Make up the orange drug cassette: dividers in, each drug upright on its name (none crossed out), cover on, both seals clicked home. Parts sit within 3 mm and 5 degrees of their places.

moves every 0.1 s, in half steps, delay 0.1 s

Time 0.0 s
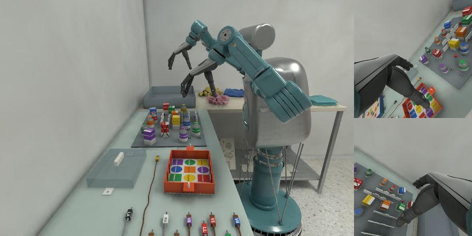C519 R505523532500600500403500524096t515488623i521606624m504606625e563497587 L523541436500600500597500476096t515512623i521394624m504394625e578536381

hold
B500503502
B501511507
B503521513
B504532520
B504542526
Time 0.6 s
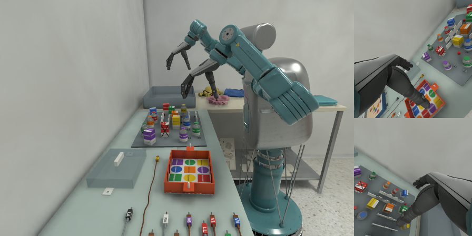C519 R501523519500600500402500521096t515488623i521606624m504606625e557497576 L523541424500600500598500479096t515512623i521394624m504394625e580536371

B504550532
B505557536
B506562539
B506564540
B505566541
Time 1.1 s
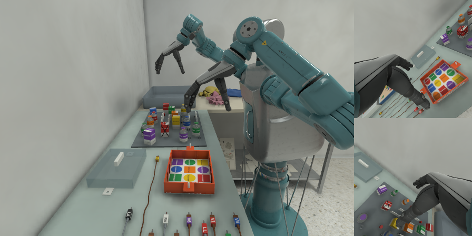C519 R492523470500600500400500507096t515488623i521606624m504606625e539497534 L525541378500600500600500493096t515512623i521394624m504394625e589536334

B505566541
B505563540
B505559538
B505553534
B504546530
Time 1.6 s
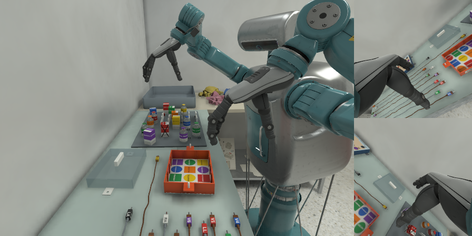C519 R489523416500600500400500492096t515488623i521606624m504606625e527497487 L536541331500600500600500508096t515512623i521394624m504394625e606536297

B503538524
B503529518
B502518512
B501507505
hold
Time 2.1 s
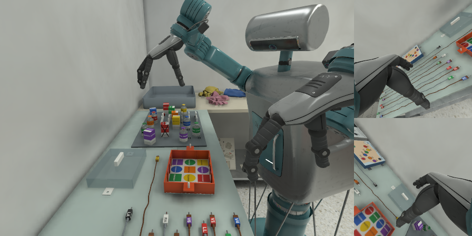C519 R490523394500600500401500486096t515488623i521606624m504606625e524497467 L543541312500600500599500514096t515512623i521394624m504394625e614536282

hold
hold
hold
hold
hold
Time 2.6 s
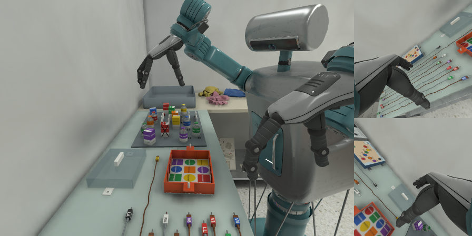C519 R490523395500600500401500486096t515488623i521606624m504606625e524497468 L542541313500600500599500514096t515512623i521394624m504394625e614536283

R500496500e491514495 L500496500
R503482499e478534482 L503484499e498490499
R503472499e476544470 L503472499e498480499
R500472500e480546463 L500470500e500474500
R497486501e488552461 L497484501e500480500
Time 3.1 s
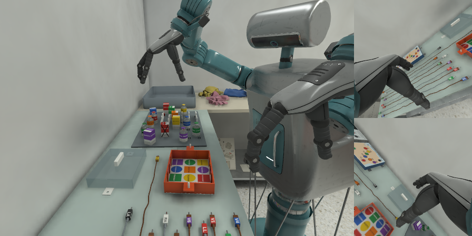C519 R491517394500600500401500486096t515488623i521606624m504606625e520505462 L543536313500600500599500514096t515512623i521394624m504394625e614532282

R496500500e492538474
L498502499
hold
hold
R500500500 Le493502500
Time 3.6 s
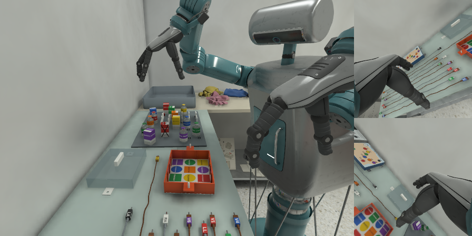C519 R490517395500600500401500486096t515488623i521606624m504606625e519510459 L542536312500600500599500514096t515512623i521394624m504394625e614531282

hold
hold
E496500
E477498
E447495
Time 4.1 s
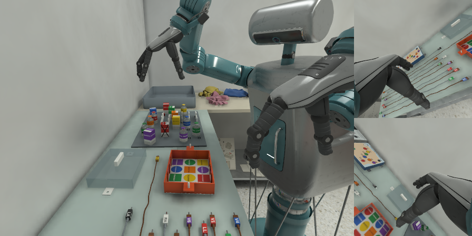C519 R490517395500600500401500486096t515488623i521606624m504606625e519510459 L542536312500600500599500514096t515512623i521394624m504394625e614531282

E413492
E386490
E373490
E376490
E396492
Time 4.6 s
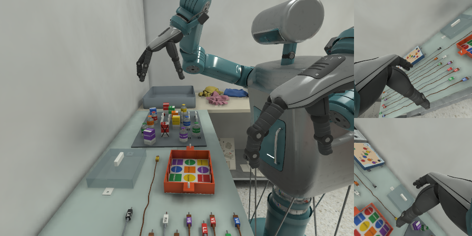C519 R490517395500600500401500486096t515488623i521606624m504606625e519510459 L542536312500600500599500514096t515512623i521394624m504394625e614531282

E429494
hold
hold
hold
hold
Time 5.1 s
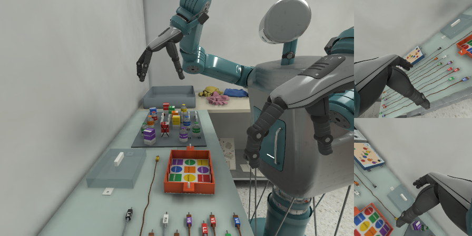C519 R490517395500600500401500486096t515488623i521606624m504606625e519510459 L542536312500600500599500514096t515512623i521394624m504394625e614531282

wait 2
R499502504
R498508521t500506501i500494501m500494500e493502525
R496518545500502500500t500511501i500489501m500488500e489500558
R493528571501502502500t500511501i500488501m500488500e488498588
R491536591501502502500t500512500i500488500m500488500e494496611
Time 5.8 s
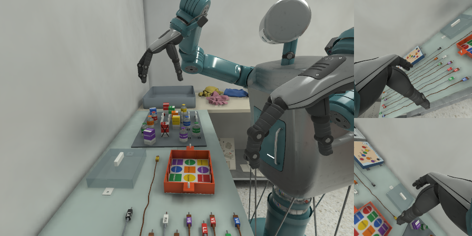C519 R490519399500600500401500487091t515494624i521599626m504600625e518510464 L542536312500600500599500514096t515512623i521394624m504394625e614531282

R492540599500504500500t500512500i500489500m500488500e504494623
R491540602500504500500t500512500i500489500m500488500e515492625
R491542602500504500500t500512500i500489500m500488500e524494620
R491540602t500511500i500489500m500488500e529506610
R493540601500502500500t500510500i500488500m500488500
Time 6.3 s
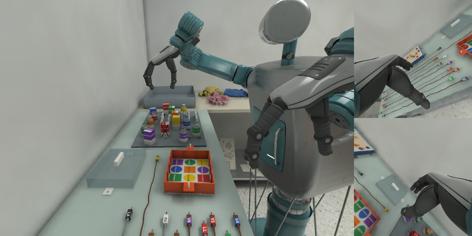C519 R487530424498600500401498489054t515512624i521581626m504581625e519509495 L542536312500600500599500514096t515512623i521394624m504394625e614532282

R493542601501502502500t500509500i500487500m500488500
R491542602501504502500t500510500i500488500m500489500
R491540602t500510500i500493500m500495500
R491540602500504500500t500500499
R490540600t501508498i500493498m500495499
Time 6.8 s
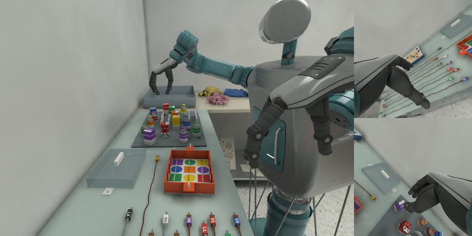C519 R485542453497600500400497492020t515528625i521562626m504564626e531520524 L542536312500600500599500514096t515512623i521394624m504394625e614531282

R490540600501504502500t500501500i500499500m500498500
R491542602t500503501i500501500
R491542602501504502500t500501500i500500499m500499500
R493542601t500501500i500501500m500501500
R493540601501502502500m500501500
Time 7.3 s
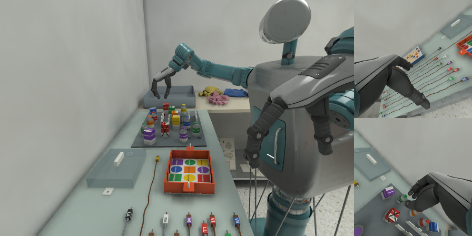C519 R482552480495600500400495495014t516531624i521560625m504561625e549529541 L542536312500600500599500514096t515512623i521394624m504394625e614531282

R491540602501504502500i500502501m500501500
R491540602
R491542602501504502500
R491542602
R493542601499504503500
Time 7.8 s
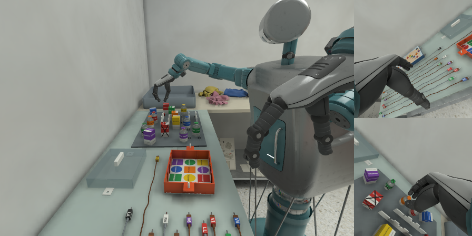C519 R479563507494600500400494498016t516531624i521562626m504562625e566532549 L542536312500600500599500514096t515512623i521394624m504394625e614531282

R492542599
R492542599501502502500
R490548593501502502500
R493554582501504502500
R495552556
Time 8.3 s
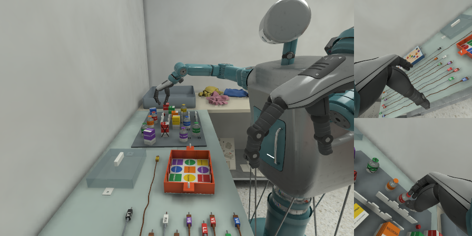C519 R477574530493600500400493500016t516531624i521562626m504562625e574532551 L542536312500600500599500514096t515512623i521394624m504394625e614531282

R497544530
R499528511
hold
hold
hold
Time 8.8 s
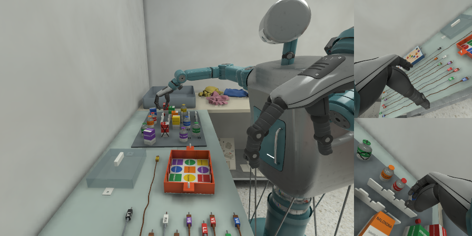C519 R476583538492600500400492501016t516531624i521562626m504562625e575532551 L542536312500600500599500514096t515512623i521394624m504394625e614531282

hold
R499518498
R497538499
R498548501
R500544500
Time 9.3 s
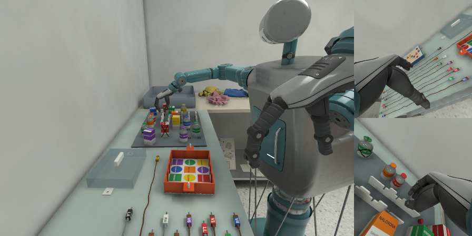C519 R476589538492600500400492501016t516531624i521562626m504562625e574533551 L542536312500600500599500514096t515512623i521394624m504394625e614531282

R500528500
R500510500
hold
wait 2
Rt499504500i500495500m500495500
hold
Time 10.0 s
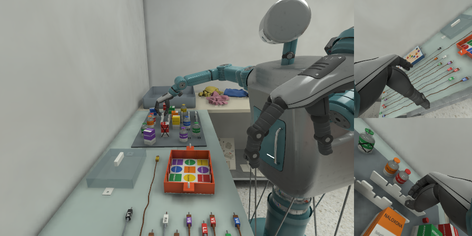C519 R476593538492600500400492501016t516531624i521562626m504562625e574533551 L542536312500600500599500514096t515512623i521394624m504394625e614531282

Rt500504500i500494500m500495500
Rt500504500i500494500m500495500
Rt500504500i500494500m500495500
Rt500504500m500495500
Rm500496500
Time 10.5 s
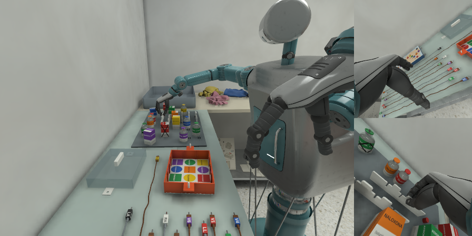C519 R476593538492600500400492501001t515537624i521553626m504554626e574533551 L542536312500600500599500514096t515512623i521394624m504394625e614531282

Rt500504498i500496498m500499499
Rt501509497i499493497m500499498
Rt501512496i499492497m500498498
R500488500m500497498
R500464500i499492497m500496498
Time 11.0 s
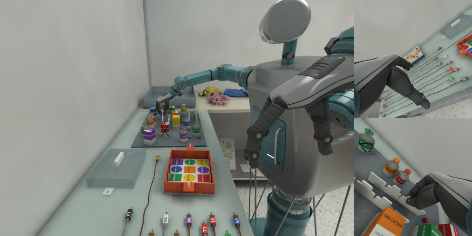C519 R476592538492600500400492501000t515539624i521552626m504553625e574533551 L542536312500600500599500514096t515512623i521394624m504394625e614531282

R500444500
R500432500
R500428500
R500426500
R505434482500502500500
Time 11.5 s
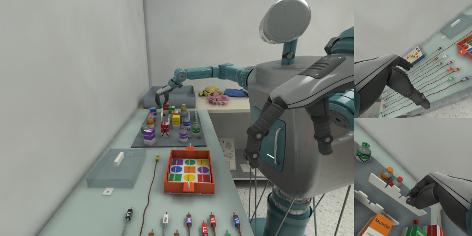C519 R476577538492600500400492501000t515538624i520551626m504553625e575532551 L542536312500600500599500514096t515512623i521394624m504394625e614531282

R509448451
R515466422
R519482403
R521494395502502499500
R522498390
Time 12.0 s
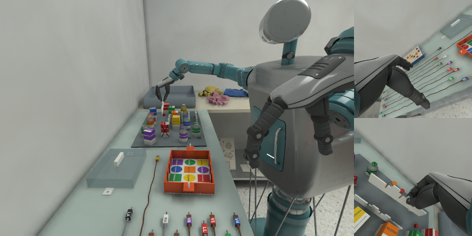C519 R480567521492600501400492502000t515538624i520551626m504553625e572531551 L542536312500600500599500514096t515512623i521394624m504394625e614531282

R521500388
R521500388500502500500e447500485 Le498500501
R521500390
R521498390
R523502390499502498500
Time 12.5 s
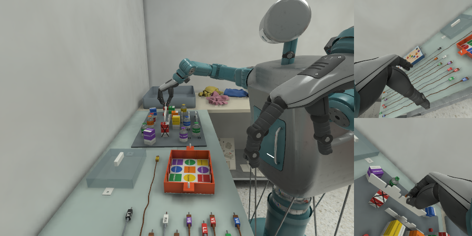C519 R486566492492600502400492504000t515538624i520551626m504553625e558532546 L543536312500600500599500514096t515512623i521394624m504394625e614531282

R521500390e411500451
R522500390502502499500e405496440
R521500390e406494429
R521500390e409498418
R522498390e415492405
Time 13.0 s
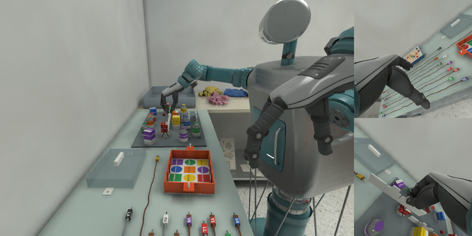C519 R491567466492600503400492505000t515538624i520551626m504553625e539532534 L542536312500600500599500514096t515512623i521394624m504394625e613532282

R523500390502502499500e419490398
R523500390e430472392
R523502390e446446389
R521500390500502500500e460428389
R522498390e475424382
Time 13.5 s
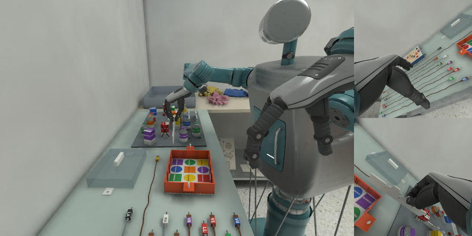C519 R498567435492600505401492506000t515538624i520551626m504553625e518522501 L542536312500600500599500514096t515512623i521394624m504394625e613532282

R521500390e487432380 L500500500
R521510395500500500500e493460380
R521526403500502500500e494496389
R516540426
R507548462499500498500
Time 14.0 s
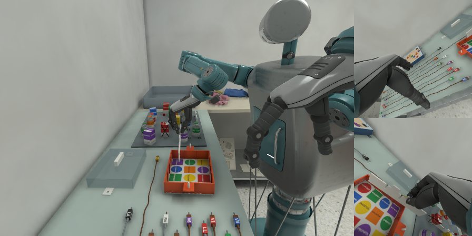C519 R504570408492600506401492508000t515538624i520551626m504553625e515514472 L542536312500600500599500514096t515512623i521394624m504394625e613532282

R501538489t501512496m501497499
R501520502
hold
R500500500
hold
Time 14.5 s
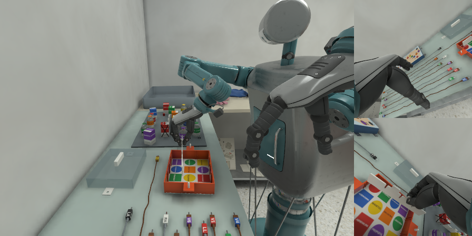C519 R504576405493600505401492508000t514539624i520551626m505553625e515518470 L542536313500600500599500514096t515512623i521394624m504394625e613532282

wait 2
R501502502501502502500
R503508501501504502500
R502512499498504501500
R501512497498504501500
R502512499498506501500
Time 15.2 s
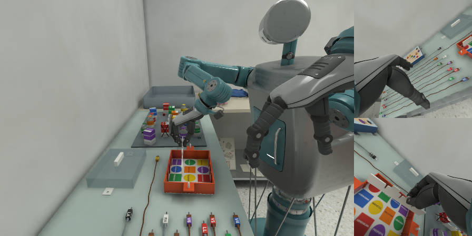C519 R504578405492600505401492511000t514539624i520551626m505553625e515519469 L542536312500600500599500514096t515512623i521394624m504394625e613532282

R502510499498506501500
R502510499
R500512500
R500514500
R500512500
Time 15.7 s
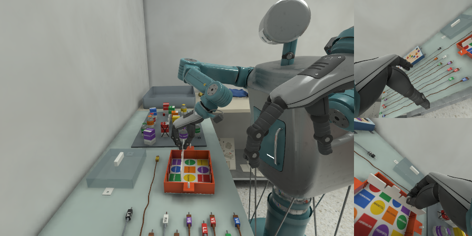C519 R504581405492600504401492514000t514539624i520551626m505553625e514521468 L542536313500600500599500514096t515512623i521394624m504394625e613532282

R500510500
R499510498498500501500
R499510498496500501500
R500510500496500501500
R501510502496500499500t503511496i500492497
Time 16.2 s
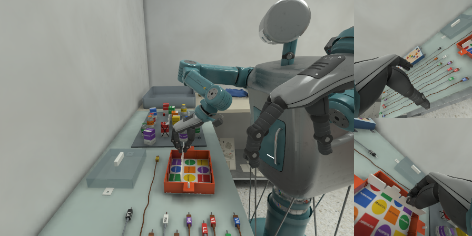C519 R504584405492600503401491514000t514539624i520551626m505553625e514523468 L542536313500600500599500514096t515512623i521394624m504394625e613532282

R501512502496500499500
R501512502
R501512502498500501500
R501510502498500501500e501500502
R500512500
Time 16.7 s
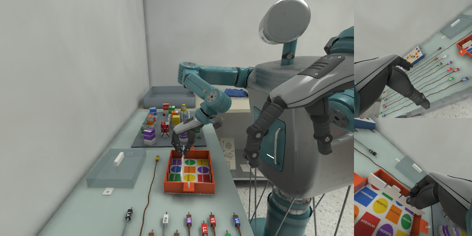C519 R505587405492600500401492514000t515539624i521551626m505553625e514525470 L542536313500600500599500514096t515512623i521394624m504394625e613532282

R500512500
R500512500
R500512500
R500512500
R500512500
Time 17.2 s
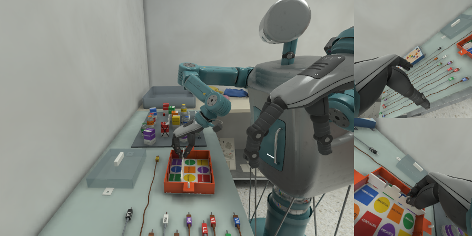C519 R505590405492600500401492514000t515539624i521551626m505553625e514526470 L542536313500600500599500514096t515512623i521394624m504394625e613532282

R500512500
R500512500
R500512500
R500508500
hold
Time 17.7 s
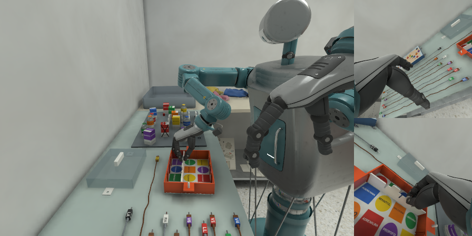C519 R505593405492600500401492514000t515539624i521551626m505553625e513528469 L542536312500600500599500514096t515512623i521394624m504394625e613532282

hold
Rt501508498i499495498m500498499
Rt500502500i500499500m500499500
Rt500499500i500501500m500501500
Rt500499500i500501500m500502500
Rt500498500i500502500m500502500
Rt500498500i500503500m500503500
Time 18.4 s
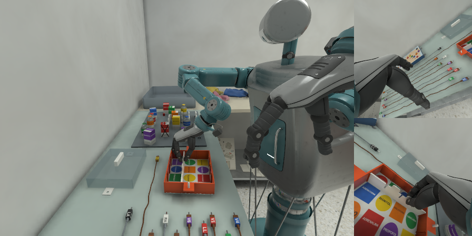C519 R505593405492600500401492514003t515537624i521553626m505555625e513528469 L542536313500600500599500514096t515512623i521394624m504394625e613532282

Rt500494500i500509500m500507500
Rt500495500
Rt500497500
hold
hold
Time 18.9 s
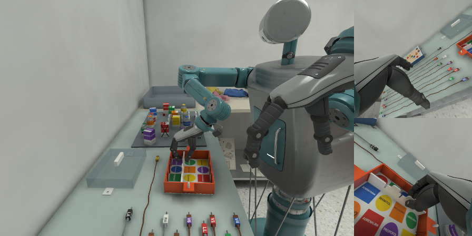C519 R505593405492600500401492514016t515532624i521562626m505562625e513528469 L542536313500600500599500514096t515512623i521394624m504394625e613532282

Ri500500499
R500494500
R500472500
R499448504e502466512
R497426516e503452528
R493424536499500498500e505452549
R487448569499498496500e508464584
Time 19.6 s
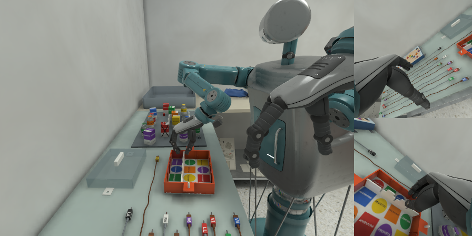C519 R504581407492600499401492514016t515531624i521562625m505562625e514520475 L542536312500600500599500514096t515512623i521394624m504394625e613532282

R482474596
R480492607501496496500
R480500607
R480500607501496496500
R480500607e552504616
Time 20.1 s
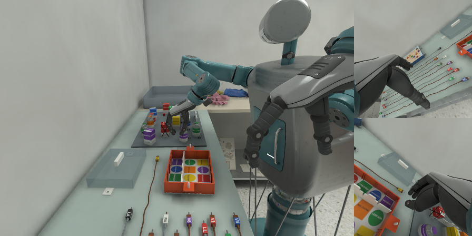C519 R499576433495600499401495511016t515531624i521562625m505562625e520519506 L542536312500600500599500514096t515512623i521394624m504394625e613532282

R480500609501498496500
R480502607501498496500
R480502607501496496500
R480500609501496496500
R480500609
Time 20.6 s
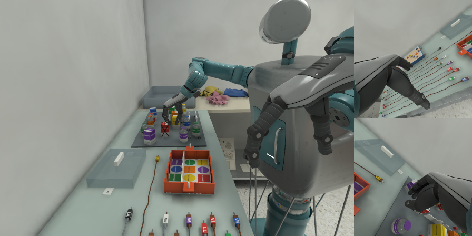C519 R494577461499600499400499508016t515531624i521562625m505562625e539523533 L542536313500600500599500514096t515512623i521394624m504394625e613532282

R480500607501498497500
R480502607501496496500
R480502607
R481506605501498497500
R483514592501498497500
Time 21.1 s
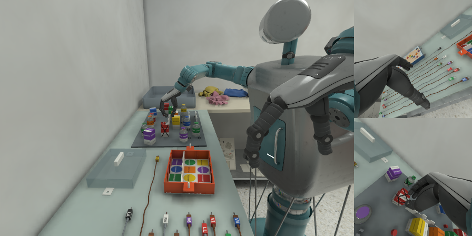C519 R489577489501600499400502506016t515531624i521562625m505562625e560529547 L542536313500600500599500514096t515512623i521394624m504394625e613532282

R487524565501498497500
R493526538501498497500
R497516516
hold
R500500500
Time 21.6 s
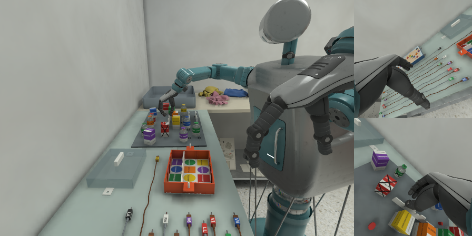C519 R486581501504600500400504504016t515531624i521562625m505562625e565531549 L542536312500600500599500514096t515512623i521394624m504394625e613532282

hold
hold
R497518499
R497538499500498500500
R497550499
R499550498
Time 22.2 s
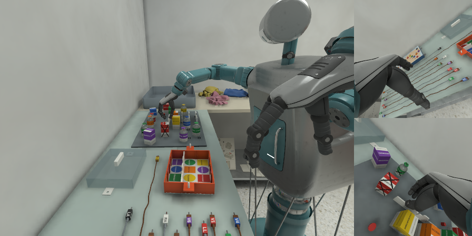C519 R486588501504600500400504503016t515531624i521562625m505562625e564532548 L542536313500600500599500514096t515512623i521394624m504394625e613532282

R500548500
R500542500
R500526500
R500510500
hold
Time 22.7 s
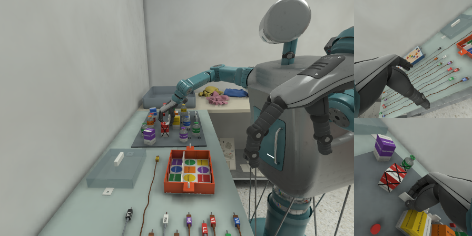C519 R486596501504600500400504503016t515531624i521562625m505562625e563534548 L542536313500600500599500514096t515512623i521394624m504394625e613532282

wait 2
Rt500505500i500496500m500495500
hold
Rt500505500i500496500m500495500
Rt500505500i500496500m500494500
Rt500505500i500496500m500495500
Rt500505500i500496500m500495500
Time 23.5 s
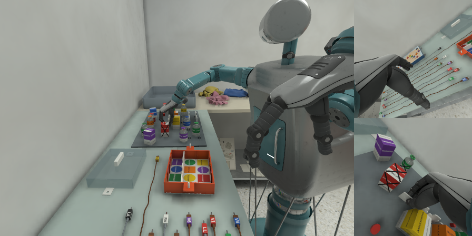C519 R486596501504600500400504503003t515538625i521557625m505555626e563534548 L542536313500600500599500514096t515512623i521394624m504394625e613532282

R500488500t500500499i500495500m500499499
R500466500t500502499m500498499
R500446500t501508498i499498499m500497498
R500432500t501513496i499497498m500496498
R500428500t502516495i499495497m500495498
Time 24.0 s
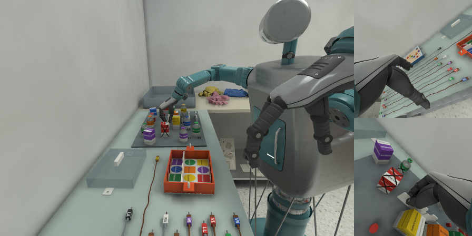C519 R486590501503600500400503503000t515538625i521553626m504554626e564533548 L542536313500600500599500514096t515512623i521394624m504394625e613532282

R500428500t501513496
R503430495i500493497m500494497
R505434484500500500500
R510446459501500502500
R517464427499502503500
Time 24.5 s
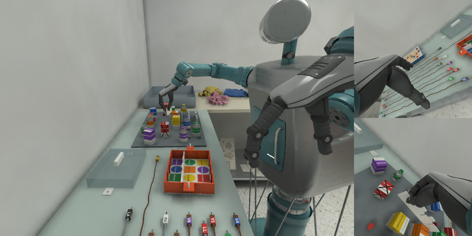C519 R487570499503600499400503503000t515541625i522554625m504554626e563529548 L542536313500600500599500514096t515512623i521394624m504394625e613532282

R522482405499502503500
R523494396e435474468
R525500393499500503500
R525500393499502504500
R527500393
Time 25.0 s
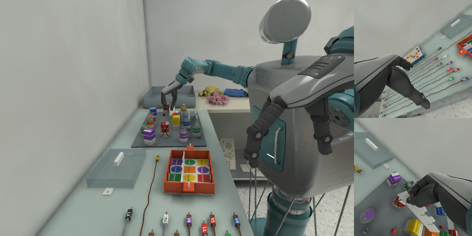C519 R493567474500600499400500504000t515541625i522554625m504554626e546524539 L542536313500600500599500514096t515512623i521394624m504394625e613531282

R526500391499500503500e419474429
R526500391499500503500e421470416
R527500393499502503500e423474405
R525500393499502503500e430478399
R525500393497502503500e439482389
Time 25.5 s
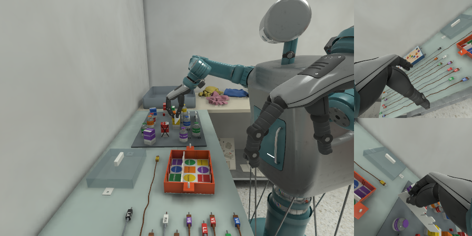C519 R500567445498600498400498506000t515541625i522554625m504554626e526517516 L542536313500600500599500514096t515512623i521394624m504394625e613532282

R525498393e449486386
R527500393499500503500e458486383
R527502393499500503500e468488382
R527500393499500503500e480486380
R527498393497500503500e497472379
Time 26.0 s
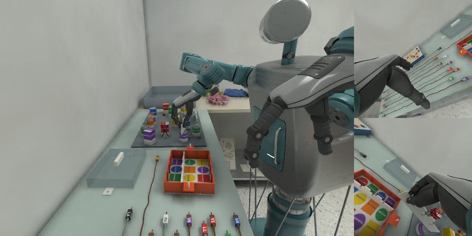C519 R506567417495600497400496507000t515541625i522554625m504554626e516514485 L542536312500600500599500514096t515512623i521394624m504394625e613532282

R525500393497502505500e506470382
R525502393
R527506393499500503500
R523520402499500503500
R519542421
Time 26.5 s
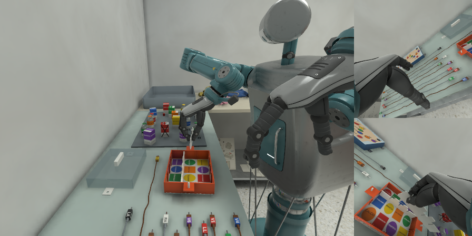C519 R513568389492600496401493508000t515541625i522554625m504553626e519512455 L542536312500600500599500514096t515512623i521394624m504394625e613531282

R513556450499500503500e506552446
R505558477e496558476
R501544496498500501500e494548494
Re496524501
hold
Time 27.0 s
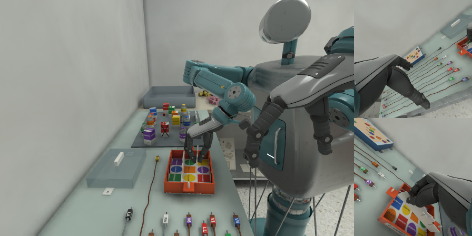C519 R516580380491600496401492509000t515541625i522554625m504554626e519523448 L542535313500600500599500514096t515512623i521394624m504394625e613531282

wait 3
R500500500
R500500500502500499500
R499500498508498498500
R499500496516496497500
R498500494522496495500
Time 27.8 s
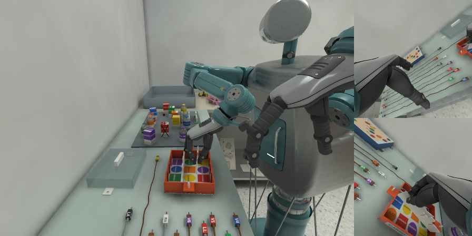C519 R515580380492600499401492507000t515541625i522554625m504554626e520523446 L542536313500600500599500514096t515512623i521394624m504394625e614531282

R499504496522496495500t500512495i499493497
R499512498518496496500
R500520500514496498500e504518486
R501516502
hold
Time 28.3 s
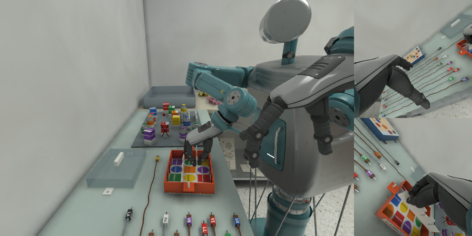C519 R515583380495599515400495503000t515540624i521554625m504553626e522525442 L542536313500600500599500514096t515512623i521394624m504394625e613532282

R500500500
hold
hold
R500502500
R502506499
R501510497
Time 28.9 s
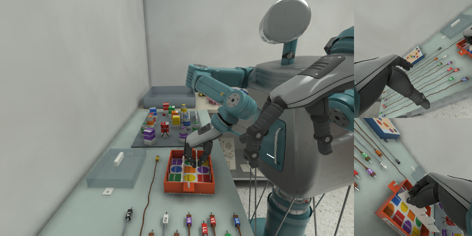C519 R515583380495599515400495503000t515540624i521554625m504553626e522525442 L542536313500600500599500514096t515512623i521394624m504394625e613532282

R501512497e501514496
R500510500502500499500e499518498
R500510500e499518498
R500510500503500501500e501518496
R501508502503500501500e500514500
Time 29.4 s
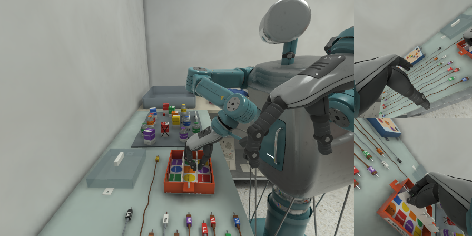C519 R516586380495599516400495503000t515540624i521554625m504553626e522529441 L542536313500600500599500514096t515512623i521394624m504394625e613532282

R500508500
R500510500504500499500
R499512498
R499512498504500501500e503516495
R499510498e503520495
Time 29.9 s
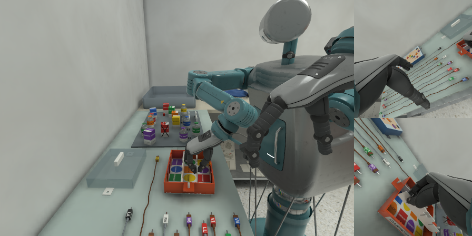C519 R515589380495598518400495503000t515540624i521554625m504553626e523532440 L542536312500600500599500514096t515512623i521394624m504394625e613531282

R501510497502500499500e501518497
R501512497502500499500e501514497
R500514500e501514497
R500512500e501512497
R500510500e502512499
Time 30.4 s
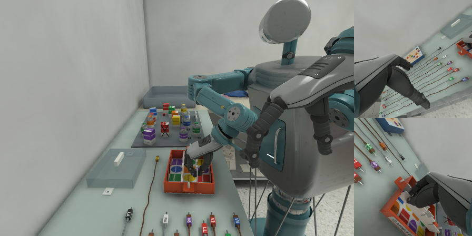C519 R516592380495598520400495503000t515540624i521554625m504553626e523536439 L542536312500600500599500514096t515512623i521394624m504394625e613532282

R500512500e502514499
R500512500e501514497
R500512500e500514500
R500512500e502514499
R500512500e502512499
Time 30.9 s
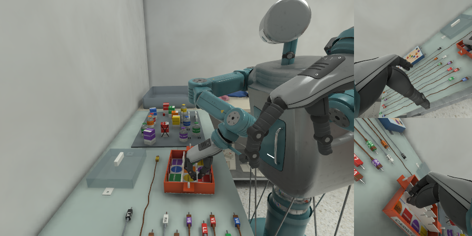C519 R516595380495598520400495503000t515540624i521554625m504553626e523539439 L542536312500600500599500514096t515512623i521394624m504394625e613532282

R500512500e502512499
R500510500e501512497
R500506500
hold
hold
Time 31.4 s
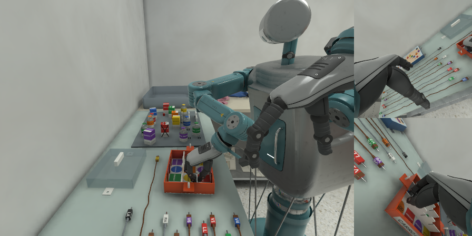C519 R516597380495598520400494503000t515540624i521554625m504553626e523542439 L542536313500600500599500514096t515512623i521394624m504394625e613532282

Rt500511497m501495498
Rt500505499i500497499m500498499
Rt500499500i500501500m499500500
Rm500501500
R500502500t500498500i500502500m500502500
Rt500498500i500502500m500503500
Rt500496500i500504500m500504500
Rt500494499i500506500m500507499
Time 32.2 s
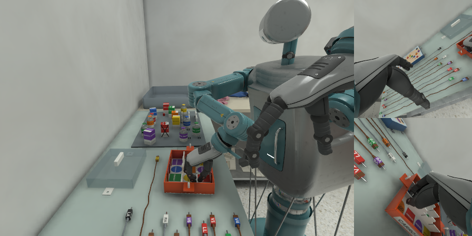C519 R516597380495598520400495503004t514537625i521557625m504556626e523542439 L542536313500600500599500514096t515512623i521394624m504394625e613532282

Rt501495500i500504501m500505500
Rm500503500
hold
hold
hold
R500482500
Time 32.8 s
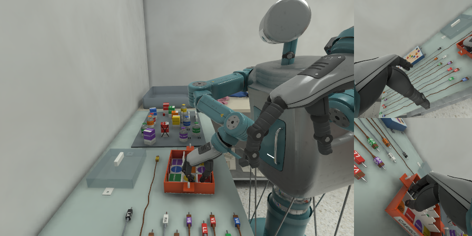C519 R516597380495598520400495502015t515532625i521561626m504562626e523542439 L542536313500600500599500514096t515512623i521394624m504394625e613532282

R500456500
R499428503i500501500
R496408506e494432506
R484418535e484412535
R470446570498500501500e471428572
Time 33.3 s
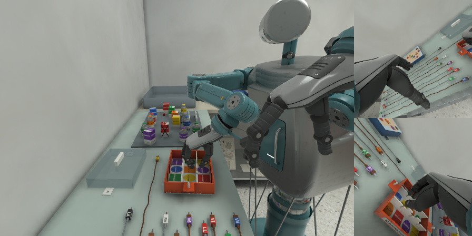C519 R514580382495598520400494502015t515532625i521562626m504562626e521528442 L542536312500600500599500514096t515512623i521394624m504394625e613531282

R458474598e465454601
R454490605497500499500e472454610
R454498605497500499500e485444610
R456500604496500499500e492462612
R458498606e497484614
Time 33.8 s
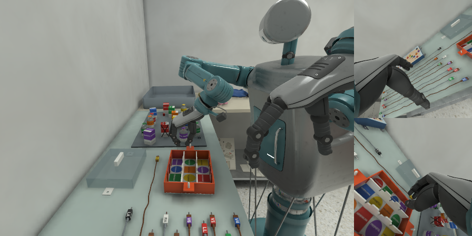C519 R503576409495599516400494502015t515532625i521562626m504562626e515516471 L542536312500600500599500514096t515512623i521394624m504394625e613532282

R461500609498500501500e504498616
R468500609498500501500e513502620
R472500610496500501500e525502622
R477500610496500501500
R481500611496500501500
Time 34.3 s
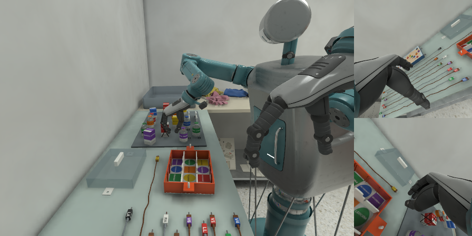C519 R494576437494599513400494502015t515532625i521562626m504562626e519516503 L542536313500600500599500514096t515512623i521394624m504394625e613532282

R486498614
R493498616496500499500
R499500616
R505500614496500501500
R511500614496500501500
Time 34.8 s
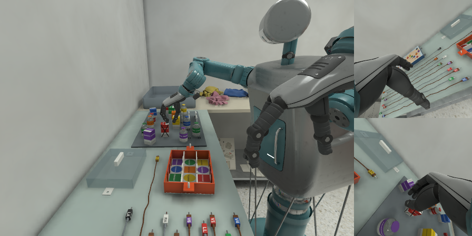C519 R492576467493599509400493502015t515532625i521562626m504562626e539523533 L542536313500600500599500514096t515512623i521394624m504394625e613532282

R518500614
R523500612496500499500
R527498611
R533498609496500501500
R537500608
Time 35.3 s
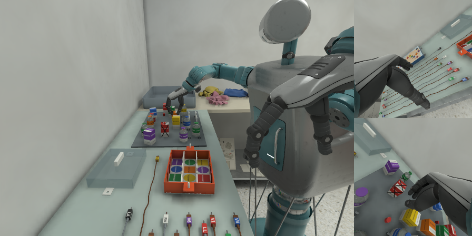C519 R498576496493600506400493502015t515532625i521562626m504562626e572533551 L542536313500600500599500514096t515512623i521394624m504394625e613532282

R542500606498502501500e631546510
R546500605496502499500
R550500604496500499500
R552502603e610534482
R551506599498500501500e591532475
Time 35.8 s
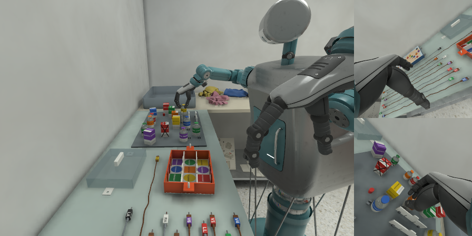C519 R510576523493600503400493502015t515532625i521562626m504562626e604543550 L542535313500600500599500514096t515512623i521394624m504394625e613532282

R548514596e577528473
R536526574497500499500
R523536545
R511530520
hold
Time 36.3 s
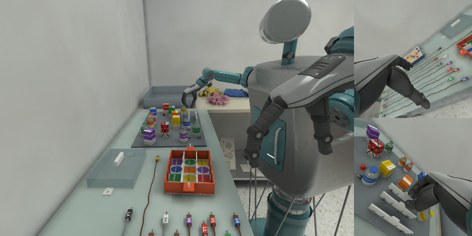C519 R518582539493600500400493502015t515532625i521562626m504562626e616547546 L542536313500600500599500514096t515512623i521394624m504394625e613532282

hold
hold
hold
R498514501499498503500
R497528503
R497534503
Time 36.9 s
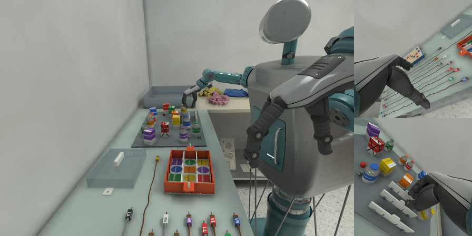C519 R518583539492600500400492502015t515532625i521562626m504562626e617547545 L542536312500600500599500514096t515512623i521394624m504394625e613532282

R498536501e503508497
R500534500e501514496
R500528500e503508497
R500516500e504502499
hold
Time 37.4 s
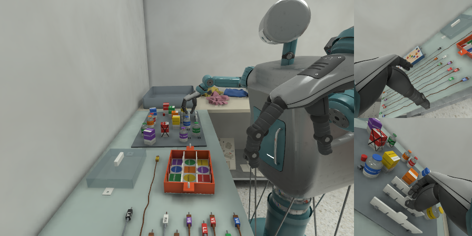C519 R518592540492600500400492502015t515532625i521562626m504562626e618549545 L542535313500600500599500514096t515512623i521394624m504394625e613531282

R500502500
hold
hold
Rt500504500i500496500m500497500
Rt500506500i500494500m500494500
Ri500493500
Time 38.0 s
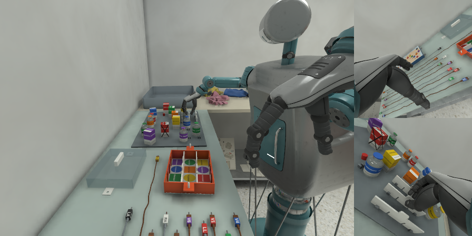C519 R518593540492600500400492502014t515532625i521561626m504561626e618549545 L542536313500600500599500514096t515512623i521394624m504394625e613532282

Rt500505500i500493500m500494500
Rt500505500i500493500m500494500
Rt500505500m500495500
Rt500503498i499496498m500499499
Rt501509496i499495497m501499498
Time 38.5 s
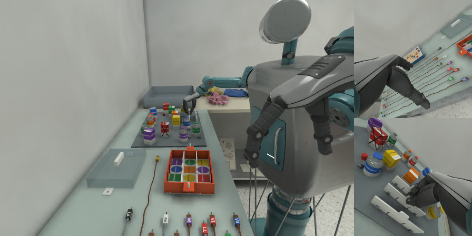C519 R518592540492600500400492502000t515538626i522552626m504553626e618549545 L542536312500600500599500514096t515512623i521394624m504394625e613531282

Rt501514495i499493497m501498498
Rt502515495m500497498
R500496500i499495498m500498499
R500478500t501513495
R500454500
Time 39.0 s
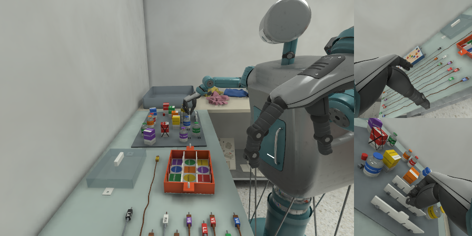C519 R518592540492600500400492502000t515538625i521550626m504552624e618549545 L542536313500600500599500514096t515512623i521394624m504394625e613532282

R500436500e491494505
R500430500
R498428501
R498430494500498500500
R491442473500490500500
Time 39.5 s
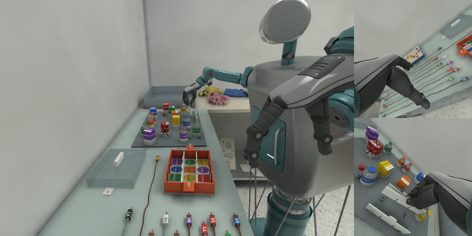C519 R518577540492600500400492502000t514538624i520550625m504553625e616547546 L542536313500600500599500514096t515512623i521394624m504394625e613532282

R480456445502482499500e461488517
R471474421502476499500e449490516
R465488404500474500500e440484517
R463496396500474500500t503513496i500496498m500497498e434480517
R462500395500472500500
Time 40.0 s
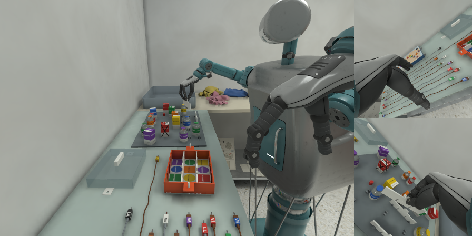C519 R512567522492600499402492483000t514538624i520550625m504553625e602542551 L542536313500600500599500514096t515512623i521394624m504394625e613532282

R464500394500470500500
R468500393501468502500
R472500392501468502500
R473500391500470500500
R478500392500470500500
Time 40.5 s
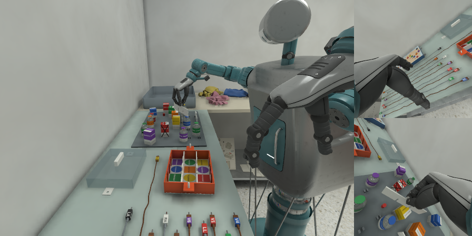C519 R504567496492600499409492460000t514538624i521550625m504553624e584535552 L542536313500600500599500514096t515512623i521394624m504394625e613532282

R482500390501468502500
R485500389501468502500
R488500390501468502500e405470465
R492500389501468502500e409466460
R496500390501468502500e410468449
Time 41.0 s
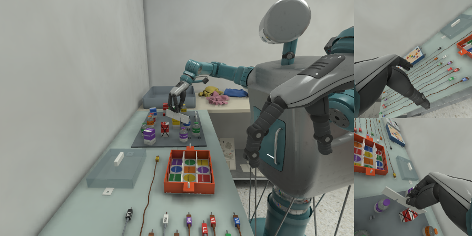C519 R499567464492600498426492433000t514538624i521550625m504553624e554526544 L542535313500600500599500514096t515512623i521394624m504394625e613531282

R501500391500468500500e415474445
R503500390500468500500e420476440
R506498389499468503500t504514495i500497498m500497499
R511500389499468503500
R513500391501470502500
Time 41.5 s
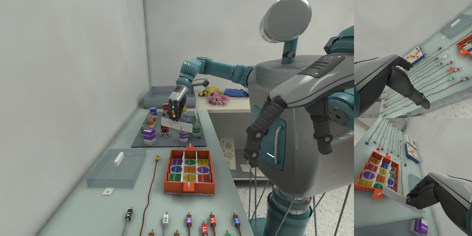C519 R500567435492600496448492415000t515538624i521550625m504553625e533520526 L542535313500600500599500514096t515512623i521394624m504394625e614531282

R518500391501470502500e439484415
R521500390499470503500
R524500391498470501500
R524500391498472501500
R525506395500474500500e466498406
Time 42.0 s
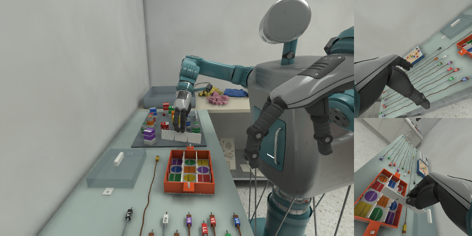C519 R506567406493600494473492404000t515538624i521550625m504553625e519518502 L542536313500600500599500514096t515512623i521394624m504394625e613531282

R522520405501474502500e473506410
R519534421499476503500e480520425
R512546452498484501500
R505548482
R499530498
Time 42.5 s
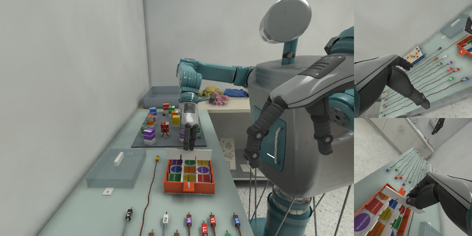C519 R511575387493600493492493401000t515538624i521550625m504553625e514523486 L542536312500600500599500514096t515512623i521394624m504394625e614531282

hold
hold
R500500500
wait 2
R500508500500506500500
R501516497500514500500
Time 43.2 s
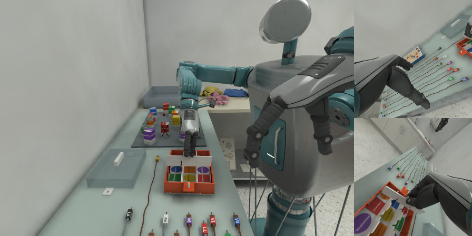C519 R510577387493599493492492401000t515538624i521550625m504553625e514524486 L542536312500600500599500514096t515512623i521394624m504394625e614531282

R501520497500516500500
R501516497499514498500
R499510498499510498500
hold
hold
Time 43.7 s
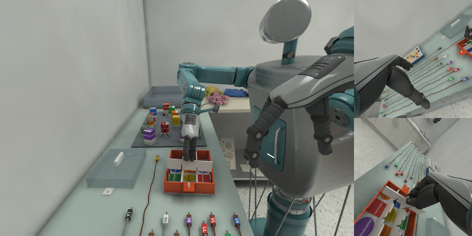C519 R511581386493600493480492402000t515538624i521550625m504553625e514525485 L542536313500600500599500514096t515512623i521394624m504394625e614531282

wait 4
R500502500
R502506499i500498499m500496498
R502510499
R502512499502498499500e499498496
R500512500
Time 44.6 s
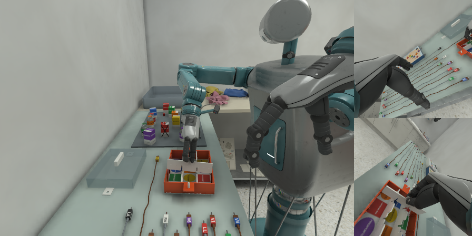C519 R511583386493600493480492402000t515538624i521550625m503553625e514526485 L542536313500600500599500514096t515512623i521394624m504394625e613532282

R500510500501500496500
R502510499500500494500
R500514500500500494500
R502516499500500494500
R504496501500500500500
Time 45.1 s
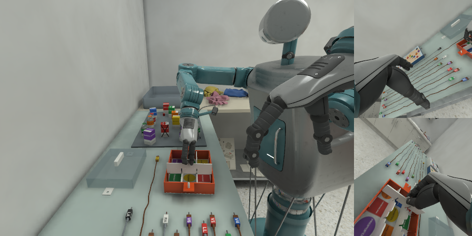C519 R510585386496600494480493402000t514538624i521550625m503553625e513527484 L542536313500600500599500514096t515512623i521394624m504394625e613532282

hold
hold
R500502500
hold
hold
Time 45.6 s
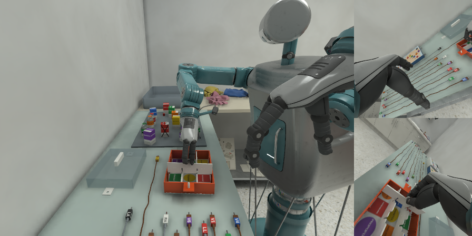C519 R510584386496600494480493402000t515538624i521550626m503553625e514527485 L542536313500600500599500514096t515512623i521394624m504394625e613532282

R503488501499500496500
R503478501
R500472500
R500474500
R500484500
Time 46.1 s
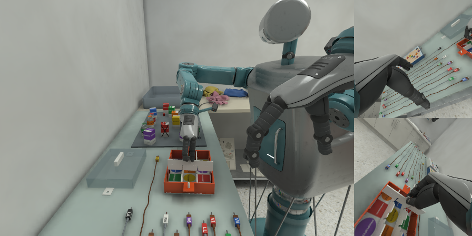C519 R511580386498600493480493402000t515538624i521550626m503553625e514524485 L542536313500600500599500514096t515512623i521394624m504394625e613532282

hold
hold
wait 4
R500506500501498504500
R502510499502496508500
R502512499501494508500
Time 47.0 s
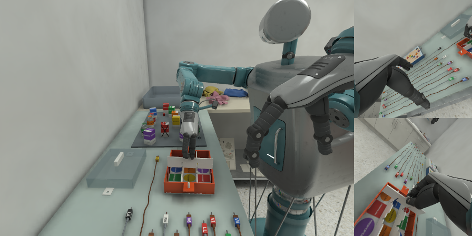C519 R511579386496600494481493402000t515538624i521551626m503553625e514524485 L542536313500600500599500514096t515512623i521394624m504394625e613532282

R502512499501494508500
hold
hold
hold
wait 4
R498504501
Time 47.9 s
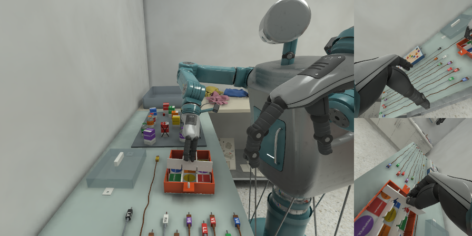C519 R511581386492599494485493401000t515538624i521551626m503553625e514525485 L542536313500600500599500514096t515512623i521394624m504394625e613532282

R498508501
R500512500
R500512500
R500510500499500498500
R500508500499500496500
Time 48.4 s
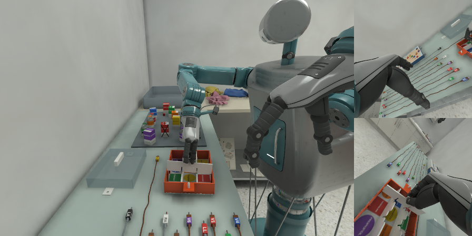C519 R511584386492600494485493401000t515538624i521551626m503553625e514527485 L542536312500600500599500514096t515512623i521394624m504394625e613532282

R500510500498500494500
R497510499500500494500i499497498m501495497
R496512499500500494500
R496512501
R496512501499500496500
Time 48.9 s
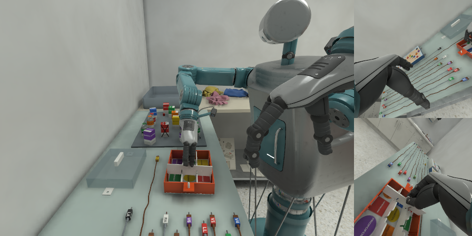C519 R510586386497600494484493401000t515538624i521551626m504552624e513529485 L542536312500600500599500514096t515512623i521394624m504394625e613532282

R498510501
R498512501499500498500e499500498
R500512500
R500512500
R500512500
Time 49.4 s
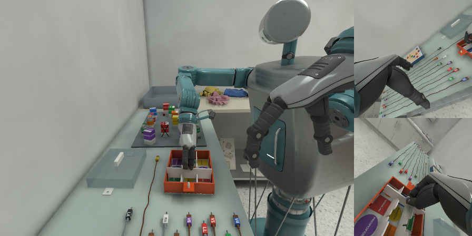C519 R510589386498600493484493402000t515538624i521551626m504552624e513530485 L542536312500600500599500514096t515512623i521394624m504394625e613532282

R500512500
R500512500
R500512500
R500512500
R500512500
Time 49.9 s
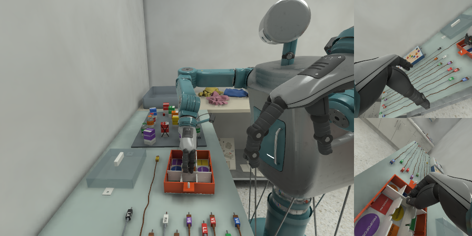C519 R510593386498600493484493402000t515538624i521551626m504552624e513532484 L542536313500600500599500514096t515512623i521394624m504394625e613532282

R500508500
hold
R500502500
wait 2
Rt502510497i500498499m500497499
Rt501503499i500499500m500499500
Rt500499500i500501500m500501500
R498502501t500499500i500502501m500501500
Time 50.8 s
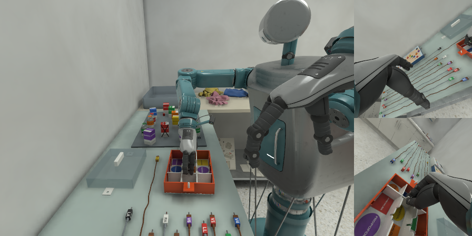C519 R510593386498600493484493402000t515537624i521551626m504553625e513533484 L542536313500600500599500514096t515512623i521394624m504394625e613532282

Rt500498500i500502501m500502500
Rt501498500i500504501m500503500
Rt501494500i500512501m500507500
Ri500513501
Rt500498500i500507499
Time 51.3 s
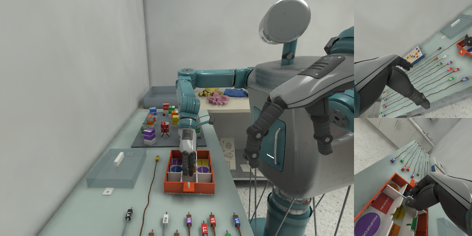C519 R510594386498600493484493402014t515531624i521561627m504559624e513533484 L542536313500600500599500514096t515512623i521394624m504394625e613532282

Rm500502501
Ri500499499
hold
R500494500
R500472500
R499446503500502500500
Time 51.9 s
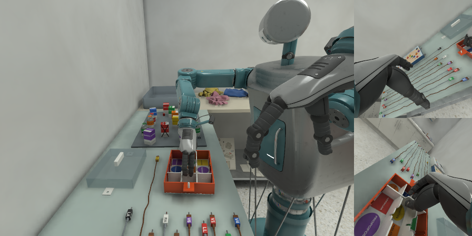C519 R510591386498600493484493402016t515531624i521562626m504562625e513532485 L542536313500600500599500514096t515512623i521394624m504394625e613532282

R495426516500506500500
R489422537500512500500e510450539
R478444568500518500500e518462568
R469472594500522500500e526480586
R464492610502524499500
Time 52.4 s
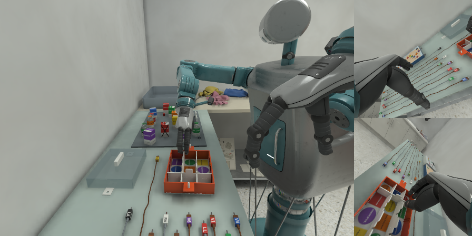C519 R506577396497600493474493404016t515532624i521562626m504562625e515523493 L542536312500600500599500514096t515512623i521394624m504394625e613532282

R465498612502526499500
R466502612499528498500
R468500611500528500500e551504588
R473500614502528499500e559500586
R480500614502528499500
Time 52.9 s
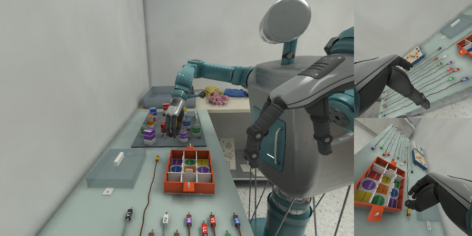C519 R497576429496600494449493414016t515532624i521562626m504562625e529524523 L542536313500600500599500514096t515512623i521394624m504394625e613532282

R486500614500528500500
R490500614500530500500
R497500614502532499500
R503500615502532499500
R509500615500532500500
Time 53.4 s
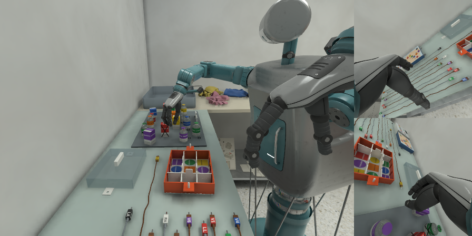C519 R495576459495600495428493431016t515532624i521562626m504562625e550528542 L542536312500600500599500514096t515512623i521394624m504394625e614531282

R516500615500532500500
R523500612502532499500
R529500610502532499500
R535500609502532499500e610526521
R541500609500530500500e612532515
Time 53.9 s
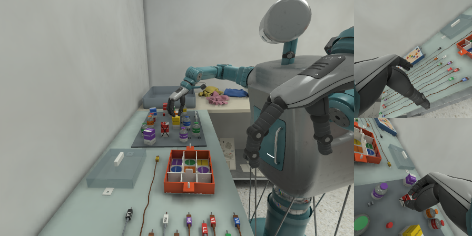C519 R501576489493600497411492455016t515532624i521562626m504562625e578534552 L542536313500600500599500514096t515512623i521394624m504394625e613532282

R546500605500528500500e613534506
R552498603500528500500e611532494
R558500601502528499500e608530484
R561500598501528497500e601528476
R562500596499526498500e595524469
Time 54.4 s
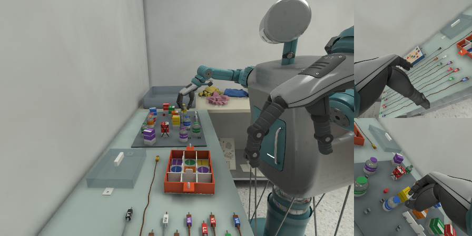C519 R514576516492600499403492479016t515532624i521562626m504562625e607542550 L542536313500600500599500514096t515512623i521394624m504394625e613532282

R562502596500526500500e593520464
R562510594502526499500e586518462
R556520583502524499500e570514463
R537530557502518499500e543514471
R521534533500510500500
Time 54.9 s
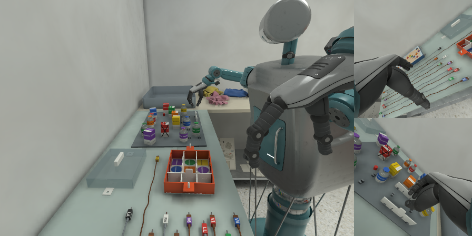C519 R529579538492600500400492500016t515532624i521562626m504562625e627547541 L542535313500600500599500514096t515512623i521394624m504394625e614531282

R508524512
hold
hold
hold
hold
R498514501500502500500
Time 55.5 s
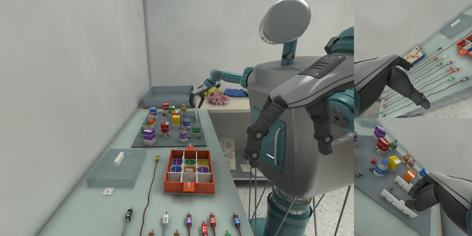C519 R530582539492600500400492502016t515532624i521562626m504562625e628548539 L542536313500600500599500514096t515512623i521394624m504394625e613532282

R499528503
R499536503
R501536502
R500532500
R500528500e503510497
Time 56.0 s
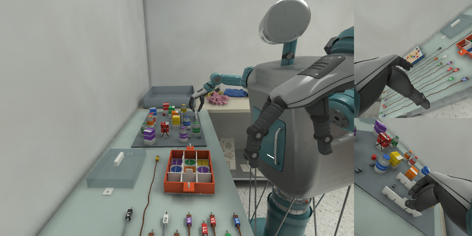C519 R529589540492600500400492503016t515532624i521562626m504562625e629548539 L542536313500600500599500514096t515512623i521394624m504394625e613532282

R500518500e501508497
Re499506498
hold
hold
hold
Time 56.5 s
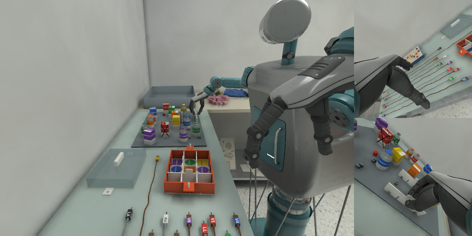C519 R529593540492600500400492503016t515532624i521562626m504562625e629550538 L542536312500600500599500514096t515512623i521394624m504394625e613532282

hold
hold
Rt500503500i500496500m500497500
Rt500505500i500494500m500495500
Rt500505500i500493500m500495500
Rt500505500i500493500m500494500
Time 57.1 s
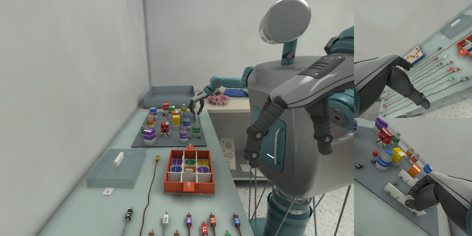C519 R529593540492600500400492503008t515535625i521558626m504558626e629550538 L542536313500600500599500514096t515512623i521394624m504394625e613532282

Rt500505500i500493500m500494500
Rt500505500m500495500
Rt500502499m500499499
Rt501507497i500495498m501499498
Rt501512495i500493497m501498498
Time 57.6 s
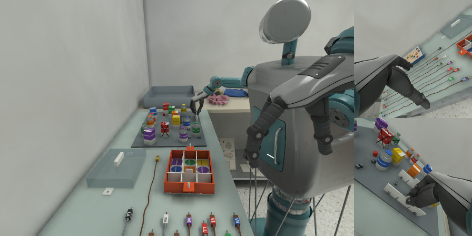C519 R529593540492600500400492503000t515537625i521552626m504553626e629550538 L542536312500600500599500514096t515512623i521394624m504394625e613532282

Rt501514495m500497498
R500496500
R500476500m500498499
R500454500t501513496
R500436500e496484508
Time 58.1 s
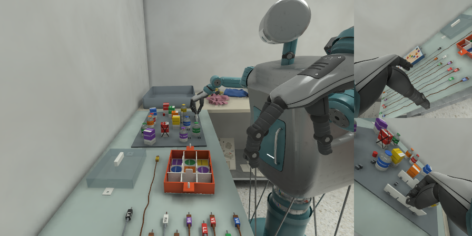C519 R529590540492600500400492503000t515537624i522550625m504552624e629548539 L542536313500600500599500514096t515512623i521394624m504394625e613532282

R499430498e492486509
R499426498e487488511
R496430495502498499500e479488513
R488442475502490499500
R478458450500480500500
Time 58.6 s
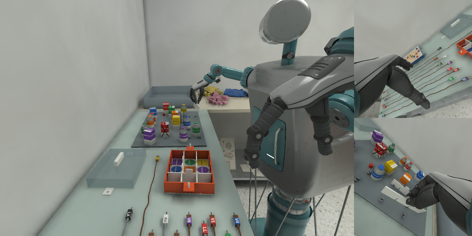C519 R529572539492600501400492501000t515537625i521549625m504553625e625545542 L542536313500600500599500514096t515512623i521394624m504394625e613532282

R464474426500474500500
R456488407500472500500e434484532
R451496400500470500500e426486532
R452500398500468500500e415484529
R456502396502468499500t503514495i499496498
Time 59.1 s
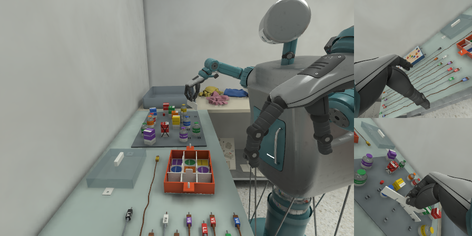C519 R520567519492600500402492480000t515537625i521549625m504553625e612541548 L542535312500600500599500514096t515512623i521394624m504394625e613531282

R458500396503468501500
R464500394501466502500
R466500393499466503500
R470502392500466500500
R473502391500464500500
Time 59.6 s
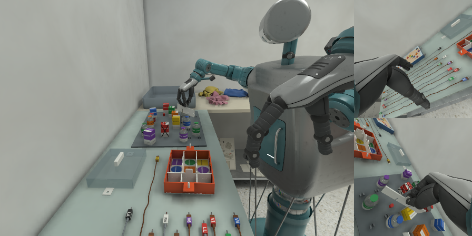C519 R510567492492600499413493452000t515537624i521549625m504553625e587535552 L542536313500600500599500514096t515512623i521394624m504394625e613532282

R479500389501464502500
R484500390501464502500
R487500389501466502500e396476464
R492500389499466503500
R498498389499464503500
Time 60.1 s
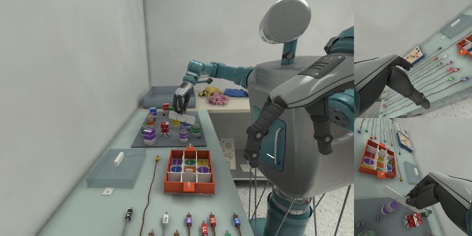C519 R505567463492600498432493427000t515537624i521549625m504553625e558529546 L542535313500600500599500514096t515512623i521394624m504394625e613531282

R502500388500464500500
R506500387500466500500e410484428
R508500388499468503500e418484421
R513500391499468503500e428484420
R517500390499468503500
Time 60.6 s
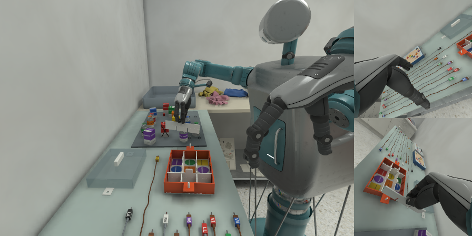C519 R506567430492600495461493408000t515537624i521549625m504553625e530523524 L542536312500600500599500514096t515512623i521394624m504394625e613532282

R519502389501470502500
R518508393501470502500t503514495i500497498m500496498
R516520405498470501500
R515534422498474501500e469516428
R510546453498484501500e482520457
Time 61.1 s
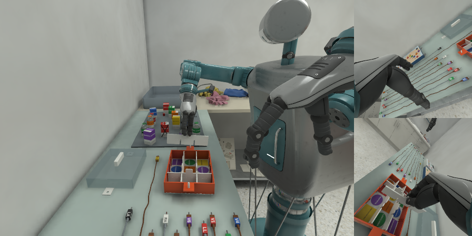C519 R511570403493600494488493401000t515538624i521550625m504553625e517525501 L542536312500600500599500514096t515512623i521394624m504394625e613532282

R503548482
R500532500
hold
hold
hold
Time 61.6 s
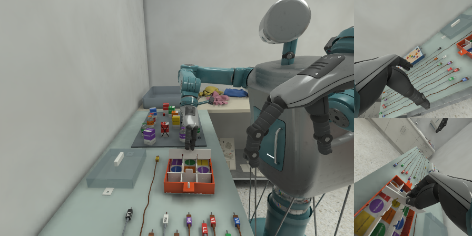C519 R512578399493600493492492401000t515538624i521550625m504553625e516528499 L542536313500600500599500514096t515512623i521394624m504394625e613532282

hold
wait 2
R499506498503508501500
R499514496504514501500
R499516496506518500500
R499514496506516500500
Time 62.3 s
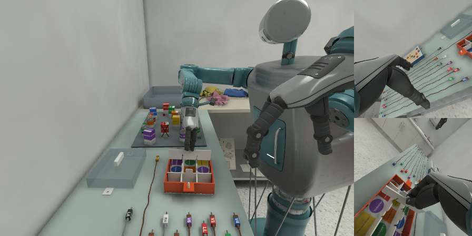C519 R511580399493600495486494401000t515538624i521550625m504553625e516528497 L542536312500600500599500514096t515512623i521394624m504394625e613532282

hold
R500504500500504500500
hold
R500500500500500500500
hold
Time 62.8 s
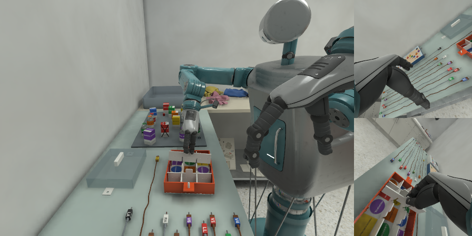C519 R511581399492600498480496402000t515538624i521550625m504553625e515528496 L542536313500600500599500514096t515512623i521394624m504394625e613532282

hold
hold
R500502500
R500508500
R500512500
R502512499
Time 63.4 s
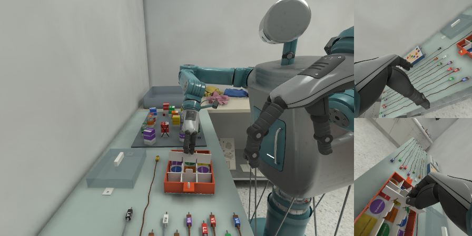C519 R511582398492600498480496402000t515538624i521550625m504553625e515529496 L542536312500600500599500514096t515512623i521394624m504394625e613532282

R502510499
R502510499501500496500
R498510501500500494500t504514495
R496510501498500494500
R496510501498500494500
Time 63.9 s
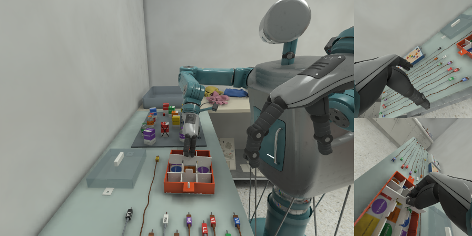C519 R511585398495600498480497402000t515538624i521550625m504553624e515531496 L542536312500600500599500514096t515512623i521394624m504394625e613532282

R497512499
R497512499501500496500
R498512501
R498512501
R498512501
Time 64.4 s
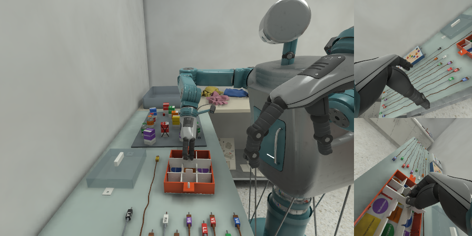C519 R511588398499600498480497402000t515538624i521550625m504553624e515533495 L542536312500600500599500514096t515512623i521394624m504394625e613532282

R500510500
R500512500
R500512500
R500512500
R500512500
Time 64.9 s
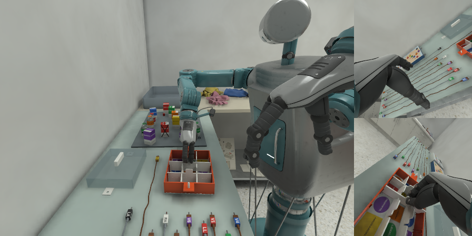C519 R511591398498600498480497402000t516538624i521550625m504553625e515535495 L542536313500600500599500514096t515512623i521394624m504394625e613532282

R500512500e499500498
R500512500
R500508500
hold
hold
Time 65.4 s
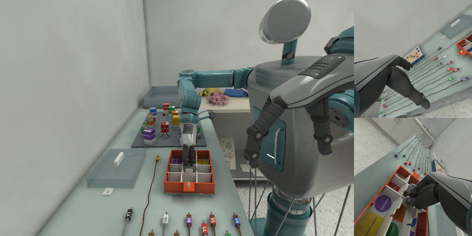C519 R511594398498600497480497402000t516538624i521550625m504553625e515535495 L542536313500600500599500514096t515512623i521394624m504394625e613532282

Rt502507498i499498500m500498499
Rt500499500i500501500m500499500
Ri500501500m500501500
Rt500498500i500501500m500502500
Rt500498500i500502501m500503500
Rt500498500i500502501m500503500
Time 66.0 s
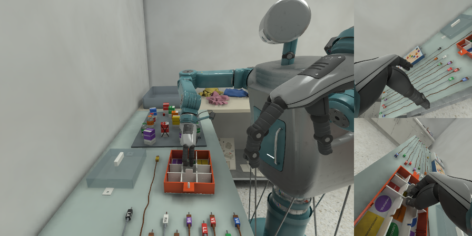C519 R511594398498600498480497402003t515535625i521552626m504554625e515535495 L542536312500600500599500514096t515512623i521394624m504394625e613532282

Rt500494500i500510500m500507500
Rt500497500i500510500
Ri500510500
Ri500503499
hold
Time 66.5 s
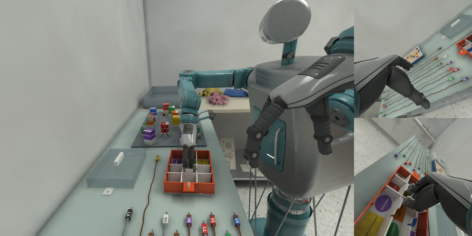C519 R511594398498600498480497402016t515531625i521562626m504561625e515535495 L542536313500600500599500514096t515512623i521394624m504394625e613532282

Rm500500501
hold
hold
R500486500
R500462500
R497438505500502500500
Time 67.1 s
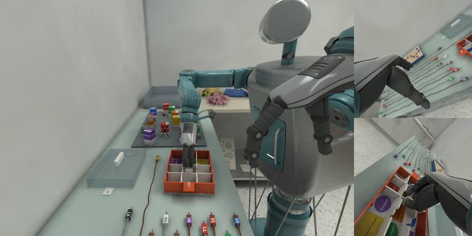C519 R511590398498600497480497402016t515531625i521562625m504562626e515533495 L542536313500600500599500514096t515512623i521394624m504394625e613532282

R495424516499506498500
R486430540498512501500
R475456573494520502500e530472574
R469480598494528502500e543488593
R465494608494528502500
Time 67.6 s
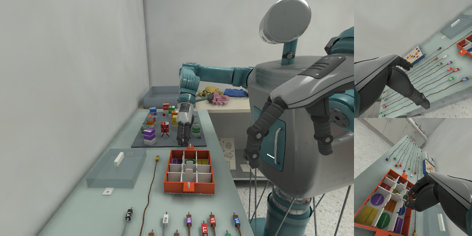C519 R506576412497600495466494406016t515531625i521562625m504562626e521526510 L542535312500600500599500514096t515512623i521394624m504394625e613531282

R465498608494528502500
R467500607494530502500
R472502608494530502500
R474502609497530503500
R478500610497530503500
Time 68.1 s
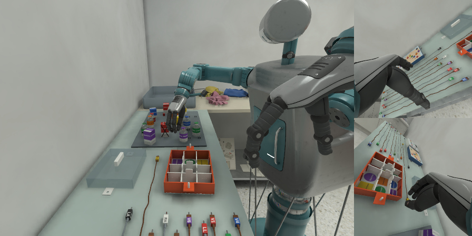C519 R498576438493599490445488417016t515531625i521562625m504562626e535529530 L542536313500600500599500514096t515512623i521394624m504394625e614532282

R483500610495532504500
R487502611496532506500
R494502611497532505500
R496500613497532505500
R500500611497532505500
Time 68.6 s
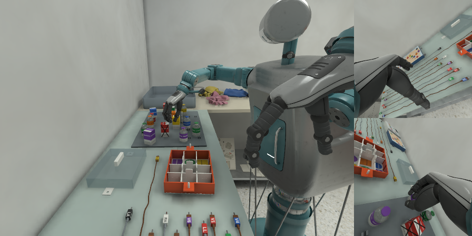C519 R494576470486598489423482439016t515531625i521562625m504562626e563533548 L542536312500600500599500514096t515512623i521394624m504394625e614532282

R506500611496532506500
R510500610496532506500e598508519
R515500611497532505500e599512513
R516500610497532505500e594514504
R522500608498530507500
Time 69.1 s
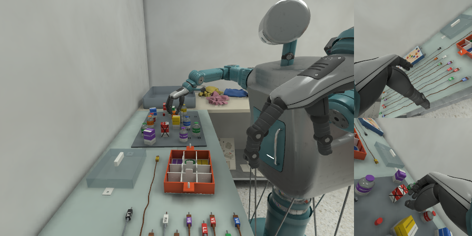C519 R496576496478597491411477462016t515531625i521562625m504562626e584534552 L542536313500600500599500514096t515512623i521394624m504394625e613532282

R528502608500530506500
R530502608500530506500
R530500606499528504500e577506484
R531504603499526504500e570508482
R530510600499528504500e557508482
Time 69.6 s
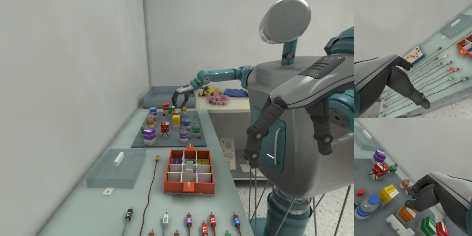C519 R504577527471596497405471489016t515531625i521562625m504562626e611536549 L542536313500600500599500514096t515512623i521394624m504394625e613532282

R526518580499524504500e543506484
R516524551501516504500
R509522527501510502500
hold
hold
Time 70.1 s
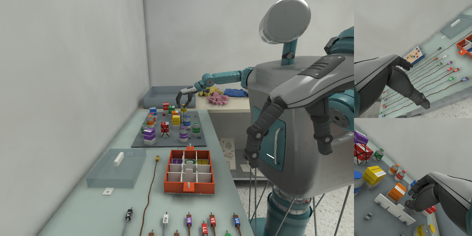C519 R507581540468595500405468502016t515531625i521562625m504562626e617537547 L542536313500600500599500514096t515512623i521394624m504394625e613532282

R499500498
hold
hold
R500516500501500502500
R500530500
R498538501
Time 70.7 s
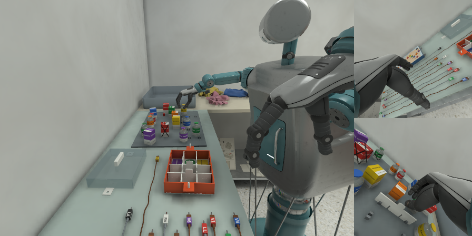C519 R507584540467595501406467502016t515531625i521562625m504562626e617538547 L542536312500600500599500514096t515512623i521394624m504394625e613532282

R498540501
R500538500
R501532502
R500520500
R500508500
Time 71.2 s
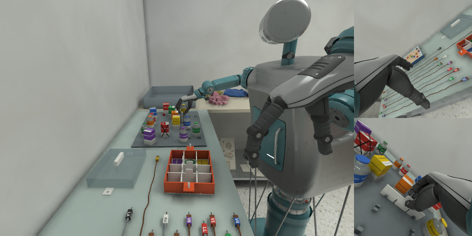C519 R507593540467594501406467502016t515531625i521562625m504562626e616541547 L542536313500600500599500514096t515512623i521394624m504394625e613532282

hold
hold
hold
Rt500506500i500495500m500494500
hold
Rt500506500i500495500m500494500
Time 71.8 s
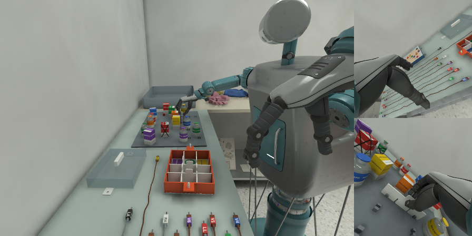C519 R507593540467594501406467502011t515534625i521560626m504559626e616541547 L542536313500600500599500514096t515512623i521394624m504394625e613532282

Rt500505500i500495500m500494500
Rt500505500i500495500m500494500
Rt500501500i500494500m500498499
Rt500504498i500498499m501498498
Rt501509497i499496498m501497498
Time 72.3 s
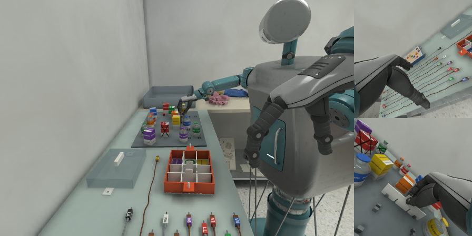C519 R507593540467594501406467502001t515538625i521553626m504553626e616541547 L542536312500600500599500514096t515512623i521394624m504394625e613532282

Rt501514495i499495497m500495498
Ri499494497
R500486500m500494497e506502498
R500464500i500493497
R499444498
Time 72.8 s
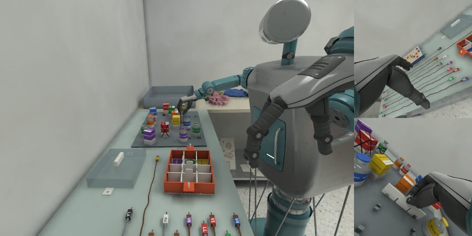C519 R507591540467595501406467502000t515540624i521553625m503553626e617540547 L542536313500600500599500514096t515512623i521394624m504394625e613532282

R499434498
R500428500e504486499
R500426500
R498434488502494499500
R494450468501486497500
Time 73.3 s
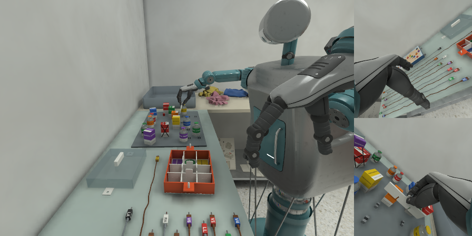C519 R507575540467595501406467502000t515540624i522553625m504552625e618536547 L542535313500600500599500514096t515512623i521394624m504394625e613532282

R489466440501478497500
R487480414503472495500
R485490395503468495500e452496515
R484498390503464495500e445502518
R484500390503462495500e434500517
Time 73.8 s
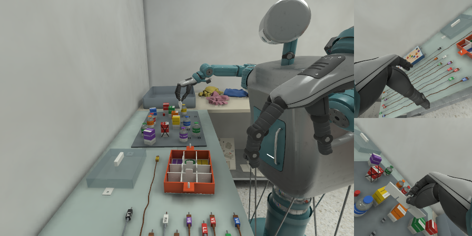C519 R505567519471596496407471479000t515540624i522553625m504552625e607534550 L542536312500600500599500514096t515512623i521394624m504394625e613532282

R488500390502462493500e427496515
R490500390503464495500e421494510
R492500389503464495500e416494508
R496500390504462494500e409498504
R499498391505462496500
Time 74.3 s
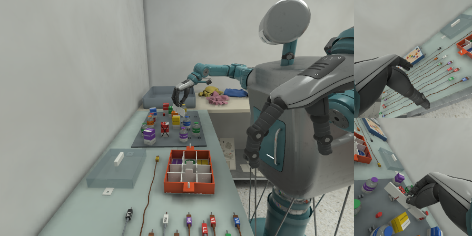C519 R502567490479597490418477448000t515540624i522553625m504552625e586533552 L542535312500600500599500514096t515512623i521394624m504394625e613532282

R501500391505462496500
R503502390505462496500
R504500389503462497500
R509500390503464497500
R511500391506464498500
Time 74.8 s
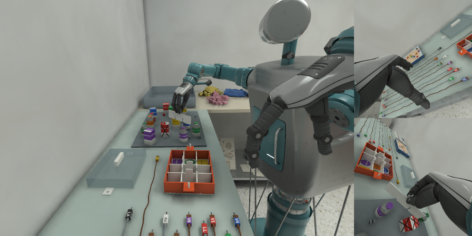C519 R504567461486598489440483422000t515540624i522553625m504552625e559532546 L542536313500600500599500514096t515512623i521394624m504394625e613532282

R513500391506462498500e395490441
R515500390506462498500e401484435
R519500389506464500500
R523502390504464501500
R523506390504466499500
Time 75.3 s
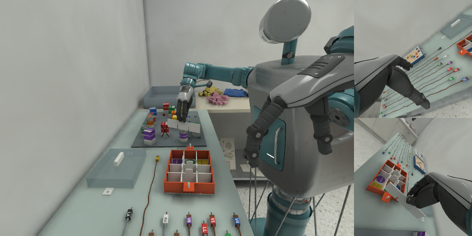C519 R507567436490599491465488407000t515540624i522553625m504552625e537529532 L542535313500600500599500514096t515512623i521394624m504394625e614531282

R518514400504468499500
R517528417504470501500e448504422
R512540446503478501500
R507548475
R502540493500498500500
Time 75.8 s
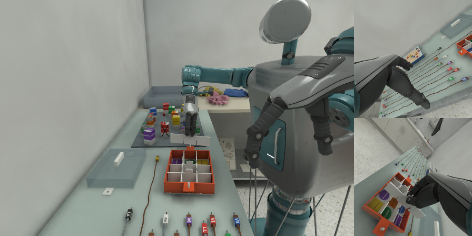C519 R513574412493599493493493401000t515540624i522553625m504552625e521532511 L542536312500600500599500514096t515512623i521394624m504394625e613532282

R501520502
hold
R500500500
hold
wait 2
R501506502496496501500
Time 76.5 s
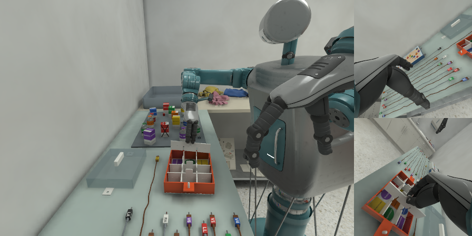C519 R513578411493599493493493401000t515540624i522553625m504552625e521533511 L542536313500600500599500514096t515512623i521394624m504394625e613532282

R501514502492492502500
R499518503492490502500
R498516501492492502500
R500510500
R500504500498498501500
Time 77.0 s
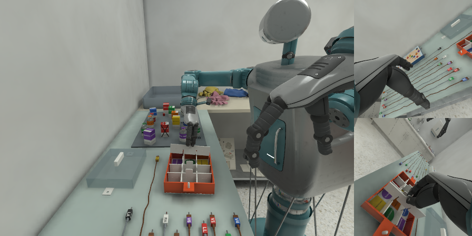C519 R513581411491599487499487401000t515540624i522553625m504552625e522537513 L542536313500600500599500514096t515512623i521394624m504394625e613532282

hold
hold
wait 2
Rt501513496m501496499
hold
hold
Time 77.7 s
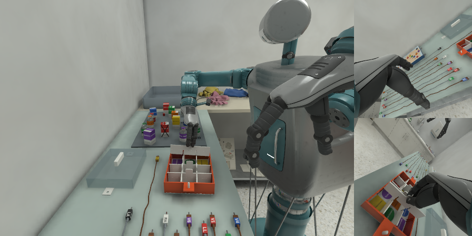C519 R513581412491599487500487401000t515540624i522553625m504553626e522537513 L542536313500600500599500514096t515512623i521394624m504394625e613532282

hold
hold
R502504499
R503510501
R503512501
R500512500
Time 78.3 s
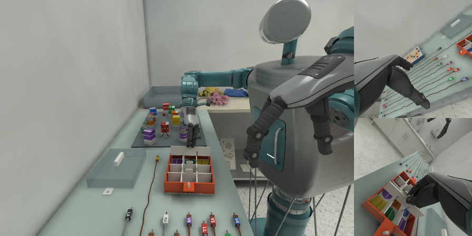C519 R513583412491599487500487401000t515540625i522553625m504553626e523538513 L542536312500600500599500514096t515512623i521394624m504394625e613532282

R500510500501500497500
R500510500501500496500
R500512500500500494500
R500514500499500492500i499494498m500495497
R500514500
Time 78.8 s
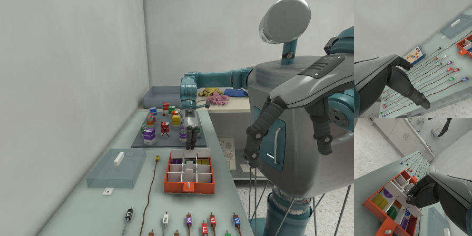C519 R512585412493599487499487401000t515540625i522553625m504553626e523539513 L542536313500600500599500514096t515512623i521394624m504394625e613532282

R502498499501500502500
R500492500501500502500
R500494500
hold
hold
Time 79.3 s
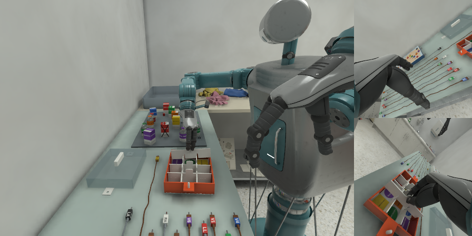C519 R512585412495599487499487401000t515540624i521554625m504553626e522539513 L542536313500600500599500514096t515512623i521394624m504394625e613532282

hold
R502488499499500498500
R502474499
R500468500
R500472500
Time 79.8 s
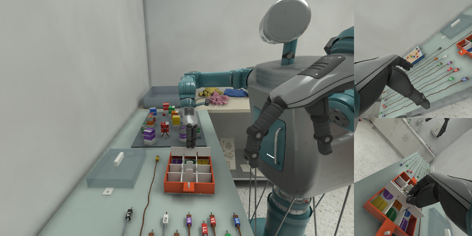C519 R513581412496599487499487401000t515540624i521554625m504553626e522538513 L542536313500600500599500514096t515512623i521394624m504394625e613532282

R500482500
hold
hold
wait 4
R500506500502498506500
R500512500503498510500
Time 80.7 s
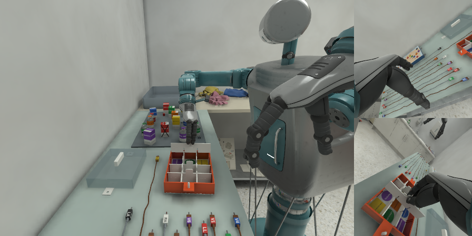C519 R513579412496599487499487401000t515540624i521554625m504553626e522537513 L542536313500600500599500514096t515512623i521394624m504394625e613532282

R502514499503498510500
R503512501503498510500
R501508502
hold
hold
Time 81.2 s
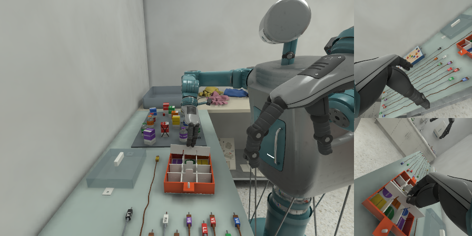C519 R513581412489599489502489401000t515540624i521554625m504553626e522537513 L542536313500600500599500514096t515512623i521394624m504394625e613532282

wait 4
R499502498
R501508497
R502512499
R502512499
R502510499501500497500
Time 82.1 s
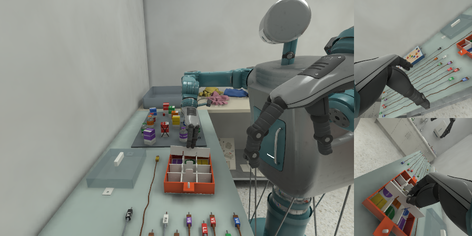C519 R513583412489599489502489401000t515540624i521554625m504553626e522538512 L542536312500600500599500514096t515512623i521394624m504394625e613532282

R500508500501500496500
R498510501501500496500
R498510501500500494500
R497512499498500494500
R496512499499500496500
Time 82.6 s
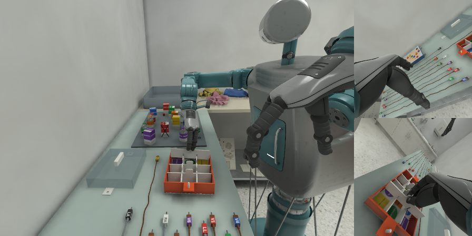C519 R513586412493599489501490401000t515540624i521554625m504553626e522540512 L542536313500600500599500514096t515512623i521394624m504394625e613532282

R498512501
R498512501499500498500
R498512501499500498500
R498512501
R500512500
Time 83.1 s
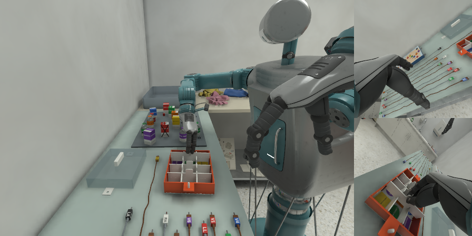C519 R512589412495599489501489401000t515540624i521554625m504553626e522542512 L542536313500600500599500514096t515512623i521394624m504394625e613532282

R500512500
R500510500
R500510500
R500512500e499498498
R500512500
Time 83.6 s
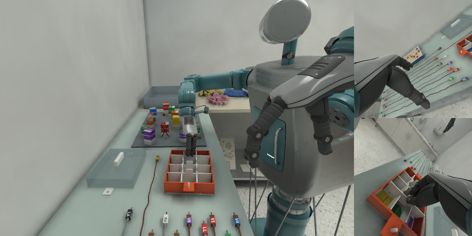C519 R512592412495599489501489401000t515540624i521554625m504553626e522543512 L542536313500600500599500514096t515512623i521394624m504394625e613532282

R500512500
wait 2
R500502500t501510496m500496498
Rt500504498i500497499m500498499
Rt500499500i500501500m500501500
Rt500499500
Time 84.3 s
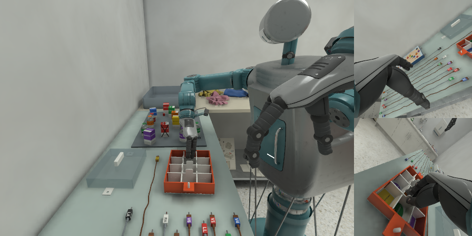C519 R512594412495599489501489401001t515539624i521555625m504554626e522543512 L542536313500600500599500514096t515512623i521394624m504394625e613532282

Rt500499500i500502500m500502500
Rt500498500i500502500m500503500
Rt500496500i500505500m500505500
Rt500491500i500510500m500510500
Rt500486500i500514500m500514500
Rt500483500i500516500m500516500
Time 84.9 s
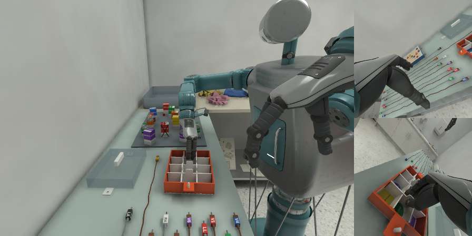C519 R512594412495599489501489401020t515530625i521565625m504565626e522543512 L542536312500600500599500514096t515512623i521394624m504394625e613532282

Rt500482500i500517500m500517500
Rt500488500i500511500
Ri500505500
hold
hold
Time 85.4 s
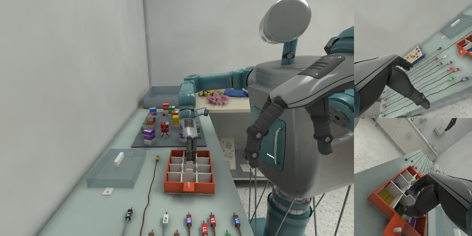C519 R512594412495599489501489401054t515513625i521581626m504581626e522543512 L542536313500600500599500514096t515512623i521394624m504394625e613532282

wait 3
R500498500m500501500
R500480500
R500456500
R499434509502500499500
R497420524
R492434555501502497500
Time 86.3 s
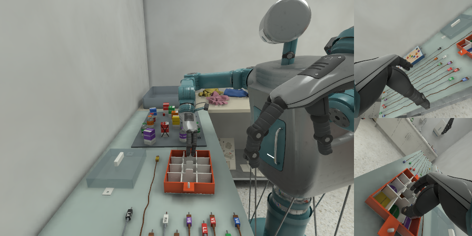C519 R512584413495599489501489401054t515512625i521581626m504582626e523537514 L542536312500600500599500514096t515512623i521394624m504394625e613532282

R488462586503504497500
R486486605e558490576
R485496610504502499500e564492574
R485500610504504499500
R484500608505504496500
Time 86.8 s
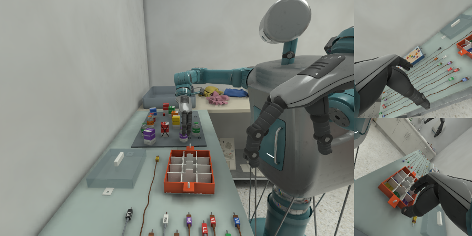C519 R509576437496600492498491400054t515512625i521581626m504582626e537535532 L542536313500600500599500514096t515512623i521394624m504394625e613532282

R484500608505504496500
R486500607
R484500608504504499500
R485500610506504498500
R485500610506504498500
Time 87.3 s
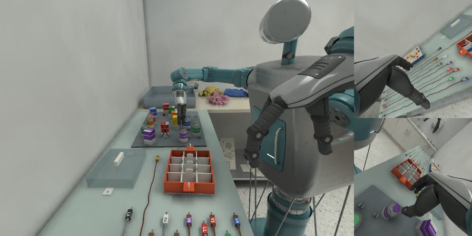C519 R504576465498600495495494400054t515512625i521581626m504582626e554534544 L542536313500600500599500514096t515512623i521394624m504394625e613532282

R486500607505504496500
R486500607
R484502608504504499500
R486506605506504498500
R486512599
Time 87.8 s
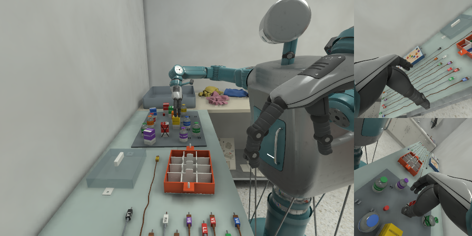C519 R500576494499600498491498400054t515512625i521581626m504582626e564534548 L542536313500600500599500514096t515512623i521394624m504394625e613532282

R488522575504502499500
R494530548504502499500
R498524521
R498510507
hold
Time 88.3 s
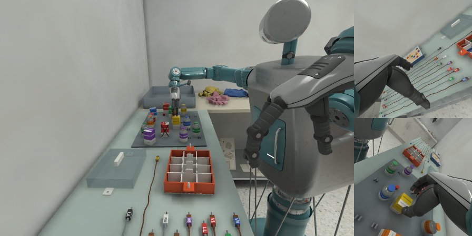C519 R498581508501600500490500401054t515512625i521581626m504582626e566534549 L542536313500600500599500514096t515512623i521394624m504394625e613532282

hold
hold
R500516500
R498530501
R499536503
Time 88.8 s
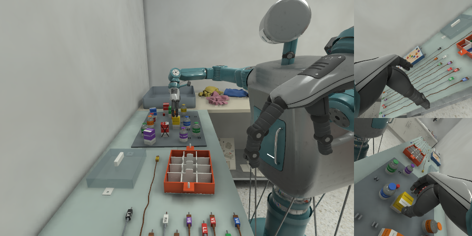C519 R498585508501600500490500401054t515512625i521581626m504582626e565534549 L542536312500600500599500514096t515512623i521394624m504394625e613532282

R498532501
R500520500
hold
hold
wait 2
Rt500505500i500495500m500495500
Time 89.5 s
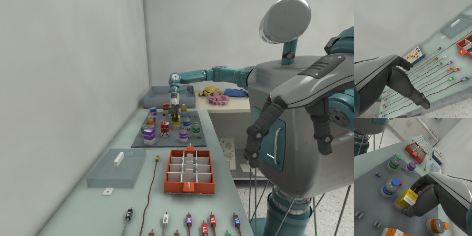C519 R498589509500600500490500401054t515512625i521581626m504582626e565535549 L542536313500600500599500514096t515512623i521394624m504394625e613532282

hold
Rt500505500i500495500m500495500
Rt500504500i500495500m500495500
Rt500504500i500494500m500495500
Rt500504500i500494500m500495500
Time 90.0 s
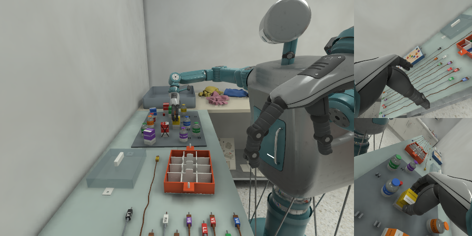C519 R498589509500600500490500401040t515519625i521573626m504574626e565535549 L542536313500600500599500514096t515512623i521394624m504394625e613532282

Rt500504500i500494500m500494500
Rt500500499i500500499m500497500
Rt500505499i500497499m500499499
Rt501510498i500495499m500499499
Rt501513498i499493499m500498499
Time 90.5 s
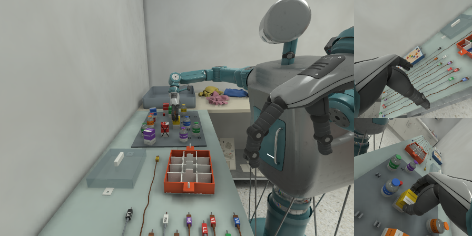C519 R498589509500600500490500401037t515520624i521571625m504571625e565535549 L542536313500600500599500514096t515512623i521394624m504394625e613532282

Rm500497499
R500488500i500492499m500496499
R500466500
R500446500i500492498
R500434500
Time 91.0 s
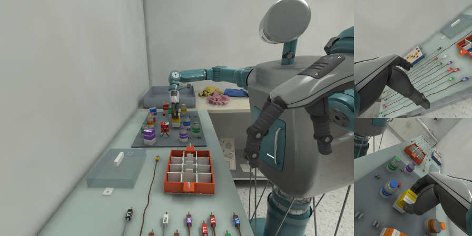C519 R498584509501600500490500401035t515521624i522570626m504571625e565535549 L542536313500600500599500514096t515512623i521394624m504394625e613532282

R500430500
R500428500
R504434486
R512446460500498500500
R520462431e496488499
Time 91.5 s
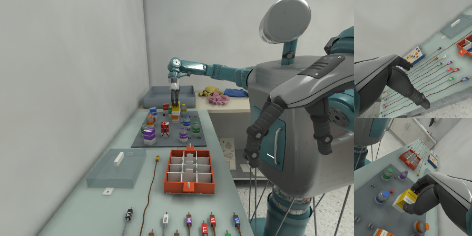C519 R499567507500600500490500401035t515520624i521570625m504571625e564533548 L542536313500600500599500514096t515512623i521394624m504394625e613532282

R526480410
R528492398498500501500
R532500395
R531500393
R530498396e464494486
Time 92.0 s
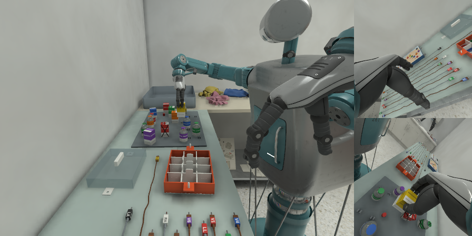C519 R507563480500600500491500400035t515520624i521570625m504571625e560531547 L542536313500600500599500514096t515512623i521394624m504394625e614531282

R530498396
R530500396498498501500
R531500393
R532500395
R530500396e431488449
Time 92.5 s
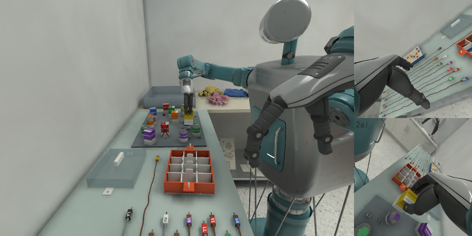C519 R515563452500600500492500400035t515520624i521570625m504571625e545530539 L542535313500600500599500514096t515512623i521394624m504394625e613531282

R530500396e431480442
R529500394
R530502396
R530516402
R525534414
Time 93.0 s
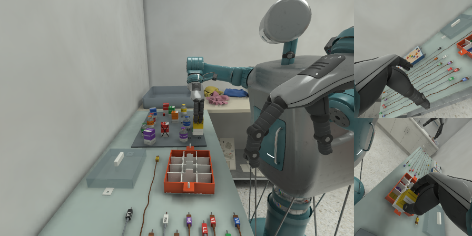C519 R523564425500600500492500400035t515520624i521570625m504571625e527526520 L542536312500600500599500514096t515512623i521394624m504394625e613531282

R518546438498498501500
R507552470
R502540493
R501520502
hold
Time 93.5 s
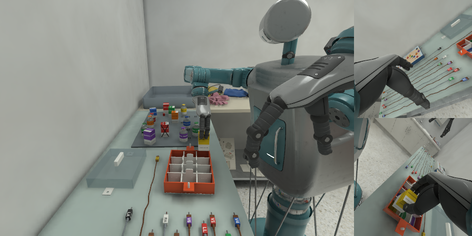C519 R525574417500600500493500400035t515520624i521570625m504571625e522531513 L542536313500600500599500514096t515512623i521394624m504394625e613531282

hold
hold
Rt500511498
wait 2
R496524499502502499500e499504503
R494546500
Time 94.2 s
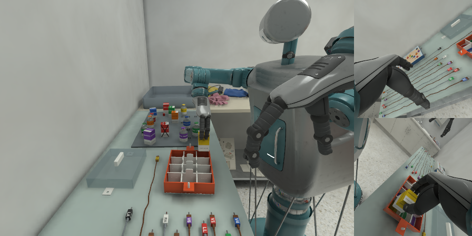C519 R525575417500600499492499400035t515521624i521570625m504571625e522531513 L542536312500600500599500514096t515512623i521394624m504394625e613531282

R496558499499502498500
R499556498
R500546500500500500500
R500532500
R500518500
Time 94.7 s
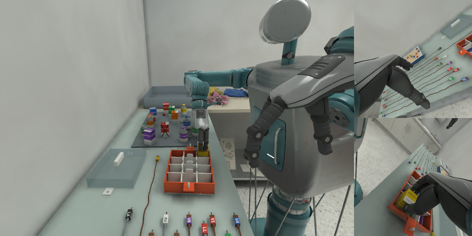C519 R525588417500600500491500400035t515521624i521570625m504571625e522538513 L542536313500600500599500514096t515512623i521394624m504394625e613532282

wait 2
Rt500508499i500495499m500497499
Rt500503500i500498500m500499500
Rt500499500i500501500m500501500
Rt500499500i500501500m500502500
Rt500499500i500502500m500502500
Rt500498500i500502500m500503500
Rt500495500i500506500m500506500
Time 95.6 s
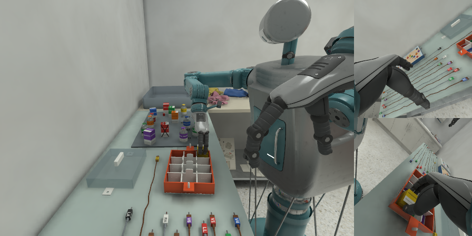C519 R525589417500600500491500400040t515518624i521573626m504574626e522539513 L542536313500600500599500514096t515512623i521394624m504394625e613532282

Rt500496500m500505500
Rt501499500
hold
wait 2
R500496500
R500476500
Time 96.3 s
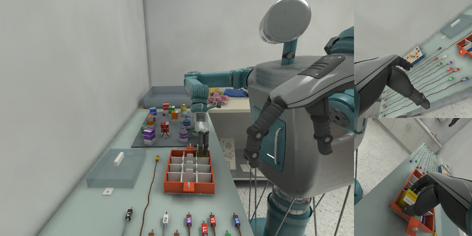C519 R525589417500600500491500400048t515515624i521578626m504579626e522539513 L542536313500600500599500514096t515512623i521394624m504394625e613532282

R499456504
R500442525
R500442552500498500500
R500458580500496500500
R501480596500494500500e570490589
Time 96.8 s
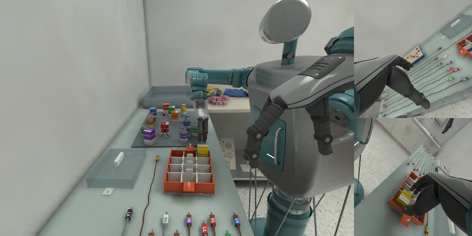C519 R525577427500600500493500400048t515515624i521578626m504579626e528533523 L542536312500600500599500514096t515512623i521394624m504394625e613532282

R502494604e586496592
R501500607499496498500
R501502607499494498500
R501502607500494500500
R501502607500496500500
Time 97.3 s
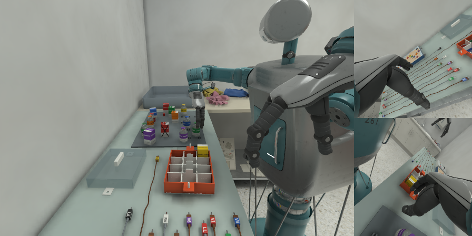C519 R525576454500600498497498400048t515515624i521578626m504579626e553533544 L542536313500600500599500514096t515512623i521394624m504394625e614531282

R500502605500496500500
R501506602500494500500
R501512594
R501522569502496499500
R500528540
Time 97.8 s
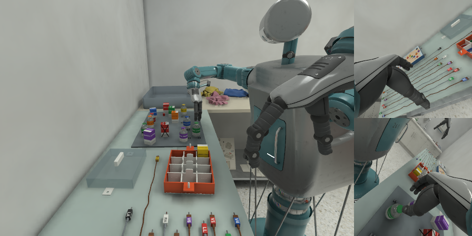C519 R525578479500600497501497400048t515515624i521578626m504579626e574532551 L542535313500600500599500514096t515512623i521394624m504394625e614531282

R499520517
hold
hold
R500500500
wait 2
R500512500t500506500i500495500m500494500
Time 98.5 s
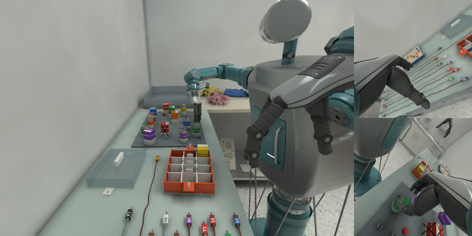C519 R525581481500600498501498400048t515515624i521578626m504579626e575532551 L542536313500600500599500514096t515512623i521394624m504394625e614531282

R498526501501498502500
R498532501t500506500i500495500m500494500
R500526500t500504500i500495500m500496500
R500516500t500508499i499494499m500497499
R500506500t500501500i500498500m500498500
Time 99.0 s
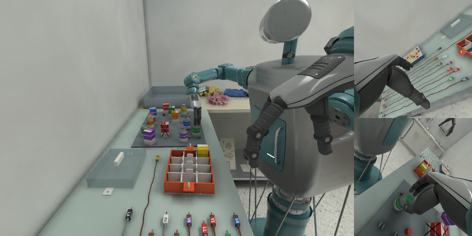C519 R525587481500600499502499400034t515522625i521571626m504571626e575532551 L542536313500600500599500514096t515512623i521394624m504394625e614531282

Rt500505499i500496499m500497499
Rt500498500i500501500m500499500
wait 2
Rt500504500i500497500m500496500
Rt500504500
Rt500504500i500496500m500495500
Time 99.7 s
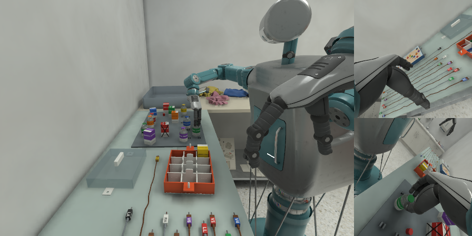C519 R525587481499600499502499400026t516526624i521568625m504567625e575532551 L542536313500600500599500514096t515512623i521394624m504394625e614531282

Rt500503500i500497500m500496500
Rt500503500i500497500m500496500
Rt499503500i500496500m500495500
Rt499501500m500495500
Rt500498500i500496500m500501500
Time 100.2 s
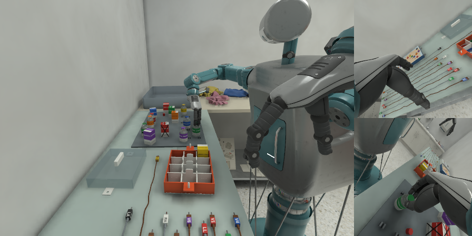C519 R525587481499600499502499400017t515530624i521562625m504561626e575532551 L542536313500600500599500514096t515512623i521394624m504394625e614531282

Rt500501500i500501500m500499500
Rt501508498i500498499m500498499
Rt501513497i500495498m500495498
Rt500510497
R500486500t500509497i500494498
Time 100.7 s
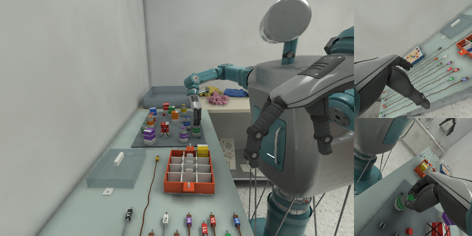C519 R525587481499600499502499400015t516531624i521561625m504560625e575532551 L542536313500600500599500514096t515512623i521394624m504394625e614531282

R500464500
R500446500t500509498
R500436500
R500430500i499494498m501495498
R500428500t501511497i499493498
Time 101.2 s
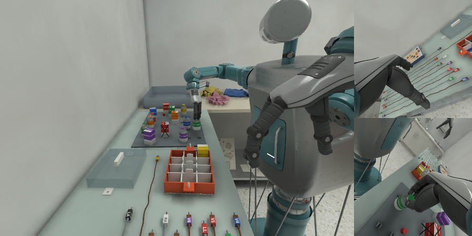C519 R525576481499600499502499400014t515532624i522561625m503560625e575531551 L542536313500600500599500514096t515512623i521394624m504394625e614531282

R496434487499502498500t501513496i499492498
R492444461t501514496m500494498
R486462431500504500500i499492497
R481478409500504500500e414492475
R480490397498504501500
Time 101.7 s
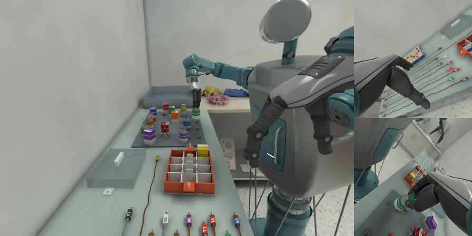C519 R523562471500600499500499400013t516532624i521560625m503559625e562530547 L542536313500600500599500514096t515512623i521394624m504394625e613531282

R478496393498504501500
R480500391498506501500
R478500392500506500500
R478500392500504500500
R478502393498504501500e421486423
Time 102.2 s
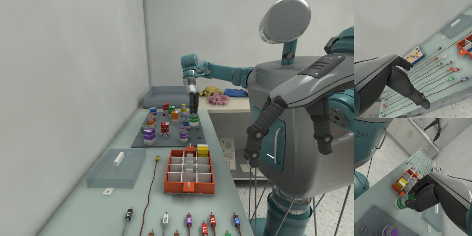C519 R518561446500600499496499400013t516532624i521560624m503559625e541528536 L542535313500600500599500514096t515512623i521394624m504394625e613532282

R479508395498506501500e431486421
R481518401498506501500e439494421
R483528421498504501500e455506437
R490538455e476514466
R496534482
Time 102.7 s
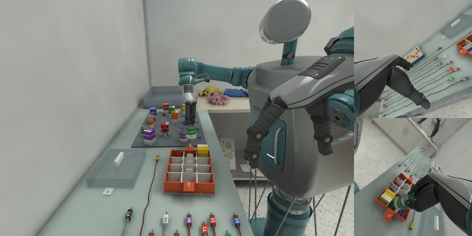C519 R513564420500600499492499400013t516532624i521560624m503559625e524526515 L542536312500600500599500514096t515512623i521394624m504394625e613532282

R499518496
hold
Rt500513496
hold
hold
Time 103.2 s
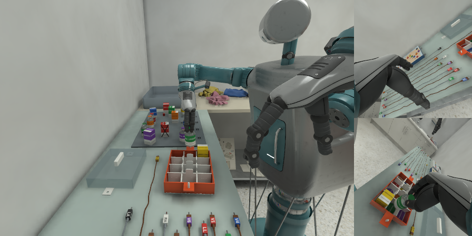C519 R512569418500600498492498400013t515532624i521560624m503559625e523528514 L542536312500600500599500514096t515512623i521394624m504394625e613532282

R502518499499500504500
R502538499501500508500
R503556501
R500562500499500503500
R500560500
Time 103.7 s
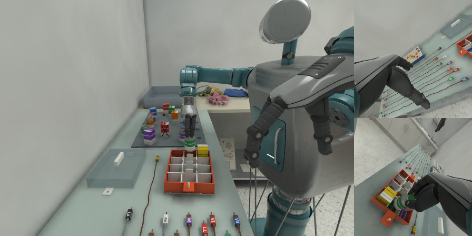C519 R513577418496600498492498400013t515532624i521560624m503559625e523533514 L542536312500600500599500514096t515512623i521394624m504394625e613532282

R500550500
R500538500e500512500
R500526500
R502514499
hold
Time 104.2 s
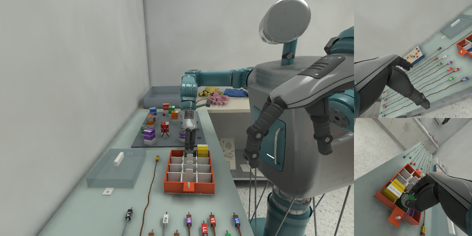C519 R512588418496600498492497400013t515532624i521560624m503559625e523537515 L542536313500600500599500514096t515512623i521394624m504394625e613532282

hold
hold
Rt500510497i500494498m501496498
Rt500503499i500498499m500499499
Rt500499500i500501500m500501500
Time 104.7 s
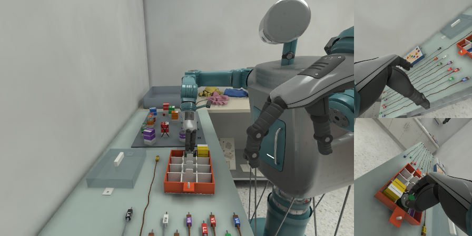C519 R513588418496600498492497400013t515532624i521561624m504560625e523537515 L542536313500600500599500514096t515512623i521394624m504394625e613532282

Rt500499500i500501500m500501500
Rt500498500i500502500m500502500
Rt500498500i500502500m500502500
Rt500494500i500506500m500507500
Rt500489500i500512501m500513500
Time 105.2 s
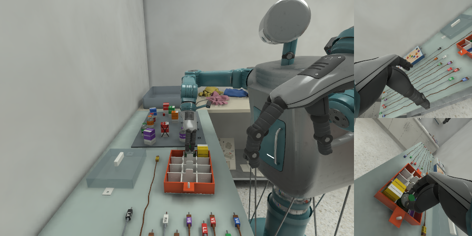C519 R513588418496600498492497400021t515528624i521565625m503564625e523537515 L542536313500600500599500514096t515512623i521394624m504394625e613532282

Rt500485500i500517501m500517500
Rt500488500m501513500
hold
Ri500502500
hold
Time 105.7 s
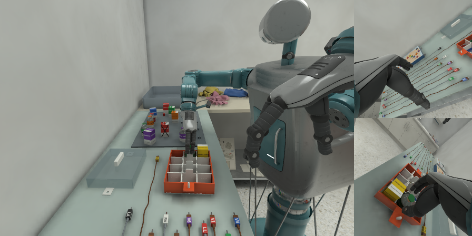C519 R513588418496600498492497400054t515513624i521581626m504581625e523537515 L542536313500600500599500514096t515512623i521394624m504394625e613532282

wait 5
R498496501
R500478500
R497456503500502500500
R479446519502506499500
R458448539501512497500
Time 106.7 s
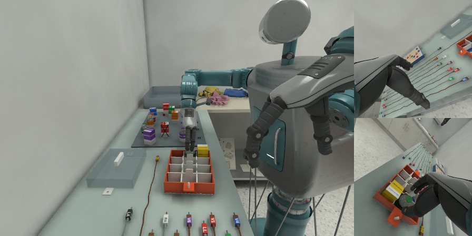C519 R512584418496600498491497400054t515513624i521581626m504581625e523535515 L542536312500600500599500514096t515512623i521394624m504394625e613532282

R439464557499516498500
R430484569499516498500
R425496573501516497500
R423500573501518497500e521498525
R422500571502518499500e517496520
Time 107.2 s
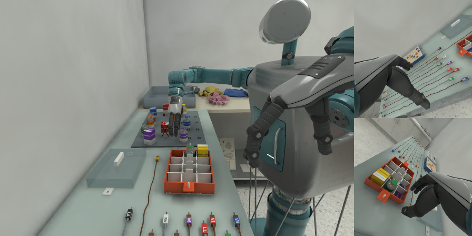C519 R495576434498600499477498403054t515513624i521581626m504581625e530532525 L542536313500600500599500514096t515512623i521394624m504394625e613532282

R425500573502518499500e513498515
R425502573502518499500
R425502573501516497500
R428508569501516497500
R434514563502516499500
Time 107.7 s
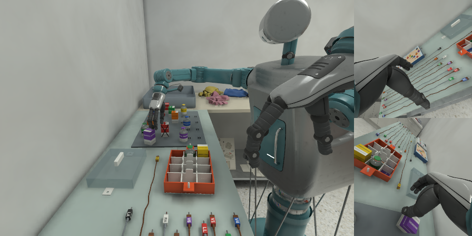C519 R475576453500600499462499407054t515513624i521581626m504581625e532533527 L542536313500600500599500514096t515512623i521394624m504394625e613532282

R451524545502514499500
R471528526
R489520510501504502500
R497508503501502502500
hold
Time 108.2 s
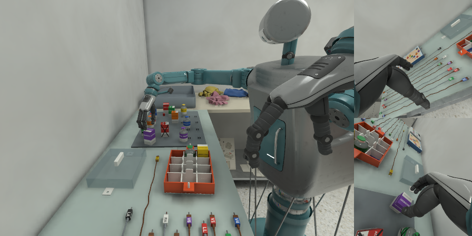C519 R466581462500600500455500411054t515513624i521581626m504581625e532535527 L542536313500600500599500514096t515512623i521394624m504394625e613532282

hold
hold
R502514499
R502528499
R503536501
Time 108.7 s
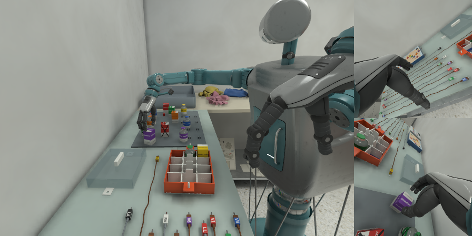C519 R466585462500600500455500411054t515513624i521581626m504581625e532537527 L542536312500600500599500514096t515512623i521394624m504394625e613532282

R500532500e503506501
R500520500
hold
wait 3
Rt500506500i500495500m500495500
hold
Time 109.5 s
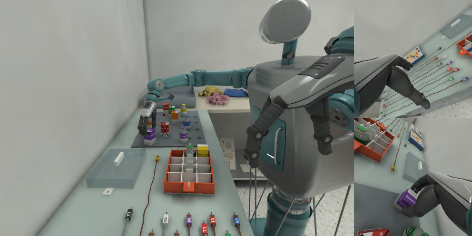C519 R466589462500600500455500411054t515513624i521581626m504581625e532537527 L542536313500600500599500514096t515512623i521394624m504394625e613532282

Ri500495500m500495500
Rt500504500i500494500m500495500
Rt500503500i500494500m500495500
Rt500503500i500494500m500495500
Rt500499500i500499500m500495500
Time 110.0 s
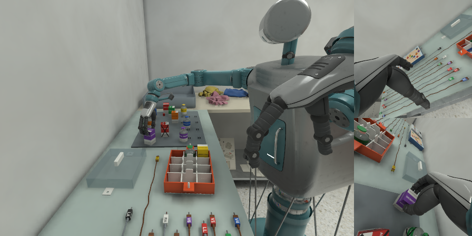C519 R466589462500600500455500411038t515519624i521572626m504573625e532537527 L542536312500600500599500514096t515512623i521394624m504394625e613532282

Rt500501500i500498500m500499500
Rt501506499i500496499
Rt501511498i500493498m500499499
R500488500t501511498i500493498m500497498
R500466500t501511499i500492499m500496499
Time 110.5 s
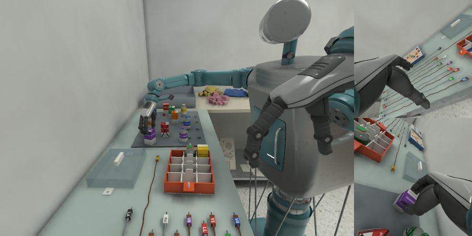C519 R466589462500600500455500411036t515520624i521570625m504572625e532537527 L542536313500600500599500514096t515512623i521394624m504394625e613532282

R500444500
R500434500
R500428500
R500428500
R511434488500496500500e496470495
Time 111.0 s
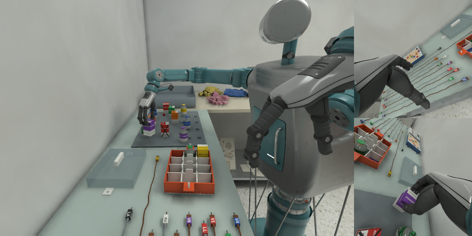C519 R466573462500600500455500411035t515520625i521570626m504571625e532532527 L542536313500600500599500514096t515512623i521394624m504394625e613532282

R527448466500490500500e493474492
R542464442500484500500e493482490
R556480425500482500500e489490487
R564490417500480500500e486492481
R569498413500478500500e482494476
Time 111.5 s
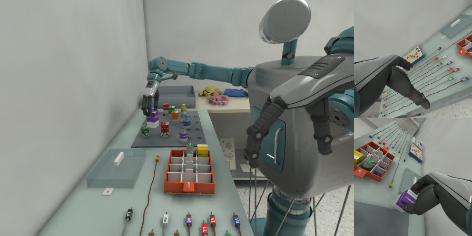C519 R474563451500600500463500407035t515520625i521570626m504571625e530527525 L542536312500600500599500514096t515512623i521394624m504394625e613532282

R566500412499478498500e478494469
R567500413497480499500e477494467
R565506416498480501500
R562514419500478500500
R550524434499480498500
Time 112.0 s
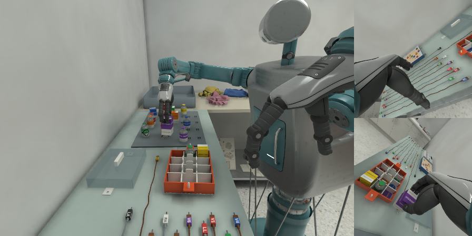C519 R494564427499600500484500401035t515520625i521570626m504571625e523526514 L542536313500600500599500514096t515512623i521394624m504394625e613532282

R533532458497488499500
R517528480498494501500
R504516494500498500500
hold
R500500500
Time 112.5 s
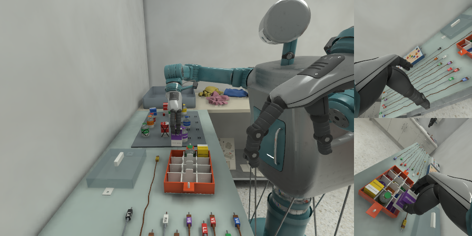C519 R500569419500600500492500400035t515520625i521570626m504571625e521529511 L542536313500600500599500514096t515512623i521394624m504394625e613532282

hold
hold
hold
R498520501502500499500
R497542499503500497500
R499560498e499520496
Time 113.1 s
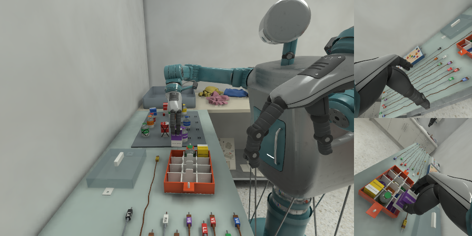C519 R500571419500600500492500400035t515520625i521570626m504571625e521529511 L542536312500600500599500514096t515512623i521394624m504394625e613532282

R499566498
R502560499
R500550500
R498536501
R500526500
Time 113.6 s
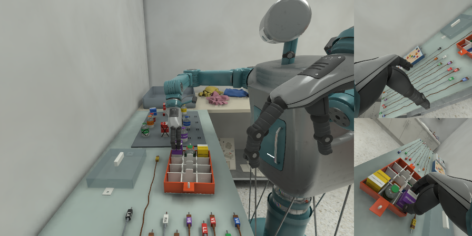C519 R500587419502600501492502400035t515520625i521570626m504571625e521536510 L542536312500600500599500514096t515512623i521394624m504394625e614531282

hold
R500504500
hold
R500500500
hold
Rt500506499i500496499m500499500
Rt501500500i500499500m500499500
Rt500499500i500501500m500501500
Rt500498500i500502500m500502500
Rt500498500i500502500m500503500
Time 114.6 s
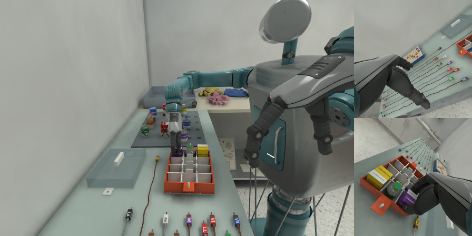C519 R500589419501600501492501400039t515518625i521572626m504572626e521537510 L542536313500600500599500514096t515512623i521394624m504394625e614531282

Rt500497500i500503500m500503500
Rt500496500i500507500m500505500
Rt500498500
Ri500503500
hold
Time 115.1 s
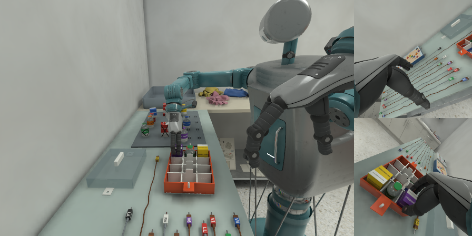C519 R500589419501600501492501400049t515515625i521579626m504578626e521537510 L542536313500600500599500514096t515512623i521394624m504394625e614531282

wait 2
R500486500
R500464500
R501446516500502500500
R504440545501506502500
R507450575501510502500e537470562
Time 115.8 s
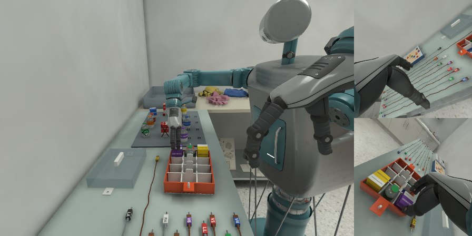C519 R500581421501600501491501400049t515515625i521578626m504578626e523533514 L542536312500600500599500514096t515512623i521394624m504394625e614531282

R508472596500512500500e555482581
R510490608499514498500
R509496613500514500500
R511500612500514500500
R508500611500514500500
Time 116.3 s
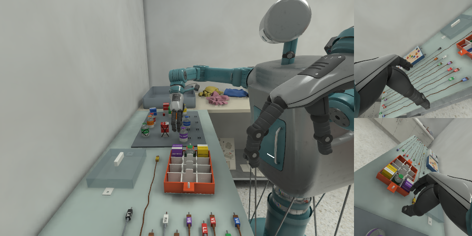C519 R502576447500600501479501402049t515515625i521578626m504578626e541532535 L542536313500600500599500514096t515512623i521394624m504394625e614531282

R508500611500514500500
R510500610502514499500
R508500611502514499500
R508500611500516500500
R509500613500516500500
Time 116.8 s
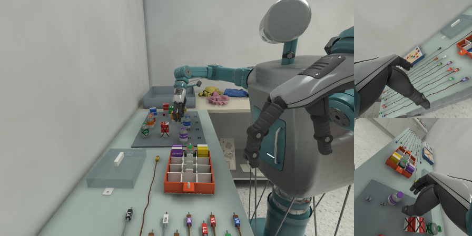C519 R504576476500600500466500406049t515515625i521578626m504578626e564532548 L542536312500600500599500514096t515512623i521394624m504394625e614531282

R508500611500514500500
R508500611500514500500
R508500611500514500500e564502511
R510500610500514500500e555506508
R510500610502514499500
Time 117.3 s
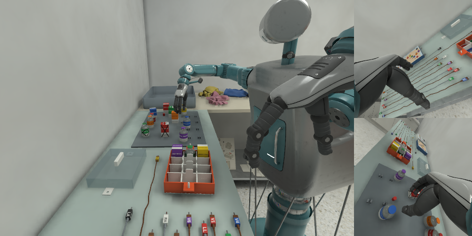C519 R506576503500600499455499411049t515515625i521578626m504578626e580532552 L542536312500600500599500514096t515512623i521394624m504394625e613532282

R509498613502516499500
R509500613500516500500
R508500611500514500500
R508500611500514500500
R508500611502514499500
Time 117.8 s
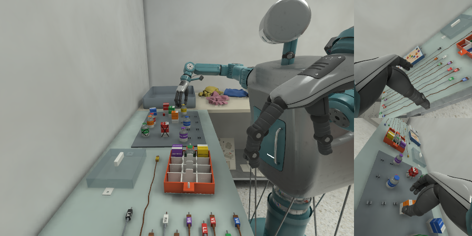C519 R508575535499600499443499418049t515515625i521578626m504578626e590532552 L542536313500600500599500514096t515512623i521394624m504394625e613532282

R510500610503514501500e496506501
R510502608501514502500
R509508606500514500500
R507518588502512499500
R504526560502508499500
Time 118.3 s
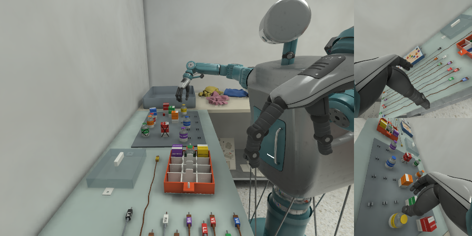C519 R511576563499600498433498426049t515515625i521578626m504578626e587533552 L542536313500600500599500514096t515512623i521394624m504394625e613532282

R502524531502506499500
R500514513
R499504503
hold
hold
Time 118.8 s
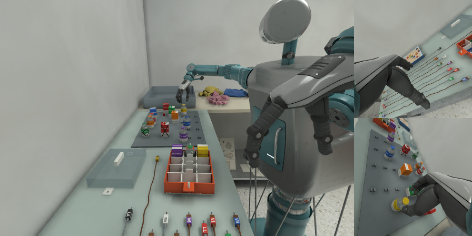C519 R511580569499600499430499428049t515515625i521578626m504578626e585533552 L542536312500600500599500514096t515512623i521394624m504394625e613532282

hold
R497514499t500506500i500493500m500494500
R497528499498500501500
R498534501t500506499i500493499m500494499
R500530500t500505499m500496499
R500518500t500506499i500494499
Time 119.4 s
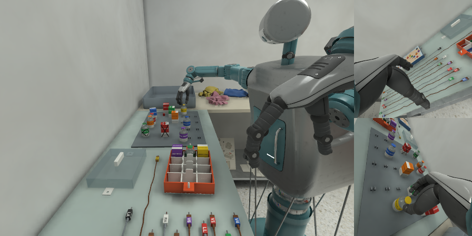C519 R510586569499600499430498428035t515521624i521571626m504572625e585533552 L542536313500600500599500514096t515512623i521394624m504394625e613532282

Rt500500501i500499500m500499500
R500502500t500502500i500498500m500499500
Rt501510498i499494499m500496499
Rt500501500i500502500m500500501
Rt500497501m500501501
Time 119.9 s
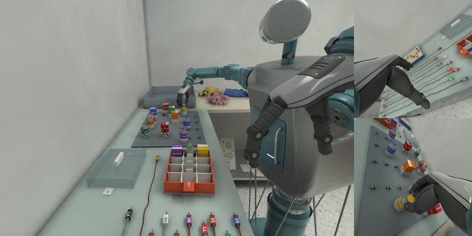C519 R510587569498600499430498428023t516529623i521565625m504568624e585533552 L542536313500600500599500514096t515512623i521394624m504394625e613532282

hold
hold
Rt500506500i500496500m500494500
hold
Rt500506499i500496500m500494499
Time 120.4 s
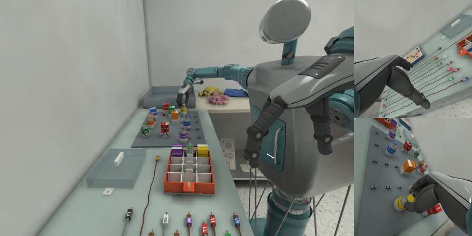C519 R510587569498600499430498428023t515528625i521567625m504565626e585533552 L542536313500600500599500514096t515512623i521394624m504394625e613532282

Rt500505499i500496500m500494499
Rt500504500i500496500m500495500
Rt500498500i500496500m500501500
Ri500495500m500501500
Ri500495500
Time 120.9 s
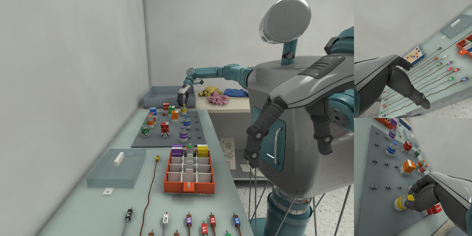C519 R510587569498600499430498428018t515529624i521561625m504563625e585533552 L542536313500600500599500514096t515512623i521394624m504394625e613532282

Rt500502500i499500500
Rt500508499i499499499m500498499
Rt501510498i500497499m500497499
Rt500507498i500496498
R500486500t500507498i500494498m500497499
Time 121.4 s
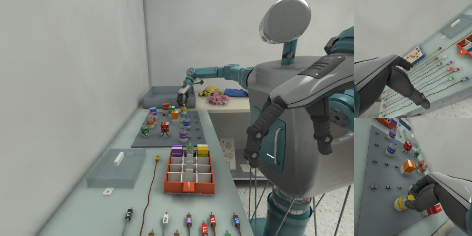C519 R510587569498600499430498428015t515531624i521561625m504562625e585533552 L542536313500600500599500514096t515512623i521394624m504394625e613532282

R500464500t500508498i499494498m500496499
R500442500t501509497i500494498
R500430500t501510497i500493498
R499424498t501512497i500492498m500496499
R499424498t502513496i499491497m500495498
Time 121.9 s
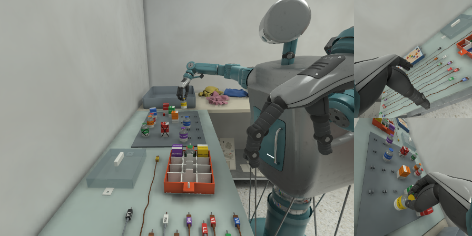C519 R510573569498600499430498428013t515532624i522560625m504561625e585532552 L542536313500600500599500514096t515512623i521394624m504394625e613532282

R496434480t502514496
R492450448i499490497m501494498
R490466417t502514496
R489482399500502500500e528508502
R485494389
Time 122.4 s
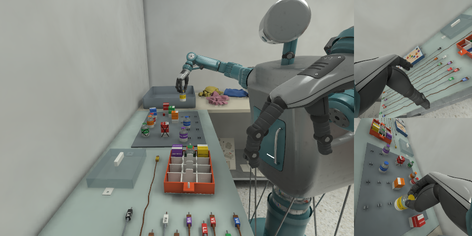C519 R509561554499600499430499429013t515532624i521559625m505560625e588532552 L542536312500600500599500514096t515512623i521394624m504394625e613531282

R485500387
R487502387
R487500387498502501500
R487500387
R489500386498502501500
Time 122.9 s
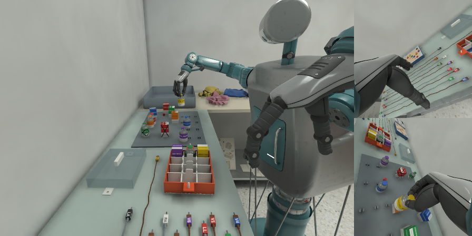C519 R505561524498600499429499430013t515532624i521559625m505560625e589531552 L542536313500600500599500514096t515512623i521394624m504394625e613531282

R491500385
R492500385497502499500
R493498387
R495500386500502500500
R495500386
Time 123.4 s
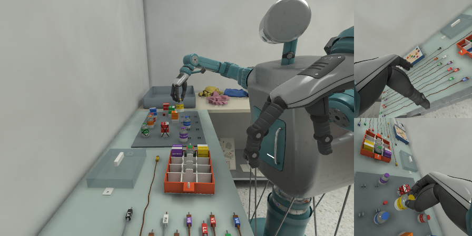C519 R503561494499600499428499431013t515532624i521559625m505560625e577531552 L542536313500600500599500514096t515512623i521394624m504394625e613531282

R497500387498502501500
R499498387
R501500386500502500500e409492470
R503500386500502500500
R504498387
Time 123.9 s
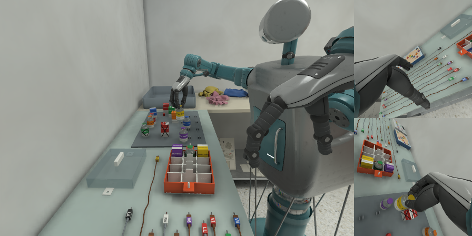C519 R503561464499600500427499432013t515532624i521559625m505560625e554529544 L542536313500600500599500514096t515512623i521394624m504394625e613532282

R506500387497502499500
R506500387498502501500
R508500386500502500500e408480416
R510498388500502500500
R512498387498502501500
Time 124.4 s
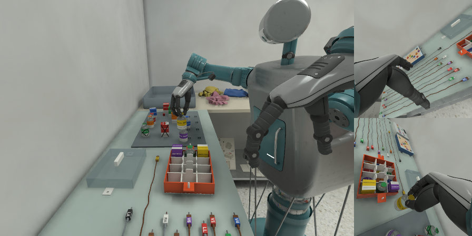C519 R506561435499600500426499433013t515532624i521559625m505560625e530525524 L542535313500600500599500514096t515512623i521394624m504394625e613531282

R512500387498502501500
R512500387
R514500386500502500500
R515504390e465484385
R514514393498502501500e475490390
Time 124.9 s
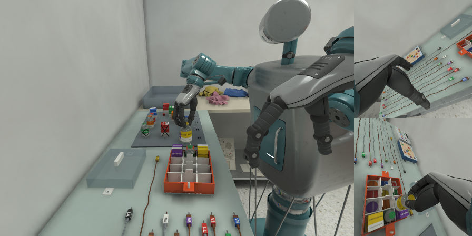C519 R509562405499600500424499434012t515532624i521559625m505560625e516522494 L542536312500600500599500514096t515512623i521394624m504394625e613531282

R510526415
R506536448
R503532478
R502516493m500494497
hold
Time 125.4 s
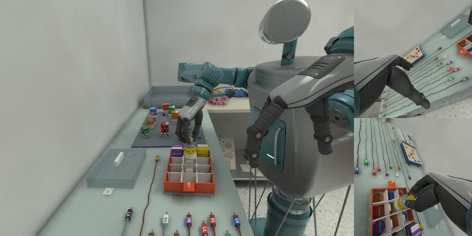C519 R511568392499600499424499435012t515532624i521559625m505560625e513525481 L542535313500600500599500514096t515512623i521394624m504394625e613532282

hold
hold
hold
R498520501499500504500
R498540501498500507500
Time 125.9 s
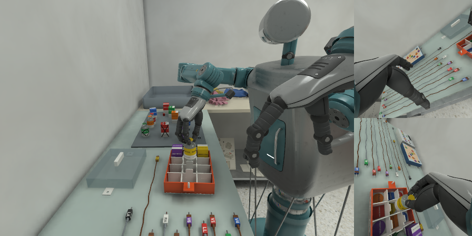C519 R511570392498600498424497435012t515532624i521559625m504560625e513526481 L542536312500600500599500514096t515512623i521394624m504394625e613532282

R499558503
R499564503
R500560500
R502550499e501524497
R500538500
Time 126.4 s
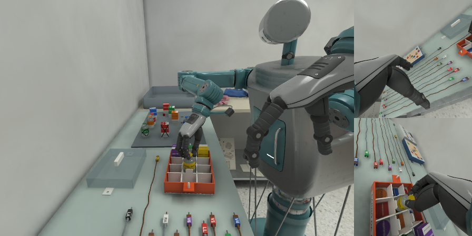C519 R511585393496600498424496435012t515532624i521559625m504560625e513535481 L542536312500600500599500514096t515512623i521394624m504394625e613532282

R500526500
R500514500
hold
hold
Rt502511497i499493498m500496498
Rt501504499i500498499m500499499
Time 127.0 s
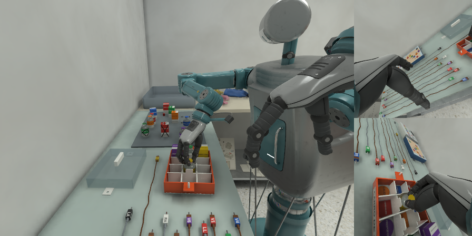C519 R511588392496600498424496435012t515532624i521559625m504560625e513537481 L542536313500600500599500514096t515512623i521394624m504394625e613532282

Rt500499500i500501500m500501500
Rt500499500i500501500m500501500
Rt500498500i500502500m500502500
Rt500498500i500502500m500502500
Rt500495500i500507500m500506500
Rt500490500i500512500m500511500
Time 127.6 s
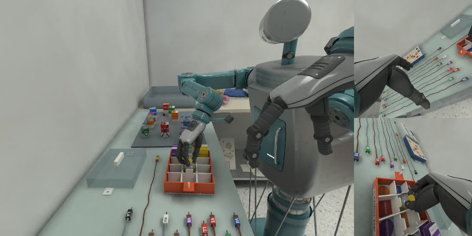C519 R511588392496600498424496435019t515529624i521562625m504563625e513537481 L542536312500600500599500514096t515512623i521394624m504394625e613532282

Rt500485500i500516500m500515500
Rt500487500i500514500m500513500
hold
hold
hold
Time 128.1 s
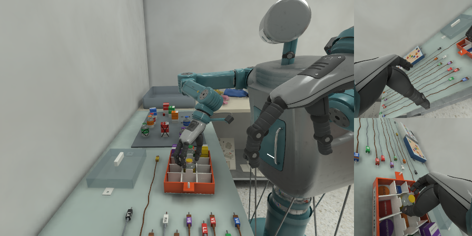C519 R511588392496600498424496435053t515513624i521581625m504581625e513537481 L542536313500600500599500514096t515512623i521394624m504394625e613531282

Rm500501500
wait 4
R500496500
R500476500
R497452505
R490444535500504500500
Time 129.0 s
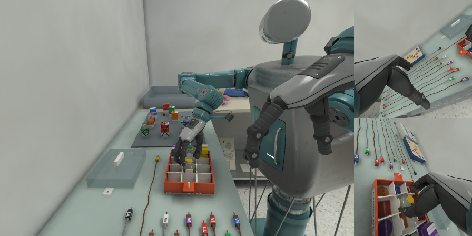C519 R510583393496600498424495435054t515512624i521581625m504581625e513534482 L542536312500600500599500514096t515512623i521394624m504394625e613531282

R480450567500506500500e509466568
R471468593501508497500e517478593
R468486603501508497500e527492605
R467498607499506498500e538500605
R468500609500506500500
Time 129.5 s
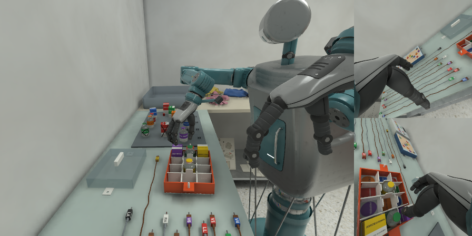C519 R503576416497600498420496440054t515512624i521581625m504581625e519530505 L542535312500600500599500514096t515512623i521394624m504394625e614531282

R466500610502508499500
R465500608502508499500
R465500608501508497500
R468500609501508497500
R468500609500510500500e570500568
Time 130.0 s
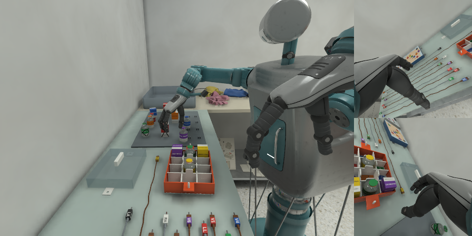C519 R495576441498600498417497445054t515512624i521581625m504581625e531531525 L542536313500600500599500514096t515512623i521394624m504394625e613532282

R468500609500510500500e573496563
R465500608502508499500
R465500608502508499500
R465500608501508497500
R468500609499508498500
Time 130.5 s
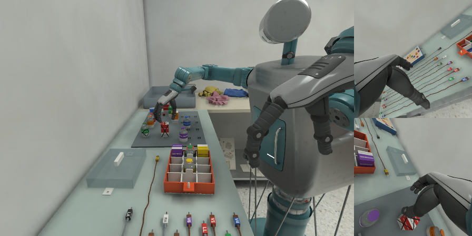C519 R485576473498600499412498452054t515512624i521581625m504581625e552532543 L542536312500600500599500514096t515512623i521394624m504394625e613532282

R468500609500508500500
R466500610502508499500
R465500608502508499500
R465500608502508499500
R468500609502508499500
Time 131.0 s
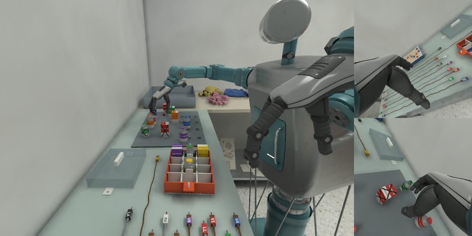C519 R476576501499600499409499458054t515512624i521581625m504581625e561532547 L542536312500600500599500514096t515512623i521394624m504394625e613532282

R468500609500508500500
R467500607500508500500
R465500608502508499500
R465502608502508499500
R467502607502508499500e472494490
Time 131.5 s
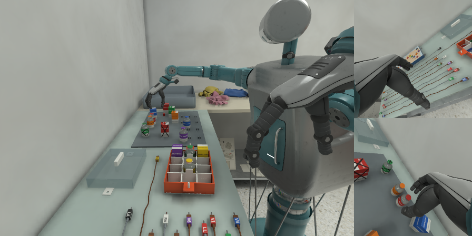C519 R467576530500600499406500465054t515512624i521581625m504581625e560533547 L542536312500600500599500514096t515512623i521394624m504394625e613532282

R468506605502508499500
R469512598502508499500
R477526572502506499500
R487530546503504501500
R495520523
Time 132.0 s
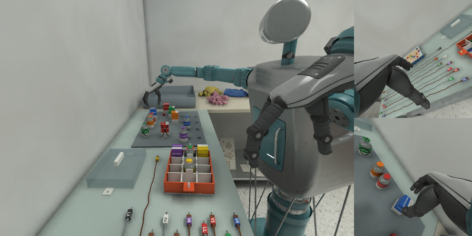C519 R461581551500600500405500470054t515512624i521581625m504581625e551533543 L542536313500600500599500514096t515512623i521394624m504394625e613532282

R498508507
R500502500500502500500
hold
R500500500
hold
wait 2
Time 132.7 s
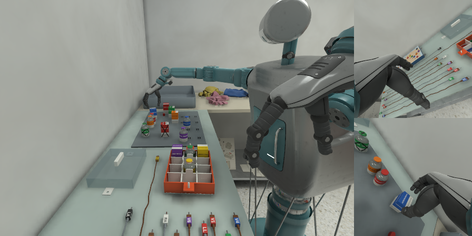C519 R460582552500600500404500471054t515512624i521581625m504581625e551534542 L542536312500600500599500514096t515512623i521394624m504394625e613532282

R497514499
R495528497
R495536497
R498532501
R501520502
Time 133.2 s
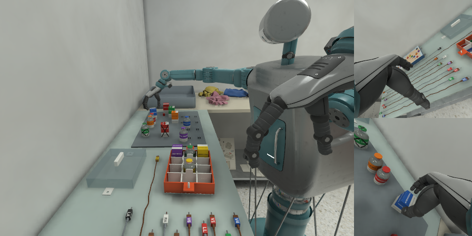C519 R459588551500600500404500471054t515512624i521581625m504581625e550536542 L542536313500600500599500514096t515512623i521394624m504394625e613532282

hold
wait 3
Rt500506500i500495500m500495500
hold
Ri500495500m500495500
Rt500504500i500495500m500495500
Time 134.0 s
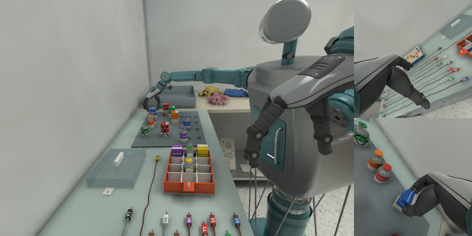C519 R460589551500600500404500471046t515517624i521577625m504577625e550536542 L542536313500600500599500514096t515512623i521394624m504394625e613532282

Rt500504500i500495500m500495500
Ri500495500m500495500
Rt500504500i500495500m500495500
Rt500501500i500499500m501500500
Rt500506499i500497499m500500499
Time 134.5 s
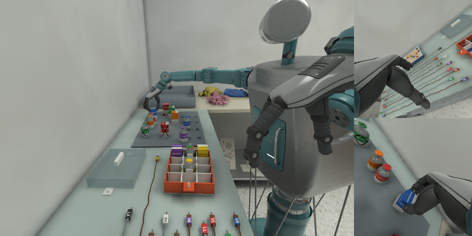C519 R460589551500600500404500471037t515519625i521571626m504571625e550536542 L542536312500600500599500514096t515512623i521394624m504394625e613532282

Rt501510498i499495499m500499499
R500488500t501511498i499494498m500497499
R500464500i499493498m500496499
R500442500
R500430500i500493499
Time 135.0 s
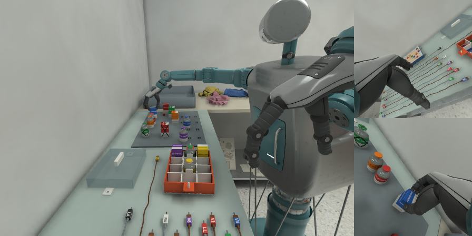C519 R460584551500600500404500471035t515521624i521571625m504572625e550534542 L542536313500600500599500514096t515512623i521394624m504394625e613532282

R501426497t500510498
R501426497e495472497
R506434479e509474503
R513450450500502500500
R522468419500506500500
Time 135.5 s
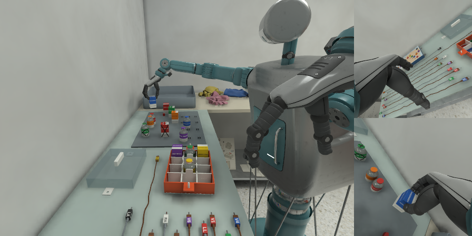C519 R460566548500600500404500471035t515521624i521571625m504572625e552529543 L542536313500600500599500514096t515512623i521394624m504394625e613532282

R527484401500506500500
R531494393500506500500
R532498389498506501500
R532500389498506501500
R532500389497506499500
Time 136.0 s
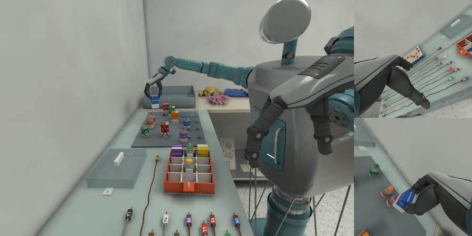C519 R468563522499600501403499477035t515521624i521571625m504572625e560530547 L542536313500600500599500514096t515512623i521394624m504394625e613532282

R532500389499506498500
R532500389499506498500
R532500389497508499500e470488486
R532500389498508501500e465484482
R530500392500506500500
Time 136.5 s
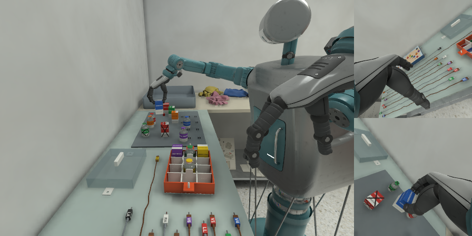C519 R477563493500600500401500483035t515521624i521571625m504572625e554528544 L542536313500600500599500514096t515512623i521394624m504394625e613531282

R530500392499506498500
R530500390497508499500
R532500389498508501500
R532500391500506500500e430480440
R532500391499506498500e429476430
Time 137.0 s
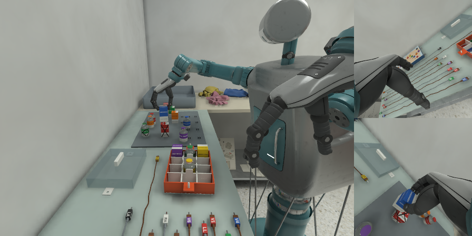C519 R485563465500600500401500489035t515521624i521571625m504572625e538524532 L542536313500600500599500514096t515512623i521394624m504394625e613532282

R530500392499506498500e430476420
R530500390498506501500e433478408
R532500389498508501500e437480403
R532500391500508500500e444478392
R530500392500506500500e454480389
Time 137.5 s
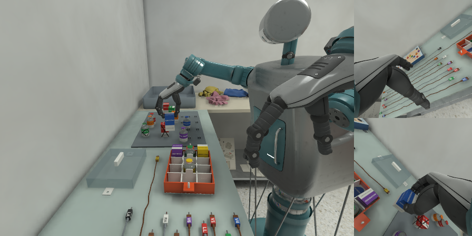C519 R494563436500600500400500495035t515521624i521571625m504572625e521518508 L542536313500600500599500514096t515512623i521394624m504394625e613532282

R532500391500506500500
R532500391500506500500
R532500389498506501500
R532500389498506501500e495484380
R532500391500506500500e510466381
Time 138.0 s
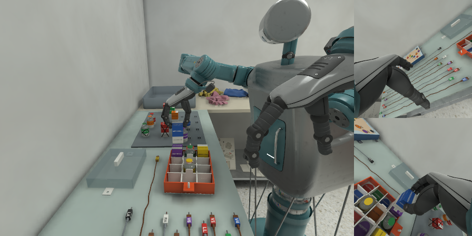C519 R502563407500600500400500501035t515521624i521571625m504572625e515515476 L542536312500600500599500514096t515512623i521394624m504394625e613531282

R531504393500506500500e518472387
R530512396498506501500e521496390
R523524415498506501500e519512410
R516534446
R507530475
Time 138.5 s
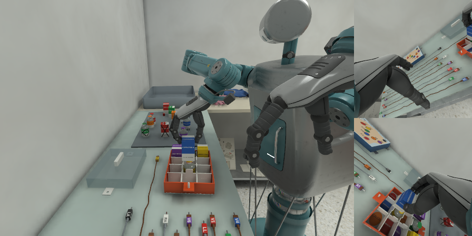C519 R509566384500600500400500507035t515521624i521571625m504572625e520512454 L542536312500600500599500514096t515512623i521394624m504394625e614531282

R501514491
hold
hold
hold
hold
R496520501500502500500
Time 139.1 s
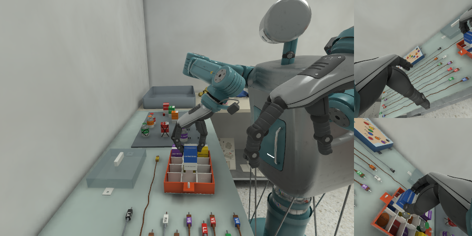C519 R510569380500600500400500507035t515521624i521571625m504572625e520515450 L542536313500600500599500514096t515512623i521394624m504394625e614531282

R492540501
R494558500e491550497
R497564499e489562499
R500562500t502510499e492562501
R500550500e496554501
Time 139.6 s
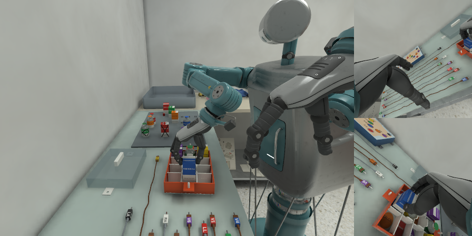C519 R509583380500600500400500508035t515521624i521571625m504571625e518527449 L542536312500600500599500514096t515512623i521394624m504394625e613532282

R500536500e498544501
R500526500e499532503
R500516500
hold
hold
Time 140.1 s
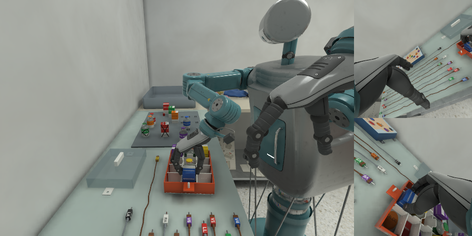C519 R509589380500600500400500508035t516521625i521571625m504571625e518534449 L542535313500600500599500514096t515512623i521394624m504394625e613531282

hold
Rt500508499i500495499m500498500
Rt500503500i500498500m500499500
Rt500499500i500501500m500501500
Rt500499500i500501500m500501500
Rt500498500i500502500m500502500
Rt500498500i500502500m500503500
Rt500494500i500506500m500506500
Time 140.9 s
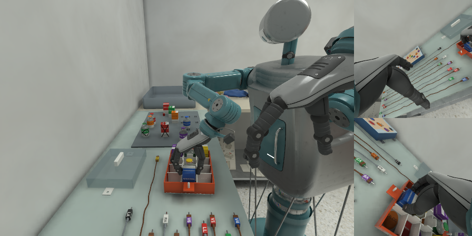C519 R509589380500600500400500508041t516519625i521574625m504574625e518534449 L542536313500600500599500514096t515512623i521394624m504394625e613532282

Rt500493500i500507500m500507500
hold
hold
Rt500499500
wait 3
R500496500
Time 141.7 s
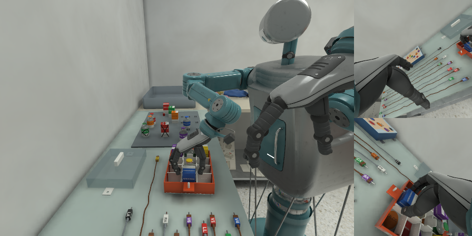C519 R509589380500600500400500508054t516512625i521581625m504581625e518534449 L542536313500600500599500514096t515512623i521394624m504394625e613532282

R500474500
R497452505
R493440532
R486444561499498498500e484454562
R478464589e482450588
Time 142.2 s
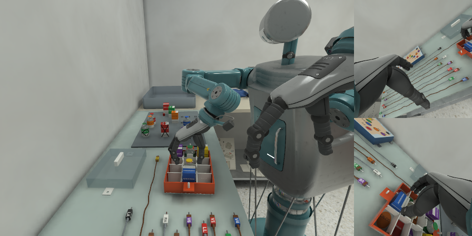C519 R507578386500600499400500507054t516512625i521581625m504581625e516527456 L542536312500600500599500514096t515512623i521394624m504394625e613531282

R476484602e485464604
R476496609
R475498611502498499500
R477500610
R478500610
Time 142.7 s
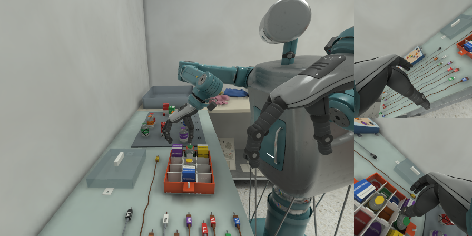C519 R502576411500600499400500506054t516512625i521581625m504581625e514523479 L542536313500600500599500514096t515512623i521394624m504394625e614532282

R481500611500500500500e527500615
R482500613500498500500e538500620
R484500612e549504619
R485500612e558518614
R487502611502498499500e567518604
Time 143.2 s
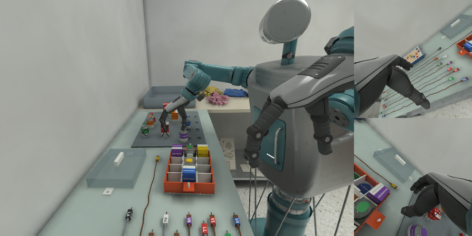C519 R496576444500600499400500505054t516512625i521581625m504581625e525525516 L542536313500600500599500514096t515512623i521394624m504394625e613532282

R488502613
R490500614
R494500613
R496500613500498500500
R498500612
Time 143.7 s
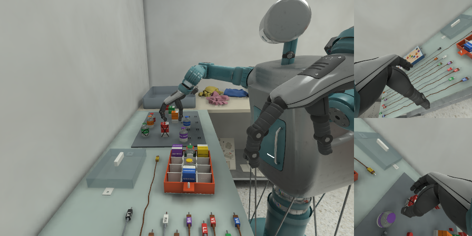C519 R494576473500600500400500503054t516512625i521581625m504581625e548529540 L542536312500600500599500514096t515512623i521394624m504394625e614532282

R499500614
R501500613
R503500613502498499500
R504500612
R507500613
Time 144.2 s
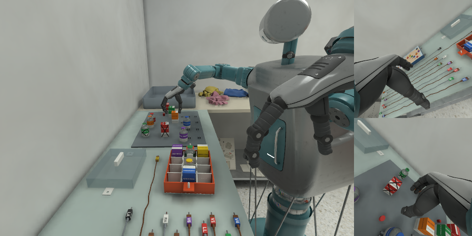C519 R494576503500600500400500502054t516512625i521581625m504581625e573532551 L542536313500600500599500514096t515512623i521394624m504394625e614531282

R509502613500498500500e575512512
R508506609e561516508
R507514601
R505524574
R504532545
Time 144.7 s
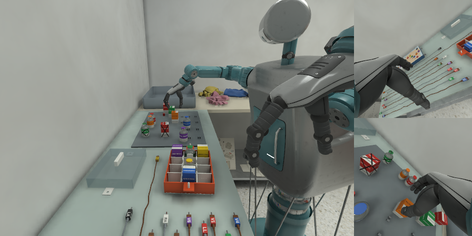C519 R496579529500600499400500501054t516512625i521581625m504581625e589535552 L542535313500600500599500514096t515512623i521394624m504394625e613532282

R500520521
R500508506
hold
hold
hold
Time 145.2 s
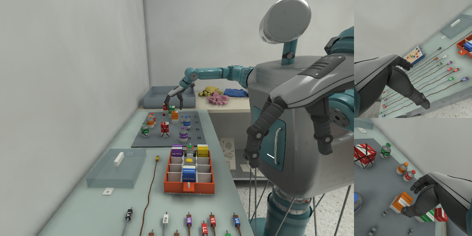C519 R496582531500600500400500501054t516512625i521581625m504581625e589535552 L542536312500600500599500514096t515512623i521394624m504394625e613532282

R501512497500504500500
R501524497500508500500
R501532497
R499532498
R500522500
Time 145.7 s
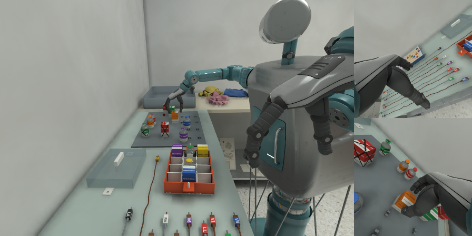C519 R496588531501600500400501504054t516512625i521581625m504581625e589535552 L542536313500600500599500514096t515512623i521394624m504394625e613532282

R500508500
hold
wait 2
Rt500505500i500495500m500495500
hold
Rt499505500i500495500m500495500
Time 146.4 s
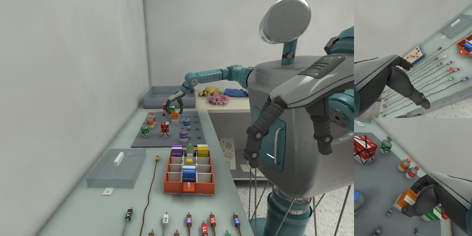C519 R496589531500600500400500504048t516515625i521577626m504577625e589535552 L542536313500600500599500514096t515512623i521394624m504394625e613532282

Rt499505500i500495500m500495500
Rt500505500i500495500m500495500
Rt500505500i500494500m500495500
Rt500505500i500494500m500495500
Rt500503499i500498500m500499500
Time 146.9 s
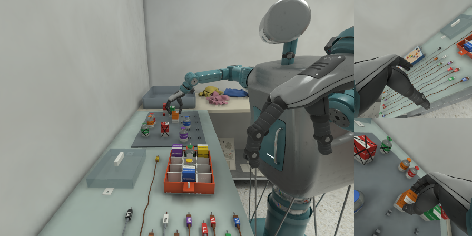C519 R496589531500600500400500504037t515519625i521571626m504572625e589535552 L542536313500600500599500514096t515512623i521394624m504394625e613532282

Rt501508498i500497499
Rt501512497i500495498m500498499
R500488500i500493498
R500464500i499492498m500495498
R500444500
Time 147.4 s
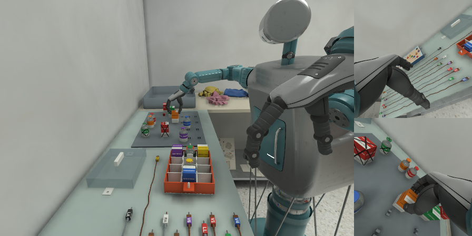C519 R496586531500600500400500504035t515521624i521571625m504572625e589535552 L542536313500600500599500514096t515512623i521394624m504394625e613532282

R500432500
R500428500t500511498m500496499
R499426498e485502500
R498434482e481502500
R497448451500502500500e468496500
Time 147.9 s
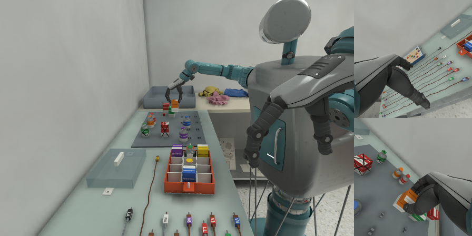C519 R496568530500600500400500504035t515521624i521571625m504571625e587534552 L542536313500600500599500514096t515512623i521394624m504394625e613532282

R493466420
R491482400
R492494391
R496498388
R497500387
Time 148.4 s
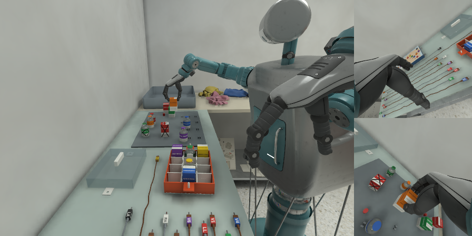C519 R494563508500600500400500505035t515521624i521571625m504571625e576532551 L542536313500600500599500514096t515512623i521394624m504394625e613531282

R497502387
R499500387498502501500
R504500387e406478457
R506500389e404474445
R508498388e406472438
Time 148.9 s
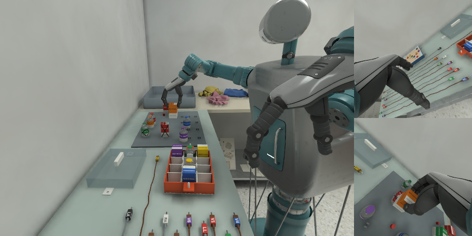C519 R495563475500600500400500506035t515521624i521571625m504571625e549526541 L542536313500600500599500514096t515512623i521394624m504394625e613532282

R513500389e409472424
R515500390500502500500
R517500390
R519500389
R523500390
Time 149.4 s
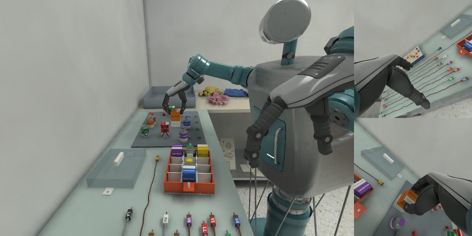C519 R499563449500600500400500507035t515521624i521571625m504571625e530521523 L542536313500600500599500514096t515512623i521394624m504394625e613532282

R526500391e447476387
R528500390e463456384
R530500392e475452384
R531504393498502501500e487452382
R530512398e493470387
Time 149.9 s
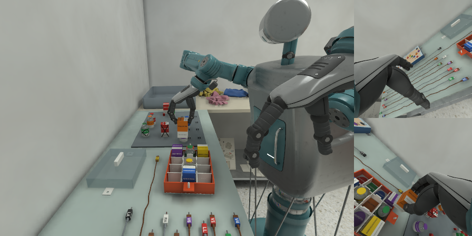C519 R507563418500600500400500508035t515521624i521571625m504571625e517510487 L542536312500600500599500514096t515512623i521394624m504394625e613531282

R524524417
R516534446
R507530477
R502514493
R501502497500500500500
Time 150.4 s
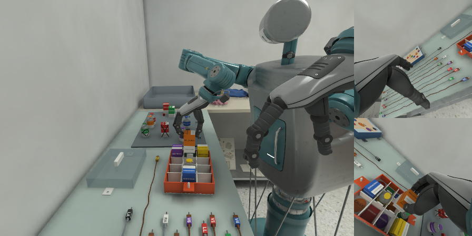C519 R511569405500600500400500508035t515521624i521571625m504571625e516511473 L542536313500600500599500514096t515512623i521394624m504394625e613531282

R500500500
hold
hold
hold
hold
R501520497502498499500
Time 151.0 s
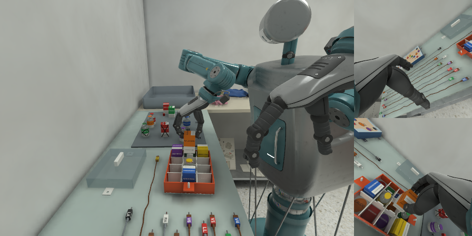C519 R511569405500600500400500508035t515521624i521571625m504571625e516511473 L542536312500600500599500514096t515512623i521394624m504394625e614531282

R501540496503496497500
R501558497
R500566500
R502562499e494528489
R502548499
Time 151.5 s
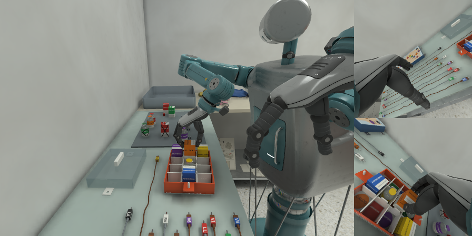C519 R511580405501600501400501507035t515521624i521571625m504571625e515518471 L542536312500600500599500514096t515512623i521394624m504394625e614531282

R500534500
R500526500t499510499i500492499
R500516500
R500506500
Rt501512498i500494499
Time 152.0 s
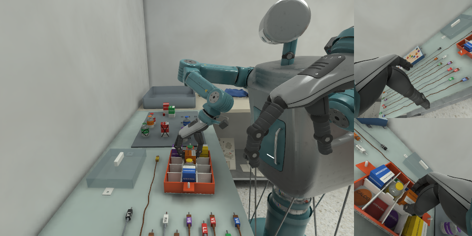C519 R511589405501600501400501507035t513520625i521570625m504571625e514522470 L542535313500600500599500514096t515512623i521394624m504394625e613532282

hold
hold
Rt501507499i500496499m500498499
Rt500501500i500499500m500499500
Rt500499500i500501500m500501500
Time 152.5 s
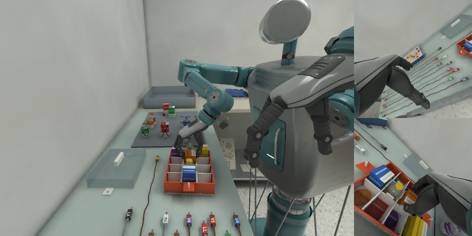C519 R511589405501600501400501507035t514520625i521570625m504571625e514522470 L542536313500600500599500514096t515512623i521394624m504394625e613532282

Rt500499500i500502500m500502500
Rt500498500i500502500m500503500
Rt500498500i500503500m500503500
Rt501495500i500508500m500505500
Rt501497500i500509500
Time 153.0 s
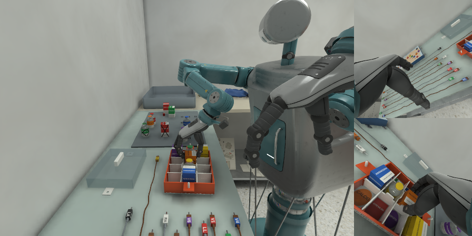C519 R511589405501600501400501506041t513517625i521572625m504574625e514522470 L542536313500600500599500514096t515512623i521394624m504394625e613532282

Rt501499500i500508500
Ri500501500
hold
Ri500498500
R500490500
R500466500
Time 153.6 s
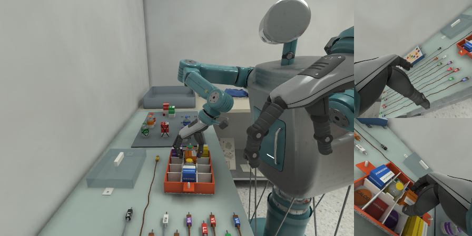C519 R511589405501600501400501506049t514515625i521579625m504578625e514522470 L542536312500600500599500514096t515512623i521394624m504394625e613532282

R495446512
R488440540
R478450570e508466584
R472470595e514478603
R469488607e520494620
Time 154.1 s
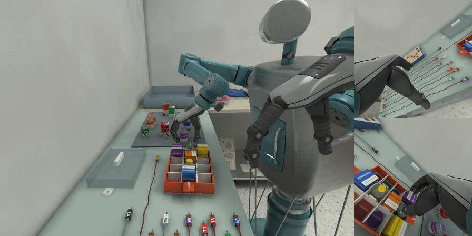C519 R507576417501600501400501506049t514515625i521579625m504578625e516514486 L542535312500600500599500514096t515512623i521394624m504394625e613532282

R466498610e528502621
R468500609500498500500
R468500611
R468498611
R470500610
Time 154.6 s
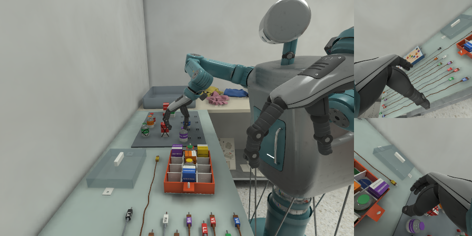C519 R499576443501600501400501505049t514515625i521579625m504578625e523516512 L542536313500600500599500514096t515512623i521394624m504394625e613532282

R473500612e578516599
R473500612
R475500611
R475502613
R477500612500498500500
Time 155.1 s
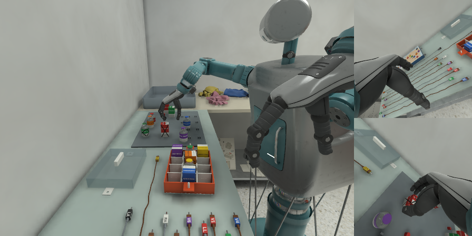C519 R492576472501600501400501505049t514515625i521579625m504578625e543522537 L542536313500600500599500514096t515512623i521394624m504394625e614531282

R480498614
R482500613
R482500613
R482500613
R484498612501498502500
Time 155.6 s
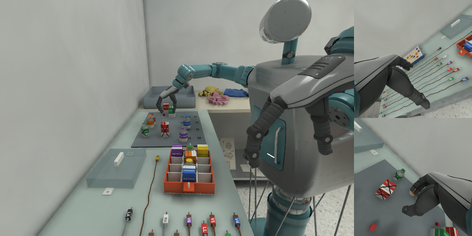C519 R486576505501600500400501505049t514515625i521579625m504578625e567531549 L542536312500600500599500514096t515512623i521394624m504394625e614531282

R486500614
R488500613
R489500615e529514505
R490498614e521512502
R492498614e511508501
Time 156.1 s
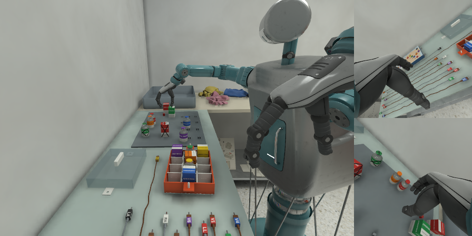C519 R482576535501600500400501504049t514515625i521579625m504578625e577534552 L542536313500600500599500514096t515512623i521394624m504394625e613532282

R492498614e504500499
R494500613e495498497
R494502613502498499500
R494504613
R496508611
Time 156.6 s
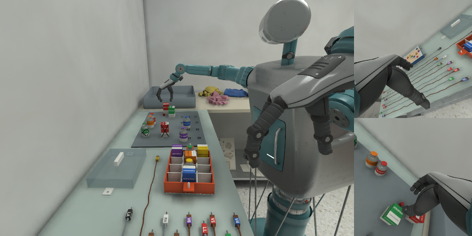C519 R481576565501600500400501503049t514515625i521579625m504578625e574533551 L542536313500600500599500514096t515512623i521394624m504394625e613532282

R498516597501500502500
R497526568
R498528540
R499516517
hold
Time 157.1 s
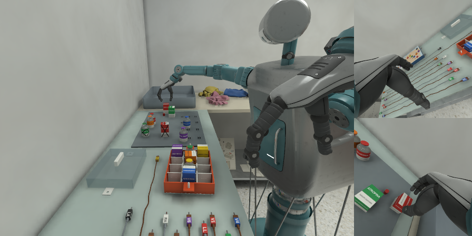C519 R480581580500600500400500503049t514515625i521579625m504578625e567532549 L542536313500600500599500514096t515512623i521394624m504394625e613532282

hold
hold
hold
R500514500t501497499i500502500m500503500
R498528501500498500500
R498538501t501498500i500502500
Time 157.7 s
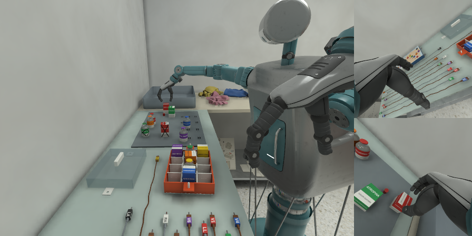C519 R480583580500600500400500503051t515514624i521580625m504580625e567533549 L542536312500600500599500514096t515512623i521394624m504394625e613532282

R498538501
R500526500
hold
hold
hold
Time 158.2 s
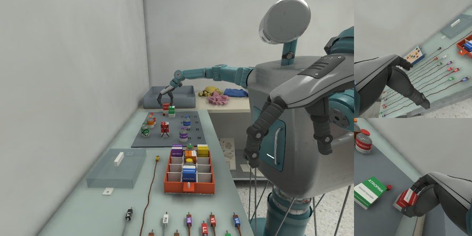C519 R479589580500600500400500502054t515512624i521581625m504581625e566533549 L542536313500600500599500514096t515512623i521394624m504394625e613532282

hold
Rt500506500i500495500m500495500
hold
Ri500495500
Rt500504500i500495500m500496500
Rt500504500i500495500m500496500
Rt500504500i500496500m500496500
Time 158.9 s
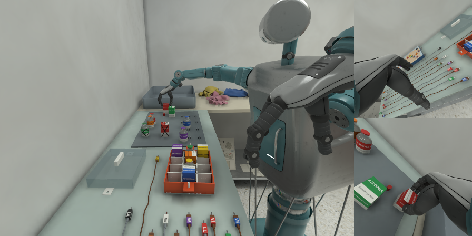C519 R479589580500600500400500502042t515518625i521575625m504575625e566533549 L542536313500600500599500514096t515512623i521394624m504394625e613532282

Rt500501500i500499500m500496500
Rm501500500
Rt500505499i500497500
Rt500510498i500495499m500499499
Rt500511498i500493499m500497499
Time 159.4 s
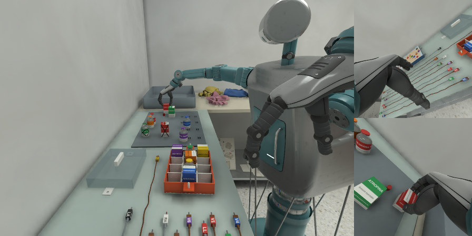C519 R480589580500600500400500502037t515521624i521572625m504573625e566533549 L542536313500600500599500514096t515512623i521394624m504394625e613532282

Rm500496499
R500486500t501510498m500496499
R500464500
R500442500i500493498
R500428500
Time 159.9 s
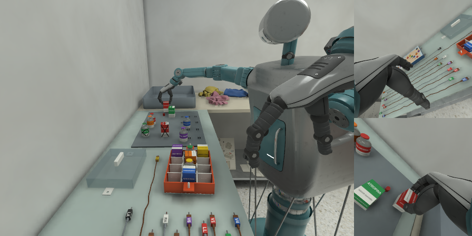C519 R480582581500600500400500502035t515522624i521572625m504573625e567532549 L542536313500600500599500514096t515512623i521394624m504394625e613532282

R501424497
R501424496
R503434478500494500500
R511450448500486500500
R520470418500480500500
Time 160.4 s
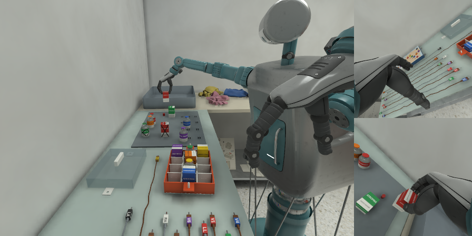C519 R480566577500600500400500499035t515522624i521571625m504572625e567530549 L542536313500600500599500514096t515512623i521394624m504394625e613532282

R524484398500478500500
R523494390500476500500
R524500385497474499500
R526502385497474499500
R526502385497474499500e518512505
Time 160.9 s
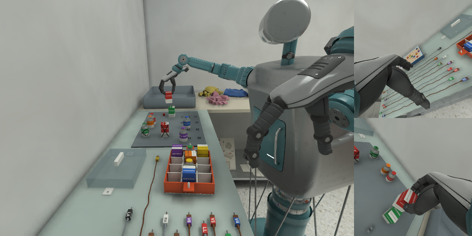C519 R486563550500600501402500478035t515522624i521571625m504572625e577533552 L542536313500600500599500514096t515512623i521394624m504394625e613532282

R524502385497474499500e511510503
R524502385497472499500e505504503
R524500385498472501500e500498500
R526500385498474501500e493496498
R524500385499474498500e484494497
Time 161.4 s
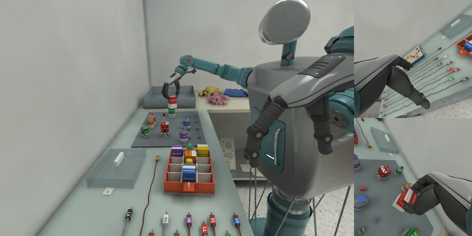C519 R494563518499600501411500454035t515522624i521571625m504572625e580534552 L542535313500600500599500514096t515512623i521394624m504394625e613532282

R524500385499474498500e475490495
R524500385497474499500t502510498e471488495
R525500387497472499500
R525502387497472499500
R525502387498474501500
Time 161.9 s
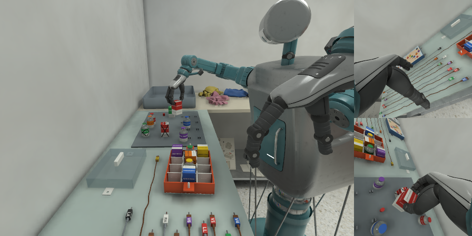C519 R501563488500600500425500434035t516522624i521571625m504572625e571531550 L542536313500600500599500514096t515512623i521394624m504394625e613532282

R525500387500474500500e439474482 Le498500501
R525498387500474500500e431468474
R525498387500474500500e424466468
R525500387498474501500e422468460
R525500387498474501500
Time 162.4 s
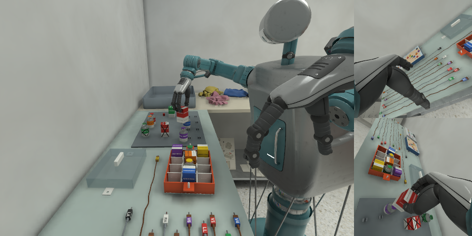C519 R507563458500600501442500418035t516522624i521571625m504572625e552523542 L542536313500600500599500514096t515512623i521394624m504394625e613532282

R525500387497474499500
R525500387497474499500
R523500388500474500500e420472421
R525500387500474500500e425472411
R525500387498474501500e433474404
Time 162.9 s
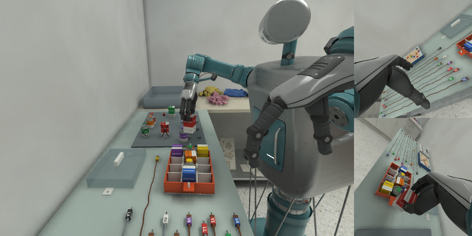C519 R514563428500600501463501407035t516522624i521571625m504572625e531516523 L542536313500600500599500514096t515512623i521394624m504394625e613532282

R525500387498474501500e440480399
R525500387498476501500e448484397
R523504390498476501500
R522512392498476501500
R518524412498480501500
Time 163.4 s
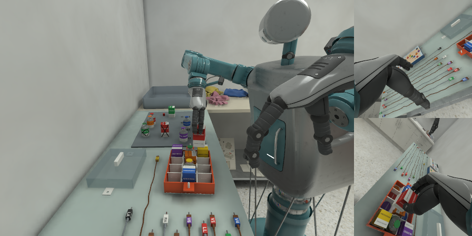C519 R521564399500600501485500401035t516522624i521571625m504572625e518513495 L542536312500600500599500514096t515512623i521394624m504394625e613532282

R512536446498486501500
R507532477
R502516493500498500500
hold
hold
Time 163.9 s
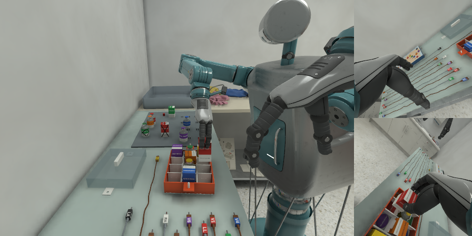C519 R523570392500600500492500400035t516522624i521571625m504572625e516516487 L542536313500600500599500514096t515512623i521394624m504394625e613532282

hold
hold
R501520502499500503500e499504504
R501542502t500510498e497512499
R501560502
R500566500501498502500
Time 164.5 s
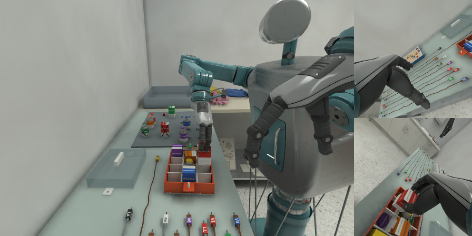C519 R523575392499600500491500400035t516522624i521571625m504572625e515519487 L542536313500600500599500514096t515512623i521394624m504394625e613532282

R500560500
R500548500500500500500
R500536500
R500528500
R500514500
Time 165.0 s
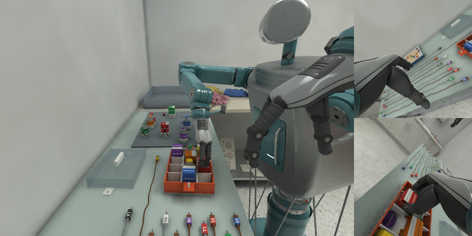C519 R523589392499600500492500400035t516522624i521571625m504572625e514526486 L542536313500600500599500514096t515512623i521394624m504394625e613532282

hold
hold
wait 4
R500488500
R500468500
R491452511500498500500
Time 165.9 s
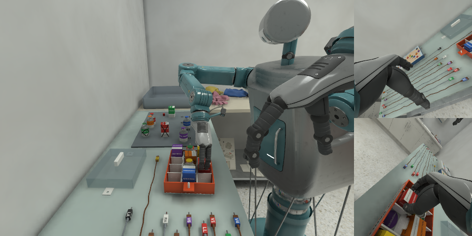C519 R523588392498600500492500400035t516521624i521571625m504572625e514525486 L542536313500600500599500514096t515512623i521394624m504394625e613532282

R476450531500496500500e510470539
R461464550499494498500e514482556
R451488564499492498500
R458514558501494497500
R473538540t500504500i499495500m500497500
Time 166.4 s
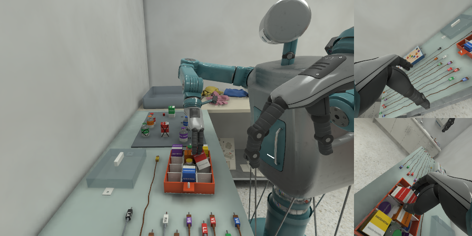C519 R515578401499600497497497400030t516528623i522572625m504574625e517523499 L543535312500600500599500514096t515512623i521394624m504394625e613532282

R485550526t499498501i499494500m500495500
R492544521510500499500
R496534520510500499500
hold
hold
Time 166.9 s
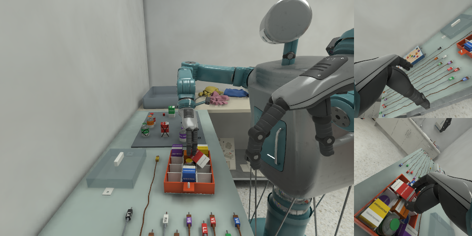C519 R512581402499600495499495400039t516528623i521582626m504582627e517526500 L543536312500600500599500514096t515512623i521394624m504394625e613532282

R499500503500500500500 L497500503
hold
R497506505
hold
hold
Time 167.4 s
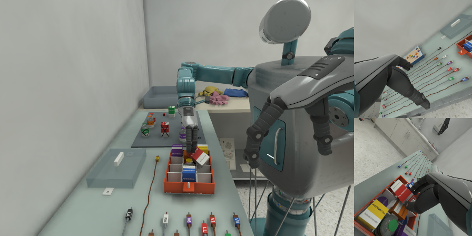C519 R512579402499600493499493400032t516528623i521574626m504576626e517526501 L543536312500600500599500514096t515512623i521394624m504394625e613532282

hold
hold
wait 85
R499506503t500498500i500495499m500496499
R499498498t500492501i500500499m500501499
R499498498t500485501i500507500m500506499
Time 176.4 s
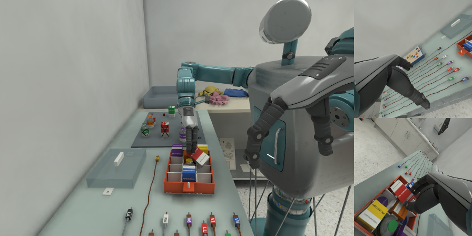C519 R512579402499600494499494400032t516527623i521573625m504575626e517525500 L542536312500600500599500514096t515512623i521394624m504394625e613532282

R499500498t500485501i500510501m500509500
R499498496i500509500
R500494494i500504500
R500490494 L500500500
R498484494
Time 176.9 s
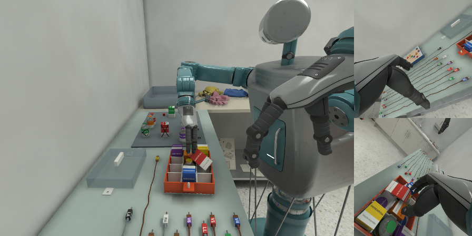C519 R512578401499600495499495400058t515511625i521584626m504583625e517524499 L542536313500600500599500514096t515512623i521394624m504394625e613532282

R499474496i500499500
R501464497
R502460499e504476499
R499464498e504476499
R499478498
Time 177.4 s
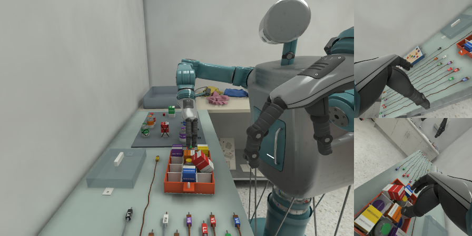C519 R512570400499600495499495400058t515511625i521583626m504583625e517519498 L542536313500600500599500514096t515512623i521394624m504394625e613532282

R500492500
hold
hold
hold
R500506494502502493500
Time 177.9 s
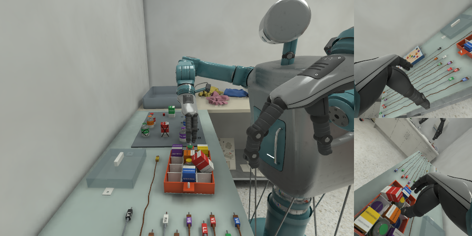C519 R512568400499600495499495400058t515511625i521583626m504583625e517519498 L542536312500600500599500514096t515512623i521394624m504394625e613532282

R502512487503504484500t500509499i500494499m500497499
R505516482503504476500t500502500i500498500m500498500
R505520477503506472500t500506500i500496500m500497500
R505522477505508471500t501517497i499489499m500493499
R505520475505506471500t500499500i500499500m500498500
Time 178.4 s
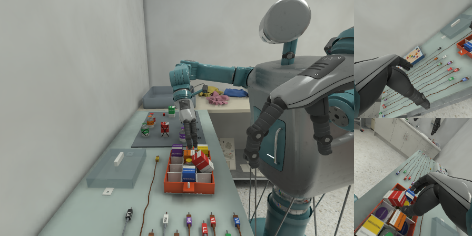C519 R514572396520598498493500400043t516520624i521576625m504579625e515524491 L542536313500600500599500514096t515512623i521394624m504394625e613532282

R504518480505504475500i500503500
R504514486503504482500
R502508493501504491500
Rm500501500
hold
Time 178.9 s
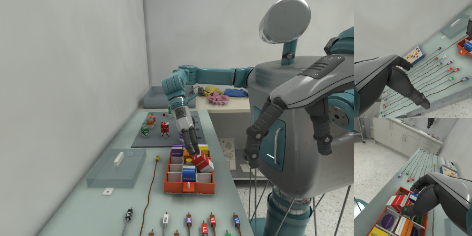C519 R515575392533594500490503401050t515514624i521579625m504579625e514528487 L542536312500600500599500514096t515512623i521394624m504394625e613532282

R500500500500500500500
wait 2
R504516501
R511530501
R513536502e499510504
R511532501e500506500
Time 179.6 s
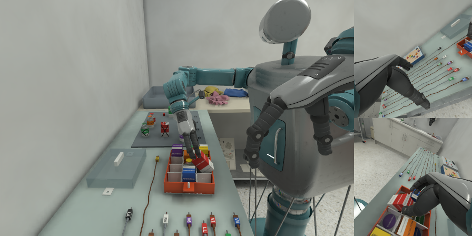C519 R517579393533594500490503401050t515514624i521579625m504580625e514530487 L542536313500600500599500514096t515512623i521394624m504394625e613532282

R509526501
R508520499
R504512501
hold
hold
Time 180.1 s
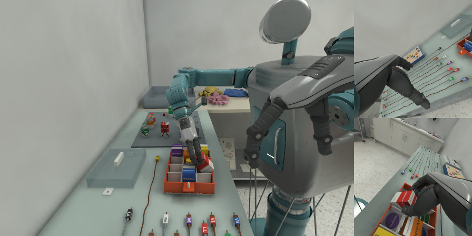C519 R518584393533594500490504401050t515514624i521579625m504579625e514531488 L542536312500600500599500514096t515512623i521394624m504394625e613532282

Rt500503500i500497500m500497500
Rt500505500i500495500m500495500
Rt500505500m500495500
Rt500505500i500495500m500495500
Rt500504500i500496500m500495500
Rt500504500i500496500m500495500
Rt500505500i500496500m500495500
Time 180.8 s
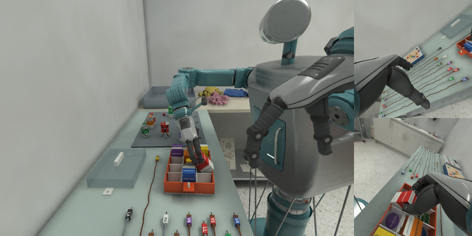C519 R518584393533594500490503401037t516520625i521572625m504572625e514531488 L542536312500600500599500514096t515512623i521394624m504394625e613532282

Rt499500500i500496500m500501500
Rt500504499i500499500m500499499
Rt500508498i500497499m500498499
Rt501512498i500495499m500496499
hold
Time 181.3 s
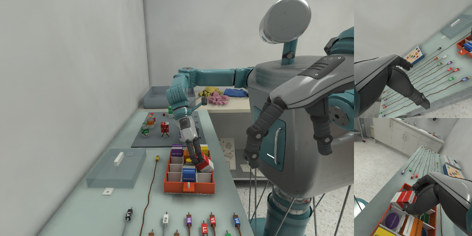C519 R518584393533594500490504401034t515522624i521570625m504571625e514531488 L542536312500600500599500514096t515512623i521394624m504394625e613532282

R500498500i500493499m500495499
R500482500
R500464500
R502456499
R504456499501498502500
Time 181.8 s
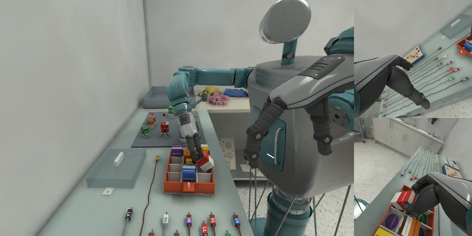C519 R518579393533594500490504401033t515522625i521570625m504571625e514530488 L542536312500600500599500514096t515512623i521394624m504394625e613532282

R508466498501498510500
R510478497502500518500
R512488498500500527500e506454500
R515492500500498534500
R516492499501498535500
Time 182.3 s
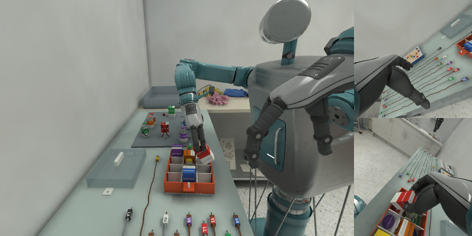C519 R520572392515599501491502400033t515522625i521570625m504571625e515518488 L542536312500600500599500514096t515512623i521394624m504394625e613532282

R516492497501498535500
R516492497501498535500
R516494499503498537500
R518494498503500537500e513454475
R516494497502500533500e511462475
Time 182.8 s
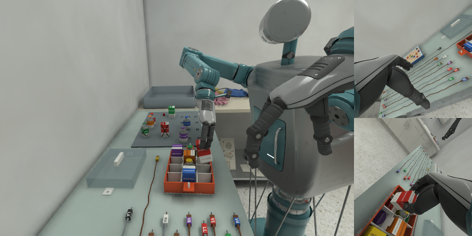C519 R524571392482598503492501400033t515522625i522570625m504571625e518507484 L542536313500600500599500514096t515512623i521394624m504394625e613532282

R514496498501498529500e508474479
R510496499501498523500e505486482
R506498500500500513500e503490491
R502500499
hold
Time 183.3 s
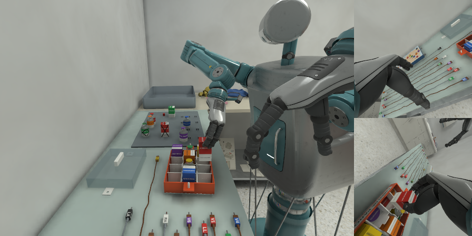C519 R525570391466594502492500400033t515522625i522570625m504571625e519502480 L542536312500600500599500514096t515512623i521394624m504394625e613532282

hold
hold
R498522501501502502500
R498546501501504502500
R500564500
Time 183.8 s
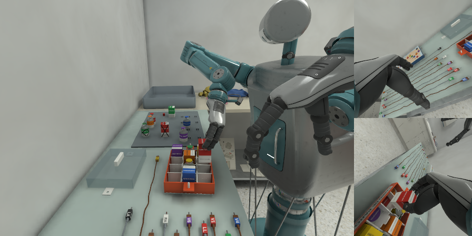C519 R525574392465594503491500400033t515522625i522570625m504571625e518505479 L542536313500600500599500514096t515512623i521394624m504394625e613532282

R500566500500502500500
R500560500
R500548500e492532488
R500536500
R502526499
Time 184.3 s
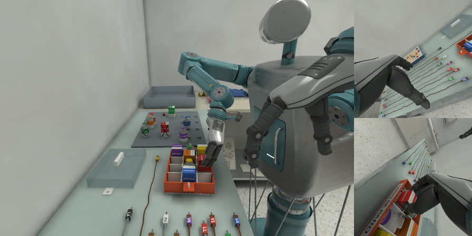C519 R525588392465594504490500401033t516522625i522570625m504571625e515516476 L542536312500600500599500514096t515512623i521394624m504394625e613532282

R500514500
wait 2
R500502500t501508499i499495499m500497500
Rt500503500i500498500m500499500
Rt500499500i500501500m500501500
Rt500499500i500501500
Rt500498500i500502500m500502500
Rt500498500i500503500m500503500
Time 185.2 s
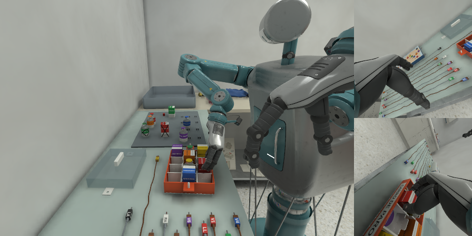C519 R525590391465594504490500401036t515520625i521571626m504572626e515517475 L542536312500600500599500514096t515512623i521394624m504394625e613532282

Rt500495500i500506500m500506500
Ri500506500
hold
hold
hold
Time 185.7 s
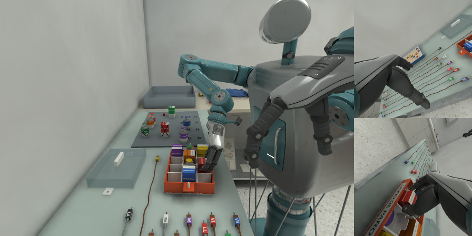C519 R525590392465594504490500401048t515515625i521578626m504578626e515517475 L542536312500600500599500514096t515512623i521394624m504394625e613532282

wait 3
R500496500
R500482500
R500466500
R500460500
R500464500
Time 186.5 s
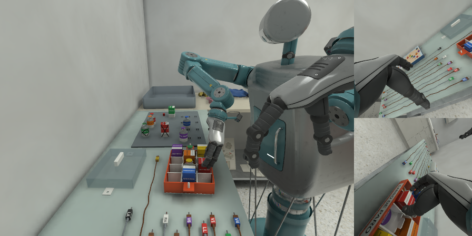C519 R525585392465594504490500401048t515515625i521578626m504578626e515515476 L542536312500600500599500514096t515512623i521394624m504394625e613532282

R500480500
R500492500
hold
hold
hold
R494494506500500494500t500508500i500494500m500494500
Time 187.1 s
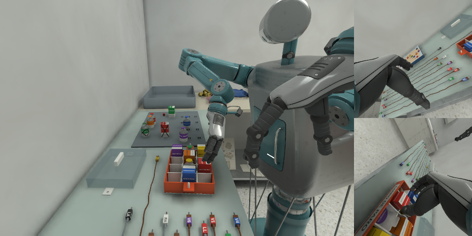C519 R525582392465594504490500401048t515515625i521578626m504578626e516511477 L542536312500600500599500514096t515512623i521394624m504394625e613532282

R484488516500500485500t500514500i500488500m500488500
R463488535498498475500t500514500i500487500m500487500
R446492553498498469500i500490500m500491500e513492586
R441498559497498465500t501510497i499493498m500496498
R447506551495498466500t500501500i500497500m500497500
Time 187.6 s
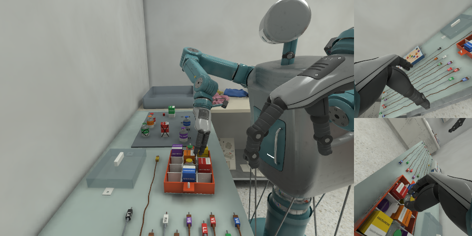C519 R516580401487599502491501400017t515531624i521563625m504564625e518510493 L542536313500600500599500514096t515512623i521394624m504394625e613532282

R463514535496498474500t500502499i500497499m500499499
R480520521497498484500t501513495i500490497m500495498
R492514509500500494500t499500500i500499500m500498500
Rt500503499i500498499m500499500
Rt501511497i499493498m501496499
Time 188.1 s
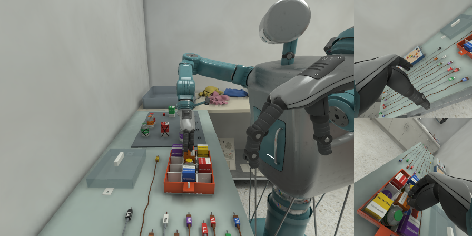C519 R511583406500600500492500400007t515537623i521558624m504560625e518516500 L542536312500600500599500514096t515512623i521394624m504394625e613532282

Rt500497501i500502501m500501500
Rt500504499i500498500m500498500
Rt499491503i501506502m500502502
R502504499m500501501
R500506500
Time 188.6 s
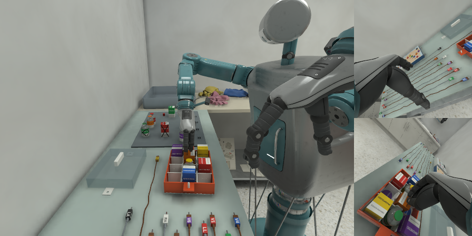C519 R511583406500600500492500400006t515538623i521558625m504560625e518516499 L542536312500600500599500514096t515512623i521394624m504394625e613532282

R500508500
R500506500
R500506500
R500506500
R500506500
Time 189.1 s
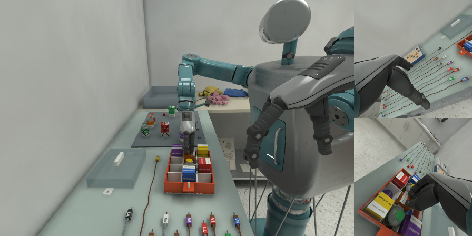C519 R511585406500600500492500400012t515533624i521560625m504560625e518517499 L542536312500600500599500514096t515512623i521394624m504394625e613532282

R500506500
R500508500
R500500500
hold
Ri499500500
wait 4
Ri501500500
R501502497
hold
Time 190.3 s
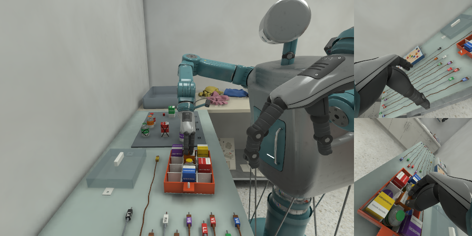C519 R511585406500600500492500400012t515533624i521560625m504560625e518517499 L542536312500600500599500514096t515512623i521394624m504394625e613532282

R501502497
R501502497
hold
R501502497t501501500
R501502497
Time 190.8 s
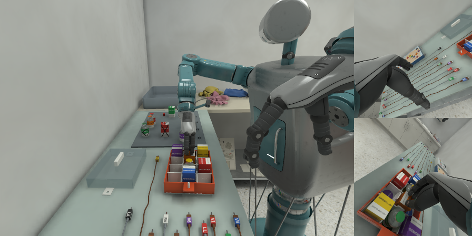C519 R511585406500600501492500400013t515533624i521560625m504560625e518517499 L542536313500600500599500514096t515512623i521394624m504394625e613532282

R501502496
hold
R501500497t501501500
R501502497
hold
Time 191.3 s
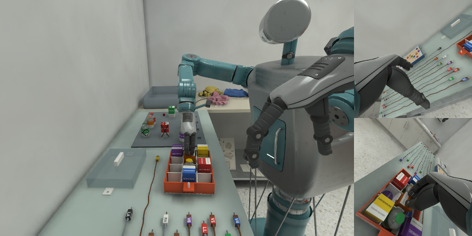C519 R512585405500600501492501400012t515533624i521560625m504560625e518517498 L542536312500600500599500514096t515512623i521394624m504394625e613532282

hold
hold
R500494500
R500486500
R500482500
R500484500
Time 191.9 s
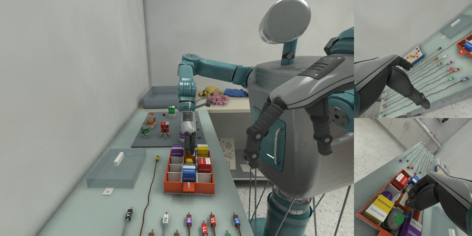C519 R512583405500600500492500400012t516534625i521560625m504560625e518516498 L542536312500600500599500514096t515512623i521394624m504394625e613532282

R500490500t499500500
hold
hold
hold
R500484513499496498500t500494500i500505500m500505500
R498470532499492498500t500490500i500510500m500510500
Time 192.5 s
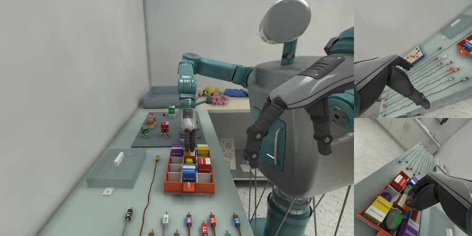C519 R512582405500600500492500400012t515534624i521560625m504560625e518516498 L542536312500600500599500514096t515512623i521394624m504394625e613532282

R495472563500488500500
R494482586498486501500m500505500e534512579
R494490601498484501500
R494496605500484500500
R494500607501482497500
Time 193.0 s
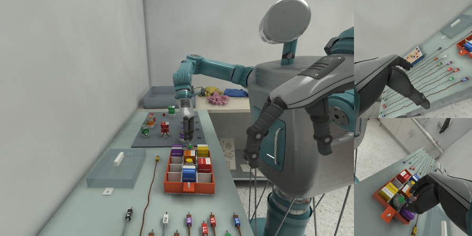C519 R510576425500600499504499400031t515524624i521570625m504570625e528520520 L542536313500600500599500514096t515512623i521394624m504394625e613532282

R492502606499482498500
R492502607499482498500e556520564
R492502606500484500500
R493506601502484499500
R495514594502484499500
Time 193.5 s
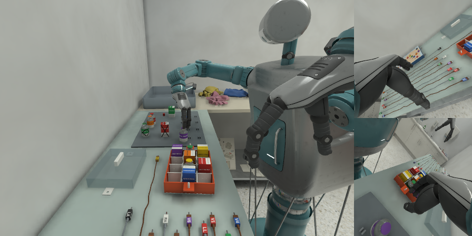C519 R508576450500600498518498402031t515524624i521570625m504570625e539525534 L542536313500600500599500514096t515512623i521394624m504394625e613532282

R495522569500488500500
R496528541500492500500
R497520518
R500508506502498499500
hold
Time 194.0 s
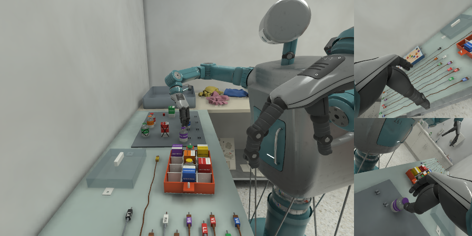C519 R507581465501600498527498404031t515524624i521570625m504570625e546530539 L542536312500600500599500514096t515512623i521394624m504394625e613532282

hold
hold
R500512500
R500524500
R500530500
R500528500
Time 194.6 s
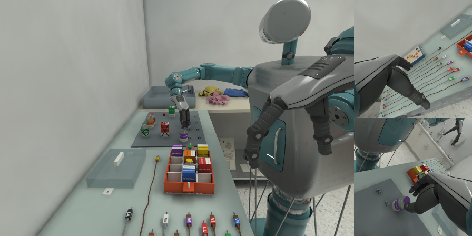C519 R507584465501600498527498404031t515524624i521570625m504570625e546531539 L542536313500600500599500514096t515512623i521394624m504394625e613532282

R500516500
R500506500
hold
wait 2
Rt500506500i500495500m500495500
hold
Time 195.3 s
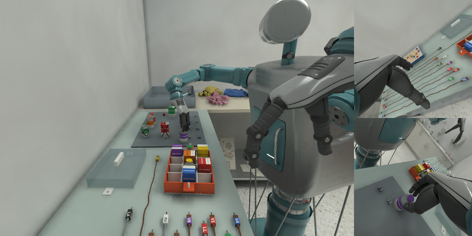C519 R507587465501600498527498404029t515525624i521569625m504569625e546532539 L542536312500600500599500514096t515512623i521394624m504394625e613532282

Ri500495500m500495500
Rt500505500i500495500m500495500
Rt500504500i500495500m500495500
Rt500505500i500495500m500495500
Rt500502500i500499500m500499500
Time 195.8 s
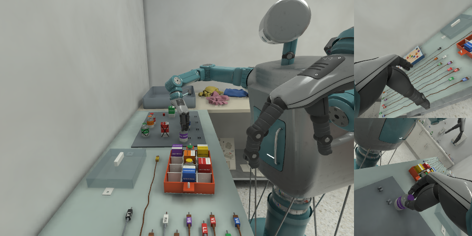C519 R507587465501600498527498404017t515531625i522562626m504562626e546531539 L542536312500600500599500514096t515512623i521394624m504394625e613532282

Rt501508498i499496499m500499499
Rt501514495i499493497m500497498
Rt502517494i499490496m500495497
R500488500t501512496i500492497m500495498
R502464499t500508498i500493498m501496499e499482498
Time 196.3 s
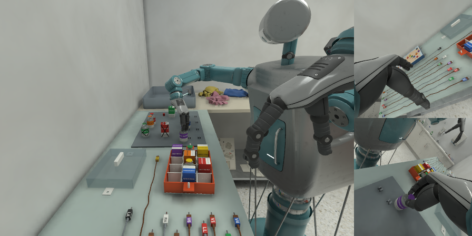C519 R507586465501600498527498404013t516534624i521561625m504562625e546531539 L542536313500600500599500514096t515512623i521394624m504394625e613532282

R500444500
R500432500i499494498
R500428500t500510497m500496498
R500428500t501512496i499493498
R504436486500494500500t501514495i499492497m500495498
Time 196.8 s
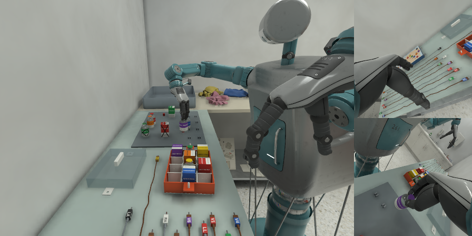C519 R507570465501600498527498404013t515533624i521561625m504561625e546526539 L542536313500600500599500514096t515512623i521394624m504394625e613532282

R508448466500486500500i499491497
R516464438500478500500e457474463
R523480415502474499500e443470447
R528492398500470500500e434476433
R528498392500468500500e431486423
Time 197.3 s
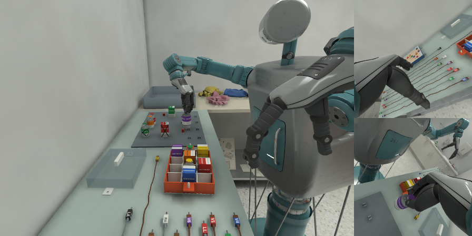C519 R512561448501600499546499411013t515534624i521561625m504561625e535520528 L542536312500600500599500514096t515512623i521394624m504394625e613532282

R528500392500466500500e432488413
R529500394498464501500e439488408
R527500395498466501500e445490402
R529502394498468501500e452494396
R528508398499470498500e459500393
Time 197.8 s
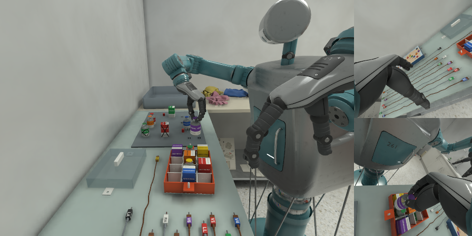C519 R519561423501600500569499427013t515534624i521561625m504561625e522517509 L542536313500600500599500514096t515512623i521394624m504394625e613532282

R525516408499468498500e469506397
R517526429498474501500e479510416
R510534459499486503500e489516451
R505530484
R501516497498498501500
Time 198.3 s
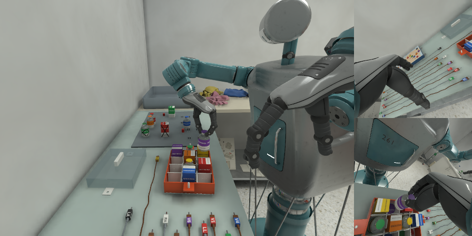C519 R524568405501600500582499443013t515534624i521561625m504561625e515520485 L542536312500600500599500514096t515512623i521394624m504394625e613532282

R500504500t500513496
R500498500500500500500
hold
hold
hold
R496518501497500499500
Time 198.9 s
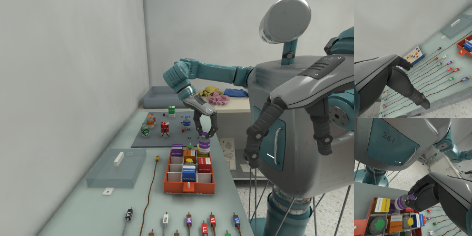C519 R524569405501600499582499443013t515534624i521561625m504562625e514520485 L542536312500600500599500514096t515512623i521394624m504394625e613532282

R495538504495500497500
R495558504495500497500
R499564503e497532505
R500560500e498526501
R500548500e498522501
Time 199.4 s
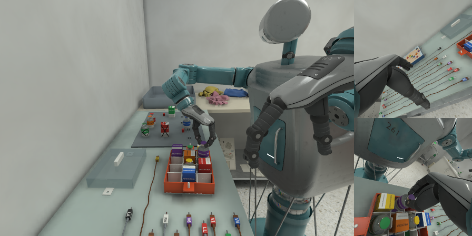C519 R524581405503600497582496444013t515534624i521561625m504562625e514528487 L542536313500600500599500514096t515512623i521394624m504394625e613532282

R500538500e499518498
R500528500
R500514500
hold
hold
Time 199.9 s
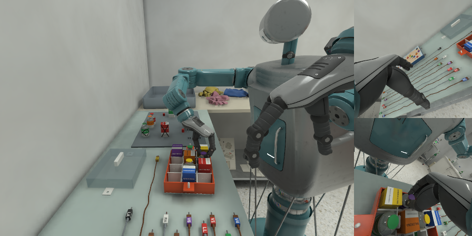C519 R524588405503600497582496444013t515534624i521561625m504562625e514531486 L542536313500600500599500514096t515512623i521394624m504394625e613532282

Rt500510497i500494498m500496498
Rt500503499i500498499m500498499
Rt500499500i500501500m500501500
Rt500499500i500501500m500501500
Rt500498500i500502500m500502500
Rt500498500i500502500m500503500
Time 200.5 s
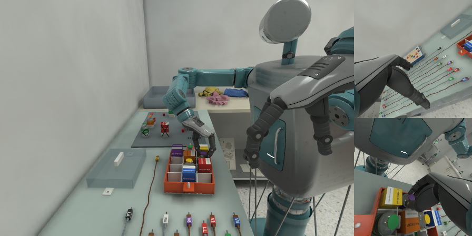C519 R524588405502600497582496444018t515531624i521564625m504564625e514531486 L542536312500600500599500514096t515512623i521394624m504394625e613532282

Rt500498500i500503500m500503500
hold
Rt500498500i500501500
hold
Rt501498500
Ri500501500
R500496500
R500476500
R497452503500502500500
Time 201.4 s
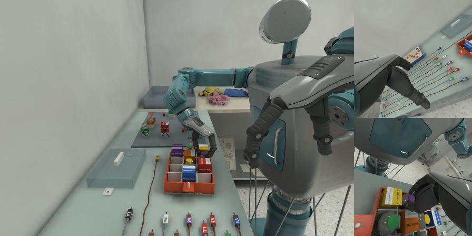C519 R524586405503600497582496444024t515527624i521566625m504566625e514531486 L542536312500600500599500514096t515512623i521394624m504394625e613532282

R488446521500512500500
R474452544500522500500e512472557
R460468572500528500500e522476581
R449484590502532499500e529488591
R445494597501536497500e536498593
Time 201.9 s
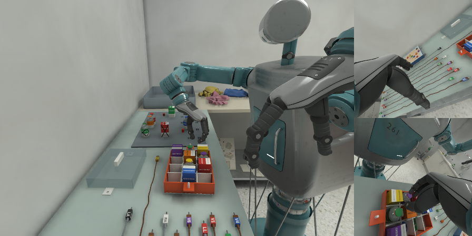C519 R516576419502600496570496429024t515527624i521567625m504566625e518525502 L542536312500600500599500514096t515512623i521394624m504394625e613532282

R445500597501536497500e541502590
R445500596500538500500
R445500596503538501500
R445502596503538501500
R443502596502538499500e546502557
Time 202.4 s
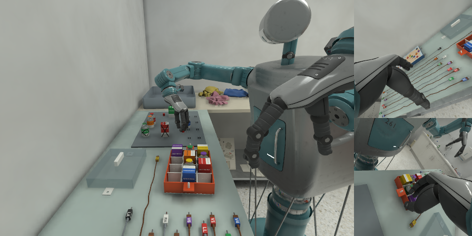C519 R501576444501600496542496409024t515527624i521567625m504566625e529526523 L542536312500600500599500514096t515512623i521394624m504394625e613532282

R443500598502538499500e543500549
R445498597502538499500e538500540
R445500596502538499500e539504538
R445500596502538499500e533504529
R445500596502538499500e529506524
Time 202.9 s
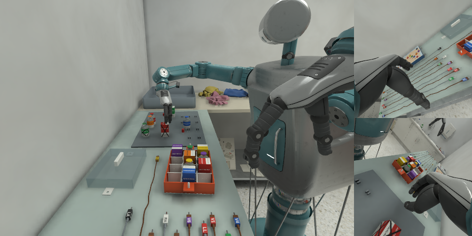C519 R486576469501600497508497400024t515527624i521566625m504566625e539527534 L542536313500600500599500514096t515512623i521394624m504394625e613532282

R445500596503538501500e523500518
R445502596503538501500
R445500596501538502500
R445502596500536500500
R445502596502534499500
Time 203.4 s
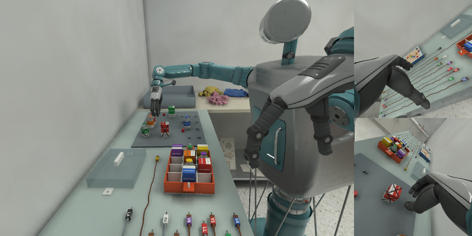C519 R473576492500600497477497403024t515527624i521567625m504566625e543528537 L542536312500600500599500514096t515512623i521394624m504394625e613532282

R449510590502534499500
R454514578503532501500
R467522555503524501500e494500494
R482524529503514501500
R493516511
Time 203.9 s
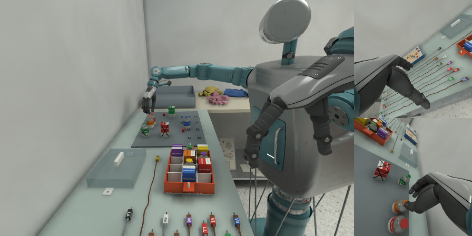C519 R461580512499600498452498412024t515527624i521567625m504566625e541529535 L542536313500600500599500514096t515512623i521394624m504394625e613532282

R499508503500502500500
hold
hold
hold
R498508501t500496500i500503500m500504500
R498518501
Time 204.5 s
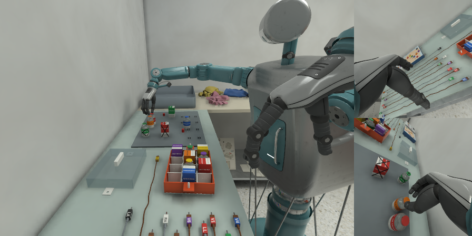C519 R461582512499600498451498413026t515527624i521567625m504567625e540530535 L542536312500600500599500514096t515512623i521394624m504394625e613532282

R497526499
R499528498
R499520498
R500508500
hold
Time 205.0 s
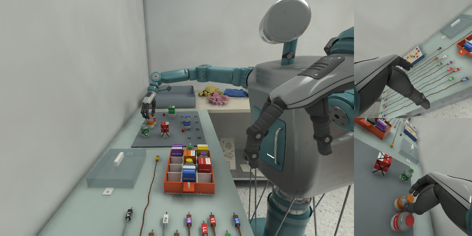C519 R460587512499600498451498413031t515524624i521569625m504570625e540532535 L542536313500600500599500514096t515512623i521394624m504394625e613532282

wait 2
Rt500504500i500496500m500495500
hold
Rt500504500i500496500m500495500
Rt500503500i500496500m500495500
Rt500503500i500496500m500495500
Rt500503500i500496500m500495500
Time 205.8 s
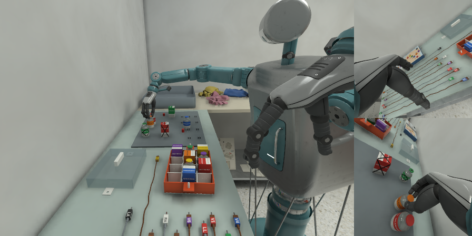C519 R460587512499600498451498413021t515528624i521565625m504564625e540532535 L542536312500600500599500514096t515512623i521394624m504394625e613532282

Rt500503500i500496500m500495500
Rt499500500i499500500m500499500
Rt500506499i500497499m500499499
Rt501512497i500494498m501497498
Rt501515495i500491497m501495497
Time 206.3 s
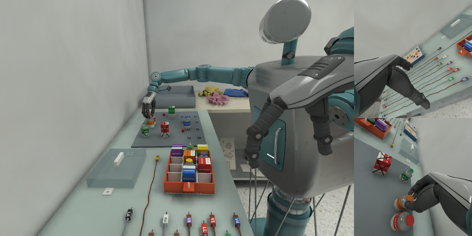C519 R460587512499600498451498413017t515529624i521562625m504560626e540532535 L542536312500600500599500514096t515512623i521394624m504394625e613532282

hold
R500486500t501514496i499490497m500493498
R500462500t500509498i499493498m500495499
R502440499
R501428497i499494498
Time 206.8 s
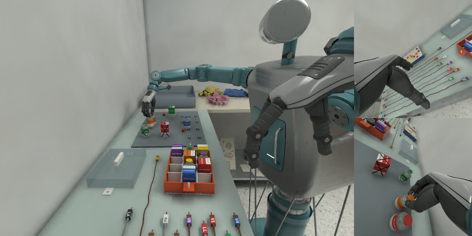C519 R460582512499600498451498413014t515531624i521560625m504560626e540530535 L542536313500600500599500514096t515512623i521394624m504394625e613532282

R501424497t501512497m500495498
R501424496t501514496i500493498
R510434478t501515495i500491497m500494497e507470502
R525452446
R537470419500502500500
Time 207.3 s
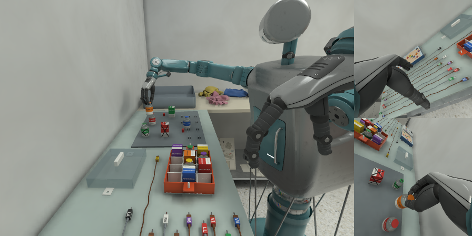C519 R462564508499600498451498413013t516532624i521560625m503559625e542523536 L542536313500600500599500514096t515512623i521394624m504394625e613532282

R545486404
R549494396500502500500
R550498394500502500500e511492507
R549500392e505486503
R547500392498502501500
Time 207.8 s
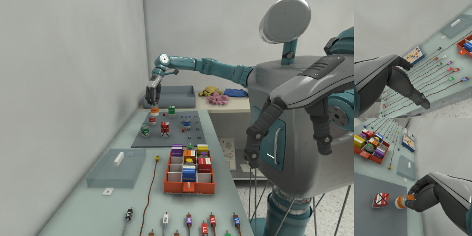C519 R473561486499600499450499414013t516532624i522560625m503559625e546522539 L542536313500600500599500514096t515512623i521394624m504394625e613532282

R548502394
R548500394497502499500
R550500394499502498500e475476474
R548500394500502500500e468468466
R548500394500502500500
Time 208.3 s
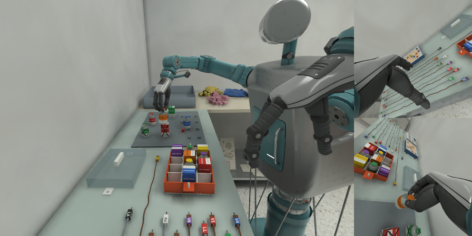C519 R486562458499600499448499415013t516532624i522560625m503559625e542518535 L542536313500600500599500514096t515512623i521394624m504394625e613532282

R548500394
R548498394497502499500
R548498394498504501500e457462432
R548500394e458458423
R548500394
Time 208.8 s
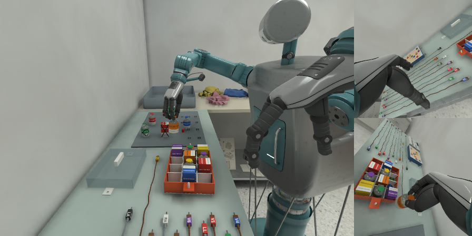C519 R500562427498600499446499416013t516532624i522560625m503559625e530507517 L542536313500600500599500514096t515512623i521394624m504394625e613532282

R548500394499502498500
R548500394499504498500
R548500394e474472393
R548500394498502501500e482474392
R549504396e487484389
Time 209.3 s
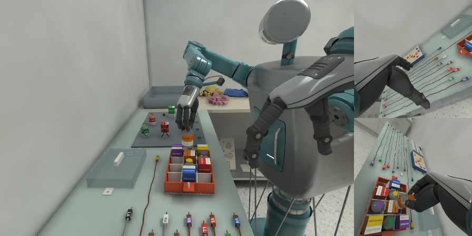C519 R513562400499600500445499417013t516532624i522560625m503559625e522500489 L542536312500600500599500514096t515512623i521394624m504394625e613532282

R545514399498502501500e492494391
R537526419
R523536448
R512532477
hold
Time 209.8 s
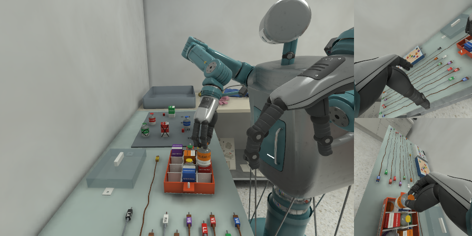C519 R522568379499600499444499417013t516532624i522560625m503560625e520501469 L542536312500600500599500514096t515512623i521394624m504394625e613532282

R500504500
hold
hold
Rt500514496m501494498
hold
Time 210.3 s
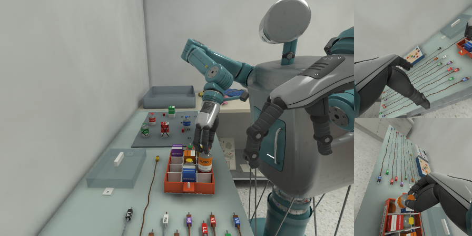C519 R522569379499600499444498417013t516532624i522560625m503560625e520502469 L542536312500600500599500514096t515512623i521394624m504394625e613532282

hold
R497504499507502496500
R497514499512502492500
R497540499510500493500
R498564501e489530485
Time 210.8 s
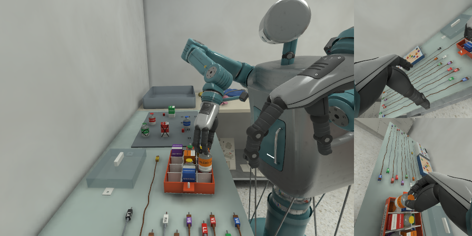C519 R522571379502600504443505418013t516532624i522560625m504560626e520504467 L542536312500600500599500514096t515512623i521394624m504394625e613532282

R501568502e489534487
R501560502e492528488
R500546500
R500532500
R500518500
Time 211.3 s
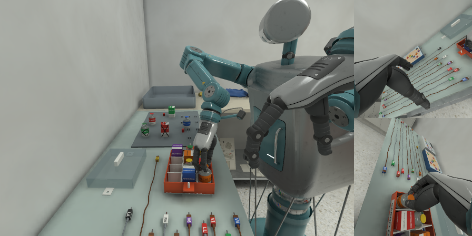C519 R522586379503600505443506418013t516532624i522560625m504560626e517511464 L542536312500600500599500514096t515512623i521394624m504394625e613532282

R500506500
hold
hold
Rt500507498i499496499m500497499
Rt500499500i500499500m500499500
Ri500501500m500501500
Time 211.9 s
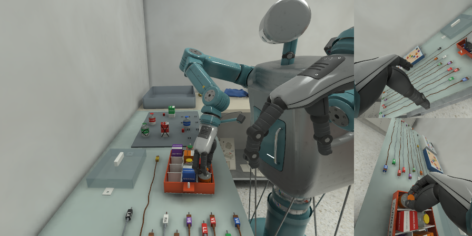C519 R522588379503600505443506418014t516531624i521560625m504560626e517511464 L542536312500600500599500514096t515512623i521394624m504394625e613532282

Rt500499500i500502500m500502500
Rt500499500i500503500m500503500
Rt500498500i500503500m500503500
Rt500497500i500503500m500503500
Rt500498500i500501500
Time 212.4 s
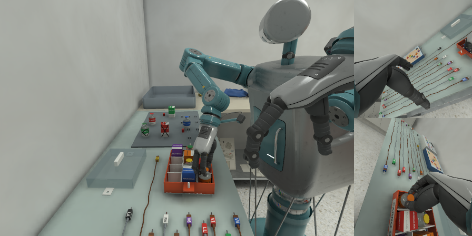C519 R522588379503600505443506418021t515528624i522564625m504564626e517511464 L542536312500600500599500514096t515512623i521394624m504394625e613532282

Rt500499500i500501500m500503500
hold
Ri500501500
hold
hold
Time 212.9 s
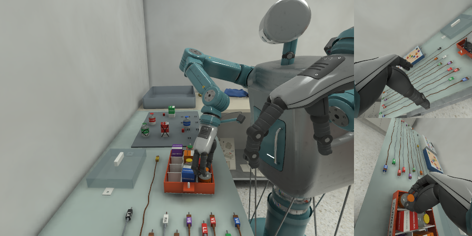C519 R522588379503600505443506418024t515527624i522566625m504567626e517511464 L542536312500600500599500514096t515512623i521394624m504394625e613532282

hold
R500486500
R500462500
R501454502500494500500
R501464508498480501500
R500480513497470499500
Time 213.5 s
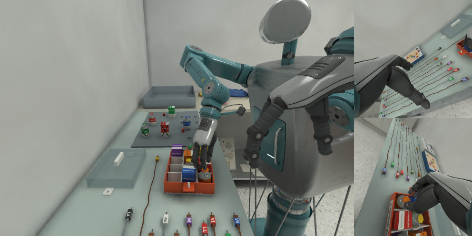C519 R522580380502600505448505414024t515527624i522566625m504567626e518508467 L542536312500600500599500514096t515512623i521394624m504394625e613532282

R500488515497464499500
R503494516497462499500
R503494516497462499500e497504530
R502496518500462500500e497506530
R500496521500462500500
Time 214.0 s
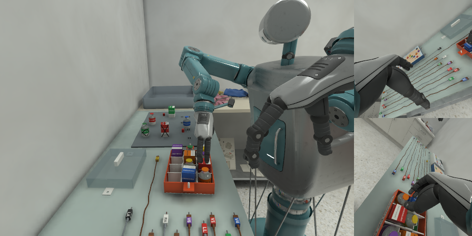C519 R522578384502600504479504402024t515527624i522566625m504567626e517509476 L542536312500600500599500514096t515512623i521394624m504394625e613532282

R502498525497460499500
R502500527497460499500
R503500528498460501500
R503498530498462501500
R502500533498462501500
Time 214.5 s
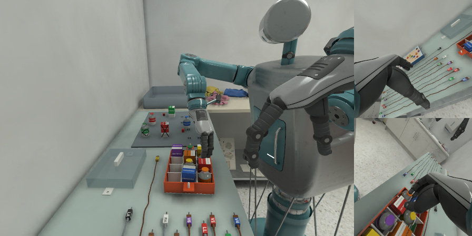C519 R523578391501600502514502401024t515527624i522566625m504567626e515518485 L542536312500600500599500514096t515512623i521394624m504394625e613532282

R502500533499462498500
R503502530499460498500
R503502528498460501500
R502502525498462501500e498522507
R501502523498462501500e498518501
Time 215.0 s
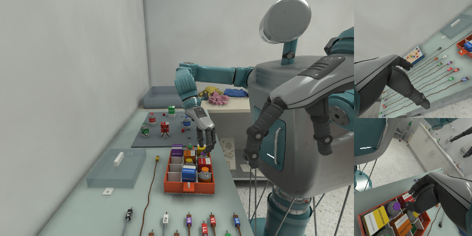C519 R524578398501600501544500410024t515527624i522566625m504567626e514525489 L542536312500600500599500514096t515512623i521394624m504394625e613532282

R502504520500460500500e497520499
R502504518499460498500e498520492
R500504515497462499500e498518486
R500506513497464499500e497514484
R501508510498468501500
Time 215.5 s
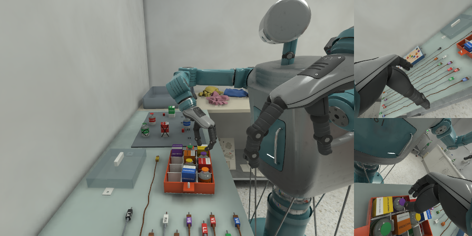C519 R524579404502600499575498433024t515527624i522566625m504567626e514531487 L542536313500600500599500514096t515512623i521394624m504394625e613532282

R502510508500476500500
R502508506500486500500
hold
R498502501500498500500
hold
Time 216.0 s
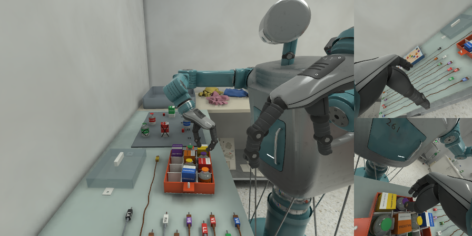C519 R524581405502600499582498443024t515527624i522566625m504567626e513533486 L542536313500600500599500514096t515512623i521394624m504394625e613532282

hold
hold
R500500500501510502500i499501500
R500502500501520502500
R500502500500528500500i500501500
R499504498500532500500
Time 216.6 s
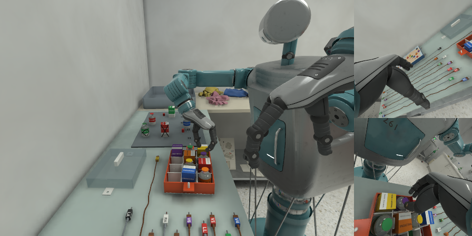C519 R524581405501600499577498436025t515527624i521567625m504567626e514532489 L542536312500600500599500514096t515512623i521394624m504394625e613532282

R499504498500534500500
R500504500500536500500
R500504500500536500500e507482527
R502504499500536500500
R499502498500536500500
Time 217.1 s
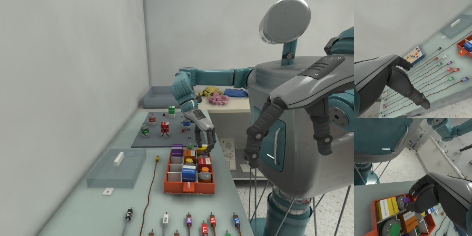C519 R524582405501600499553499415025t515527624i521567625m504567626e515529495 L542536313500600500599500514096t515512623i521394624m504394625e613532282

R500504500500534500500
R500506500500530500500
R502508499500526500500
R500520500500516500500e502496506
R498530501e500504500
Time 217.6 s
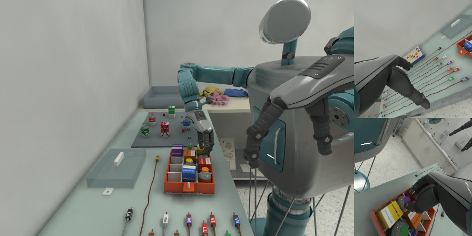C519 R524584404500600499528499404025t515527624i521567625m504567626e516526498 L542536312500600500599500514096t515512623i521394624m504394625e613532282

R500524500
hold
hold
Rm501501500
hold
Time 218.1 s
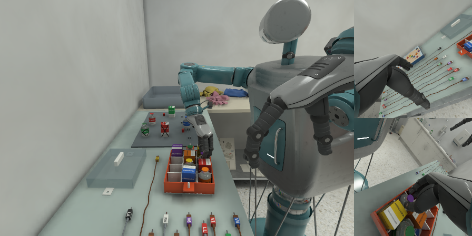C519 R524587404500600499527499404025t515527624i521567625m504566625e516527498 L542536313500600500599500514096t515512623i521394624m504394625e613532282

hold
Rt500504500i500496500m500495500
hold
Rt500504500i500495500m500495500
Rt500504500i500495500m500494500
Rt500499500i499500500m500494500
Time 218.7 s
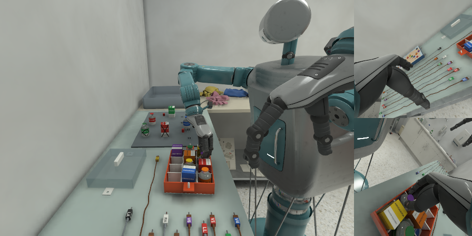C519 R524587404500600499527499404018t515530624i521563625m504562626e516527498 L542536312500600500599500514096t515512623i521394624m504394625e613532282

Rt500504499i500498499m500499499
Rt501511497i500494498m500498498
Rt501513496i500493498
R500500500500496500500t500511497i499494498m500497498
R500500500500488500500t500511497i499493498m500495498
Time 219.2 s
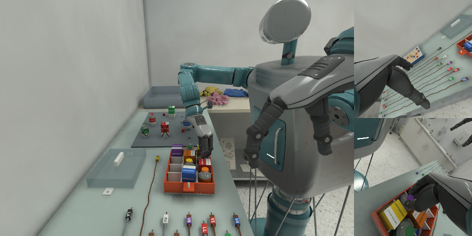C519 R524588404500600499527499404015t516532624i522561625m504561626e516527498 L542536312500600500599500514096t515512623i521394624m504394625e613532282

R500500500500478500500
R500500500500470500500
R500500500498466501500
R501500502500464500500t501512497i500493498
R501500502500464500500i500492498
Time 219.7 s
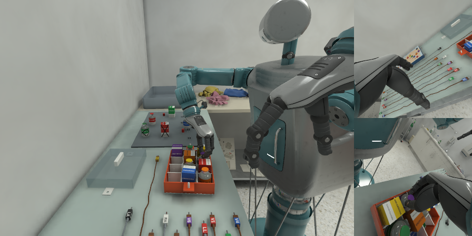C519 R524588404500600498546498411014t516532624i521561625m504560625e515531496 L542536312500600500599500514096t515512623i521394624m504394625e613532282

R500500500500464500500
R500500500500464500500t501512496e493508473
R500500500500464500500t501513496i499492497
R501500502500466500500m500495498
R501500502500472500500
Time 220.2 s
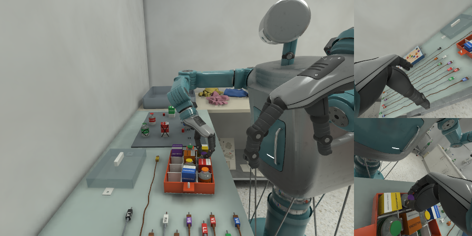C519 R524588405501600499575498433014t516532624i522561625m504561625e514535488 L542536312500600500599500514096t515512623i521394624m504394625e613532282

R500500500500480500500t501513496m501494498
R500500500t501514496
Ri499491497
R500500500500500500500
hold
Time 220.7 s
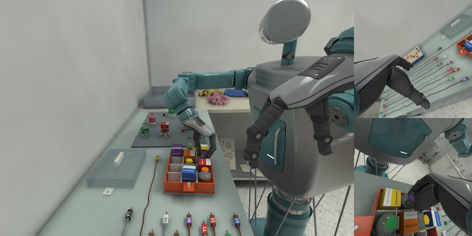C519 R524588405501600498582498443014t516532624i521561625m505560626e513536486 L542536313500600500599500514096t515512623i521394624m504394625e613532282

R500500500
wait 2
R500502500
R501506502502500499500
hold
R498504501
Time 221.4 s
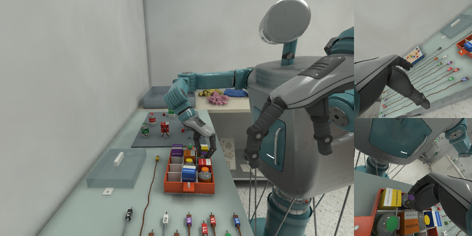C519 R524588405502600499582498443013t516532624i521560625m505560625e513536486 L542536312500600500599500514096t515512623i521394624m504394625e613532282

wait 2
Rt500511497i499494498m500496498
Rt500504499i500498499m500499499
Rt500499500i500501500m500501500
Rt500499500i500501500m500501500
Rt500498500i500502500m500502500
R500500500t500498500i500502500m500502500
Rt500497500i500503500m500504500
Rt500498500
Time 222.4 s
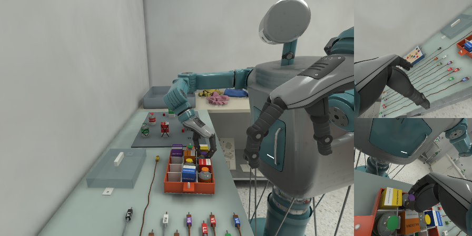C519 R524588405502600499582498443020t516529624i521564625m504564625e513537486 L542536312500600500599500514096t515512623i521394624m504394625e613532282

Rm500503500
Ri500501500
Rt500499500
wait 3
R500496500
R500476500
R501454502500502500500e501470504
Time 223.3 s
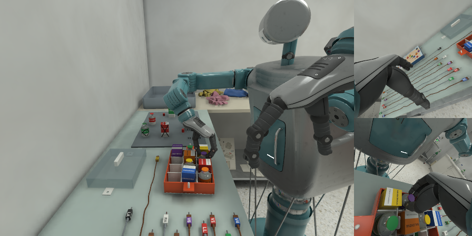C519 R524588405502600499582498443024t515527624i521566625m504567625e513536486 L542536312500600500599500514096t515512623i521394624m504394625e613532282

R497448518500510500500
R493454536500522500500
R489470556500532500500
R483482573500536500500
R483492583500536500500e537488602
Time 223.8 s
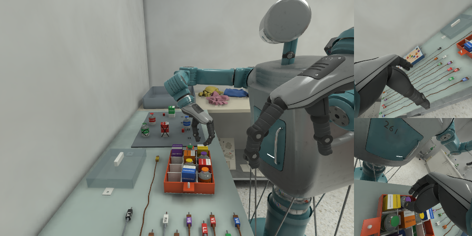C519 R522577414501600499571499430024t515527624i521566625m504567625e517530501 L542536312500600500599500514096t515512623i521394624m504394625e613532282

R482498588500536500500
R483500585500538500500
R481500579502538499500
R483500577502538499500
R485500576500538500500e563496572
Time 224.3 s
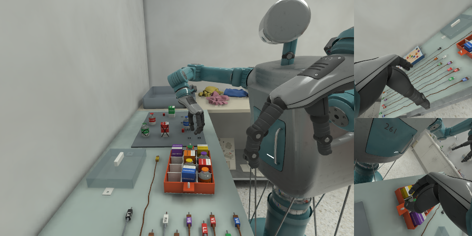C519 R517576435501600499543499410024t515527624i521566625m504567625e530529525 L542536313500600500599500514096t515512623i521394624m504394625e613532282

R485500578500538500500
R483500579502536499500
R483500577502536499500
R483500577500538500500
R483500577500538500500
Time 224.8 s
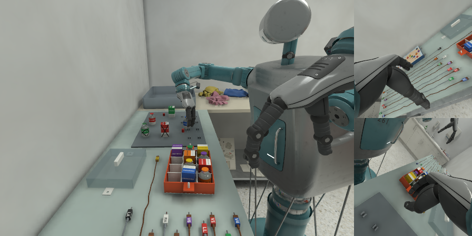C519 R513576456500600499510499401024t515527624i521566625m504567625e548530541 L542536312500600500599500514096t515512623i521394624m504394625e613532282

R485500576500538500500
R485500576502538499500
R485500576502538499500
R483500579502538499500
R483500579500538500500
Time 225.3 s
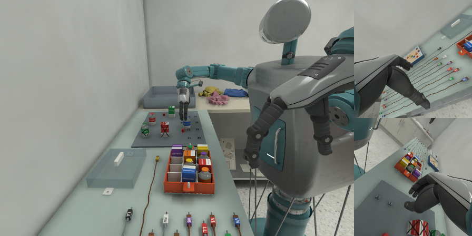C519 R508576476500600499476499403024t515527624i521566625m504567625e566532549 L542536312500600500599500514096t515512623i521394624m504394625e613532282

R483500577501536502500
R485500576502536499500
R483500577502538499500
R483500577500538500500
R483500577501538502500e540508506
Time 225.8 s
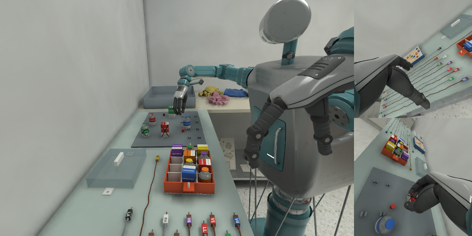C519 R504576494500600499447499415024t515527624i521566625m504567625e577533552 L542536312500600500599500514096t515512623i521394624m504394625e613532282

R485500576500538500500e535510505
R483500577502538499500e528508503
R483498577502538499500e521504502
R485500576500538500500
R485500576500538500500
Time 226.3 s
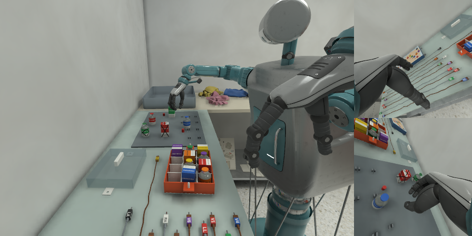C519 R499576517500600499419499441024t515527624i521566625m504567625e586534552 L542536312500600500599500514096t515512623i521394624m504394625e613532282

R483500579502538499500
R483500577502538499500
R483500577501538502500
R483500579501538502500
R483502585502538499500
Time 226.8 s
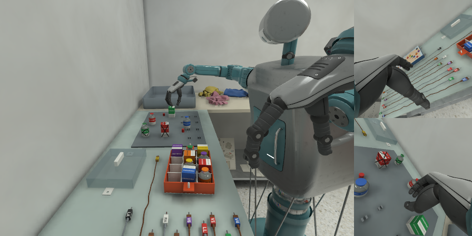C519 R495576535500600499405499468024t515527624i521566625m504567625e588534552 L542536312500600500599500514096t515512623i521394624m504394625e613532282

R480506588502538499500
R483510577500536500500
R486516561500534500500e492508502
R492522540502524499500e496508499
R495524523503514501500
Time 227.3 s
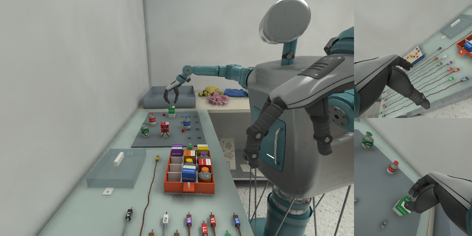C519 R490579556500600499400500504024t515527624i521566625m504567625e586534552 L542536312500600500599500514096t515512623i521394624m504394625e613532282

R499518509
R499506503500502500500
R500500500
R500500500
hold
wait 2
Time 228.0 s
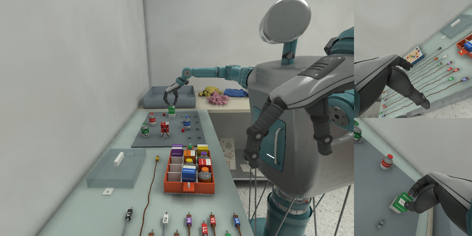C519 R490581558500600500400500508024t515527624i521566625m504567625e586534552 L542536312500600500599500514096t515512623i521394624m504394625e613532282

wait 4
R500502500t500494500i500506500m500506500
Rt500488500i500512500m500511500
R500504500t500486500i500514500m500513500
R500504500m500509500
R500504500
R500504500
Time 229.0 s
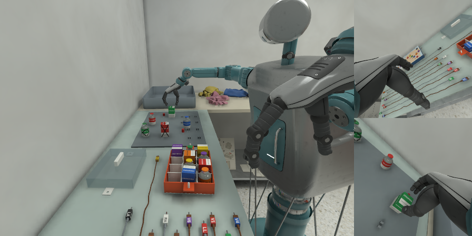C519 R490582558500600500400500508053t515513624i521581625m504581625e586534552 L542536312500600500599500514096t515512623i521394624m504394625e613532282

R500504500
R500504500
R500504500
R500506500
R500508500
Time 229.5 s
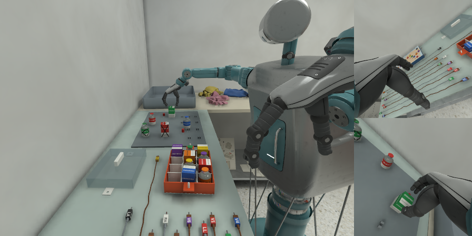C519 R490583558500600500400500508054t515512624i521581625m504581625e586534552 L542536312500600500599500514096t515512623i521394624m504394625e613532282

R500512500
R500522500
R500530500
R500522500
hold
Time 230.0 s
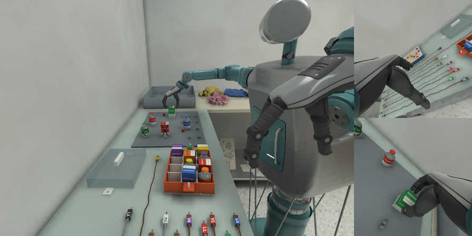C519 R490589558500600500400500508054t515512624i521581625m504581625e586534552 L542536313500600500599500514096t515512623i521394624m504394625e613532282

hold
R500500500
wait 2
Rt500506500i500495500m500495500
hold
Rt500506500i500495500m500495500
Rt500504500i500496500m500495500
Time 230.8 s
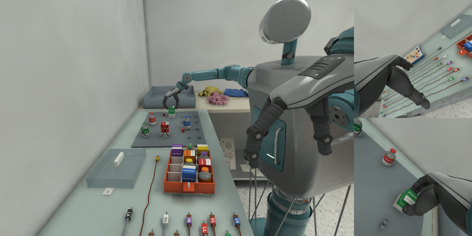C519 R490589558500600500400500508044t515518624i521576625m504576625e586534552 L542536312500600500599500514096t515512623i521394624m504394625e613532282

Rt500504500i500496500m500495500
Rt500504500i500496500m500495500
Rt500499500i500496500m500499500
Rt500501500i500501500m500499500
Rt500505499i500499500m500498499
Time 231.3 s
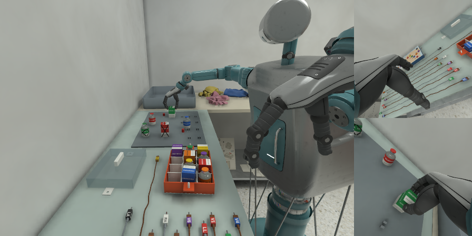C519 R490589558500600500400500508038t515519625i521572625m504572626e586534552 L542536312500600500599500514096t515512623i521394624m504394625e613532282

Rt500510498i500497499m500497499
Rt500511498i500494499m500496499
hold
R500486500i500494499m500495499
R500464500
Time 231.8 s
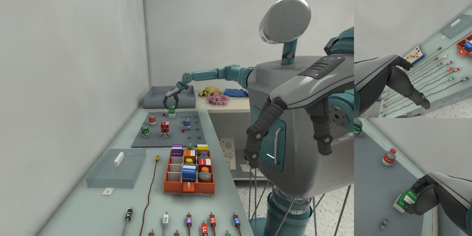C519 R490588558500600500400500508036t515521624i521572625m504572625e586534552 L542536313500600500599500514096t515512623i521394624m504394625e613532282

R500442500
R500430500
R500426500
R499426498
R500436481500496500500
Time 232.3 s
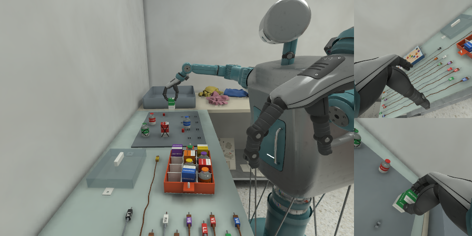C519 R490571558500600500400500508035t515521624i521571625m504571626e585533552 L542536313500600500599500514096t515512623i521394624m504394625e613532282

R499450452500484500500
R500468422499476498500
R502482401499474498500
R504494389500472500500
R506498387500470500500
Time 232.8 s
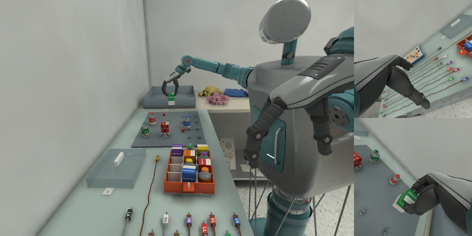C519 R491563538500600500401500488035t515521624i521571625m504571626e583532552 L542536312500600500599500514096t515512623i521394624m504394625e613532282

R506500387500470500500
R503500386500470500500
R503500386497468499500
R503500386497468499500
R504500387498468501500
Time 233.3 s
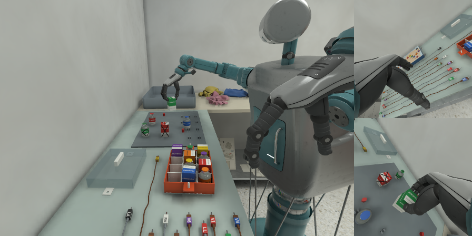C519 R492563508500600500408500461035t515521624i521571625m504571626e575531551 L542536313500600500599500514096t515512623i521394624m504394625e613532282

R504500387500468500500
R503500386500470500500
R503500386498470501500t501510498i499494499e433488482
R504500387498468501500e433484475
R504498387500468500500e427484469
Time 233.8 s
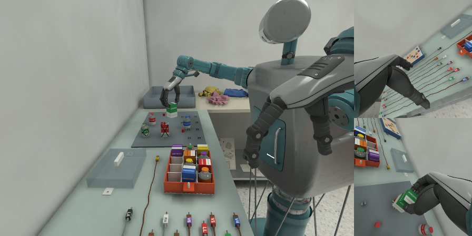C519 R493563478500600500422500437035t515521624i521571625m504571626e559529546 L542536313500600500599500514096t515512623i521394624m504394625e613532282

R503502386499468498500e423486462
R503500386499470498500
R504498387498470501500
R506500387498468501500
R504500387498468501500
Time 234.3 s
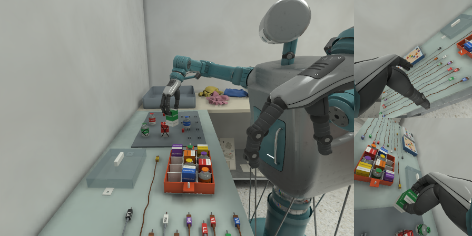C519 R495563448500600500443500418035t516521624i521572625m504571626e538526533 L542536313500600500599500514096t515512623i521394624m504394625e613532282

R503500386500470500500e430486426
R503500386500470500500
R504500387498468501500
R504500387498470501500
R504500387498472501500
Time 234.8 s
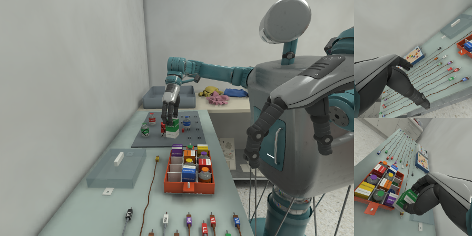C519 R496563419501600500468500405035t516521624i521572625m504571626e521524510 L542536313500600500599500514096t515512623i521394624m504394625e613532282

R504506389500472500500e460500402
R504514394500470500500e469504403
R502524415498474501500
R502534449498484501500
R502528479
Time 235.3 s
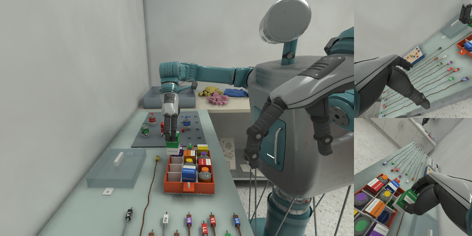C519 R497567396501600500490500401035t516521624i521572625m504571626e514526490 L542536312500600500599500514096t515512623i521394624m504394625e613532282

R500514494
hold
hold
hold
hold
R504514499499494503500
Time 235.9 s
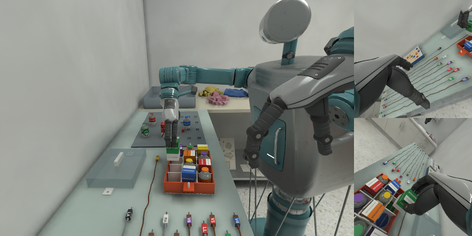C519 R497570394500600500491500400035t516521624i521572625m504571626e514528488 L542536312500600500599500514096t515512623i521394624m504394625e613532282

R508532499497490503500
R508554499
R503566501
R500564500e500528500
R500554500
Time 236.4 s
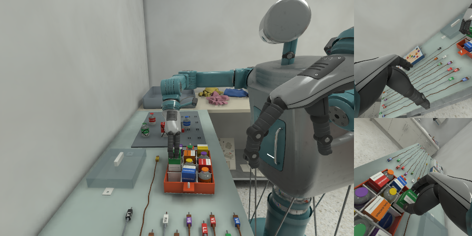C519 R498583394499600499495499400035t516521624i521572625m504571626e514535489 L542536312500600500599500514096t515512623i521394624m504394625e613532282

R500540500
R500530500
R500516500
hold
hold
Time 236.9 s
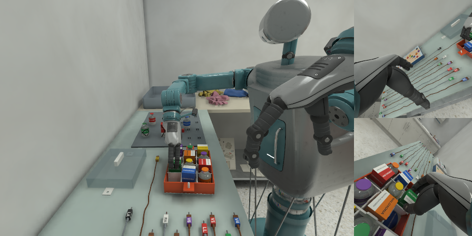C519 R498589394499600499495498400036t516521624i521572625m504572626e514539488 L542536312500600500599500514096t515512623i521394624m504394625e613532282

Rt500507499i500496499m500497499
Rt500502500i500499500m500499500
Rt500499500i500501500m500501500
Rt500499500i500501500m500501500
Rt500498500i500502500m500502500
Rt500498500i500502500m500503500
Rt500496500i500504500m500506500
Rt500497500
Ri500503500
Rm500500499
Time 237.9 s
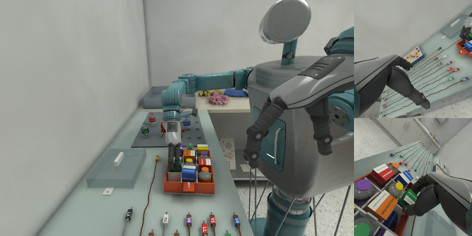C519 R498589394499600499495498400047t515516624i521577625m504579626e514539488 L542536312500600500599500514096t515512623i521394624m504394625e613532282

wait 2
R500496500
R500476500
R497454505
R492442528500504500500
R485442553500510500500
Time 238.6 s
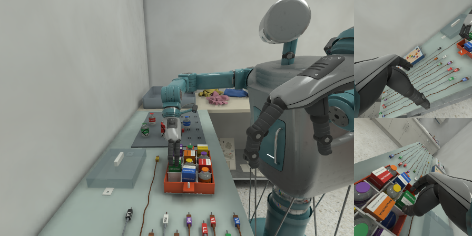C519 R498583395499600498495498400047t515516624i521578625m504578625e514535491 L542536312500600500599500514096t515512623i521394624m504394625e613532282

R479460578500514500500e518474568
R474482596502514499500e526484580
R473494605502514499500e531496584
R471498606500516500500e537502583
R470500604500516500500e542504579
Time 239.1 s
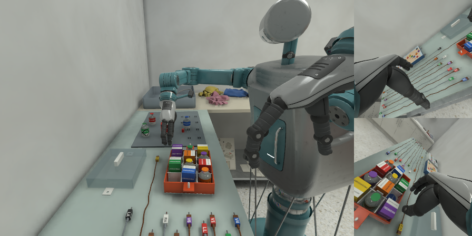C519 R492576415499600499484499401047t515516624i521578625m504578625e519532507 L542536312500600500599500514096t515512623i521394624m504394625e613532282

R470500604500516500500e544504572
R471500606500516500500e544504564
R471500606501518497500e547502561
R471500606502518499500e547502554
R472500603500516500500e548502550
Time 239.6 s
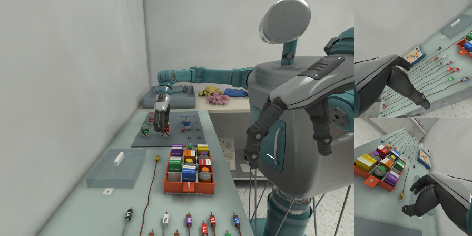C519 R484576445499600499468498405047t515516624i521578625m504578625e533533528 L542536313500600500599500514096t515512623i521394624m504394625e613532282

R470500604500516500500e543502541
R470500604500516500500e541500535
R471500606502518499500
R471500606502518499500
R470500604500516500500
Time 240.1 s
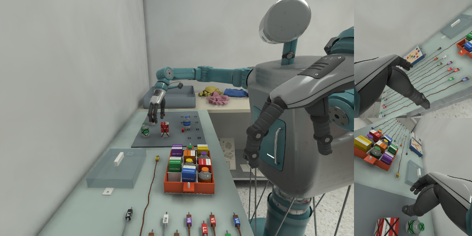C519 R476576473499600499454498411047t515516624i521578625m504578625e544533538 L542536313500600500599500514096t515512623i521394624m504394625e613532282

R470500604500516500500
R473498605500516500500
R473500605502518499500
R470500604502516499500
R470502604500516500500e505494503
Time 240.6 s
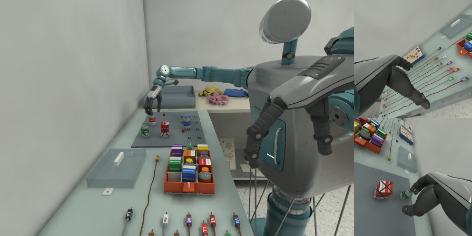C519 R468575500499600499441498419047t515516624i521578625m504578625e549534541 L542536313500600500599500514096t515512623i521394624m504394625e613532282

R472506602500516500500
R474510595503514501500
R482520567503510501500
R488526542500508500500
R495520518500506500500
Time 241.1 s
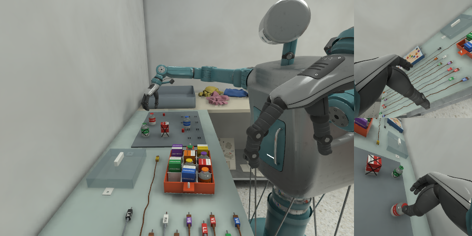C519 R462579523499600499432498427047t515516624i521578625m504578625e547535540 L542536313500600500599500514096t515512623i521394624m504394625e613532282

R497508505
hold
hold
hold
R500514500t500505500i500495500m500496500
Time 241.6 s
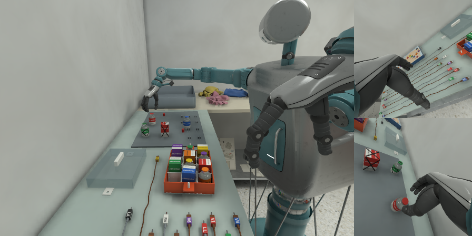C519 R461580524498600499430498428047t515516624i521578625m504578625e547535540 L542536312500600500599500514096t515512623i521394624m504394625e613532282

R502528499
R503534501t500505500i500495500m500496500
R501530502t500504500i500496500m500496500
R500518500t500504500i500497500m500496500
Rt500508499i500495499m500498500
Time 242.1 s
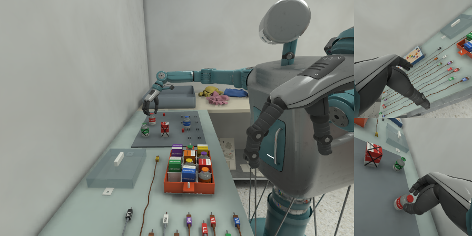C519 R462587524499600499430498428034t515522624i521571625m504572625e547537540 L542536313500600500599500514096t515512623i521394624m504394625e613532282

Rt500501500i500499500
Rt500506499i500496500m500498500
Rt501514497i500491498m500495499
Rt500498500i500501500m500499500
Rm500501501
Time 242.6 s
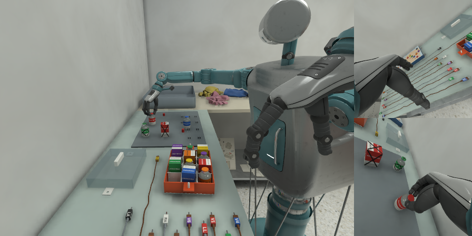C519 R462587524498600499430498428019t516532623i521564624m504568624e547537540 L542536313500600500599500514096t515512623i521394624m504394625e613532282

Rt499490502i500506501m500502501
Rt499496501i500502501
Rt500504500i500496500m500495500
Rt500507500
Ri500495500m500495500
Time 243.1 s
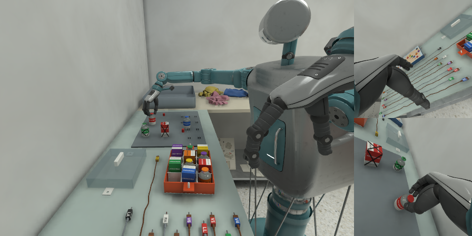C519 R462587524498600499430498428024t515527624i521567625m504566625e547537540 L542536312500600500599500514096t515512623i521394624m504394625e613532282

Rt500504500i500496500m500495500
Rt500504500i500496500m500495500
Rt500504500i500495500m500495500
Rt500500499i500495500m500499500
Rt500506498i500497499m500498499
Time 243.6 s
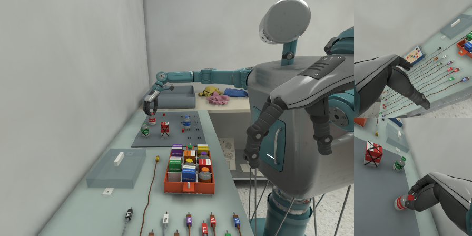C519 R462587524498600499430498428016t515530625i521562626m504561626e547537540 L542536312500600500599500514096t515512623i521394624m504394625e613532282

Rt501512496i500495498m500497498
Rt502518495i500492497m500495498
R500488500t501516495
R500466500t501512497i499493497
R498444501t500508498i499494498
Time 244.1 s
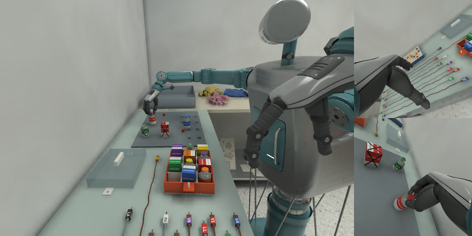C519 R461584524499600499430498428013t516533624i521561625m504561626e547536540 L542536313500600500599500514096t515512623i521394624m504394625e613532282

R500430500
R500426500499500498500t500511497i500493498m501495498
R500426500t501513496
R503434482t501514495i499492497m501494497e497474497
R511448456e508480504
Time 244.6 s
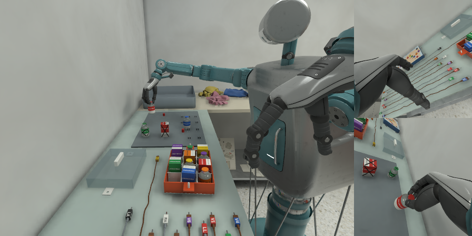C519 R462566523499600499430499428013t516533624i521561625m504560625e546531539 L542536313500600500599500514096t515512623i521394624m504394625e613532282

R517464429e515490508
R521480409500502500500e516492510
R525492395e508496506
R526498391500502500500e505500503
R527498393
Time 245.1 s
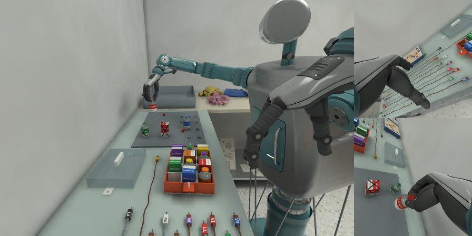C519 R467561500499600500430499429013t516533624i521561625m504560625e549529541 L542536312500600500599500514096t515512623i521394624m504394625e613532282

R527500393498502501500
R527500393497502499500
R527500393499502498500
R527498393500502500500e470488478
R524498391498502501500
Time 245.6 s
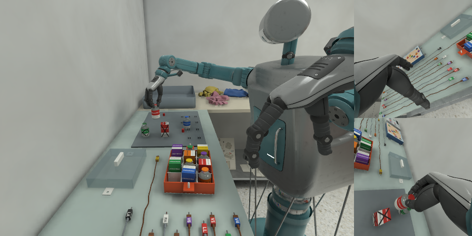C519 R475561472499600500428499430012t516533624i521561625m504560625e543528537 L542536313500600500599500514096t515512623i521394624m504394625e613532282

R525498393498502501500
R527500393
R527498393500502500500
R527498393t500513496e451482446
R527498393498502501500e450482436
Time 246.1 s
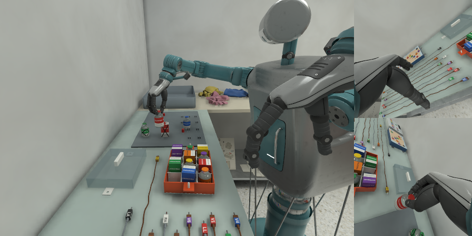C519 R482561443499600499427499432012t516533624i521561625m504560625e531525525 L542536313500600500599500514096t515512623i521394624m504394625e613532282

R527500393497504499500e450484428
R525500393e452486423
R525500393500502500500e457482417
R527498393
R527498393500502500500
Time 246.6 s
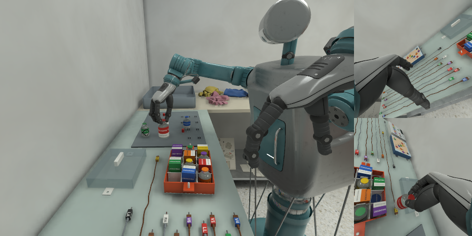C519 R488561418499600499426499433013t516533624i521561625m504560625e521521509 L542536313500600500599500514096t515512623i521394624m504394625e613532282

R525500393
R527500393498502501500
R526506397e487488399
R525514400498502501500
R519524421
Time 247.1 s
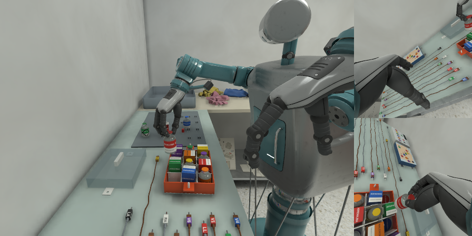C519 R495562390499600499425499434013t516533624i521561625m504560625e515519483 L542536312500600500599500514096t515512623i521394624m504394625e613532282

R514536451
R506532479
R502516493
hold
hold
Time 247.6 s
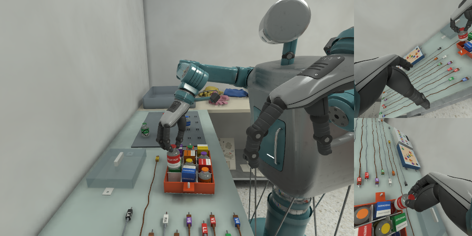C519 R497568381499600498424498435013t516533624i521561625m504560625e514521472 L542536312500600500599500514096t515512623i521394624m504394625e613532282

hold
Rt499513496
hold
hold
R499518503503502503500
R499540503504502505500
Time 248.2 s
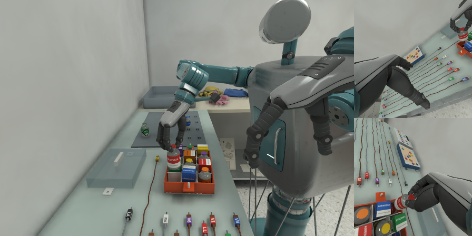C519 R497568381499600498424498435013t515533624i521560625m504560625e514522472 L542536312500600500599500514096t515512623i521394624m504394625e613532282

R500560500
R500566500501498502500e497530499
R501562502
R500548500
R500536500
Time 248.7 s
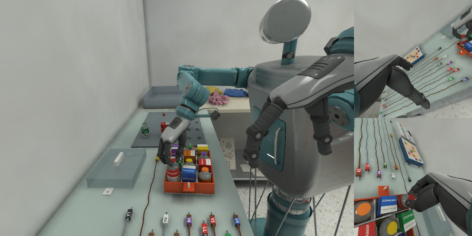C519 R497583382497600500424498435013t515533624i521560625m504560625e513529471 L542536312500600500599500514096t515512623i521394624m504394625e613532282

R500528500
R500514500
R500504500
hold
hold
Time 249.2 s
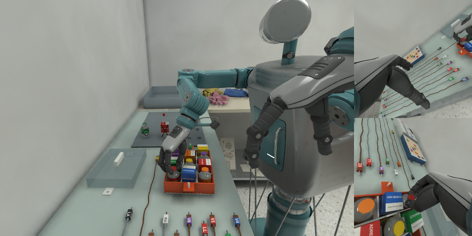C519 R497588381497600500424498435013t515533624i521560625m504560625e513532471 L542536312500600500599500514096t515512623i521394624m504394625e613532282

Rt500507498i500496499m500497499
Rt501500500i500499500m500499500
Rt500499500i500501500m500501500
Rt500499500i500502500m500502500
Rt500499500i500502500m500503500
Rt500498500i500503500
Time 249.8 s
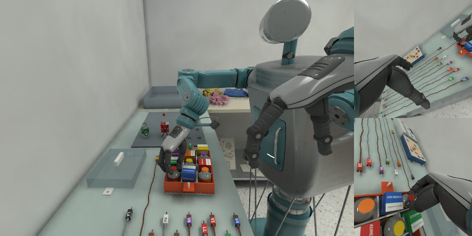C519 R497588382497600500424498435017t515531624i521562625m504562625e513532471 L542536312500600500599500514096t515512623i521394624m504394625e613532282

Rm500502500
Ri500501500m500502500
Rt500499500m500502500
Rt500499500i500501500
Rm500501500
Rt500499500
R500488500
R500464500
R499448517500502500500
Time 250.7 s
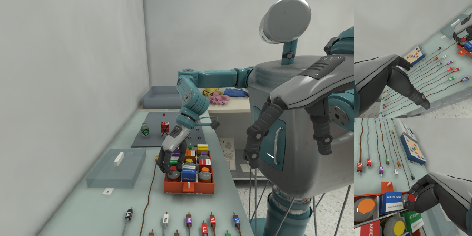C519 R497587382497600500424498435023t515528624i521566625m504566625e513530471 L542536312500600500599500514096t515512623i521394624m504394625e613532282

R499444549e501462548
R496456579500504500500e503468575
R496476598500504500500e508482596
R497492608499504498500e515496606
R497500610499504498500e524500608
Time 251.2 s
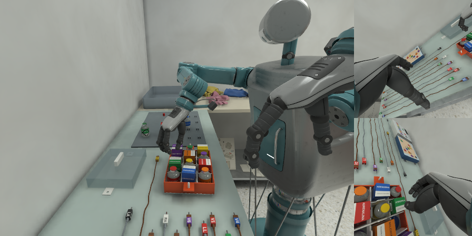C519 R496576399496600500423497437023t515528624i521566625m504566625e515524491 L542536312500600500599500514096t515512623i521394624m504394625e613532282

R499500609500504500500
R502500611502504499500
R504500610501504497500
R506500609501504497500
R510502608499504498500e568502596
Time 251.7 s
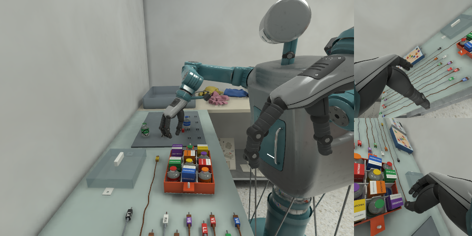C519 R496576425497600499420497439023t515528624i521566625m504566625e523526514 L542536312500600500599500514096t515512623i521394624m504394625e613532282

R512502610500506500500
R516500608
R518500608501504497500
R520500607501504497500
R522500607500506500500
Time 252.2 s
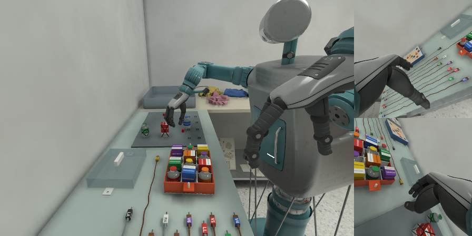C519 R500576456498600499418498443023t515528624i521566625m504566625e549529541 L542536312500600500599500514096t515512623i521394624m504394625e613532282

R524500608500506500500
R528500607
R530500606501504497500
R532500605e614520522
R533504603500504500500e611524511
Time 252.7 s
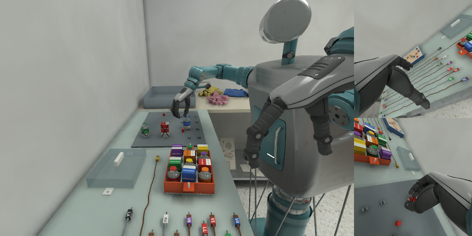C519 R507576484498600499416498446023t515528624i521566625m504566625e580533552 L542536312500600500599500514096t515512623i521394624m504394625e613532282

R532510599500504500500e601524501
R526516582e581516497
R518526555501502497500e547508495
R509526529501502497500
R504512511
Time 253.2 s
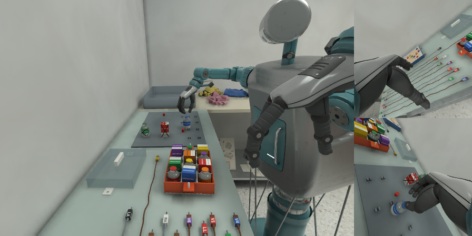C519 R513580504498600499414498449023t515528624i521566625m504566625e598537552 L542536313500600500599500514096t515512623i521394624m504394625e613532282

R501502504
hold
hold
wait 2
R499506498t500496501i500504501m500504500
R497510499
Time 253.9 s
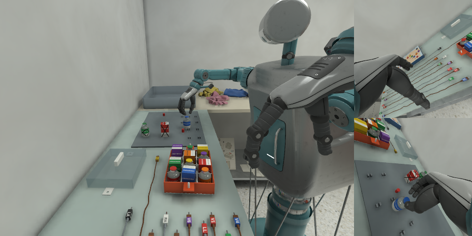C519 R514581505498600499414498449023t515528624i521566625m504566625e598537552 L542536312500600500599500514096t515512623i521394624m504394625e613532282

R496514501t500497500i500503500
R498518501
R500522500
R500522500
R500516500
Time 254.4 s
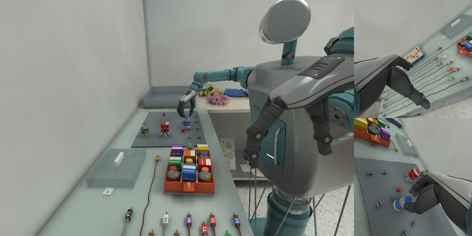C519 R513586505498600499414498449031t515524624i521569625m504570625e598537552 L542536312500600500599500514096t515512623i521394624m504394625e613532282

hold
hold
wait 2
Rt500505500i500496500m500495500
hold
Rt500505500i500496500m500495500
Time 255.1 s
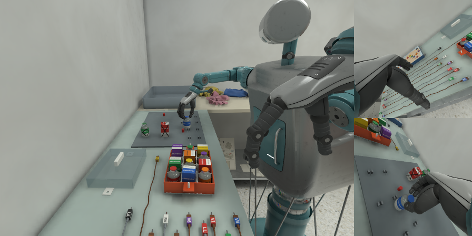C519 R513587505498600499414498449024t515527624i521567625m504567625e598537552 L542536312500600500599500514096t515512623i521394624m504394625e613532282

Rt500504500i500496500m500495500
Rt500504500i500496500m500495500
Rt500504500i500496500m500495500
Rt500499500i500496500m500499500
Rt500503499i500499500m500498499
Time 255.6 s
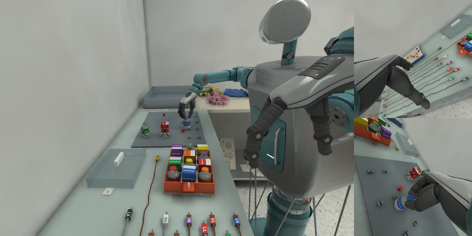C519 R513587505498600499414498449016t515531625i521562625m504562626e598537552 L542536312500600500599500514096t515512623i521394624m504394625e613532282

Rt501509497i500496498m500497498
Rt501515496i500493498m500495498
R500486500i500493498
R500464500t501510497i499495498
R500444500
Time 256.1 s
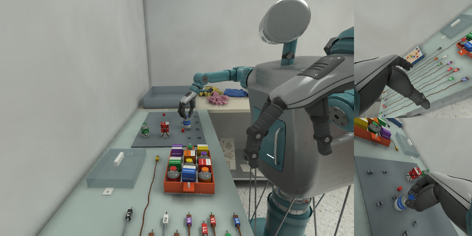C519 R513584505498600499414498449013t516533624i521561625m504561625e598537552 L542536313500600500599500514096t515512623i521394624m504394625e613532282

R500432500e489504499
R499428498t500510497i500494498m501495498e485504500
R497426499t500512497i500492498e482500502
R493434483t500514496m501494498
R482448457
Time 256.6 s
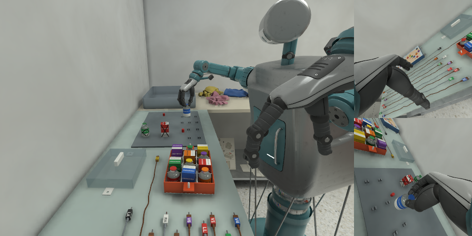C519 R513566504498600499414498449013t515533624i521560625m504561625e594536552 L542536313500600500599500514096t515512623i521394624m504394625e613532282

R473464429m500494497
R465480410t501513496i499492497
R461492399500498500500
R462498395
R468500393
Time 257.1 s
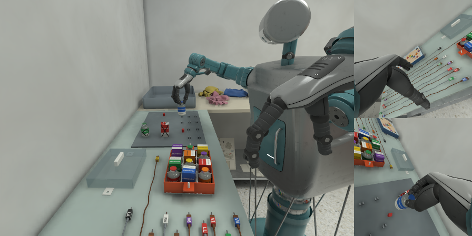C519 R504561481499600500415499448012t515533624i521560625m504561625e569530550 L542536313500600500599500514096t515512623i521394624m504394625e613532282

R472500393e392472459
R474500393e395468448
R478500392501498502500
R484500390
R488500390498498501500
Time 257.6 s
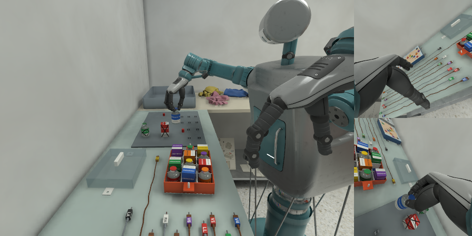C519 R498561453499600500415499447012t515533624i521560625m504561625e541523535 L542536312500600500599500514096t515512623i521394624m504394625e613532282

R492500391
R496500390e427476410
R500500389
R504500389501498502500
R506506393
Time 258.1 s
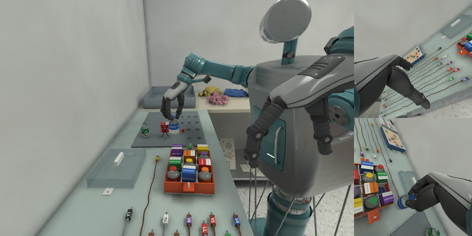C519 R498561424499600500415499447012t515533624i521560625m504561625e523518511 L542536312500600500599500514096t515512623i521394624m504394625e613532282

R507514397
R505526417498498501500e472500421
R504536448e483512455
R502530479e492514482
R501516496
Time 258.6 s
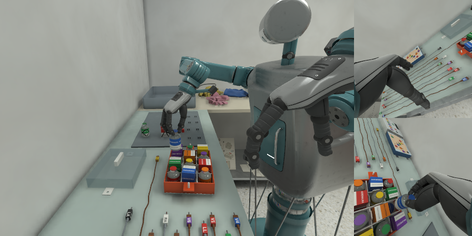C519 R499568406498600499416498446012t515533624i521560625m504561625e516520493 L542536312500600500599500514096t515512623i521394624m504394625e613532282

R500504500
hold
hold
hold
R503518501501500502500
R504540501
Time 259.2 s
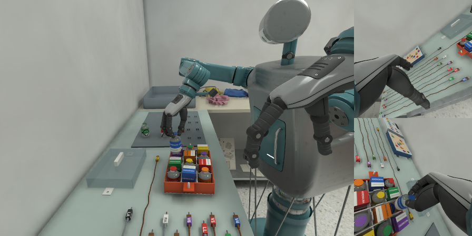C519 R499569406498600499416498446012t515533624i521560625m504561625e516520493 L542536312500600500599500514096t515512623i521394624m504394625e613532282

R504558501503500501500
R502564499
R502558499
R500548500
R500536500e499516498
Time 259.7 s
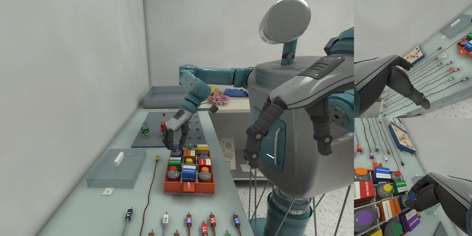C519 R499584406497600500416498446012t515533624i521560625m504561625e515530492 L542536312500600500599500514096t515512623i521394624m504394625e613532282

R500528500e499510498
R500514500
hold
hold
R500500500t501510497i500495499m500496499
Rt500503499i500498499m500499499
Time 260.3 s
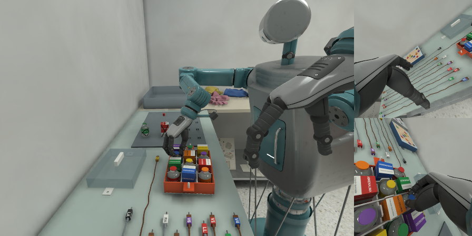C519 R499588406497600500416498446012t515533624i521560625m504561625e515531492 L542536312500600500599500514096t515512623i521394624m504394625e613532282

Rt500499500i500501500m500501500
Rt500499500m500501500
Rt500499500i500502500m500502500
Rt500498500i500502500m500502500
Rt500497500i500503500m500503500
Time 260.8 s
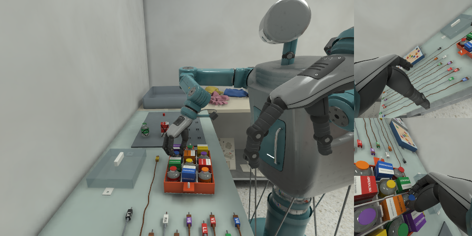C519 R499588406497600500416498446018t515530624i521563625m503564625e515531492 L542536312500600500599500514096t515512623i521394624m504394625e613532282

Rt500498500i500501500m500502500
Rt500498500i500501500
Ri500501500m500501500
Ri500502500
Rm501501500
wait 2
R500496500
R500476500
R502456499500498500500
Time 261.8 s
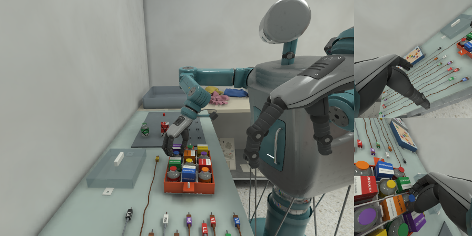C519 R500588406497600501416498446023t515528624i521566625m504566625e515530492 L542536312500600500599500514096t515512623i521394624m504394625e613532282

R507454496500490500500
R514464491500480500500
R519476486500470500500
R524486484499466498500
R529492480501464497500e501492502
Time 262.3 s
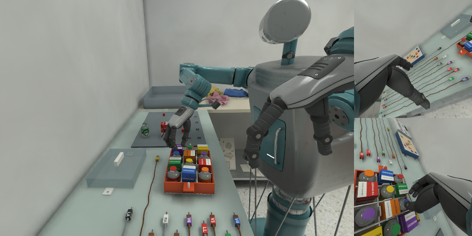C519 R502579404497600500424498435023t515528624i521566625m504566625e515526493 L542536312500600500599500514096t515512623i521394624m504394625e613532282

R534496476501464497500e499494496
R540496473499462498500e499494490
R545500469499462498500
R545502471500464500500
R541504472499464498500
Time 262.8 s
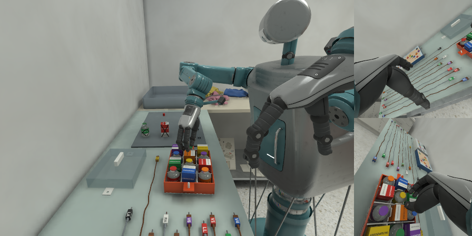C519 R513577397498600500452499412023t515528624i521566625m504566625e515525491 L542536313500600500599500514096t515512623i521394624m504394625e613532282

R534504476501464497500
R531506478501464497500
R526508481499464498500
R519512486499468498500
R513518489500478500500
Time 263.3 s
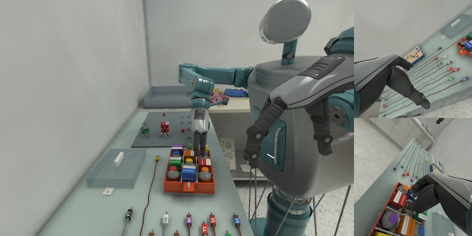C519 R521579392500600500480500402023t515528624i521566625m504566625e514527487 L542536312500600500599500514096t515512623i521394624m504394625e613532282

R510520493500486500500
R507514496
hold
hold
hold
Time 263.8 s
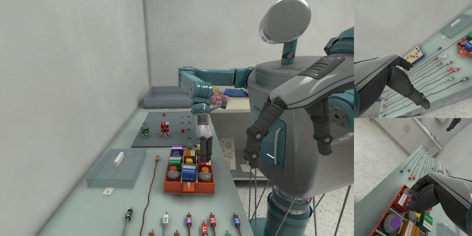C519 R523582390500600500492500400023t515528624i521566625m504566625e514529486 L542536312500600500599500514096t515512623i521394624m504394625e613532282

R498504501t500505500i500497500m500495500
R498510501
R501512502i500497501m500495500
R501510502t500502500i500497501
R500506500i499500500m500499500
Rt501509498i500495498m500497499
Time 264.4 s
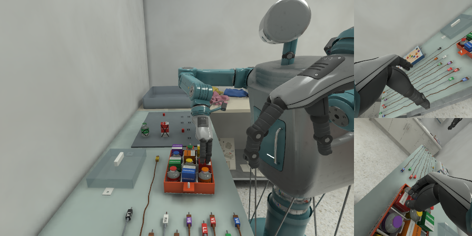C519 R523584390500600500492500400014t515533624i521562626m504561625e513531486 L542536312500600500599500514096t515512623i521394624m504394625e613532282

Rt500501500i500497500m500499500
Rt501505498i500494499m500498499
Rt500496501i500501501m500501501
R500502500
R500504500
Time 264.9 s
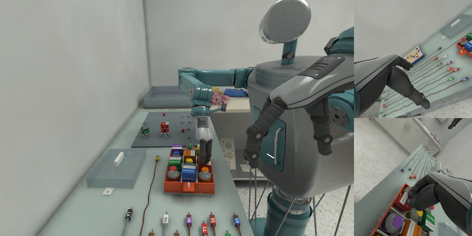C519 R523584390500600500492500400006t516537623i521557625m504559625e513531486 L542536312500600500599500514096t515512623i521394624m504394625e613532282

R500506500
hold
R500506500
R500500500
Ri500501500m499501499
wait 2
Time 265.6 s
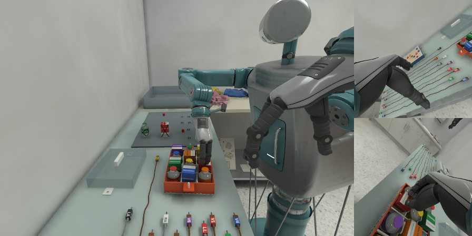C519 R523585390500600500492500400012t515533624i521560625m504561625e513531486 L542536312500600500599500514096t515512623i521394624m504394625e613532282

hold
Rm501500501
hold
R501502502
R499502504
R499504504
R499504504t499500500
hold
R499502504i500499500
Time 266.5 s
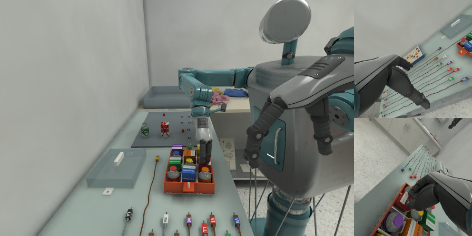C519 R523585391500600500492500400012t515534624i521561625m505561626e514532487 L542536312500600500599500514096t515512623i521394624m504394625e613532282

R499502504
R499502504
R499504504t500499501
hold
R499502504
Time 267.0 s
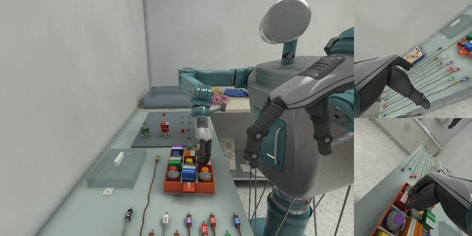C519 R523585392500600500491500400011t515534624i521560625m505561626e514532487 L542536312500600500599500514096t515512623i521394624m504394625e613532282

hold
Rt500498500
hold
hold
hold
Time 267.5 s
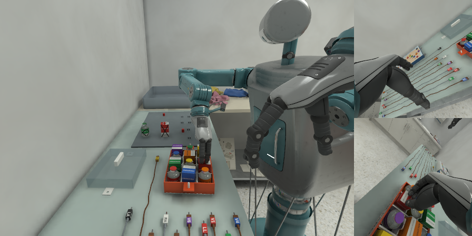C519 R523585392500600500491500400013t515533625i521560625m505561626e514532488 L542536312500600500599500514096t515512623i521394624m504394625e613532282

hold
Rt501501500m499500500
R499504503i500501500
Rt500501500
R499502504
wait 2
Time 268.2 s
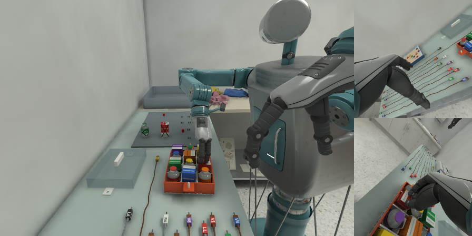C519 R523585392500600500492500400012t515533625i521561625m504560625e514532488 L542536312500600500599500514096t515512623i521394624m504394625e613532282

hold
R498504501
hold
Rm501499500
hold
R498500501t500498500i500502500m501502500
R495488497
R488474489502502499500
R472478473500506500500m499501500
R457492459500510500500
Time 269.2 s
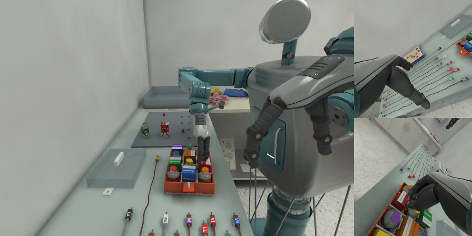C519 R520582390500600500490500401016t515532625i521562625m505562625e514530486 L542536313500600500599500514096t515512623i521394624m504394625e613532282

R449500451500512500500
R452502455501512502500
R467512469501508502500
R482522483500504500500
R492518494
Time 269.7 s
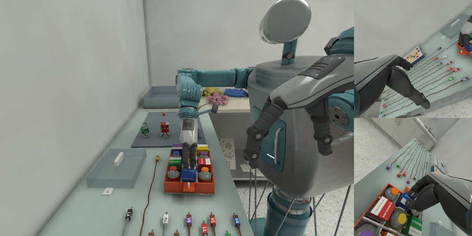C519 R510584381500600501482501402016t515532625i521563625m504562625e513532476 L542536312500600500599500514096t515512623i521394624m504394625e613532282

R497508499
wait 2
R500502500
R500504500
R500506500498502501500
R500508500
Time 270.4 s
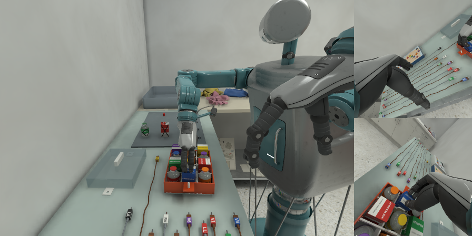C519 R510585380500600500482501402016t515532625i521562625m504562625e513533476 L542536313500600500599500514096t515512623i521394624m504394625e613532282

R500500500500500500500
Rt501499499
hold
hold
hold
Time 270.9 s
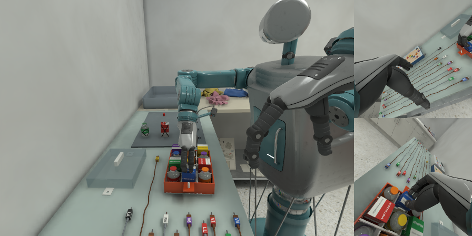C519 R510585380500600500481500402017t516531624i521562625m504562625e513533476 L542536313500600500599500514096t515512623i521394624m504394625e613532282

Rt500500501
R500500500500498500500
R500502500500494500500
R500502500500488500500
R500504500500480500500t499501500
R500504500500478500500
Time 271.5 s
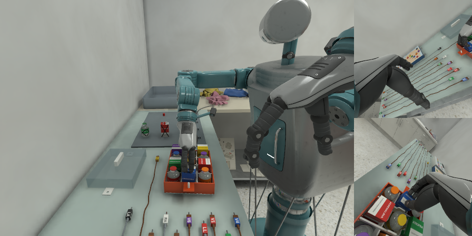C519 R510585380500600500487500401016t516531625i521562625m504562625e513534476 L542536313500600500599500514096t515512623i521394624m504394625e613532282

R498504501500480500500
R498502501500486500500
hold
R500504500500498500500t499499500
hold
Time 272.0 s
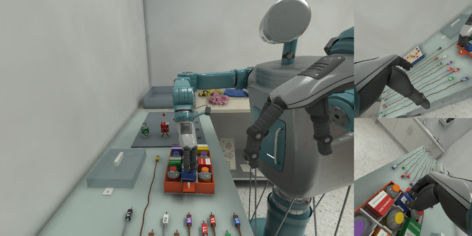C519 R510585380500600500500500400015t516532624i521562625m504562625e513535476 L542536312500600500599500514096t515512623i521394624m504394625e613532282

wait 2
R500494500t499495500i500503500m500503500
R500486500t499488500i500510500m500509500
R504486499500504500500t500484500i500515500m500514500
R506492498500510500500t500489500i500511500
R508498498500512500500
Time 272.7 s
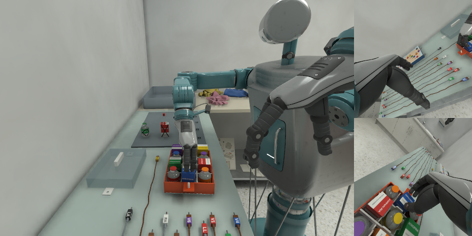C519 R510583380500600500498500400039t515519624i521574625m504573625e513534476 L542536312500600500599500514096t515512623i521394624m504394625e613532282

R508498498498510501500
R506500498498506501500
Rt501500500
R500500500
hold
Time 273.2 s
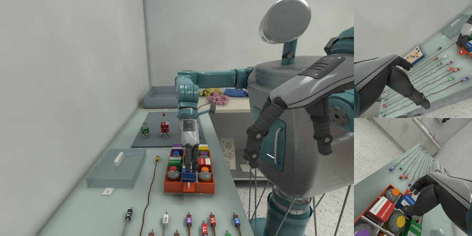C519 R511583380500600499492499400046t515516624i521577625m504577625e513533476 L542536312500600500599500514096t515512623i521394624m504394625e613532282

hold
R500512500
R500524500502502499500
R500530500
R500526500
R500516500
R500506500
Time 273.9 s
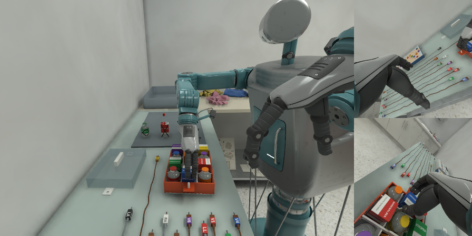C519 R511588380500600500491500400046t515516624i521577625m504577625e513536476 L542536312500600500599500514096t515512623i521394624m504394625e613532282

hold
hold
Rt500505500i500495500m500495500
hold
Rt500505500i500495500m500495500
Rt500499500i500500501m500495500
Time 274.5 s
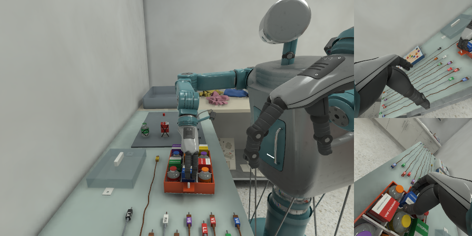C519 R511589380500600500491500400038t515520624i521573625m504572625e513536476 L542536312500600500599500514096t515512623i521394624m504394625e613532282

Rt500499500i500501500m500495500
Rt500504499i500497499m500499499
Rt500510499i500494499
Rt500510498
Rm501498499
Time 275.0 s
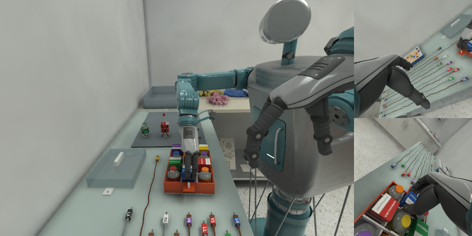C519 R511589380500600500491500400036t515521624i521572626m504572625e513536476 L542536312500600500599500514096t515512623i521394624m504394625e613532282

Rt501508499i500494499m501496499
R501500502t501507499
hold
R501500502500498500500
hold
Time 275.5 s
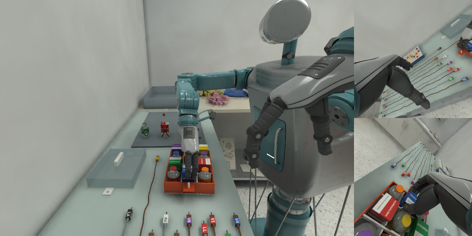C519 R512589380500600500492500400036t515521624i522572625m504571625e513536476 L542536313500600500599500514096t515512623i521394624m504394625e613532282

hold
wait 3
R500498500
R500496500500498500500
R502496499500494500500
R502500499500492500500
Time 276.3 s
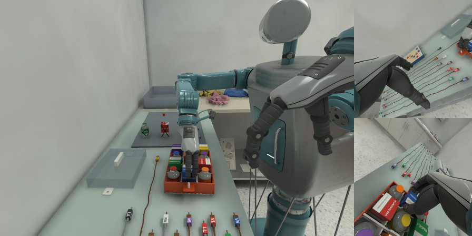C519 R512588380500600500494500400036t515521624i522572625m504571625e513536476 L542536312500600500599500514096t515512623i521394624m504394625e613532282

R502502499500492500500
R500504500
hold
hold
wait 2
Rt502508499i499495499m500498500
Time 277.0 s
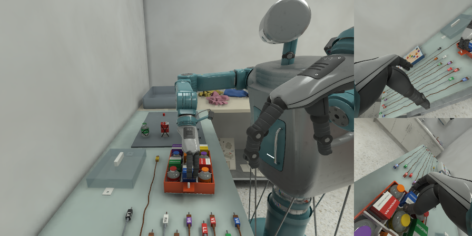C519 R512589380500600500498500400036t515521624i522572625m504571625e513537476 L542536312500600500599500514096t515512623i521394624m504394625e613532282

hold
hold
Rt500504500i500497500m500499500
Rt499500500i501500500m500500499
Rt499499500i500501500m500501500
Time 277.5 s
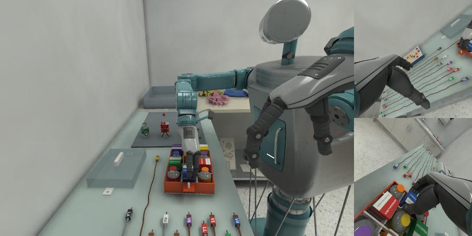C519 R512589380500600500497500400037t516520625i521572626m504571625e513537476 L542536313500600500599500514096t515512623i521394624m504394625e613532282

Rt500499500i500502500m500502500
Rt500498500i500502500m500503500
Ri500502500
hold
Ri500502500m500502500
Ri500501500
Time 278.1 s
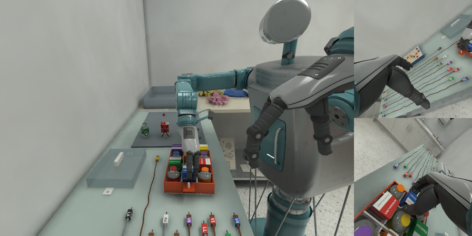C519 R512589380500600500497500400043t515518625i521576626m504576625e513537476 L542536312500600500599500514096t515512623i521394624m504394625e613532282

hold
R500486500
R500462500e499474498
R494448502500506500500e499464504
R485450507500516500500e501466508
R473462513500524500500e500472515
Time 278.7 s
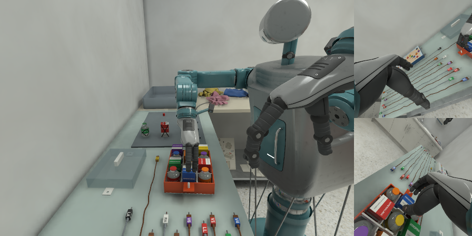C519 R511581380500600500494500400044t515517625i521576626m504576625e513533476 L542536312500600500599500514096t515512623i521394624m504394625e613532282

R459476517498532501500
R449488523499536503500
R439492526501538502500
R436494529500538500500
R439498526498538501500
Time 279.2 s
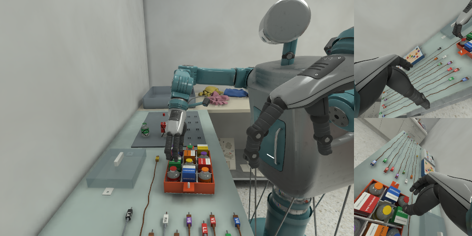C519 R497576386499600500462499408044t515517625i521576626m504576625e513527481 L542536312500600500599500514096t515512623i521394624m504394625e613532282

R441500525499538503500
R443500525501538502500
R447500523500538500500e501490504
R447502523498538501500e501488497
R447500523499536503500e501492497
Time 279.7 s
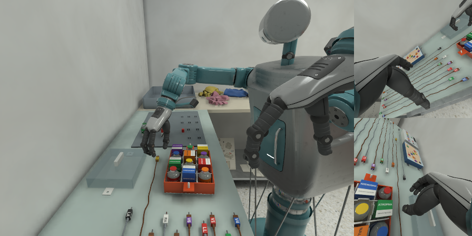C519 R482576393499600499432498426044t515517625i521576626m504576625e514526483 L542536312500600500599500514096t515512623i521394624m504394625e613532282

R447498523501536502500
R447500523501538502500
R444500522499538503500
R445500524499538503500
R447500523501538502500
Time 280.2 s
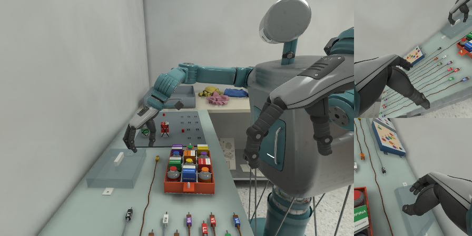C519 R467576399497600499412497453044t515517625i521576626m504576625e513525481 L542536312500600500599500514096t515512623i521394624m504394625e613532282

R445502524500538500500
R437502526498536501500
R436504529499536503500
R441506525501538502500e499502465
R450510520501538502500e500502460
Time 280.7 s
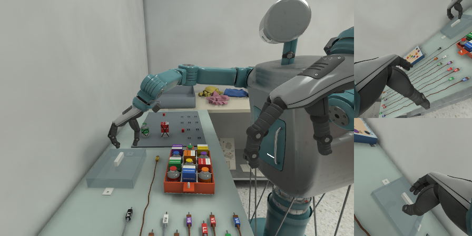C519 R452577406497600500401497485044t515517625i521576626m504576625e513527474 L542536313500600500599500514096t515512623i521394624m504394625e613532282

R459514517501536502500e503504463
R471520514499528503500
R480528509501516502500
R489528504500508500500
R494514502
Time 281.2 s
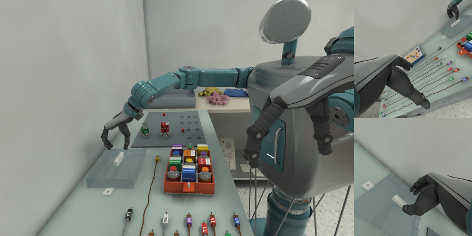C519 R444582408496600500400496507044t515517625i521576626m504576625e514529467 L542536312500600500599500514096t515512623i521394624m504394625e613532282

hold
hold
hold
hold
R502514499501498502500t500506500i500494500m500495500
R504528499
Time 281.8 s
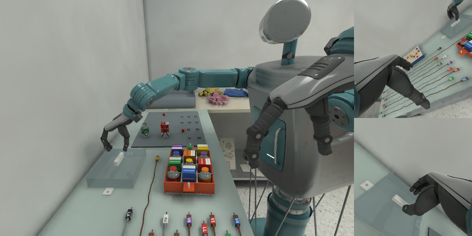C519 R444583408495600500400495507042t516519625i521575626m504575625e514530467 L542536312500600500599500514096t515512623i521394624m504394625e613532282

R502536499i500494500m500495500
R500534500t500505500i500496500m500495500
R500534500t500504499i500496499m500499500
R500530500t501514497i499490498m500496499
R500520500t500502500i500498500m500499500
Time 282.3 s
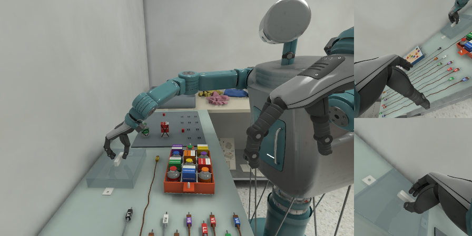C519 R444592408495600500400495506024t516529624i521565625m504569625e514535467 L542536312500600500599500514096t515512623i521394624m504394625e613532282

Rt500507498i500495499m500496499
Rt499494502i500505501m500500501
Rt499495501
hold
hold
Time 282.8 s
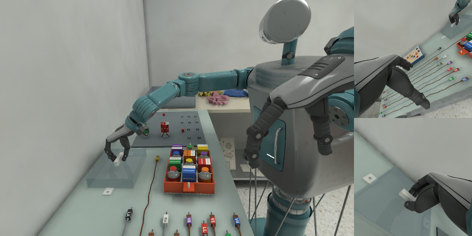C519 R445593408495600500400495506026t515527624i521567625m504567626e514536466 L542536312500600500599500514096t515512623i521394624m504394625e613532282

Rt500505500i500495500m500494500
hold
Rt500505500i500494500m500494500
Rt500504500i500494500m500494500
Rt500504500i500494500m500494500
Rt500504500i500494500m500499499
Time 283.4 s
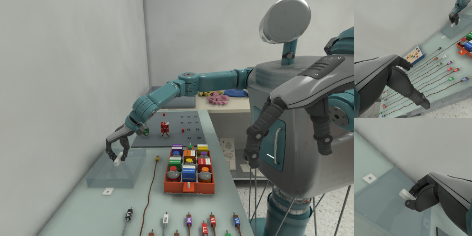C519 R444593408495600500400495506013t515532624i521561626m504560626e514536466 L542536312500600500599500514096t515512623i521394624m504394625e613532282

Rt500504499i500497499m500498499
Rt501511496i500493497m500496498
Rt502517494i499489495m500493497
Rt502518493
R500486500t502518494i499488496m500493497
R500464500
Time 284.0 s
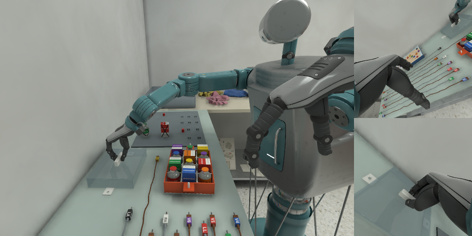C519 R445593408495600500400495506009t515534624i520558625m504558625e514535467 L542536312500600500599500514096t515512623i521394624m504394625e613532282

R500442500i500488495e499464504
R500430500
R498424501
R500424500
R515432500
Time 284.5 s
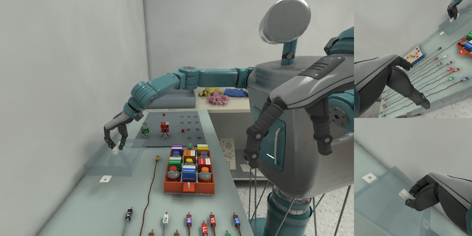C519 R444577408495600500400495506009t515534624i521558625m504558625e514526467 L542536312500600500599500514096t515512623i521394624m504394625e613532282

R537442497
R566458489e502466527
R592474485e503468528
R606490483e503474522
R610496484501502497500e503484516
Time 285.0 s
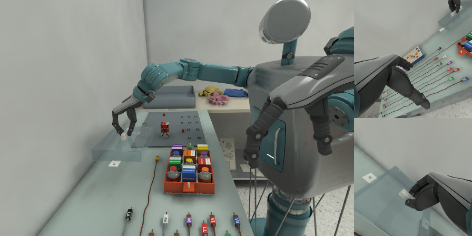C519 R460566406495600500400495506009t515534624i521558625m504558625e514518474 L542536312500600500599500514096t515512623i521394624m504394625e613532282

R610500484e502488508
R610500484e503486497
R612500483e503486491
R612500481499502498500e504486480
R610504482e503492472
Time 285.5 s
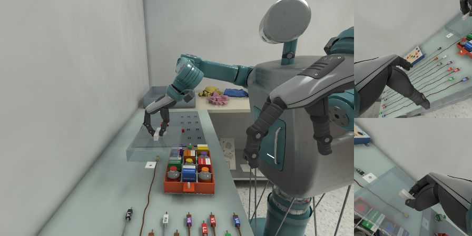C519 R489566402495600501400495507009t515534624i521557625m504558625e515515473 L542536313500600500599500514096t515512623i521394624m504394625e613532282

R606510483e504492467
R587522485e507484464
R558530490e507486470
R530526495e503498482
R512514498t501518494e500502494
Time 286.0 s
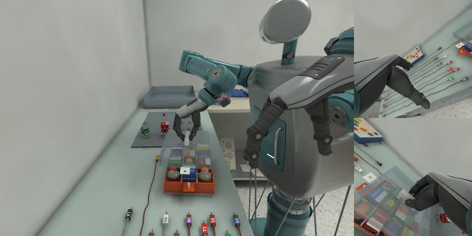C519 R510571399495600501400495508009t515534624i521557625m504558625e517512466 L542536312500600500599500514096t515512623i521394624m504394625e613532282

hold
hold
hold
hold
R497508499501500497500
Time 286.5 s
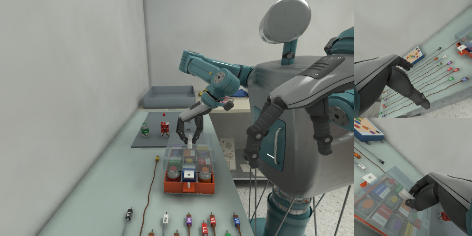C519 R511572399496600501400496508009t515534624i521557625m504558625e517512466 L542536312500600500599500514096t515512623i521394624m504394625e613532282

R497516497
R497520499502498499500
R500520500
R500512500
R500504500
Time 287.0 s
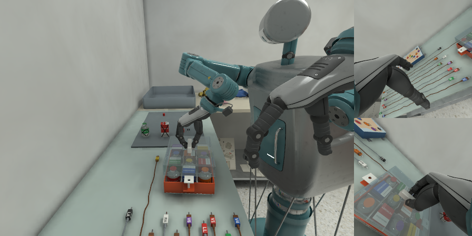C519 R510576399497600502400497507009t515534624i521557625m504558625e516515465 L542536313500600500599500514096t515512623i521394624m504394625e613532282

hold
hold
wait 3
R500500500
R500504500499502498500
R500508500
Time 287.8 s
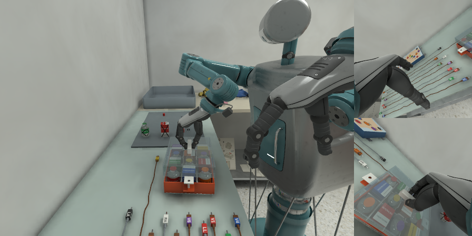C519 R510577399497600502400497507009t515534624i521557625m504558625e516515465 L542536312500600500599500514096t515512623i521394624m504394625e613532282

R500508500
R500508500
R500510500
R500512500
R500512500t501519493i499489496
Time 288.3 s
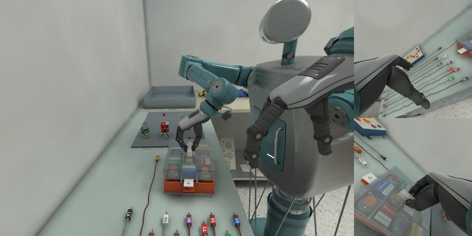C519 R510580399498600501400498508009t515534624i521557625m504558625e516517465 L542536312500600500599500514096t515512623i521394624m504394625e613532282

R500510500
R502510499
R502508499
hold
hold
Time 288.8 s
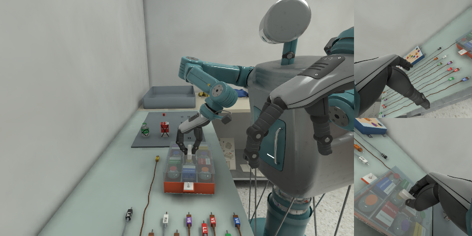C519 R510582399498600501400497508009t515534624i521558625m504558625e515519464 L542536312500600500599500514096t515512623i521394624m504394625e613532282

R500502500502500499500t500510497i499494498m500497499
Rt500499500i500499500m500499500
Ri500501500m500501500
Rt500499500i500502500m500502500
Rt500499500i500503500m500503500
Rt500498500i500503500m500503500
Rt500494500i500506500m500506500
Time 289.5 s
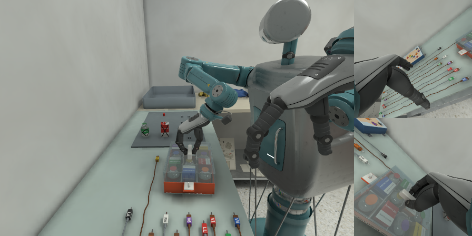C519 R510582399498600502400498508014t515532624i521561625m504561626e515519464 L542536312500600500599500514096t515512623i521394624m504394625e613532282

Rt500496500
hold
hold
hold
hold
R500486500
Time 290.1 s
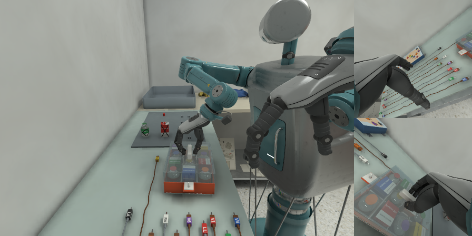C519 R510582399498600502400498508024t515527624i521566625m504566626e515519464 L542536312500600500599500514096t515512623i521394624m504394625e613532282

R500462500
R495446516e504464526
R490444547e502464558
R483454579500498500500e502472590
R479474599e504482612
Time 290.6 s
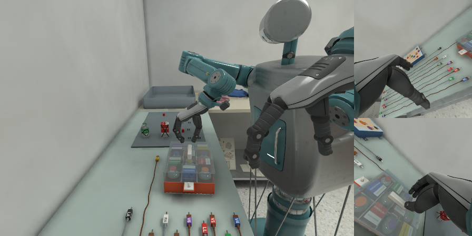C519 R508570407498600502400497507024t515527624i521566625m504566626e516512475 L542536312500600500599500514096t515512623i521394624m504394625e613532282

R478490608
R479498610500498500500
R479500610
R479500612
R478500610501498497500e553514620
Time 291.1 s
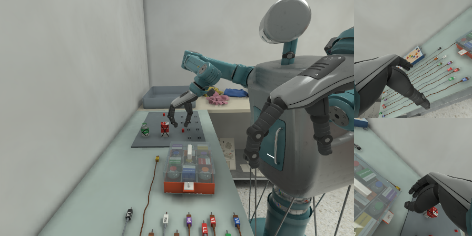C519 R502569436497600501400497506024t515527624i521566625m504566626e522514507 L542536312500600500599500514096t515512623i521394624m504394625e613532282

R479500610e564516616
R479498610e573524609
R479500610500498500500e583526602
R477500610
R478498610
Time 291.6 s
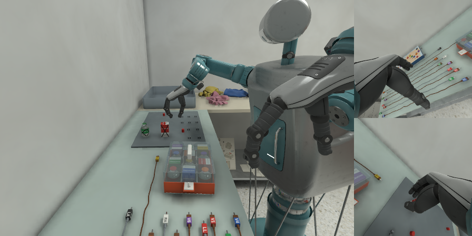C519 R497569465498600501400498503024t515527624i521566625m504566626e542520535 L542536313500600500599500514096t515512623i521394624m504394625e613532282

R479498612
R479500612500498500500
R477500610
R477500610502498499500
R479500610
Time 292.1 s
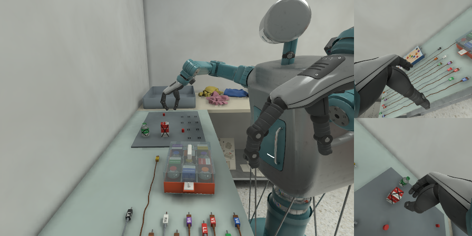C519 R491569494499600501400499502024t515527624i521566625m504566626e564529548 L542536313500600500599500514096t515512623i521394624m504394625e613532282

R479500610500498500500
R478498610500498500500
R478498610
R479500610502498499500
R479500610500498500500
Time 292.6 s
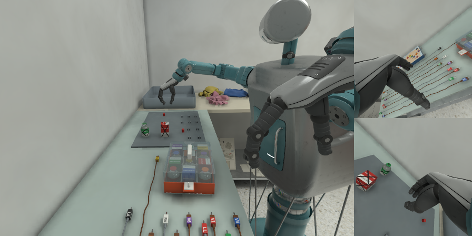C519 R485569523499600501400499501024t515527624i521566625m504566626e575533551 L542536312500600500599500514096t515512623i521394624m504394625e613532282

R478500610500498500500
R478498610
R476500609502498499500
R478504608
R480520601
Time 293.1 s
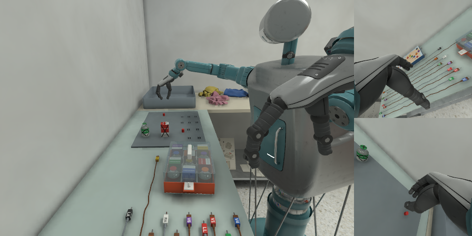C519 R479569551500600500400500499024t515527624i521566625m504566626e574532551 L542536312500600500599500514096t515512623i521394624m504394625e613532282

R483542585500498500500
R489558558
R496558527
R500542506
hold
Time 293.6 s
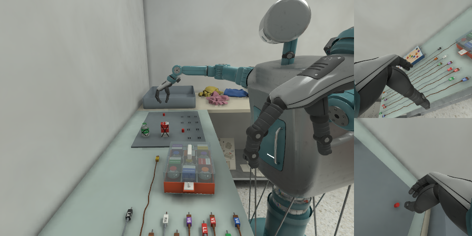C519 R476580564500600500400500498024t515527624i521566625m504566626e570532550 L542536313500600500599500514096t515512623i521394624m504394625e613532282

hold
R500500500
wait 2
R498518501
R498536501
R498548501
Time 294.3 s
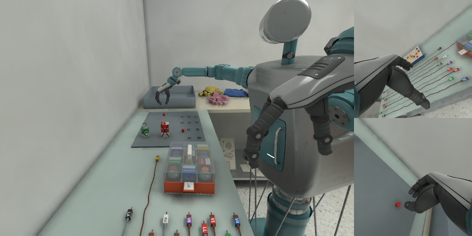C519 R476584564500600500400500498024t515527624i521566625m504566626e569533550 L542536312500600500599500514096t515512623i521394624m504394625e613532282

R500550500
R500550500
R500548500
R500546500
R500540500
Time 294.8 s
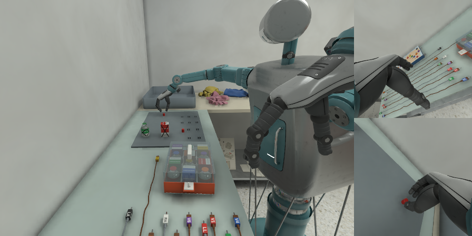C519 R476597564500600500400500498024t515527624i521566625m504566626e568534549 L542536312500600500599500514096t515512623i521394624m504394625e613532282

R501526502
hold
hold
hold
hold
Rt500506500i500495500m500494500
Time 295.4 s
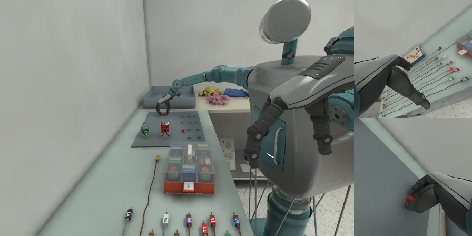C519 R476601564500600500400500498024t515527624i521566625m504566626e567535549 L542536312500600500599500514096t515512623i521394624m504394625e613532282

hold
Ri500494500m500494500
Rt500505500i500494500m500494500
Rt500504500i500494500m500494500
Rt500504500i500494500m500494500
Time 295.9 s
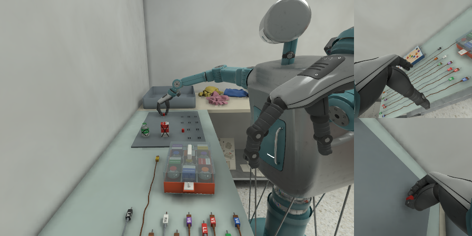C519 R476601564500600500400500498009t515534625i521558626m504557626e567535549 L542536312500600500599500514096t515512623i521394624m504394625e613532282

Rt500502499i500498499m501498499
Rt501506498i500496498m501498498
Rt501511497i500495498m501498498
Rt501512496i499493497m500497498
R500488500m500496498
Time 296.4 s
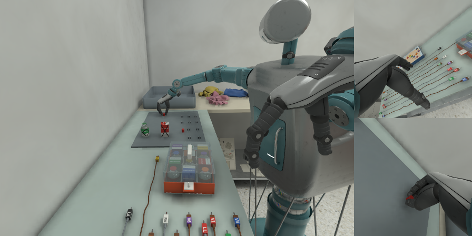C519 R476601564500600500400500498006t515536624i521557626m504556626e567535549 L542536312500600500599500514096t515512623i521394624m504394625e613532282

R500466500m500495498
R500444500
R500432500
R500428500
R500426500
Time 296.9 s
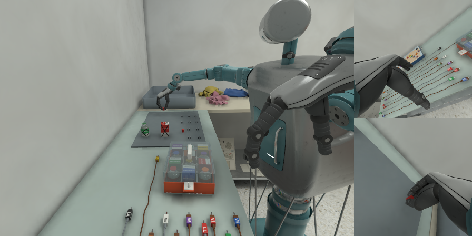C519 R476587564500600500400500498006t515536624i521557625m504556625e569533550 L542536312500600500599500514096t515512623i521394624m504394625e613532282

R499428498
R501428497
R502436479500502500500
R504450446
R507470418500502500500
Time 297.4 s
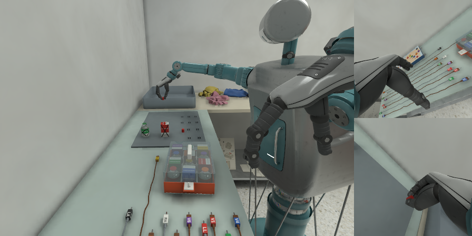C519 R476570559500600501400500499006t515536624i521557625m504556625e571532550 L542536313500600500599500514096t515512623i521394624m504394625e613532282

R510484400
R511496391500502500500
R513500389
R513500389498502501500
R515500388
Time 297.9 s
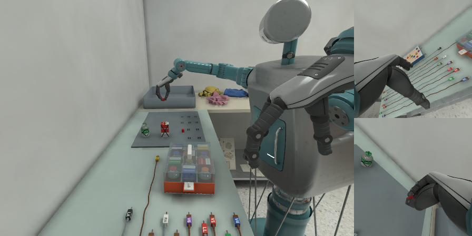C519 R479568534500600501400500501006t515536624i521557625m504556625e573532551 L542536312500600500599500514096t515512623i521394624m504394625e613532282

R516500388497502499500
R519502389499502498500
R521502390500502500500
R524500391498502501500e459490490
R526500391497502499500e451484486
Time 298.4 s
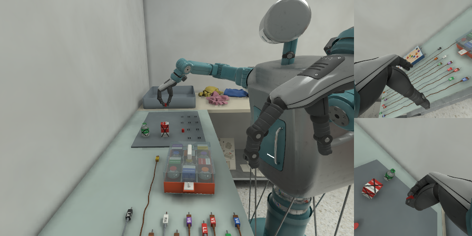C519 R485568503499600501400499503006t515536624i521557625m504556625e565531549 L542536312500600500599500514096t515512623i521394624m504394625e613532282

R527500393499502498500
R529500394500502500500
R531500393500502500500
R535500394498504501500e425478455
R535500394
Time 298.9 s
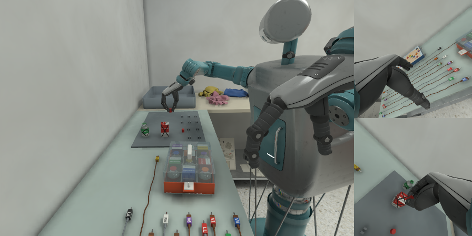C519 R493568475499600501400499505006t515536624i521557625m504556625e548526540 L542536313500600500599500514096t515512623i521394624m504394625e613532282

R538500395499502498500
R540502395499502498500
R542500396
R545500397e426474400
R545504399499502498500e432478392
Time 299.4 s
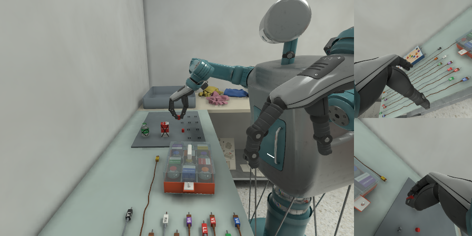C519 R504568447499600500400499507006t515536624i521557625m504556625e527521519 L542536313500600500599500514096t515512623i521394624m504394625e613532282

R545512399t499510497i500493498e443468382
R538534414498502501500e458480394
R524562444498502501500e471510423
R512576471e480536456
R503570491500500500500
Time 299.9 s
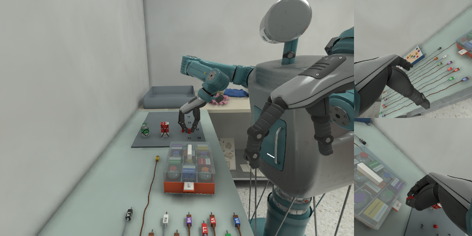C519 R513580429500600500400500509006t514536624i521556625m504556626e517520496 L542536312500600500599500514096t515512623i521394624m504394625e613532282

R501546497
hold
R500504500
hold
hold
Rt501511497
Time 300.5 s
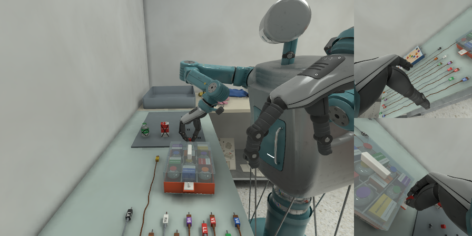C519 R513586429499600500400499508006t514536624i521556625m504556626e516524495 L542536312500600500599500514096t515512623i521394624m504394625e613532282

hold
hold
R501502502
R501504504
R502508506
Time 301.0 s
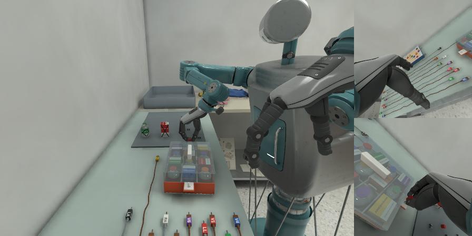C519 R513586429499600500400499508006t515536624i521556625m504556626e516524495 L542536312500600500599500514096t515512623i521394624m504394625e613532282

R501510504
R501510502
R500510500
R500510500
R500512500
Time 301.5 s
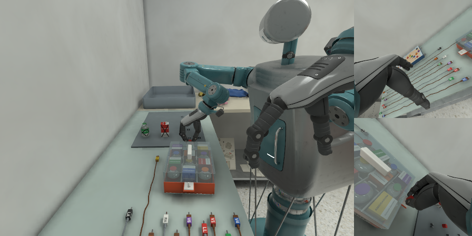C519 R513588430499600500400499508006t515536624i521556625m504556626e516526495 L542536312500600500599500514096t515512623i521394624m504394625e613532282

R500510500
R500510500
R500508500
hold
hold
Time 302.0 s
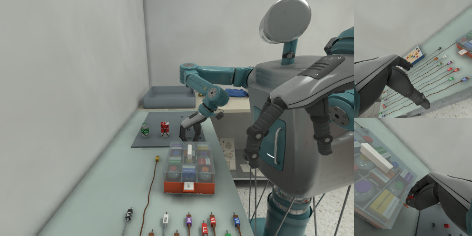C519 R513591430499600500400499508006t515536624i521556625m504556626e515528495 L542536312500600500599500514096t515512623i521394624m504394625e613532282

Rt501508498i500495499m500497499
Rt500503499i500498499m500499499
Rt500499500i500501500m500501500
Rt500499500m500501500
Rt500498500i500502500m500502500
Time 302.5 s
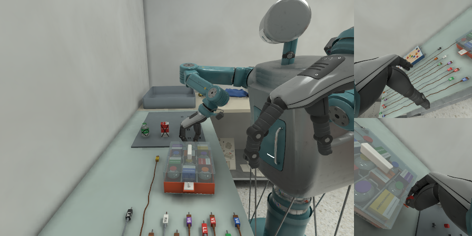C519 R513591430499600500400499508009t515534625i521558626m504557626e515528495 L542536312500600500599500514096t515512623i521394624m504394625e613532282

Rt500498500i500503500m500503500
Rt500495500i500506500m500507500
Rt500496500
Rt500498500
Rm500501500
Rt501500500
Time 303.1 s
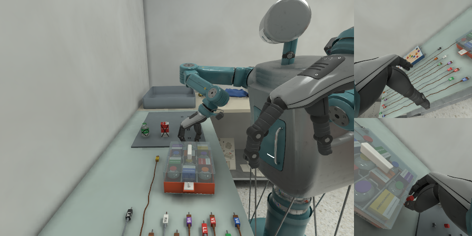C519 R513591430499600500400499508020t515529624i522564626m504564626e515528495 L542536312500600500599500514096t515512623i521394624m504394625e613532282

hold
R500498500
R500492500
R500484500
R502482499
R504484499
R502490499
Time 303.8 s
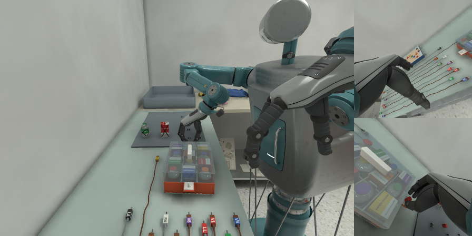C519 R513587430499600500400499508020t515529624i522564626m504564626e516526495 L542536312500600500599500514096t515512623i521394624m504394625e613532282

hold
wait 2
Rt500505500i500494500m500494500
hold
Rt500505500i500494500m500494500
Rt500505500i500493500m500494500
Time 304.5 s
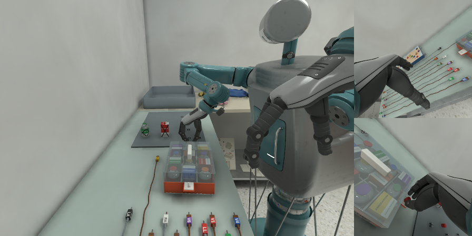C519 R513587430499600500400499508011t515533625i522559626m504559626e516525495 L542536312500600500599500514096t515512623i521394624m504394625e613532282

Rt500505500i500494500m500494500
Rt500505500i499494499m500494499
R502504499t500505500m500499499
R502510499m501498499
R502516499t501508497i500494498m501495498
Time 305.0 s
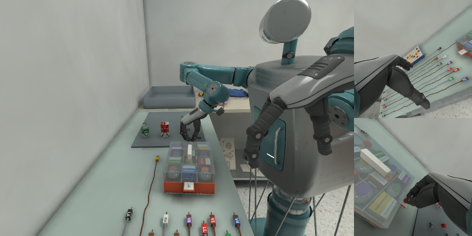C519 R513587430499600500400499509000t515540625i521552626m503555626e516526495 L542536313500600500599500514096t515512623i521394624m504394625e613532282

R502518499
R502522499t501507497
R502526499t501509497i499493498
R502528499t501510496i499493497
R502530499
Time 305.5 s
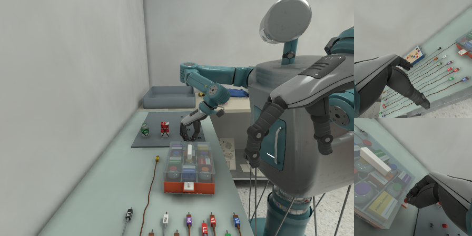C519 R513588430498600500400498509000t515541624i521550626m504554626e516527495 L543536313500600500599500514096t515512623i521394624m504394625e613532282

R503530501501500496500t501512495i499492496m500494497
R504530501
R504530501t502513495i499491496
R504530501
Rt502515495i499490496m501493498
Rt502516494i498489495m501492497
hold
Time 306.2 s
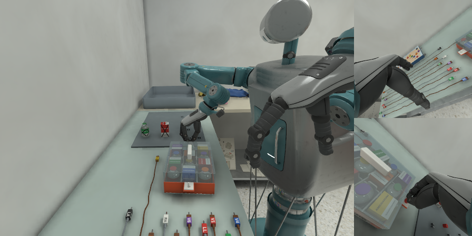C519 R513588430498600500400498509000t514542623i521550625m503554625e516527495 L543536313500600500599500514096t515512623i521394624m504394625e613532282

R503528501t503516494
R503518501t502510496i500494497m502496498
R503504501503500495500t502497500i500505500m501504500
R503498501t501488501i500514501m501510500
R500492500t500486502i500513501m500510500
Ri500512500
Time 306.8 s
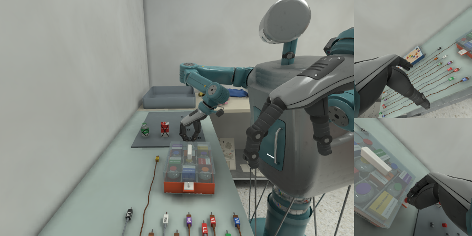C519 R514588430501600501400500509009t515536624i521559625m504560625e516527495 L542536312500600500599500514096t515512623i521394624m504394625e613532282

R496496499t500496500i500504499m500503500
Rt500499500i500500499
R497502499i500499500
R500508500
R502516499i500499501
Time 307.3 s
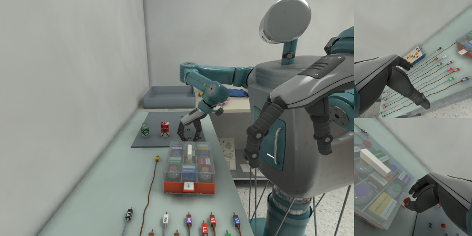C519 R513587430500600501400500509021t515529624i521565625m504565625e516527495 L542536312500600500599500514096t515512623i521394624m504394625e613532282

R502520499
R500518500
R500512500
hold
hold
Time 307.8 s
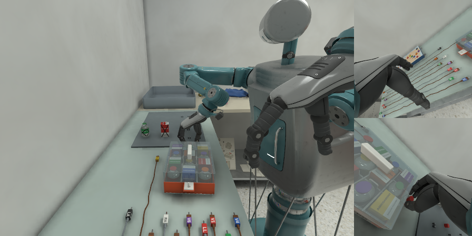C519 R513591430500600501400500509021t515529624i521564626m504565625e515529495 L542536313500600500599500514096t515512623i521394624m504394625e613532282

hold
Rt500505500i500494500m500495500
hold
Rt500505500i500493500m500495500
Rt500505500i500493500m500495500
Rt500505500i500493500m500495500
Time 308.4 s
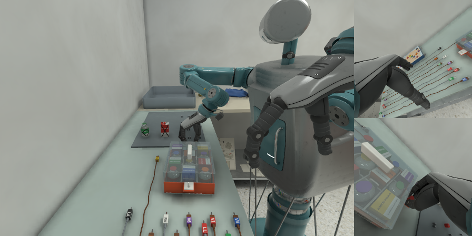C519 R513591429500600501400500509009t515534625i521557626m504559625e515529495 L542536312500600500599500514096t515512623i521394624m504394625e613532282

Rt500501500i500497499m500499500
Rt500505498i500495498m501499499
Rt501509497i499493497m501498498
Rt501511496i499492496m500497498
R500500500
R500498500
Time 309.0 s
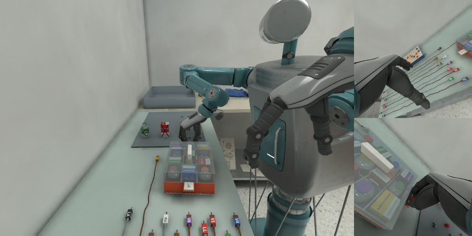C519 R513591429500600501400500509006t515536624i521555626m504558625e515529495 L542536312500600500599500514096t515512623i521394624m504394625e613532282

R500496500
R500494500m501497499
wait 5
R500498500t500505499i500496499m500498499
R500500500t500501500i500501500m500499500
Rt500499500m500501500
R500496500t500499500i500502500m500502500
R500476500t500498500i500502500m500503500
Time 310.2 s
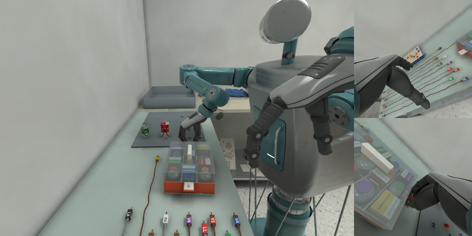C519 R513591429500600501400500509010t515534625i521557626m504560626e515529495 L542536313500600500599500514096t515512623i521394624m504394625e613532282

R500452500t500498500i500503500m500503500e504464505
R500426500t500493500i500508500m500505500e508450504
R496412506502498499500t500495500e515432514
R476422529501494497500e530432549
R454444555499490498500e543460587
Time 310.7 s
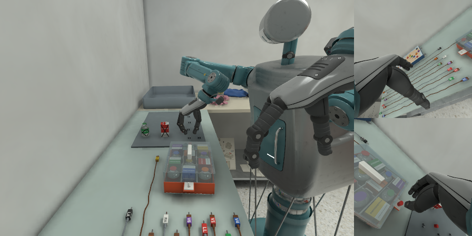C519 R511573431501600501400501507022t515528625i521565626m504565626e519515500 L542536312500600500599500514096t515512623i521394624m504394625e613532282

R442472573498488501500
R438490583498486501500
R445500591500484500500
R456500598500484500500
R474500603501482502500
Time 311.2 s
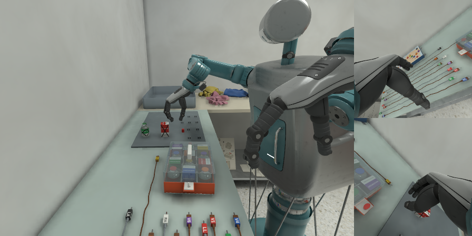C519 R498569451501600500400501495023t515528625i521566626m504566626e530518522 L542536312500600500599500514096t515512623i521394624m504394625e613532282

R492500606501482502500
R513502605500482500500
R527500603500484500500
R540502598500484500500
R546510592500486500500
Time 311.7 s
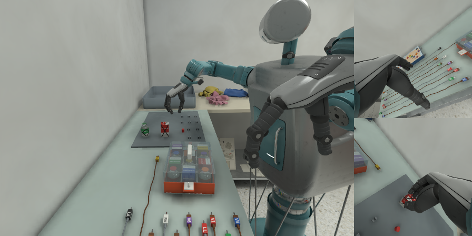C519 R499569478500600500402500480023t515528625i521566626m504566626e556527545 L542536313500600500599500514096t515512623i521394624m504394625e613532282

R543534574500490500500
R532554555502492499500
R517560528
R506552511
R500530500
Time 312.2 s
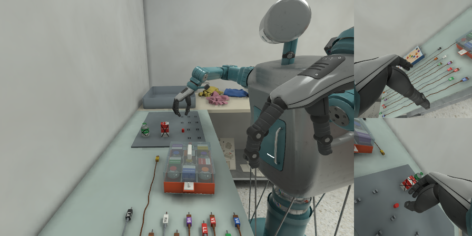C519 R507580492500600500404500472023t515528625i521566626m504566626e581534552 L542536313500600500599500514096t515512623i521394624m504394625e613532282

R500510500500500500500
hold
hold
hold
R500518500
R502534499
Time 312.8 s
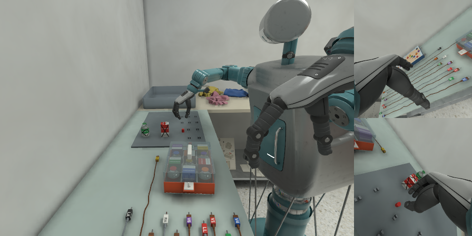C519 R507582492500600500404500472023t515528625i521566626m504566626e581534552 L542536312500600500599500514096t515512623i521394624m504394625e613532282

R502544499
R500546500
R500548500498500501500
R500546500
R500544500
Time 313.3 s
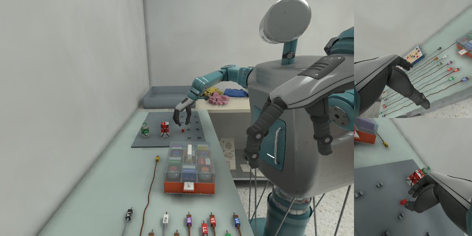C519 R507595492500600500404500472023t515528625i521566626m504566626e580535552 L542536312500600500599500514096t515512623i521394624m504394625e613532282

R500540500
R500524500
hold
hold
hold
R500500500
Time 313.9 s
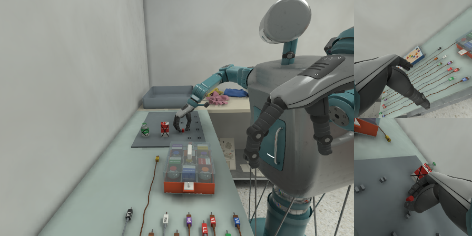C519 R507601492500600500404500472023t515528625i521566626m504566626e579535552 L542536312500600500599500514096t515512623i521394624m504394625e613532282

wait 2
Rt500507500i500494500m500494500
hold
Rt500506500i500494500m500494500
Rt500505500i500493500m500494500
Rt500505500i500494500m500494500
Rt500501499i500496499m500498499
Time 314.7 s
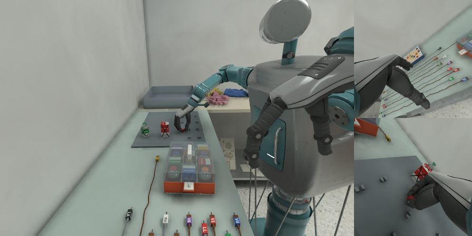C519 R507601492500600500404500472009t515534625i522558626m504558626e579535552 L542536312500600500599500514096t515512623i521394624m504394625e613532282

Rt501506498i499497498m500498498
Rt501510497i499496498m500498498
Rt501511496i499495498
Rt500508498i500496499
R500488500t500507498m500496499
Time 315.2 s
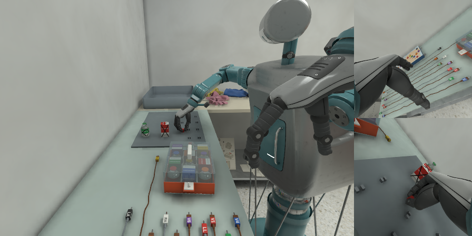C519 R507601492500600500404500472006t516536624i521556625m504558626e579535552 L542536312500600500599500514096t515512623i521394624m504394625e613532282

R500464500
R500444500e513502500
R500434500e515502500
R500428500e508500499
R500426500e502498499
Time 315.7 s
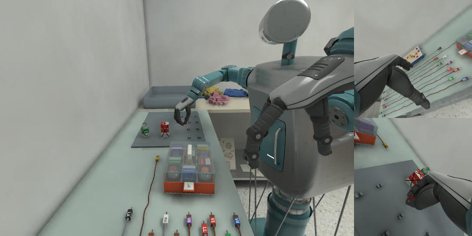C519 R507587492500600499404500472006t515536624i521556626m503558626e581535552 L542536312500600500599500514096t515512623i521394624m504394625e613532282

R500428500e496498499
R499428496
R491436480
R482452449500502500500
R471472421
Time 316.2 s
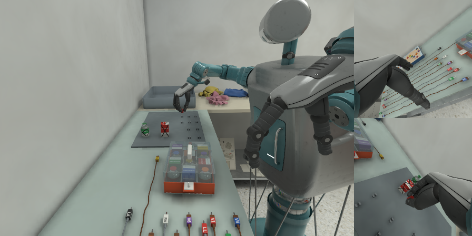C519 R506570488500600499404500473006t515536624i521556626m503558626e574532551 L543536313500600500599500514096t515512623i521394624m504394625e613532282

R463486403502502499500
R463496396500502500500e376458447
R466498393500502500500
R468500395500504500500t499508497i499496498m501495497
R472502392t499507498
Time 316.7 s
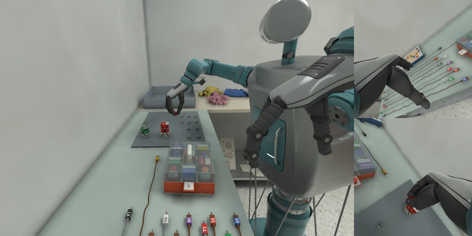C519 R497568461501600500403501475006t515536624i521556625m504558626e544523537 L542536313500600500599500514096t515512623i521394624m504394625e613532282

R477502390499502503500t499508497
R484500390499502503500t499507498i500497499m500496498e418476402
R487500389t500509497
R492500389500502500500i500496499m500495498
R498500389t500510497
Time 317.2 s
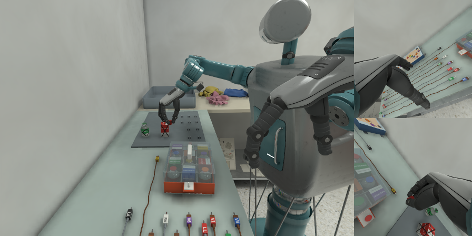C519 R493568432500600500403500477006t515536624i521556625m504558625e523518511 L542536312500600500599500514096t515512623i521394624m504394625e613532282

R504500389500502500500i499495498e458486388
R510500388e468486386
R517500390499504503500e477490388
R521500390e485494389
R524500391
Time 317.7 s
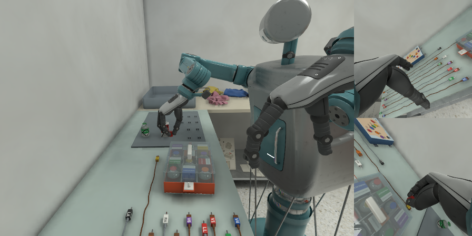C519 R495569406500600500402500480005t515537624i521555625m503558625e516515487 L542536312500600500599500514096t515512623i521394624m504394625e613532282

R530500392500502500500
R535500394
R536504396500502500500e520500393
R537512398498502501500e526508397
R531532414e521540414
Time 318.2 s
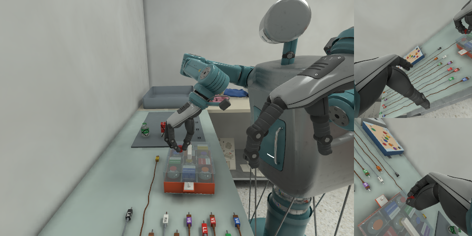C519 R505570375500600501402501482005t515537624i521555625m503558625e519516452 L542536312500600500599500514096t515512623i521394624m504394625e613532282

R522562443e510574440
R509576470e502578468
R503568489t499508497i500497499e500564487
R501546497t499506498i500498500e499542498
Re500520500
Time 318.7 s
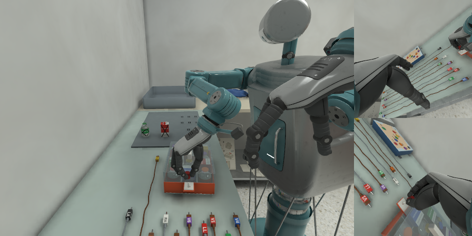C519 R508585367500600500402500482006t514536624i521556625m503558625e521532444 L542536312500600500599500514096t515512623i521394624m504394625e613532282

R501506502500502500500
hold
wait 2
Rt499507498i500497499
R504504499
R504508499
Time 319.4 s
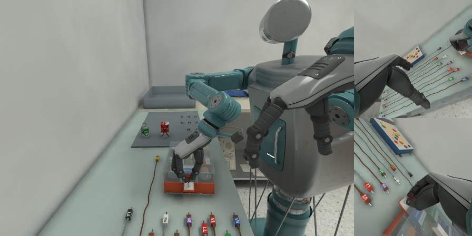C519 R508586367500600500401500483006t514536624i521556625m503558625e521533444 L542536312500600500599500514096t515512623i521394624m504394625e613532282

R504510499t500508498e500514500
R502510499e500520500
R500510500e500522500
R500510500i500497498m501494497e500518500
R500510500t500508497
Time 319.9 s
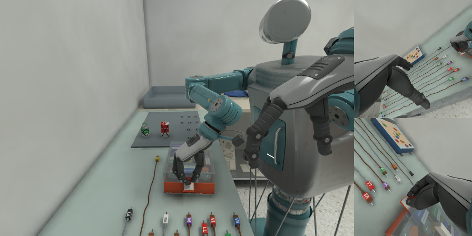C519 R509588367500600500401500483006t514536624i521555625m503558626e521537444 L542536313500600500599500514096t515512623i521394624m504394625e613532282

R500510500
R500510500t500509497i499497499
R500508500
R500504500
Ri500496499
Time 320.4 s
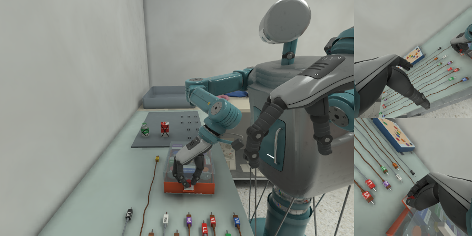C519 R509591367500600500401500483006t514536624i521555625m504558625e521539444 L542536312500600500599500514096t515512623i521394624m504394625e613532282

hold
hold
Rt500505499i500498500m500497499
Rt500501500i499500500m500499500
Rt500499500i500501500m500501500
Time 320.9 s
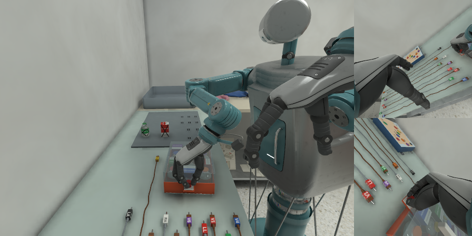C519 R509591367500600500401500483006t514536624i522555625m504558625e521539444 L542536312500600500599500514096t515512623i521394624m504394625e613532282

Rt500499500i500502500m500502500
Rt500498500i500503500m500502500
Rt500497500i500503500m500503500
Rt500496500i500504500m500504500
Ri500504500
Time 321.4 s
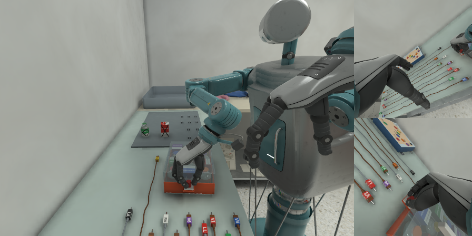C519 R509591367500600500401500483012t514533624i521558625m504561626e521539444 L542536312500600500599500514096t515512623i521394624m504394625e613532282

Rt501498500i500504500m500501500
hold
hold
hold
R500496500
R500486500
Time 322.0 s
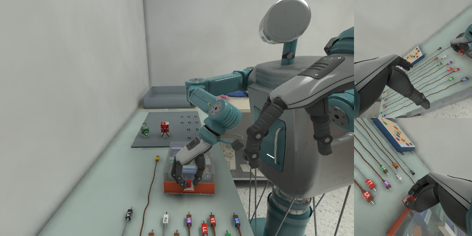C519 R509591367500600500401500483019t515530624i521563625m504564626e521539444 L542536312500600500599500514096t515512623i521394624m504394625e613532282

R501482502
R501482504
R502488506
hold
hold
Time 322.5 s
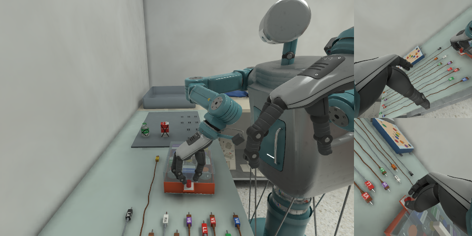C519 R509587368500600500401500483019t515530624i521563625m504564626e520537445 L542536312500600500599500514096t515512623i521394624m504394625e613532282

hold
Rt500506500i500496500m500494500
hold
Ri500495500m500494500
Rt500505500i500495500m500494500
Rt500504500i500495500m500494500
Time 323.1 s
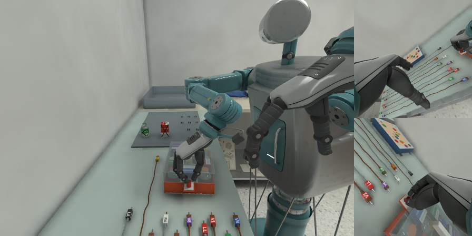C519 R509587368500600500401500483006t515536624i521558625m504556626e520537445 L542536312500600500599500514096t515512623i521394624m504394625e613532282

Rt500505500i500495500m500494499
R500504500t500505500i500495500m500500499
R500510500t500503499i500498499m501498499
R500514500t501515494i499490496m501494498
R502520499t503527487i498483492m501489496
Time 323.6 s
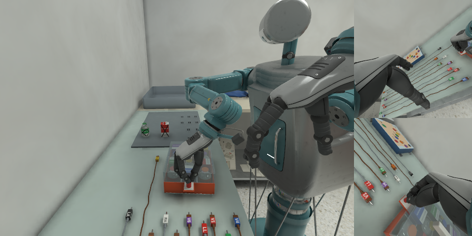C519 R509587368500600500401500483000t515543624i521552625m504551625e520537445 L542536313500600500599500514096t515512623i521394624m504394625e613532282

R503524501t504529485i498481491m501489495
R503528501t503522489i498486493m500493496
R503532501t503517493i498490496m499495498
R501534502t502512495i499494497m498497499
R503534503t502508497i499497499m500499500
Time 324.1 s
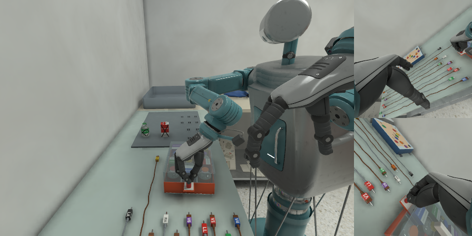C519 R509588367499600499401499483000t514543623i522549624m504547623e520538444 L543536313500600500599500514096t515512623i521394624m504394625e613532282

R503536503t502507497i499498499
Rt502509497m500501500
Rt502510496i499497499
Rt502512496i499496499
Rm500499501
Rt503513495i500495498m500499500
R504534505t503514495
R503520503506500494500t503508497i500500499m500503501
R501508504t502496500i500509501m500511502
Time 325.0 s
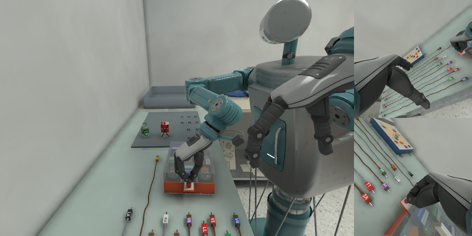C519 R508588367499600499401499483000t514542624i521548623m504547623e520538445 L543536313500600500599500514096t515512623i521394624m504394625e613532282

R501500502505500496500t501488501i501514502m500511501
R499494503t501487501i500514502m500515502
R497494499i500513502m500512502
R497498497i500504500m500506501
hold
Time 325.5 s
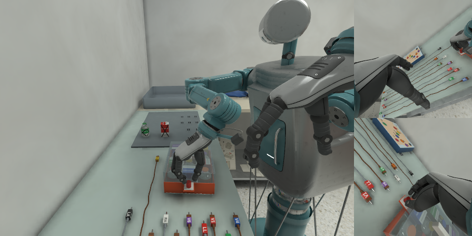C519 R508587367502600502401502483020t515530624i521566625m504564625e521537444 L542536313500600500599500514096t515512623i521394624m504394625e613532282

Ri500498500
R500508500
R500516500
R500520500
R502518499
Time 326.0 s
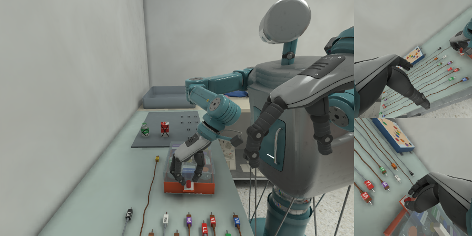C519 R508589367501600502402502483020t515529624i521564625m504565625e521539443 L542536312500600500599500514096t515512623i521394624m504394625e613532282

R500512500
hold
hold
R501500502
hold
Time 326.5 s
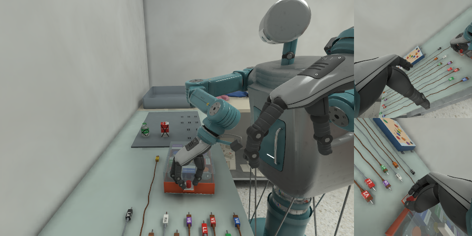C519 R508591367501600502402502483020t515529624i521564625m504565625e521539444 L542536312500600500599500514096t515512623i521394624m504394625e613532282

R500500500
Rt500504500i500495500m500495500
hold
Rt500504500i500495500m500494500
Rt500504500i500494500m500494500
Rt500504500i500495500m500494500
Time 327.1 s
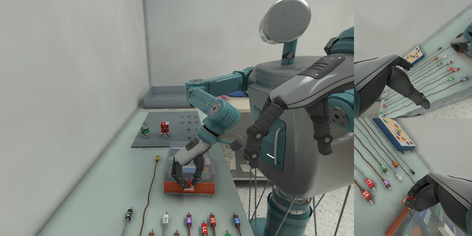C519 R508591367501600502402502483011t516533624i521559626m504559626e521539444 L542536312500600500599500514096t515512623i521394624m504394625e613532282

Rt500499500i500494500m500497500
Rt500502499i500498499m500498499
Rt500507498i499496498m500498498
Rt501511497i499494497m500497498
Rt500508498i499496498
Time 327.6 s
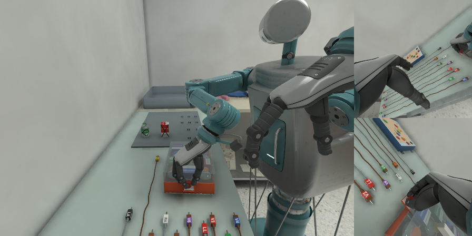C519 R508591367501600502402502483006t515535624i521555625m504557625e521539444 L542536312500600500599500514096t515512623i521394624m504394625e613532282

R500498500t500506498
R500496500
hold
R500496500
Rt501508497i500494498
Rt501509497m501496498
hold
Ri499494498
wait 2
R500498500t500505499i500497499m500498499
R500500500t500501500i501500500m500499500
Rt500499500i500501500m500501500
R500496500t500499500i500502500m500502500
R500474500t500498500i500502500m500503500
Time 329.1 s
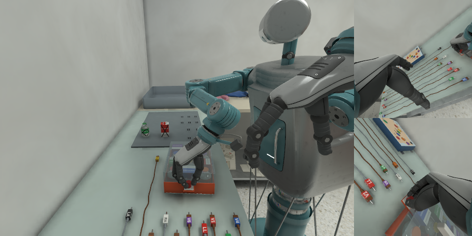C519 R508590367501600502402502483010t515533624i521557626m504558626e521539444 L542536313500600500599500514096t515512623i521394624m504394625e613532282

R500448500t500497500i500503500m500503500e498466501
R501420502t500493500i500508500m500508500e499446503
R499404511t500495500e497422511
R495412544500498500500t500498500e488410542
R492434578e478430576
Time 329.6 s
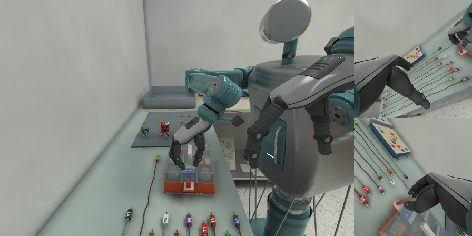C519 R508571371501600502402501482024t515527624i521565625m504566626e520524447 L542536312500600500599500514096t515512623i521394624m504394625e613532282

R489454602499496498500i500501500e474458603
R489466609e478480608
R489470611502496499500
R489472611502496499500
R487472611500496500500
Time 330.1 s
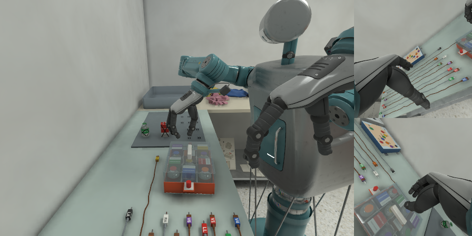C519 R505561398501600501402501479024t515528624i521566626m504567626e515517475 L542536312500600500599500514096t515512623i521394624m504394625e613532282

R487474611500496500500
R489474609500496500500e520496615
R491474602502496499500e527494605
R493478582e527496586
R494486561501498497500
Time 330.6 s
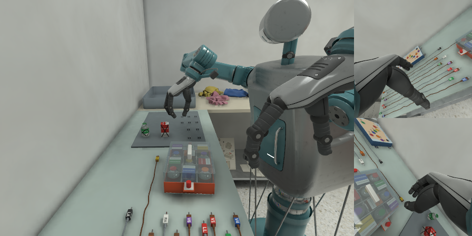C519 R502555423501600501403501476024t515528624i521566626m504567626e518517499 L542536313500600500599500514096t515512623i521394624m504394625e613532282

R496492533
hold
hold
hold
hold
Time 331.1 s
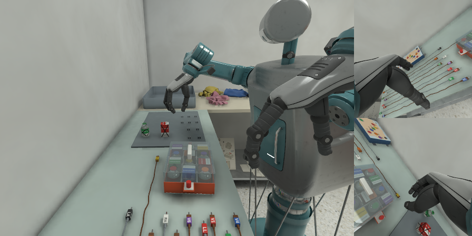C519 R501553429502600501403502475024t515528624i521566626m504567626e521517507 L542536312500600500599500514096t515512623i521394624m504394625e613532282

hold
hold
hold
hold
hold
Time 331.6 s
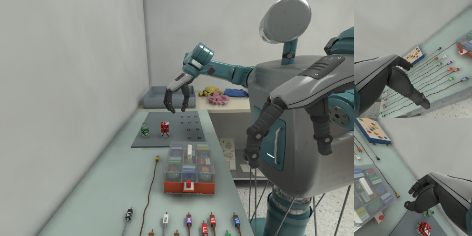C519 R501553429502600501403502475024t515528624i521566626m504567626e521517507 L542536312500600500599500514096t515512623i521394624m504394625e613532282

hold
hold
hold
hold
hold
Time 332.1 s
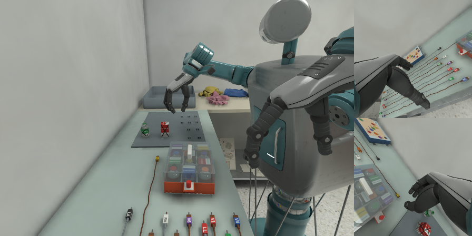C519 R501553429502600501403502475024t515528624i521566626m504567626e521517507 L542536312500600500599500514096t515512623i521394624m504394625e613532282

done
